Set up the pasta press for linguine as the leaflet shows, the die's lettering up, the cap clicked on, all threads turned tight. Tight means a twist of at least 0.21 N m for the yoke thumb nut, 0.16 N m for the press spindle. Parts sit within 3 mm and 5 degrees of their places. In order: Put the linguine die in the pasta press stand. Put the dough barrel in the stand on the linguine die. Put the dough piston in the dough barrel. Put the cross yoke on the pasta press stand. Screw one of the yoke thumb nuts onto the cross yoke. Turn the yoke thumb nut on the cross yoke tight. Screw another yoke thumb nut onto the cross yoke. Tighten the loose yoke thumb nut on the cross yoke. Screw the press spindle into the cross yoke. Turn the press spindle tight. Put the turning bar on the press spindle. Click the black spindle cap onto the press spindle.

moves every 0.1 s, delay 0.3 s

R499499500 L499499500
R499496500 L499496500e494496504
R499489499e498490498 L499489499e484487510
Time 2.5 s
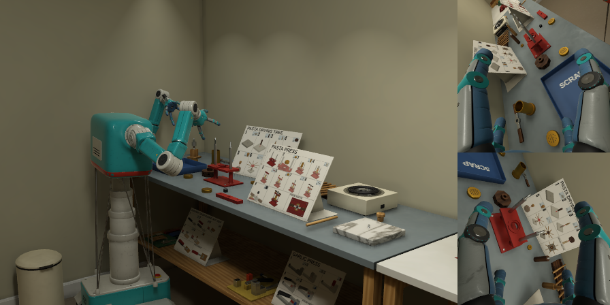C511 R472595936532548582594492468126t500427623i572500623m500572623r428500623e435628856 L421601999551549429422490438126t500573623i573500623m500427623r427500623e368640999

R499481499e496481497 L499481499e478476514
R498475499e497475497 L498475500e478470513
R499472500e499472498 L499471500e482466512
R500474500e499474498 L500474500e485469509
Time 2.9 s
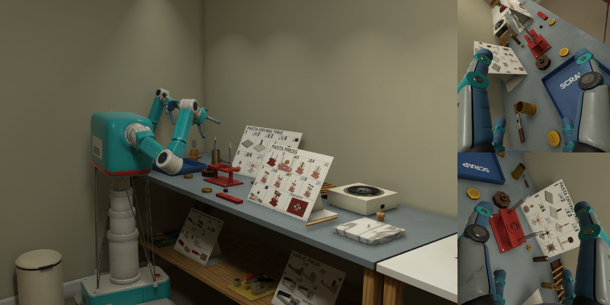C511 R472591936532548582594492468126t500427623i572500623m500572623r428500623e434623855 L421597999551549429422490438126t500573623i573500623m500427623r427500623e363634999

R497498500e499501500 L499498500499500500500
Re499503501
R498498500
hold
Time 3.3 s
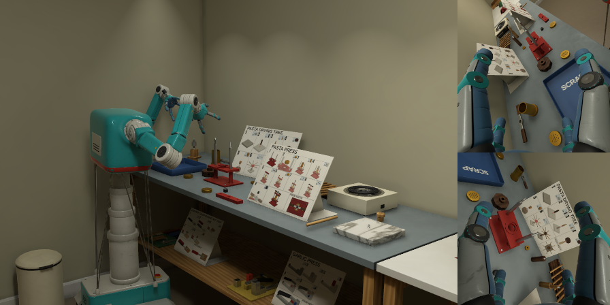C511 R472588936531549581595493468126t500427623i572500623m500572623r428500623e434619854 L421594999550549429422490438126t500573623i573500623m500427623r427500623e360630999

hold
L500499499
L505500498500499501500
L513503494501497504500
L523507490502495507500
L533512485504493509500
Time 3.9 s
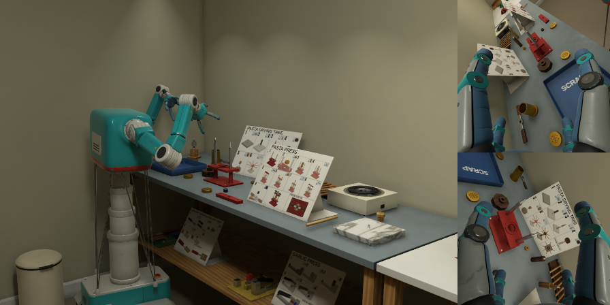C511 R471588936532549582594492468126t500427623i572500623m500572623r428500623e434619855 L421594999551549429422490438126t500573623i573500623m500427623r427500623e361630999

L540516481506491511500
L544519478508488512500
L547522476510486511500
L547524475512485509500
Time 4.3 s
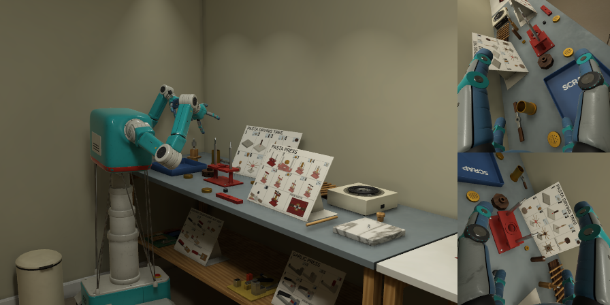C511 R471588936532549582594492468126t500427623i572500623m500572623r428500623e434619855 L433599999550558435429484431126t500573623i573500623m500427623r427500623e367627999

L545525475515485508500
L542524476517485505500e526485484
L538521479518485502500e523484485
L533518482518487499500e521484485
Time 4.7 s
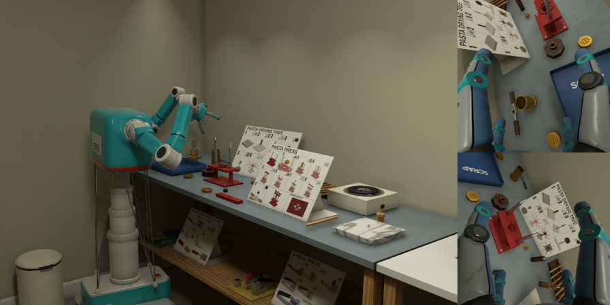C511 R471588936532549582594492468126t500427623i572500623m500572623r428500623e434619855 L453610999550575456448486416126t500573623i573500623m500427623r427500623e379621999

L528513485517489497500e517487486
L522509488515491496500e514488488
L517506491512493496500e511490490
L512503494508496496500e507494493
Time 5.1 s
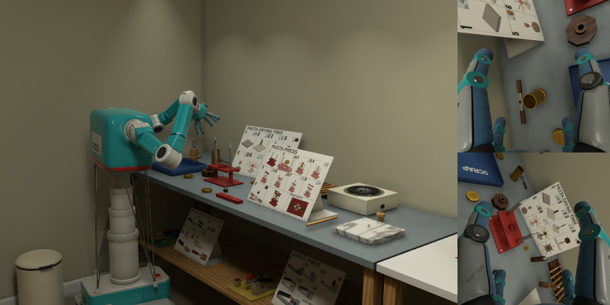C511 R471588936532549582594492468126t500427623i572500623m500572623r428500623e434619855 L469619999554583488466508406126t500573623i573500623m500427623r427500623e388615999

L506501497505498498500
L501499499502499499500
hold
hold
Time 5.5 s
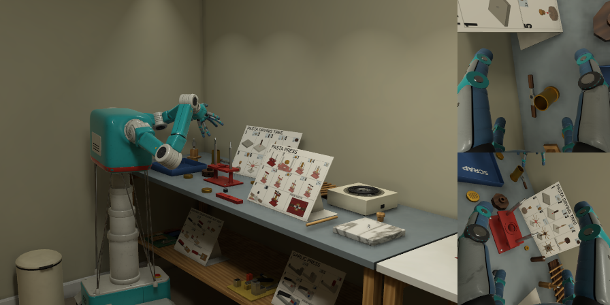C511 R471588936532549582594492468126t500427623i572500623m500572623r428500623e434619855 L477622999558581507475526407126t500573623i573500623m500427623r427500623e392611999

hold
hold
L499498499
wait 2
R499496500 L499495499
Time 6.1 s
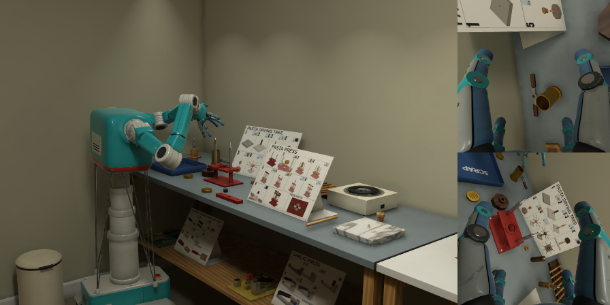C511 R471588936532549582594492468126t500427623i572500623m500572623r428500623e434619855 L477622999558581507476526406126t500573623i573500623m500427623r427500623e392611999

R499489500e499490499 L499488499e502502493
R499481499e498482498 L499480500e503500487
R499475499e498476498 L499475500e503495486
R499474499e499475499 L499474500e503492487
R500475500e499475499 L499475500e503492486
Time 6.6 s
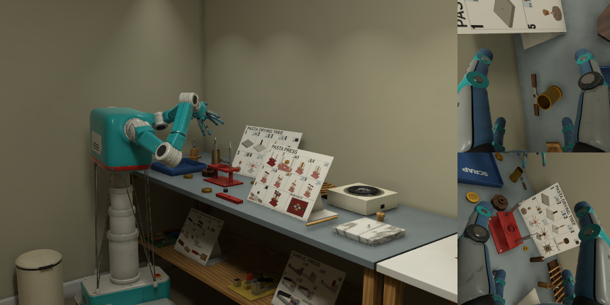C511 R471584936532549582594492468126t500427623i572500623m500572623r428500623e434615854 L477617999558581507476526406126t500573623i573500623m500427623r427500623e393611999

R500480500e498479499 L500480501e502494487
R499487500e497487499 L500487500e501498487
R499495500 Le500505489
hold
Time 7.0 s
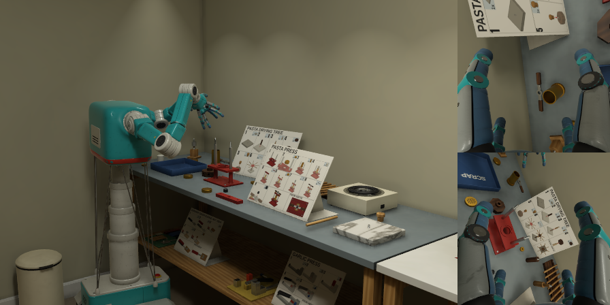C511 R471574936532549582594492468126t500427623i572500623m500572623r428500623e433604854 L477607999558581507476526407126t500573623i573500623m500427623r427500623e394607999

hold
L499498500
hold
R500501502499499499500t500507500i493500500m500493500r507500500
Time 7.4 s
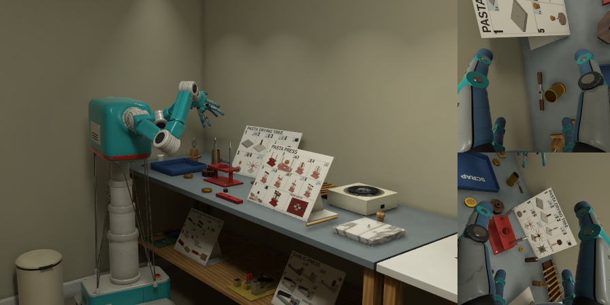C511 R471573936531549582594492468126t500427623i572500623m500572623r428500623e432603854 L477607999558581507476526406126t500573623i573500623m500427623r427500623e395609999

R500509507496496499500t500512500i488500500m500488500r512500500
R500517514492494498500t500511500i489500500m500489500r511500500
R501525521488492496500t500509499i490500499m500490499r510500499
R500534527484489493500t500506500i490500500m500490500r510500500
R499542531480487489500t500505500i489500500m500489500r511500500
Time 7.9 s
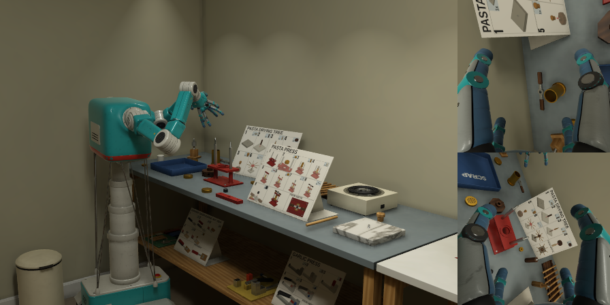C511 R472576938529552581596490472113t500437624i563500624m500563624r437500624e433602854 L476607999558581507476526407126t500573623i573500623m500427623r427500623e395609999

R498545533478487485500t500505500i488500500m500488500r512500500
R496545532479487483500t500506500i489500500m500489500r511500500e520477513
R494545531480486482500t500508500i496500500m500496500r504500500e533506527
R493546534482485482500t500509500i495500500m500495500r505500500e539522536
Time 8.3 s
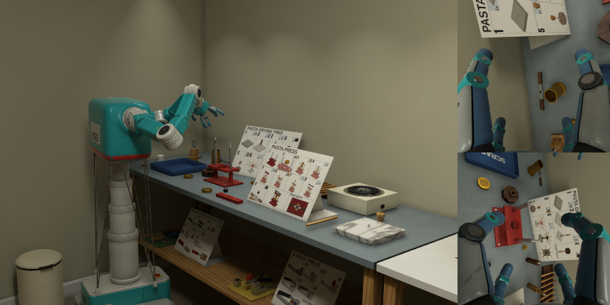C511 R471595952525570567595469497089t500446623i549500623m500549623r451500623e438591855 L476607999558581507476526407126t500573623i573500623m500427623r427500623e395608999

R492546536484484484500t500509500e537526542
R489546537485482488500t500502500i491500499m500491499r509500499
R486545538486481491500t500501500i499500500m500499500r501500500
R484544538486480494500t500502500
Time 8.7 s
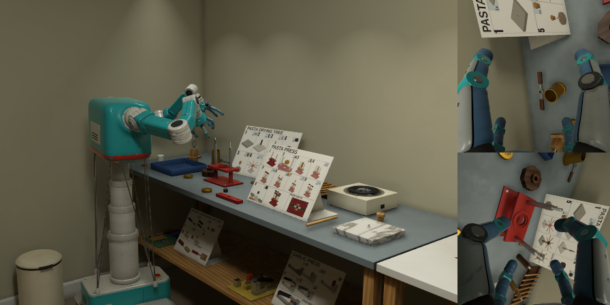C511 R469613965531578554583450524074t500455623i543500623m500543623r457500623e452597869 L477607999558581507476526407126t500573623i573500623m500427623r427500623e394609999

R482542539485479497500i502500500m500502500r498500500
R479541539482478501500
R476540539480477504500e516510563
R474539539479476505500e512505565
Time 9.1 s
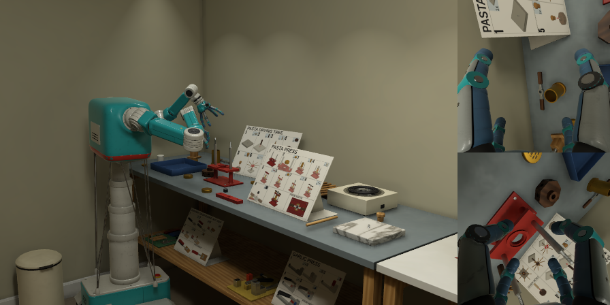C511 R462633981526585546565449557068t500458623i540500623m500540623r460500623e463608891 L476607999558581507476526407126t500573623i573500623m500427623r427500623e395608999

R473538537478475506500e505506567
R475534532479477506500
R478529525483480505500
R484524517488485503500
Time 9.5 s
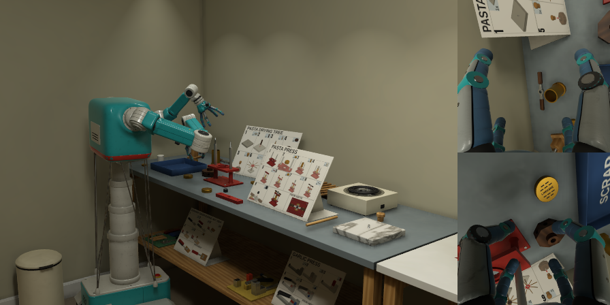C511 R451651998510597524540474588067t500459623i540500623m500540623r460500623e467612920 L476607999558581507476526407126t500573623i573500623m500427623r427500623e394608999

R490518509493490502500
R495508504
hold
R499499499500500500500
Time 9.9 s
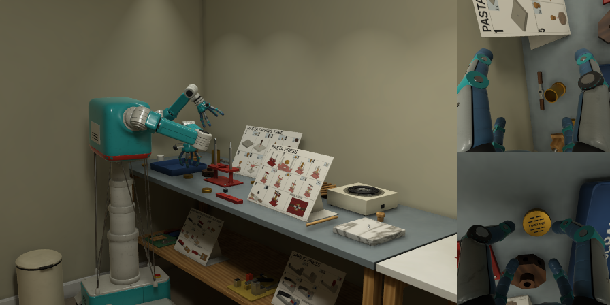C511 R443664999501600501515498599067t500459623i540500623m500540623r460500623e465614937 L476607999558581507476526407126t500573623i573500623m500427623r427500623e394608999

hold
R499501499t500501500i499500500m500499500r501500500
R498508498t500506499i493500499m500493499r507500499
R497515497t500501500i499500500m500499500r501500500
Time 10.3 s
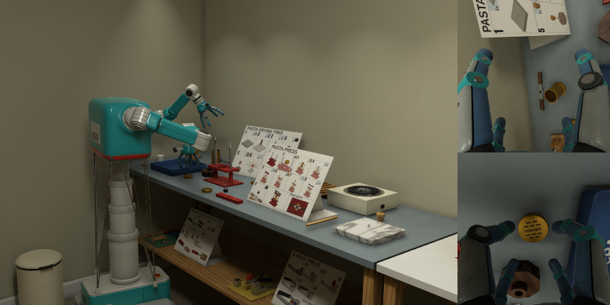C511 R442665999500600500512500599067t500459623i540500623m500540623r460500623e464615937 L476607999558581507476526407126t500573623i573500623m500427623r427500623e394608999

R497520497499500500500t500506499i491500499m500491499r509500499
R498521499t500504500i496500500m500496500r504500500
R499518500500500500500t500505500i496500500m500496500r504500500
R499512499t500504501i496500501m500496501r504500501
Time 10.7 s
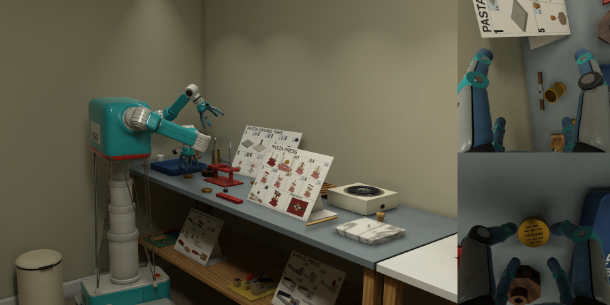C511 R442670999500600500512500599061t500462623i537500623m500537623r463500623e463618936 L476607999558581507476526407126t500573623i573500623m500427623r427500623e394608999

R499505499t500504501
Rt500505500i499500500m500501500r499500500
Rt500502499i498500499m500498499r502500499
Rt500507498i490500497m500489497r511500497
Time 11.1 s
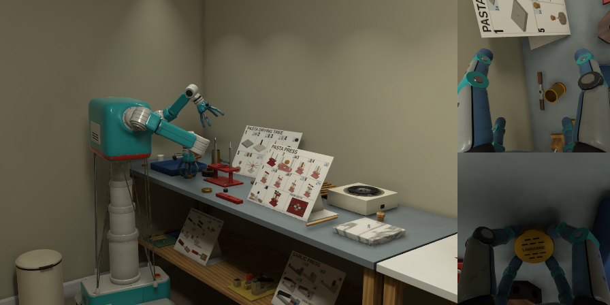C511 R442677999500600500512500599051t500468623i532500623m500533623r468500623e462621936 L476607999558581507476526407126t500573623i573500623m500427623r427500623e394608999

Rt500512496i482500494m500481494r519500494
Rt500515495i478500492m500477492r522500492
hold
hold
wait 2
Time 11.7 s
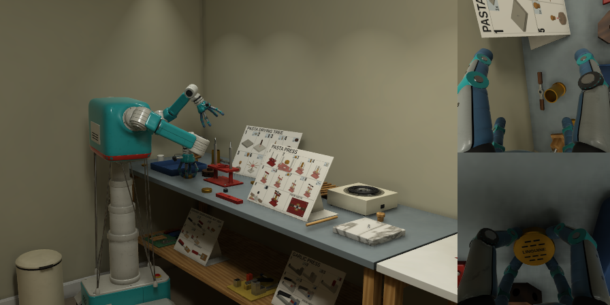C511 R442677999500600499512500599047t500471623i530500623m500531623r470500623e462621936 L476607999558581507476526407126t500573623i573500623m500427623r427500623e394608999

R499498500
hold
R499497500
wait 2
R499487499
R501475497501500499500
R507464491505501497500
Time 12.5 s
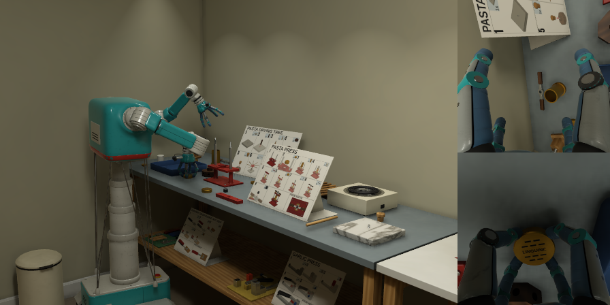C511 R441677999500600499512501599047t500471623i530500623m500531623r470500623e462621936 L476607999558581507476526407126t500573623i573500623m500427623r427500623e394608999

R513457484508503495500
R519452476511504493500
R523451471512506492500
R525451468512507491500i480501492m500479492r520501492
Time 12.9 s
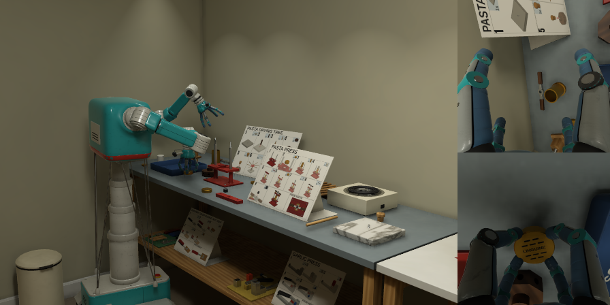C511 R444666999503600504514495599046t500471623i530500623m500531623r470500623e466615930 L476607999558581507476526407126t500573623i573500623m500427623r427500623e394608999

R525451468510507491500i480501492r520501492
R526452468508508492500i480501492r520501492
R527453468506508493500i480501492r520501492
R530455470504507494500i480501492r520501492
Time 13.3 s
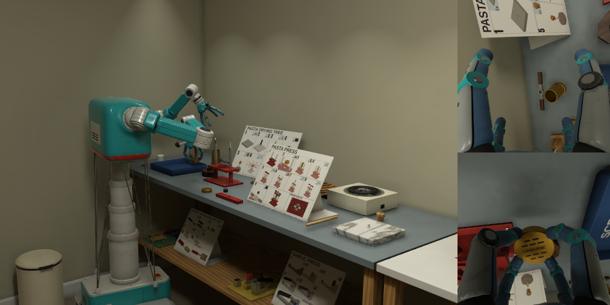C511 R455646992515597521521476595046t500471623i530500623m500531623r470500623e469604910 L477607999558581507476526407126t500573623i573500623m500427623r427500623e394608999

R534457474501507496500i480501492r520501492
R537467483497505500500i480502492r520502492
R538480492494502503500i480502492r520502492
R537497500491497507500i480502492r520502492
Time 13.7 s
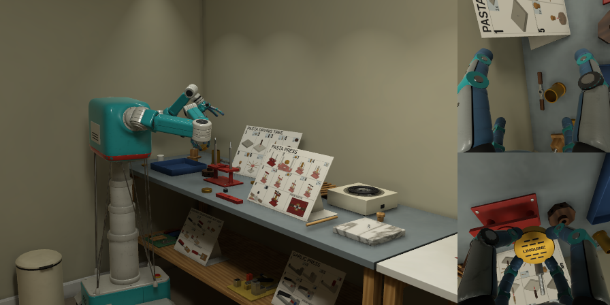C511 R468627979527593526528466590046t500471623i530500623m500531623r470500623e468591894 L476607999558581507476526407126t500573623i573500623m500427623r427500623e394608999

R532514505489492509500i480502492r520502492
R526532508488489512500i480502492r520502492
R519544507488488513500i480502492r520502492
R511546504490490511500i480502492r520502492
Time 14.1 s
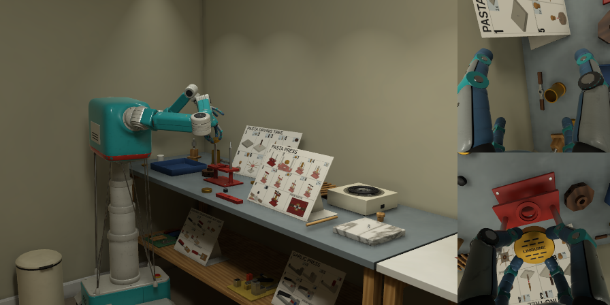C511 R486623977518597514528481594046t500471623i530500623m500531623r470500623e469589899 L477607999558581507476526407126t500573623i573500623m500427623r427500623e394608999

R505541501494494507500i480502492r520502492
R501530500497497504500i480502492r520502492
R500521499i480502492r520502492
R500509500i480502492r520502492
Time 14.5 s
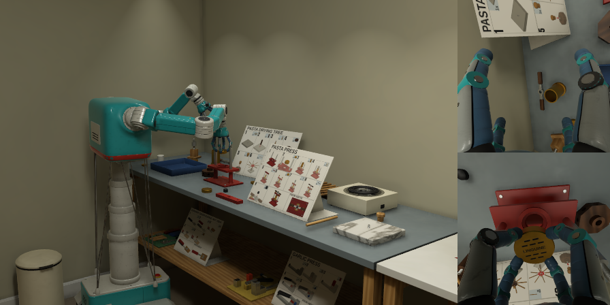C511 R492641979502600501517498599046t500471623i530500623m500531623r470500623e471597908 L477607999558581507476526407126t500573623i573500623m500427623r427500623e394608999

R499502500i480502492r520502492
Ri480502492r520502492
Ri480502492r520502492
Ri480502492r520502492
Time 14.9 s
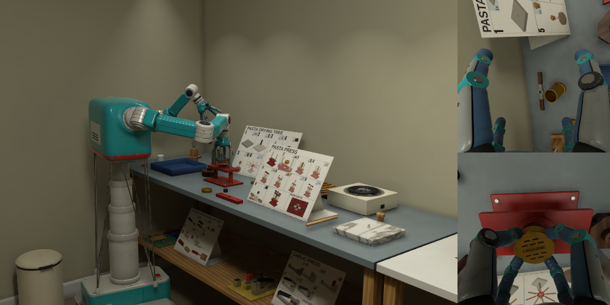C511 R492649979500600500515500599046t500471623i530500623m500531623r470500623e470600909 L477607999558581507476526407126t500573623i573500623m500427623r427500623e394608999

R499499500i480502492r520502492
R498501502i480502492r520502492
R498503502499500500500i480502492r520502492
R499503501i480503492r520503492
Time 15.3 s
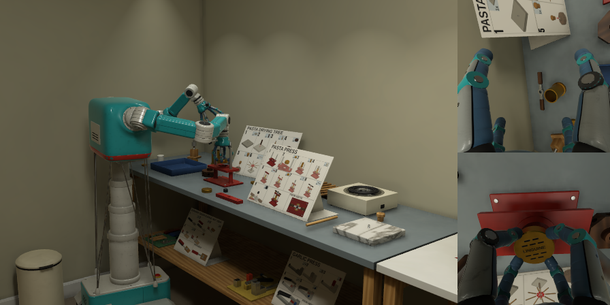C511 R492649979500600500515500599046t500471623i530500623m500531623r470500623e470600909 L477607999558581507476526407126t500573623i573500623m500427623r427500623e394608999

R499502501t500514494i480503492r520503492
R499502501i480503492r520503492
R499502500i480503492r520503492
R499502500t500513495i480503493r520503493
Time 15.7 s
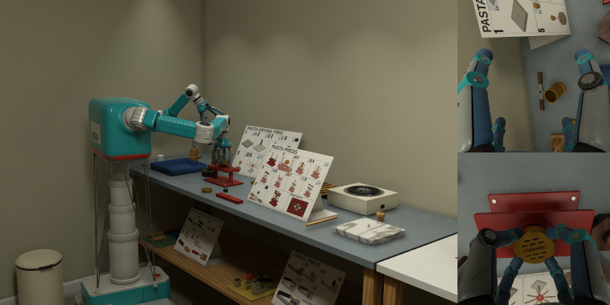C511 R492651980500600499515501599046t500471623i530500623m500531623r470500623e470601910 L477607999558581507476526407126t500573623i573500623m500427623r427500623e394608999

R499502500i480503493r520503493
R499502499i480503493r520503493
R499502499i480503493r520503493
R499502499i480503493r520503493
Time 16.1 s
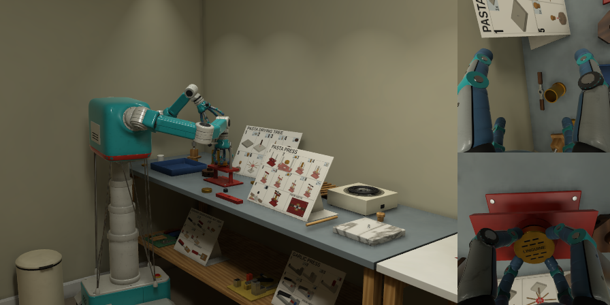C511 R492653980500600499515501599046t500471623i530500623m500531623r470500623e470602911 L477607999558581507476526407126t500573623i573500623m500427623r427500623e394608999

Ri480503493r520503493
Ri480503492r520503492
Ri480503492r520503492
Ri480503493r520503492
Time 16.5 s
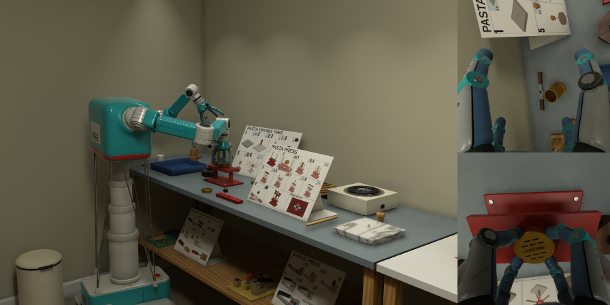C511 R492654980500600499515501599046t500471623i530500623m500531623r470500623e470602910 L476607999558581507476526407126t500573623i573500623m500427623r427500623e394608999

R499498500i481503493r520503492
Ri481503493r520503492
Ri480503493r520503492
Ri480503493r520503492
Ri481503493r520503492
Ri480503493r520503493
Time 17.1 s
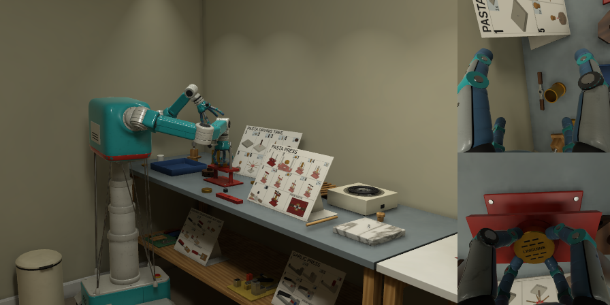C511 R492654980500600499515501599046t500471623i530500623m500531623r470500623e470602911 L477607999558581507476526407126t500573623i573500623m500427623r427500623e394608999

Ri480503493r520503493
Ri480503493r520503492
Rt500512495i481503493r519503493
R499499500500501500500t500506498i491502497m500490497r510502497
R498500499500503500500t500499500i500500501m500500501r500500501
R498500499t500499500i501500500m500502500r498500500
Rt500497500i503500500m500502500r498500500
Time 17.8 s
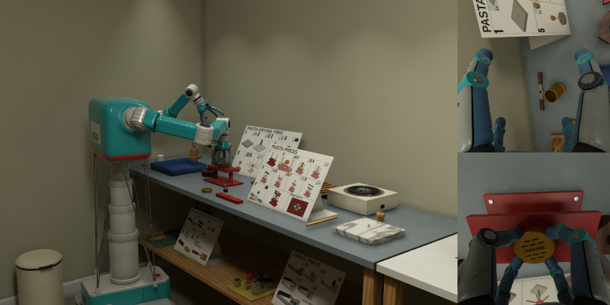C511 R492654980500600499516501599046t500471623i530500623m500531623r470500623e470602911 L477607999558581507476526407126t500573623i573500623m500427623r427500623e394608999

Rt500496500i504500499m500503499r497500499
Rt500495500i505500500m500505500r496500500
Rt500496500m500503500r496500500
Rt500497500 L499498498t500497500i496500500m500503500r503500500
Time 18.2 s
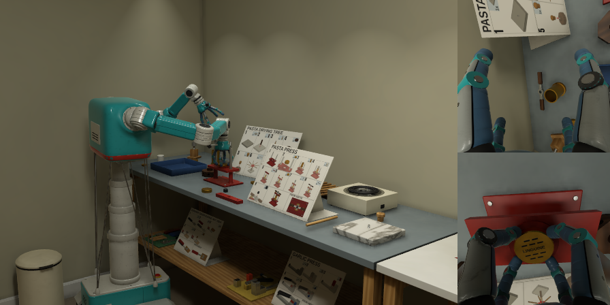C511 R491655980500600499518501598053t500468623i533500623m500534623r467500623e470603910 L476606999558581507476526407126t500573623i573500623m500427623r427500623e394608999

R499490499500500499500r499500500 L499497491500502500500t500488500i488500500m500512500r512500500
R499478498501498498500t500497500i504500500m500503500r497500500 L500496481500504500500t500488500i488500500m500512500r512500500
R498466495504492495500t500497500r497500500 L500494470500506500500t500490500i489500500m500511500r511500500
R497458491506485491500 L500493462500507500500t500494500i489500500m500511500r511500500
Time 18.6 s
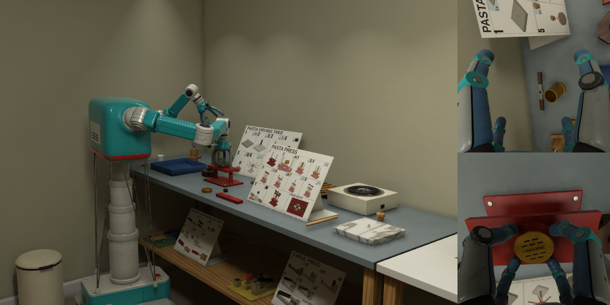C511 R491654980500600499518501598060t500463623i536500623m500537623r463500623e470602910 L477606999558581506475526407122t500568624i567500624m500432624r432500624e395608999

R495450486506477485500 L500492453500509499500t500495500i489500500m500511500r511500500
R493444483505472481500t500499500 L500491446500510499500t500495500i489500500m500511500r511500500
R493446481501471481500 L500491444500511499500t500494500i489500500m500511500r511500500
R497451479497472481500 L500490444500511499500t500493500i496500500m500504500r504500500
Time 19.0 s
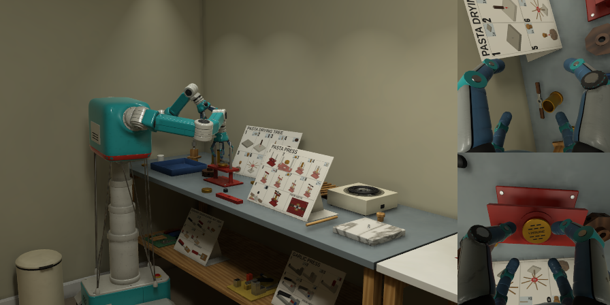C511 R491637976513599508496493600065t500461623i539500623m500539623r461500623e469594901 L477604999559581500465526410096t500556624i553500624m500447624r447500624e399607999

R509456473493473482500 L501491448500510500500t500492500i496500500m500504500r504500500
R520461467490474483500 L501492454500508500500t500495500i499500500m500500499r501500500
R529465464488475484500 L500493463500507499500t500495500i486500498m500514498r514500498
R533469463486476485500 L499494472500505499500t500499500i498500500m500502500r502500500
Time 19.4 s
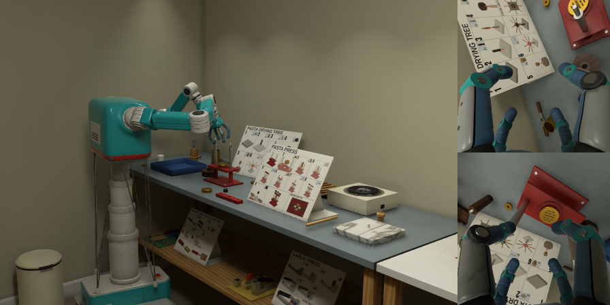C511 R492615967535592515454503589066t500460623i539500623m500539623r461500623e465582888 L478601999559580491452526417079t500548624i544500624m500455624r455500624e404603999

R531473465485478487500 L499496485t500493499i492500499m500508499r508500499
R527476469486481489500 L500498494t500498499i505500500m500496500r495500500
R522481475489485492500 Lt500499500m500496500
R516486481491489494500
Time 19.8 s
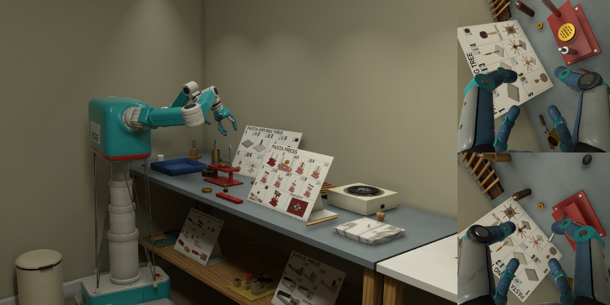C511 R506602952550586513430531565066t500460623i539500623m500539623r461500623e458574877 L479599999558580487446527420068t500543623i538500623m500462623r462500623e406600999

R508492489495494497500
R502496496498498499500 L499498500
hold
hold
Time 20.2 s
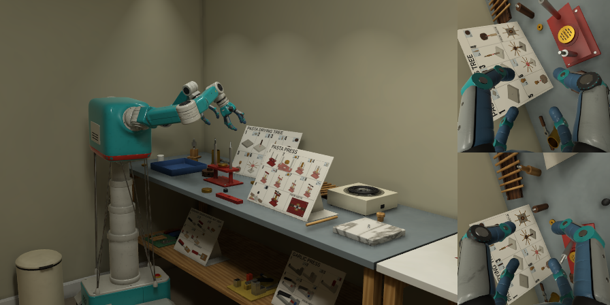C511 R514596944555582511424545547066t500460623i539500623m500539623r461500623e455571873 L479599999559580487446527420070t500542623i542500623m500458623r458500623e406600999

B500500501
B504500509
B511500526
R501500502 L501500502 B517501544
R502500504 B520502555
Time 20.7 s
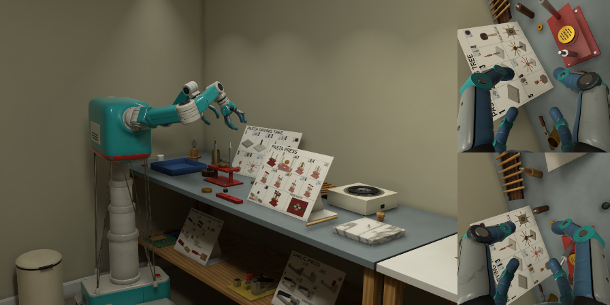C511 R514596944556582511424545547066t500460623i539500623m500539623r461500623e456571874 L479599999559580487446527420071t500542623i542500623m500458623r458500623e406600999

L500499502 B520502555
B518504541
B512506520
R499498498
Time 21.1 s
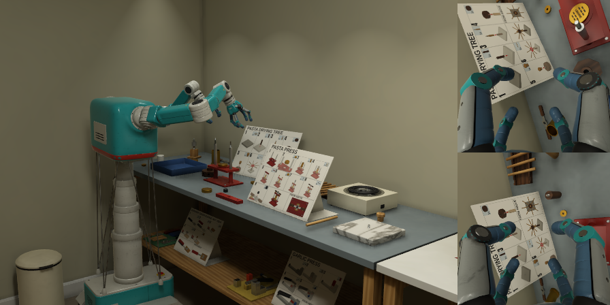C511 R524596970553582519418545536066t500460623i539500623m500539623r461500623e479571895 L480599999560580495458527413071t500542623i542500623m500458623r458500623e401600999

R497497495 L497497495500501499500
hold
L500500501500500500500
hold
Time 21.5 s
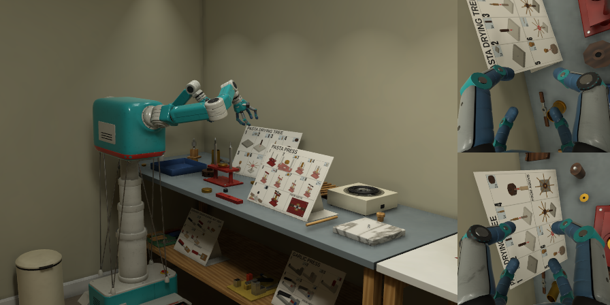C511 R528596980552582522416545531066t500460623i539500623m500539623r461500623e484571900 L481599999560580498462527411071t500542623i542500623m500458623r458500623e401600999

hold
hold
hold
hold
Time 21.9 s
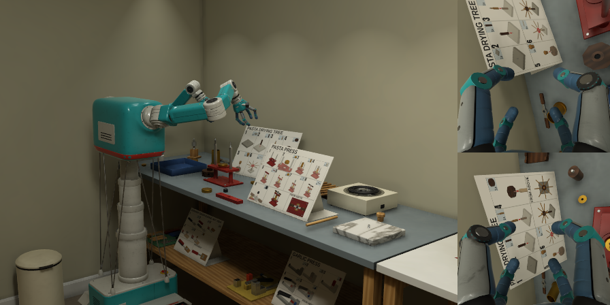C511 R529597981552583521416545531066t500460623i539500623m500539623r461500623e484571900 L482599999560580498462526411071t500542623i542500623m500458623r458500623e401600999

B500500500
B499500505
B496500515
B493500530
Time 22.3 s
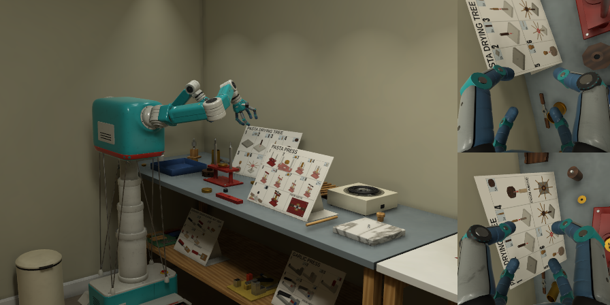C511 R528596980552582521416545531066t500460623i539500623m500539623r461500623e484571900 L481599999560580498462527411071t500542623i542500623m500458623r458500623e401600999

R498498500 L498498499 B491500545
L498498500 B488501556
L499499502 B485502565
R500499500 B484503575
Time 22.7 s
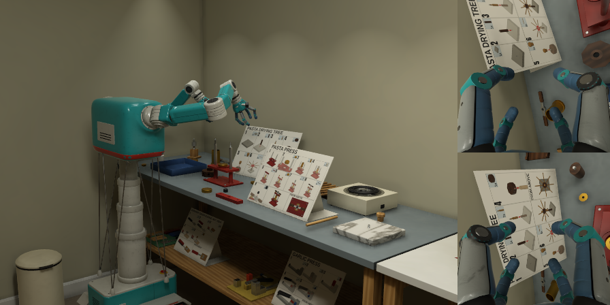C511 R527596986551582524415545527066t500460623i539500623m500539623r461500623e488571905 L477599999560580501466527410071t500542623i542500623m500458623r458500623e394600999

R499498500 B483505584
B482507590
R499499501 L500499500 B481508596
R499499500 L499499500 B482510599
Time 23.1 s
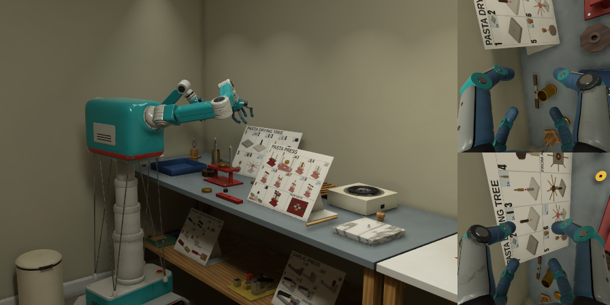C511 R521596999547582532412545513066t500460623i539500623m500539623r461500623e495571922 L463599999559580511481527406071t500542623i542500623m500458623r458500623e376601999

L499499500 B484512598
B486514595
B488516588
B490518578
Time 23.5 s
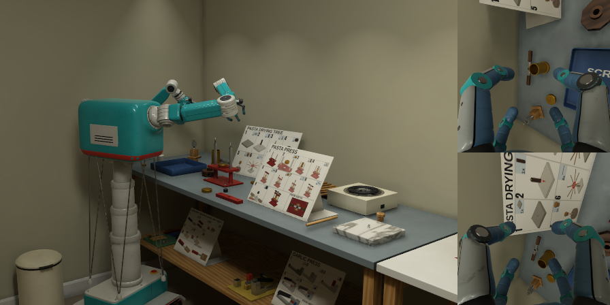C511 R507596999539582541411545494066t500460623i539500623m500539623r461500623e501571943 L440599999556580523502527404071t500542623i542500623m500458623r458500623e354601999

B493520566
R500499500 B496521551
R501499500 L501499500 B499522531
R501499498 B498524513
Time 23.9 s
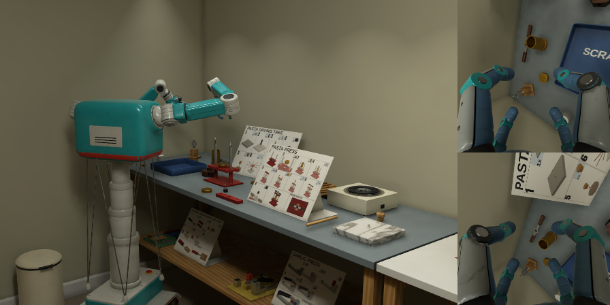C511 R495596999532582547413545480066t500460623i539500623m500539623r461500623e503571962 L424599999551580531517527405071t500542623i542500623m500458623r458500623e339601999

R501498497 B492525500
L500497495 B482524501
B472522511
B463520510
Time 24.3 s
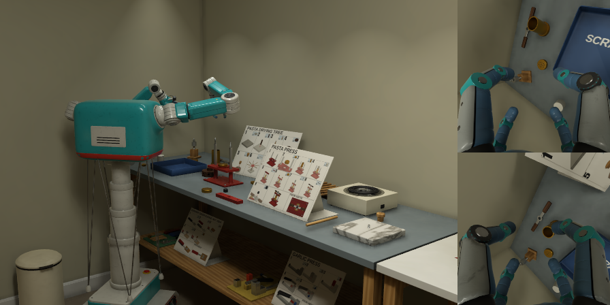C511 R491597999530583548414545476066t500460623i539500623m500539623r461500623e502571962 L419599999550580533521526406071t500542623i542500623m500458623r458500623e337601999

B455519507
L500498497 B448518505
R499498496 B443516504
B438514502
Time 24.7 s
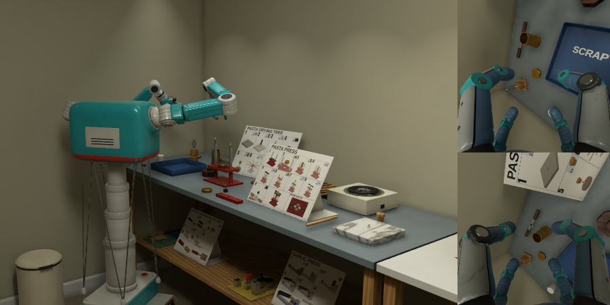C511 R490597999532583546413545481066t500460623i539500623m500539623r461500623e497571941 L420599999552580531516526405071t500542623i542500623m500458623r458500623e335601999

R500499499 L500499499 B434513500
L500498497 B431511500
B431509500
B432507499
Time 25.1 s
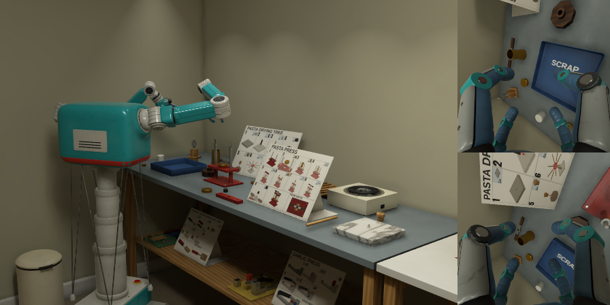C511 R486597999535583545412545485066t500460623i539500623m500539623r461500623e486571907 L417599999553580528511526404071t500542623i542500623m500458623r458500623e331601999

B433505499
B437503500
B441502499
B447501497
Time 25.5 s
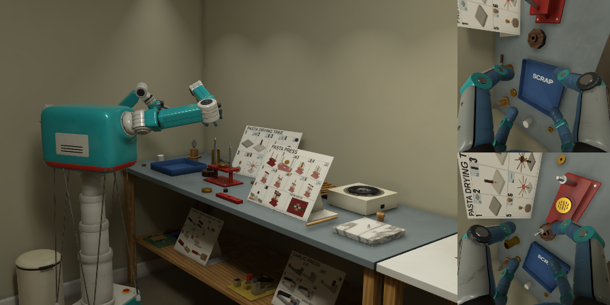C511 R478596967537582543411545491066t500460623i539500623m500539623r461500623e473571872 L411599997555580525505527404071t500542623i542500623m500458623r458500623e324600987

B455500497
B463499498
B471499499
B480499499
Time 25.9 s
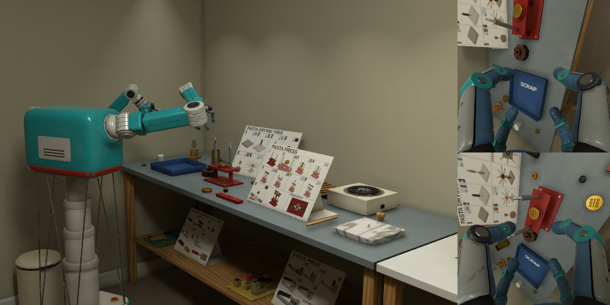C511 R468596937539582541411545495066t500460623i539500623m500539623r461500623e461571846 L402599970556580523501527404071t500542623i542500623m500458623r458500623e317600966

B490498500
hold
hold
hold
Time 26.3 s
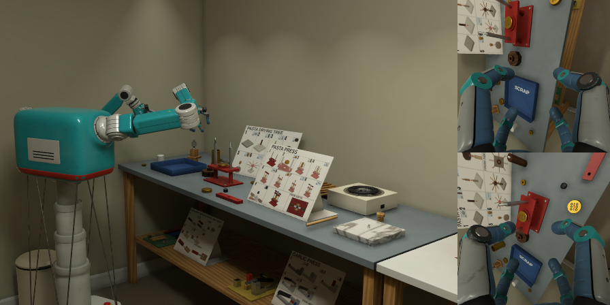C511 R465596928540582541411545495066t500460623i539500623m500539623r461500623e457571837 L399599961556580523501527404071t500542623i542500623m500458623r458500623e313600958

hold
hold
hold
hold
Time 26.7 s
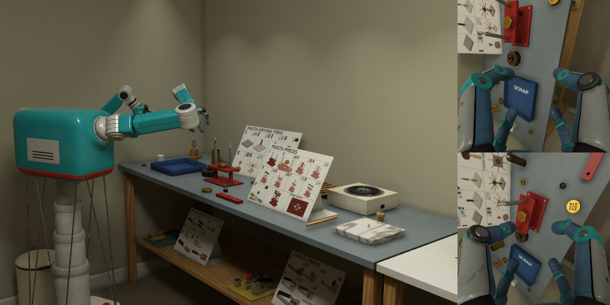C511 R465596928539582541411545495066t500460623i539500623m500539623r461500623e457571837 L399599962556580522501527404071t500542623i542500623m500458623r458500623e313600958

hold
hold
B500500500
B503500497
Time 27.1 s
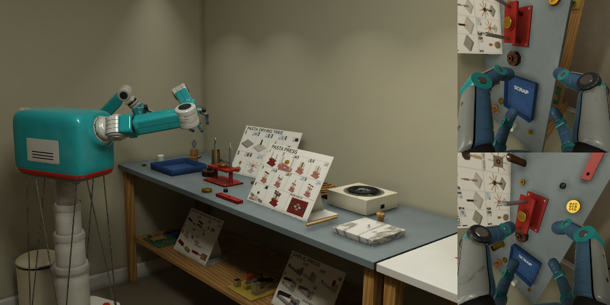C511 R465596928539582541411545495066t500460623i539500623m500539623r461500623e457571837 L399599962556580522501527404071t500542623i542500623m500458623r458500623e313600958

B510500491
B520500480
R501500500 B530499469
L502500500 B539498461
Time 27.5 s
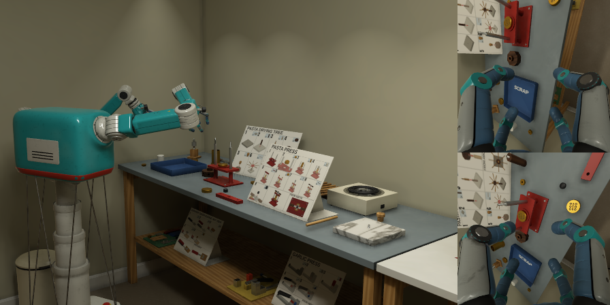C511 R465596929539582541411545495066t500460623i539500623m500539623r461500623e458571838 L399599962556580522501527404071t500542623i542500623m500458623r458500623e314600960

B547497456
R500499500 B555495453
B561494450
B565493450
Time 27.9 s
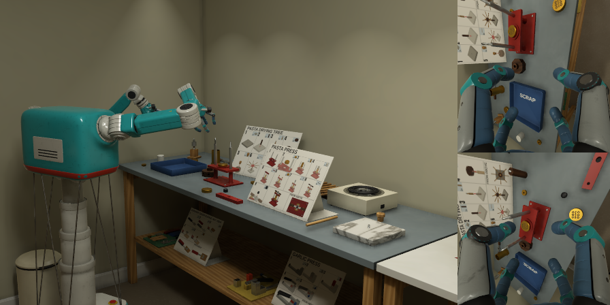C511 R477596925543582537411545504066t500460623i539500623m500539623r461500623e461571835 L415599965558580517491527404071t500542623i542500623m500458623r458500623e333600973

R501499500 B568491450
B569490453
B568489456
B565488460
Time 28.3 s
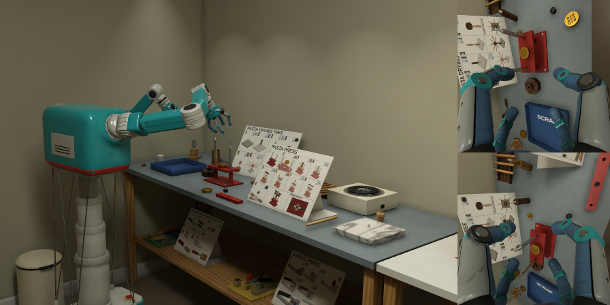C511 R499596916550582527413545522066t500460623i539500623m500539623r461500623e466571831 L446599967560580505472527408071t500542623i542500623m500458623r458500623e368600992

L499498499 B560487466
B554486471
B548485477
B540484485
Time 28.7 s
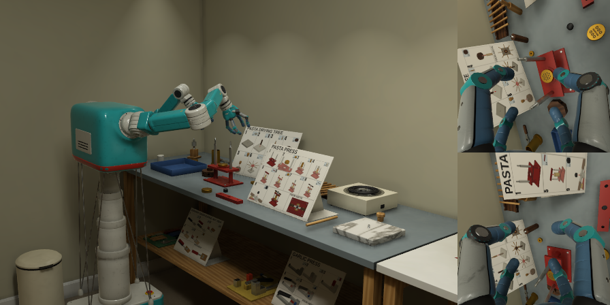C511 R521596905554582517419545538066t500460623i539500623m500539623r461500623e471571828 L478599966560580493455527415071t500542623i542500623m500458623r458500623e405600999

R498498500 L497498500 B532483493
B523482502
B513481511
L498498499
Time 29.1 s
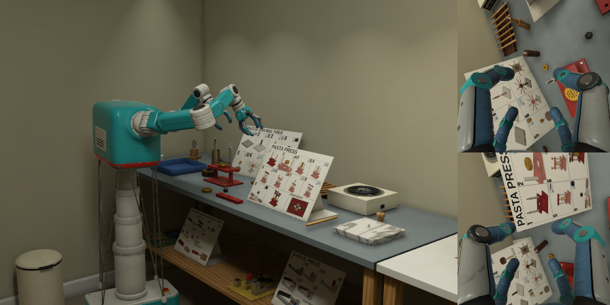C511 R534597897555583510424545548066t500460623i539500623m500539623r461500623e475571826 L500599962558580486445526421071t500542623i542500623m500458623r458500623e429600999

hold
hold
hold
hold
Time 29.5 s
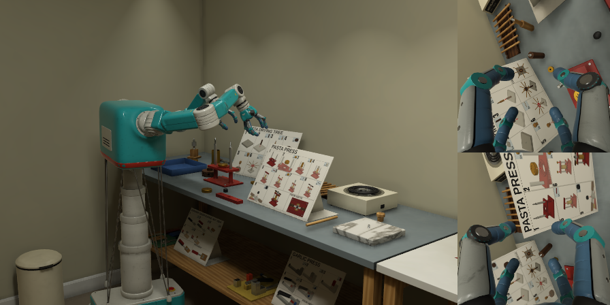C511 R538596900555582511424545547066t500460623i539500623m500539623r461500623e480571830 L503599965559580487446527420071t500542623i542500623m500458623r458500623e430600999

hold
L499501508502501500500 B500500500
L498503517504502499500
L496506527507504498500
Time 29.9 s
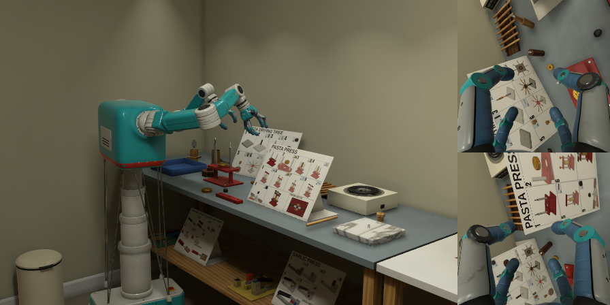C511 R538596900555582511424545547066t500460623i539500623m500539623r461500623e480571830 L503599965559580487446527420071t500542623i542500623m500458623r458500623e430601999

L498510538509505499500
L498514547511507499500
L495515552513508499500
L492515556514508499500
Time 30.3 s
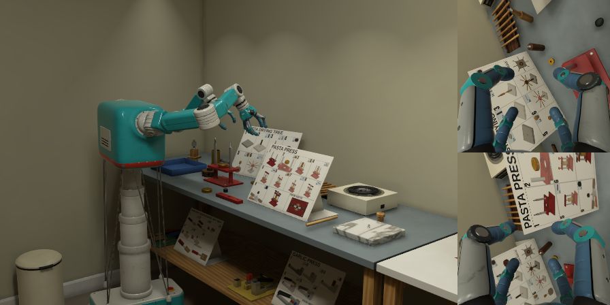C511 R538596900556582511424545547066t500460623i539500623m500539623r461500623e479571829 L502602977559580491442535426071t500542623i542500623m500458623r458500623e427603999

L492516557514508500500
L491518557514508500500
L490518556515508501500
L488518555515508502500e474503535
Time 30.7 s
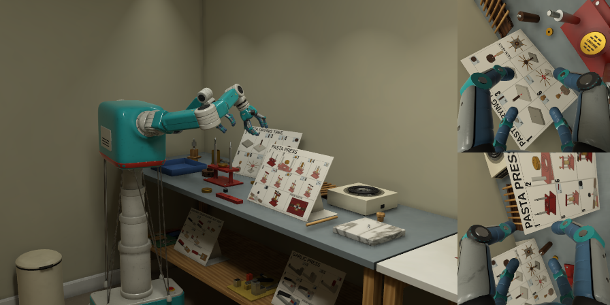C511 R538596900556582511424545547066t500460623i539500623m500539623r461500623e479571830 L500609998560580499435547440071t500542623i542500623m500458623r458500623e420608999

L488518555514509503500
L488520555514509504500
L487520555514509505500
L487520555513509507500
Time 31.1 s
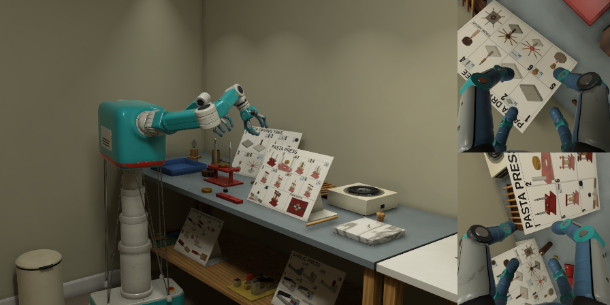C511 R538596900555582511424545547066t500460623i539500623m500539623r461500623e479571830 L495617999558581509428556460071t500542623i542500623m500458623r458500623e409610999

L487520555512509509500
L487520554511510511500
L487520555510511512500
L487520555507512514500
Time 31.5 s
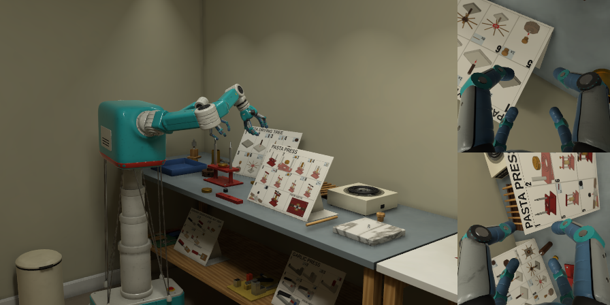C511 R538596900555582511424545547066t500460623i539500623m500539623r461500623e479571830 L489626999552584517418555482071t500542623i542500623m500458623r458500623e398610999

L487519554506512515500
L490516548504512514500
L491514541502511512500
L493512531501509509500
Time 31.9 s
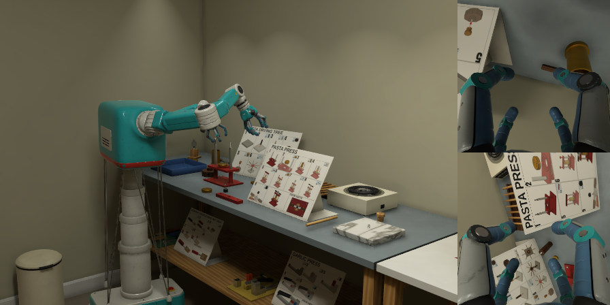C511 R538596900556582511424545547066t500460623i539500623m500539623r461500623e479571830 L483636999538590520408538502071t500542623i542500623m500458623r458500623e393606999

L494510521501507506500
L497505509
L499501502500501501500
hold
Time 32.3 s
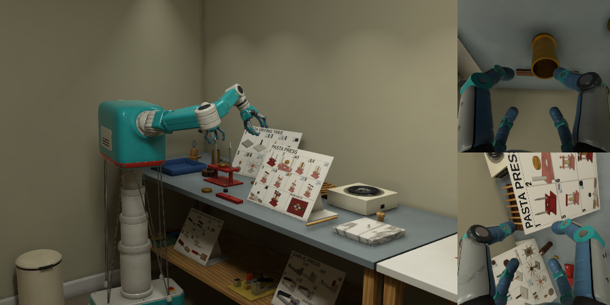C511 R538596900556582511424545547066t500460623i539500623m500539623r461500623e480571830 L479643999526595517404523517071t500542623i542500623m500458623r458500623e395602999

hold
L498507501500499500500t500497499i497500500m500503500r503500500
L496516503t500495499i493500499m500507499r507500499
L496523503501499500500t500498500i498500500m500502500r503500500
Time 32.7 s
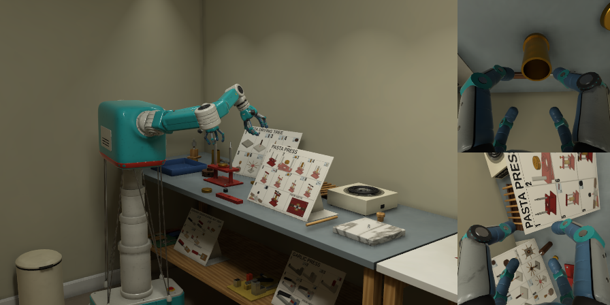C511 R538596900555582511424545547066t500460623i539500623m500539623r461500623e480571830 L479644999524596517404521519071t500542623i542500623m500458623r458500623e396602999

L498525501t500494499i492500499m500508499r508500499
L499526500t500501501i501500501m500498501r499500501
L500524500t500497501i497500501m500502501r502500501
L499520500t500496501i496500501m500504501r504500501
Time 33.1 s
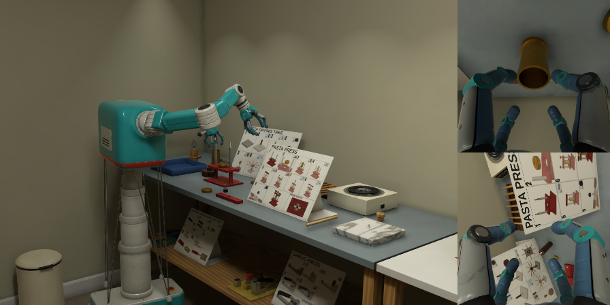C511 R538596900555582511424545547066t500460623i539500623m500539623r461500623e480571830 L478652999524595518404521518063t500539623i538500622m500462622r462500622e395607999

L499513500t500495500m500505500
L500506499t500494500i495500500m500505500r505500500
Lt500494500i500500499m500500499r505500500
L499499500t500499500i498500500m500501500r501500500
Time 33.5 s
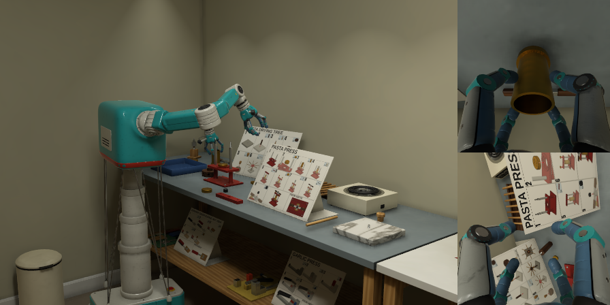C511 R538596900555582511424545547066t500460623i539500623m500539623r461500623e480571830 L478662999524596518404521518055t500534624i534500623m500465623r466500623e395611999

L499499500t500493497i488500497m500511497r511500497
Lt500487495i478500493m500522493r520500493
Lt500482493i473500489m500527489r526500489
hold
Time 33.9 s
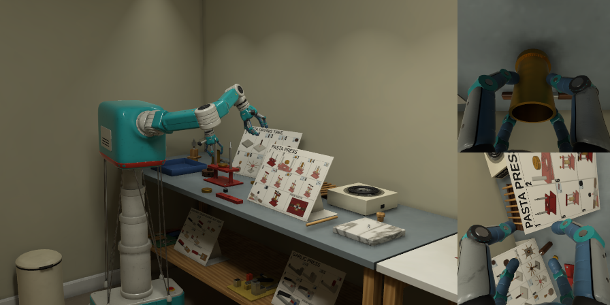C511 R538596900556582511424545547066t500460623i539500623m500539623r461500623e480571830 L478663999524595518404521518052t500531624i534500623m500466623r468500624e395611999

hold
L500488498
L501478495500500499500
L504468486501500495500
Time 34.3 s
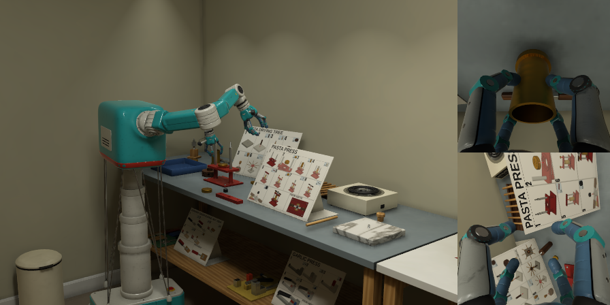C511 R538596900555582511424545547066t500460623i539500623m500539623r461500623e480571830 L478663999524596518404521518048t500530623i531500623m500468623r470500623e395611999

L506464474503500492500e490495509
L509463461503501490500e491497507
L511465452503503489500e496499503
L512466447502504489500
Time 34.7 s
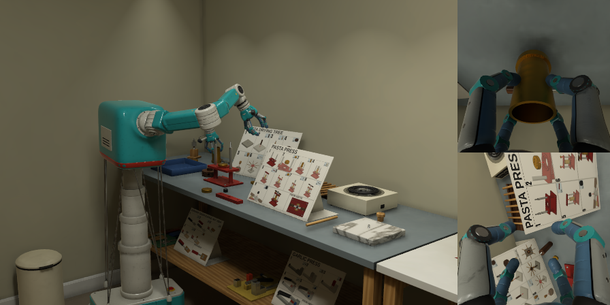C511 R538596901555582511424545547066t500460623i539500623m500539623r461500623e480571830 L479655999528594518405524518048t500530623i532500623m500469623r470500623e393609999

L511467444501505490500
L511469444501505492500
L511469444501506493500
L510470443500506496500
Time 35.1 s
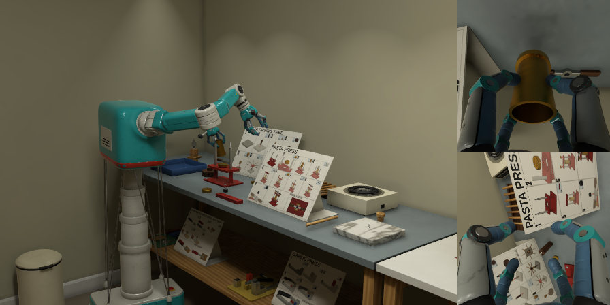C511 R538596900555582511424545547066t500460623i539500623m500539623r461500623e480571830 L485641999543588521410538524048t500530623i532500623m500469623r470500623e393609999

L509471443499506497500
L508471443499507499500
L507472443499507501500
L507472441499506503500
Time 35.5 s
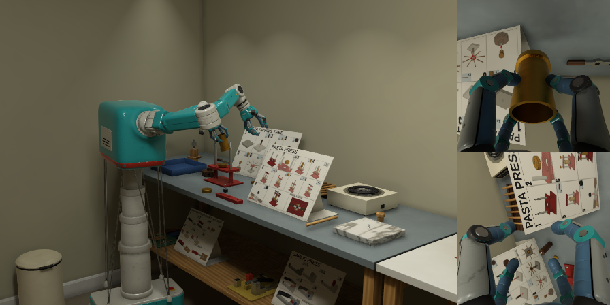C511 R538596901555582511424545547066t500460623i539500623m500539623r461500623e480571830 L491629999551584518416545531048t500530623i532500623m500469623r470500623e402607999

L506473441499505505500
L504474441500505507500
L502478441501504509500
L498488444501501510500e525477459
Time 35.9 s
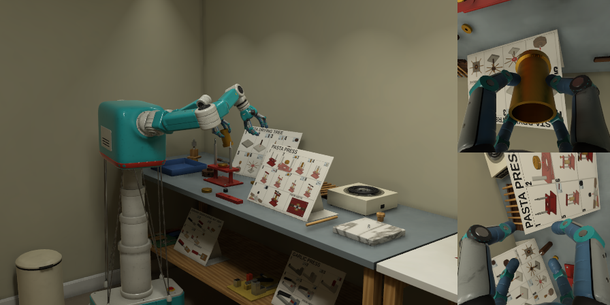C511 R538596900555582511424545547066t500460623i539500623m500539623r461500623e480571830 L495618999550586511418543538048t500530623i532500623m500469623r470500623e416600999

L495499450500497510500e519478464
L492514462500494509500e512490472
L490527472500492508500e507502479
L490536482500491506500e503509488
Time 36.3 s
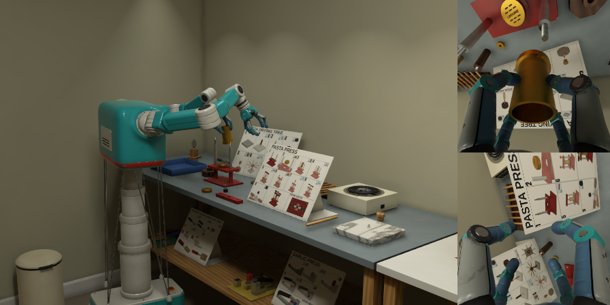C511 R538596900555582511424545547066t500460623i539500623m500539623r461500623e480571830 L496612991538592511414531541048t500530623i532500623m500469623r470500623e427590999

L493537490500493503500e500513495
L495530496499496501500i475499490m501525490r524499489
L497520498
L498508499500500500500
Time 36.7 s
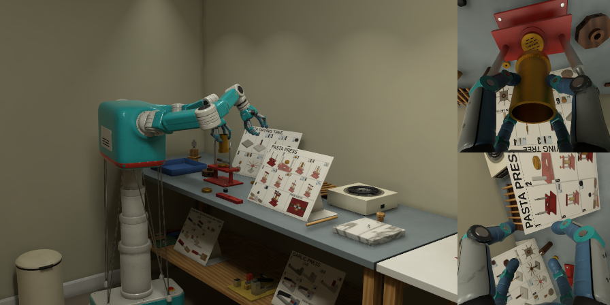C511 R538597900555582511424545547066t500460623i539500623m500539623r461500623e480571830 L492627980526595515407521530048t500530623i532500623m500469623r470500623e429593999

hold
Li475499490m501525490r524499489
L499497500i475499490m501525490r524499489
Li475499490m501525490r524499489
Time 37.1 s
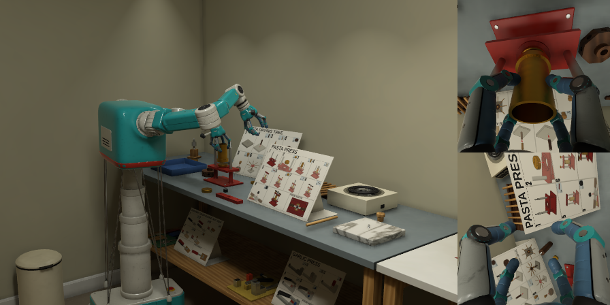C511 R538596900555582511424545547066t500460623i539500623m500539623r461500623e480571830 L491634980526595515406521529048t500530623i532500623m500469623r470500623e428596999

L499499500500500501500i475499490m501525490r524499489
L500500501i475499490m501525491r524499490
L500501501499500501500i475499490m501525491r524499490
L500501500499499501500i475499490m501525490r524499489
L500501500i475498490m501525490r524499490
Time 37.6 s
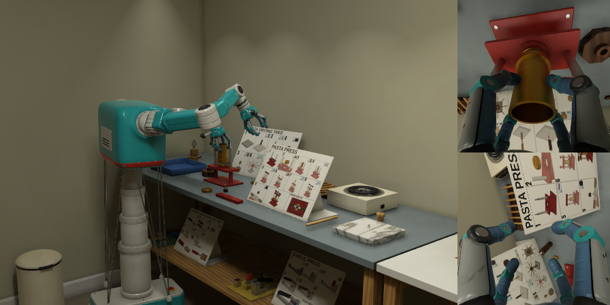C511 R538596900555582511424545547066t500460623i539500623m500539623r461500623e480571830 L492634980525596515406520529048t500530623i532500623m500469623r470500623e428596999

L499501499500500501500i475498490m501525490r524498490
L499501500i475498490m501525490r524498490
L499501500i475498490m501525490r524498490
L499501500i475498490m501525490r524498490
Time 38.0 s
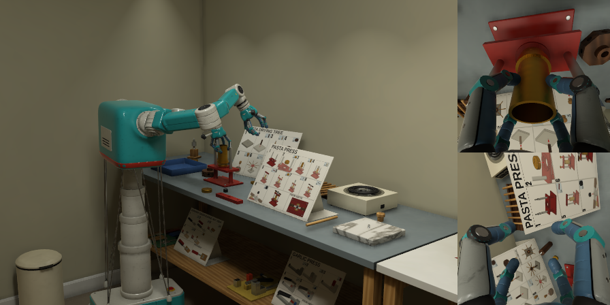C511 R538596900555582511424545547066t500460623i539500623m500539623r461500623e480571830 L492636981524596514406519528048t500530623i532500623m500469623r470500623e428597999

L498502499i475498490m501525490r524498490
L498502499i475498490m502525490r524498490
L499502499i475498490m502525490r524498490
L499501500i475498490m502525490r524498490
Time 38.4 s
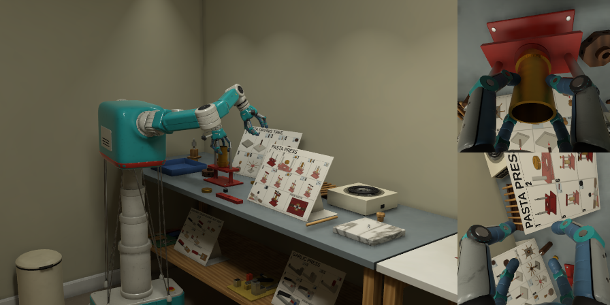C511 R538596900555582511424545547066t500460623i539500623m500539623r461500623e480571830 L492638981523596514406519528048t500530623i532500623m500469623r470500623e428598999

L499501500i475498490m502525490r524498490
Li475498490m502525490r524498490
L499498499i475498490m502525490r524498490
Li475498490m502525490r524498490
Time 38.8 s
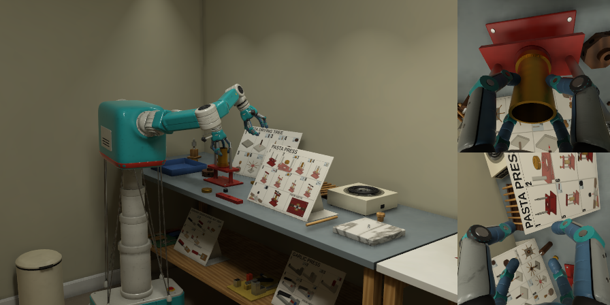C511 R538596900555582511424545547066t500460623i539500623m500539623r461500623e480571830 L492640981523596514406518528048t500530623i532500623m500469623r470500623e428599999

Li475498490m502525490r524498490
L499499500t500487496i480498494m501519494r519499493
L499499500500502500500t500496498i493499498m501507498r507499498
L499499500501503500500t500501500i501500500m500499500r499500500
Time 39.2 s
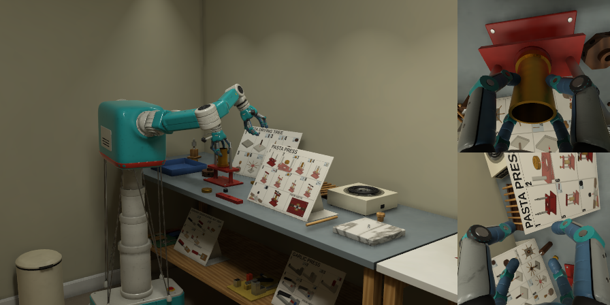C511 R538596900555582511424545547066t500460623i539500623m500539623r461500623e480571830 L492640980523596514406519528048t500530623i532500623m500469623r470500623e428599999

Lt500502500i502500500m500498500r498500500
Lt500503500i503500500m500497500r497500500
Lt500504500i503500500m500496500r496500500
Lt500506500i505500500m500495500r494500500
Li503500500
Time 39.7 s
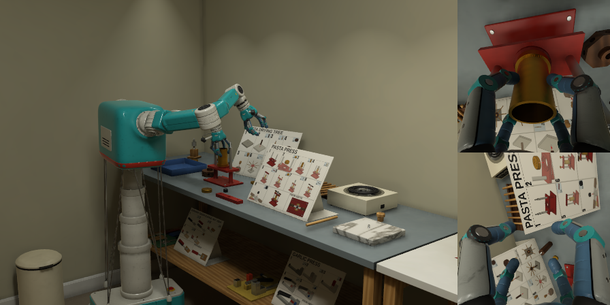C511 R538596900555582511424545547066t500460623i539500623m500539623r461500623e480571830 L492640981523596514407518530052t500532623i534500623m500466623r468500623e428599999

Lm500498500
L499494500r498500500
L499486500
L499475500
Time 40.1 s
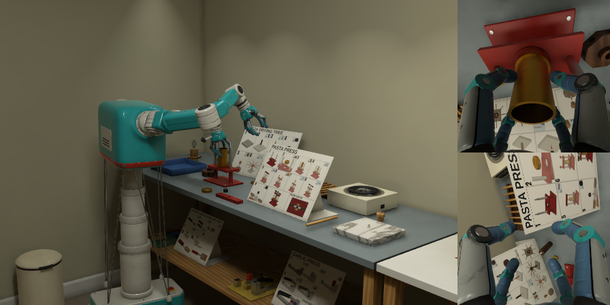C511 R538596900555582511424545547066t500460623i539500623m500539623r461500623e480571830 L492640981523596514407518530063t500538623i538500623m500462623r463500623e428599999

L499466500
L494461503499501499500t500498500i496500500m500503500r503500500
L485461509499501496500t500492499i488500498m500512498r512500498e495478523
L475467520498501493500t500497500i495500499m500505499r505500499e486474543
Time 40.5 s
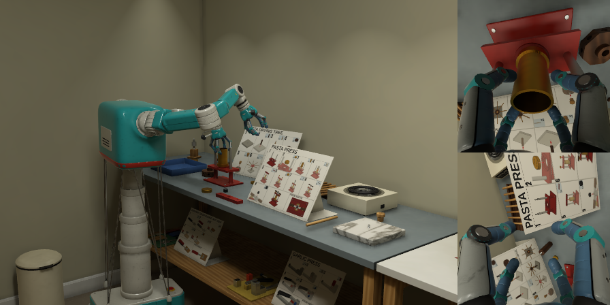C511 R538596900555582511424545547066t500460623i539500623m500539623r461500623e480571830 L492633981523596514407518530063t500538623i538500623m500462623r462500623e429594999

L466474532497500490500t500501500i502500500m500499500r499500500e475482557
L462484541496499489500t500503501m500495501r495500501
L464494547496497489500
L467503551498495490500
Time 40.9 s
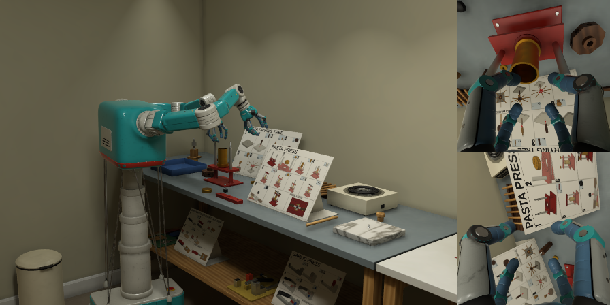C511 R538596900555582511424545547066t500460623i539500623m500539623r461500623e480571830 L485618987531594511409527531052t500534623i531500622m500468622r468500622e423585999

L470508552499494492500
L472511552500493493500
L472514552501491494500
L473516552502490496500
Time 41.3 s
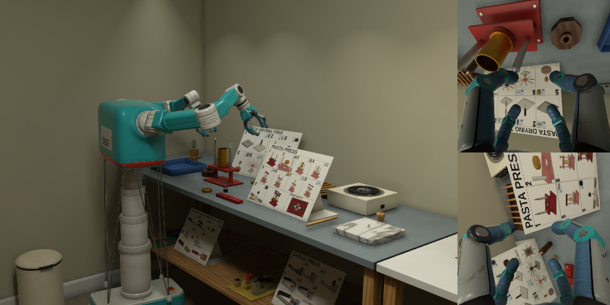C511 R538596900555582511424545547066t500460623i539500623m500539623r461500623e480571830 L468617999547588510413544524059t500536623i536500623m500464623r464500623e404591999

L473518551502490498500
L473518550502490499500
L473519549503490500500
L473519549503489502500
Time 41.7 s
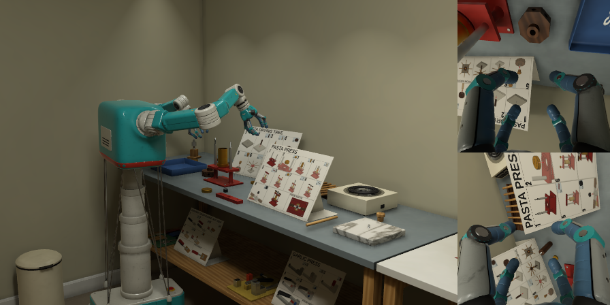C511 R538596900555582511424545547066t500460623i539500623m500539623r461500623e480571830 L458623999551584518414549515059t500536623i536500623m500464623r464500623e381595999

L471520549503488505500
L471520548502488506500
L471520548501488507500
L470519548500488509500
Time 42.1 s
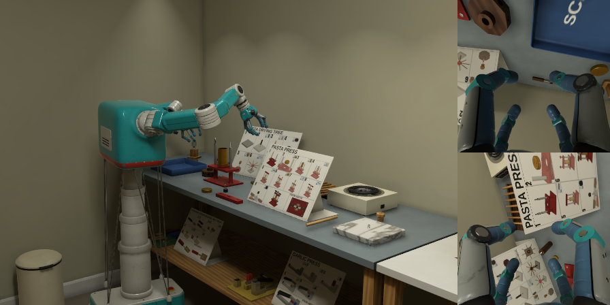C511 R538596900555582511424545547066t500460623i539500623m500539623r461500623e480571830 L446632999546584528412547503059t500536623i536500623m500464623r464500623e361595999

L468519547499488511500
L467519547497488512500
L466518546495489513500
L465517545493489513500
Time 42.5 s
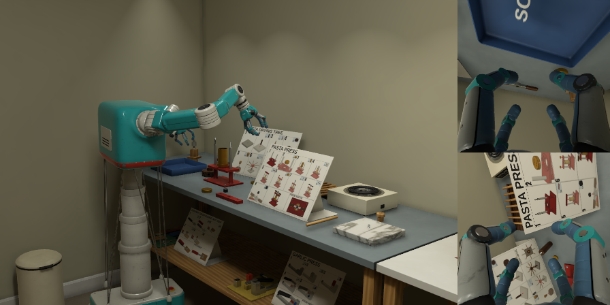C511 R538596900555582511424545547066t500460623i539500623m500539623r461500623e480571830 L432641999529589536408536487059t500536623i536500623m500464623r464500623e348591999

L464516545491489513500
L461515544488490511500
L458514542486492509500
L458511537486494505500
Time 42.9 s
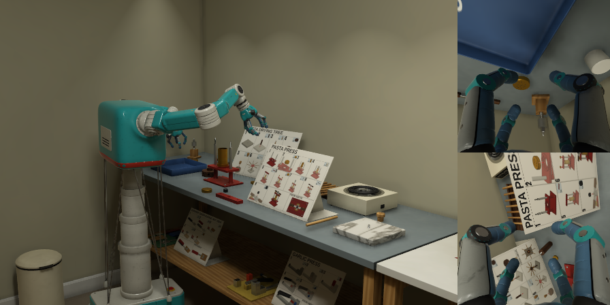C511 R538596900555582511424545547066t500460623i539500623m500539623r461500623e480571830 L417650999506595531406516469059t500536623i536500623m500464623r464500623e341588999

L458508530487495500500
L464506521489496496500
L472505513492498495500
L483504507496499496500
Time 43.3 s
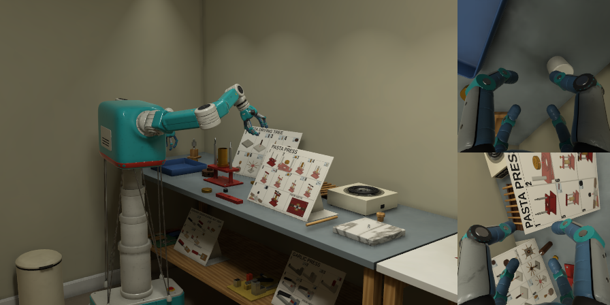C511 R538596900555582511424545547066t500460623i539500623m500539623r461500623e480571830 L398656999494599510410499457059t500536623i536500623m500464623r464500623e335586999

L493502503
hold
hold
hold
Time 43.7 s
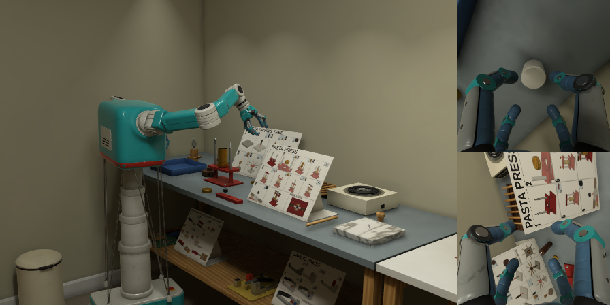C511 R538596900556582511424545547066t500460623i539500623m500539623r461500623e480571830 L388658999500600500411500454059t500536623i536500623m500464623r464500623e330584999

hold
L499506498t500498500i498500500m500502500r502500500
L500514496499500500500t500493499i492500499m500508499r508500499
L500521496t500498500i498500500m500502500r502500500
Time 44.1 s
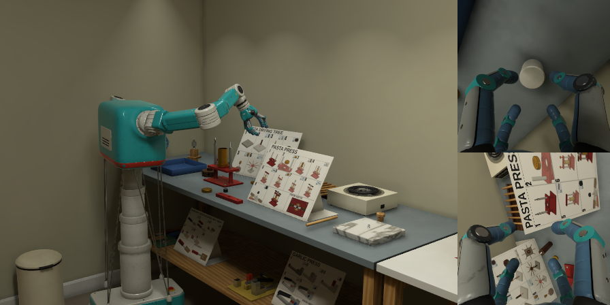C511 R538596900556582511424545547066t500460623i539500623m500539623r461500623e480571830 L388658999500600500411500454059t500536623i536500623m500464623r464500623e330584999

L500522498t500494498i492500498m500508498r508500498
L499519499t500496501i496500501m500504501r504500501
L499512500t500496501i497500501
L499506500t500497501i497500501m500503501r503500501
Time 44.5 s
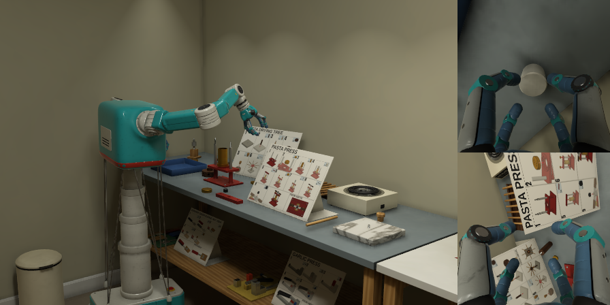C511 R538596900556582511424545547066t500460623i539500623m500539623r461500623e480571830 L389667999500600499411499454049t500532623i531500622m500469622r469500622e331588999

Lt500494500i495500500m500498500r505500500
Lt500499500i499500500r506500500
Lt500495498i494500498m500507498r506500498
Lt500491496i487500495m500515496r512500495
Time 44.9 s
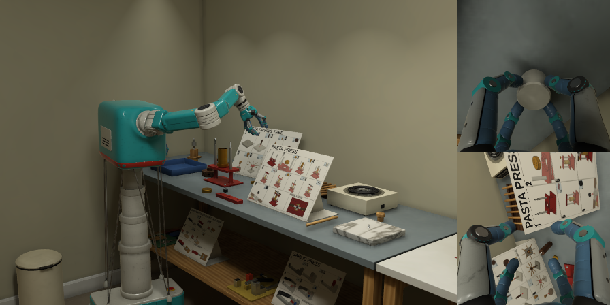C511 R538596900556582511424545547066t500460623i539500623m500539623r461500623e480571830 L388670999500600499411499454042t500527624i528500623m500472623r473500623e332591999

Lr512500495
L500499499m500512497
Lm500511496
hold
hold
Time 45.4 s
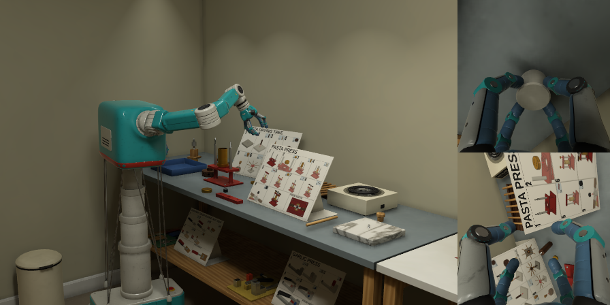C511 R538596900556582511424545547066t500460623i539500623m500539623r461500623e480571830 L388670999500600499411499454039t500526623i527500623m500473623r474500623e332591999

L500489499
L503479498502500500500
L512472495506500501500
L522470489509501503500t500491497i487500495m500512496r512500495
L533469483513503502500t500490496i485500494m500514495r514501494
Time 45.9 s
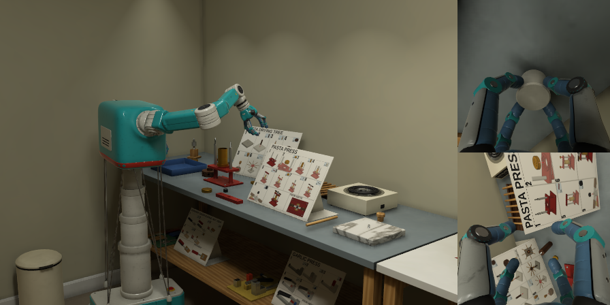C511 R538596900556582511424545547066t500460623i539500623m500539623r461500623e480571830 L389666999500600501411500454039t500526623i527500623m500473623r474500623e331588999

L541470477515504499500t500489496i484501494m500516494r516501494
L544472472516506495500t500488495i483501493r516501493
L544475468515507492500e515502503
L543477466512509490500i483501494e517502503
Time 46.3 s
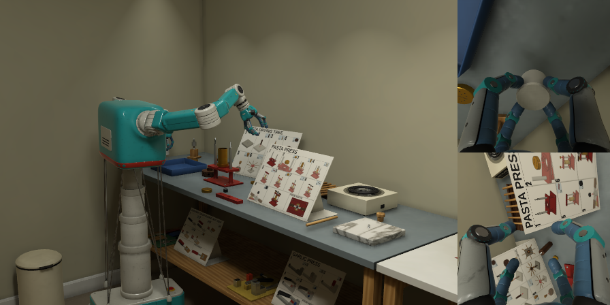C511 R538596900556582511424545547066t500460623i539500623m500539623r461500623e480571830 L403654999498598518409506458039t500526623i527500623m500473623r474500623e335586999

L542478465510510489500i483501494m501517494r516501494
L541479463508510489500
L541478462505510488500
L540479461503511489500
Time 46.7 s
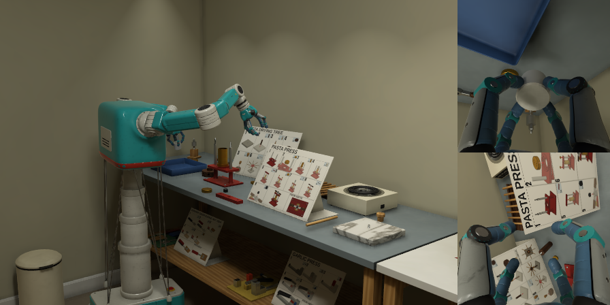C511 R538597900555582511424545547066t500460623i539500623m500539623r461500623e480572830 L422644999514592536407525473039t500526623i526500623m500473623r474500623e343587999

L539479461502511490500
L539480460501511491500
L538480459499511492500
L537480458498511494500
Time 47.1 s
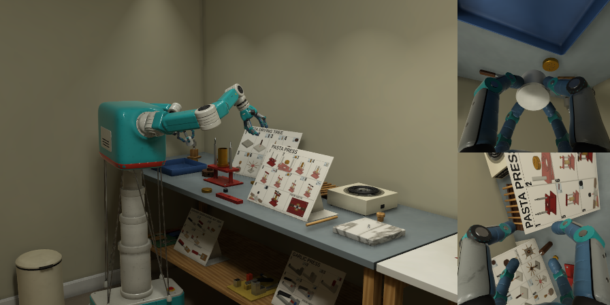C511 R538596900556582511424545547066t500460623i539500623m500539623r461500623e480572830 L441635999535586538410542489039t500526623i526500623m500473623r474500623e354592999

L536480459497510496500i483501493m501517493r516501493
L536480457496510498500i483501493m501517493r516501493
L535481456496510499500i483501493m501517493r516501493
L534481455496510500500t500489496i483501494m501517494r516501494
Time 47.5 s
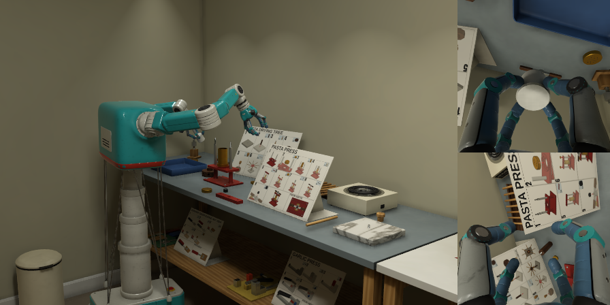C511 R538596900556582511424545547066t500460623i539500623m500539623r461500623e480572830 L458627999548583529413550502039t500526623i526500623m500473623r474500623e370596999

L532481455496509502500i483501494m501517494r516501494
L531482453496509504500i483502493m501517493r516502494e547487475
L531483451496508506500i483502493m501517493r516502494
L529483450495508508500i483502493m501517493r516502494
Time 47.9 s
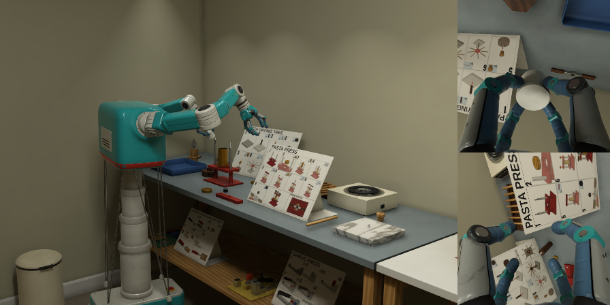C511 R538596900556582511424545547066t500460623i539500623m500539623r461500623e480572830 L474620999551585517414549511039t500526623i526500623m500474623r474500623e390595999

L527486448495507510500i483502493m501516493r516502493
L525487447496506512500i483502493m501516493r516502493
L521490445497504514500i483502493m501516494r516502494
L515495444497502517500i483502493m501516494r516502494
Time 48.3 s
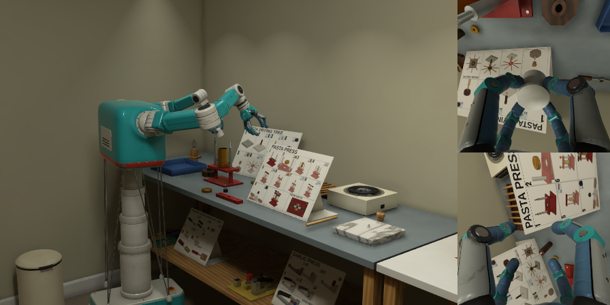C511 R538596900555582511424545547066t500460623i539500623m500539623r461500623e480571830 L487614999541591505410540518039t500526623i526500623m500474623r474500623e410588999

L509500444498500518500i483502493m501516494r516502494
L502507451499498517500i483502493m501516494r516502494
L496512460500497515500i483502493m501516494r516502494
L494515475500497511500i483502493m501516494r516502494
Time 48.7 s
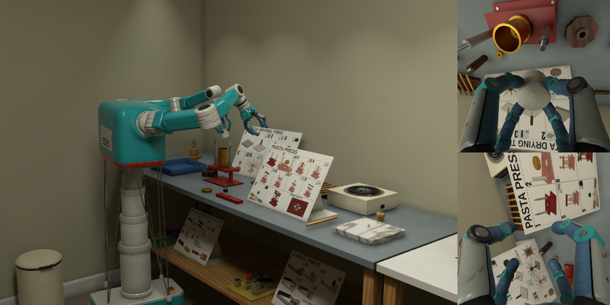C511 R538596900556582511424545547066t500460623i539500623m500539623r461500623e480571830 L494612993518598499404517520039t500526623i526500623m500474623r474500623e427581999

L496515486500497506500i483502493m501516494r516502494
L498509495i483502493m501517494r516502494
L499502498i483502493m501517494r516502494
Li483503493m501517494r516503494
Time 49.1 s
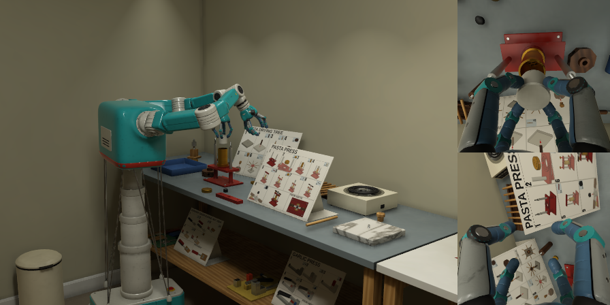C511 R538596900556582511424545547066t500460623i539500623m500539623r461500623e480571830 L492619981500600500401500516039t500526623i526500623m500474623r474500623e431582999

Li483503493m501517494r516503494
L499499500i483503493m501517493r516503494
L499501500500500501500i483503493m501517493r516503494
L499503500i483503493m501517493r516503494
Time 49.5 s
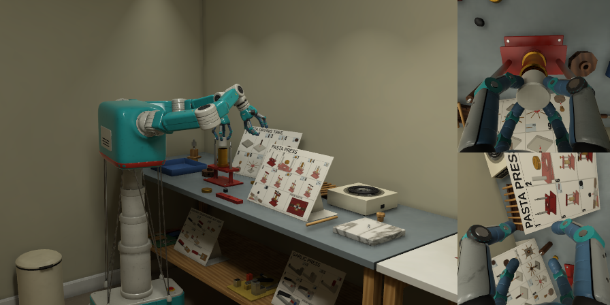C511 R538596900556582511424545547066t500460623i539500623m500539623r461500623e480571830 L492620980500600500401500516039t500526623i526500623m500474623r474500623e431582999

L498503499i483503493m501516494r516503494
L498504499i483503493m501516494r516503494
L499504500i483503493m501516494r516503494
L499504500i483503493m501516494r516503494
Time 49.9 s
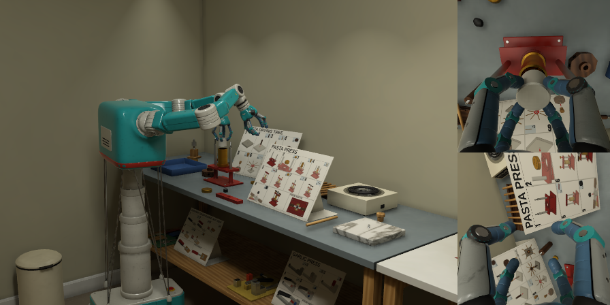C511 R538596900555582511424545547066t500460623i539500623m500539623r461500623e480571830 L492621980499600499401499516039t500526623i526500623m500474623r474500623e431583999

L499503500i483503493m501516494r516503494
L499504500i483503493m501516494r516503494
L499504499i483503493m501516494r516503494
L499505499i483503493m501516494r516503494
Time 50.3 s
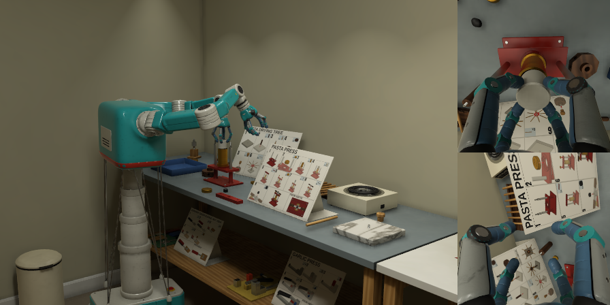C511 R538596900555582511424545547066t500460623i539500623m500539623r461500623e480571830 L492624981499600499401499516039t500526623i526500623m500474623r474500623e431585999

L499504500i483503493m501516494r516503494
L499504500i483503493m501516494r516503494
L499503500i483503493m501516494r516503494
L499504499i483503493m501516494r516503494
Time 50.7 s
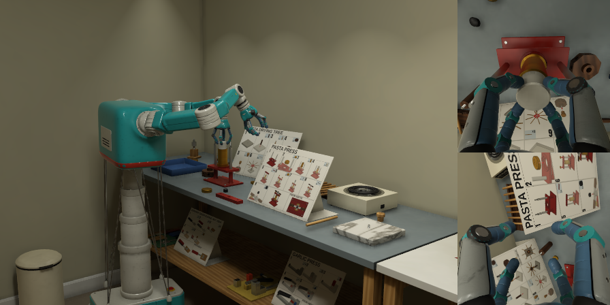C511 R538596900555582511424545547066t500460623i539500623m500539623r461500623e480571830 L492626980499600499401500516039t500526623i526500623m500474623r474500623e431586999

L499504499i483503493m502516494r516503494
L499504500i483503493m502516494r516503494
L499504500i483503493m502516494r515503494
L499503500i483503493m502516494r515503494
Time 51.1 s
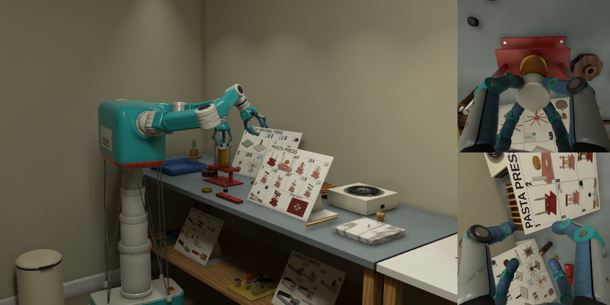C511 R538596900555582511424545547066t500460623i539500623m500539623r461500623e480571830 L492629980499600499401500516039t500526623i526500623m500474623r474500623e431587999

L499501499i483503493m502516494r515503494
Li483503493m502516494r515503494
L499499500i483503493m502516494r515503494
Li483503493m502516494r515503494
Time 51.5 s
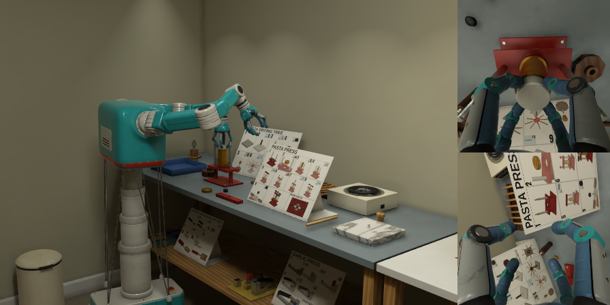C511 R538596900555582511424545547066t500460623i539500623m500539623r461500623e480571830 L492630980499600499401500516039t500526623i526500623m500474623r474500623e431589999

Lt500491497i487503495m501512496r512503496
L499498500500502500500t500497499i495501499m500504499r504501499
L499498500500503500500t500501500i501500500m500499500r499500500
L499498500500502500500t500502500i502500500m500498500r498500500
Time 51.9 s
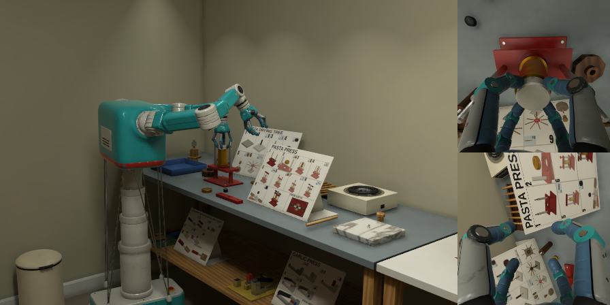C511 R538596900555582511424545547066t500460623i539500623m500539623r461500623e480571830 L492631980499600499401500516039t500526623i526500623m500473623r474500623e431589999

L499498499500501500500t500503500i503500500m500497500r497500500
Lt500504500i504500500m500496500r496500500
L499499499t500504500r496500500
hold
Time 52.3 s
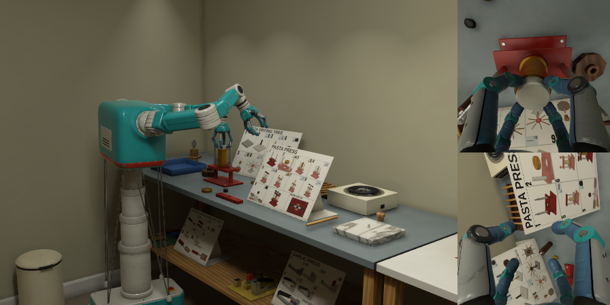C511 R538596900555582511424545547066t500460623i539500623m500539623r461500623e480571830 L492630981499600499402499519044t500528623i529500623m500471623r471500623e431589999

L499499500
hold
R497502499501502501500 L499493500
R492510499503505502500 L498483501500499499500
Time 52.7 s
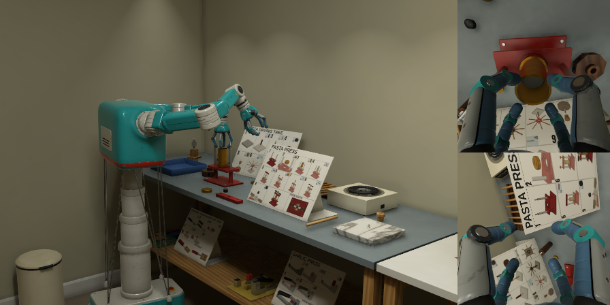C511 R538596900555582511424545547066t500460623i539500623m500539623r461500623e480571830 L492631980499600499402499519051t500532623i532500623m500468623r468500623e431589999

R487519498505509504500 L494471505499496496500t500498499i497500499m500502499r503500499
R482526497507512506500 L489462512497490492500t500494498i492500498m500508498r508500498e492490531
R478533497509516508500 L485461522495485489500t500499500i498500500m500502500r502500500e485488546
R474541497510519509500 L482466531494482486500t500496499i493500498m500507498r506500498e478489555
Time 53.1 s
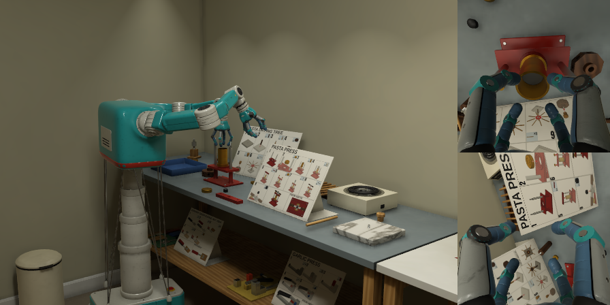C511 R535601900553584511426540554066t500460623i539500623m500539623r461500623e479572828 L491624981502600499401502516050t500532623i532500623m500468623r468500623e430586999

R472546496510522511500 L481479539494481485500t500500501i501500501m500500501r499500501e472501556
R472547495510524513500 L482494548494479484500t500497499i496500499m500504499r505500499e465513556
R472548495508525514500 L484510551496480484500t500502501i502500501m500498501r498500501
R472549496507525515500 L484526549498482484500t500501501i502500501m500498501r498500501
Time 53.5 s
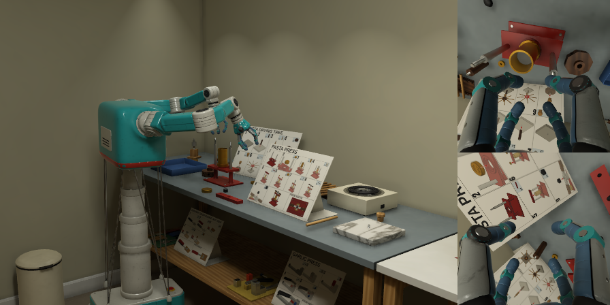C511 R525619898544589509440522577066t500460623i539500623m500539623r461500623e476575825 L485611994523597495403522491041t500528622i526500622m500474622r474500622e421583999

R473547496505526516500 L485534541500485485500
R473547496504527518500 L486538532502488488500e465537522
R475543496502526517500 L488535522503491491500e473531513
R478539495500524515500 L491529514503493493500
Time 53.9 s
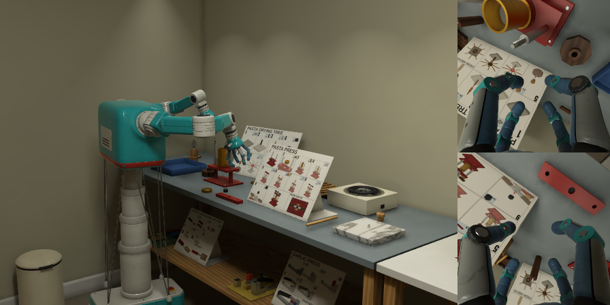C511 R511643896523597505475501597066t500460623i539500623m500539623r461500623e476582824 L478622999548588503419546463043t500529623i528500623m500472623r472500623e403595999

R483532496499520512500 L494518508502496495500
R489524498499514509500 L496507503
R494515499499508505500 L499500501
hold
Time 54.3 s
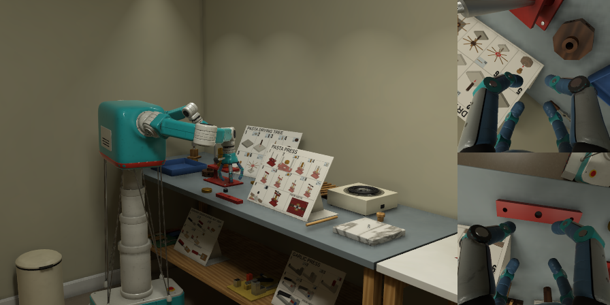C511 R502658894505600501506499600066t500460623i539500623m500539623r461500623e477592825 L475633999555583510427554458043t500529623i528500623m500472623r472500623e394605999

hold
R500498499500500500500
hold
R499499500
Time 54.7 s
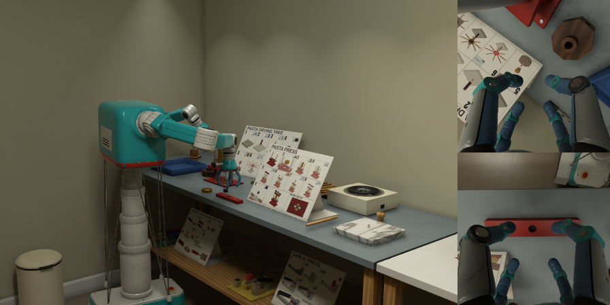C511 R501662894500600500513500599066t500460623i539500623m500539623r461500623e478594826 L474633999556583510427554458043t500529623i528500623m500472623r472500623e393605999

R499504500t500502500i497500500m500497500r503500500
R499514498501499500500t500508499i489500498m500488498r512500498
R500523498501498500500t500503500i496500500m500496500r504500500
R500528499t500509498i487500497m500488497r513500497
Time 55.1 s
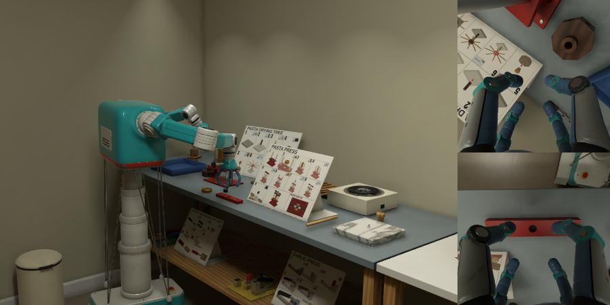C511 R501663894500600500513500599065t500460623i539500623m500539623r461500623e478595826 L474633999555583510427554458043t500529623i528500623m500472623r472500623e393605999

R500526499t500504501i497500501m500496501r504500501 L499499500
R499520500i497500501r503500501
R499513500t500503501i498500501m500498501r502500501
Rt500505500i501500500m500498501r502500501
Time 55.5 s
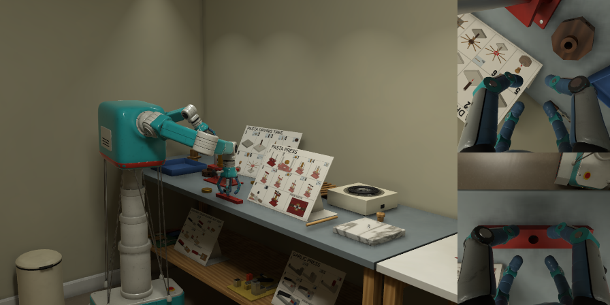C511 R501674894500600501511500599045t500469622i528500622m500528622r472500622e477600827 L475633999555583510427554458043t500529623i528500623m500472623r472500623e393605999

R499510498t500505500i501500500
Rt500505500
Rt500501500m500498502r502500502
hold
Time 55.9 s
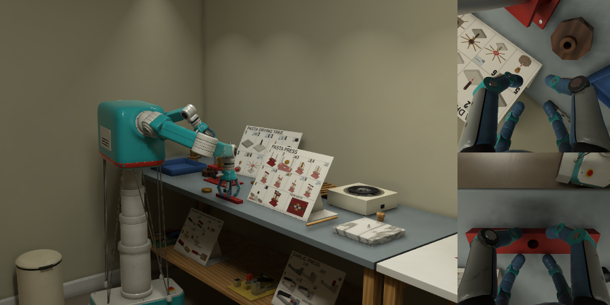C511 R501675894501600501511498599041t500472623i531500623m500526621r474500621e477601827 L474633999556583510427554458043t500529623i528500623m500472623r472500623e393605999

hold
R498503498t500491499i506500500m500513501r488500501
R498495498t500486499i511500500m500520501r481500501
R499485499t500487499i509500500m500522501r478500501
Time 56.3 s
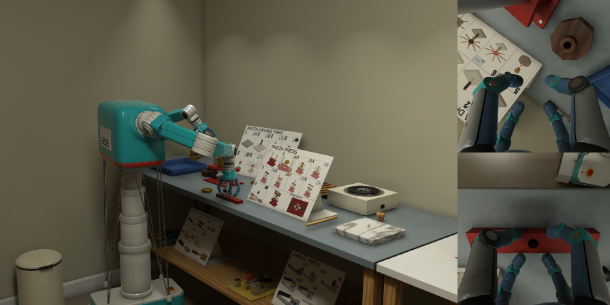C511 R501675894502600502511498599040t500471624i531500623m500525622r475500622e477601827 L474633999556583510427554458043t500529623i528500623m500472623r472500623e393605999

R500477501t500495500i504500500m500512500r487500500
R499478500t500501500m500501500r498500500
R499483500m500496500r504500500
R500490500
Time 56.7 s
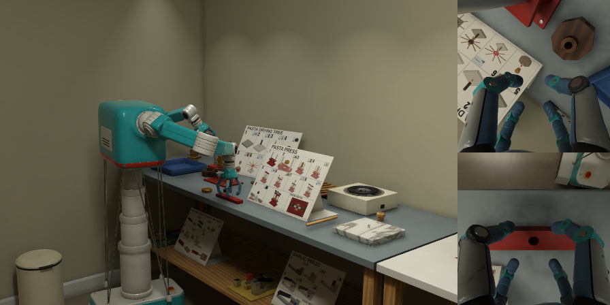C511 R501670894500600501512499599073t500458623i540500623m500544623r456500623e477598827 L474633999555583510427554458043t500529623i528500623m500472623r472500623e393605999

hold
R499498499
hold
R499500500t500503500i497500500m500496500r503500500
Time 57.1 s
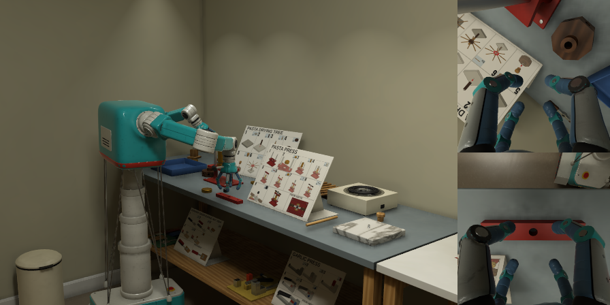C511 R501666894500600501511499599067t500460623i540500623m500541623r459500623e477596826 L474633999555583510427554458043t500529623i528500623m500472623r472500623e393605999

R499507500t500504500i493500499m500493499r507500499
R498515499499500500500t500503500i497500500m500497500r503500500
R499520498t500506499i491500498m500492498r509500498
R500521499t500504500i497500500m500497500r503500500
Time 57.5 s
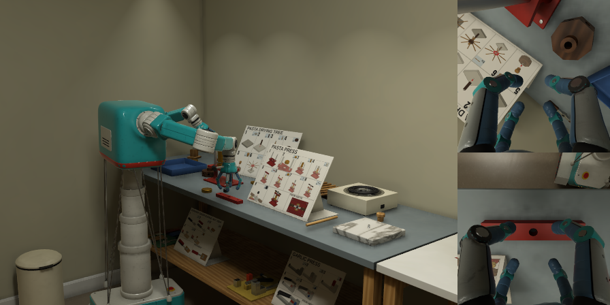C511 R501667894500600501511499599062t500462623i537500623m500537623r462500623e477597826 L474633999555583510427554458043t500529623i528500623m500472623r472500623e393605999

R499518500t500504501i496500501m500496501r504500501
R499513500t500504501i497500501m500497501r503500501
R499506500t500505500i496500500m500501500r499500500
R499502499t500502499i498500499m500498499r502500499
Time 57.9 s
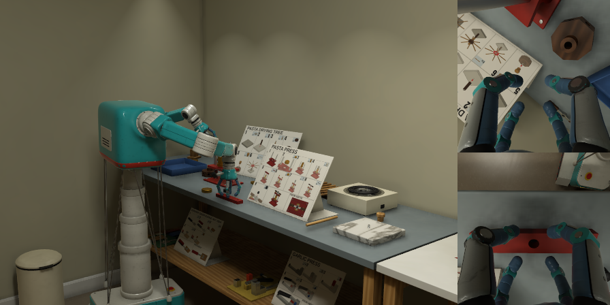C511 R501676894500600500511500599052t500467623i532500623m500533623r468500623e477602827 L474634999555583510427554458043t500529623i528500623m500472623r472500623e393605999

Rt500507498i489500497m500488497r512500497
Rt500513495i481500493m500478493r522500493
Rt500517493i476500490m500474490r526500490
hold
hold
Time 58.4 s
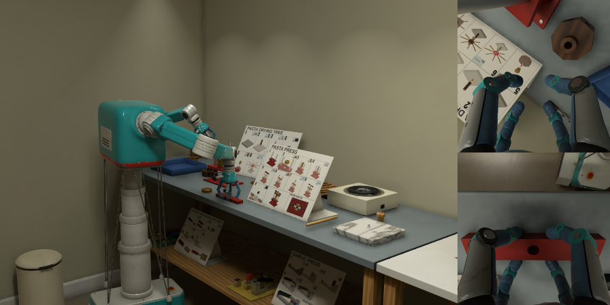C511 R501678894500600500511500599046t500471623i529500622m500530623r470500623e477603828 L474634999555583510427554458043t500529623i528500623m500472623r472500623e393605999

R500488500500500499500
R500476502501500497500
R503463509502500492500
R505454515503500488500
R507446520504500485500
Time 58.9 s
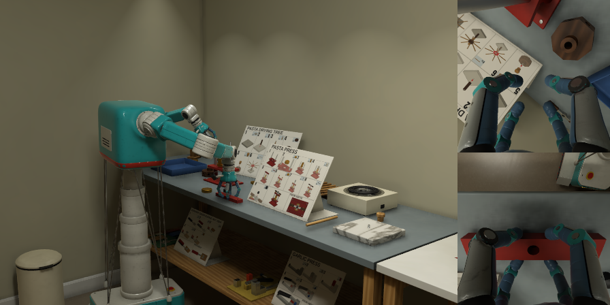C511 R501672894503600501511499599045t500471622i529500622m500530623r470500623e477600827 L475634999555583510427554458043t500529623i528500623m500472623r472500623e393605999

R507442523505499485500
R507441524506498486500
R507441524506498487500e508478507
R507441523506499489500e509480510
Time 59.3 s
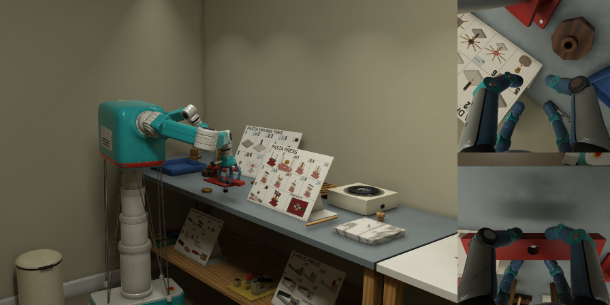C511 R504652902522597506510491599045t500471622i529500622m500530623r470500623e479593827 L474633999555583510427554458043t500529623i528500623m500472623r472500623e393605999

R507440523506499490500
R507440523505498491500
R507442523505498493500
R506446522505498494500
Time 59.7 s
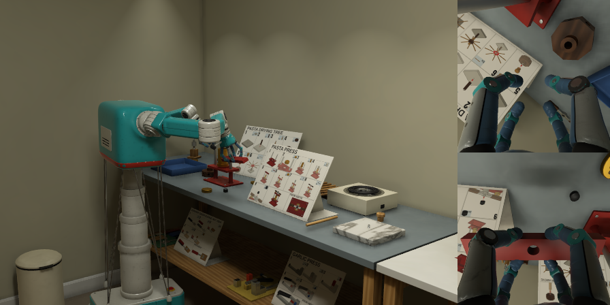C511 R508627913538591516506481598045t500471622i529500622m500530623r470500623e482584832 L474633999556583510427554458043t500529623i528500623m500472623r472500623e393605999

R505451518505499494500
R503461514504499495500
R502471510503500497500
R501484506502500498500
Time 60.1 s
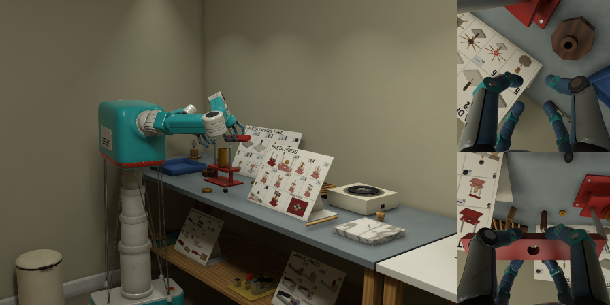C511 R511604922546586523501474596045t500471622i529500622m500530623r470500623e487578839 L474634999555583510427554458043t500529623i528500623m500472623r472500623e393605999

hold
hold
hold
R499497499i477501490m499476490r524501490 B496500505
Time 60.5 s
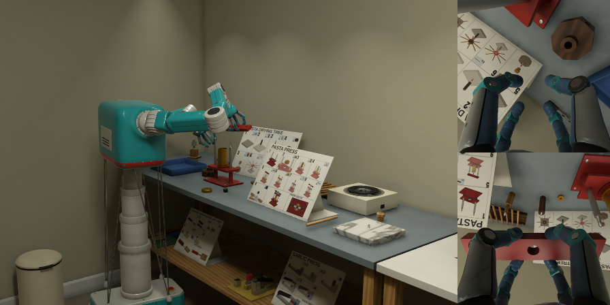C511 R512597925549584526500471596045t500471622i529500622m500530623r470500623e489576843 L474634999555583510427554458043t500529623i528500623m500472623r472500623e393605999

Ri477501490m499476490r524501490 B485500518
R496497499i477501490m499476490r524501490 B471499537
R494496499i477501490m499476490r524501490 L494496498 B460499551
Ri477501490m499476490r524501490 L495497499 B455501557
Ri477502490m499476490r524502490 B458502558
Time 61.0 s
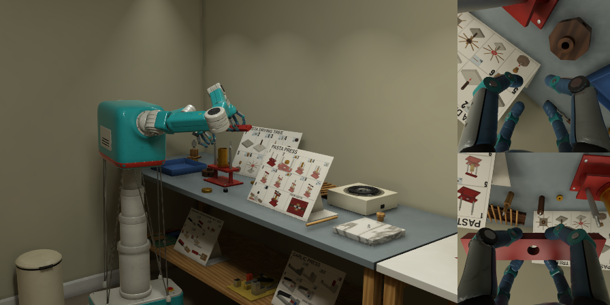C511 R508597928547584528495471596045t500471622i529500622m500530623r470500623e487576844 L465634999555583513429554455043t500529623i528500623m500472623r472500623e381605999

Ri477502490m499476490r524502490 B467503555
Ri477502490m499476490r524502490 B481504543
Rt500515494i477502490m499476490r524502490 B495504534
Ri477502490m499476490r524502490 L502500501 B505505534
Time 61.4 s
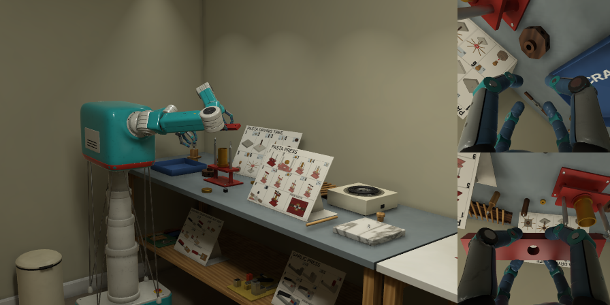C511 R493596932544583533485471594045t500471622i529500622m500530623r470500623e483576848 L441633999554582518434554448043t500529623i528500623m500472623r472500623e353605999

Ri477502490m499476490r524502490 B511505540
Ri477502490m499476490r524502490 B515506546
Ri477502490m499476490r524502490 B518508548
Ri477502490m499476490r524502490 B519510544
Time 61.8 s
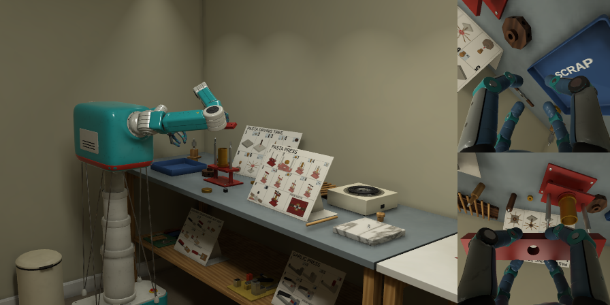C511 R491597947540584537475471592045t500471622i529500622m500530623r470500623e492576864 L429633999551583524440554441043t500529623i528500623m500472623r472500623e338605999

Ri477502490m499476490r524502490 B518511533
Ri477502490m499476490r524502490 B514513518
R500497496i477502490m499476490r524502490 L501498498 B508515501
Ri477502490m499476490r524502490
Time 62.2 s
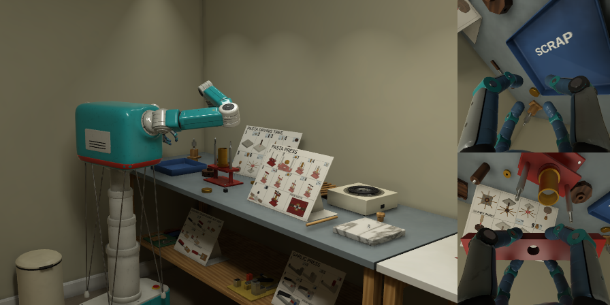C511 R490597976532584544458471586045t500471622i529500622m500530623r470500623e507576895 L414634999545583533453554430043t500529623i528500623m500472623r472500623e321605999

Ri477502490m499476490r524502490
R498498499i477502490m499476490r524502490
Ri477502491m499476490r524502490
Ri477502491m499476490r524502490
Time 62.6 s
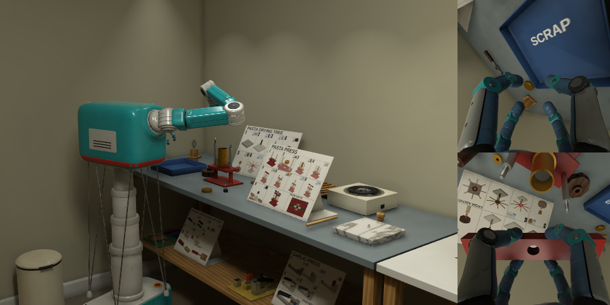C511 R491596979532584545457471585045t500471622i529500622m500530623r470500623e507576895 L414633999545583534453554430043t500529623i528500623m500472623r472500623e322605999

Ri477502491m499476490r524502490
Ri477502490m499476489r524502489
Ri477502490m499476490r524502490 L499498499
Ri477502490m499476490r524502490
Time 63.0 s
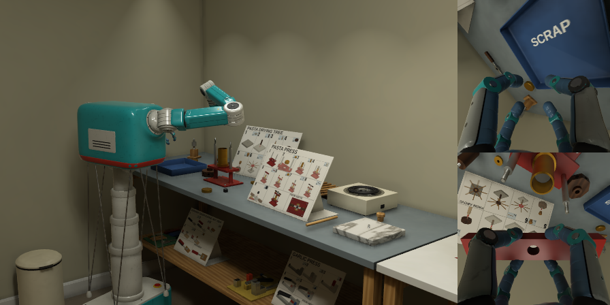C511 R491597979532584545457471585045t500471622i529500622m500530623r470500623e507576895 L414634999545583534453554430043t500529623i528500623m500472623r472500623e322605999

Ri477502490m499476490r524502490 B500500500
R499502499498503504500i477502490m499476490r524502490
R498509498495507510500i477502490m499476490r524502490 L498498498
R501517502491512515500i477503490m499476490r524503490
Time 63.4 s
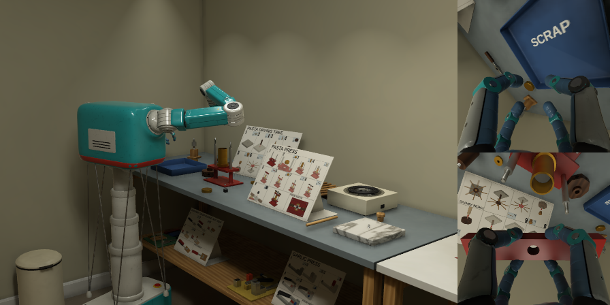C511 R491597979532584545457471585045t500471622i529500622m500530622r470500622e507576894 L414634999545583534453554430043t500529623i528500623m500472623r472500623e321605999

R503523503488516518500i477503490m499476490r524503490 L502501501
R502522501487518519500i477503490m499476490r524503490
R501521500487519518500i477503490m498476490r524503490e499501515 Le500500500
R501519501486518515500i477503490m498476490r524503490e498493515 Le500500500
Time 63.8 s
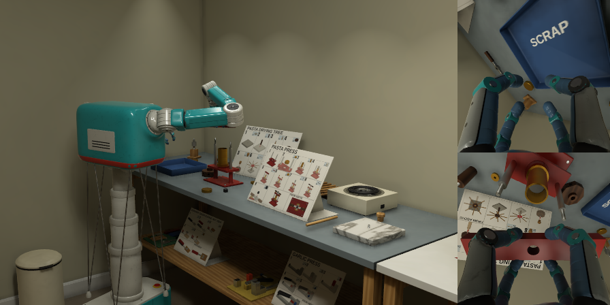C511 R491603979522592532473474593045t500471622i529500622m500530622r470500622e507579900 L413634999545583534454554430043t500529623i528500623m500472623r472500623e321605999

R501515501485517512500i477503490m498476490r524503490e497492518 Le500500500
R500509500488513508500i477503490m498476490r524503490e497495516
R499503499i477503490m498476490r524503490
Ri477503490m498476490r524503490
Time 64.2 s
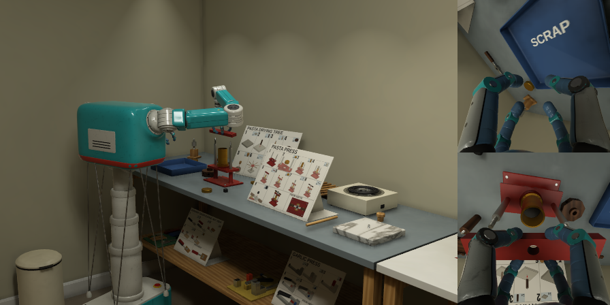C511 R492613979504600508504492600045t500471622i529500622m500530622r470500622e506578908 L413634999545583534454554430043t500529623i528500623m500472623r472500623e322605999

R499497500i477503490m498476490r524503490 L499497499
Ri477503490m498476490r524503490 L499498500
R499498501i477503490m498476490r524503490
R499499500i477503490m498476490r524503490
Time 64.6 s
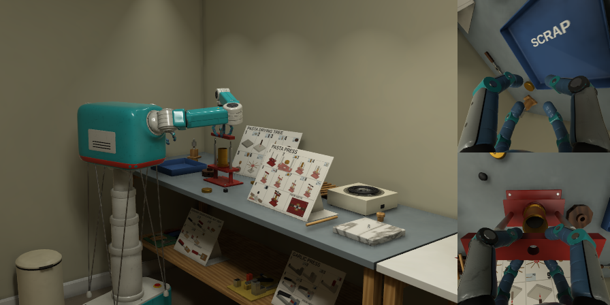C511 R492615979500600500513500599045t500471622i529500622m500530622r470500622e506578909 L414634999545583534453554430043t500529623i528500623m500472623r472500623e322605999

R499500501500499500500i477503490m498476490r524503490
R499501501i477503490m498476490r524503490
R499501501500499500500i477503490m498476490r524503490
R499501501i477503490m498476490r524503490 L499499499
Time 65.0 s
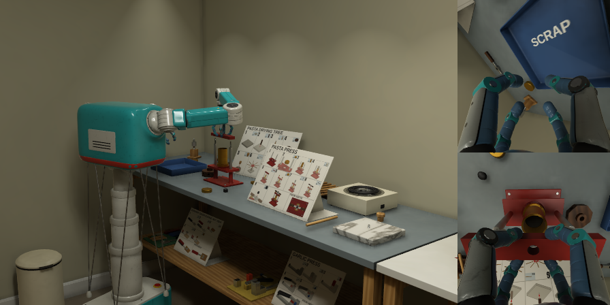C511 R492615980500600500513500599045t500471622i529500622m500530622r470500622e506578910 L414633999545583534454554430043t500529623i528500623m500472623r472500623e322605999

R499502500i477503490m498476490r524503490
R499502499i477503490m498476490r524503490
R499503499i477503490m498476490r524503490
R499503499i477503490m498476490r524503490
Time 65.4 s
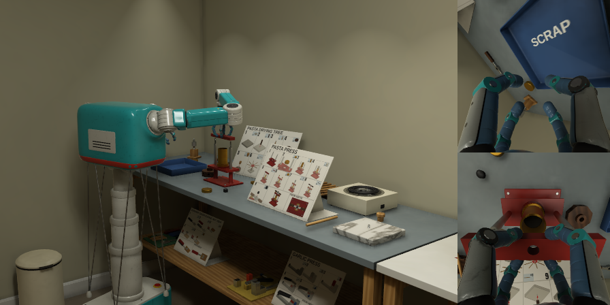C511 R492617981500600500512500599045t500471622i529500622m500530622r470500622e506579910 L414634999545583534453554430043t500529623i528500623m500472623r472500623e322605999

R499503499i477503490m498476490r524503490
R500504499i477503490m498476490r524503490
R500506499t500515495i477503490m498476490r524503490
R500498499i477503490m498476490r524503490
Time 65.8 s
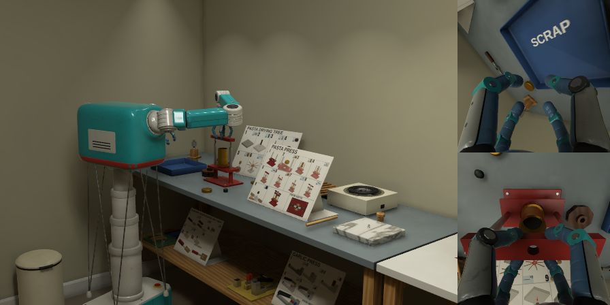C511 R491619981500600500512500599045t500471622i529500622m500530622r470500622e506580910 L414634999545583534453554430043t500529623i528500623m500472623r472500623e322605999

Ri477503490m498476490r524503490
Ri477503491m498476490r524503490
Ri477503490m498476490r524503490
Ri477503490m498476490r524503490
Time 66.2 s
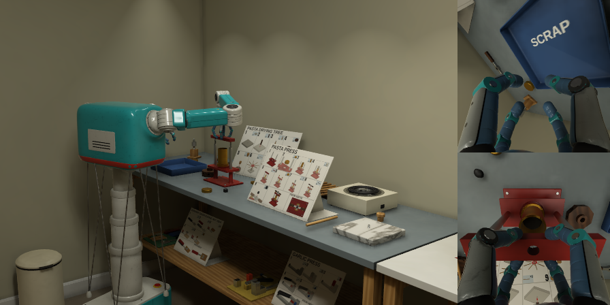C511 R492619981500600500512500599045t500471623i529500622m500530622r470500622e506580910 L414634999545583534453554430043t500529623i528500623m500472623r472500623e322606999

Ri477503490m498476490r524503490
R499499499i477503490m498476490r524503490
R499500499i477503490m498476490r524503490
R499501499i477503490m498476490r524503490
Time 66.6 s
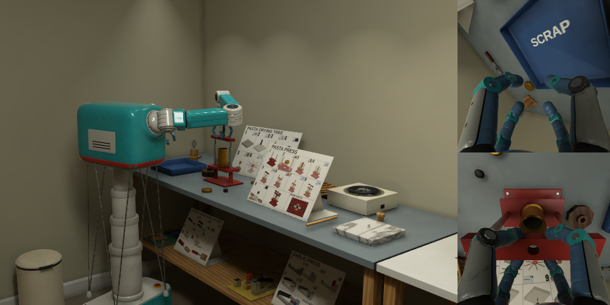C511 R492619981500600500512500599045t500471623i529500622m500530622r470500622e506580910 L414634999545583534453554430043t500529623i528500623m500472623r472500623e322605999

Ri477503490m498476490r524503490
Ri477504490m498476490r524503490
R499500499i477504490m498476490r524504490
R499499499i477504490m498476490r524504490
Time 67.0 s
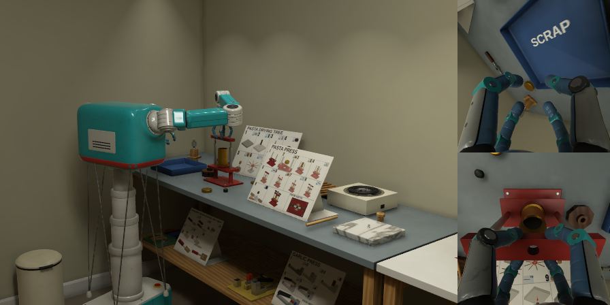C511 R491619981500600500512500599045t500471623i529500622m500530622r470500622e506580910 L414634999545583534454554430043t500529623i528500623m500472623r472500623e322605999

Ri477504490m498476490r524504490
R499498498i477504490m498476490r524504490
R498498499i477504490m498476490r524504490
R499499500i477504490m498475489r524504490
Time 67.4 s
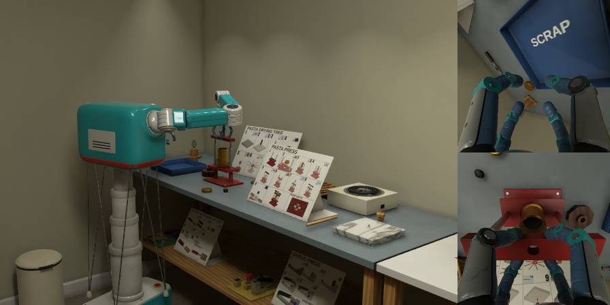C511 R491619981500600500512500599045t500471623i529500622m500530622r470500622e506580910 L414634999545583534453554430043t500529623i528500623m500472623r472500623e322606999

R499500501i477504490m498476490r524504490
Ri477504490m498476489r524504489
R500501500i477504490m498476490r524504490
R501500500i477504490m498476490r524504490
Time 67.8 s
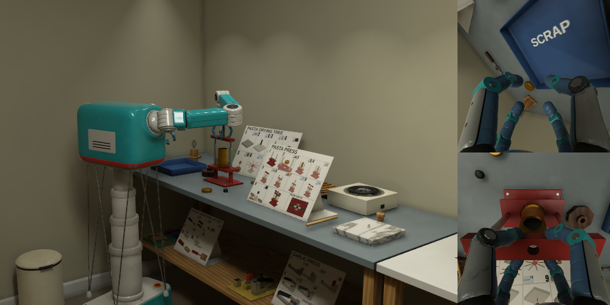C511 R491619980500600499512501599045t500471623i529500622m500530622r470500622e506580910 L414634999545583534453554430043t500529623i528500623m500472623r472500623e322605999

R501499501i477504490m498476490r524504490
R502499501i477504490m498476490r524504490
Ri477504490m498476490r524504490
R501498498i477504490m498476490r524504490
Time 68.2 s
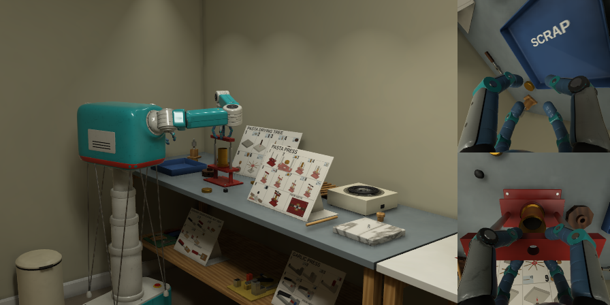C511 R491619981500600500512500599045t500471623i529500622m500530622r470500622e506580911 L413634999545583534454554430043t500529623i528500623m500472623r472500623e322605999

R500498497i477504490m498476490r524504490
R499500497i477504490m498476490r524504490
Ri477504490m498476490r524504490
R499501499i477504490m498476490r524504490
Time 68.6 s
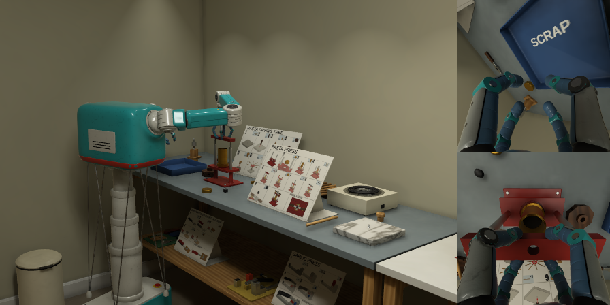C511 R492619981500600499512501599045t500471623i529500622m500530622r470500622e506580910 L414634999545583534453554430043t500529623i528500623m500472623r472500623e322605999

Ri477504490m498476490r524504490
R499499499i477504490m498475490r524504490
R499500499i477504490m498476490r524504490
R499501499i477504490m498476490r524504490
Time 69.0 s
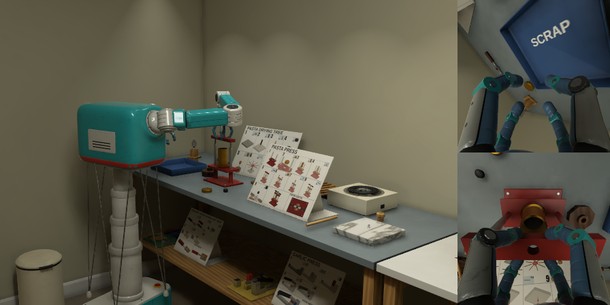C511 R492620980500600499512501599045t500471623i529500622m500530622r470500622e506580910 L414634999545583534453554430043t500529623i528500623m500472623r472500623e322605999

R499501500i477504490m498476490r524504490
R499501500i477504490m498476490r524504490
R499502499501500501500i477504490m498476490r524504490
R499502499i477504490m498476490r524504490
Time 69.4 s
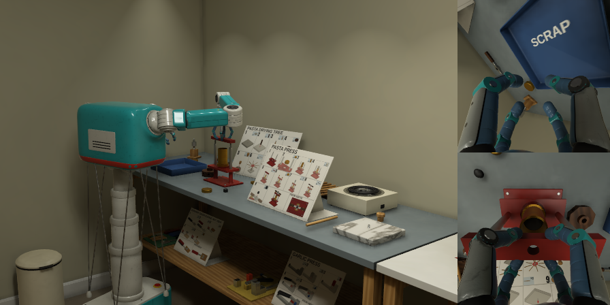C511 R492620980500600500512500599045t500471623i529500622m500530622r470500622e506581910 L414634999545583534453554430043t500529623i528500623m500472623r472500623e322605999

R499501500i477504490m498476490r524504490
R499501500i477504490m498476490r524504490
R499502499i477504490m498476490r524504490
R499502499i477504490m498476490r524504490
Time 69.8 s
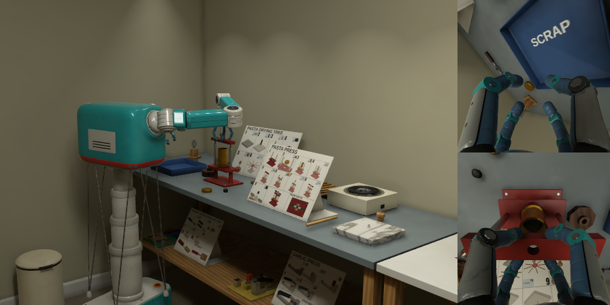C511 R492622980499600500512500599045t500471623i529500622m500530622r470500622e506582909 L414634999545583534453554430043t500529623i528500623m500472623r472500623e322605999

R499501500i477504490m498476490r524504490
R499501499i477504490m498476490r524504490
R500502499i477504490m498476490r524504490
R500502499i477504490m498476490r524504490
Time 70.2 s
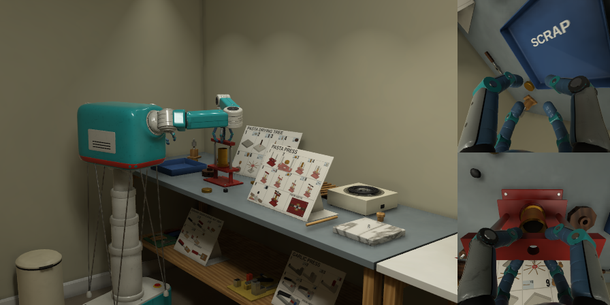C511 R492624980499600500512500599045t500471623i529500622m500530622r470500622e506582909 L414634999545583534453554430043t500529623i528500623m500472623r472500623e322605999

R499501500i477504490m498476490r524504490
R499501499i477504490m498475490r524504490
R499502499500501501500i477504490m498476490r524504490
R499502499i477504490m498476490r524504490
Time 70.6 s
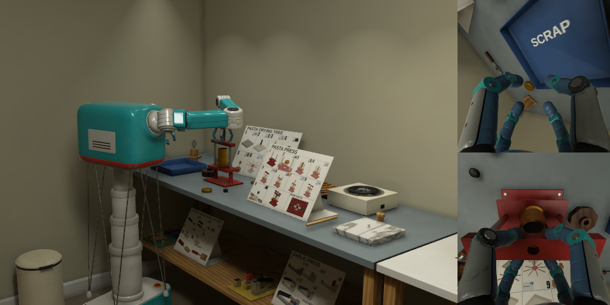C511 R492625980499600500512500599045t500471623i529500622m500530622r470500622e506583909 L414634999545583534453554430043t500529623i528500623m500472623r472500623e322605999

R500501500i477504490m498475489r524504490
R500502499i477504490m498475489r524504490
Ri477504490m498475489r524504490
R500503500499500500500i477504490m498476490r523504490
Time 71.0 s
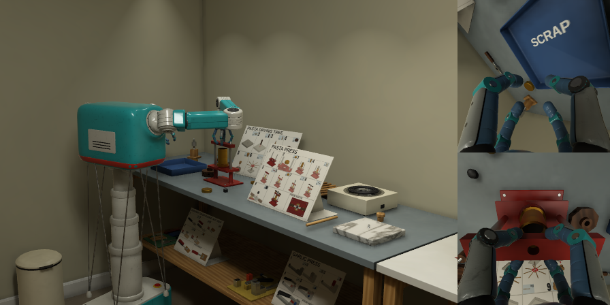C511 R492627980498600500512500599045t500471623i529500622m500530622r470500622e506584909 L414634999545583534453554430043t500529623i528500623m500472623r472500623e322605999

R500503500499499499500i477504490m498476489r523504490
R499502499499500499500i477504490m498476490r523504490
R499502499499500499500i477504490m498476490r524504490
Ri477504490m498476490r523504490
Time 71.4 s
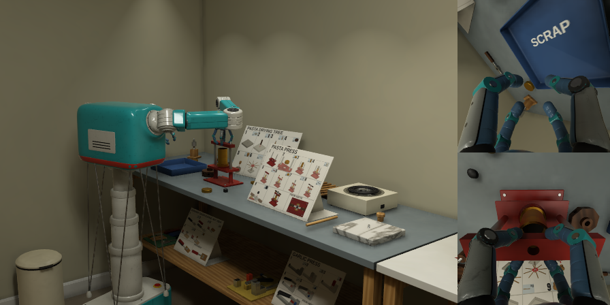C511 R492627980499600499512501599045t500471623i529500622m500530622r471500622e506584909 L413634999545583534454554430043t500529623i528500623m500472623r472500623e322605999

R500498499500500500500i477504490m498476490r524504490
Ri478504490m498476490r523504490
Ri478504490m498476490r523504490
Ri477504490m498476490r523504490
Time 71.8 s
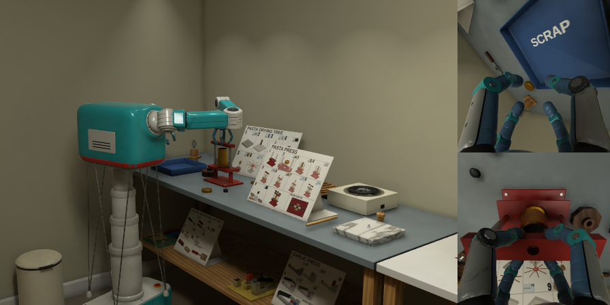C511 R492627980500600499512501599045t500471623i529500622m500530622r470500622e506583910 L413634999545583534453554430043t500529623i528500623m500472623r472500623e322606999

Ri477504490m498476490r523504490
R499499500t500512496i482503493m498481493r519503493
R499499500500502500500t500505499i493501498m499492498r508501498
R499499499500503500500t500499500i501500500m500501500r499500500
Rt500498500i502500500m500502500r498500500
R500499500500501500500t500497500i502500500m500503500r498500500
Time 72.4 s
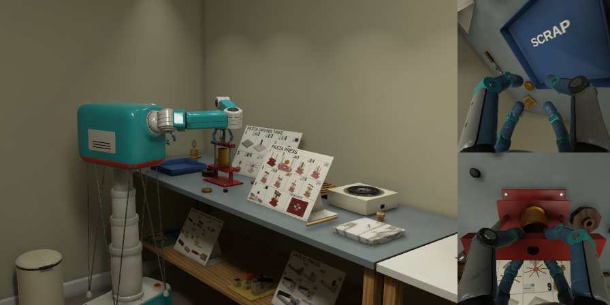C511 R492627980500600499513501599046t500471623i529500622m500530622r470500622e506584910 L414634999545583534453554430043t500529623i528500623m500472623r472500623e322605999

Rt500496500i503500500m500503500r497500500
Rt500495500i504500500m500504500r496500500
Ri505500500r496500500
R499496499r498500500
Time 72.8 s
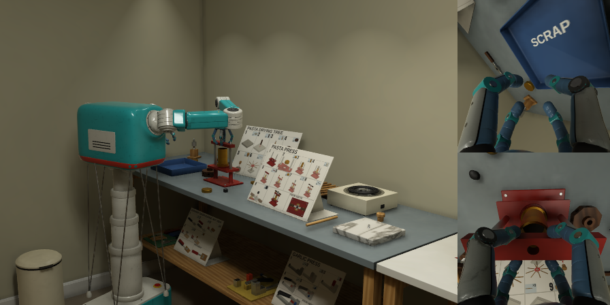C511 R492627980500600499515501599053t500467623i533500623m500533623r467500623e506584910 L414634999545583534453554430043t500529623i528500623m500472623r472500623e322605999

R499489499i501500500
R502482500501500500500t500505500i496500501m500496501r504500501
R510481503503498499500
R519484506505495498500t500505500i495500500m500496500r505500500
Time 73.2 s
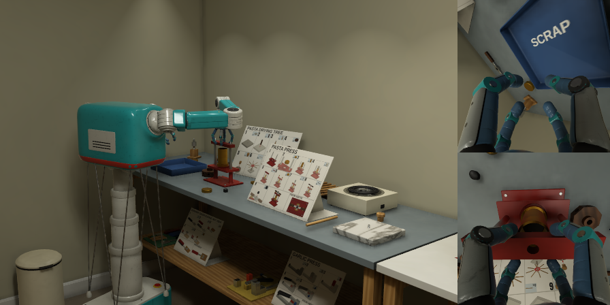C511 R492625980500600499515501599059t500463623i537500623m500536623r464500623e506583910 L414634999545583534453554430043t500529623i528500623m500472623r472500623e322605999

R531487509508492496500t500505500i494500500m500495500r506500500
R541493510509490494500t500504499i494500498m500494498r506500498
R546504508509488492500t500501500i499500500m500499500r501500500
R547516505507484491500t500503499i495500499m500495499r505500499
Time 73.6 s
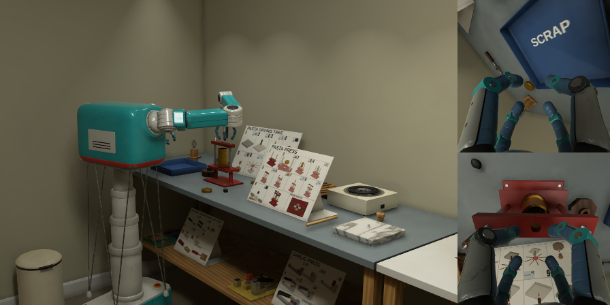C511 R502618984504600508506492599047t500470623i531500623m500531623r470500623e506580909 L414634999545583534453554430043t500529623i528500623m500472623r472500623e322605999

R544529498504479490500t500500501i500500501m500501501r499500501
R538539490499475491500m500500501r500500501
R530545483495471493500t500499500
R522548479492468496500e500515490
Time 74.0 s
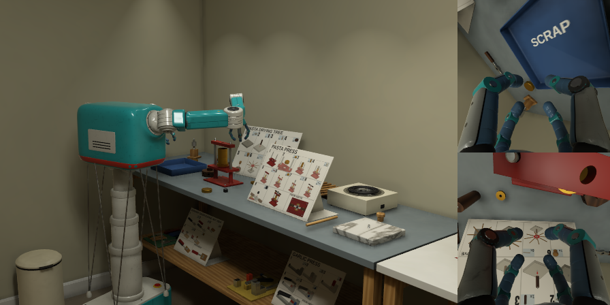C511 R520625986511598517483485597042t500472623i527500623m500528623r473500623e507584905 L414634999545583534453554430043t500529623i528500623m500472623r472500623e322605999

R515549476489466500500e499514493
R510547475489466503500e499515498
R507544478490470505500
R504536483493476505500
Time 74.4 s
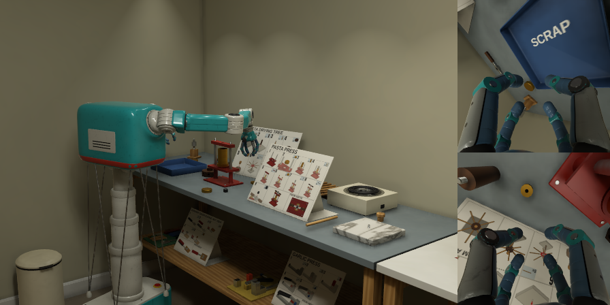C511 R531649976508599509435498576044t500472623i529500623m500529623r472500624e507590901 L414634999545583534453554430043t500529623i528500623m500472623r472500623e322605999

R502528489495484503500
R500519494498492502500
R500508498499497501500
hold
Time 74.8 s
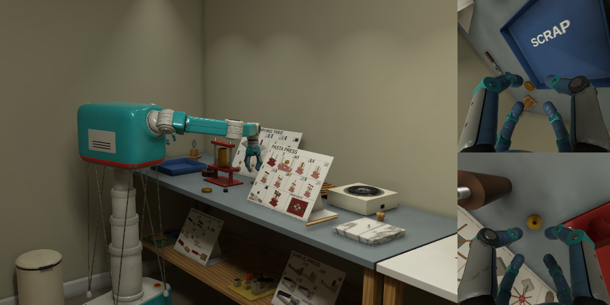C511 R533663970501600501416500554044t500472623i529500623m500529623r472500624e506597902 L414634999545583534453554430043t500529623i528500623m500472623r472500623e322605999

hold
hold
R499507499t500501500i499500499m500499499r502500499
R499516499t500504499i492500497m500492497r508500497
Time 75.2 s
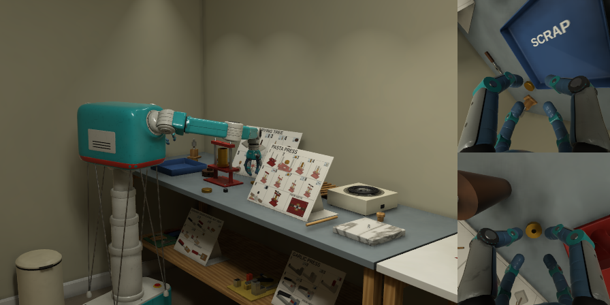C511 R533665970500600500414500552044t500472623i529500623m500529623r472500624e506598903 L414634999545583534453554430043t500529623i528500623m500472623r472500623e322605999

R499522498t500502501i497500500m500497500r503500500
R499522499t500503499i495500499m500495499r505500499
R499519499t500508497i489500496m500489496r512500496
R500513499t500504501i497500501m500497501r504500501
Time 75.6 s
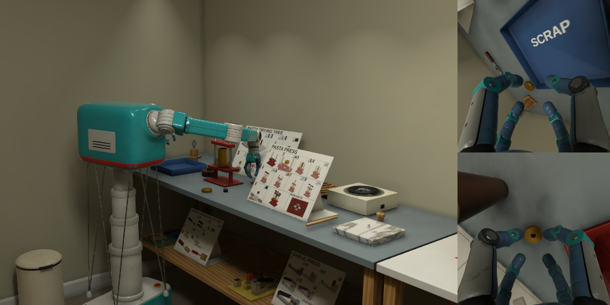C511 R533672970500600500414500552037t500474623i524500622m500524622r476500622e505601904 L414634999545583534453554430043t500529623i528500623m500472623r472500623e322605999

R500506500t500501502i499500502m500499502r501500502
Rt500501501i505500502m500506502r494500502
R500500499t500505500
Ri503500500m500503500r497500500
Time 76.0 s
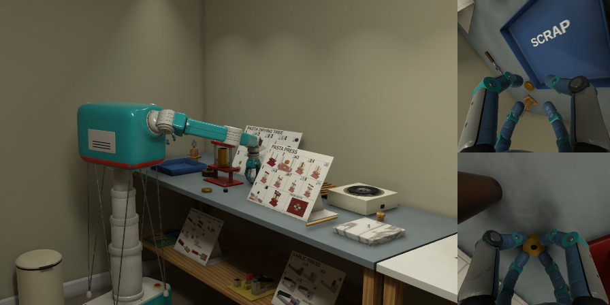C511 R532678970500600500414500552028t500478623i521500623m500520622r480500623e504605905 L413634999545583534454554430043t500529623i528500623m500472623r472500623e322605999

Rt500505500
Rt500505500
Rt500505500
Rt500503498i495500498m500495498r506500498
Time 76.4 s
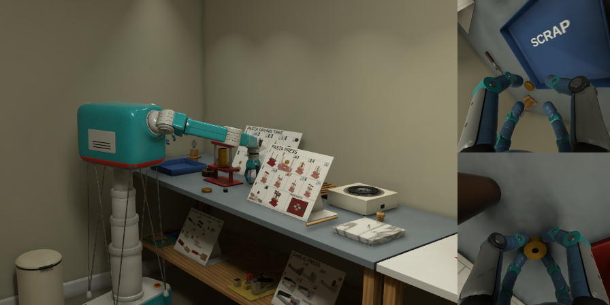C511 R533678970500600500414500552027t500483623i524500623m500524623r477500623e504605905 L414634999545583534453554430043t500529623i528500623m500472623r472500623e322605999

R499497500t500508495i485500494m500484494r515500494
R499488499501499499500t500514491i478500489m500476488r522500489
R499476498501496498500t500515491i481500490m500476488r519500489
R499463496503485494500i483500491r518500490
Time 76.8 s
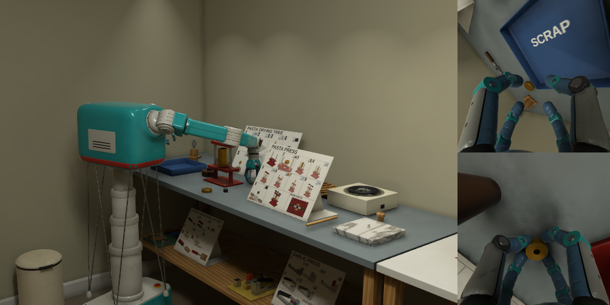C511 R532678970500600500414500552024t500486623i519500621m500523622r481500622e504605905 L414634999545583534453554430043t500529623i528500623m500472623r472500623e322605999

R498454495505473490500e507471472
R496445492505463486500t500514492
R494440491504457484500
R491438491501455485500
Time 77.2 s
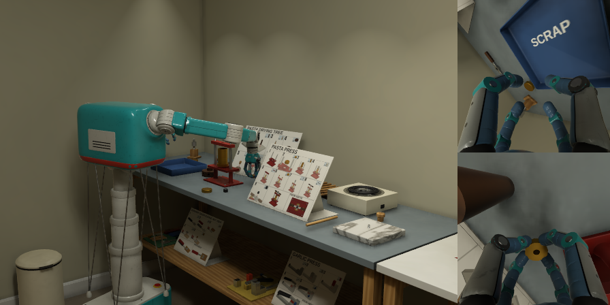C511 R533664969508600505405506532022t500487622i518500621m500522622r482500621e507596897 L414634999545583534453554430043t500529623i528500623m500472623r472500623e322606999

R487439493498455488500
R481441495495456493500
R476443498492458497500
R468447502490460501500
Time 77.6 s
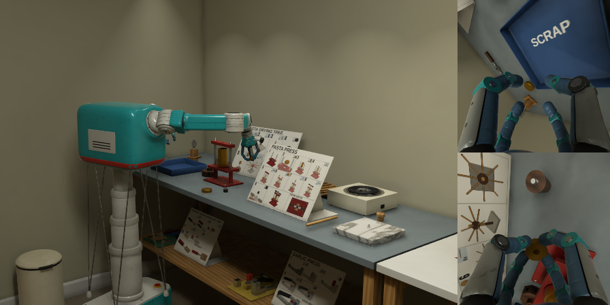C511 R529639965521596518409526469022t500487622i518500621m500522622r482500621e507582883 L414634999545583534453554430043t500529623i528500623m500472623r472500623e322606999

R462454504488462505500e501484518
R461464505488466507500e501487522
R463475505489471506500
R470487504490479505500
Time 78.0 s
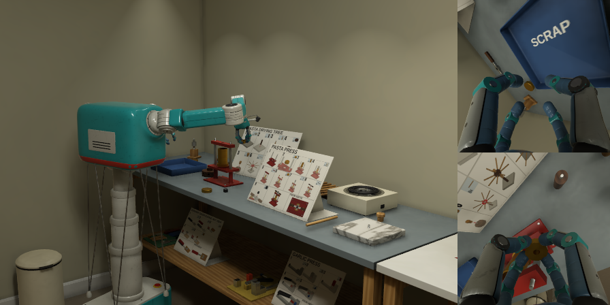C511 R516617966511598514443518420022t500487622i518500621m500522622r482500621e506573885 L414634999545583534453554430043t500529623i528500623m500472623r472500623e322605999

R478494503492485504500
R488499501496492502500
hold
R499499499500500500500
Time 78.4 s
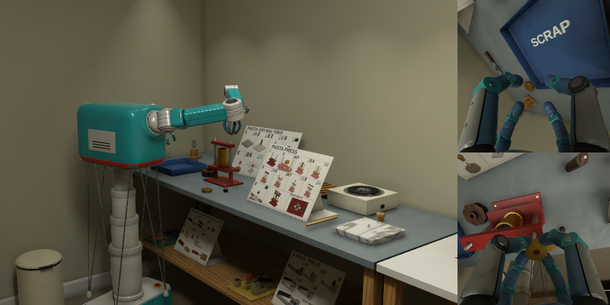C511 R502610967501600500474500403022t500487622i518500621m500522622r482500621e507571895 L414634999545583534453554430043t500529623i528500623m500472623r472500623e322606999

hold
hold
R500500499
R501502499
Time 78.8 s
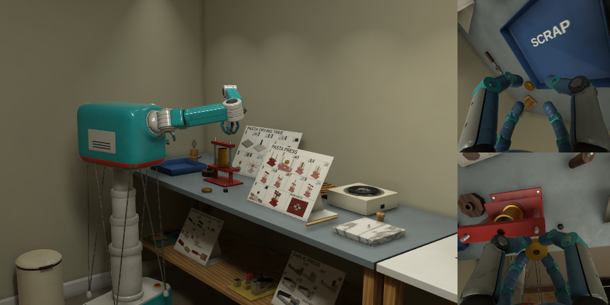C511 R502610967500600500475500403022t500487622i518500621m500522622r482500621e507572895 L414634999545583534453554430043t500529623i528500623m500472623r472500623e322605999

R501504499
R501504499
R501504499
R501504499
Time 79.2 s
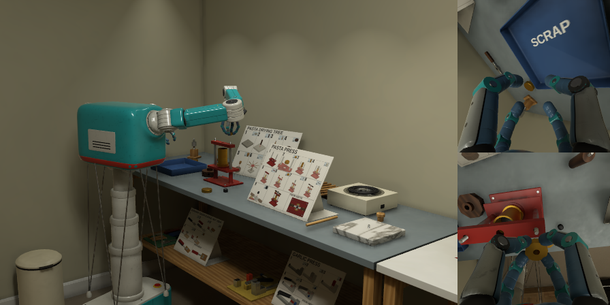C511 R503612967500600500475500403022t500487622i518500621m500522622r482500621e507572895 L414634999545583534453554430043t500529623i528500623m500472623r472500623e322606999

R500504499
R500503499
R499503500
R499504500
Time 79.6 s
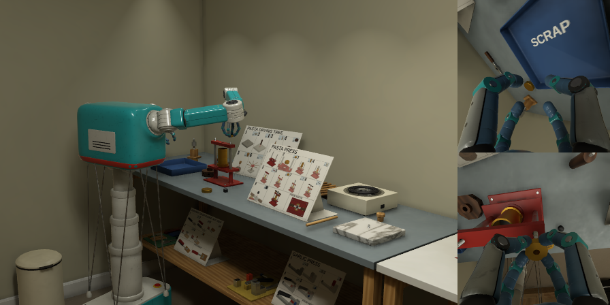C511 R503614967500600500475500403022t500487622i518500621m500522622r482500621e507573895 L414634999545583534453554430043t500529623i528500623m500472623r472500623e322606999

R499504499
R500503499
R500503499
R499504499
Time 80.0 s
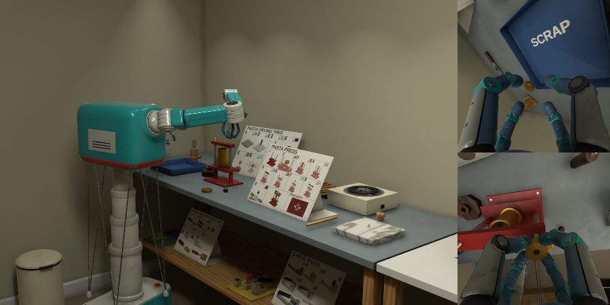C511 R503616967500600500475500403022t500487622i518500621m500522622r482500621e507574895 L414634999545583534453554430043t500529623i528500623m500472623r472500623e322606999

R499504499
R500503499
R500503500
R499503500
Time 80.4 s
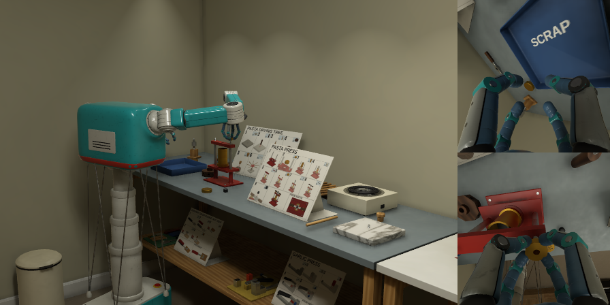C511 R503618967500600500475500403022t500487622i518500621m500522622r482500621e507575894 L414634999545583534453554430043t500529623i528500623m500472623r472500623e322606999

R499504499
R500505499
R500504499
R500503500t500513493i482501491m499476488r518501491
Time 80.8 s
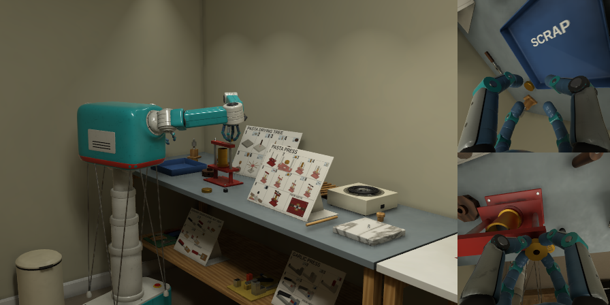C511 R503620967500600500475500403022t500487622i518500621m500522622r482500621e507576894 L413634999545583534454554430043t500529623i528500623m500472623r472500623e322606999

hold
hold
Ri483501491m499477487r518501490
hold
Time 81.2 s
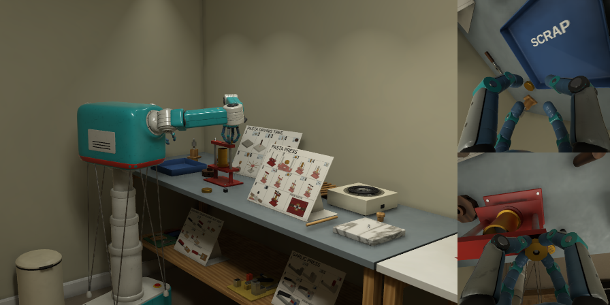C511 R503622967500600500475500403022t500487622i518500621m500522622r482500621e507577894 L413634999545583534454554430043t500529623i528500623m500472623r472500623e322605999

R500499500500504499500
R501500499500524499500
R502500499500545500500i483501491m499477488r518501490
R502500498500555500500i483501491m499477488r518501490
R502500498500558500500i483501491m499477488r518501490e500497496
R501500497500558500500i483501491m499477488r518501490
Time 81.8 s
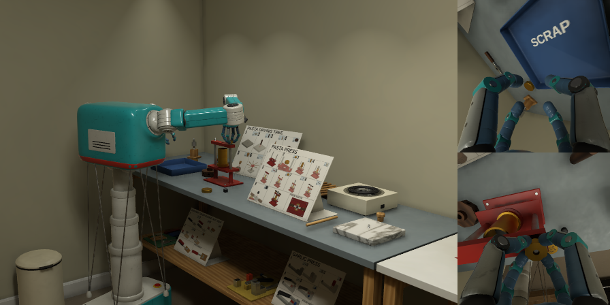C511 R503622967501600500453500412022t500487622i518500621m500522622r482500621e507576894 L413634999545583534454554430043t500529623i528500623m500472623r472500623e322606999

R501500497500558500500i483501491m499477488r518501490
R500500497500558500500i483501491m499477488r518501490
R500500497500558500500i483501491m499477488r518501490e499495497
R499500497500557500500i483501491m499477488r518501491
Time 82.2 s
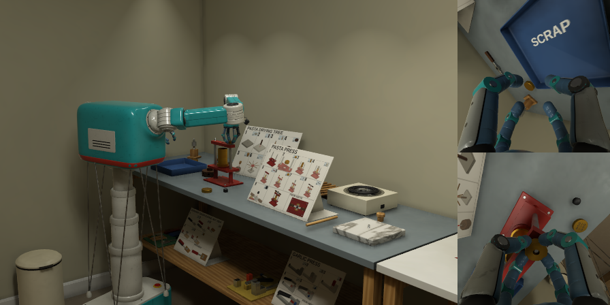C511 R504622966501600500403501477022t500486622i518500621m500522622r482500621e507575893 L413634999545583534454554430043t500529623i528500623m500472623r472500623e322605999

R499500497500558500500i483501491m499477488r518501491
R498500498500558500500i483501491m499477488r518501491
R498500498500558500500i483501491m499477488r518501490
R498500499500557500500i483501491m499477488r518501490
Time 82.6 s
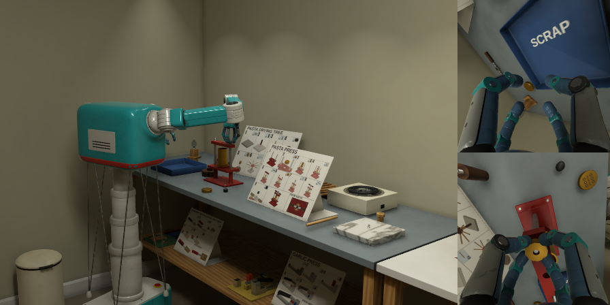C511 R504622965501600500419501558022t500486622i518500621m500522622r482500621e507574892 L413634999545583534453554430043t500529623i528500623m500472623r472500623e322605999

R497500499500558500500i483501491m499477488r518501490
R497500500501558500500i483501491m499477488r518501490
R497500500501558501500i483501491m499477488r518501490e499495500
R498500501500557501500i483501491m498477488r518501490
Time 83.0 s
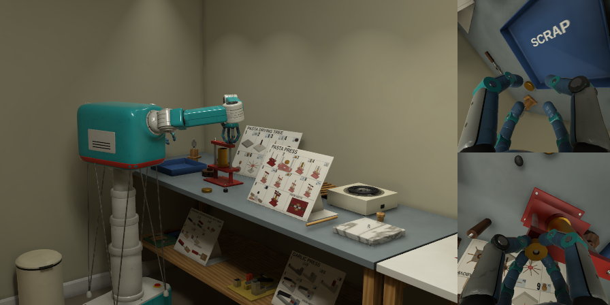C511 R503622965501600500491500600022t500486622i518500621m500522622r482500621e507574892 L413634999545583534454554430043t500529623i528500623m500472623r472500623e322605999

R498500501500557500500i483501491m498477488r518501490
R498500502500558500500i483501491m498477488r518501490
R498500502500558501500i483501491m498477488r518501490
R499500502500558501500i483501491m498477488r518501490
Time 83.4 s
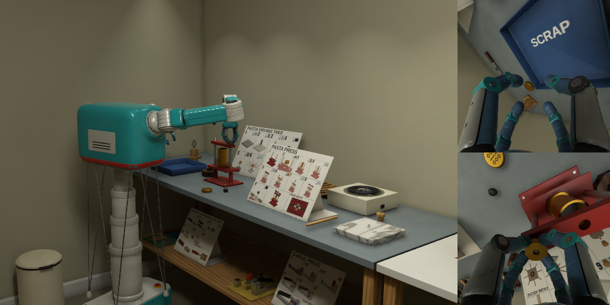C511 R502622965501600500569500572022t500486622i518500621m500522622r482500621e507572892 L413634999545583534454554430043t500529623i528500623m500472623r472500623e322606999

R500500502500557500500i483501491m498477488r518501490
R500500502500557500500i483501491m498477488r518501490
R500500502500558500500i483501491m498477488r518501490e500497501
R501500502500558500500i483501491m498477488r518501490
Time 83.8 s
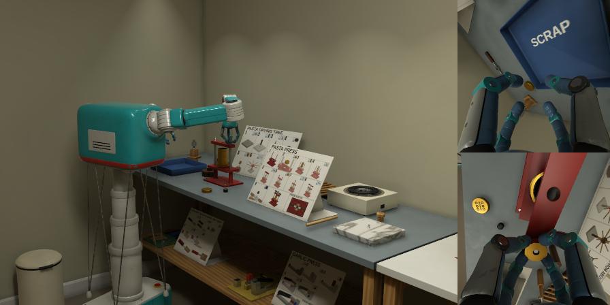C511 R502622966501600500600499494022t500486622i518500621m500522622r482500621e507572893 L413634999545583534454554430043t500529623i528500623m500472623r472500623e322606999

R501501502500554500500t500510494i487501494m499482492r514501493
R501500501501536500500t500504498i495500498m499494498r505500498
R501500501501516500500t500499500i501500500m500501500r499500500
R500500500500505500500t500498500i502500500m500502500r498500500
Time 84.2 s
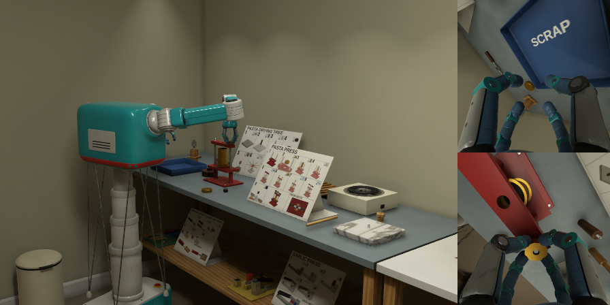C511 R502622967501600500562499422022t500486622i518500621m500522622r482500621e507571894 L413633999545583534454554430043t500529623i528500623m500472623r472500623e322605999

Rt500497500i503500500m500502500r498500500
Rt500496500i504500500m500503500r497500500
Ri503500500
Ri499500500m500501500r498500500
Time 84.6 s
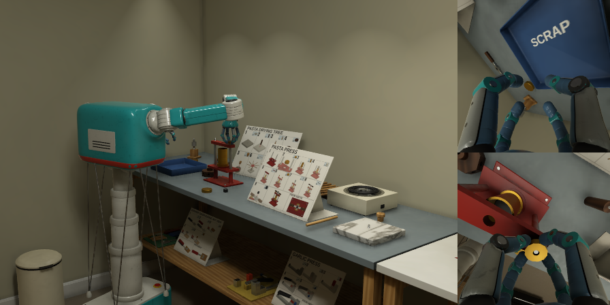C511 R502623967501600500541500409027t500484622i519500621m500525622r479500622e507571894 L413634999545583534453554430043t500529623i528500623m500472623r472500623e322605999

R499499499500496500500t500495500i500500501m500499500
R499498499500475500500t500494501i502500502m500498501r499500501
R500497498500453500500e500500498
R500497498500443500500i502500501r499500501
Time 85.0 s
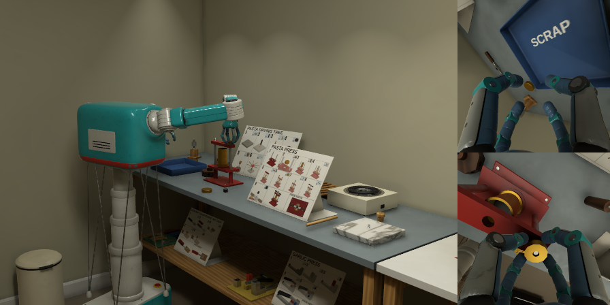C511 R502623967501600500542500409032t500481622i522500621m500527622r477500622e507571894 L414634999545583534453554430043t500529623i528500623m500472623r472500623e322605999

R500497498500441500500i502500501
R499498498500440501500
R499497498501440501500e500501498
R500497498501440500500
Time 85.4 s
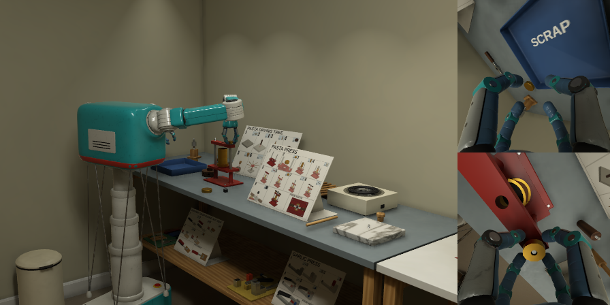C511 R502622967501600500589499455036t500475623i524500623m500525623r476500623e507572893 L414634999545583534453554430043t500529623i528500623m500472623r472500623e322605999

R500497498501440500500
R500498499500440500500e500500500
R500499499500440500500
R499498499501441499500
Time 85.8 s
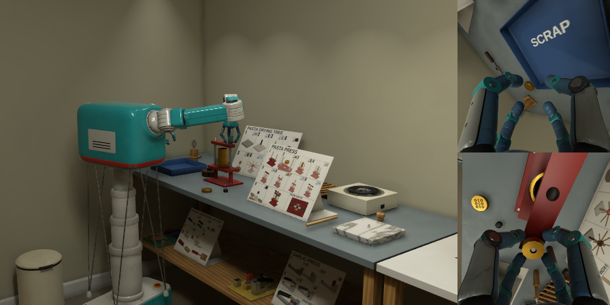C511 R503622966500600500591500541036t500475623i525500623m500525623r475500623e507573893 L414634999545583534453554430043t500529623i528500623m500472623r472500623e322605999

R499499499501441500500
R500499499501440500500
R500499500501440500500
R499499500501440499500e500500501
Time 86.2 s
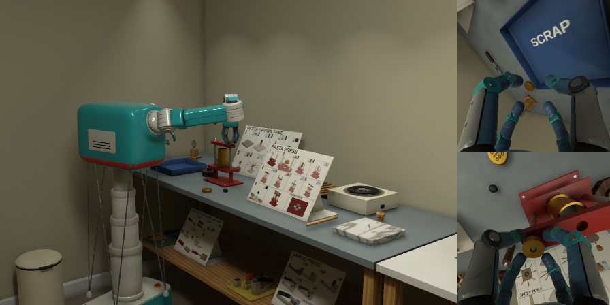C511 R502622966500600500515500599036t500475623i525500623m500525623r475500623e507574893 L414634999545583534453554430043t500529623i528500623m500472623r472500623e322605999

R499498499500441499500
R499498499500440499500
R499499499501440500500
R500499499501440500500
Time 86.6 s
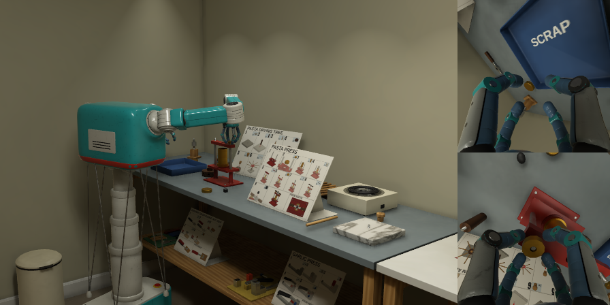C511 R503622966500600500433500574036t500475623i525500623m500525623r475500623e507574893 L414634999545583534454554430043t500529623i528500623m500472623r472500623e322605999

R500499499501440500500e500500500
R499498500501440500500
R500498500501441499500
R500499499501440499500
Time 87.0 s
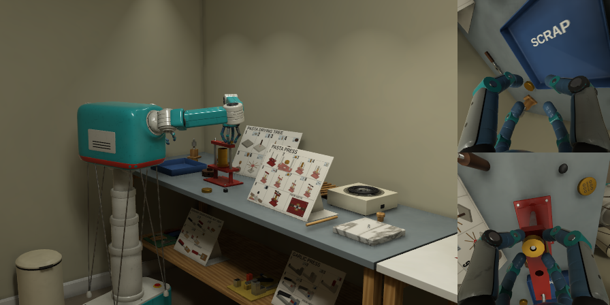C511 R503622966499600500400499505036t500475623i525500623m500525623r475500623e507576893 L414634999545583534453554430043t500529623i528500623m500472623r472500623e322605999

R499498499501440500500t500505500i495500500m500496500r503500501
R499499499500440500500m500495500r504500500e500500500
R499499499500444499500t500506500i494500500m500495500r505500500
R500498499501465499500t500506500i494500500m500495500r505500500
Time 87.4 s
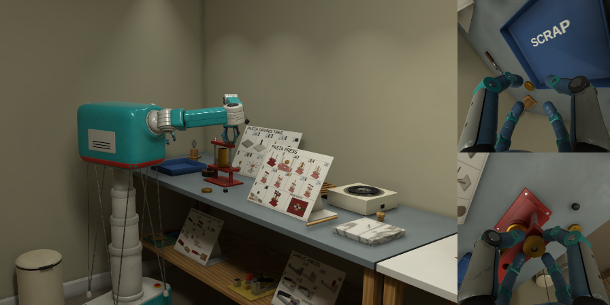C511 R503622966499600500442500419034t500476623i524500623m500524623r476500623e507577893 L414634999545583534453554430043t500529623i528500623m500472623r472500623e322605999

Rt500506500i496500500m500495500r505500500
R499499499500498500500t500500499i499500499m500499500r505500500
R499499499t500508496i489500495m500490495r509500496
R499499499500504500500t500514493i480500490m500481490r517500491
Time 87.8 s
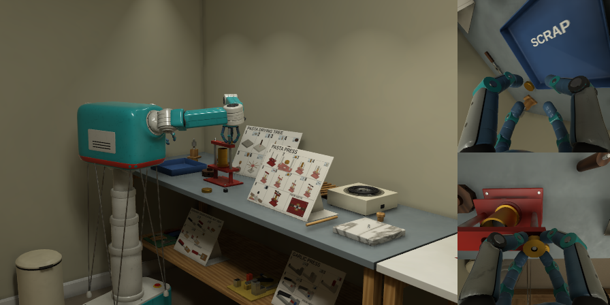C511 R503622966500600501491501400025t500482624i520500624m500520624r480500624e507577893 L414634999545583534453554430043t500529623i528500623m500472623r472500623e322605999

R500499499500525500500t500514493i480500490
R500498500500547500500
R500498500499557501500
R500498500500558501500
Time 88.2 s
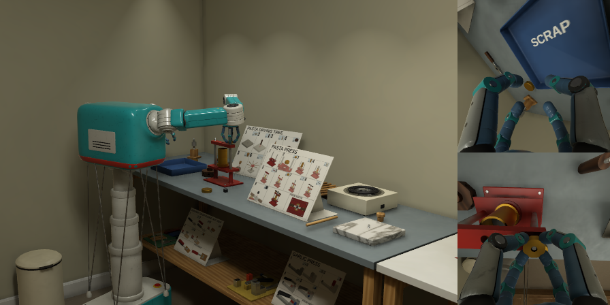C511 R503622966500600500485500401023t500482623i518500623m500518623r482500623e507577893 L414634999545583534453554430043t500529623i528500623m500472623r472500623e322605999

R500498500500559500500e499494499
R500498499499560500500t500514494i480500490m500481491r517500491
R501498499499560500500t500513494i482500491m500483491r516500491
R501498499499559500500
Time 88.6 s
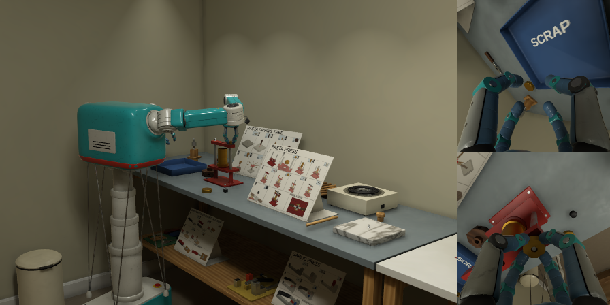C511 R503622966499600500417500445022t500483623i518500623m500519623r482500623e507576893 L414634999545583534453554430043t500529623i528500623m500472623r472500623e322606999

R501498499500559500500t500513493i480500490m500481490r517500491
R501499499500560500500t500515492i478500488m500479488r519500489
R501498499500560500500t500517491i476500486m500477487r521500488
R501498499499559500500i475500485m500476486r522500487
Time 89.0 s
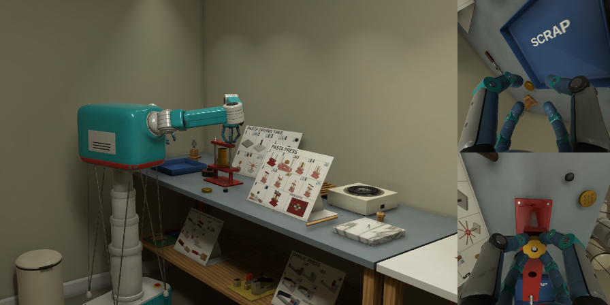C511 R503622966500600500404500529022t500483623i518500623m500519623r482500623e507575893 L413633999545583534454554430043t500529623i528500623m500472623r472500623e322606999

R501498498499559500500e500496499
R500498498500560500500
R500498498500560500500
R500498498499560500500
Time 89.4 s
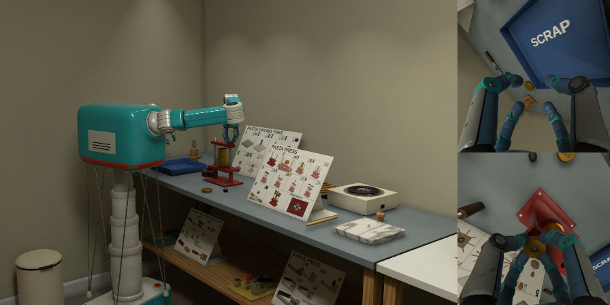C511 R503622966500600500461500592022t500483623i518500623m500519623r483500622e507574893 L413634999545583534453554430043t500529623i528500623m500472623r472500623e322606999

R500498498499559500500e499494499
R500498498500559500500
R500498498500560500500
R500498498499559500500
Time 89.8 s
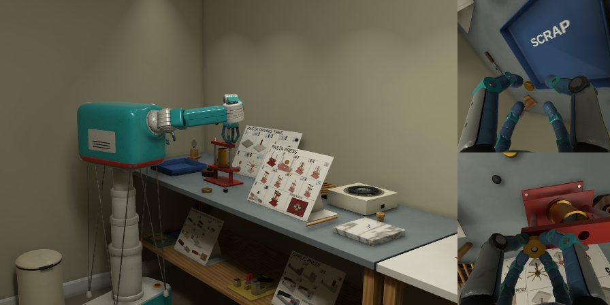C511 R503622966500600500547500588022t500483623i518500623m500518623r483500622e507573892 L414634999545583534453554430043t500529623i528500623m500472623r472500623e322606999

R499498498499559500500
R499498498500560500500
R499498498500560500500
R499498499499559500500
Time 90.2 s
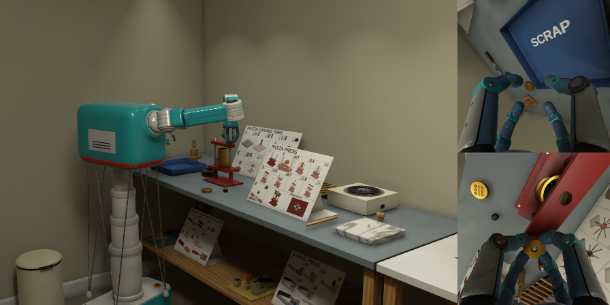C511 R503622966500600500598500521022t500483623i518500623m500518623r483500622e507572892 L414634999545583534453554430043t500529623i528500623m500472623r472500623e322606999

R499498499499559500500e499494501
R499498499500556500500t500513493i481500490m501482491r517500491
R499498499500537500500t500505498i493500497m500493497r506500497
R499498499500517500500t500499500i501500500m500501500r499500500
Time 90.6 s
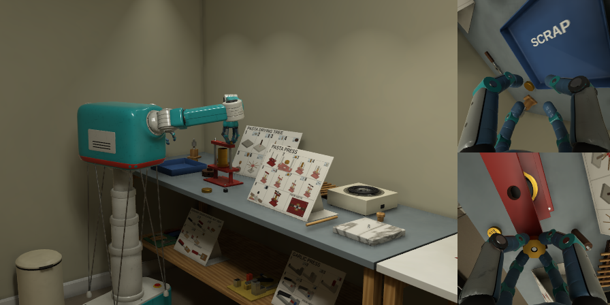C511 R503622966500600500578500438022t500483623i518500623m500518623r483500622e506571893 L414634999545583534453554430043t500529623i528500623m500472623r472500623e322606999

Rt500498500i502500500m500502500r498500500
Rt500497500i503500500m500503500r497500500
Rt500496500i503500500m500504500r496500500
Rt500495500i505500500m500505500r495500500
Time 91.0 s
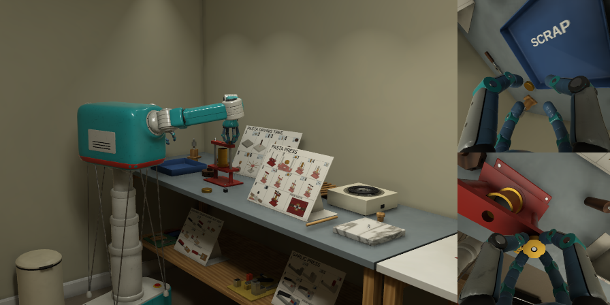C511 R503622966500600500542500409025t500481624i520500624m500520623r481500623e506570892 L414634999545583534453554430043t500529623i528500623m500472623r472500623e322606999

Ri503500499m500503500
R499499499500493500500
R500499499500471500500i501500500
R500499499500450500500
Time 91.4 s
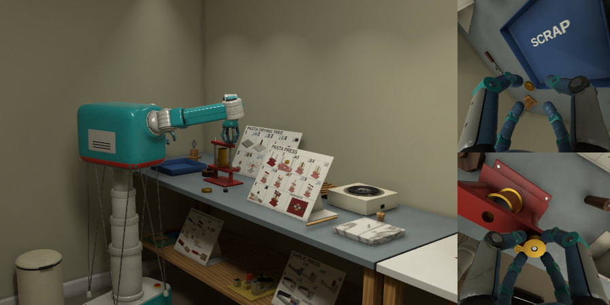C511 R502622966500600500542500409035t500476624i524500624m500524623r477500623e506570892 L414634999545583534453554430043t500529623i528500623m500472623r472500623e322606999

R500499500500442500500
R500498500501441500500
R500498499501440500500e500500500
R500498499500440500500
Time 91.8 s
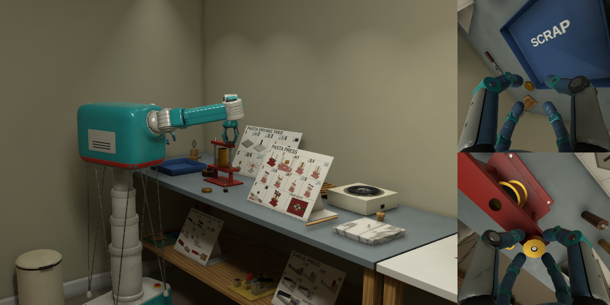C511 R503622966500600500581500441036t500475624i525500623m500525623r475500623e507572893 L414634999545583534453554430043t500529623i528500623m500472623r472500623e322606999

R500498499500441500500
R500499499501441500500
R500499499501440500500
R499499499501440500500e500500500
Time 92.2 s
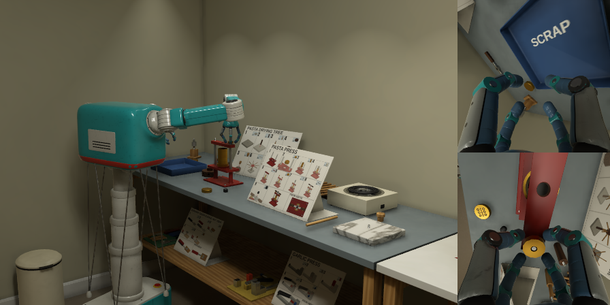C511 R503622966500600499597501525036t500475624i525500623m500525623r475500623e507572893 L414634999545583534454554430043t500529623i528500623m500472623r472500623e322606999

R499499500501440500500
R499498500501441500500
R499499499500441500500
R500499499500441500500
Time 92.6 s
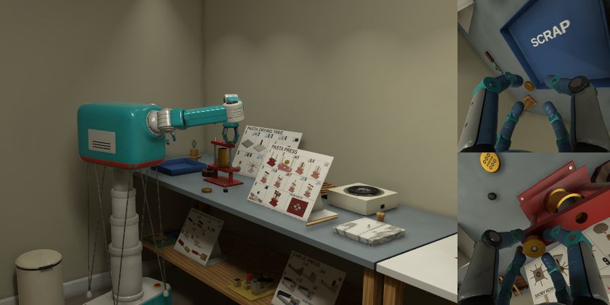C511 R503622966499600500542500591036t500475624i525500623m500525623r475500623e507573893 L414634999545583534453554430043t500529623i528500623m500472623r472500623e322606999

R500499499501440500500
R499499499501440500500e500500500
R499498499501440500500
R499498500501441500500
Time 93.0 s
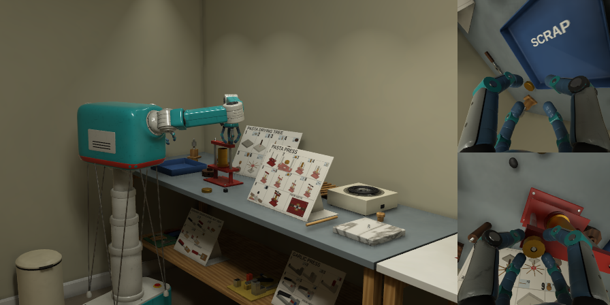C511 R503622966499600499457500590036t500475624i525500623m500525623r475500623e507575893 L414634999545583534453554430043t500529623i528500623m500472623r472500623e322606999

R500499500501441500500
R500499499501440500500
R500499499501440500500e500500500
R499498499501440500500
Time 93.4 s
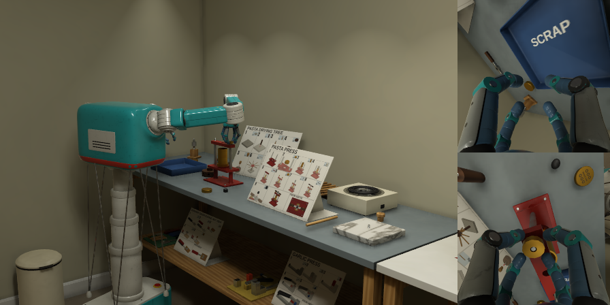C511 R503622966499600500403499524036t500475624i525500623m500525623r475500623e507576893 L414634999545583534453554430043t500529623i528500623m500472623r472500623e322605999

R499498499501441500500
R499499499501441500500t500506499i495500500m500495500r504500500
R500498499501440500500
R500498499501447500500t500506500i494500500m500495500r504500500e500500500
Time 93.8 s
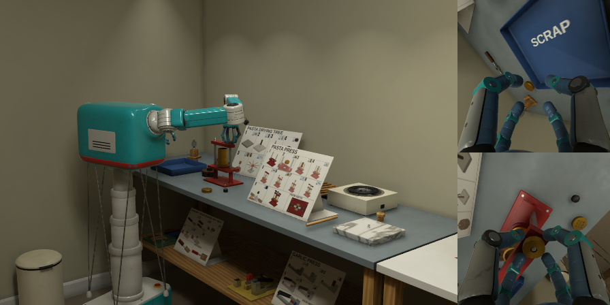C511 R503622966499600500420499440036t500475624i525500623m500525623r475500623e507576893 L413634999545583534454554430043t500529623i528500623m500472623r472500623e322605999

R499499499501470500500t500505500i494500500m500495500r504500500
R499499499t500499500i494500500m500495500r504500500
Rt500503499i497500499m500497499r502500500
Rt500510496i488500494m500488494r511500495
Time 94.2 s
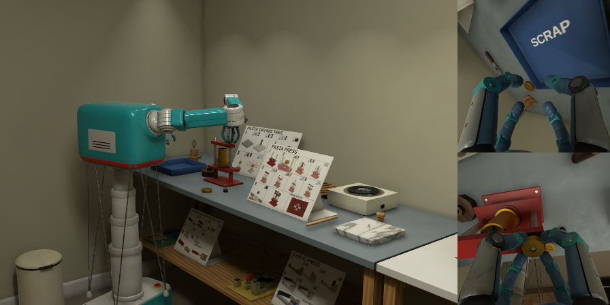C511 R503622966499600500487500401027t500480624i520500623m500521623r479500623e507577893 L414634999545583534453554430043t500529623i528500623m500472623r472500623e322605999

R499499499500507500500t500516492i480500489m500480489r519500490
R499499499499529500500t500516492i479500488m500479489r520500489
R499498499499549500500t500513494i484500492m500484492r516500493
R499498499499558499500i484500492m500484492r515500493
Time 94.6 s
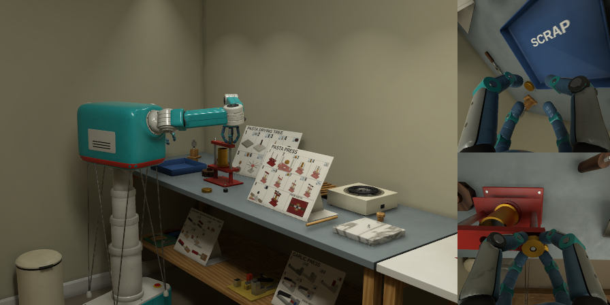C511 R503622966499600500488500401024t500481623i518500623m500519623r480500623e507577893 L414634999545583534453554430043t500529623i528500623m500472623r472500623e322605999

R498498498499559499500
R498498499499559500500e499494499
R498498499500560500500m500483491r516500492
R498498499500559500500t500515493i481500490m500481490r518500491
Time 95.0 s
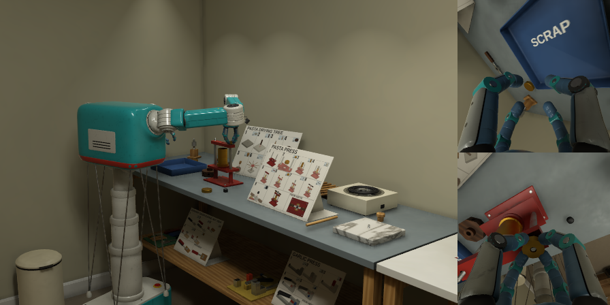C511 R503622966500600499420500440023t500482623i518500623m500518623r481500622e507577893 L414634999545583534453554430043t500529623i528500623m500472623r472500623e322605999

R498499499499559500500t500516491i479500488m500479488r521500489
R498498499499560500500t500517491i478500487m500478487
R498498499499559500500t500516492i479499488m500479488
R498498499499559500500t500517491i478499487m500477487r522499488
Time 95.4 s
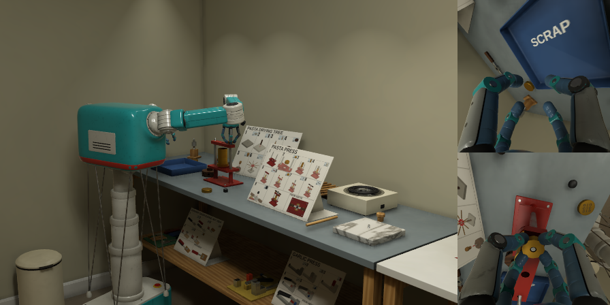C511 R503622966500600500401500513023t500482623i517500623m500518623r481500622e507575893 L414634999545583534454554430043t500529623i528500623m500472623r472500623e322606999

R498498499499559500500
R498498500500559500500i478499487r522499488e500496500
R498498500500559500500i478499487r522499488
R498498500500560500500
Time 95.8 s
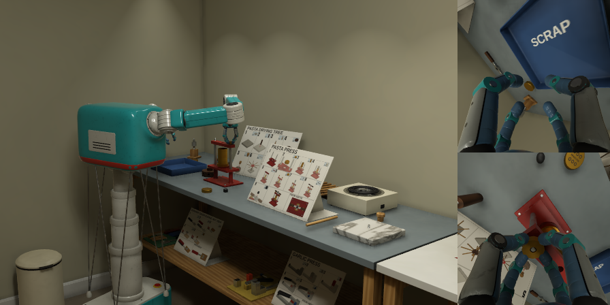C511 R502622966500600499457501590022t500482623i517500623m500518623r481500622e507575893 L414634999545583534453554430043t500529623i528500623m500472623r472500623e322606999

R498498500499559500500
R499498500499559501500
R499498500500559500500e499495500
R499498500500559500500
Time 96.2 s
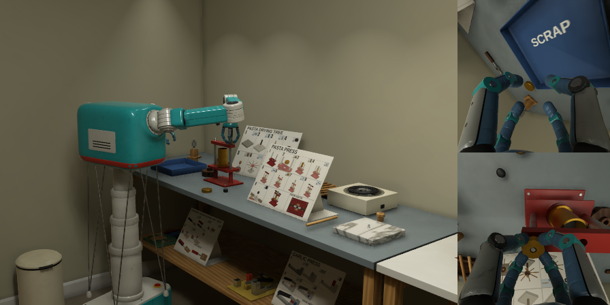C511 R502622966500600500532500595022t500482623i517500623m500518623r481500622e507574893 L414634999545583534453554430043t500529623i528500623m500472623r472500623e322605999

R499498500500560500500t500514493i482499490m500481490r518499491
R499498500500559500500t500513493i483499491m500482491r517499491
R499498499500559500500t500515492i481499489m499480489r520499490
R499498499499559500500t500517491i478499487m499477487r522499488
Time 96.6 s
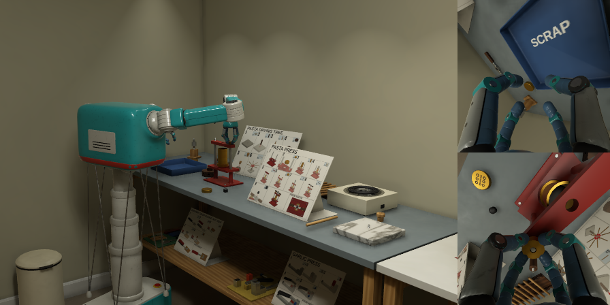C511 R503622966500600499593501536022t500482623i517500623m500518623r481500622e507572893 L414634999545583534453554430043t500529623i528500623m500472623r472500623e322606999

R499498499499559500500i478499487r522499488
R499498499500560500500i478499487r522499488e499494500
R499498499500553500500t500511495i485499493m500484493r515499493
R499498499500533500500t500503499i496500499m500496499r504500499
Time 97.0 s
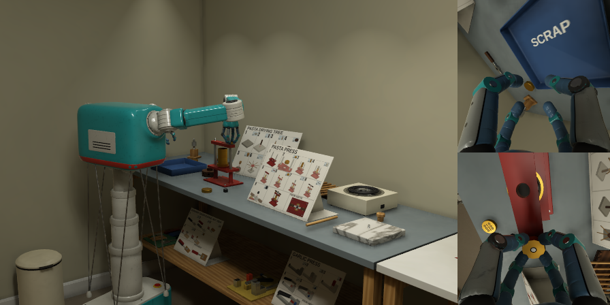C511 R503622966499600499588500452022t500482623i517500623m500518623r481500622e507572893 L414634999545583534453554430043t500529623i528500623m500472623r472500623e322606999

R499498499500514500500t500499500i501500500m500501500r499500500
Rt500498500i502500500m500502500r498500500
Rt500497499i503500499m500503499r497500499
Rt500495499i505500499m500504499r495500499
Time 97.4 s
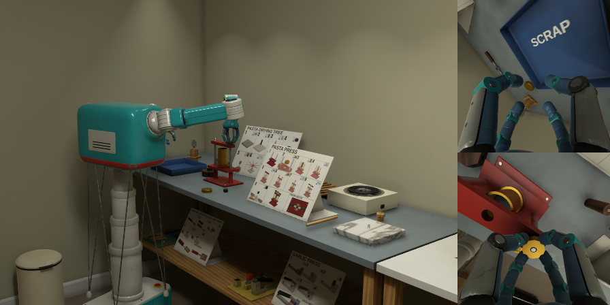C511 R503622966499600500542500409024t500481623i519500623m500519623r480500623e506570893 L414634999545583534453554430043t500529623i528500623m500472623r472500623e322606999

Rt500496500m500504500r496500501
Ri503500500
R500499500500491500500r499500501
R500499500500469500500t500499500
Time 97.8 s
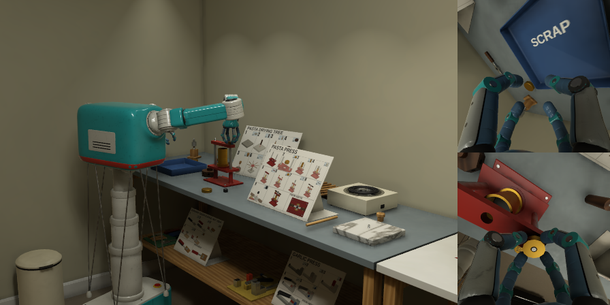C511 R503622966499600500541500409032t500477623i523500623m500523622r477500622e506570893 L414634999545583534453554430043t500529623i528500623m500472623r472500623e322606999

R499499499501449500500
R499498499501442500500
R500498499501441499500
R500499499501440499500e500499500
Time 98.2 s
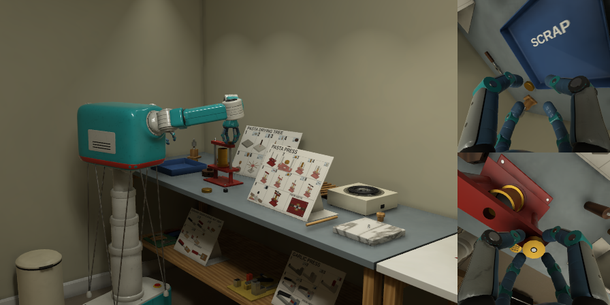C511 R503622966499600500567500426036t500475623i524500623m500525623r475500623e507571893 L414634999545583534453554430043t500529623i528500623m500472623r472500623e322606999

R499499499501440500500
R499498499501441500500
R499499499500441500500
R500498500500440500500
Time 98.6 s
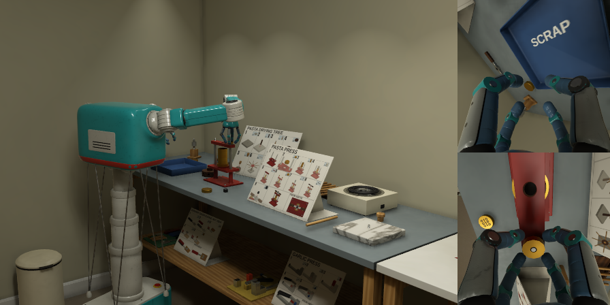C511 R503622966500600500600500505036t500475623i524500623m500525623r475500623e507572893 L414634999545583534453554430043t500529623i528500623m500472623r472500623e322605999

R500499500500441500500
R499499499501440500500
R499498499501440500500e500500499
R499498499501441500500
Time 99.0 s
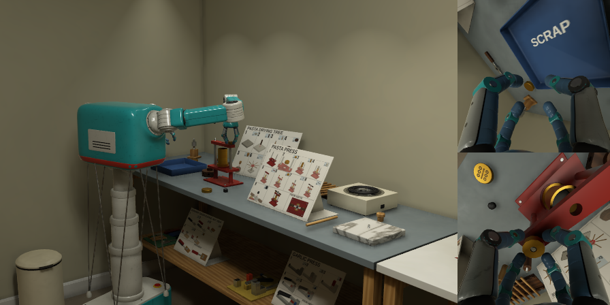C511 R503622966500600499560501580036t500475623i524500623m500525623r475500623e507574893 L414634999545583534453554430043t500529623i528500623m500472623r472500623e322606999

R499498500501441500500
R499499499500440499500
R500499499500441499500e500500500
R500499499501440500500
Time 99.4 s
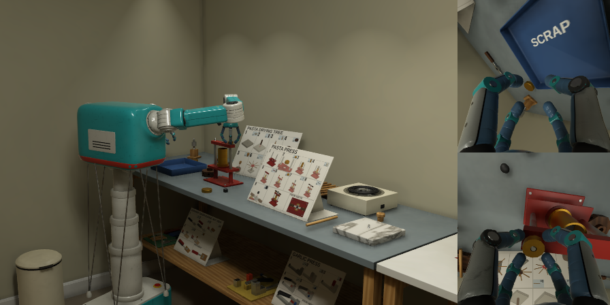C511 R503622966499600500477500597036t500475623i524500623m500525623r475500623e507574893 L414634999545583534453554430043t500529623i528500623m500472623r472500623e322606999

R500498499501440500500
R500499499500440500500
R499499500500441500500
R499499500501441500500e500500500
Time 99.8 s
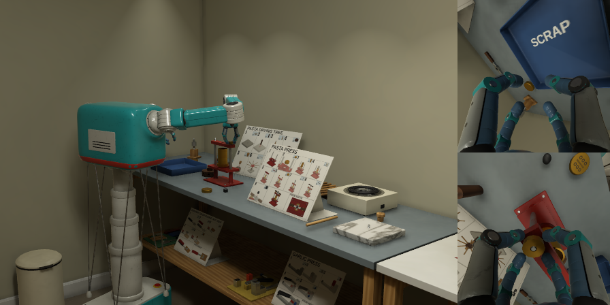C511 R503622966500600500406500533036t500475623i524500623m500525623r475500623e507575893 L414634999545583534453554430043t500529623i528500623m500472623r472500623e322606999

R499498499501441500500
R500498499501440500500
R499499499500440500500t500505500i496500501m500495500r505500500
R500498499501440500500
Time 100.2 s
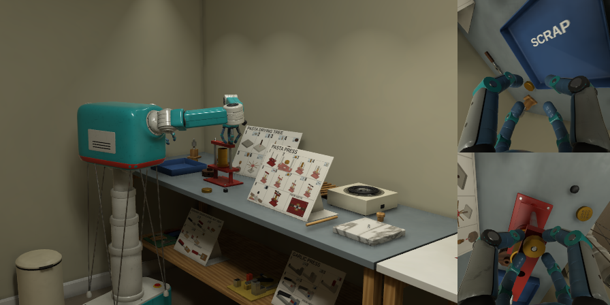C511 R503622966500600500414500448036t500475623i524500623m500525623r475500623e507576893 L414634999545583534453554430043t500529623i528500623m500472623r472500623e322605999

R499499499501450500500t500505500i495500500m500495500r505500500
R499499499500473500500t500505500i494500500m500495500r506500500e500499499
R499499499500491500500t500499500i499500500m500499500r506500500
Rt500503499i495500498m500496498r504500498
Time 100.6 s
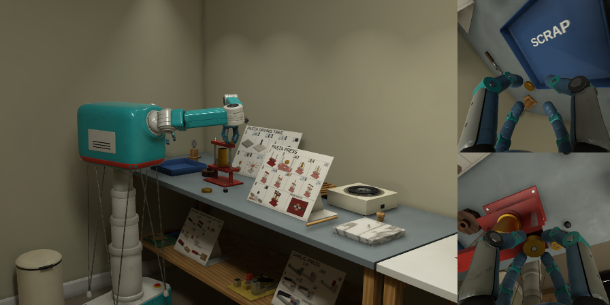C511 R503622966499600500474500403029t500479623i522500624m500521623r479500623e507577893 L414634999545583534453554430043t500529623i528500623m500472623r472500623e322606999

R500499499t500510495i485500493m500486493r513500493
R500499500500510500500t500513494i480500490m500482491r517500490
R500498500500532499500
R500498500500551499500i482500491r516500492
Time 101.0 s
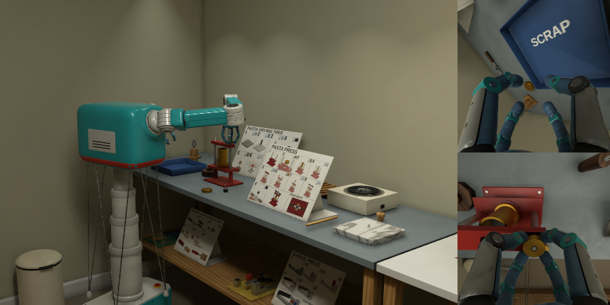C511 R502622966500600500489500401027t500480623i521500624m500520623r481500624e507577893 L413634999545583534454554430043t500529623i528500623m500472623r472500623e322605999

R500498500500558500500
R500498500500559500500
R500498500499559500500e499494500
R500498500499559500500i481500490m500482491r517500491
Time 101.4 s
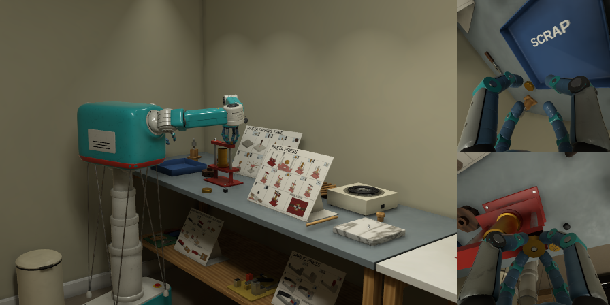C511 R503622966500600500440500420024t500481623i520500623m500519623r482500623e507577893 L414634999545583534453554430043t500529623i528500623m500472623r472500623e322605999

R500498500500559500500i482500491m501483492r516500492
R501498499500559500500i481500490m501482491r517500491
R500498499500560500500t500513493i478500488m501480489r519500490
R500498499499560500500t500515493i476500487m501478488r521500488
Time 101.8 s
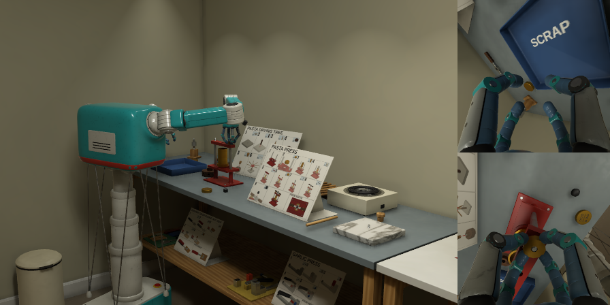C511 R503622966500600499400500494024t500481623i520500623m500519623r482500623e507575893 L413634999545583534454554430043t500529623i528500623m500472623r472500623e322606999

R500498499500559500500t500515492i475500486m501477487r522500487
R500498499500559500500m501477487
R500498499500559500500m501477487r522500488e500496499
R500498499499559500500
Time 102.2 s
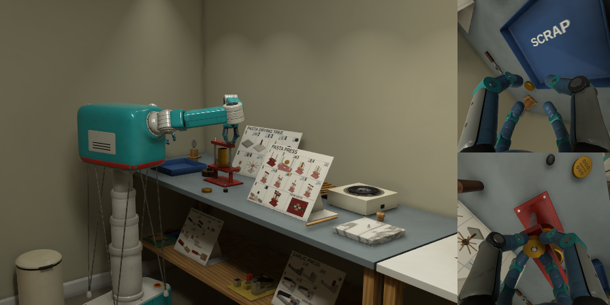C511 R503623966500600500432500573023t500482622i519500623m500519622r482500622e507575893 L414634999545583534454554430043t500529623i528500623m500472623r472500623e322606999

R500498499499559500500
R500498499500559500500
R500498499500559500500
R500498499500559500500m501478488e499494499
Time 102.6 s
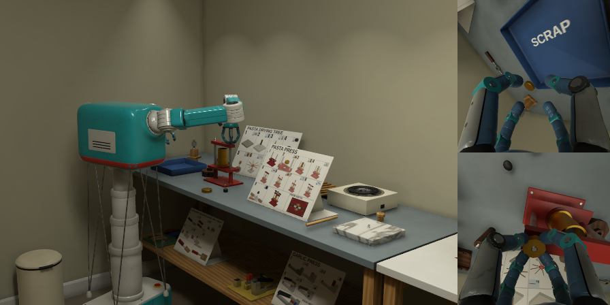C511 R503623966500600500513500599023t500482622i519500623m500519622r482500622e507574893 L414634999545583534453554430043t500529623i528500623m500472623r472500623e322605999

R499498499500559500500m501478488
R499498499500559500500m501478488
R499498499499560500500m501478488
R499498499499559500500m501478488
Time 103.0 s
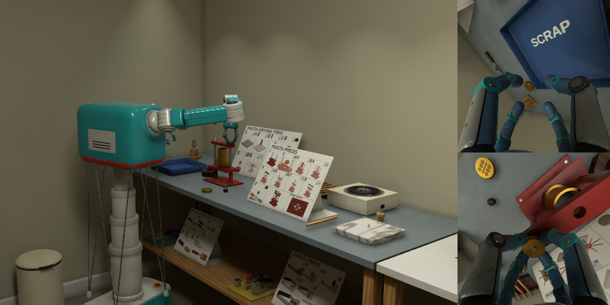C511 R503623966500600500584500554023t500482622i519500623m500518622r482500622e507572893 L414634999545583534453554430043t500529623i528500623m500472623r472500623e322606999

R499498500500559500500m501478488
R499498500500559500500m501478488
R499498500500559500500m502478488
R499498500500551500500t500509496i485500493m501486494r514500494e499494500
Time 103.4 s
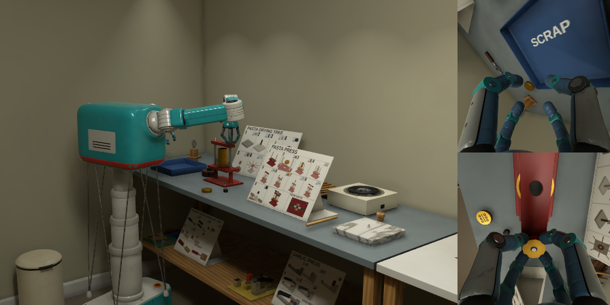C511 R503623966500600500591500459023t500482622i519500623m500518622r482500623e507572893 L414634999545583534453554430043t500529623i528500623m500472623r472500623e322606999

R499498500500531500500t500502499i497500499m500497499r503500499
R499498499500513500500t500499500i501500500m500501500r499500500
Rt500498500i502500500m500502500r498500500
Rt500497499i503500499m500503499r497500499
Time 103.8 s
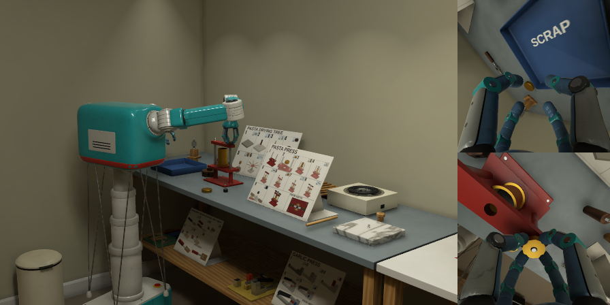C511 R503623966500600500546500411024t500481623i519500623m500519623r482500623e506570893 L414634999545583534453554430043t500529623i528500623m500472623r472500623e322606999

Rt500497499r497500499
Rt500498500m500502500
R500499500500491500500i502500500r497500500
R500498500500470500500t500498501m500502501
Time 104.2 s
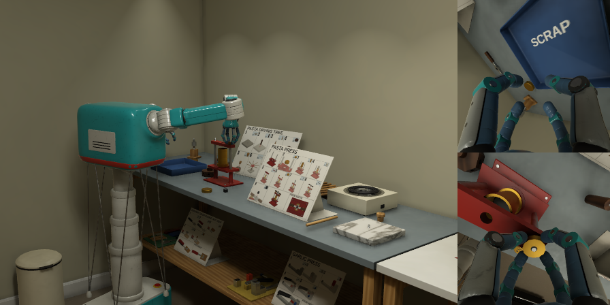C511 R503622966500600500541500409031t500478622i523500623m500522622r478500623e506570892 L414634999545583534453554430043t500529623i528500623m500472623r472500623e322606999

R499498499500452500500r498500501
R499498499501444500500
R500498499501443500500m500501500
R500498499500443500500
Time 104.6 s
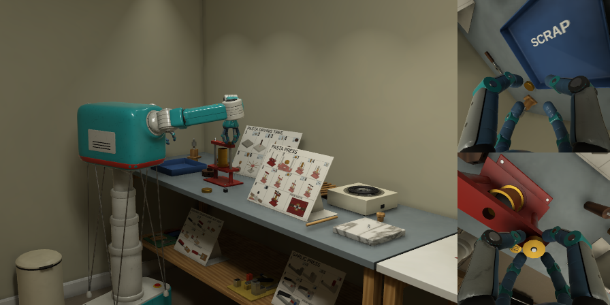C511 R503622966500600500566500425034t500476623i524500623m500524623r476500623e506571893 L414634999545583534453554430043t500529623i528500623m500472623r472500623e322606999

R500498500500443499500e500499501
R500498500501443500500
R499498499501443500500
R499499499500444500500
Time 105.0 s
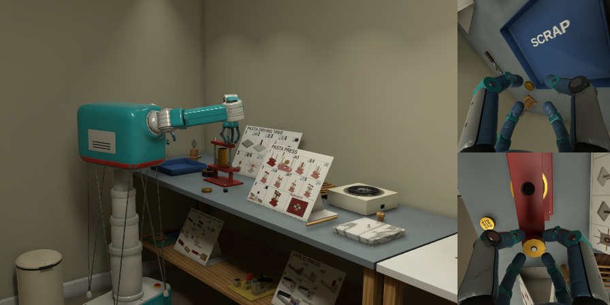C511 R503622966500600499600500500036t500475623i525500623m500525623r475500623e507572893 L414634999545583534453554430043t500529623i528500623m500472623r472500623e322606999

R500499499500444500500
R500498499501443500500
R499498499501443500500e500500500
R499499499500443500500
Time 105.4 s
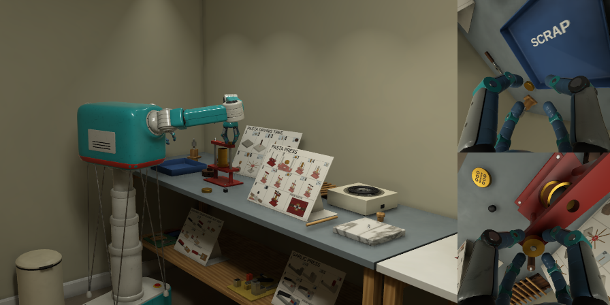C511 R503622966500600499567500574036t500475623i525500623m500525623r475500623e507573893 L414634999545583534453554430043t500529623i528500623m500472623r472500623e322606999

R499499500500443500500
R500499500501443500500
R500498499501443500500
R499498499500443500500e500500500
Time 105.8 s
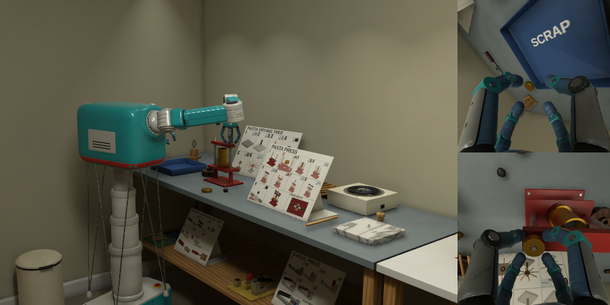C511 R503622966500600500489500599036t500475623i525500623m500525623r475500623e507574893 L413634999545583534454554430043t500529623i528500623m500472623r472500623e322605999

R499499499500443499500
R500499499501443499500
R500499499501443500500t500505500i496500500m500495500r506500500
R499498499500443500500
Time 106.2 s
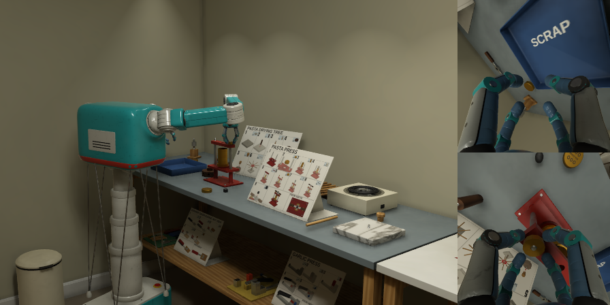C511 R503622966500600499418500557036t500475623i525500623m500525623r475500623e507575893 L414634999545583534453554430043t500529623i528500623m500472623r472500623e322606999

R499499500500452500500t500505500i496500500m500495500r506500500
R499498500500473500500t500505500i496500500m500495500r506500499e500499500
Rt500501500i500500501m500499500r502500499
Rt500506497i491500496m500491496r509500496
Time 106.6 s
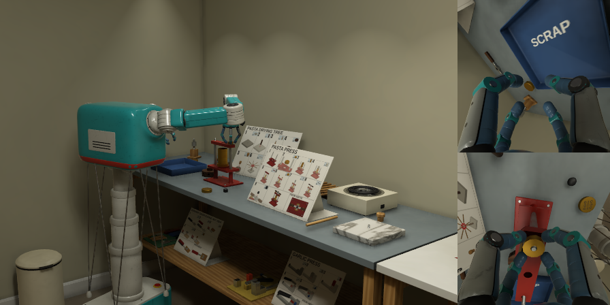C511 R503622966500600500402500478028t500479623i522500623m500521623r479500624e507576893 L414634999545583534453554430043t500529623i528500623m500472623r472500623e322606999

Rt500511494i483500492m500483492r517500492
R500499499500509500500t500512494i482500491m500483491r518500491
R500498499500530500500i483500492
R500498498500547500500r516500492
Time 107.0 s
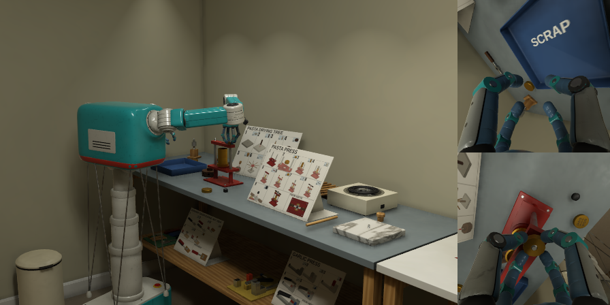C511 R503622966500600499407500464026t500480623i520500623m500520623r481500623e507576893 L414634999545583534453554430043t500529623i528500623m500472623r472500623e322605999

R500498498500554500500
R500498499500555500500t500512494i483500491m500483491r518500491e500497499
R500498498500555500500t500514493i480500489m500480489r520500489
R500498498500555500500
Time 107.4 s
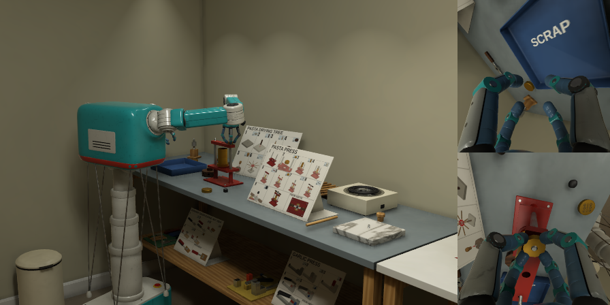C511 R503622966500600500402500522024t500481623i520500623m500519623r482500623e507576893 L414634999545583534453554430043t500529623i528500623m500472623r472500623e322605999

R500498498499555500500t500515492i479500488m500479488r522500488
R500498498499555500500i478500488m500478487r523500487e499494500
R500498498499555500500t500515492
R500498498500555500500r522500487
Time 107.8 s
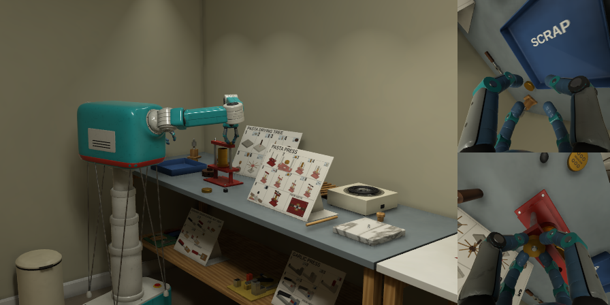C511 R503622966500600500441500581024t500482623i519500622m500519622r482500623e507575893 L414634999545583534453554430043t500529623i528500623m500472623r472500623e322605999

R500498498500555500500
R500498498500555500500
R499498498499556500500
R499498498499554500500
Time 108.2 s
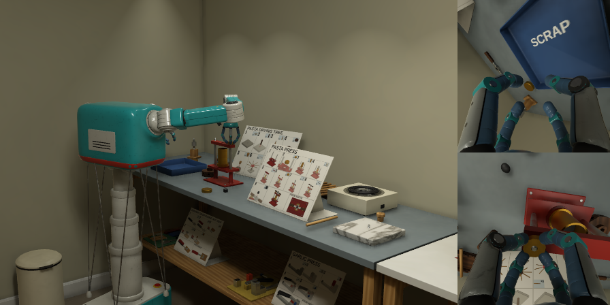C511 R503622966500600500518500598023t500482622i519500622m500519622r483500622e507573892 L414634999545583534453554430043t500529623i528500623m500472623r472500623e322605999

R499498498500550500500
R499498498500546500500e499494499
R499498498500542500500
R499498498500538500500
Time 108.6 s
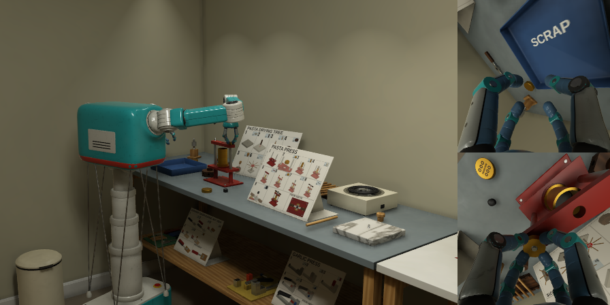C511 R503622966500600499583500555023t500482622i519500622m500518622r483500622e507573892 L414634999545583534453554430043t500529623i528500623m500472623r472500623e322605999

R499498499500533500500
R499498499500529500500i478500487m501479488r521500488
R499498499500526500500
R499498499500520500500
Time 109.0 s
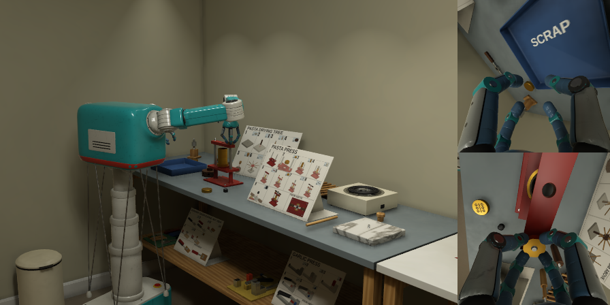C511 R503622966500600500600500499023t500482622i519500622m500518622r483500622e507572892 L414634999545583534453554430043t500529623i528500623m500472623r472500623e322606999

R499497499500511500500
Rt500515492i478500488m501479489
hold
hold
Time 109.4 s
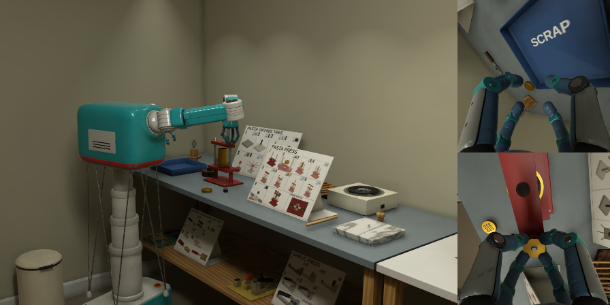C511 R503623966500600500594500466022t500482622i519500622m500518622r483500622e507572892 L414634999545583534453554430043t500529623i528500623m500472623r472500623e322606999

hold
Rm501479489
R499497498m501479489
R499496498m501479489
Rm501479489
Rm501479489
Rm502479489
Rm502479489
R499497498500506500500m502479489r520499489
R499497498500512500500m502479489
R499497498500513500500m502479489r520499489
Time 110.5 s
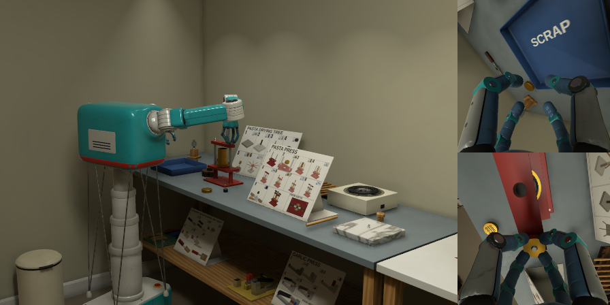C511 R503622966500600500594500466022t500482622i519500622m500518622r483500622e507571892 L414634999545583534453554430043t500529623i528500623m500472623r472500623e322606999

R499497498500512500500i478499487m502479488r520499489
R499497499500509500500i478499487m502480488r520499489
Ri478499487m502480488r520499489
Ri478499487m502480488r520499489
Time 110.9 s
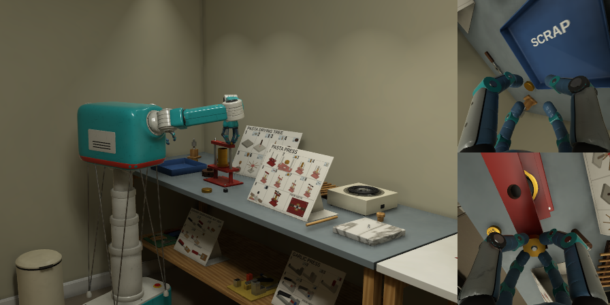C511 R503622966500600500588500453022t500482622i519500622m500518622r483500622e507571892 L414634999545583534453554430043t500529623i528500623m500472623r472500623e322606999

Ri478499488m502480489
Rt500513493i481499490m502482491r517499491
R499497498500502500500t500506498i492500497m501492497r507500497
R499497498500504500500t500499500i501500500m500501500r499500500
Rt500498500i502500500m500502500r498500500
Rt500497500i502500500m500503500r497500500
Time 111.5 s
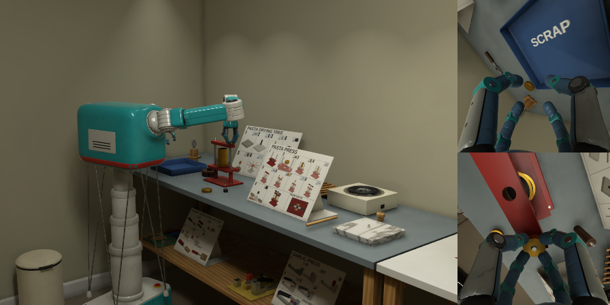C511 R503622966500600500586500449022t500482622i519500622m500518622r483500622e507571892 L414634999545583534453554430043t500529623i528500623m500472623r472500623e322606999

R499498499t500497500i502500500r497500500
Rm500502500
hold
Rt500499500m500502500r497500500
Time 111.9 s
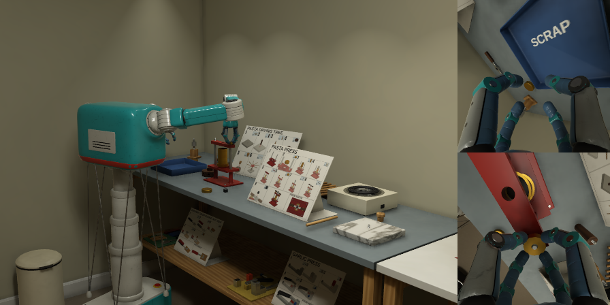C511 R503622965500600500584500446028t500479623i522500623m500520623r481500622e507571892 L414634999545583534453554430043t500529623i528500623m500472623r472500623e322606999

Rt500499500i501500500m500502500r497500500
R500500500t500498500m500502500r497500500
Ri501500500m500502500
hold
R499499499
hold
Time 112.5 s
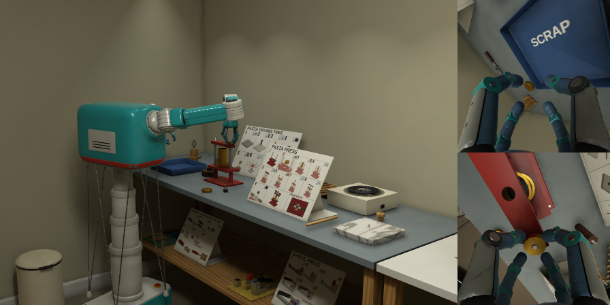C511 R503622966500600500584500446034t500476623i524500623m500524623r476500623e507571892 L414634999545583534453554430043t500529623i528500623m500472623r472500623e322606999

R499496500 L497500501500499500500
R498489501501498498500 L491504506498497502500
R494483504504493495500 L484509512497495503500
R488483511510485489500 L477514517495493505500
R483484518515479483500 L470519521494490506500
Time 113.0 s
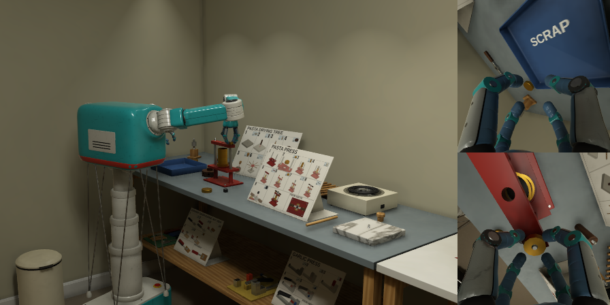C511 R502621966501600500585500447036t500475623i524500623m500525623r476500623e506571892 L412635999543584534454553428043t500529623i528500623m500472623r472500623e321606999

R481484521517477480500 L464523526492488507500
R481484521517479480500 L460524529490487508500
R483484520516482481500 L459525531489486509500
R486487516512486485500 L459526531488485510500
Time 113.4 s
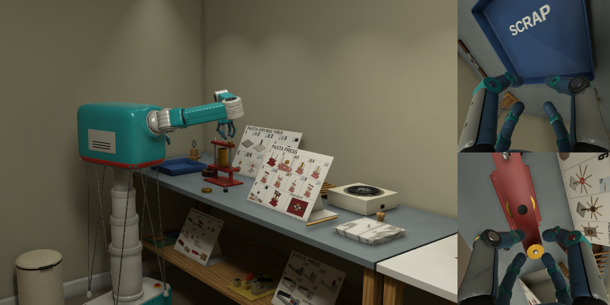C511 R496614973519596523595488471036t500475623i524500623m500525623r476500623e506569891 L399643999532590531461542418043t500529623i528500623m500472623r472500623e312608999

R492493508507493492500 L459525531487485510500
L461524530486485509500e490498499
L465521526486486508500
L472517521489489507500
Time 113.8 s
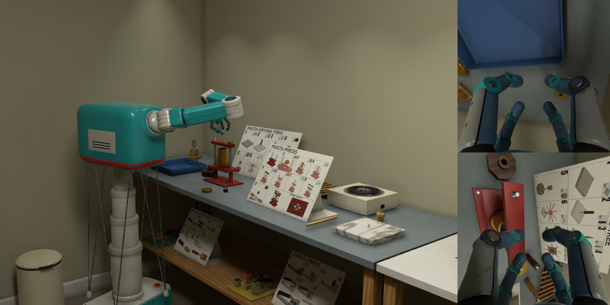C511 R491609981531584544595471487036t500475623i524500623m500525623r476500623e506568891 L381655999513597519476521405043t500529623i528500623m500472623r472500623e303608999

R500499499 L480515515492492505500
L488511509495495503500
L494505504498497502500
hold
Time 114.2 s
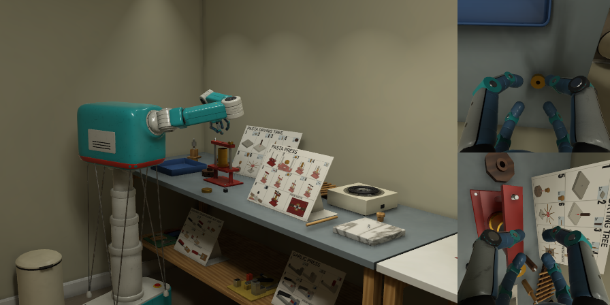C511 R491609981531584545595472487036t500475623i524500623m500525623r476500623e506568891 L368663999502600502492502400043t500529623i528500623m500472623r472500623e302609999

L500498499500500500500
hold
L500501499t500498500i498500500m500502500r502500500
L500509499t500493498i491500497m500509497r509500497
L500517499t500498499i498500499m500502499r502500499
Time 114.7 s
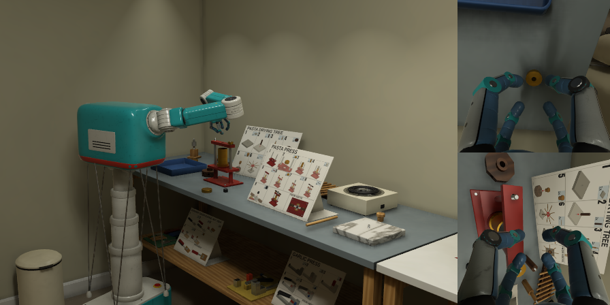C511 R491609981531584544595472486036t500475623i524500623m500525623r476500623e506568891 L367665999500600500494500400043t500529623i528500623m500472623r472500623e303609999

L500521499t500493498i490500497m500510497r510500497
L500521499t500497501i498500502m500501502r502500502
L499517499m500501502
L499511499t500498502i499500502m500501502r501500502
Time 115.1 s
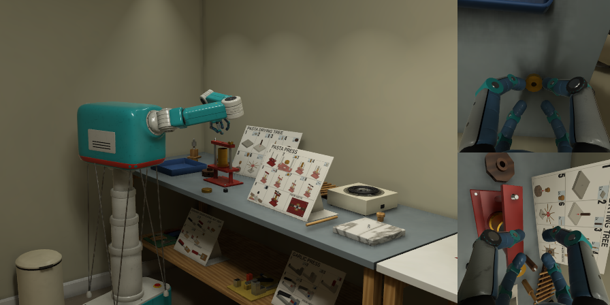C511 R491609981531584544595472486036t500475623i524500623m500525623r476500623e506568891 L367672999500600500494500400033t500524622i522500622m500477621r477500621e304612999

Lt500496500i495500500m500504500r504500500
L500500499t500495500i494500500m500505500r506500500
Li499500500m500500499r501500500
Lt500494497i491500496m500509496r510500496
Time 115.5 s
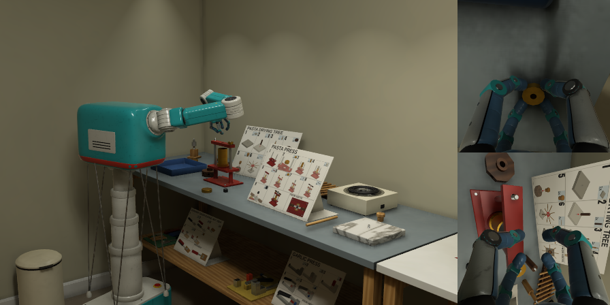C511 R491609981531584544595472486036t500475623i524500623m500525623r476500623e506568891 L367677999500600500494500400027t500520624i520500624m500479623r480500624e304615999

Lt500488494i482500490m500519491r519500490
Lt500483490i475500484m500526485r526500484
Li476500485m500524486r525500485
Li477500486r524500486
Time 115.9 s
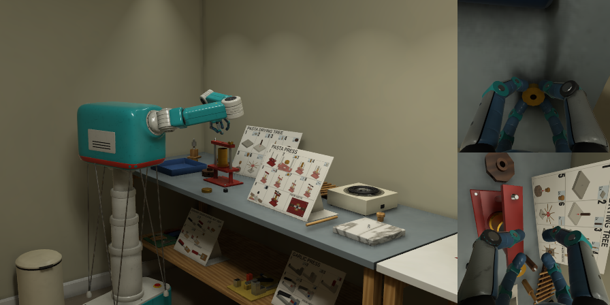C511 R491609981531584544595472486036t500475623i524500623m500525623r476500623e506568891 L367678999500600500494500400023t500518623i518500623m500481623r481500623e304615999

R500496499 L500495500
R500490499 L500487500500500499500
R500483499 L504479499502499498500
R499477499499499499500e498489501 L511475497506496497500
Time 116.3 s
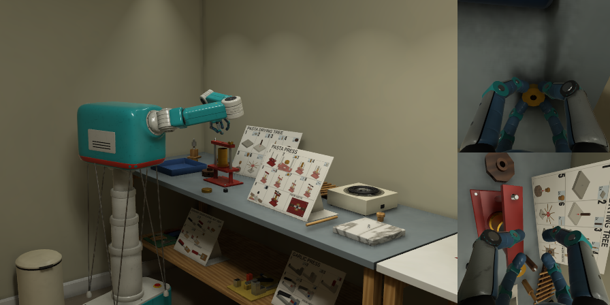C511 R491609981531584544595472487036t500475623i524500623m500525623r476500623e506568891 L367677999500600500494500400022t500517623i517500623m500481623r482500623e304615999

R499475499e497487502 L519471495509494494500
R500478499500500500500 L526466494512494491500
R500483499 L531461494513495490500
R500490499 L535457494512496489500
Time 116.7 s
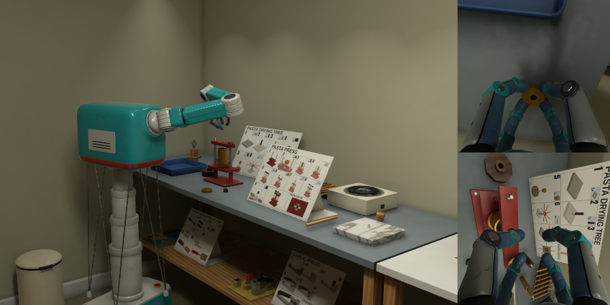C511 R491600981532584544595471488036t500475623i524500623m500525623r476500623e505564891 L372667999505600508499508400022t500517623i517500623m500481623r482500623e303612999

L537456494511497488500
L536456494510497488500e515489505
L536456494508497488500
L536456495507498489500
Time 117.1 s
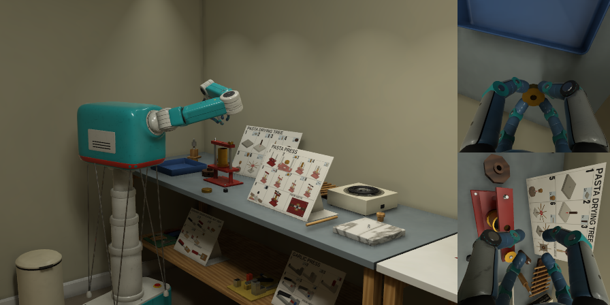C511 R491596980532584544595471487036t500475623i524500623m500525623r476500623e505562891 L389648999521593529509527404022t500517623i517500623m500482623r482500623e307609999

L535458495506499490500
L531463495505499491500
L526469496503499492500
L519475497502499493500
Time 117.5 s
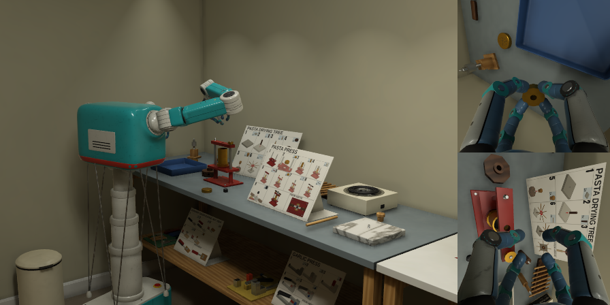C511 R491596980532584544595471487036t500475623i524500623m500525623r476500623e505563891 L403632999533586538516534408022t500517623i517500623m500482623r482500623e316604999

L513481497502499495500
L506490498
hold
hold
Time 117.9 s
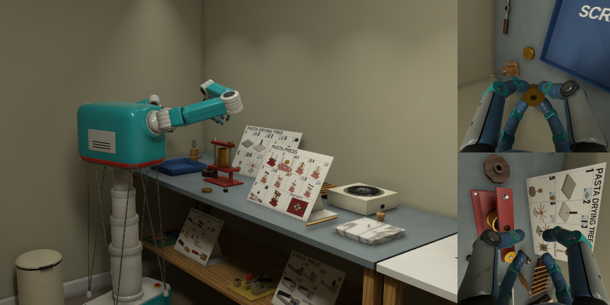C511 R491596980532584544595471487036t500475623i524500623m500525623r476500623e505563891 L413621999541581542522536409022t500517623i517500623m500482623r482500623e323601999

hold
B505500493
B515500478
L502500501 B526499459
B535498445
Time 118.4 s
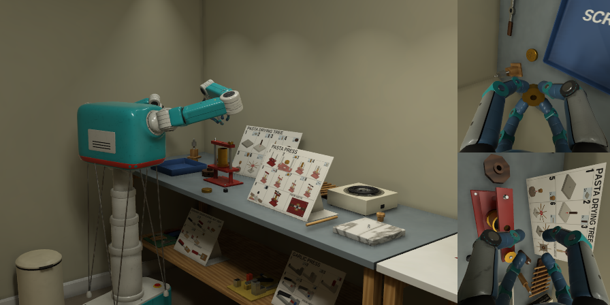C511 R491596980532584544595471487036t500475623i524500623m500525623r476500623e505563891 L413620999541581542522536409022t500517623i517500623m500482623r482500623e324601999

R502500499 L503500500 B540497437
B542495438
B540493450
R500499500 Li477499487r524499486 B533491469
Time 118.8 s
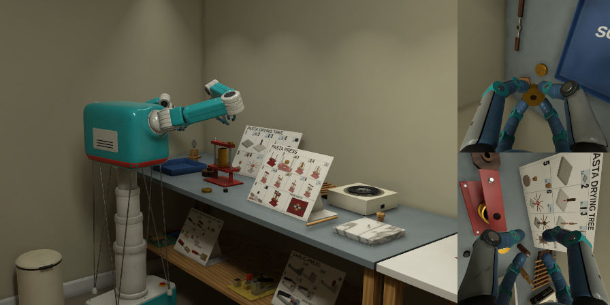C511 R504596974537584539592471475036t500475623i524500623m500525623r476500623e506563881 L440621999546581536509536407022t500517623i517500623m500482623r482500623e352601999

L498498500 B523490489
R496497500 L495496499i477499487r524499486 B511488507
L495496499i477499487r524499485 B501487512
Li477499487r524499485 B495488491
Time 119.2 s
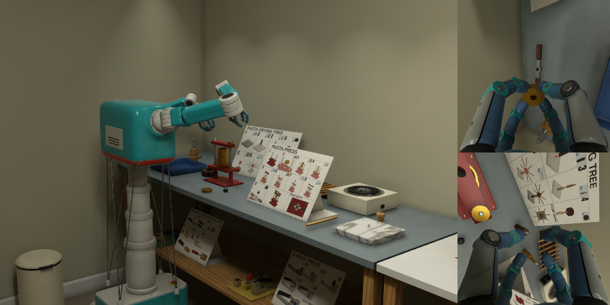C511 R520596960544584532586471458036t500475623i524500623m500525623r476500623e504563871 L477621999552581527491536407022t500517623i517500623m500482623r482500623e384601999

Li477499487r524499486 B491489466
R501499497 L502498497i477499487m499523487r524499486 B488490445
Li477499487r524499486 B486489429
R499498498 L500498498500501500500i477499487r524499486 B484488420
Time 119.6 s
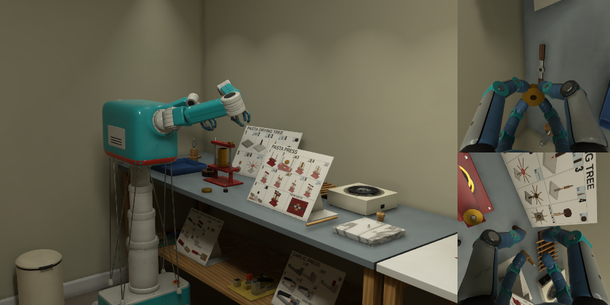C511 R519596963544584532586471459036t500475623i524500623m500525623r476500623e504563872 L474621999552581528493536407022t500517623i517500623m500482623r482500623e382601999

R500500499 Li477499487r524499486 B483486410
L500499499i477499487r524499486 B482485400
Li477499487r524499486 B483484399
Li477499487r524499486 B484481402
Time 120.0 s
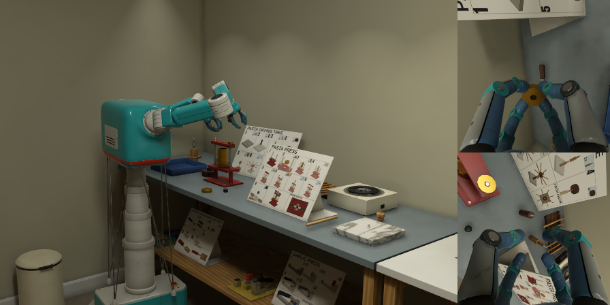C511 R514596940548584526579471447036t500475623i524500623m500525623r476500623e483563851 L487621999555581519479536409022t500517623i517500623m500482623r482500623e397601999

Li477498487r524498486 B486479406
L500499500i477498487r524498486 B488477413
Li477498487r524498486 B492475424
Li477498487r524498486 B496474437
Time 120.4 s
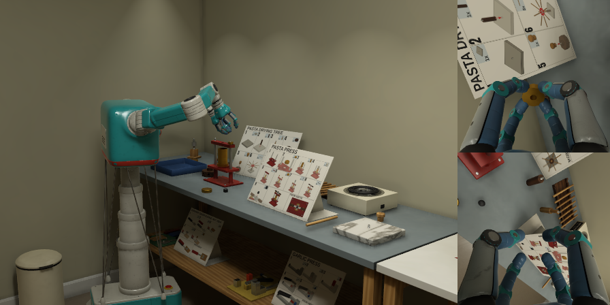C511 R501596909553584514565471430036t500475623i524500623m500525623r476500623e454563831 L502621999558581506458536417022t500517623i517500623m500482623r482500623e416601999

R501499500 L500499501i477498487r524498486 B499472456
R501499501 Li477498487r524498486
L499499503500499500500i477498487r524498486
R499498501 Li477498487r524498486
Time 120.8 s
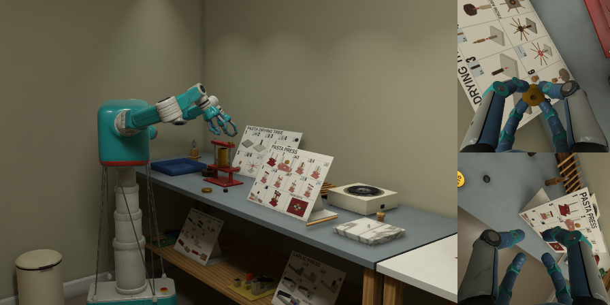C511 R491596892554584507555471422036t500475623i524500623m500525623r476500623e433563821 L509620999559581498447536423022t500517623i517500623m500482623r482500623e431601999

Li477498487r524498486
L498498500i477498487r524498486
R500499501 Li477498487r524498486
Li477498487r524498486
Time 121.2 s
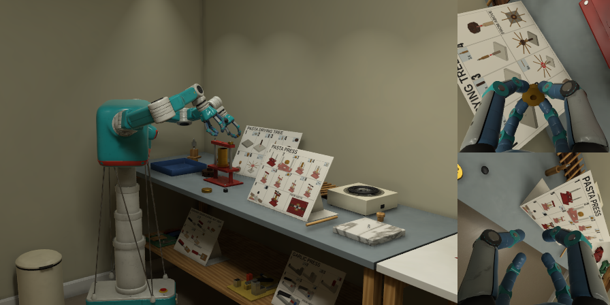C511 R490596889554584505553471420036t500475623i524500623m500525623r476500623e432563820 L512621999558581497446536424022t500517623i517500623m500482623r482500623e433601999

R498498500 Li477498487r524498486
Li477498487r524498486
Li477498487r524498486
L497497498498498502500i477498487r524498486 B500500500
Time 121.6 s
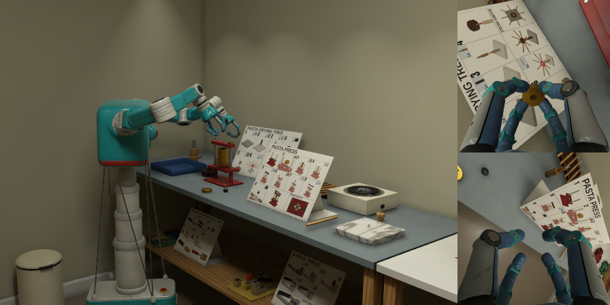C511 R491596890554584505553471421036t500475623i524500623m500525623r476500623e433563821 L511621999559581497446536424022t500517623i517500623m500482623r482500623e432601999

L490493494494494506500i477498487r524498486
L481489487490489510500i477498487r524498486
L475486485487482515500i477498487r524498486
L471485481485477520500i477498487r524498486e512489485
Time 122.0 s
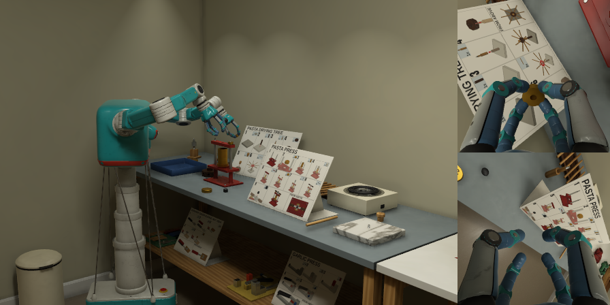C511 R490596890554584505553471420036t500475623i524500623m500525623r476500623e432563821 L509620999555583496448531420022t500517623i517500623m500482623r482500623e433601999

L466481478485472524500i477498487r524498486e512472489
R498498500 L463481476489470526500i477498487r524498486e511464490
L465484478494470525500i477498487r524498486e511462487
R499499500 L470490481500473522500i477498487r524498486e509464486
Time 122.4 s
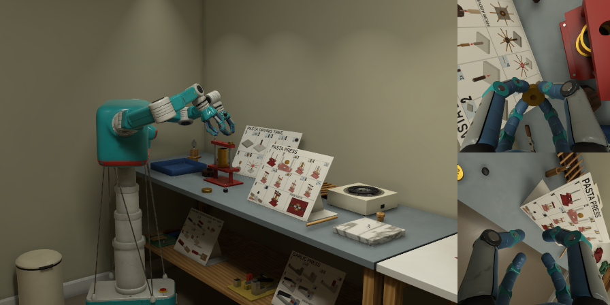C511 R491596890554584505553471420036t500475623i524500623m500525623r476500623e433563821 L499615999537593492468505405022t500517623i517500623m500482623r482500623e437595999

L478495486504478517500i477498487r524498486e507467487
L484497491505484511500i477498487r524498486e504476489
L491498496503492505500i477498487r524498486e502488494
Li477498487r524498486
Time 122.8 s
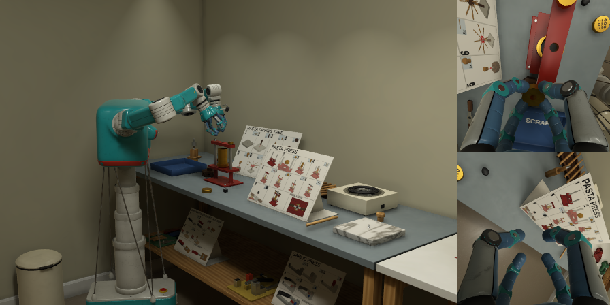C511 R491596890554584505553471421036t500475623i524500623m500525623r476500623e433563821 L485610995507600496510495401022t500517623i517500623m500481623r482500623e441579999

Li477498487r524498486
L500498500500500500500i477497487r524498486
Li477497487r524497486
L499499499i477497487r524497486
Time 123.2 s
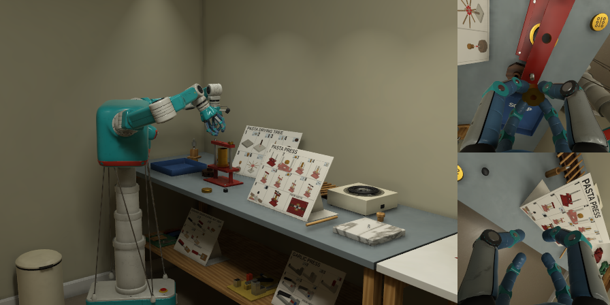C511 R491596890554584505553471421036t500475623i524500623m500525623r476500623e433563821 L482610994500600500521500402022t500517623i517500623m500481623r482500623e442576999

L500501500i477497487r524497486
L500504500i477497487r524497486e498497503
L500504500i477497487r524497486e498494503
L500503500i477497487r524497486e499493501
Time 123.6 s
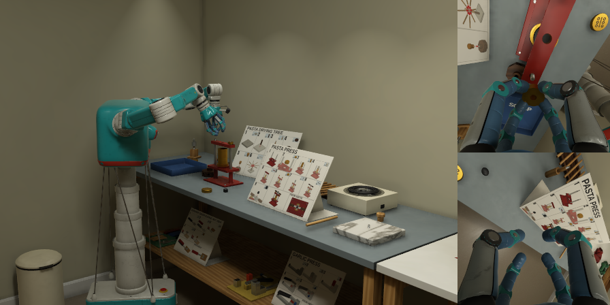C511 R491596890554584506553471421036t500475623i524500623m500525623r476500623e433563821 L482610994500600500521500402022t500517623i517500623m500481623r482500623e442577999

L500503500i477497487r524497486e500496500
L500504500i477497487r524497486e500497500
L499504500i477497487r524497486e499495501
L499504500i477497487r524497486e499496501
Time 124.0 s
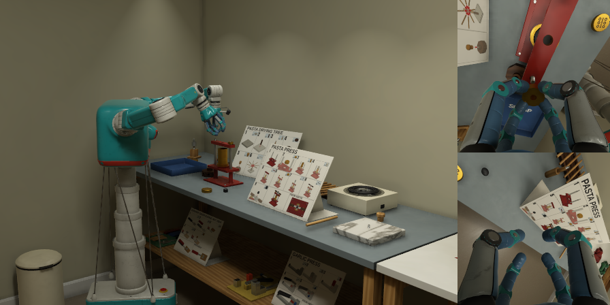C511 R491596890554584506553471421036t500475623i524500623m500525623r476500623e433563821 L482612994500600500521500402022t500517623i517500623m500481623r482500623e441574999

L499503500i477497487r524497486
L499502500i477497487r524497486
L499504500i477497486r524497485
L499503500i477497486r524497485
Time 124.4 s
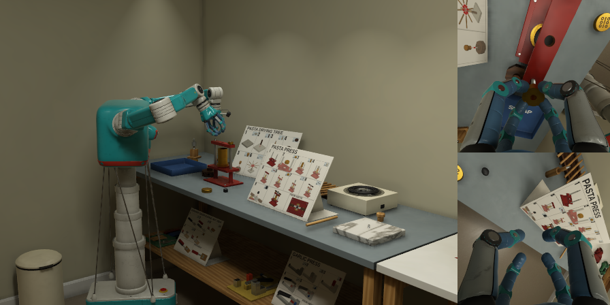C511 R491596890554584505553471421036t500475623i524500623m500525623r476500623e433563821 L483615994500600500521500402022t500517623i517500623m500481623r482500623e441573999

L499503500i477497487r524497486
L499503500i477497487r524497486
L499504500i477497487r524497486
L499504500i477497487r524497486
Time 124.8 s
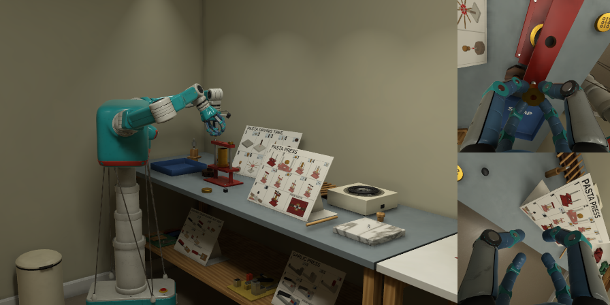C511 R491596890554584506553471421036t500475623i524500623m500525623r476500623e433563821 L482617994500600500521500402022t500517623i517500623m500481623r482500623e441574999

L499503500i477497487r524497486
L499503500i477497487r524497486
L499503500i477497487r524497486
L499503500i477497486r524497485
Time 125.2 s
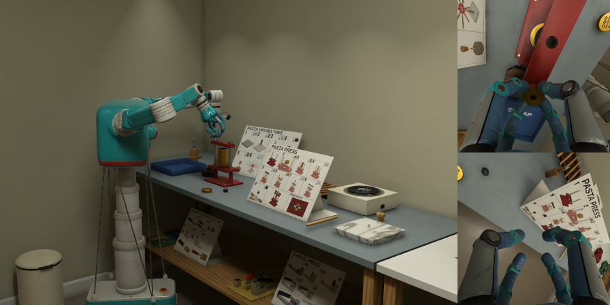C511 R491596890554584506553471421036t500475623i524500623m500525623r476500623e433563821 L482619994500600500521500402022t500517623i517500623m500481623r482500623e441575999

L499503499i477497486r524497485
L499503499i477497487r524497486
Li477497487r524497486
Li477497487r524497486
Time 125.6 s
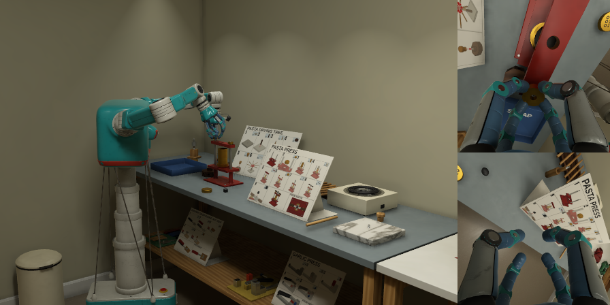C511 R491596890554584506553471421036t500475623i524500623m500525623r476500623e433563821 L482621994500600500521500402022t500517623i517500623m500481623r482500623e441576999

L500499500i477497487r524497486
Lt500485492i477496487r524497486
Li477496487r524497486
Li477496487r524496486
Li477496487r524496486
Li477496487r524496486
L500499499500513500500i477496487r524496486
L499499499500536500500i477496487r524496486
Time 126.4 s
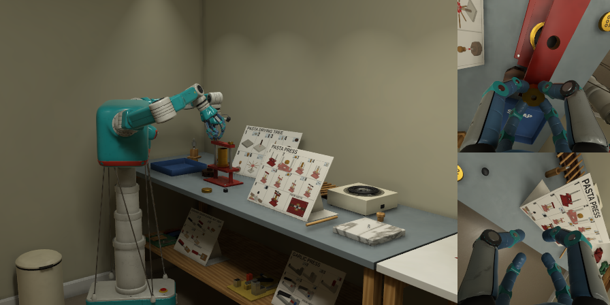C511 R491596890554584506553471421036t500475623i524500623m500525623r476500623e433563821 L482621994500600500521500402022t500517623i517500623m500481623r482500623e441576999

L499500499500553500500i477496487r524496486
L499500500500558500500i477496487r524496486
L499500500500559500500i477496487r524496486
L499500500500559500500i477496487r524496486e499500500
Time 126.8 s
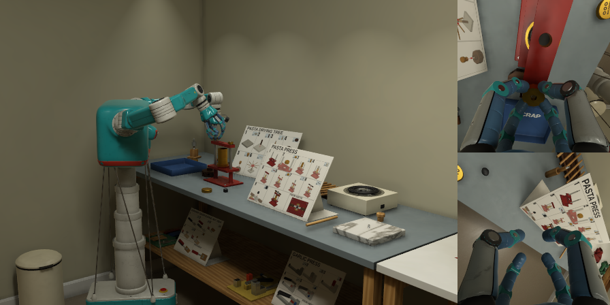C511 R491596890554584506553471421036t500475623i524500623m500525623r476500623e433563821 L482621994500600500487500401022t500517623i517500623m500481623r482500623e441577999

L499500500500559500500i477496487r524496486
L499500500500559500500i477496487r524496486
L499500500500559500500i477496487r524496486
L499500501500559500500i477496487r524496486
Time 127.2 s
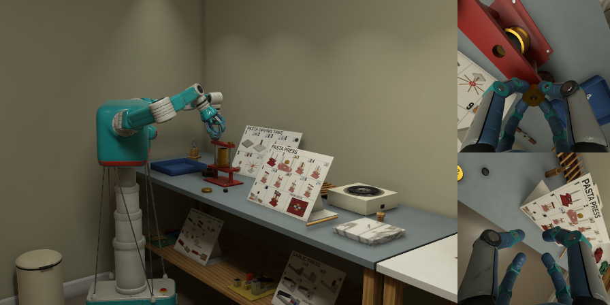C511 R491596890554584506553471421036t500475623i524500623m500525623r476500623e433563821 L482621994500600500416500446022t500517623i517500623m500482623r482500623e441578999

L499500501500559500500i477496487r524496486
L499500501500559500500i477496487m499524487r524496486e499500502
L500500501500559500500i477496487m499524487r524496486
L500500501500559499500i477496487m499524487r524496486
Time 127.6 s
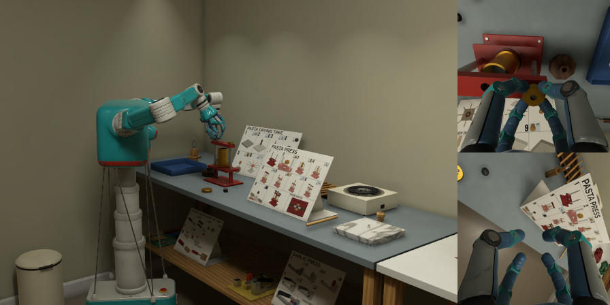C511 R491596890554584506553471421036t500475623i524500623m500525623r476500623e433563821 L482621994500600500405500530022t500517623i517500623m500482623r482500623e441579999

L500500501500558499500i477496487m499524487r524496486
L500500501500559500500i477496487m499524487r524496486
L500500500501559500500i477496487m499524487r524496486
L500500500500558499500i477496487m499524487r524496486e500499500
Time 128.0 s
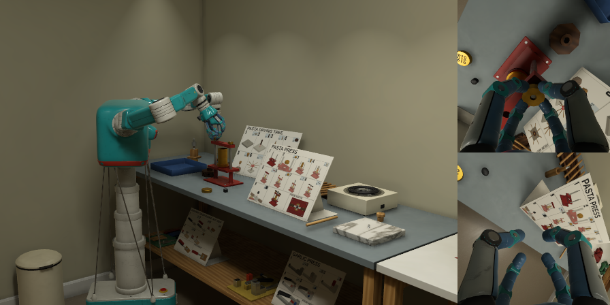C511 R491596890554584506553471421036t500475623i524500623m500525623r476500623e433563821 L482621994500600500462500593022t500517623i517500623m500482623r482500623e441580999

L500500500500559500500i477496487r524496486
L500500500500559500500i477496487r524496486
L500500500500559499500i477496487r524496486
L500500500500559499500i477496487r524496486
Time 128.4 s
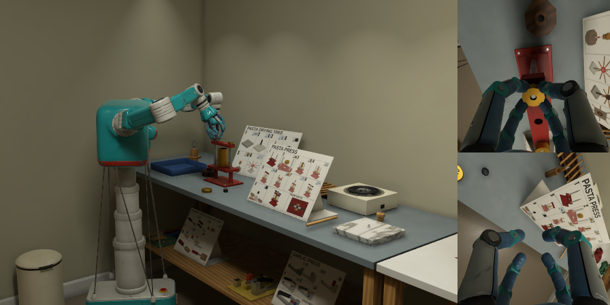C511 R491596890554584506553471421036t500475623i524500623m500525623r476500623e433562821 L482621994500600500546500589022t500517623i517500623m500481623r482500623e441580999

L500500499500559499500i477496487r524496486
L500500499500559500500i477496487r524496486
L500500499500559500500i477496487m499523487r524496486e500497500
L500500499500559499500i477496487m499524487r524496486
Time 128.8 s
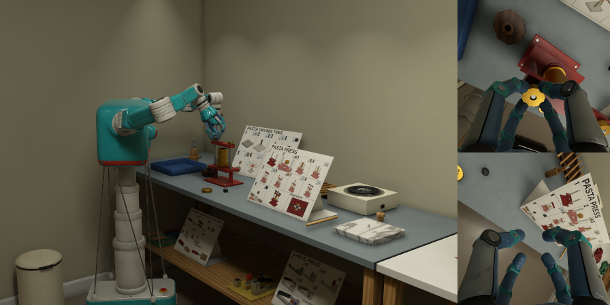C511 R491596890554584506553471421036t500475623i524500623m500525623r476500623e433562821 L482621994500600500598500521022t500517623i517500623m500481623r482500623e441581999

L500500499500547499500t500492497i488498495m500513495r513498494
L500500499500525500500t500501500i499500500m500501500r501500500
L500500499500509500500t500501500i501500500m500499500r499500500
Lt500503500i502500500m500498500r498500500
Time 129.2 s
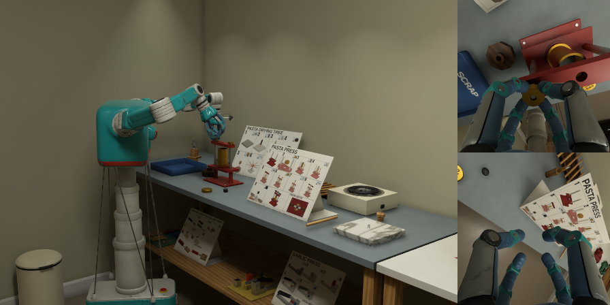C511 R491596890554584506553471421036t500475623i524500623m500525623r476500623e433563821 L482621994500600500580500440022t500517623i517500623m500481623r482500623e441580999

Lt500503499i503500499m500497499r497500499
L499499500500500500500t500505500i506500500m500496500r495500500
Lt500504500i505500500m500495500
Lt500503500m500498500
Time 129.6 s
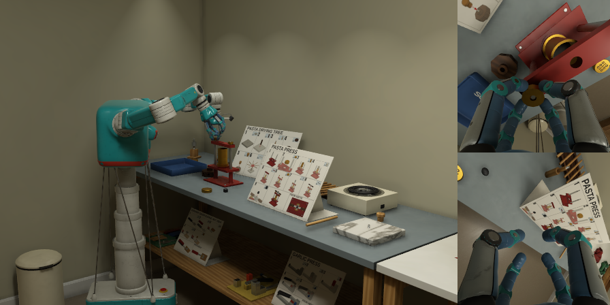C511 R491596890554584506553471421036t500475623i524500623m500525623r476500623e433563821 L483622994500600500570500429029t500520623i520500623m500478623r479500623e441580999

L499499500500487500500t500502500r499500500
L499499500500463500500
L499498500500447500500
L498498501500441500500
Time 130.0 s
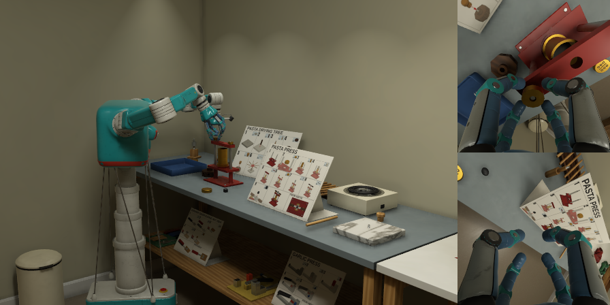C511 R491596890554584505553471421036t500475623i524500623m500525623r476500623e433563821 L483622994500600500572500430036t500524623i525500623m500474623r475500623e441580999

L498499501500440500500
L499499501500440500500e500497500
L499498500500441500500
L498498500500441500500
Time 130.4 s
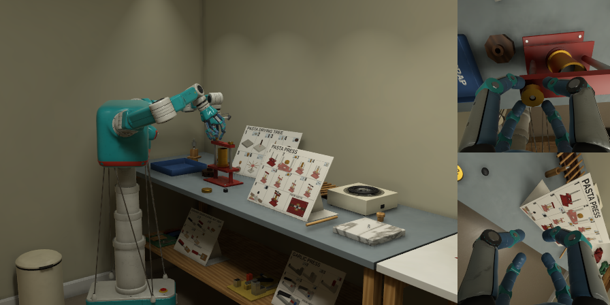C511 R491596890554584506553471421036t500475623i524500623m500525623r476500623e433563821 L482622994500600500600500501037t500525623i525500623m500475623r475500623e441581999

L498499500500440500500
L499498500500440500500
L499498500499440500500e500497501
L499499500499440500500
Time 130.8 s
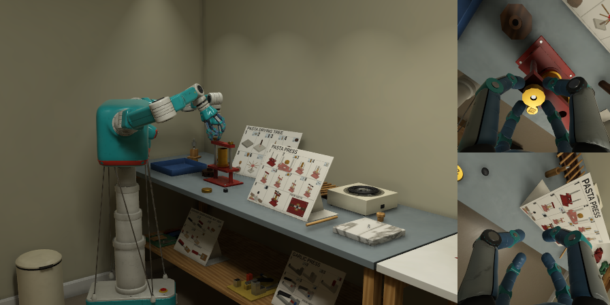C511 R491596890554584506553471420036t500475623i524500623m500525623r476500623e433562821 L482622994500600500563500577037t500525623i525500623m500475623r475500623e441580999

L499498500500441501500
L499498500500441501500
L499499500500440500500
L499499500500440500500
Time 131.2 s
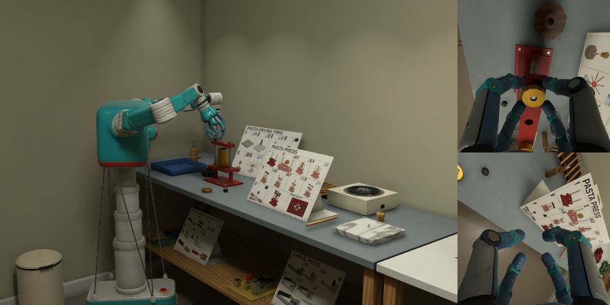C511 R491596890554584505553471421036t500475623i524500623m500525623r476500623e433563821 L482622994500600500480500598037t500525623i525500623m500475623r475500623e441579999

L499498500500440500500e499496501
L499499500499440500500
L499499500499441500500
L499500500500441501500
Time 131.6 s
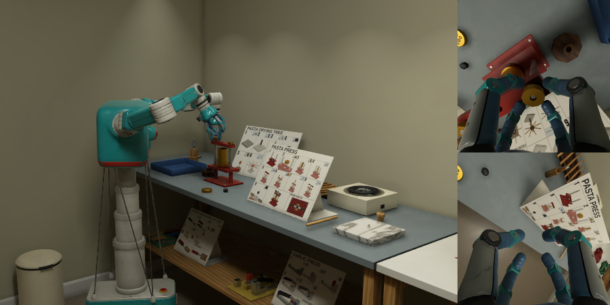C511 R491596890554584505553471421036t500475623i524500623m500525623r476500623e433563821 L482622994500600500411500546037t500525623i525500623m500475623r475500623e441579999

L500498500500440501500
L499498500500440500500e501497500
L499498500500440500500
L499498500500440500500
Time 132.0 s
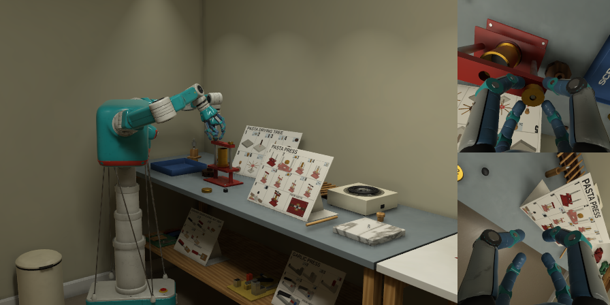C511 R491596890554584505553471421036t500475623i524500623m500525623r476500623e433563821 L482622994500600500408500461037t500525623i525500623m500475623r475500623e441579999

L499498500500441500500t500496500i495500500m500505500r505500500
L499499500500441500500e499497501
L499499500500454500500t500496500i495500500m500505500r505500500
L499498500500477500500t500496500i495500500m500505500r505500500
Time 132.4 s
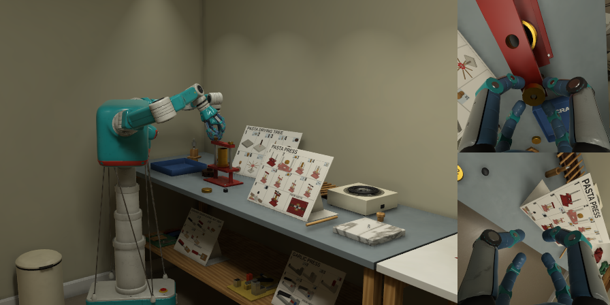C511 R491596890554584506553471421036t500475623i524500623m500525623r476500623e433563821 L482622994500600500473500404037t500525623i525500623m500475623r475500623e441578999

Lt500501500i499500500m500505500r505500500
L499499500500499500500t500500499i498500499m500501499r502500499
Lt500493497i489500495m500510495r510500495
Lt500486494i480500490m500518491r519500490
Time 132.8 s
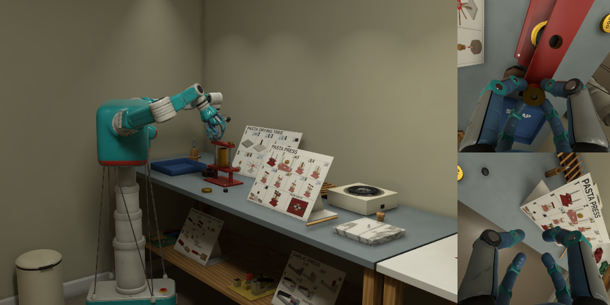C511 R491596890554584506553471421036t500475623i524500623m500525623r476500623e433562821 L482622994500600500525500403027t500521623i521500624m500480623r480500624e441577999

L499499500500513500500t500483492i475500486m500523487r524500486
L500498500500537499500
L500498500500553499500
L500498500500558500500
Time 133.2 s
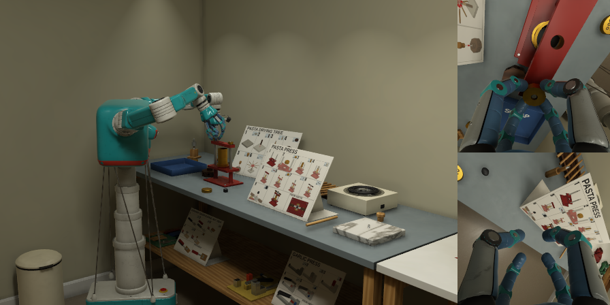C511 R491596890554584506553471421036t500475623i524500623m500525623r476500623e433562821 L482622994500600500523500403024t500520622i519500623m500482622r482500623e441577999

L500498500500559500500e501500499
L500498500500560499500
L500498500500559499500
L500498499500559500500
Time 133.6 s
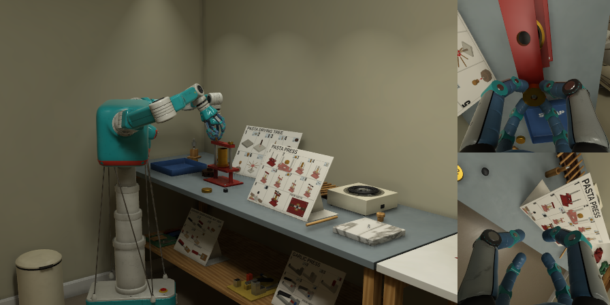C511 R491596890554584506553471421036t500475623i524500623m500525623r476500623e433562821 L482622994500600500449500414023t500519622i518500623m500482622r482500622e441578999

L500498499500559500500
L500498499500560499500e501497499
L500498499500559499500
L500498499500559499500
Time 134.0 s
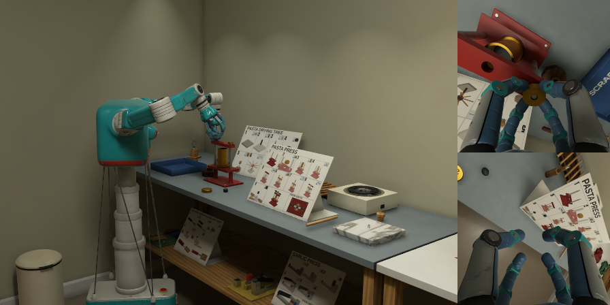C511 R491596890554584505553471421036t500475623i524500623m500525623r476500623e433562821 L482622994500600500400499495023t500519622i518500623m500483622r482500622e441579999

L500498498500560499500
L500498498500560499500
L500498498500559499500
L500498498500559499500
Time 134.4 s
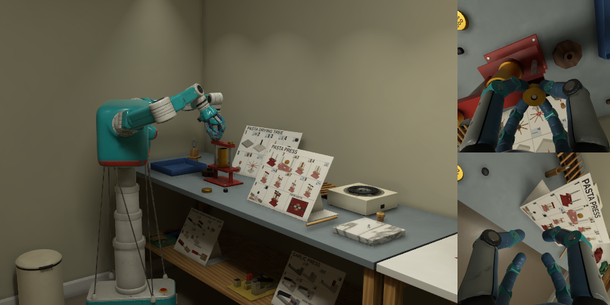C511 R491596890554584505553471421036t500475623i524500623m500525623r476500623e433563821 L482622994500600500433500574023t500519622i519500623m500483622r482500622e441579999

L499498498500559499500e500497500
L499498498500559499500
L499498499500560500500
L499498499500560500500
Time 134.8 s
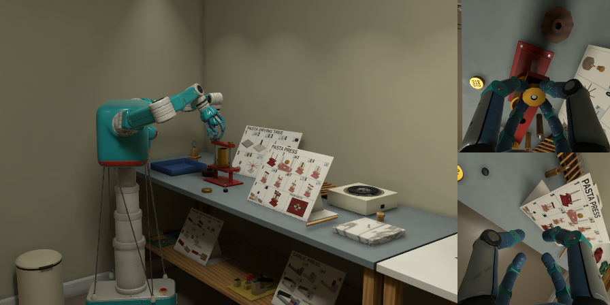C511 R491596890554584505553471421036t500475623i524500623m500525623r476500623e433563821 L482622994500600500503500600023t500519622i519500623m500483622r482500622e441580999

L499498499500560499500
L499498499500560499500
L499498499500560499500i477501487r522501487
L499498499500559499500i477501487r522501487
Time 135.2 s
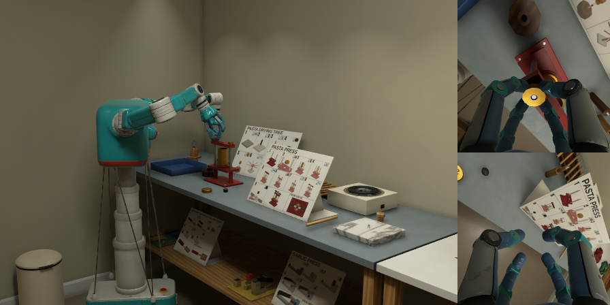C511 R491596890554584505553471421036t500475623i524500623m500525623r476500623e433563821 L482622994500600500585500552023t500519622i519500623m500483622r482500622e441580999

L499498500500559500500i477501487r522501487e500498500
L499498500500560500500i477501487r522501487
L499498500500548499500t500492497i488501495m500511495r512501495
L499498500500526499500t500501500i499500500m500501500r501500500
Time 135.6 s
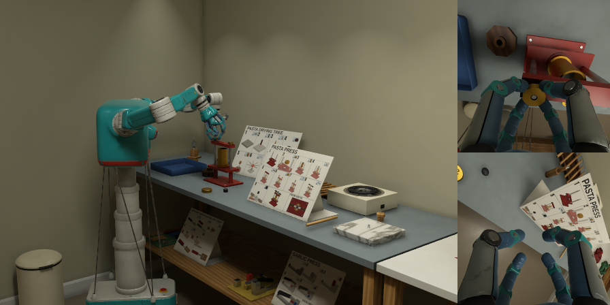C511 R491596890554584505553471421036t500475623i524500623m500525623r476500623e433563821 L482622994500600500598500478023t500519622i519500623m500482622r482500622e441581999

L499498499500509500500t500501500i501500500m500499500r499500500
Lt500502500i502500500m500498500r498500500
L499499500500501500500t500503499i503500499m500497499r497500499
L499499500
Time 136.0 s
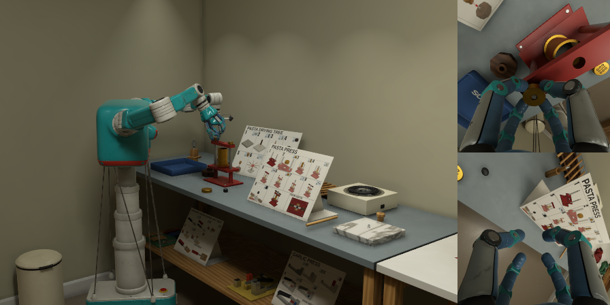C511 R491596890554584505553471421036t500475623i524500623m500525623r476500623e433563821 L482622994500600500571500429026t500520623i520500623m500481623r481500623e441581999

Lt500501500
L499499500500486500500t500501501i502500501m500497501r497500501
L499499500500463500500t500501501
L499499500500447501500
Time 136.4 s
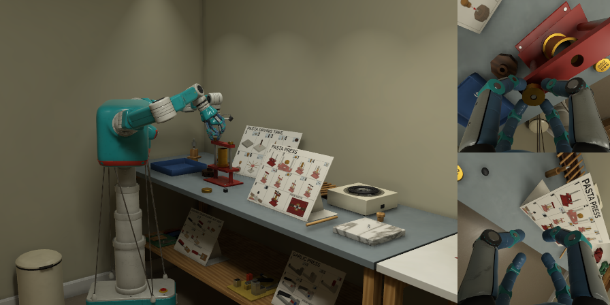C511 R491596890554584506553471421036t500475623i524500623m500525623r476500623e433563821 L482622994500600500570500428032t500523622i523500622m500478622r478500622e441581999

L499498500500441501500t500501500i501500500r498500500e500497500
L499498500500440500500m500499500r499500500
L500498500500440500500
L500499500499441500500
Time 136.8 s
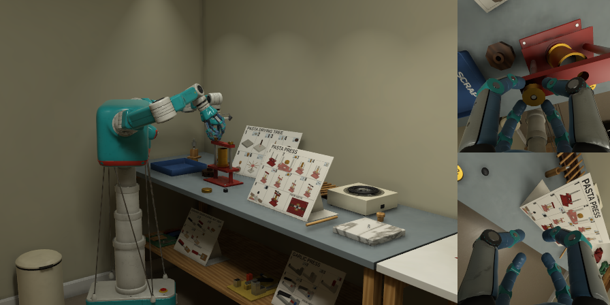C511 R491596890554584506553471421036t500475623i524500623m500525623r476500623e433563821 L482622994499600500597501478035t500524623i524500624m500476623r476500623e441581999

L499499500500441500500
L499498500500441500500e500497500
L499498500500440500500
L499499500500440501500
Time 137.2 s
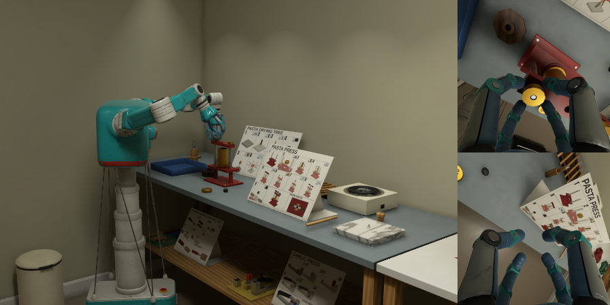C511 R491596890554584505553471421036t500475623i524500623m500525623r476500623e433563821 L482622994500600500579500562036t500525623i525500623m500475623r475500623e441581999

L499499500499441501500
L499499500499441500500
L499498500500440500500e500496500
L499498500500440501500
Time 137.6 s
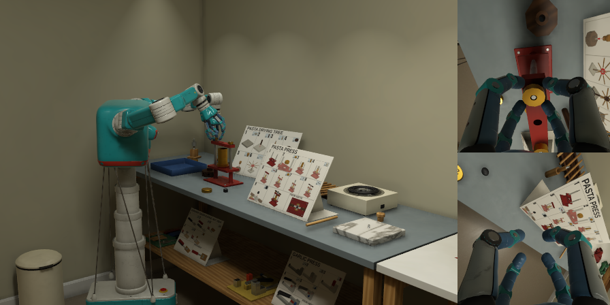C511 R491596890554584505553471421036t500475623i524500623m500525623r476500623e433563821 L482622994500600500502500600036t500525623i525500623m500475623r475500623e441580999

L499498500500440500500
L499500500500441500500
L499499500500441500500
L499499500499440501500e500496501
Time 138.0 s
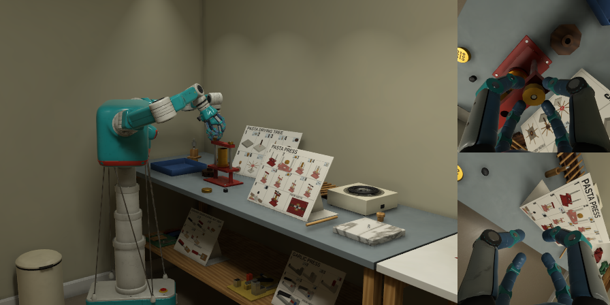C511 R491596890554584506553471420036t500475623i524500623m500525623r476500623e433563821 L482622994500600500424500565036t500525623i525500623m500475623r475500623e441579999

L499498500499440501500
L499498501500440500500
L499498500500441500500
L499498500500440500500
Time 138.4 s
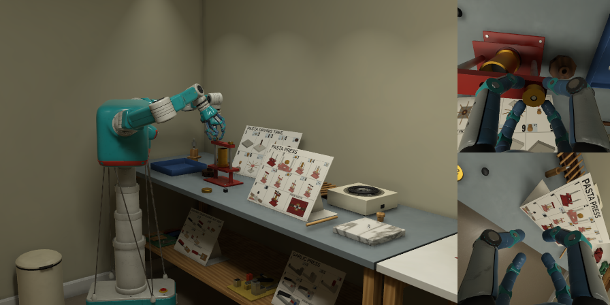C511 R491596890554584505553471421036t500475623i524500623m500525623r476500623e433563821 L482622994500600500404499471036t500525623i525500623m500475623r475500623e441578999

L499499500500441500500
L499499500500441500500t500496500i495500500m500505500r505500500
L499499499500440500500e500497499
L499498499500453500500t500496500i495500500m500505500r505500500
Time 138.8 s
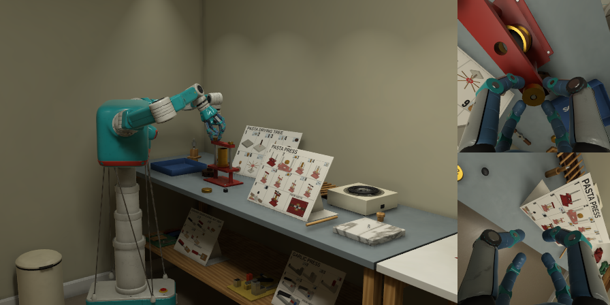C511 R491596890554584505553471421036t500475623i524500623m500525623r476500623e433563821 L482622994500600500452500412036t500525623i525500623m500475623r475500623e441578999

L499498500500477500500t500496501i494500500m500505500r505500500
Lt500496501i497500500m500501500r506500500
Lt500498499i495500498m500505498r505500498
Lt500492495i485500493m500514493r514500493
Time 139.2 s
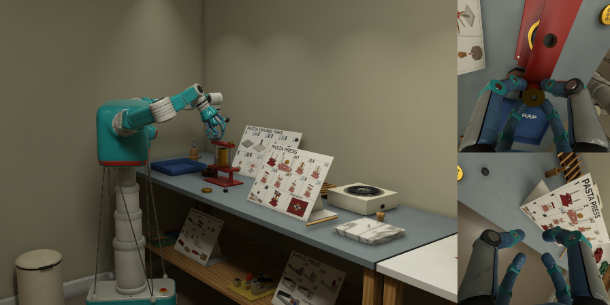C511 R491596890554584506553471421036t500475623i524500623m500525623r476500623e433563821 L482622994500600500523500403028t500521623i521500624m500479623r479500623e441577999

L499499500500513500500t500486492i477500487m500523488r522500487
L499499500500536500500t500484491i475500485m500524486r524500485
L499498500500553500500i476500486m500523487r523500486
L500498500500559499500r523500487
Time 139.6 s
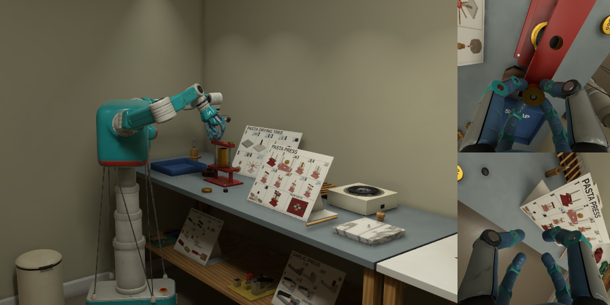C511 R491596890554584505553471421036t500475623i524500623m500525623r476500623e433563821 L482622994500600500518500402024t500519622i519500623m500482623r482500623e441578999

L500498500500559499500e500500501
L499498500500560500500
L500498500500560500500
L500498500500559499500
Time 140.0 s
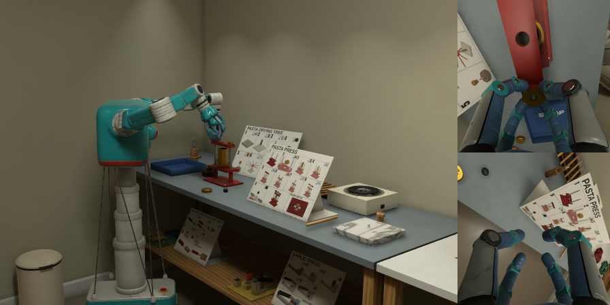C511 R491596890554584505553471421036t500475623i524500623m500525623r476500623e433563821 L482622994500600500440500420023t500518622i518500623m500482622r482500623e441579999

L499498500500559499500
L499498500500559500500e500497501
L499498499500559500500
L499498499500559499500
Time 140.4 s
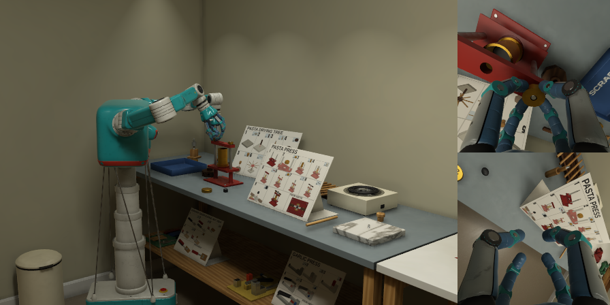C511 R491596890554584505553471421036t500475623i524500623m500525623r476500623e433563821 L482622994500600500401500485023t500518622i518500623m500482622r482500623e441580999

L499498499500560499500
L499498499501560499500
L499498499501559500500
L499498500500560500500
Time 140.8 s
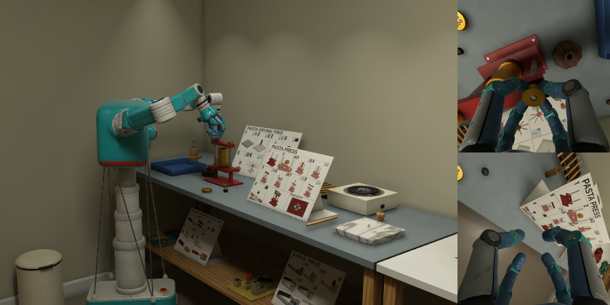C511 R491596890554584505553471421036t500475623i524500623m500525623r476500623e433563821 L482622994500600500425500566023t500518622i518500623m500482622r482500623e441579999

L499498500500559500500e500500500
L499498500500559499500
L499498500500559499500
L499498500500559499500
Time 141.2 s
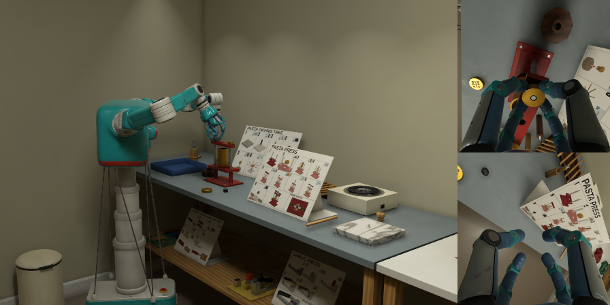C511 R491596890554584505553471421036t500475623i524500623m500525623r476500623e433563821 L482622994500600500515500599023t500518622i518500623m500482622r482500623e441580999

L499498500500560499500e500498500
L499498500500560499500
L499498500501559499500
L499498500501559500500
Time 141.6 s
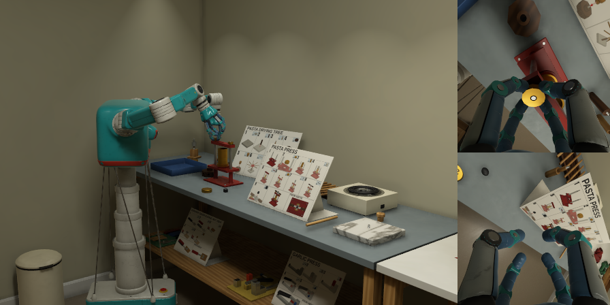C511 R491596890554584505553471421036t500475623i524500623m500525623r476500623e433562821 L482622994500600500579500561023t500518622i518500623m500482622r482500623e441581999

L499498500500560500500
L499498500500560500500
L499498500500547499500t500492497i487500495m500512495r512500495
L499498500500526499500t500499500i499500500m500501500r501500500
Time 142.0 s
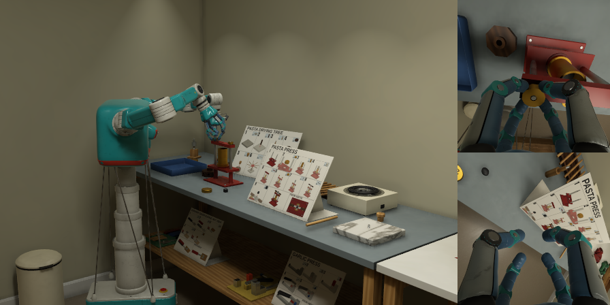C511 R491596890554584505553471420036t500475623i524500623m500525623r476500623e433562821 L482622994500600500597501478023t500518622i518500623m500482622r482500623e441581999

L499498500500510500500t500501500i501500500m500499500r499500500
Lt500502499i502500499m500498499r498500499
Lt500503499i503500499m500497499r497500499
hold
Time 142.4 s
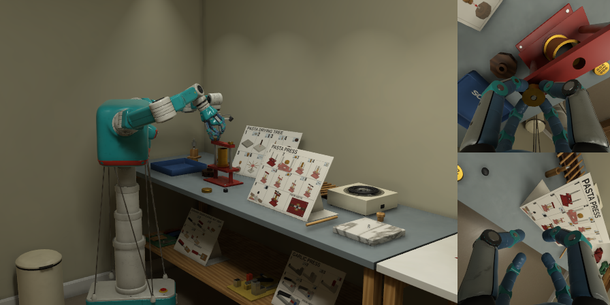C511 R491596890554584506553471421036t500475623i524500623m500525623r476500623e433562821 L482622994500600500570500429026t500520623i520500624m500480623r481500624e441581999

Li502500500m500498500
L499499500500487500500i503500500m500498500r497500500
L499499500499463500500t500502501m500498501e499496502
L499498500499446500500
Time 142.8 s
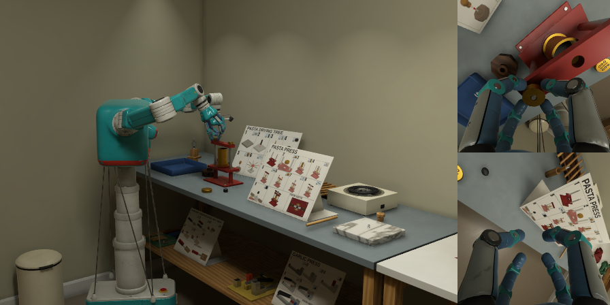C511 R491596890554584506553471421036t500475623i524500623m500525623r476500623e433562821 L482622994500600500570500428032t500523622i523500623m500478622r478500623e441581999

L499498500500441500500
L499499500500441500500m500499500
L499499500500440500500
L499498500500440500500
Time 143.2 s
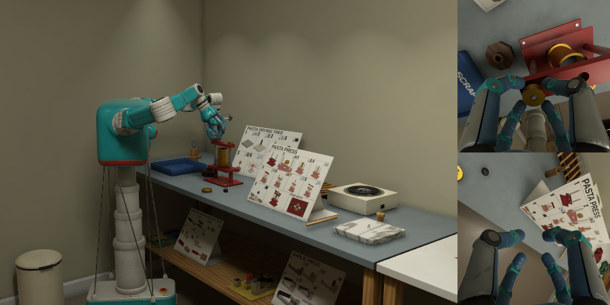C511 R491596890554584505553471421036t500475623i524500623m500525623r476500623e433562821 L482622994500600500598500478035t500524623i525500623m500476623r475500623e441580999

L499498500499440501500
L499499500499441501500e499497502
L499499500500440501500
L499498500500440500500
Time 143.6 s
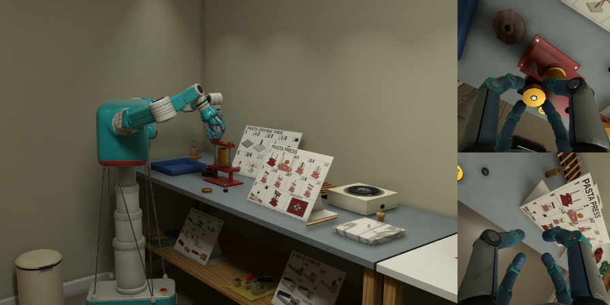C511 R491596890554584505553471421036t500475623i524500623m500525623r476500623e433562821 L482622994501600500579500562036t500525623i525500623m500475623r475500623e441581999

L499498500500440500500
L499499500499441501500
L500498500499441501500
L500498500500440500500e500497500
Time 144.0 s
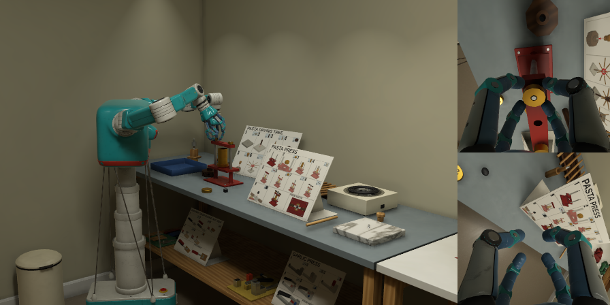C511 R491596890554584506553471421036t500475623i524500623m500525623r476500623e433563821 L482622994501600500502500600036t500525623i525500623m500475623r475500623e441580999

L499498500500440500500
L498498500499441501500
L499499500499441501500
L499499500500440501500
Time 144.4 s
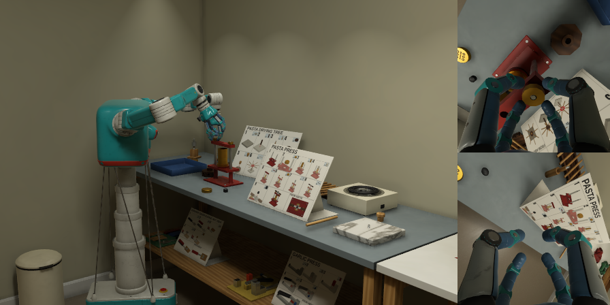C511 R491596890554584505553471421036t500475623i524500623m500525623r476500623e433563821 L482622994501600500417501556036t500525623i525500623m500475623r475500623e441579999

L499499500500440501500e500496500
L499499500500440500500
L499499500500441500500
L499499500499440500500
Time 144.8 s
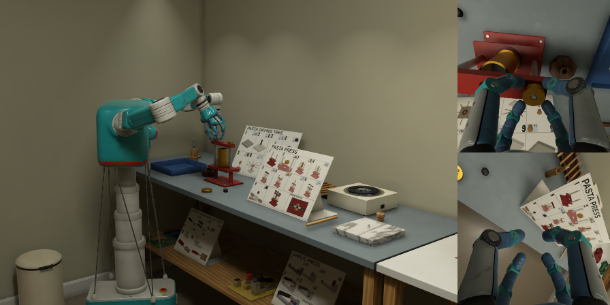C511 R491596890554584505553471421036t500475623i524500623m500525623r476500623e433563821 L482622994500600500402500482036t500525623i525500623m500475623r475500623e441579999

L499498500499440500500
L499498500500440500500t500496500i496500500m500505500r504500500
L499498500500440501500e500496500
L499499500500454501500t500496500i496500500m500505500
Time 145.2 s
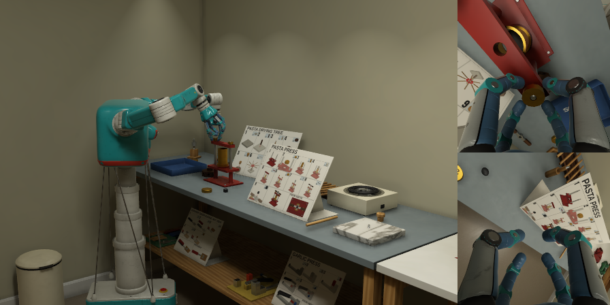C511 R491596890554584505553471420036t500475623i524500623m500525623r476500623e433563821 L482622994500600499452500412036t500525623i525500623m500475623r475500623e440579999

L500498500500477500500t500496500i496500500m500505500r504500500
L499499500t500496500i496500500m500505500r504500500
Lt500501500i496500500m500505500r504500500
Lt500499500i499500500m500502499r500500501
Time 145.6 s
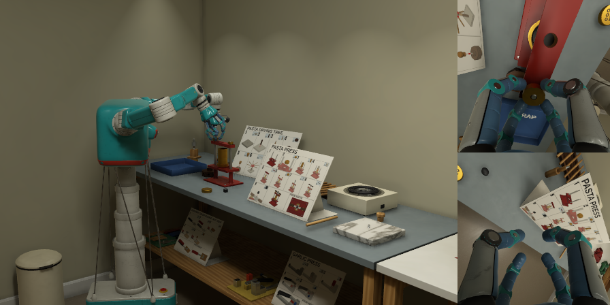C511 R491596890554584505553471420036t500475623i524500623m500525623r476500623e433562821 L482622994500600500523500403027t500520623i521500623m500480623r479500623e441578999

Lt500492497i491500496m500511495r509500496
Lt500485493i482500490m500519489r518500490
Lt500482490i477500486m500524485r523500486
Li478500487m500524486r522500487
Li478500488
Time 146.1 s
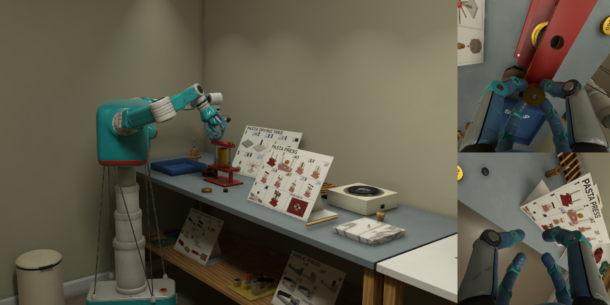C511 R491596890554584506553471421036t500475623i524500623m500525623r476500623e433562821 L482622994500600500525500403023t500519623i519500623m500482623r482500623e440578999

hold
hold
hold
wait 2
L499497500
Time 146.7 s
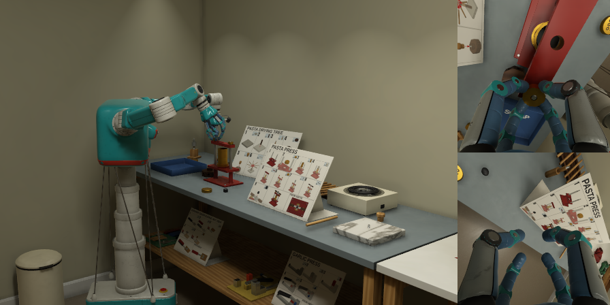C511 R491596890554584506553471421036t500475623i524500623m500525623r476500623e433562821 L482622994500600500525500403022t500518623i518500622m500483623r482500622e440578999

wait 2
L499497500500524499500
L499497500500549499500
L499498500500558500500
L500498500500559500500
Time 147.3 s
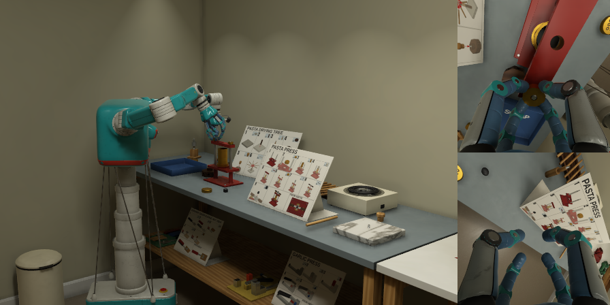C511 R491596890554584506553471421036t500475623i524500623m500525623r476500623e433562821 L482622994500600500512500401022t500518623i518500622m500483623r482500622e440578999

L500497500500560499500
L499497500500559499500e500498501
L500498500501559499500
L500498500501559499500
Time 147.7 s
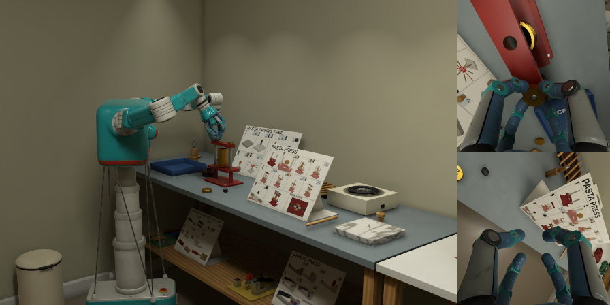C511 R491596890554584506553471421036t500475623i524500623m500525623r476500623e433562821 L482622994500600499424500435022t500518623i518500622m500483623r482500622e441579999

L500497500500559499500
L500498500500559499500
L500498500501559499500
L500497499501560499500e501498498
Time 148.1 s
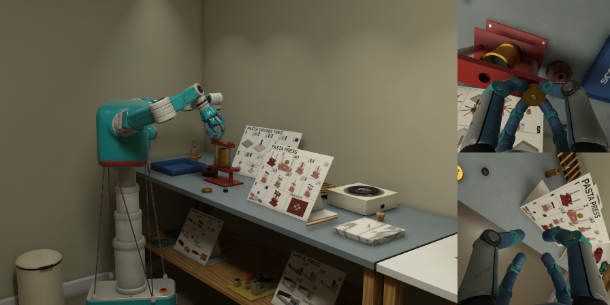C511 R491596890554584505553471421036t500475623i524500623m500525623r476500623e433563821 L482622994500600500400500507022t500518623i518500622m500483623r482500622e441580999

L500498499500560500500
L499498500500559499500
L499497499500559499500
L499497499500559499500
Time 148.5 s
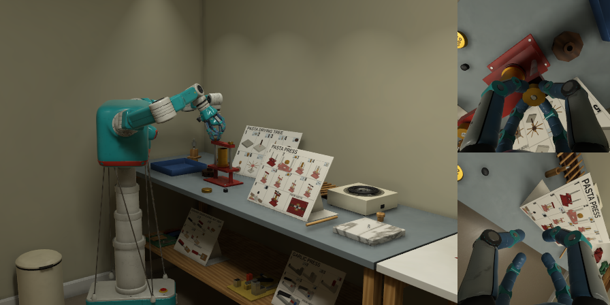C511 R491596890554584505553471421036t500475623i524500623m500525623r476500623e433563821 L482623994500600500442500581022t500518623i518500622m500483623r482500622e441580999

L499498499500559499500e500498500
L499498499501560499500
L499497499501560499500
L499498500500560499500
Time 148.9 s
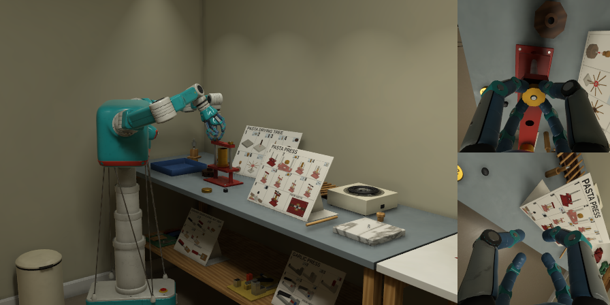C511 R491596890554584505553471421036t500475623i524500623m500525623r476500623e433563821 L482623994500600499525501597022t500518623i518500622m500483623r482500622e441580999

L499498500500559499500
L499497500500559499500
L499498500500559499500
L499498500500559499500i478501488m500523487r521501488e500497500
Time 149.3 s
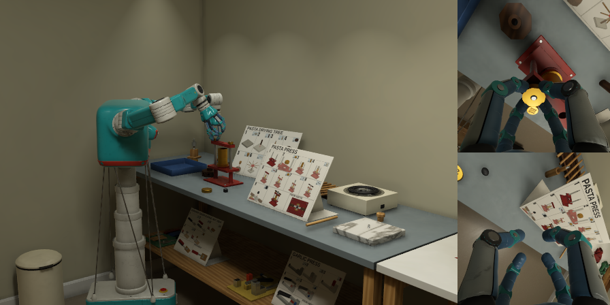C511 R491596890554584505553471421036t500475623i524500623m500525623r476500623e433563821 L482623994500600500591500542022t500518623i518500622m500483623r482500622e441581999

L499498500501560499500i478501488r521501488
L499498500501556499500t500487494i483501492m500518491r517501492
L499497500500537500500t500496498i494500497m500506497r506500497
L499498500500517500500t500501500i501500500m500499500r499500500
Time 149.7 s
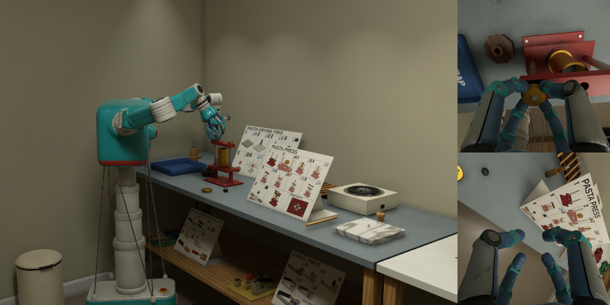C511 R491596890554584505553471420036t500475623i524500623m500525623r476500623e433562821 L482623994501600500585499448022t500518623i518500622m500483623r482500622e441580999

Lt500502500i502500500m500498500r498500500
L499498500500501500500t500503500i503500500m500497500r497500500
Lt500504500i504500500m500497500r496500500
Li503500500m500497500
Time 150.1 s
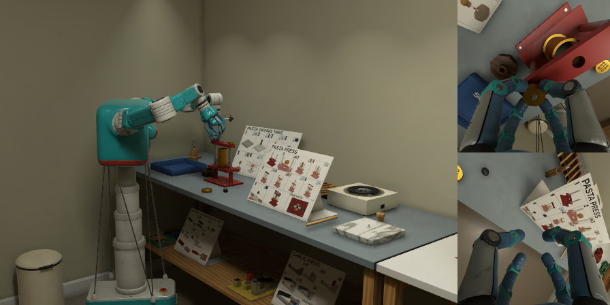C511 R491596890554584505553471421036t500475623i524500623m500525623r476500623e433562821 L482622994501600500570499428026t500520623i520500623m500480623r480500623e441581999

Li503500500m500496500
Lt500501500r498500500
Lt500501500
L499500500
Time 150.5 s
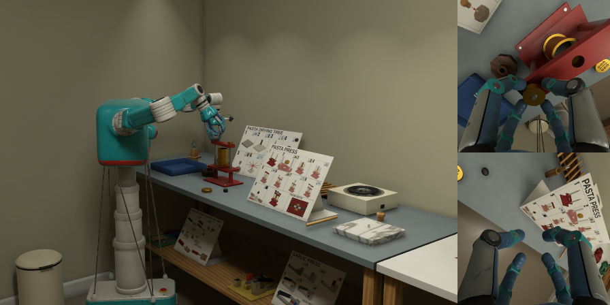C511 R491596890554584506553471421036t500475623i524500623m500525623r476500623e433562821 L482622994500600500570500428033t500524623i523500623m500477623r477500623e441581999

Lt500501500
Li501500500
hold
hold
L499498499500477500500
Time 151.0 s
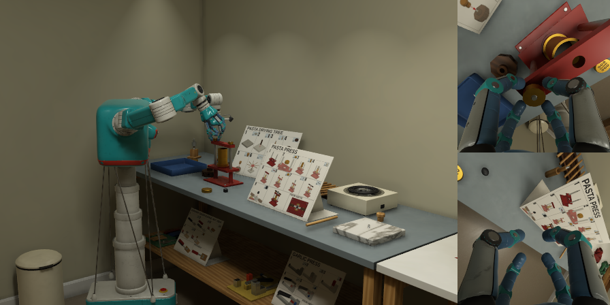C511 R491596890554584506553471421036t500475623i524500623m500525623r476500623e433562821 L482623994500600500570500428037t500525623i525500623m500475623r475500623e441581999

L499498499500454500500
L499498500499446501500
L499498500499445501500e499498502
L499498500500445500500
L499497500500444500500
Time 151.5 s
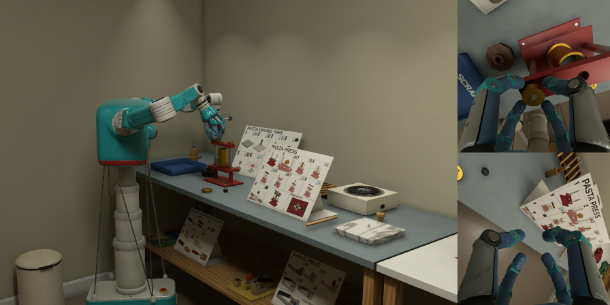C511 R491596890554584506553471421036t500475623i524500623m500525623r476500623e433562821 L482623994500600500597500474037t500525623i525500623m500475623r475500623e441581999

L499497500500444501500
L499498500500444501500
L500499500500445500500
L499499500500445500500e500497500
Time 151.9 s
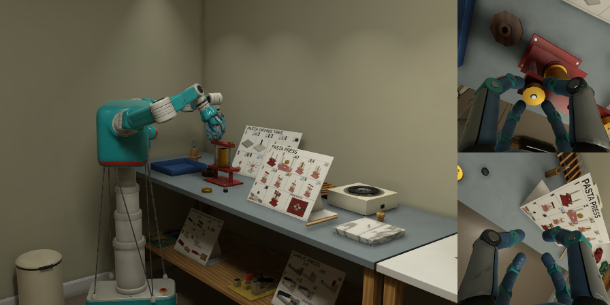C511 R491596890554584506553471421036t500475623i524500623m500525623r476500623e433563821 L482622994500600500585500553037t500525623i525500623m500475623r475500623e441581999

L499498500500445501500
L499498500500445500500
L499499500500445500500
L499499500499444500500
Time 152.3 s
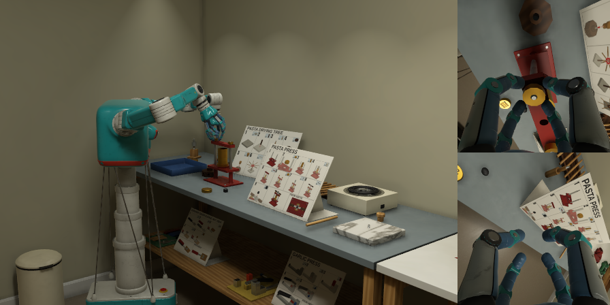C511 R491596890554584506553471420036t500475623i524500623m500525623r476500623e433562821 L482622994500600500519500598037t500525623i525500623m500475623r475500623e441580999

L499498500499444500500e500497501
L499498500500444501500
L499498500500445501500
L499498500500445500500
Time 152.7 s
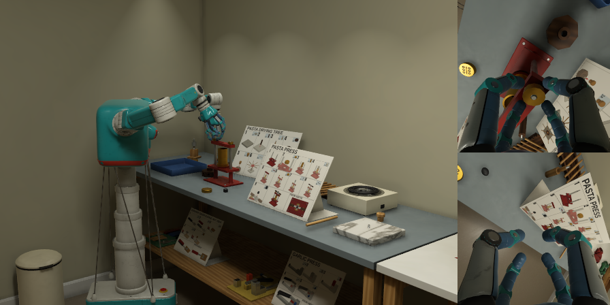C511 R491596890554584505553471421036t500475623i524500623m500525623r476500623e433563821 L482622994501600500440500580037t500525623i525500623m500475623r475500623e441580999

L499499500500445500500
L499499500499445500500t500496500i497500500m500504500r503500500
L499499500499444500500t500495500i496500500m500505500r504500500
L499499500500448500500t500495500m500505500e500496500
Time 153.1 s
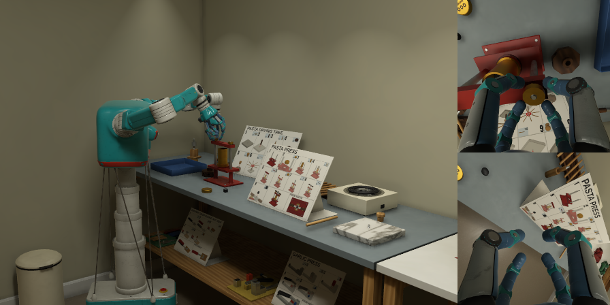C511 R491596890554584505553471421036t500475623i524500623m500525623r476500623e433563821 L482622994500600500401500511037t500525623i525500623m500475623r475500623e441579999

L499498500500468500500t500495500i496500500m500505500r504500500
L499498500500488500500t500495500i496500500m500501500r504500500
Lt500499500i496500501r504500501
Lt500498499i499500500m500503499r501500500
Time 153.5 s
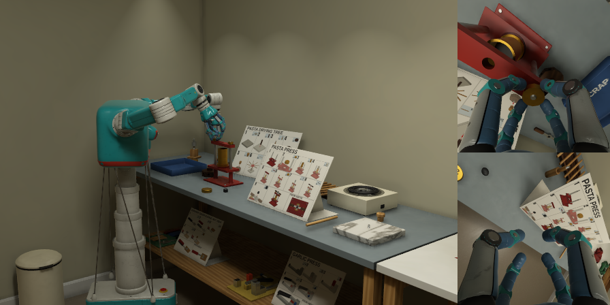C511 R491596890554584506553471420036t500475623i524500623m500525623r476500623e433563821 L482622994500600500416500446027t500520623i521500623m500479624r479500623e441578999

L500499500500504500500t500492497i491500496m500513495r509500496
L499499500500522500500t500486493i482500490m500521490r518500490
L499499500500541500500t500482490i477500486m500525485r524500486
L499498500500551499500t500488494i484500492m500518491r516500492
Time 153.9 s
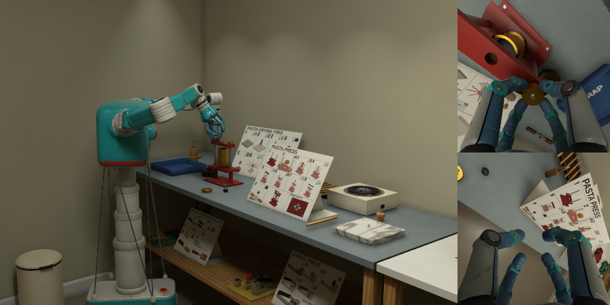C511 R491596890554584505553471421036t500475623i524500623m500525623r476500623e433563821 L482622994500600500416500446025t500519623i520500623m500480623r481500623e441578999

L499498500500553499500
L499498501500552500500i485500493
L499498501500552500500e499498502
L499498501500553499500
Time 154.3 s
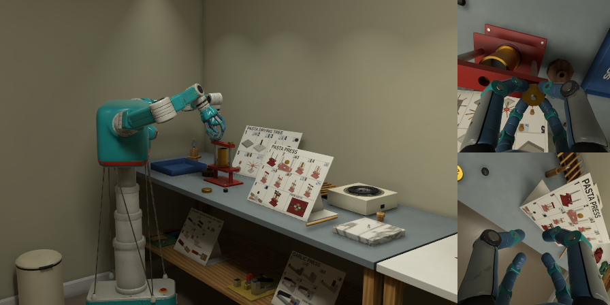C511 R491596890554584505553471421036t500475623i524500623m500525623r476500623e433563821 L482622994500600500402500520023t500517623i518500622m500481623r482500622e441580999

L499498501501553499500
L499498501501553499500
L499498501500553500500t500486493i482500491m500520490r518500491
L499498501500552500500
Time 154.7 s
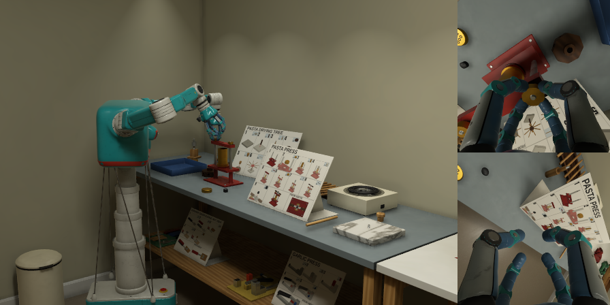C511 R491596890554584506553471421036t500475623i524500623m500525623r476500623e433563821 L482622994500600500437500577023t500517623i519500622m500481623r482500622e441580999

L499498501500552499500t500485492i480500489m500522488r520500489
L499498501500553499500t500484491i478500487m500525486r522500487e500498500
L499498501501553499500
L500498501501550499500i479500488
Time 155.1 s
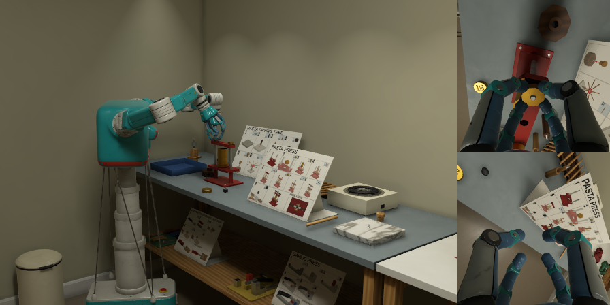C511 R491596890554584506553471421036t500475623i524500623m500525623r476500623e433563821 L482622994500600500509500600023t500517623i518500622m500481623r482500622e441581999

L500498501500547500500
L500498501500542500500
L500498501500539499500
L500498501500535499500
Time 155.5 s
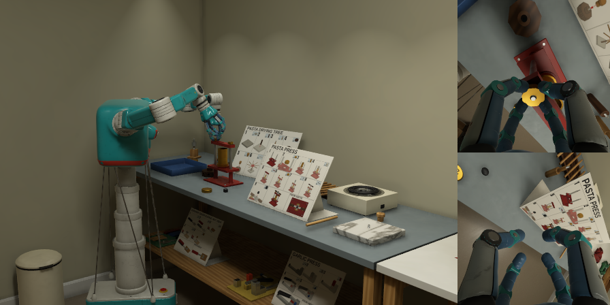C511 R491596890554584506553471420036t500475623i524500623m500525623r476500623e433562821 L482622994500600500574500567022t500517623i518500622m500481623r482500622e441581999

L500498501500531499500
L500498501500527499500
L500498501501522499500
L500498501501514500500
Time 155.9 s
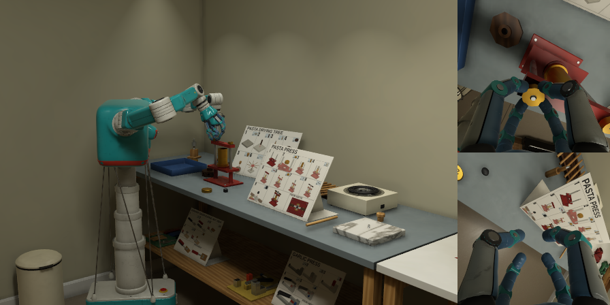C511 R491596890554584506553471421036t500475623i524500623m500525623r476500623e433562821 L482622994500600499598500521023t500517623i518500622m500481623r482500622e441581999

L500498501500506500500
hold
L499499500500499500500
hold
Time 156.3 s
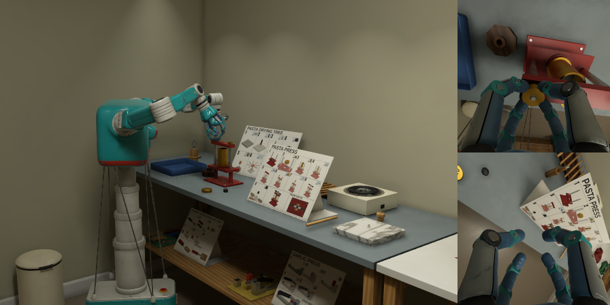C511 R491596890554584506553471421036t500475623i524500623m500525623r476500623e433562821 L482622994500600500600500501023t500517623i518500622m500481623r482500622e441581999

hold
hold
hold
L499499500500503500500t500492496i489500495m500513494r512500494
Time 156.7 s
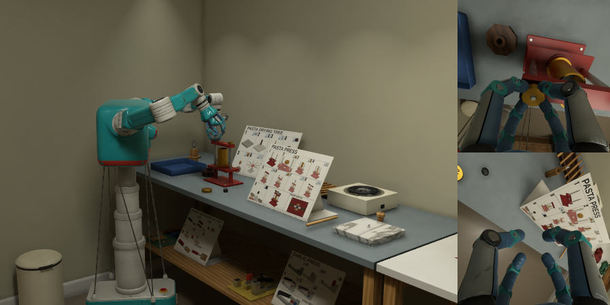C511 R491596890554584506553471421036t500475623i524500623m500525623r476500623e433562821 L482623994499600500600501503023t500517623i518500622m500481623r482500622e441581999

L499499500500505500500t500499500i499500500m500501500r501500500
Lt500501500i501500500m500499500r499500500
Lt500502500i502500500m500498500r498500500
L499499500t500503499i503500499m500497499r497500499
Lt500505500i505500500m500496500r496500500
Lm500497499r496500500
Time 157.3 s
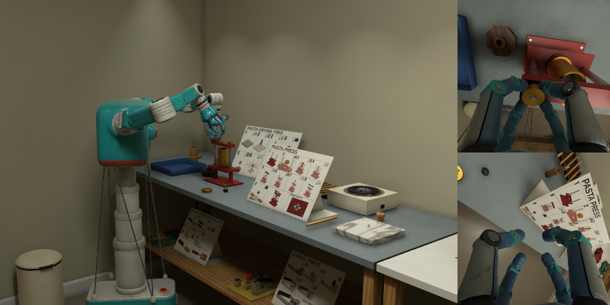C511 R491596890554584506553471421036t500475623i524500623m500525623r476500623e433562821 L482622994499600500600501500027t500519623i520500623m500478624r480500623e441581999

L499496501i502500501m500498500
L499489501500499499500
L500483505499496497500t500506500i505500500m500495500r495500500
L500482515496489494500i505500500
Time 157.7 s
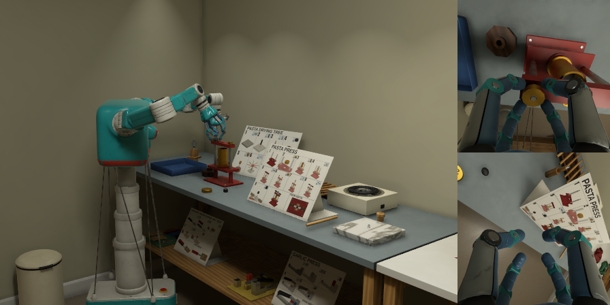C511 R491596890554584506553471421036t500475623i524500623m500525623r476500623e433562821 L482623994499600500600501499035t500524623i525500622m500475623r476500623e441581999

L500484527494480490500t500504500
L500489541492471486500
L499493550491465484500
L497498556492462483500
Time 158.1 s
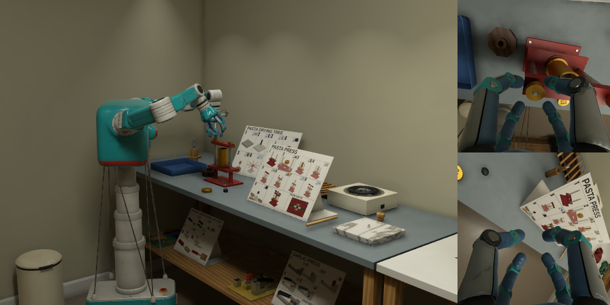C511 R491596890554584506553471420036t500475623i524500623m500525623r476500623e433562821 L483616998506600497599494511044t500529623i529500623m500471623r472500623e437579999

L496502559493461484500
L496506560494462486500
L496509559494463488500
L495510558495464490500
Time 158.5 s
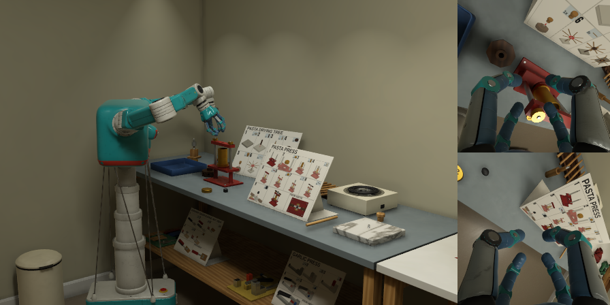C511 R491596890554584506553471421036t500475623i524500623m500525623r476500623e433562821 L483615999533594496576476560046t500530623i530500623m500470623r471500623e418580999

L494510558495465491500
L494511558494466492500e468494513
L493512559494466494500
L492512558494467496500
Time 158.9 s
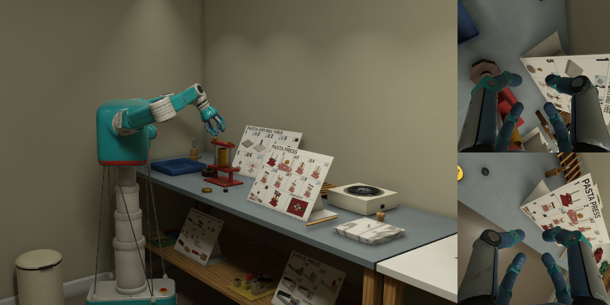C511 R491596890554584506553471421036t500475623i524500623m500525623r476500623e433562821 L481619999547587511529472592046t500530623i530500623m500470623r471500623e401580999

L491512558493467497500
L491511558492468498500
L489511558491468500500
L486510557491467501500
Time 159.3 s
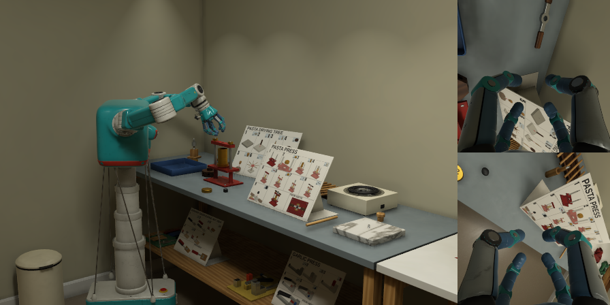C511 R491596890554584506553471421036t500475623i524500623m500525623r476500623e433563821 L478624999545585527478481596046t500530623i530500623m500470623r471500623e390578999

L484509557490467501500
L482509557488468501500
L479508557487468502500
L476506556487467502500
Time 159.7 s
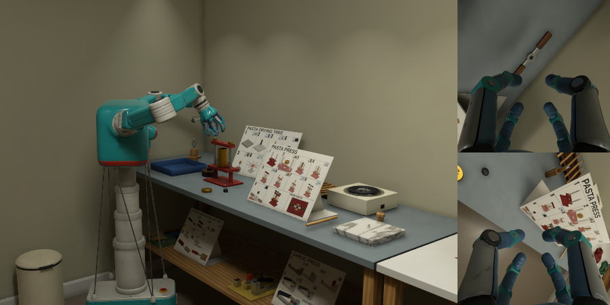C511 R491596890554584506553471421036t500475623i524500623m500525623r476500623e433563821 L472630999530589534435493576046t500530623i530500623m500470623r471500623e385578999

L473505554487467502500
L470504553486467502500
L468504550485468502500
L469503545486470502500
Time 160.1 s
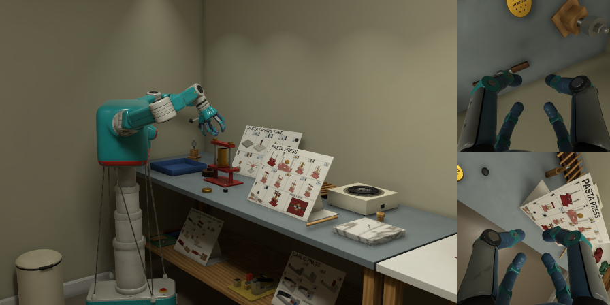C511 R491596890554584506553471421036t500475623i524500623m500525623r476500623e433563821 L462633999512596526407502536046t500530623i530500623m500470623r471500623e384579999

L472502538488474501500
L477503528491480501500
L484504518494487501500
L491502508497494501500
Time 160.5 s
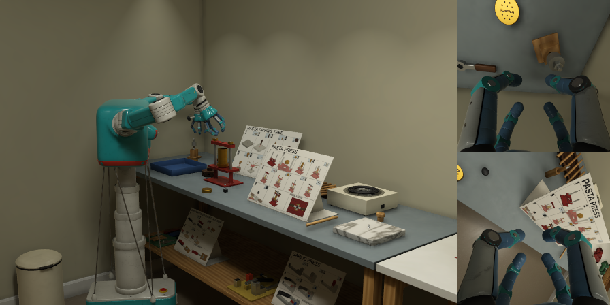C511 R491596890554584506553471421036t500475623i524500623m500525623r476500623e433563821 L448635999502600508401502490046t500530623i530500623m500470623r471500623e390583999

hold
hold
L496505496501500500500t500498500i499500500m500502500r501500500
L493513491t500497499i496500499m500504499r503500499
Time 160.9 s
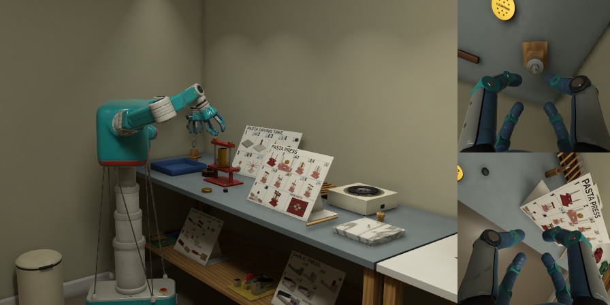C511 R491596890554584505553471421036t500475623i524500623m500525623r476500623e433563821 L443637999500600500403500474046t500530623i530500623m500470623r471500623e396585999

L492520491t500491497i488500496m500512496r511500496e478501507
L495524494t500498499i497500499m500503499r503500499
L498526498t500493498i491500497m500510497r509500497
L500527499t500502501i502500501m500498501r498500501
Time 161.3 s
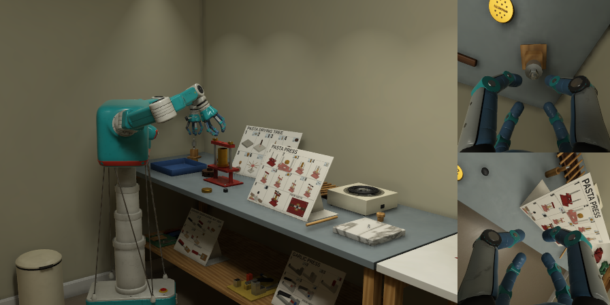C511 R491596890554584505553471421036t500475623i524500623m500525623r476500623e433562821 L441641999500600501403500474041t500527623i527500622m500473623r472500622e388585999

L500521500t500496499i494500499m500506499r505500499
L499514500t500499502i501500503m500500503r499500503
L499508500t500501501i505500502m500495502r495500502
Lt500498499i495500498m500505498r505500498
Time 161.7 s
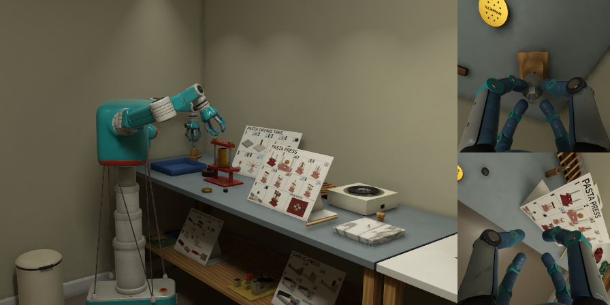C511 R491596890554584505553471421036t500475623i524500623m500525623r476500623e433562821 L440653999500600501403500474030t500523622i521500621m500479621r478500621e389590999

Lt500489495i482500492m500518492r517500493
Lt500484493i476500488m500524488r524500489
Lr520500490
Lr520500490
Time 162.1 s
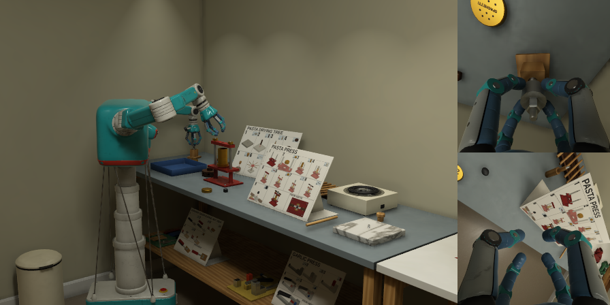C511 R491596890554584505553471421036t500475623i524500623m500525623r476500623e433562821 L440656999500600501403500474029t500522622i521500622m500479622r479500621e389591999

Li479500490
hold
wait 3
L500497500
hold
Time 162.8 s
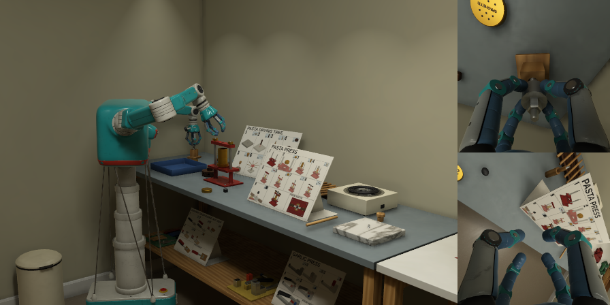C511 R491596890554584505553471421036t500475623i524500623m500525623r476500623e433562821 L440656999500600501403500474026t500520622i520500622m500481622r480500621e389591999

hold
hold
L499490500
L499480500
L499470500
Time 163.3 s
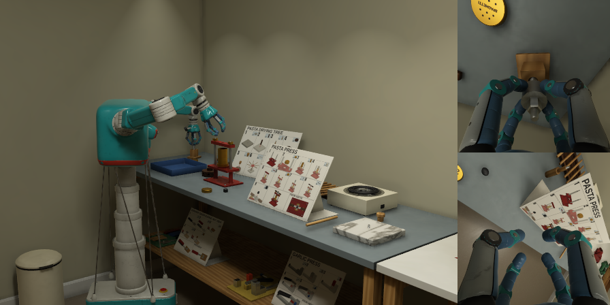C511 R491596890554584505553471421036t500475623i524500623m500525623r476500623e433562821 L440656999500600501403500474026t500520622i520500622m500481622r480500621e389591999

L500467499
L503470496501499500500
L507478492503498500500
L514486484506496498500
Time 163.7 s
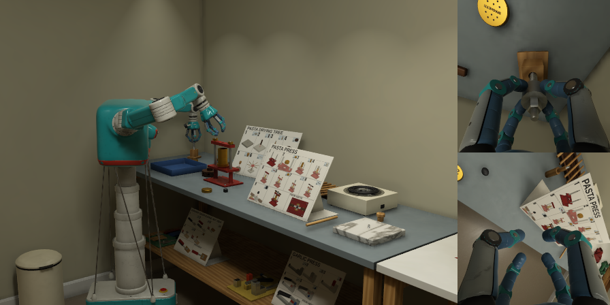C511 R491596890554584505553471421036t500475623i524500623m500525623r476500623e433562821 L440647999500600501403500474026t500520622i520500622m500481622r480500621e388586999

L522491474509493496500
L528491464511491494500
L533490457512490492500
L534489453512490489500
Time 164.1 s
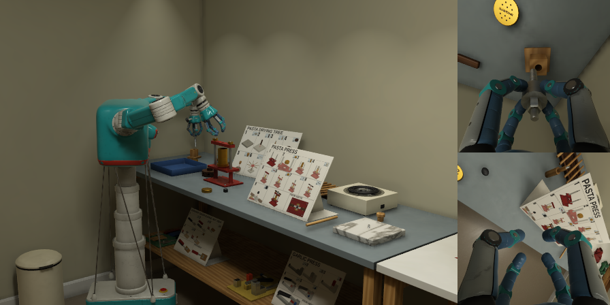C511 R491596890554584505553471421036t500475623i524500623m500525623r476500623e433562821 L445639999502600507405504470026t500520622i520500622m500481622r480500621e384582999

L533487450510490487500e503494499
L529485447507491484500e503494499
L526484446504491483500
L522483445500492482500
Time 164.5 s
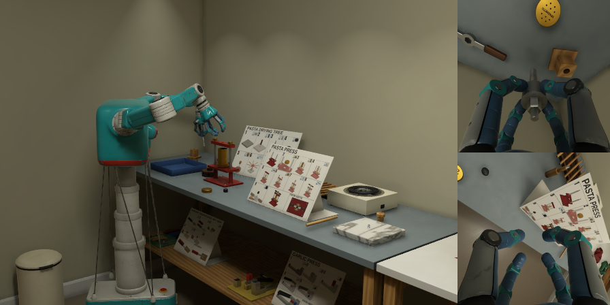C511 R491596890554584505553471421036t500475623i524500623m500525623r476500623e433562821 L460636999512596527412522459026t500520622i520500622m500481622r480500621e383579999

L520482445497493482500
L518481445495494483500i479501488m500520490r520501490
L516481444493495484500
L515481444490495486500
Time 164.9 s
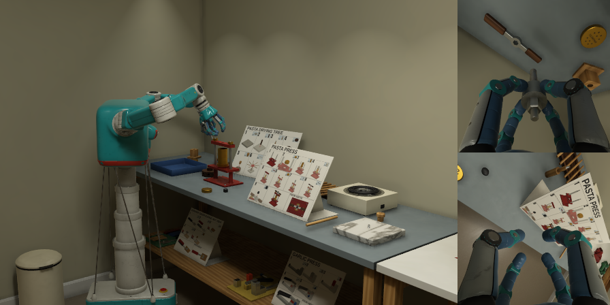C511 R491596890554584505553471421036t500475623i524500623m500525623r476500623e433562821 L472629999532589534426545451026t500520622i520500622m500481622r480500621e385579999

L515481444489495488500
L514480444488496491500e527507492
L514480444487497493500
L514480444486496494500
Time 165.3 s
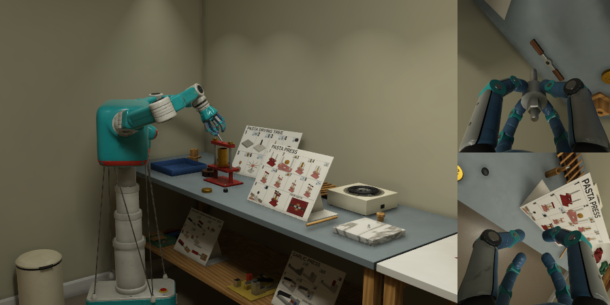C511 R491596890554584505553471421036t500475623i524500623m500525623r476500623e433563821 L480622999548583528442554439026t500520622i520500622m500481622r480500621e392582999

L513482445487496496500
L512483449488496498500
L510485456490496499500
L507487465492497500500
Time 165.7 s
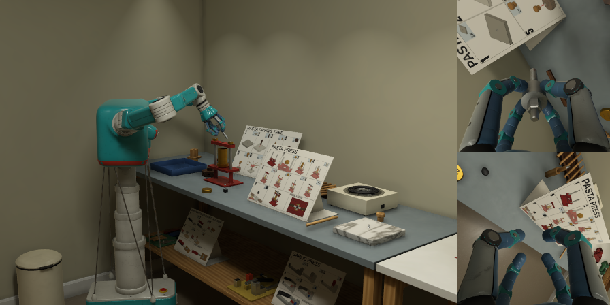C511 R491596890554584505553471421036t500475623i524500623m500525623r476500623e433562821 L487614999556582515451547426026t500520622i520500622m500481622r480500621e406586999

L505490474494498500500
L502494486
hold
hold
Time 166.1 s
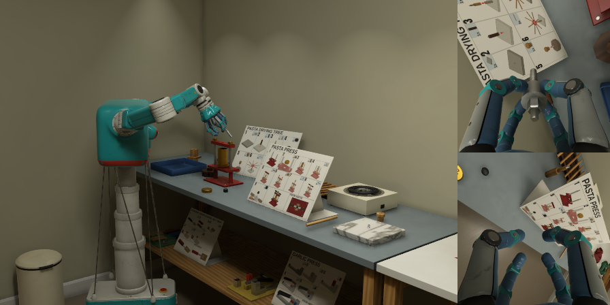C511 R491596890554584505553471420036t500475623i524500623m500525623r476500623e433562821 L492609999556583507456537418026t500520622i519500622m500481622r480500621e418588999

hold
hold
B500500499
B499500491
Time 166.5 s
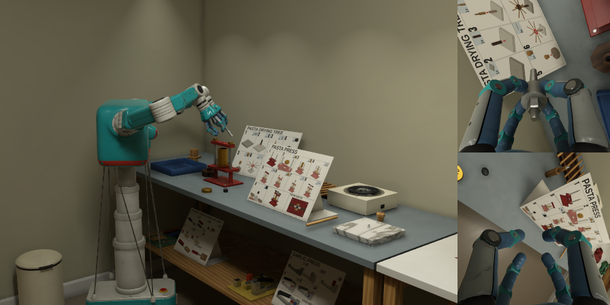C511 R491596890554584505553471421036t500475623i524500623m500525623r476500623e433562821 L492608999556583506456536417026t500520622i519500622m500481622r480500621e419588999

B498500475
Li479501489r520501490 B497500457
R497498498 L499497498i479501489r520501490 B497499444
R499499498 Li479501489r520501490 B496497436
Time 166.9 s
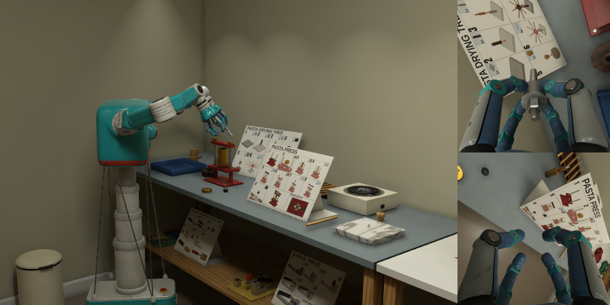C511 R490596889554584505552471420036t500475623i524500623m500525623r476500623e429562819 L494609999556583505455536418026t500520622i519500622m500481622r480500621e422588999

L501499499i479501489r520501490 B496495434
Li479501489r520501490 B497493438
Li479501489r520501490 B497491449
Li479501489r520501490 B497489463
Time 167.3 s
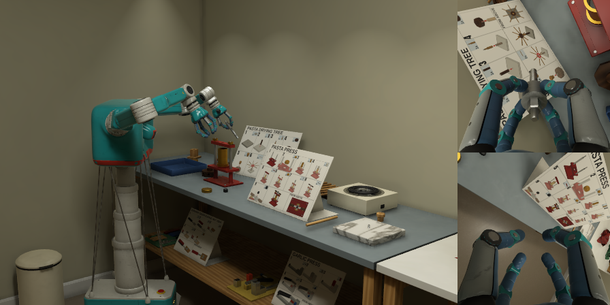C511 R477596871554584496539471412036t500475623i524500623m500525623r476500623e404562812 L504608999556583496442536426026t500520622i519500622m500481622r480500621e442588999

Li479501489r520501490 B499488478
R499498501 L498498501i479501489r520501490
R500499501 L499498501i479501489r520501490
R499498502 Li479501489r520501490
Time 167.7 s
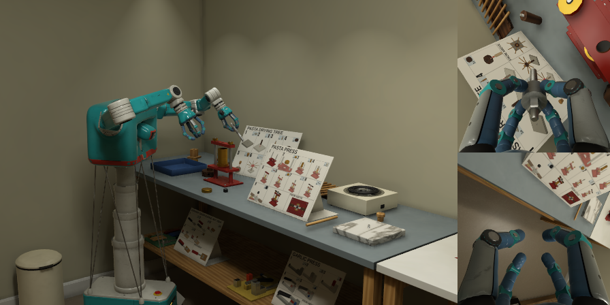C511 R465596858553584489526471408036t500475623i524500623m500525623r476500623e388562810 L510608991555583489433536435026t500520622i520500622m500481622r480500621e455588999

Li479502489r520502490
Li479502489r520502490
Li479502489r520502490
Li479502489r520502490
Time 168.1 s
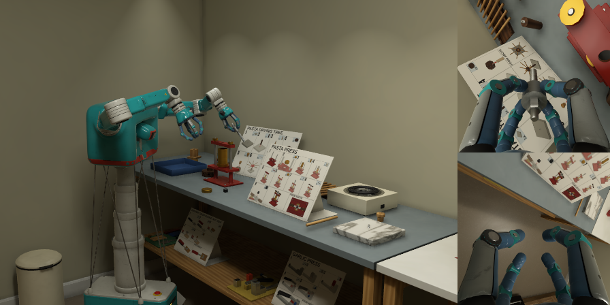C511 R465596858553584489526471408036t500475623i524500623m500525623r476500623e389562810 L510608991555582488433536435026t500520622i519500622m500481622r480500621e455588999

Li479502489r520502490
Li479502489r520502490
Lt500485493i479502489r520502490 B500500500
L494493497497496505500i479502489r520502490
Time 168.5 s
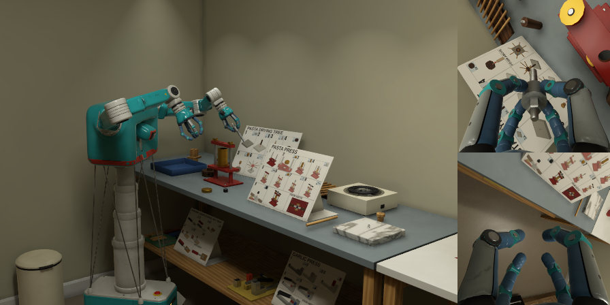C511 R465596858553584489526471408036t500475623i524500623m500525623r476500623e389562810 L510608991555583488433536435026t500520622i519500622m500481622r480500621e455588999

L487487492492491512500i479502489r520502490
L481481487489484519500i479502488r520502490
L476478484488479525500i479502488r520502490e512480479
Re500500500 L475480483492476527500i479502488r520502490e509466481
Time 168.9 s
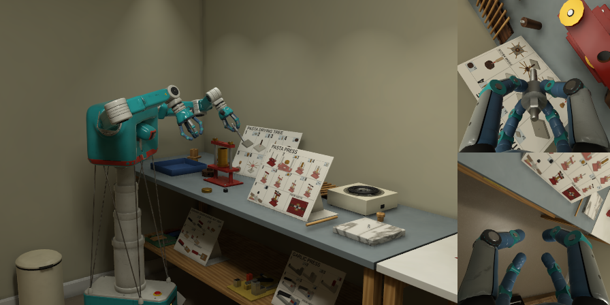C511 R465596858553584489526471408036t500475623i524500623m500525623r476500623e389562810 L509607990551585488434530431026t500520622i520500622m500481622r480500621e456587999

L476486485498475527500i479502488r520502490e507458480
L480494488505476524500i479502488r520502490e506461477
L485498491511479520500i479502488r520502490e505465474
L491499494509487512500i479502488r520502490e503478481
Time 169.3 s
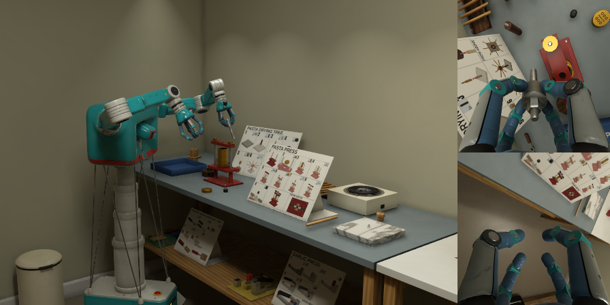C511 R465596858553584488526471408036t500475623i524500623m500525623r476500623e389563810 L497600982518598488459496409026t500520622i519500622m500481622r480500621e460575999

L496498498i479502488r520502490e501492492
Li479502488r520502490e500499499
Li479502489r520502490
L499498500500500500500i479502489r520502490
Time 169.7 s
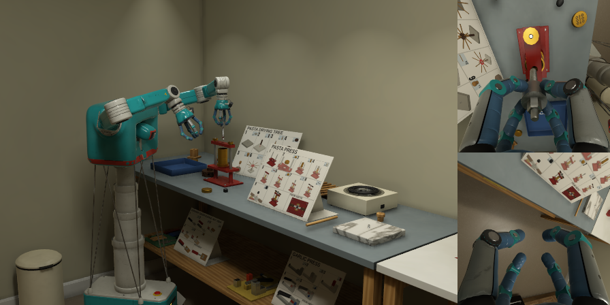C511 R465596858553584489526471408036t500475623i524500623m500525623r476500623e389562810 L493599980500600501479501402026t500520622i520500622m500481622r480500621e462565999

L499500500500500501500i479502488r520502490
L500502501499500502500i479502488r520502490e499499502
L500503501i479502489r520502490e498494502
L499502500500499501500i479502489r520502490e498495502
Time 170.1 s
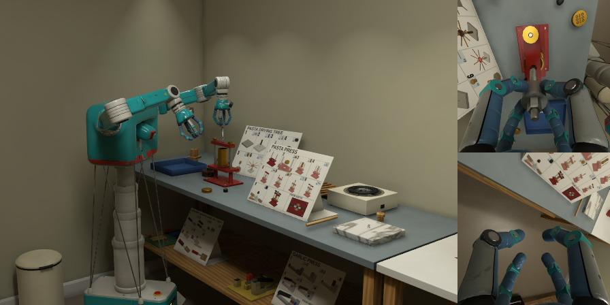C511 R465596858553584489526471408036t500475623i524500623m500525623r476500623e389562810 L493600980500600501479500402026t500520622i520500622m500481622r480500621e462565999

L499501500i479502489r520502490e499498501
L499502501i479502489r520502490
L500502501499500500500i479502488r520502490
L499503500i479502488r520502490
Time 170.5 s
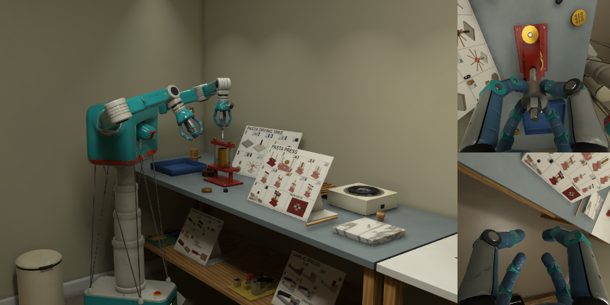C511 R465596858553584489526471408036t500475623i524500623m500525623r476500623e389562810 L493602980498600500480499402026t500520622i520500622m500481622r480500621e461564999

L499503500i479502489r520502490
L499504500i479502489r520502490
L499504500i479502489r520502490
L499504501i479502489r520502490
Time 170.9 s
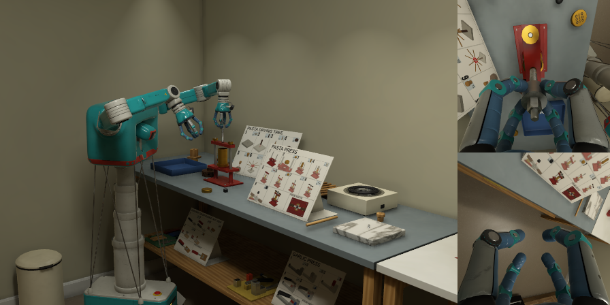C511 R465596858553584489526471408036t500475623i524500623m500525623r476500623e389562810 L493603980497600499480499402026t500520622i520500622m500481622r480500621e461565999

L499503501i479502489r520502490
L499503500i479502489r520502490
L499503500i479502489r520502490
L499504500i479502489r520502490
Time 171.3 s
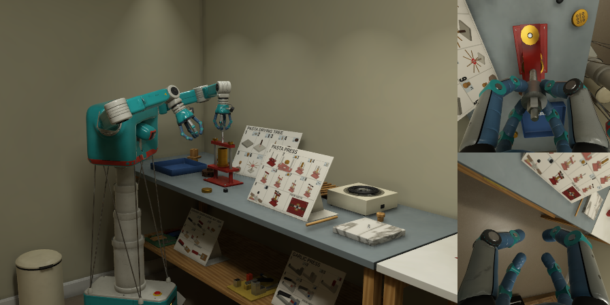C511 R465596858553584489526471408036t500475623i524500623m500525623r476500623e389562810 L493606980497600499480499402026t500520622i520500622m500481622r480500621e462566999

L499504500i479502489r520502490
L498503500i479502488r520502490
L498503500i479502488r520502490
L499504501i479502489r520502490
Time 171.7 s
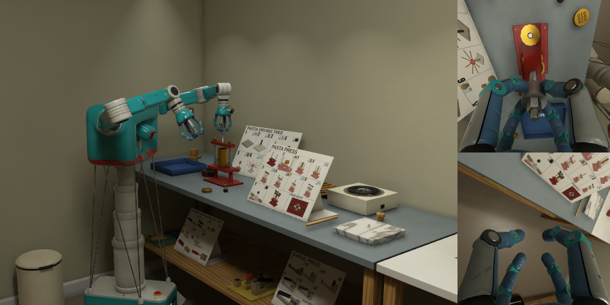C511 R465596858553584489526471408036t500475623i524500623m500525623r476500623e389562810 L493609980497600499480499402026t500520622i520500622m500481622r480500621e462567999

L499504501i479502489r520502490
L499503500i479502489r520502490
L499503500i479502489r520502490
L499503500i479502489r520502490
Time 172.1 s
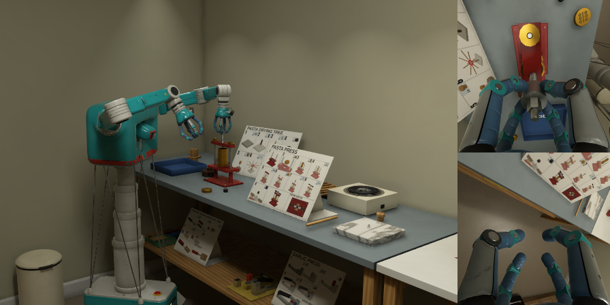C511 R465596858553584489526471408036t500475623i524500623m500525623r476500623e389562810 L493611980497600499480499402026t500520622i520500622m500481622r480500621e462568999

L499504500i479502489r520502490
L499504500i479502489r520502490
L499503501i479502489r520502490
L499503501i479502489r520502490
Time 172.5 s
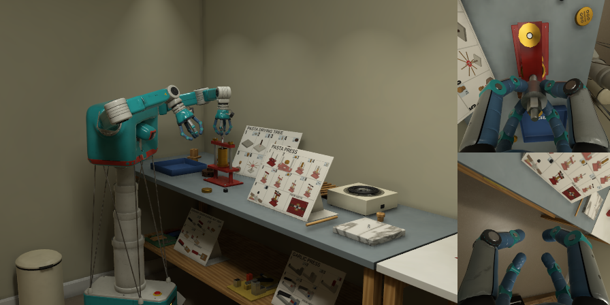C511 R465596858553584489526471408036t500475623i524500623m500525623r476500623e389562810 L493613980498600499480499402026t500520622i520500622m500481622r480500621e462569999

L499503500i479502489r520502490
L499503500i479502489r520502490
L499504500t500485492i479502488r520502490
L499504500i479502488r520502490
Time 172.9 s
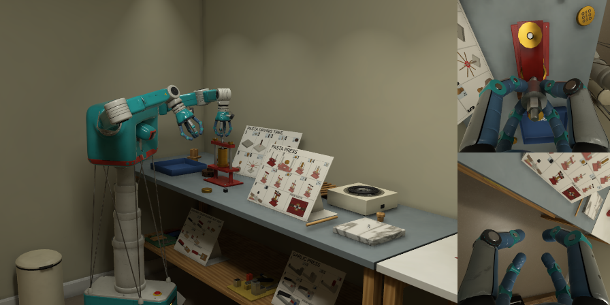C511 R465596858553584489526471408036t500475623i524500623m500525623r476500623e389562810 L493616980497600499480499402026t500520622i520500622m500481622r480500621e462571999

Li479502489r520502490
Li479502489r520502490
Li479502489r520502490
Li479502489r520502490
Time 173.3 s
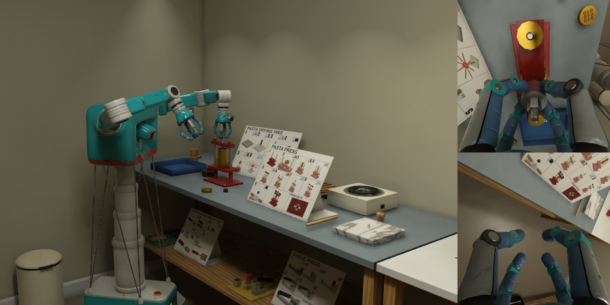C511 R465596858553584489526471408036t500475623i524500623m500525623r476500623e389562810 L493618980497600499480499402026t500520622i519500622m500481622r480500622e462572999

L499499501500501500500i479502489r520502490
L499499500500519500500i479502489r520502490
L499500500499541500500i479502489r520502490
L499500500498553500500i479502489r520502490
L499500500498556499500i479502489r520502490e500503501
L499500500499557499500i479502489r520502490
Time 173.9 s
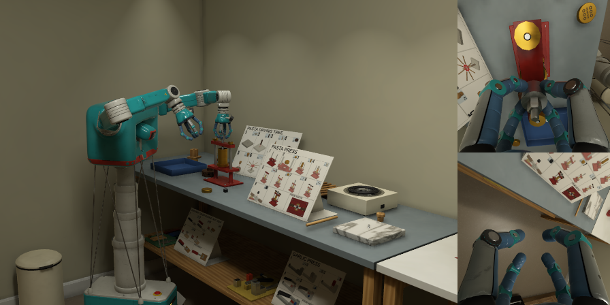C511 R465596858553584489526471408036t500475623i524500623m500525623r476500623e389562810 L493618980497600500461499408026t500520622i519500622m500481622r480500622e462572999

L499500499499556499500i479502489r520502490
L499500499499556500500i479502489r520502490
L499500499498556500500i479502489r520502490
L499500499498557500500i479502489r520502490e500501500
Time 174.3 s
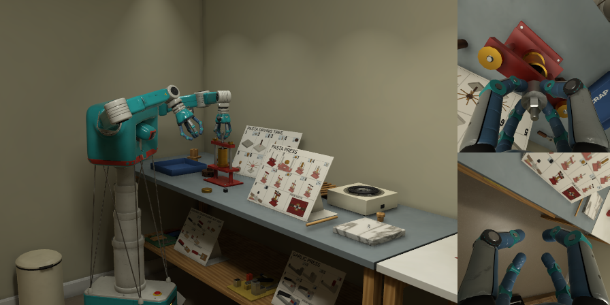C511 R465596858553584489526471408036t500475623i524500623m500525623r476500623e389562810 L493618980497600500406498466026t500520622i520500622m500481622r480500621e463574999

L499500499498557499500i479502489r520502490
L498500499498556499500i479502489r520502490
L498500499498556500500i479502489r520502490
L498500499499557500500i479502489r520502490
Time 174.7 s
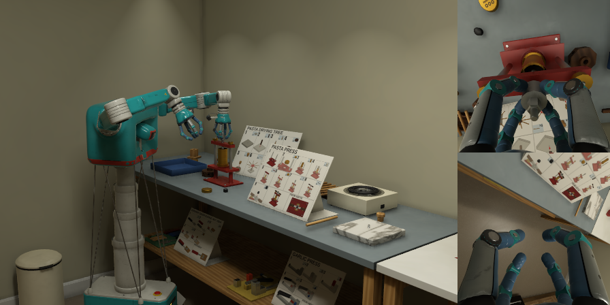C511 R465596858553584489526471408036t500475623i524500623m500525623r476500623e389563810 L493618980497600500412498547026t500520622i520500622m500481622r480500621e463575999

L498500499498556499500i479502489r520502490
L498500499498556499500i479502488r520502490e500503501
L498500500498557500500i479502488r520502490
L497500500499557500500i479502488r520502490
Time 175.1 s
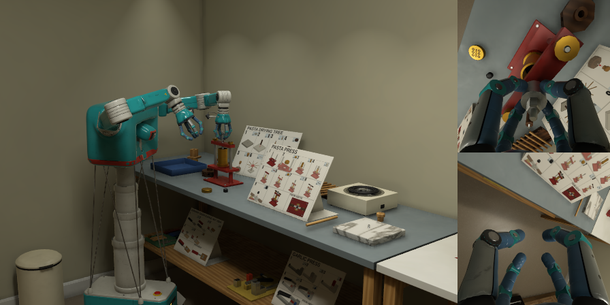C511 R465596858553584489526471408036t500475623i524500623m500525623r476500623e389563810 L493618980497600500475500597026t500520622i520500622m500481622r480500621e463577999

L497500500499556500500i479502488r520502490
L497500500499556500500i479502489r520502490e499500500
L498500500498556500500i479502489r520502490
L498500500498557499500i479502489r520502490
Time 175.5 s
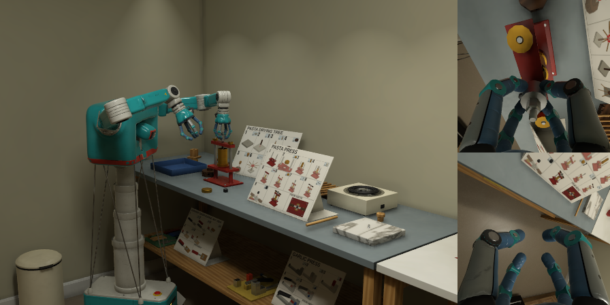C511 R465596858553584489526471408036t500475623i524500623m500525623r476500623e389562810 L493618980498600500555502583026t500520622i519500622m500481622r480500621e463578999

L498500501498557499500i479502489r520502490
L498500501499556500500i479502489r520502490
L498500501499556500500i479502489r520502490
L498500501499556500500i479502489r520502490
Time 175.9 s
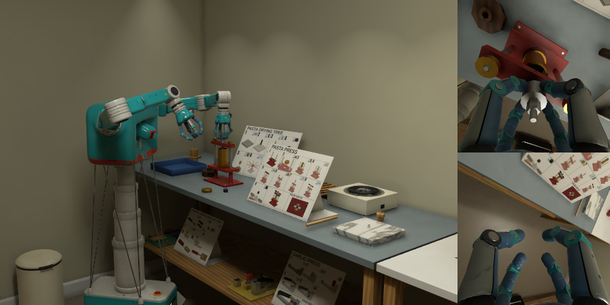C511 R465596858553584489526471408036t500475623i524500623m500525623r476500623e389562810 L493619980498600499599502515026t500520622i520500622m500481622r480500621e463579999

L498501501499555499500t500488494i482502491m500518491r517502492e500500501
L498501501499540500500t500495498i492501497m500508497r508501497
L498500501499520500500t500501500i501500500m500499500r499500500
Lt500501500i502500500m500498500r498500500
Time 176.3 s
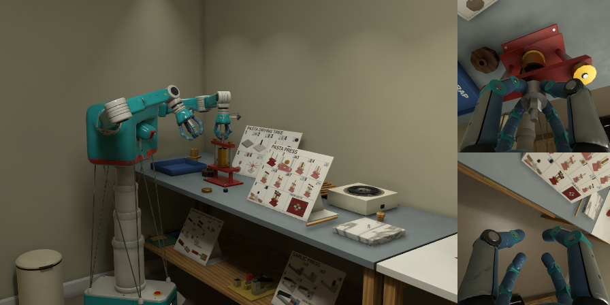C511 R465596858553584489526471408036t500475623i524500623m500525623r476500623e389562810 L493619980497600500578502437026t500520622i520500622m500481622r480500621e463580999

L499501501500501500500t500502500i502500500m500497500r497500500
hold
L499499500r499500500
L499498500500498500500
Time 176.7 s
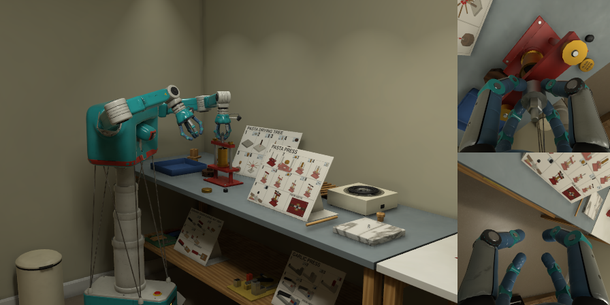C511 R465596858553584489526471408036t500475623i524500623m500525623r476500623e389563810 L493619980498600499558501418030t500522622i522500622m500479622r478500622e463580999

L499498500501480500500
L499497500501457500500
L499497500501444500500
L499497500501441500500
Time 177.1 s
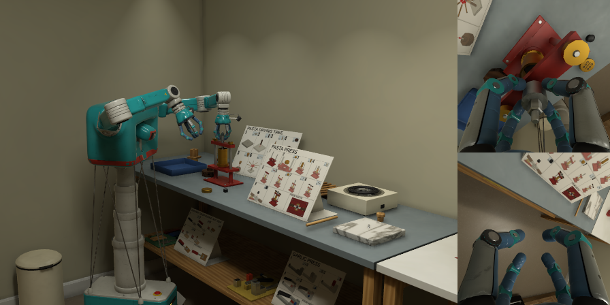C511 R465596858553584489526471408036t500475623i524500623m500525623r476500623e389563810 L493619980497600499561501421033t500523622i523500622m500477622r477500622e463580999

L499497499501440500500
L499497499501440499500e500495499
L499497499501441499500i501500500m500499500
L499497500501441500500m500498500r499500500
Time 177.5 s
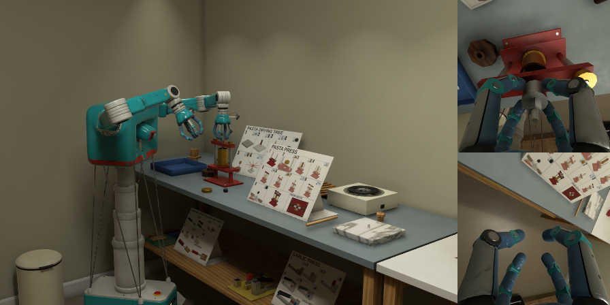C511 R465596858553584489526471408036t500475623i524500623m500525623r476500623e389563810 L493619980498600499600502491033t500523622i523500622m500477622r477500622e463579999

L499498500500440500500i501500500
L499498500500440500500m500499500e499497502
L499498500500441500500
L499499501500441501500
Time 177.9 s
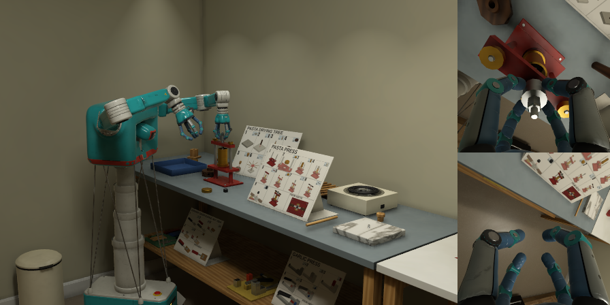C511 R465596858553584489526471408036t500475623i524500623m500525623r476500623e389562810 L493618980499600500570500571034t500523622i523500622m500476622r477500622e463578999

L499500500500440501500
L500499500500441500500t500501500i501500500e499495501
L499498500500441500500t500502501m500499501r499500501
L499497501500440500500t500502501i502500501r498500501
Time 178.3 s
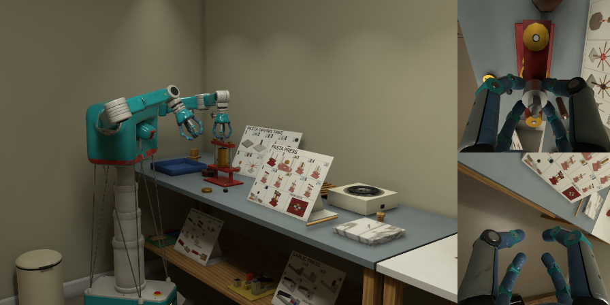C511 R465596858553584489526471408036t500475623i524500623m500525623r476500623e389562810 L493618980499600500479500598035t500523622i524500622m500475622r476500622e463577999

L499498501500440500500t500502501
L499499500500441500500m500499500
L499499500500441500500
L499499500500440501500e499495501
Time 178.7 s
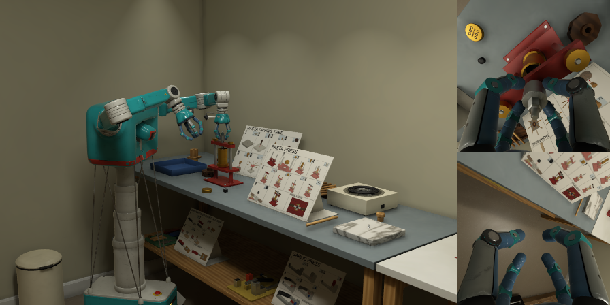C511 R465596858553584489526471408036t500475623i524500623m500525623r476500623e389563810 L493618980500600500416500555037t500525623i525500623m500474623r475500623e463575999

L499499500499440500500
L499498500500441500500
L499499500500441500500
L499499500500440500500t500497500i497500500m500503500r502500500
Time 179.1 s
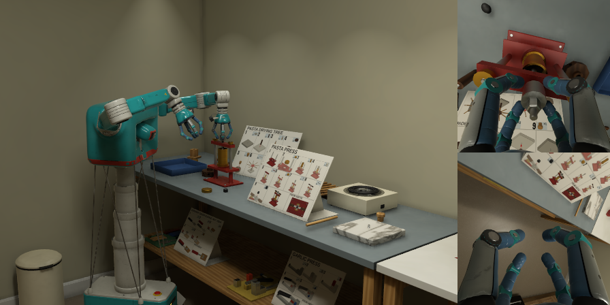C511 R465596858553584489526471408036t500475623i524500623m500525623r476500623e389563810 L493618980499600500405500470039t500526623i526500623m500474623r474500623e462574999

L499498501500441500500t500495500i495500500m500505500r504500500
L499498501500442500500t500495500i495500500m500505500e499495501
L499499500500460500500t500495500i495500500m500505500r504500500
Lt500495500i499500500m500505500r504500500
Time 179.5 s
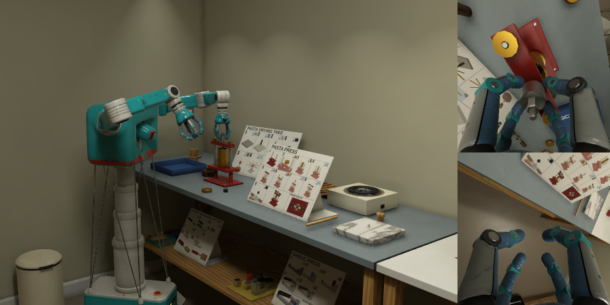C511 R465596858553584489526471408036t500475623i524500623m500525623r476500623e389563810 L493618980500600500462500407036t500524623i525500623m500475623r475500623e462573999

L499499500500497500500t500500499m500501500r504500501
Lt500497499i496500499m500504499r502500500
L499499500500502500500t500491496i487500494m500513494r510500495
L499499500500520500500t500486494i481500491m500519491r516500492
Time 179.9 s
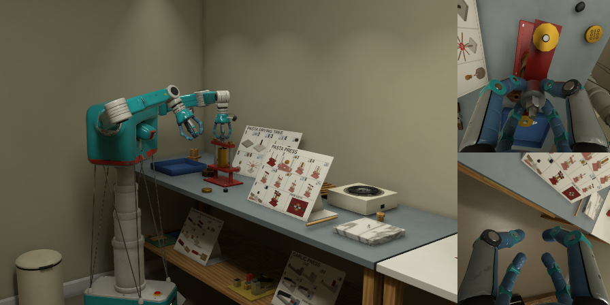C511 R465596858553584489526471408036t500475623i524500623m500525623r476500623e389562810 L493618980500600500508500400029t500520624i522500624m500478624r479500623e462572999

L499499501499543500500i481500491m500520491r516500492
L498498501499556500500m500519491r516500492
L498498501500559499500
L498498501500560499500e500500500
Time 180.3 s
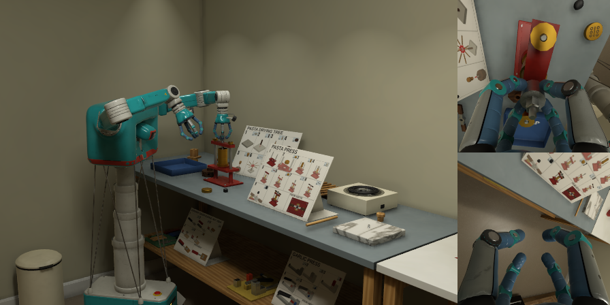C511 R465596858553584489526471408036t500475623i524500623m500525623r476500623e389562810 L493618980500600500488500401026t500519623i521500623m500479623r481500623e462573999

L498498501500559500500
L499498501500559500500
L499498501500559499500t500487494i481500491m500520491r517500492
L499498501500559499500m500519491r516500492
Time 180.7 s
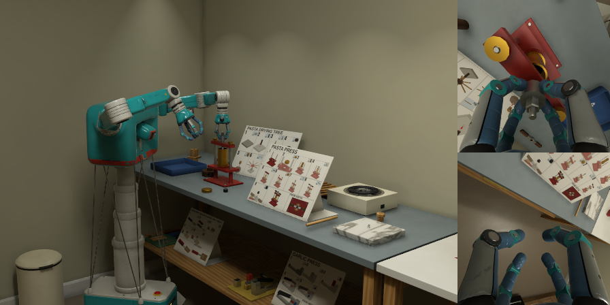C511 R465596858553584489526471408036t500475623i524500623m500525623r476500623e389563810 L492618980500600500416500446026t500519623i521500623m500479623r481500623e462574999

L499498501500560500500i482500492
L499498501500560500500e500500500
L499499501500559499500
L499498501500559499500
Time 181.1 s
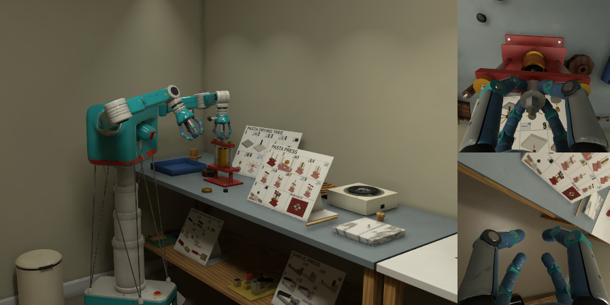C511 R465596858553584489526471408036t500475623i524500623m500525623r476500623e389563810 L493618980500600500405500530026t500519623i521500623m500479623r481500623e463576999

L499498501500560500500
L499499500500560500500t500486493i480500490m501521489r518500490
L499498500500559499500t500484492i477500488m501524487r520500489e500501500
L499498500500559499500t500483491i475500487m501526486r523500487
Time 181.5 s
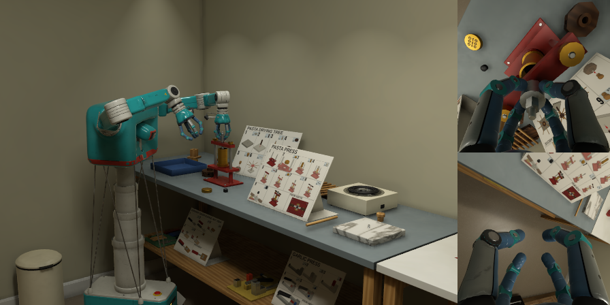C511 R465596858553584489526471408036t500475623i524500623m500525623r476500623e389562810 L493619980500600500463500593026t500519623i520500623m500479623r481500623e463577999

L499498500500559499500
L499498500500559499500t500484492i478500488m501524487r521500488
L499498500500560499500t500488494i483500492m501519491r516500492
L499498500500560500500m501519491e499499501
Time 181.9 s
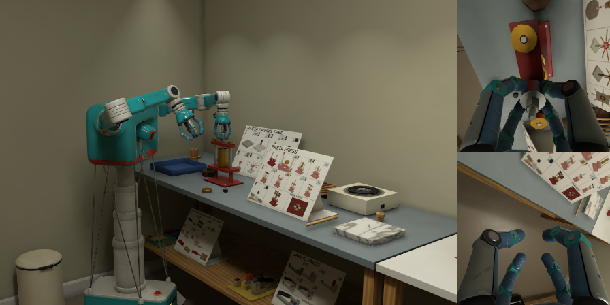C511 R465596858553584489526471408036t500475623i524500623m500525623r476500623e389562810 L493619980500600500548500588026t500519623i520500623m500479623r481500623e463578999

L499498500500559500500m501519491
L499499500500559499500m501519491
L499499500500559499500
L499498500500559500500
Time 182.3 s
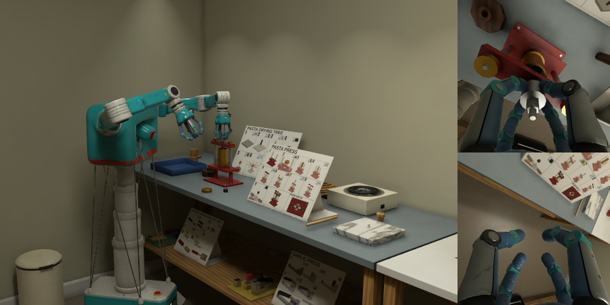C511 R465596858553584489526471408036t500475623i524500623m500525623r476500623e389562810 L493619980499600500598501519026t500519623i520500623m500479623r481500623e463578999

L499499500500558500500t500489495i485500493m501516492r514500493
L499499500499542499500t500496498i494500497m500507497r506500497
L499498500500520499500t500501500i501500500m500499500r499500500
L499498501500506500500t500502500i502500500m500498500r498500500
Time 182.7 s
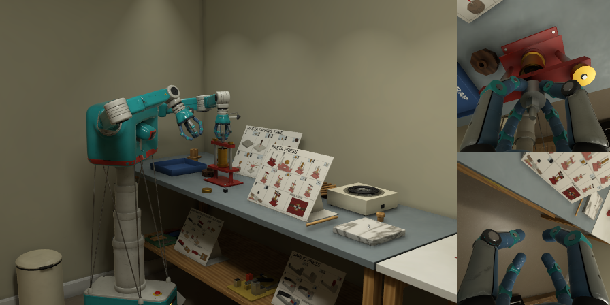C511 R465596858553584489526471408036t500475623i524500623m500525623r476500623e389562810 L493619980499600500577501437026t500519623i520500623m500479623r481500623e463580999

Lt500503500i503500500m500497500r497500500
Lt500504500i503500500m500497500r497500500
L499499500500500500500t500505500i504500500m500496500r495500500
Lm500498500r497500500
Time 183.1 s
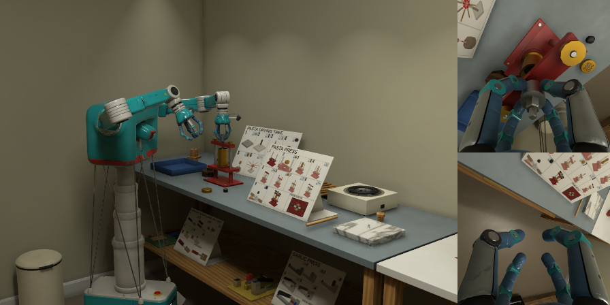C511 R465596858553584489526471408036t500475623i524500623m500525623r476500623e389562810 L493619980500600500556500417031t500522623i523500623m500477624r478500623e463580999

L499499500500496500500
L499498500500476500500r499500500e500495501
L499498500500454500500
L499498500500443500500
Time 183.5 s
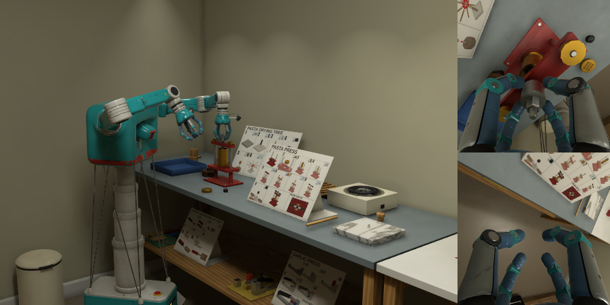C511 R465596858553584489526471408036t500475623i524500623m500525623r476500623e389562810 L493619980500600500557500418039t500526623i526500623m500474624r474500623e463580999

L498499500500440500500
L498499501500440500500
L499499501500441500500
L499498500499441500500e499496501
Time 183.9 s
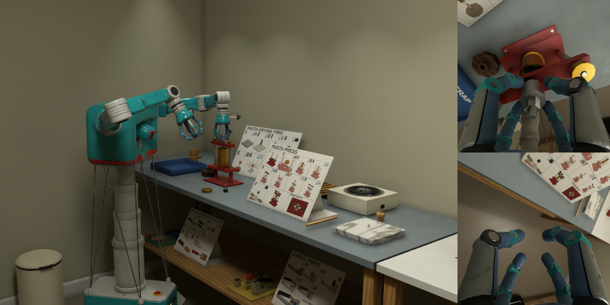C511 R465596858553584489526471408036t500475623i524500623m500525623r476500623e389562810 L493619980500600500596500471039t500527623i527500623m500474624r474500623e463579999

L499498500499440500500
L499498500500440501500
L499499500500441501500
L499499500500441501500
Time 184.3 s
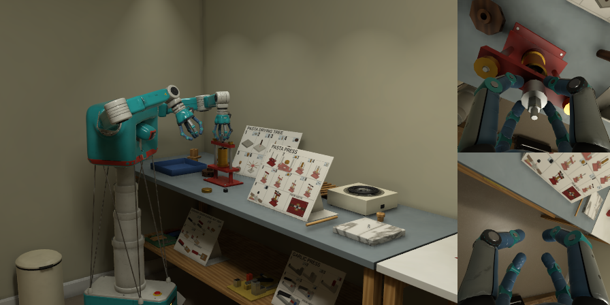C511 R465596858553584489526471408036t500475623i524500623m500525623r476500623e389562810 L493619980500600500583500556039t500527623i527500623m500474624r474500623e463578999

L499499500500440500500e499495501
L499499501500440500500
L499498500500441500500
L499498500500440501500
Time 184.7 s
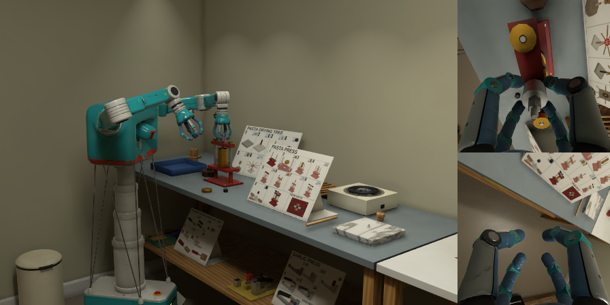C511 R465596858553584489526471408036t500475623i524500623m500525623r476500623e389563810 L493619980500600500510500600039t500527623i527500623m500474624r474500623e463577999

L499499500500440501500
L499499500500441500500
L499498500500441500500
L499498501499440500500e499496502
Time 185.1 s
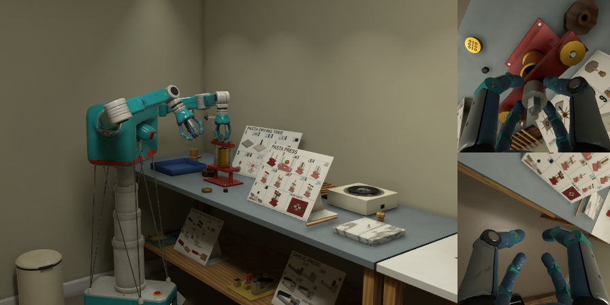C511 R465596858553584489526471408036t500475623i524500623m500525623r476500623e389563810 L493619980500600500429500570039t500527623i527500623m500474624r474500623e463576999

L500499501499440500500
L499499501500440500500
L499499500500441501500
L499498499500441500500
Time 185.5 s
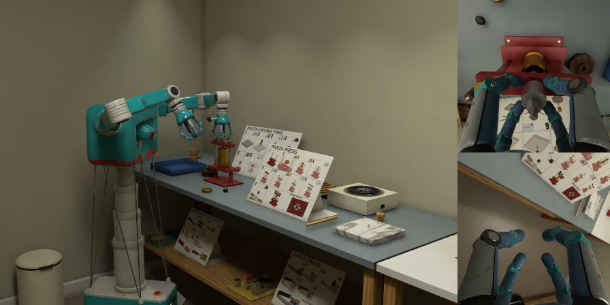C511 R465596858553584489526471408036t500475623i524500623m500525623r476500623e389562810 L493619980500600500401500489039t500527623i527500623m500474624r474500623e463575999

L499499500500441500500t500495500i495500500m500505500r504500500e499495501
L499499500500441500500t500494500m500506500
L499498500500444500500t500494500i495500500m500506500r505500501
L499498500500465500500t500494500i494500500m500506500r505500501
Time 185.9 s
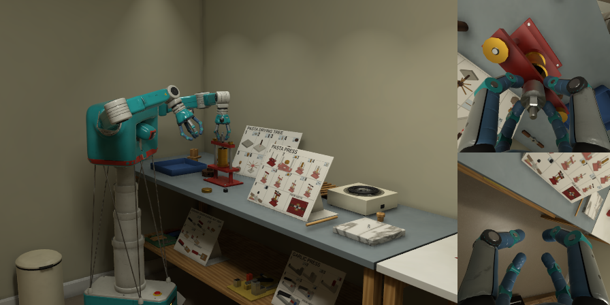C511 R465596858553584489526471408036t500475623i524500623m500525623r476500623e389562810 L493619980500600500445500416039t500526623i527500623m500474624r474500623e462574999

L499498500500487500500t500494500i494500500m500501499r505500500
Lt500500499i499500499r507500499
Lt500494497i492500497m500510496r508500497
L499499501t500488494i483500491m500520491r516500492
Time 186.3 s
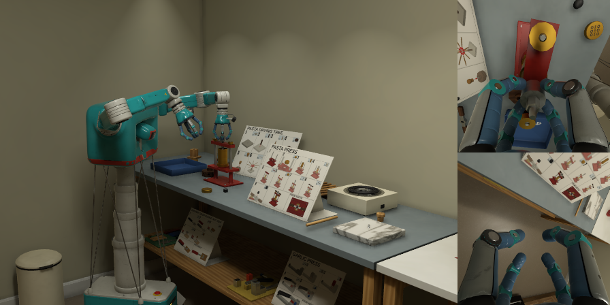C511 R465596858553584489526471408036t500475623i524500623m500525623r476500623e389562810 L493619980500600500506500400029t500520624i522500624m500478625r479500624e462573999

Lt500486493i480500490m500522490r518500490
L499499501
Lm500520491
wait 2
L499499501500524500500
L499499501500549500500t500485493i479500489m500522489r519500490
L499499501500558500500t500487494i481500491m501520491r517500492e500500500
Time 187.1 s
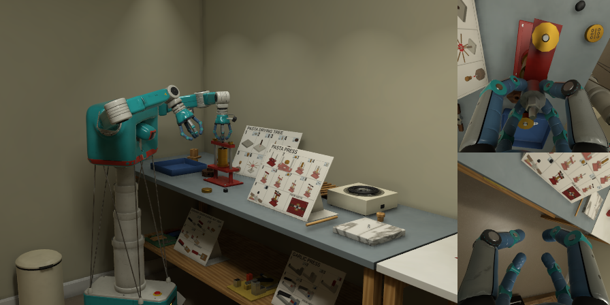C511 R465596858553584489526471408036t500475623i524500623m500525623r476500623e389562810 L493619980500600500506500400026t500519623i521500623m500480623r481500623e462573999

L499499501500559499500m501520491
L500499501500559499500m501520491
L500499501500559500500m501520491r517500491
L500499501500559500500
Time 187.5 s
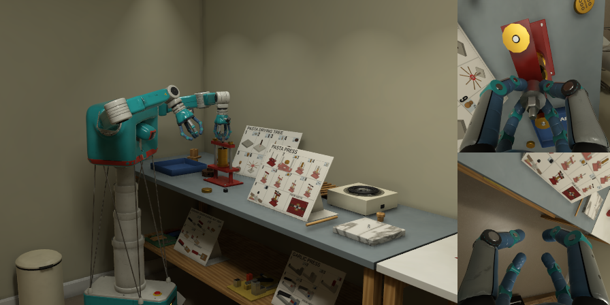C511 R465596858553584489526471408036t500475623i524500623m500525623r476500623e389562810 L493619980500600500443500418026t500519623i521500623m500480623r481500623e462574999

L500499501500560500500t500485493i479500489m501522489r519500490
L500499501500560500500t500484492i478500488m501523488r521500489
L500499500500559499500i476500487m501524487r522500488e500500500
L500499500500559499500t500483492m501524488
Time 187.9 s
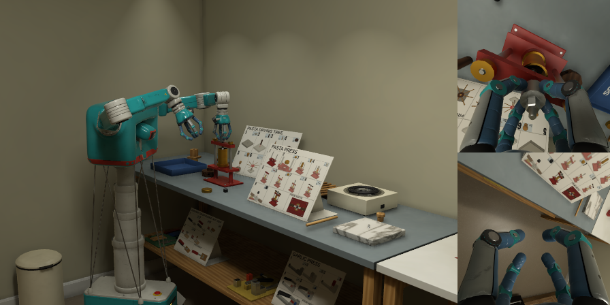C511 R465596858553584489526471408036t500475623i524500623m500525623r476500623e389562810 L493619980500600500400500503026t500519623i521500623m500480623r481500623e463576999

L500499500500559500500t500483491m501525487r523500487
L500499500500559500500m501525487
L500499500500559499500m501525487
L500499499500559499500i475500487m501525487
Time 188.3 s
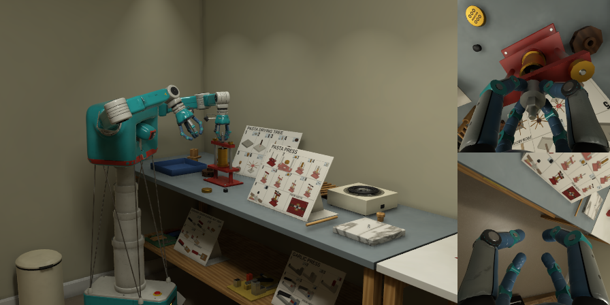C511 R465596858553584489526471408036t500475623i524500623m500525623r476500623e389562810 L493619980500600500431500572026t500519623i520500623m500480623r481500623e463577999

L499499499500559499500m501525487e500501500
L499499499500559500500m501525487
L499499499500560500500t500482491i475500486m501526486r524500487
L499499499500560499500m501526486
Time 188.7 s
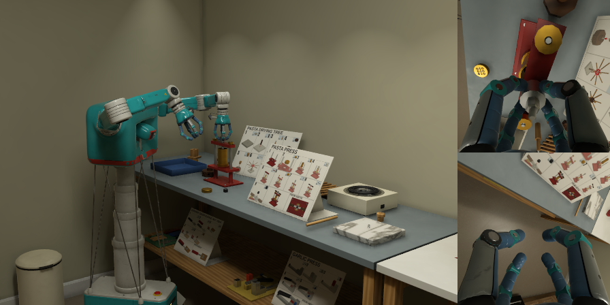C511 R465596858553584489526471408036t500475623i524500623m500525623r476500623e389562810 L493620980500600500510500599026t500519623i520500623m500480623r481500623e463578999

L499499500500559499500m502526486
L498499500500559499500m502526486e501499500
L498499500500560499500m502526486r524500486
L498499500500560499500m502526486
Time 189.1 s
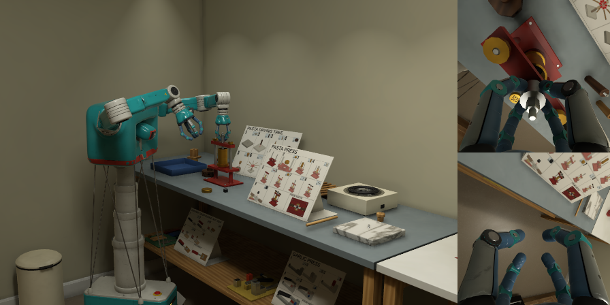C511 R465596858553584489526471408036t500475623i524500623m500525623r476500623e389562810 L493620980500600500584500555026t500519623i520500623m500480623r481500623e463579999

L498499500500559499500m502526486
L498499500500559500500m502526486
L498499501500556500500t500486493i480500490m501520490r518500490
L499499501500537499500t500495498i493500497m501507497r507500497
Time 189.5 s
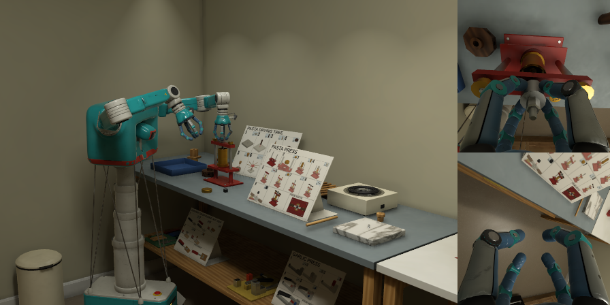C511 R465596858553584489526471408036t500475623i524500623m500525623r476500623e389562810 L493620980500600500596500471026t500519623i520500623m500480623r481500623e463580999

L499499501500516499500t500501500i501500500m500499500r499500500e500496501
L499499501500505500500t500502500i502500500m500498500r498500500
Lt500503500i503500500m500497500r497500500
Lt500504500i504500500m500496500r496500500
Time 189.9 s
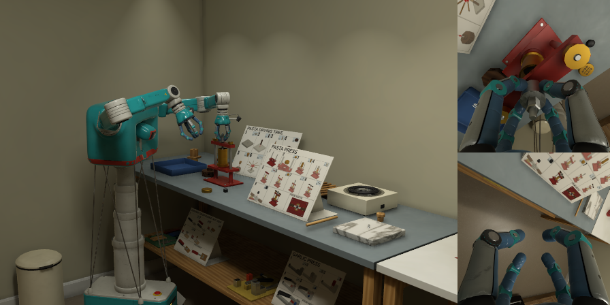C511 R465596858553584489526471408036t500475623i524500623m500525623r476500623e389563810 L493620980500600500558500418027t500520623i521500623m500479624r480500623e463580999

Lt500505500i504500500m500496500r495500500
hold
L499498500500494500500i501500500
L499498500500473500500
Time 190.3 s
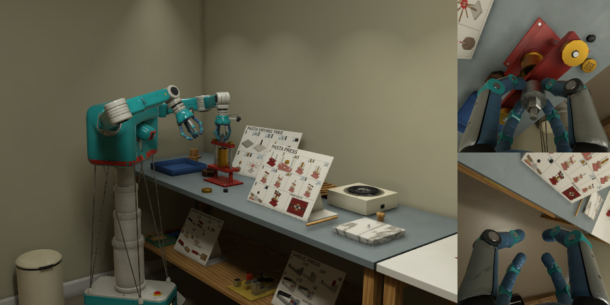C511 R465596858553584489526471408036t500475623i524500623m500525623r476500623e389563810 L493620980500600500556500417035t500524624i525500623m500475624r476500623e463579999

L499498500500452500500
L499498500500442500500
L499498500500440500500
L499498500500440500500
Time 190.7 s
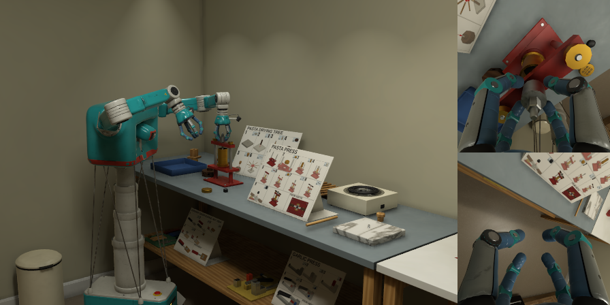C511 R465596858553584489526471408036t500475623i524500623m500525623r476500623e389563810 L493620980500600500582500443040t500527624i526500623m500473624r473500623e463579999

L499498500500441500500
L499499500500441500500e499496501
L499499500499441500500
L499498500499440500500
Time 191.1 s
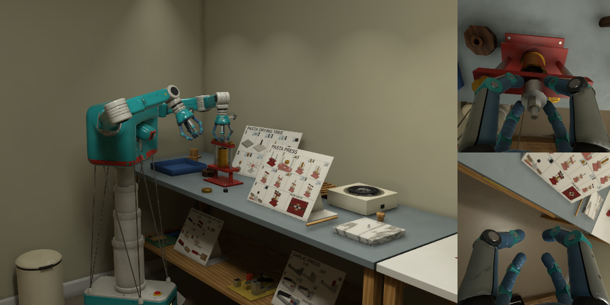C511 R465596858553584489526471408036t500475623i524500623m500525623r476500623e389563810 L493620980500600500598500517040t500527624i526500623m500473624r473500623e463579999

L499499500500440501500
L499498500500440501500
L499499500499440500500
L499498501499440500500e499497502
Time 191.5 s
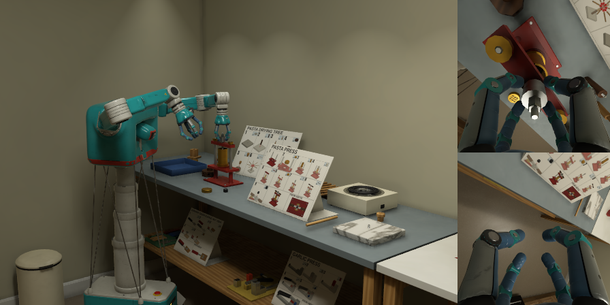C511 R465596858553584489526471408036t500475623i524500623m500525623r476500623e389562810 L493620980500600500539500592040t500527624i526500623m500473624r473500623e463578999

L499499501500440501500
L500498500500440501500
L499499500500440500500
L499499500500440500500e499494501
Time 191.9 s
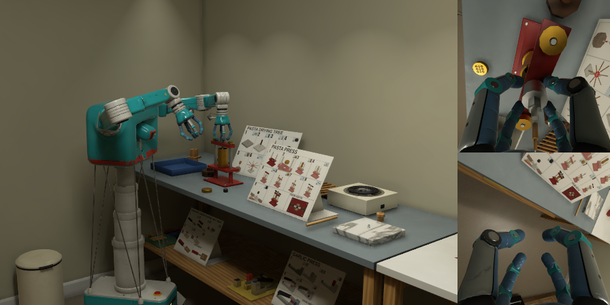C511 R465596858553584489526471408036t500475623i524500623m500525623r476500623e389562810 L493620980500600500454500589040t500527624i526500623m500473624r473500623e463577999

L499499501499440500500
L500498501499441500500
L499499500499441501500
L499499500500440501500
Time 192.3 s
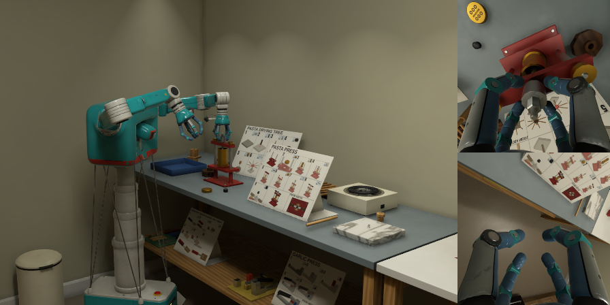C511 R465596858553584489526471408036t500475623i524500623m500525623r476500623e389562810 L493620980500600500405500530040t500527624i526500623m500473624r473500623e463576999

L499499500500440500500
L499498500500440500500
L499498500499440500500t500494500i494500500m500506500r506500500e499494501
L499498500499441500500
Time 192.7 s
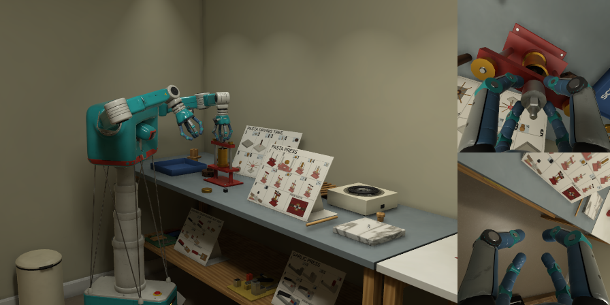C511 R465596858553584489526471408036t500475623i524500623m500525623r476500623e389562810 L493620980500600500416500445040t500527624i526500623m500473624r473500623e463575999

L499498500500446500500t500494500i494500500m500506500r506500500
L499499500500467501500t500494500i494500500m500507500r506500500
Lt500498499i499500499m500502499r506500499
Lt500495497i492500496m500509496r508500496
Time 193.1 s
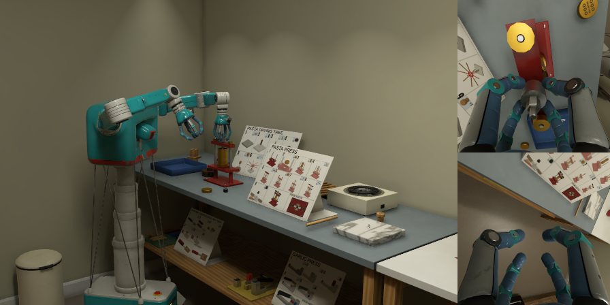C511 R465596858553584489526471408036t500475623i524500623m500525623r476500623e389562810 L493620980501600500497500400030t500521624i522500624m500478624r478500624e462574999

Lt500488494i482500491m500518490r517500491
Lt500484492i477500488m500523487r521500488
Lt500488494i482500491m500519491r517500491
hold
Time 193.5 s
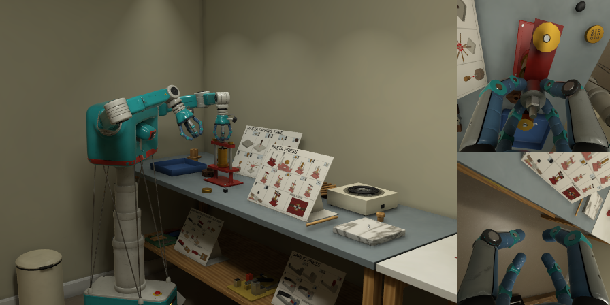C511 R465596858553584489526471408036t500475623i524500623m500525623r476500623e389562810 L493620980500600500507500400027t500520623i521500623m500479623r480500623e462574999

Lr517500492
Li482500492
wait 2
L498498500500524499500
L498498500500548499500
L499498500500558500500
L499498500500559500500t500487494i480500490m500520490r518500491
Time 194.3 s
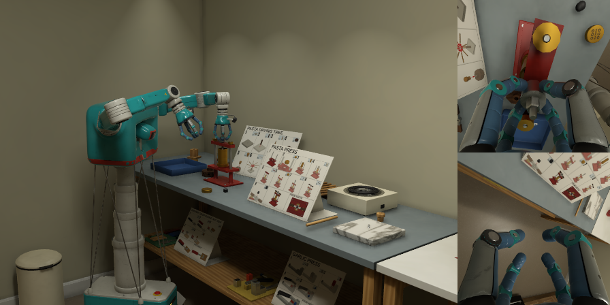C511 R465596858553584489526471408036t500475623i524500623m500525623r476500623e389562810 L493620980500600500493500400026t500519623i520500623m500480623r481500623e462574999

L498498500500559499500e500500500
L498498500500560499500r519500490
L499498500500560499500
L499498500501559500500
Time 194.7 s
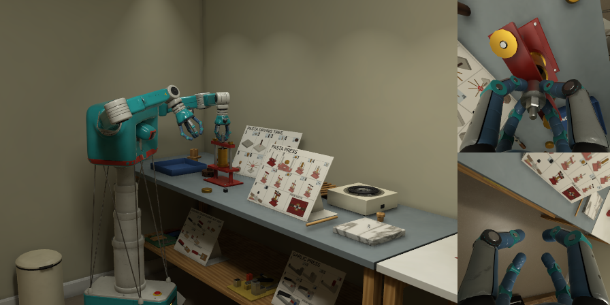C511 R465596858553584489526471408036t500475623i524500623m500525623r476500623e389562810 L493620980500600500420500441026t500519623i520500623m500480623r480500623e462575999

L499498500501559500500t500486493i478500489m500522488r521500489
L499498500500559499500
L499498500500559499500t500484492i476500487m500525487r523500487e500500500
L499498500500559499500m500525486r524500486
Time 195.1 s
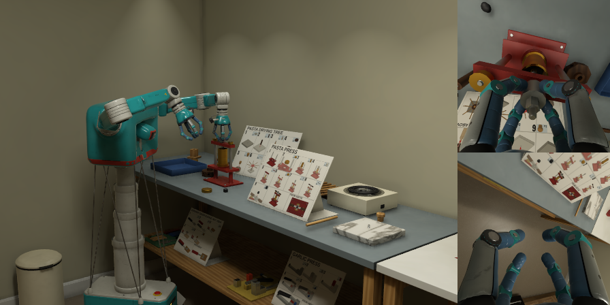C511 R465596858553584489526471408036t500475623i524500623m500525623r476500623e389562810 L493620980500600500401500513026t500519623i520500623m500480623r480500623e463577999

L499498499500559500500
L499498500500560500500
L499498500500560499500
L498498499500559499500e499499501
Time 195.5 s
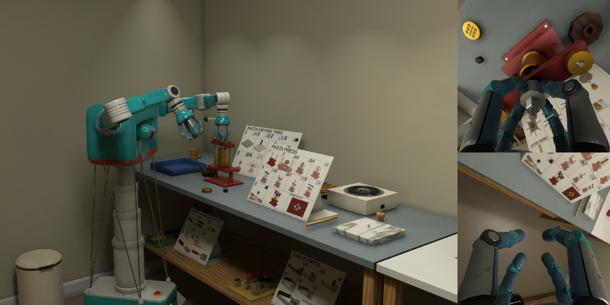C511 R465596858553584489526471408036t500475623i524500623m500525623r476500623e389562810 L493620980500600500456500590026t500519623i520500623m500480623r481500623e463578999

L498498499500559499500
L499498499500560499500
L498498499500560499500
L498498500500559499500
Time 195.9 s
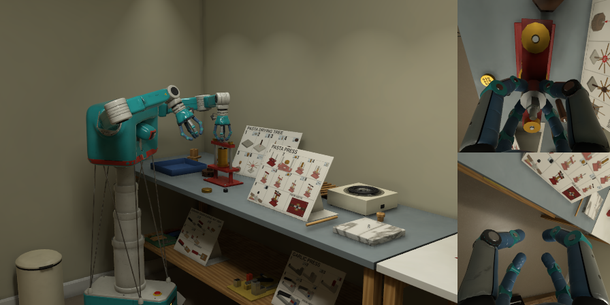C511 R465596858553584489526471408036t500475623i524500623m500525623r476500623e389563810 L493621980500600500541500591026t500519623i520500623m500480623r481500623e463578999

L498498499500559499500
L498498499501559499500e501498499
L498498500500559500500
L498498500500560500500
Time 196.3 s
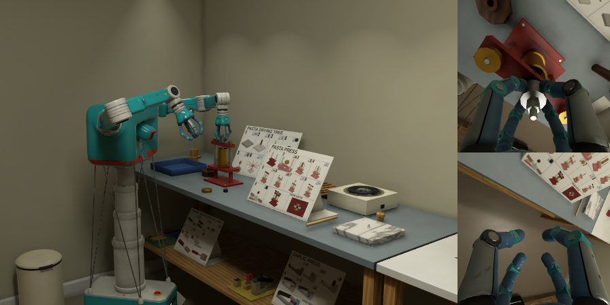C511 R465596858553584489526471408036t500475623i524500623m500525623r476500623e389562810 L493621980500600500593500536026t500519623i520500623m500480623r481500623e463580999

L498498500500560499500
L498498500500556499500t500487494i481500491m500519491r518500491
L499498500500537500500t500496498i493500497m500507497r507500497
L499498500500517500500t500501500i501500500m500499500r499500500
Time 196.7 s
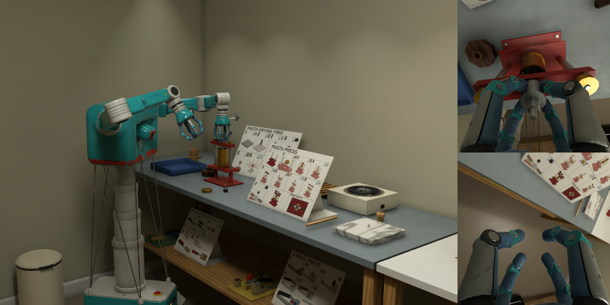C511 R465596858553584489526471408036t500475623i524500623m500525623r476500623e389562810 L493621980500600500587500451026t500519623i520500623m500480623r481500623e463580999

Lt500502500i502500500m500498500r498500500
Lt500503500i503500500m500497500r497500500
L499498500500500500500t500504500i503500500m500497500r496500500
Lt500504500i504500500m500496500r496500500
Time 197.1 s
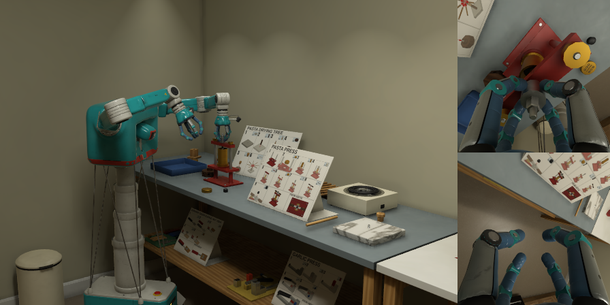C511 R465596858553584489526471408036t500475623i524500623m500525623r476500623e389562810 L493621980500600500556500417029t500521623i522500623m500478624r479500623e463580999

L499499500i503500500
L499499500500493500500r498500500
L499499501500472500500t500501500
L499499501500452500500e500497500
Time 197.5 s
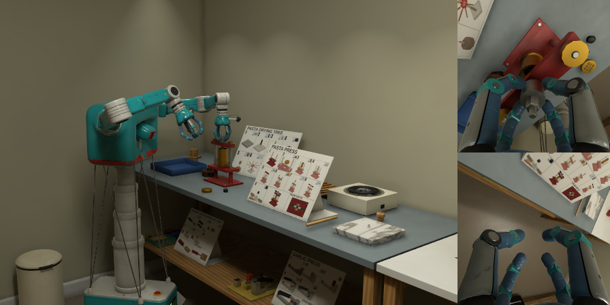C511 R465596858553584489526471408036t500475623i524500623m500525623r476500623e389562810 L493621980500600500556500417037t500525623i525500623m500474624r475500623e463580999

L499499501500444500500
L499498500499443500500
L499499500499442501500
L499499501500443501500e500497501
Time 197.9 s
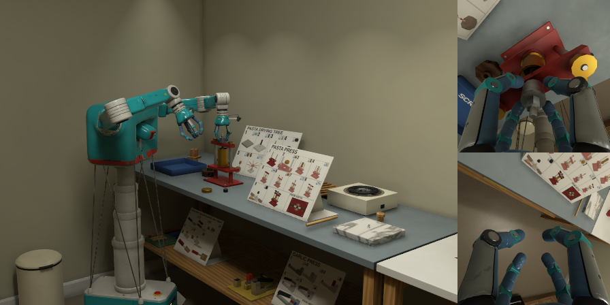C511 R465596858553584489526471408036t500475623i524500623m500525623r476500623e389562810 L493621980500600500589500453040t500526623i527500623m500473624r474500623e463580999

L499499501500443501500
L499498500500443500500
L499498500500443500500
L500498500500442500500
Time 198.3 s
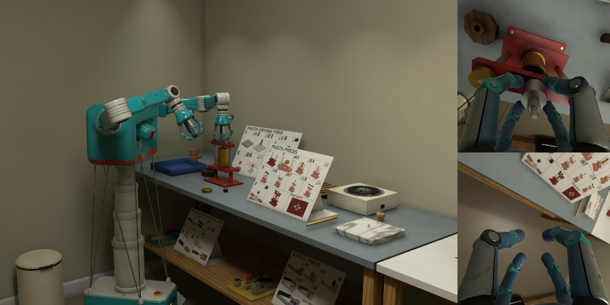C511 R465596858553584489526471408036t500475623i524500623m500525623r476500623e389562810 L493621980500600500593500536040t500526623i527500623m500473624r474500623e463579999

L500498500500443500500e499497501
L499498500500443501500
L499499500499443501500
L499499500500442500500t500495500i494500500m500506500r505500500
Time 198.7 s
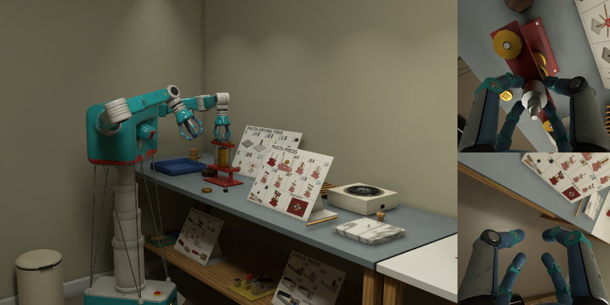C511 R465596858553584489526471408036t500475623i524500623m500525623r476500623e389562810 L493621980500600500534500594040t500526623i527500623m500473624r474500623e463578999

L499499501500443500500e499495501
L499498500500450500500t500495500i494500500m500506500r505500500
L499498501500471500500t500495500i494500500m500506500r505500500
Lt500497500i494500500m500501500r506500500
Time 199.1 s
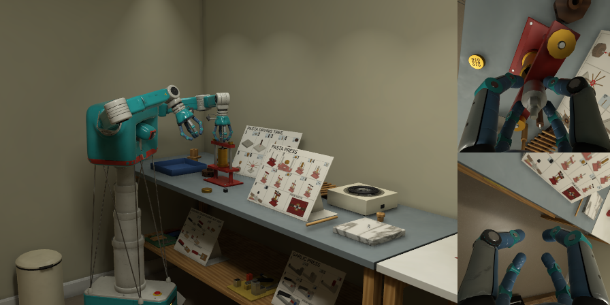C511 R465596858553584489526471408036t500475623i524500623m500525623r476500623e389563810 L493621980500600500452500588035t500524623i524500624m500475624r476500623e463577999

Lt500496498i493500497m500508497r507500497
L499499500500500500500t500490495i483500491m500518491r516500492
Lt500484491i475500485m500526485r524500486
Lt500484491r524500486
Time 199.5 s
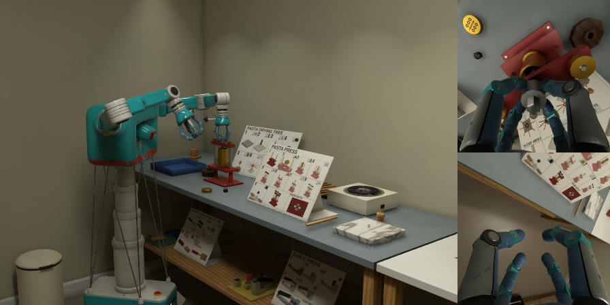C511 R465596858553584489526471408036t500475623i524500623m500525623r476500623e389563810 L493620980500600500424500565029t500521624i521500625m500478624r479500624e463577999

L499498500500507500500
L499498500500527500500
L499498500500545500500t500485492r523500487
L499498500500553500500
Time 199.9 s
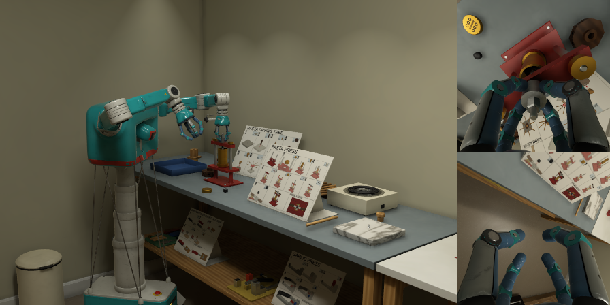C511 R465596858553584489526471408036t500475623i524500623m500525623r476500623e389563810 L493621980500600500425500566026t500519622i519500623m500480623r480500623e463577999

L499498500500554499500
L499498500500554499500
L499498500500555500500e500500500
L499498500500555500500
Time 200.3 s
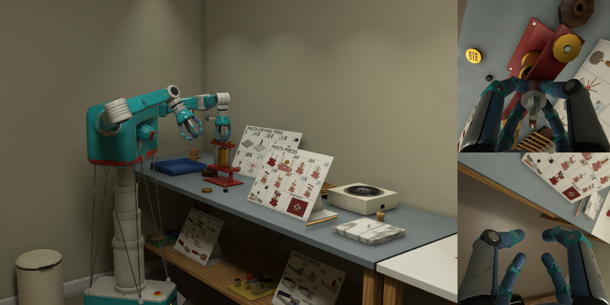C511 R465596858553584489526471408036t500475623i524500623m500525623r476500623e389563810 L493621980500600500490500600026t500519622i519500623m500480623r480500623e463578999

L499498500500554499500
L499498500500550499500
L499498500500546499500
L499498500500542500500
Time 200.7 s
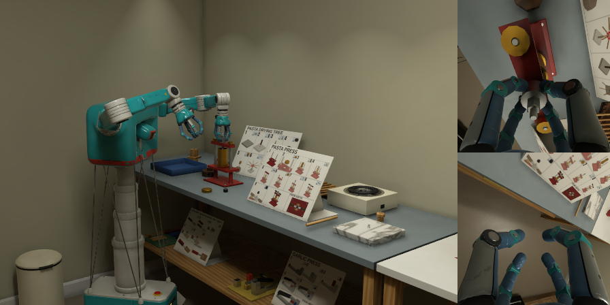C511 R465596858553584489526471408036t500475623i524500623m500525623r476500623e389562810 L493621980500600500557500582026t500519622i519500623m500480623r480500623e463579999

L499498500500538500500
L499498500500534499500e500497501
L498498500500530499500
L499498500500526500500
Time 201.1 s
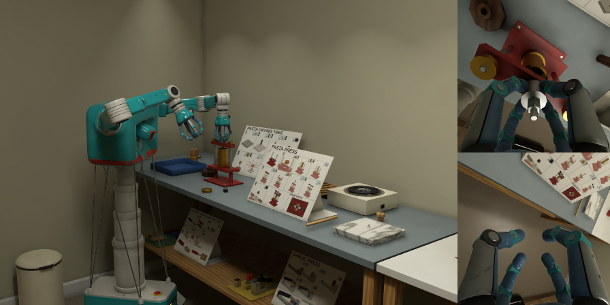C511 R465596858553584489526471408036t500475623i524500623m500525623r476500623e389562810 L493621980499600500596501529026t500519622i519500623m500480623r480500623e463580999

L499498500500521500500
hold
L499498500500504500500
hold
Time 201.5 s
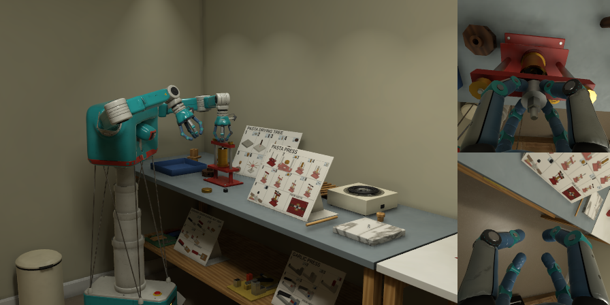C511 R465596858553584489526471408036t500475623i524500623m500525623r476500623e389563810 L493621980500600500599500485026t500519622i519500623m500480623r480500623e463580999

hold
L498498500500502499500t500490495i483500491m500516492r516500492
L498498500500504499500t500498499i496500499m500504499r504500499
Lt500501500i501500500m500499500r499500500
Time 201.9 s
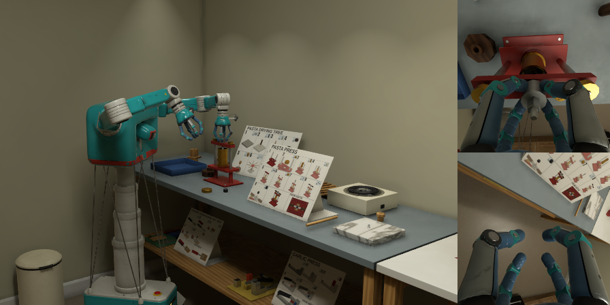C511 R465596858553584489526471408036t500475623i524500623m500525623r476500623e389563810 L493621980499600500598501482026t500519622i519500623m500480623r480500623e463580999

Lt500502500i502500500m500498500r498500500
Lt500503500i503500500m500497500r497500500
Lt500503500i503500500m500496500r497500500
hold
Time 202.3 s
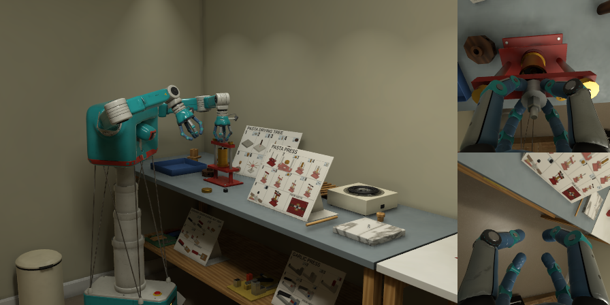C511 R465596858553584489526471408036t500475623i524500623m500525623r476500623e389563810 L493621980500600500598500479029t500522623i521500624m500479623r478500623e463580999

Li503500500m500497500r498500500
L500494501r498500500
L500485501t500501500
L500476502499498499500
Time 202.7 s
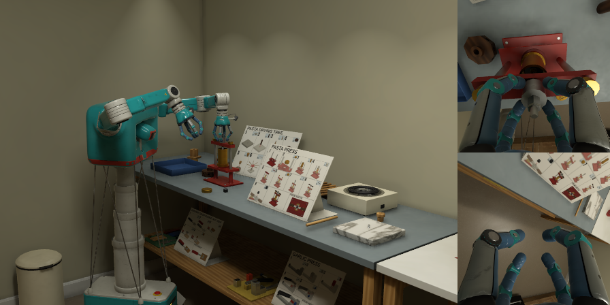C511 R465596858553584489526471408036t500475623i524500623m500525623r476500623e389563810 L493621980500600500598500478037t500525623i525500624m500475623r475500623e463580999

L501470504496493498500
L505470511492485495500t500504500i503500499m500497500r496500500
L509477522488474491500
L510488533487465488500i503500500m500497500
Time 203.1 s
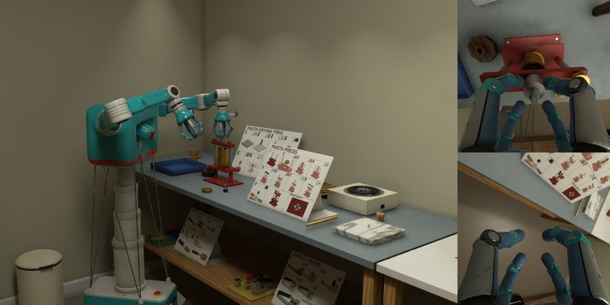C511 R465596858553584489526471408036t500475623i524500623m500525623r476500623e389563810 L493613981502600498599498483039t500526623i526500624m500474623r474500623e462576999

L508501544488461487500r499500500
L506513550490460487500e463500550
L504521553492460488500
L503526553493462489500
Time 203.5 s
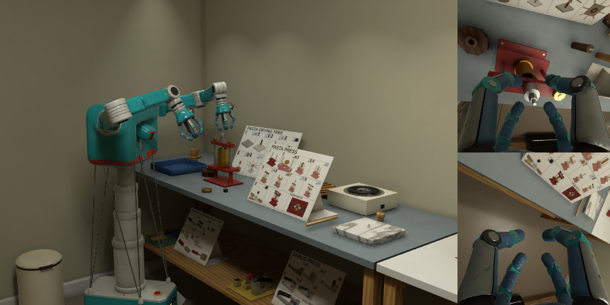C511 R465596858553584489526471408036t500475623i524500623m500525623r476500623e389563810 L498607994523596486593482531045t500530623i529500623m500471623r470500623e453575999

L503529552494463491500
L502530552495463493500
L502530551494464495500
L502531551494464496500
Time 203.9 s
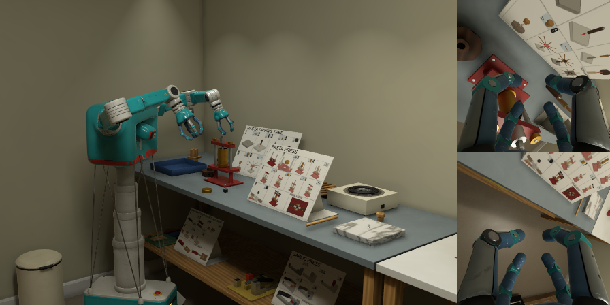C511 R465596858553584489526471408036t500475623i524500623m500525623r476500623e389562810 L500618999544590497557475578046t500530623i529500623m500470623r471500623e437575999

L503531552494464498500
L503530552493465500500
L503529553491465502500
L502528553490465503500
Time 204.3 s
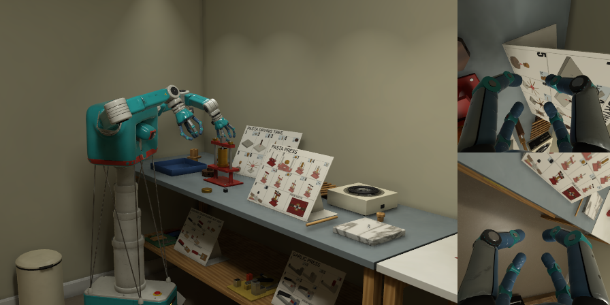C511 R465596858553584489526471408036t500475623i524500623m500525623r476500623e389562810 L501632999547587514507480598046t500530623i529500623m500470623r471500623e427576999

L502526554490465504500
L501524555489465505500
L500523556488465506500
L498521557487465506500
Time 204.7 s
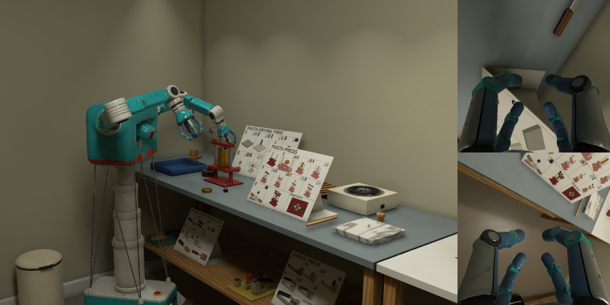C511 R465596858553584489526471408036t500475623i524500623m500525623r476500623e389562810 L501645999533591523457493590046t500530623i529500623m500470623r471500623e424578999

L496520558486465507500e504508498
L495518555485467507500e508513497
L495514550486470507500
L493513542489475506500
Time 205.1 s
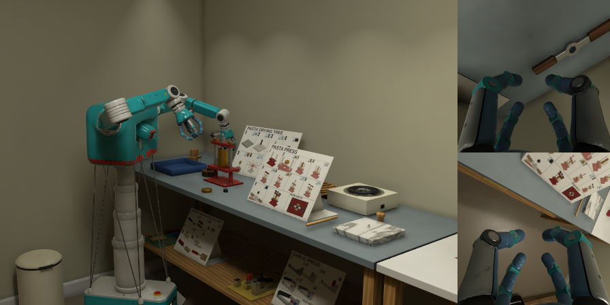C511 R465596858553584489526471408036t500475623i524500623m500525623r476500623e389562810 L500655999513598517417501556046t500530623i529500623m500470623r471500623e424581999

L494511531492482504500
L495508520495488503500
L497503509
hold
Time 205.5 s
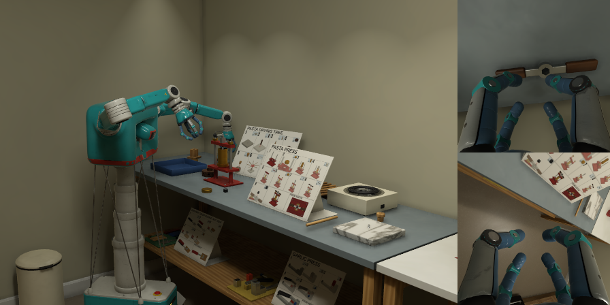C511 R465596858553584489526471408036t500475623i524500623m500525623r476500623e389562810 L497661999501600501402501521046t500530623i529500623m500470623r471500623e429589999

hold
L495508501t500497500i497500500m500503500r503500500
L491517501501500500500i495500499m500505499r505500499
L492525500t500493498i489500496m500512496r512500496
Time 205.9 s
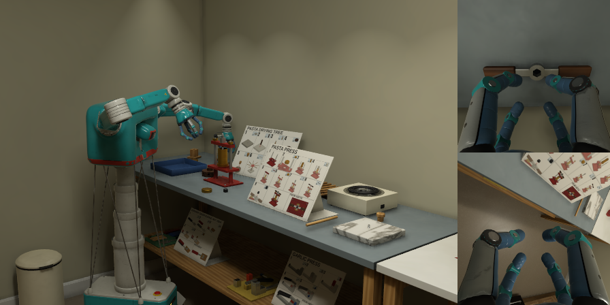C511 R465596858553584489526471408036t500475623i524500623m500525623r476500623e389562810 L496663999500600500401500517046t500530623i529500623m500471623r471500623e430591999

L496527500t500498500i497500499m500503499r503500499
L499524500t500495499i493500498m500507498r507500498
L500517501t500497501i499500502m500501502r501500502
L499508501t500497501
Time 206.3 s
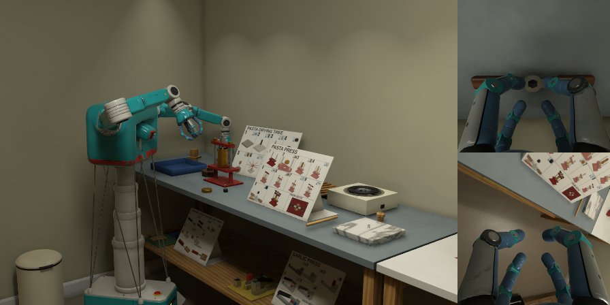C511 R465596858553584489526471408036t500475623i524500623m500525623r476500623e389562810 L494672999500600500401500517032t500524622i522500621m500478621r479500621e429595999

Lt500497501i504500502m500496502r497500502
Lt500496500m500497500
Lt500495500
Lt500498499i496500499m500504499r504500499
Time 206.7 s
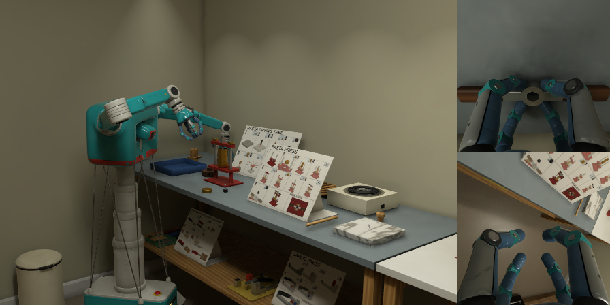C511 R465596858553584489526471408036t500475623i524500623m500525623r476500623e389562810 L494677999500600500401500517029t500521623i522500623m500478623r479500623e430599999

Lt500494497i488500496m500512496r511500496
Lt500492495i484500493m500516494r515500493
Li488500495r512500495
L500496499t500492496m500513495
L500488499
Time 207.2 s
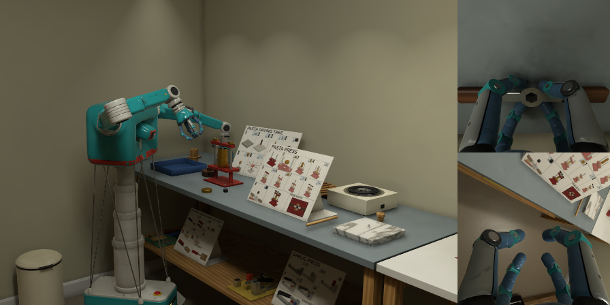C511 R465596858553584489526471408036t500475623i524500623m500525623r476500623e389562810 L493678999500600501401500517026t500518623i520500622m500479623r481500623e430599999

L500477497501501500500
L499467486505502499500i489501495r510501495
L498462472509504499500t500491496i488501495m500514494r511501495
L497462459512507498500t500490496i486501494m500516493r513501494
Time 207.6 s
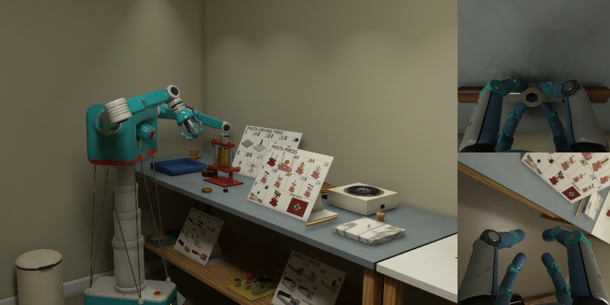C511 R465596858553584488526471408036t500475623i524500623m500525623r476500623e389562810 L494675999500600501401500517025t500517622i520500622m500479623r481500622e429596999

L497465451513509497500t500489495i484501493m500518492r515501493
L496468445513510496500t500488494i483501492m500519491r516501492e495475501
L496470444513511494500i483501492r516501492
L495471444511511493500i483501492r516501493
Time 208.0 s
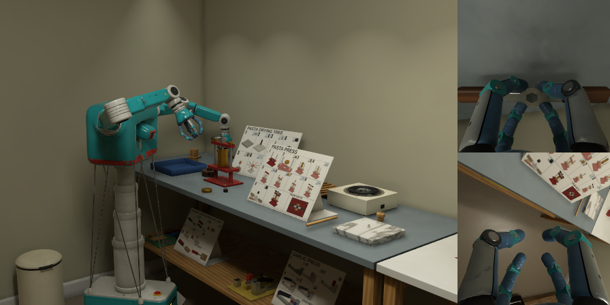C511 R465596858553584488526471408036t500475623i524500623m500525623r476500623e389562810 L494660999503599515403499525025t500517622i520500622m500479623r481500622e423582999

L494472443509511492500i484502492r516502493
L495471444505510489500i484502492r515502493
L495471445501508488500i483502492r516502492
L496470445496506487500i483502492r516502492
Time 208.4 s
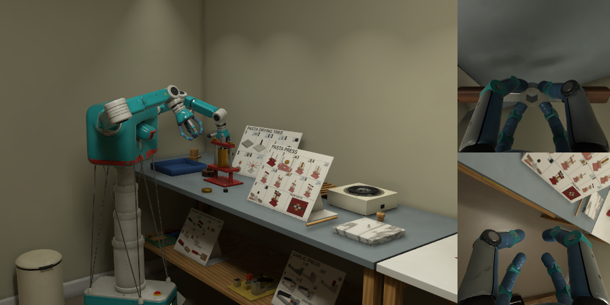C511 R465596858553584488526471408036t500475623i524500623m500525623r476500623e389562810 L493647999516593532408502540024t500517622i519500622m500479623r482500622e424577999

L497470446492505487500i483502492r515502492
L499468448487503488500i483502492r515502492
L500468448483502492500i483502492m501519491r515502492
L502467448480500497500i483503491r515503492
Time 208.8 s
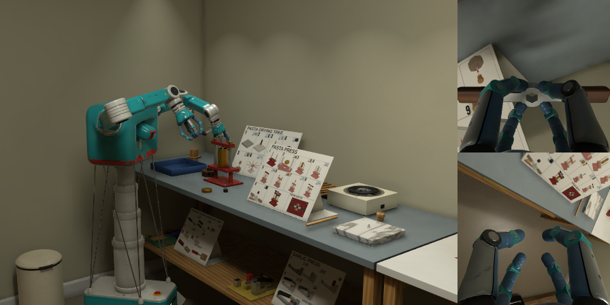C511 R465596858553584488526471408036t500475623i524500623m500525623r476500623e389562810 L492635999537588529415519550024t500517622i519500622m500479623r482500622e427576999

L504467448480498502500i483503491r515503492
L504468448481496508500i483503492m501519491r515503493e529503480
L504470447483495513500i484503492m501519491r515503493
L502473445487493517500i484503492m501519491r515503493
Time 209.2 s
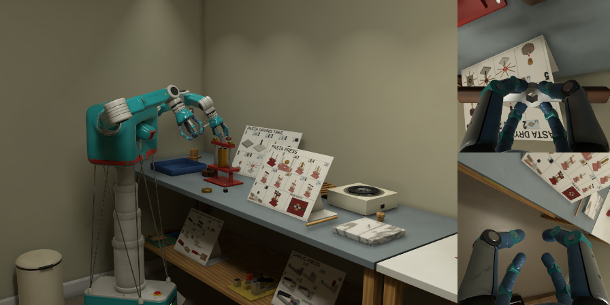C511 R465596858553584488526471408036t500475623i524500623m500525623r476500623e389562810 L493621999545589506418539543024t500517622i519500622m500479623r482500622e434577999

L500476445492491520500i484503491m501519490r515503492
L498482448499490521500i484503491m501519490r515503492
L496488454505490519500i484503492m501519491r515504493e534489443
L494495464509492514500i484503492m501518491r515504493e522481453
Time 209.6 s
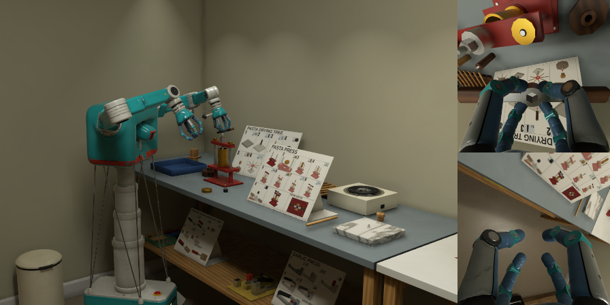C511 R465596858553584488526471408036t500475623i524500623m500525623r476500623e389563810 L495610999526596488408529526024t500517622i519500622m500479623r482500622e451578999

L494500475508494509500i484504492m501518491r515504493e513484466
L496502488505496504500i484504492m501518491r515504493e506492482
Li484504492m501518491r515504493
L499498501500500500500i484504492m501518491r515504493
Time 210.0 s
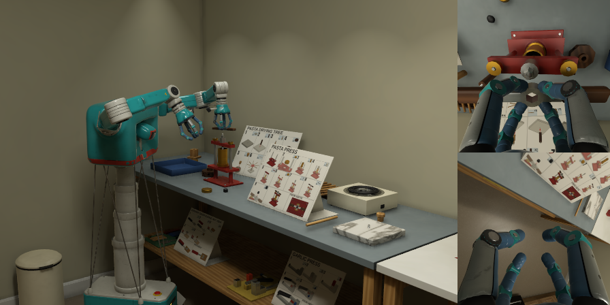C511 R465596858553584489526471408036t500475623i524500623m500525623r476500623e389562810 L493607982503600498401503514024t500517622i519500622m500479622r482500622e462572999

Li484504492m501518491r515504493
L500498501i484504492m501518491r515504493
L499500502500502500500i484504492m501518491r515504493
L499502502499504500500i484504492m501518491r515504493e498497504
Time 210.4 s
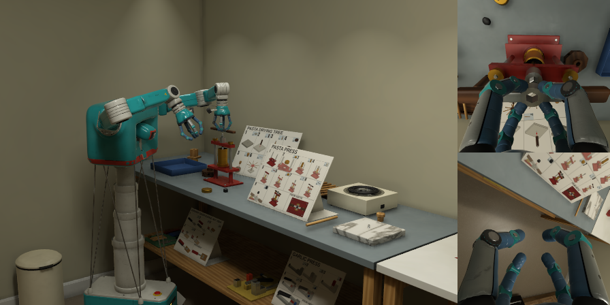C511 R465596858553584489526471408036t500475623i524500623m500525623r476500623e389562810 L492607980500600501401500512024t500517622i519500622m500479622r482500622e463571999

L498503501i484504492m501518491r515504493e498494503
L498502501500502500500i484504492m501518491r515504493e498495503
L498503501i484504492m501518491r515504493e499498502
L499503500i484504492m501518491r515505493
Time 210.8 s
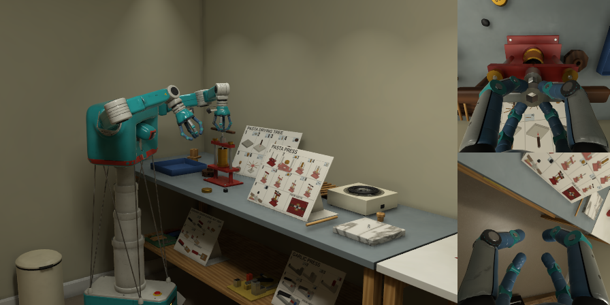C511 R465596858553584489526471408036t500475623i524500623m500525623r476500623e389562810 L493608980500600500401500515024t500517622i519500622m500479622r482500622e462570999

L499504500i484504492m501518491r515505492
L499504500i484505492m501518491r515505492
L499504500i484505492m501518491r515505492
L499503500t500487493i484505492m501517491r515505493
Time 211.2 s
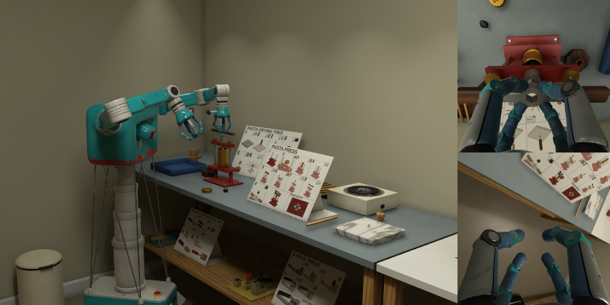C511 R465596858553584489526471408036t500475623i524500623m500525623r476500623e389562810 L492610981500600500401500517024t500517622i519500622m500479622r482500622e462570999

L499503501i483505492m501517491r515505493
L499504501t500488494i483505492m501518491r515505493
L499504500i483505492m501518491r515505493
L499504500i483505492m501517492r515505493
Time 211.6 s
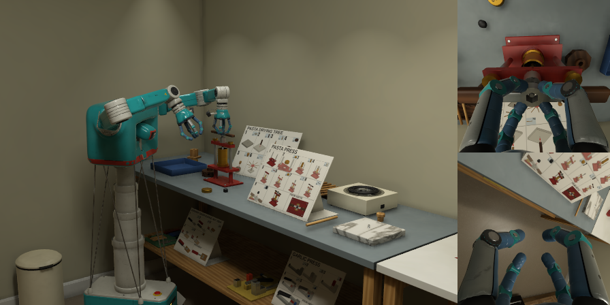C511 R465596858553584489526471408036t500475623i524500623m500525623r476500623e389562810 L492613980500600500401500517024t500517622i519500622m500479622r482500622e462571999

L499503500i483505492m501517492r515505493
L499503500i483505492m501517492r515505493
Li483505492m501517492r515505493
Li483505492m501517492r515505493
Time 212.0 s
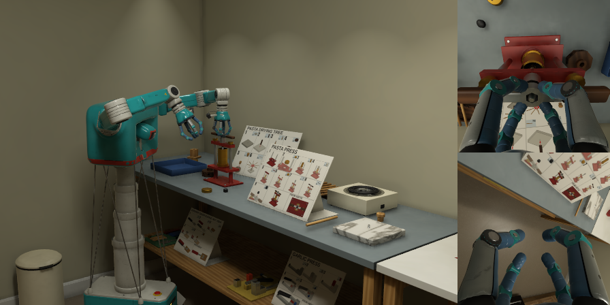C511 R465596858553584489526471408036t500475623i524500623m500525623r476500623e389562810 L492615981500600500401500517024t500517622i519500622m500479622r482500622e462573999

Li483505492m501517492r515505493
Li483505492m501517492r515506493
Lt500491495i487503494m501513494r511503495
L499499501500502500500t500497498i495501498m500505498r504502498
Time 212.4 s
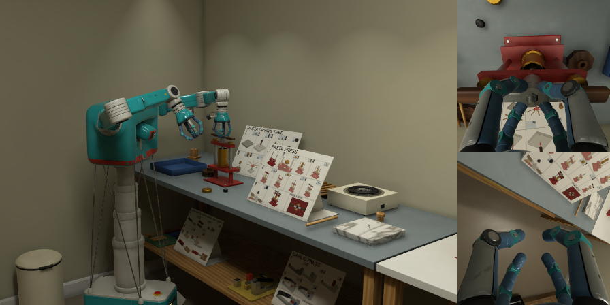C511 R465596858553584489526471408036t500475623i524500623m500525623r476500623e389562810 L492616981500600500401500517024t500517622i519500622m500479622r482500622e462573999

L499499501500503500500t500501500i501500500m500499500r499500500
Lt500502500i502500500m500498500r498500500
Lt500503500i503500500m500497500r497500500
Lt500504500i503500500m500497500r496500500
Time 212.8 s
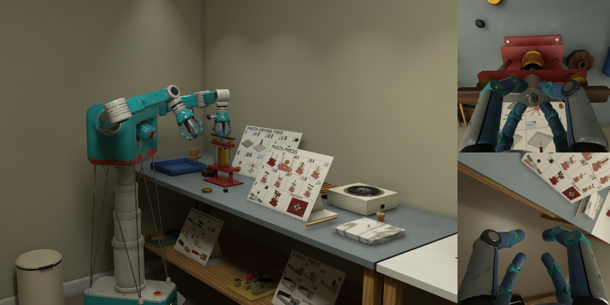C511 R465596858553584489526471408036t500475623i524500623m500525623r476500623e389562810 L492616981500600500402500519026t500518622i520500622m500479622r481500622e462573999

Lt500503500i503500500m500497500
L499497500t500503500i501500500m500499500r497500500
L499490499499501499500t500503500i501500500
L500483497499503498500t500502501r499500501
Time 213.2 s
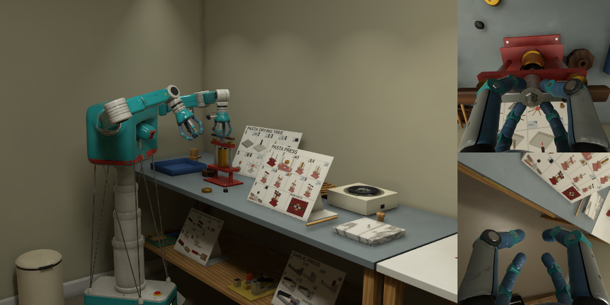C511 R465596858553584489526471408036t500475623i524500623m500525623r476500623e389562810 L492616981500600500402500519033t500522622i523500622m500475623r477500622e462573999

L501480489496510495500i501500501
L503481478493518492500
L502483465494526488500
L501486455497531486500
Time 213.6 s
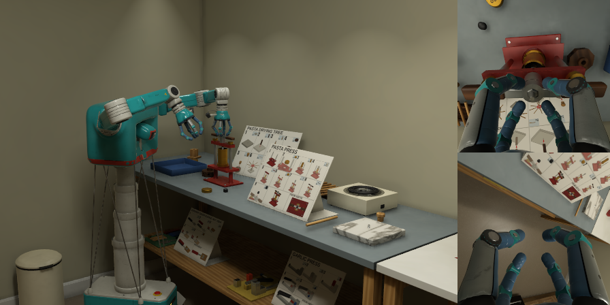C511 R465596858553584489526471408036t500475623i524500623m500525623r476500623e389562810 L493612980502600499403502523037t500525623i525500622m500474623r475500623e462571999

L500495447502532488500
L501507443506530491500
L504520445509528496500m500500501e507502443
L506531450510525501500
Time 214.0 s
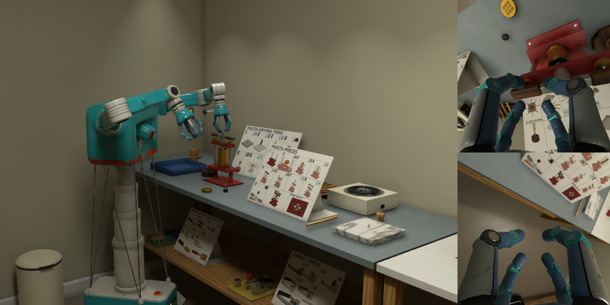C511 R465596858553584488526471408036t500475623i524500623m500525623r476500623e389562810 L494606960517598489425520563037t500525623i525500623m500475623r475500623e466570999

L507540457511522505500
L506546465510520508500
L503551474508519508500
L501555481505517507500
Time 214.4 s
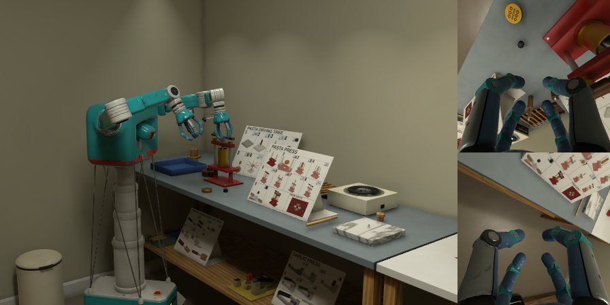C511 R465596858553584488526471408036t500475623i524500623m500525623r476500623e389562810 L497617940515599496451511587037t500525623i525500623m500474623r475500623e467574999

L499558489502515505500
L497556495499513503500
L497549499497510502500
L497540501497507501500e498521503
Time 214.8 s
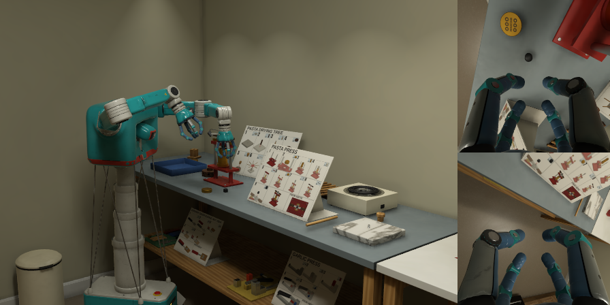C511 R465596858553584488526471408036t500475623i524500623m500525623r476500623e389562810 L498640930502600504476497597037t500525623i525500623m500474624r475500623e464587992

L497531501498504500500
L498521500
L499510500
L499502501499500500500
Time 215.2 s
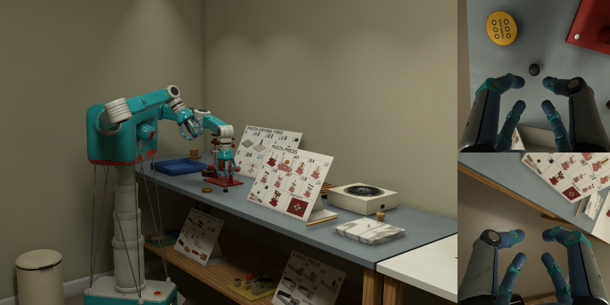C511 R465596858553584489526471408036t500475623i524500623m500525623r476500623e389563810 L497660929500600501490499599037t500525623i525500623m500474624r475500623e463597992

hold
hold
L500506501t500497500i497500500m500503500r503500500
L501515502t500495498i493500497m500508497r507500497
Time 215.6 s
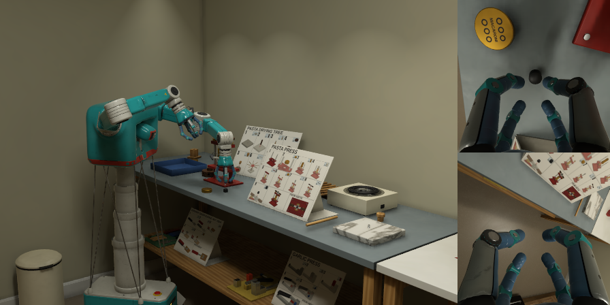C511 R465596858553584489526471408036t500475623i524500623m500525623r476500623e389563810 L497665929500600500491500600037t500525623i525500623m500474624r475500623e463599992

L501522502t500498500i497500500m500503500r502500500
L500523501t500495499i493500498m500507498r507500498
L499520501t500498501i500500501m500501501r501500501
L499514500t500496501i497500501m500504501r503500501
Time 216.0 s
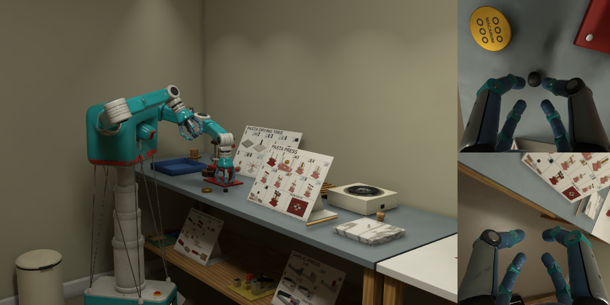C511 R465596858553584489526471408036t500475623i524500623m500525623r476500623e389563810 L497669930500600500491500600029t500522622i521500622m500479622r479500622e462602991

Lt500496500i498500501m500503501r503500501
L499501500t500495500i496500500m500505500r504500500
Lt500499500i495500500m500501500r505500500
Lt500496498i495500498m500506497r505500498
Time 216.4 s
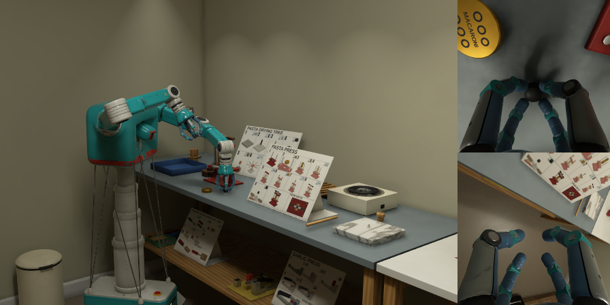C511 R465596858553584489526471408036t500475623i524500623m500525623r476500623e389563810 L497678930500600500491500600023t500518623i519500623m500482623r482500623e460606989

Lt500490494i487500493m500515492r514500492
Lt500484491i479500487m500523486r522500486
Lt500484491i477500486m500524486r523500486
Li478500487r522500487
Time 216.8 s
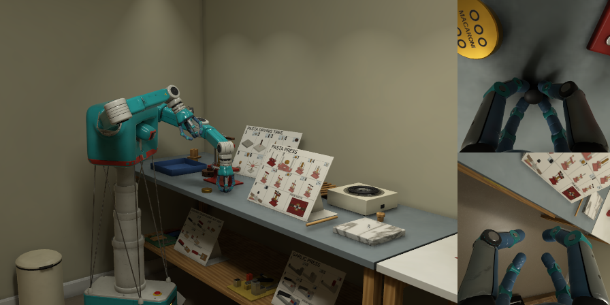C511 R465596858553584489526471408036t500475623i524500623m500525623r476500623e389563810 L497678930500600500491500600018t500516623i516500623m500484623r484500623e460606989

L500497500
L500490500
L499481500
L499470501
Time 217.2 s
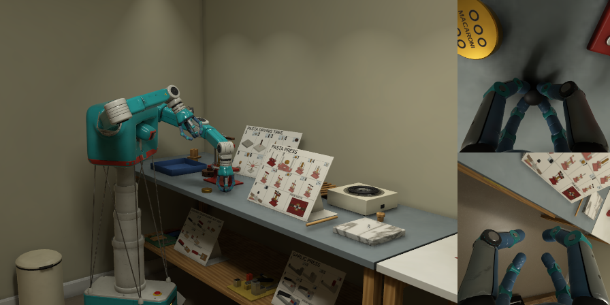C511 R465596858553584489526471408036t500475623i524500623m500525623r476500623e389563810 L497678930500600500491500600017t500515622i516500622m500485622r485500622e460606989

L499461501
L499451500500498500500e508473509
L500442500500496500500e508467506
L501438500499491500500e506466508
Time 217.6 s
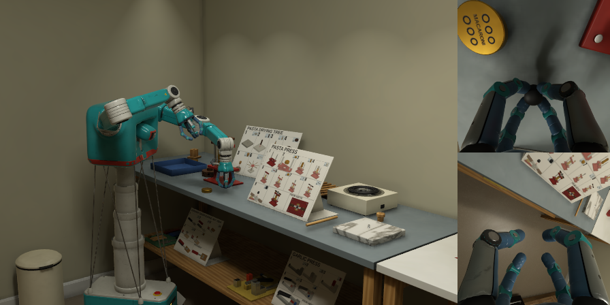C511 R465596858553584489526471408036t500475623i524500623m500525623r476500623e389563810 L497669930500600500491500600017t500515622i516500622m500485622r485500622e463600993

L501437502496485500500
L500437508493481498500
L497439516490478496500
L494444527488476494500
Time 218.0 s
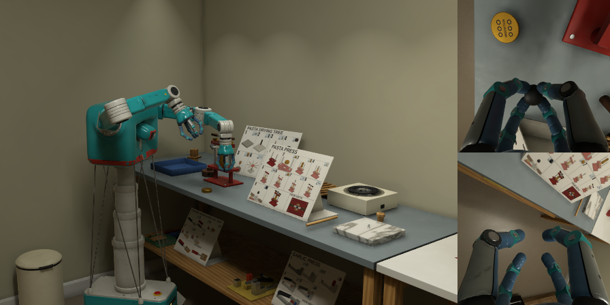C511 R465596858553584489526471408036t500475623i524500623m500525623r476500623e389562810 L498644930501600498481502598017t500515622i516500622m500485622r485500622e466586997

L491449537487475494500e503479559
L491456545489472498500e497480561
L493464551492470502500
L496474555496469507500
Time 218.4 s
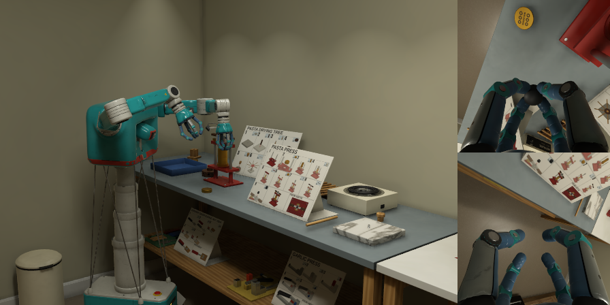C511 R465596858553584489526471408036t500475623i524500623m500525623r476500623e389562810 L496617940513598483446522582017t500515622i516500622m500485622r485500622e468576999

L498478556499468511500
L497486553505468514500
L496492546509471514500
L497498533510477511500
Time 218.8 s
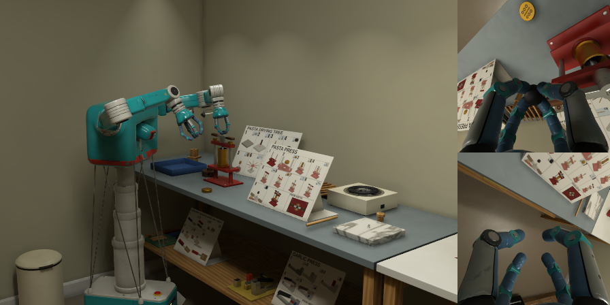C511 R465596858553584489526471408036t500475623i524500623m500525623r476500623e389562810 L494605960516597481418524552017t500515622i516500622m500485622r485500622e464570999

L497503523510483508500
L497503512507491504500
hold
hold
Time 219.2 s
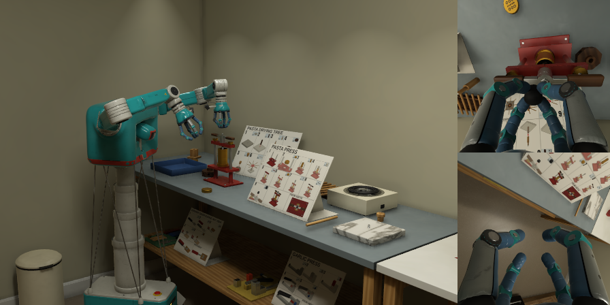C511 R465596858553584489526471408036t500475623i524500623m500525623r476500623e389562810 L493603978503600496402503517017t500515622i516500622m500485622r485500622e462568999

hold
Lt500484491m500522488
L500501500
L500503500
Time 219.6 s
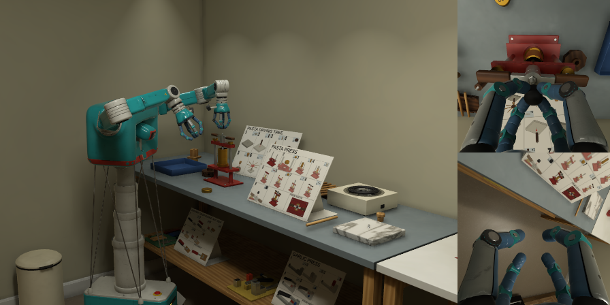C511 R465596858553584489526471408036t500475623i524500623m500525623r476500623e389562810 L492604980501600500401501512017t500515622i516500622m500485622r485500622e462568999

L499504500
L499503500
L499503500
L499503500
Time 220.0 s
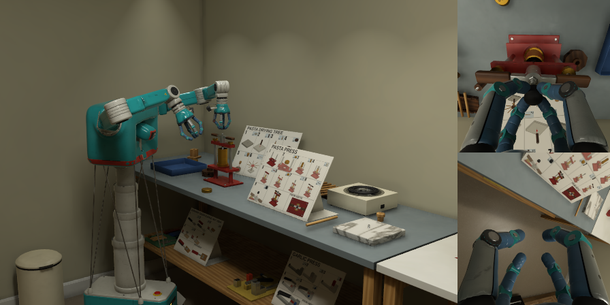C511 R465596858553584489526471408036t500475623i524500623m500525623r476500623e389562810 L492606980501600500401501512017t500515622i516500622m500485623r485500622e462568999

L499504500
L499504500
L499504500
L499503500
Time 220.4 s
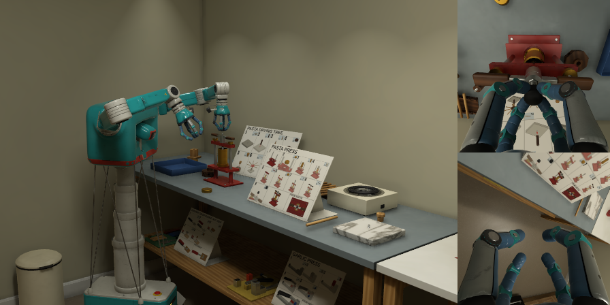C511 R465596858553584489526471408036t500475623i524500623m500525623r476500623e389562810 L492608980501600500401501512017t500515622i516500622m500485623r485500622e462569999

L499503500
L499504500
L499504500
L500504501
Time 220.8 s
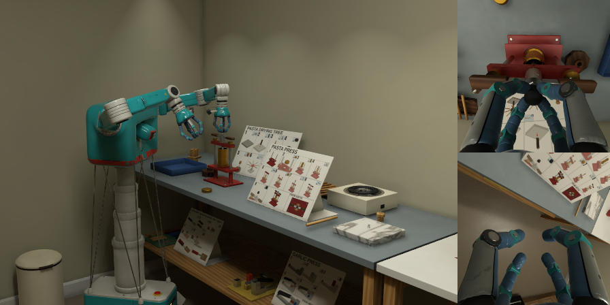C511 R465596858553584489526471408036t500475623i524500623m500525623r476500623e389562810 L492610980501600500401501513017t500515622i516500622m500485623r485500622e462570999

L499505501
L499505500500500501500
L499504500
L499504500
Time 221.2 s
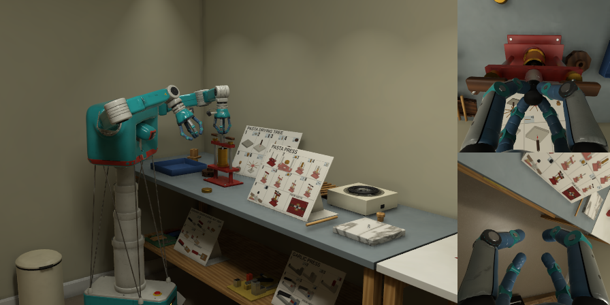C511 R465596858553584489526471408036t500475623i524500623m500525623r476500623e389562810 L493612980501600500401501513017t500515622i516500622m500485623r485500622e462572999

L499506500
L499507500500500500500
L499507500
L500499500
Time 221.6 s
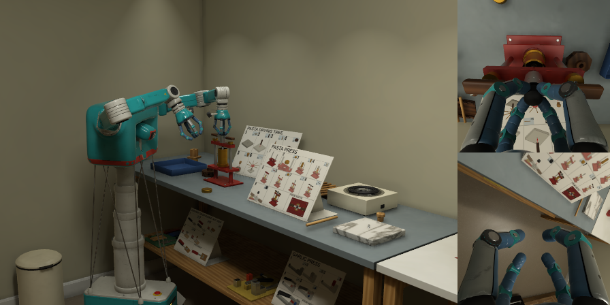C511 R465596858553584489526471408036t500475623i524500623m500525623r476500623e389562810 L493613980501600500401501512016t500515622i515500622m500485623r485500622e462572999

L499499500
hold
hold
hold
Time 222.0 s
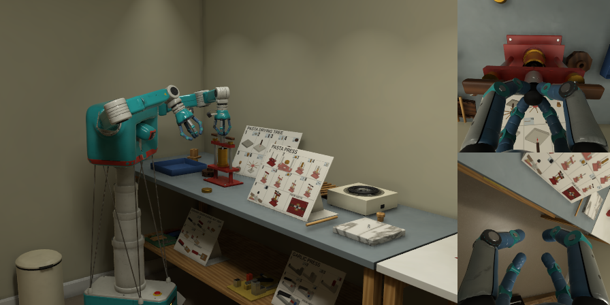C511 R465596858553584489526471408036t500475623i524500623m500525623r476500623e389562810 L493613980500600500401500512016t500515622i515500622m500485623r485500622e462572999

hold
L498500500500502500500t500490495i485500492m500516492r515500492
L498500500500503500500t500498499i496500499m500504499r504500499
Lt500501500i501500500m500499500r499500500
Lt500502500i502500500m500498500r498500500
L499500500t500503500i503500500m500497500r497500500
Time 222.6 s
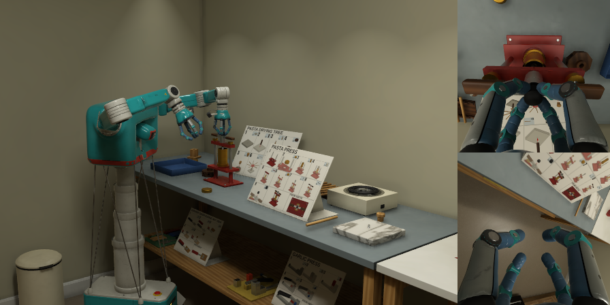C511 R465596858553584489526471408036t500475623i524500623m500525623r476500623e389562810 L493613980501600500401501514017t500515622i516500622m500484623r485500622e462572999

Lt500503500
Li502500500r497500500
L499497501499501499500i501500500
L499491501498501498500
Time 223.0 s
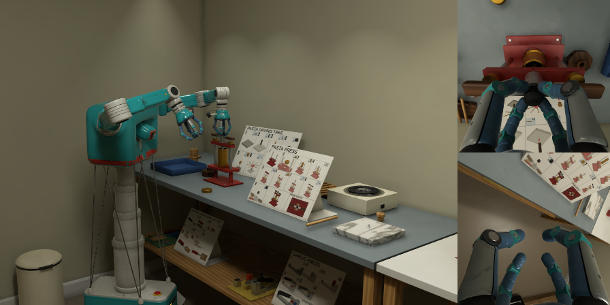C511 R465596858553584489526471408036t500475623i524500623m500525623r476500623e389562810 L493613980500600500401500515024t500518622i519500623m500481623r483500622e462573999

L498485501495500494500t500505500i505500500m500494499r494500500
L496484501492500487500t500514501i514500501m500485500r486500501
L494485502490500480500t500516501i516500501m500484500r484500501
L492480503490500477500i512500500
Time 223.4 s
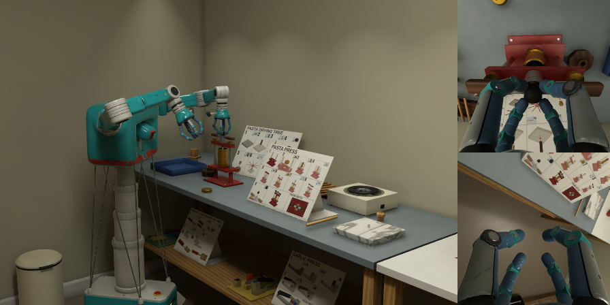C511 R465596858553584489526471408036t500475623i524500623m500525623r476500623e389562810 L493610980505600496401505516028t500521622i521500623m500479623r479500622e461571999

L490475503492500477500
L491474502494499478500
L493477501495499482500
L496486501497500490500
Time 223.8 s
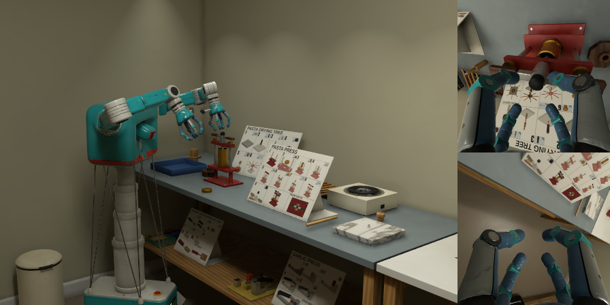C511 R465596858553584489526471408036t500475623i524500623m500525623r476500623e389562810 L490602981536592484408538513058t500536623i535500623m500464623r464500623e455569999

hold
hold
hold
hold
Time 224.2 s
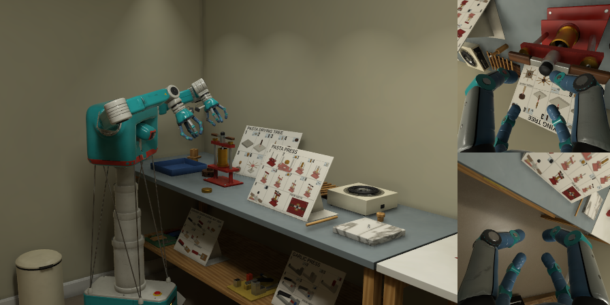C511 R465596858553584489526471408036t500475623i524500623m500525623r476500623e389562810 L489596981551584480416553510059t500536623i536500623m500463623r464500623e452567999

hold
hold
L499499500
hold
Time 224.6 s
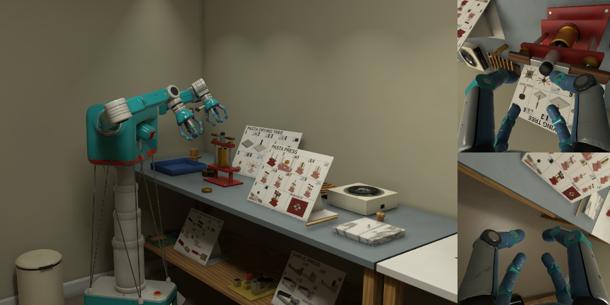C511 R465596858553584489526471408036t500475623i524500623m500525623r476500623e389562810 L489596981551584480416553510059t500536623i536500623m500463623r464500623e452567999

hold
hold
hold
hold
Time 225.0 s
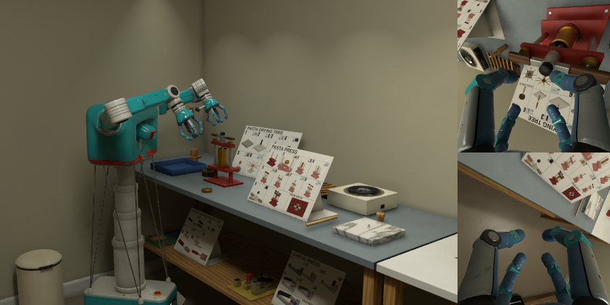C511 R465596858553584489526471408036t500475623i524500623m500525623r476500623e389562810 L489596981551584480416553511059t500536623i536500623m500463623r464500623e452567999

done
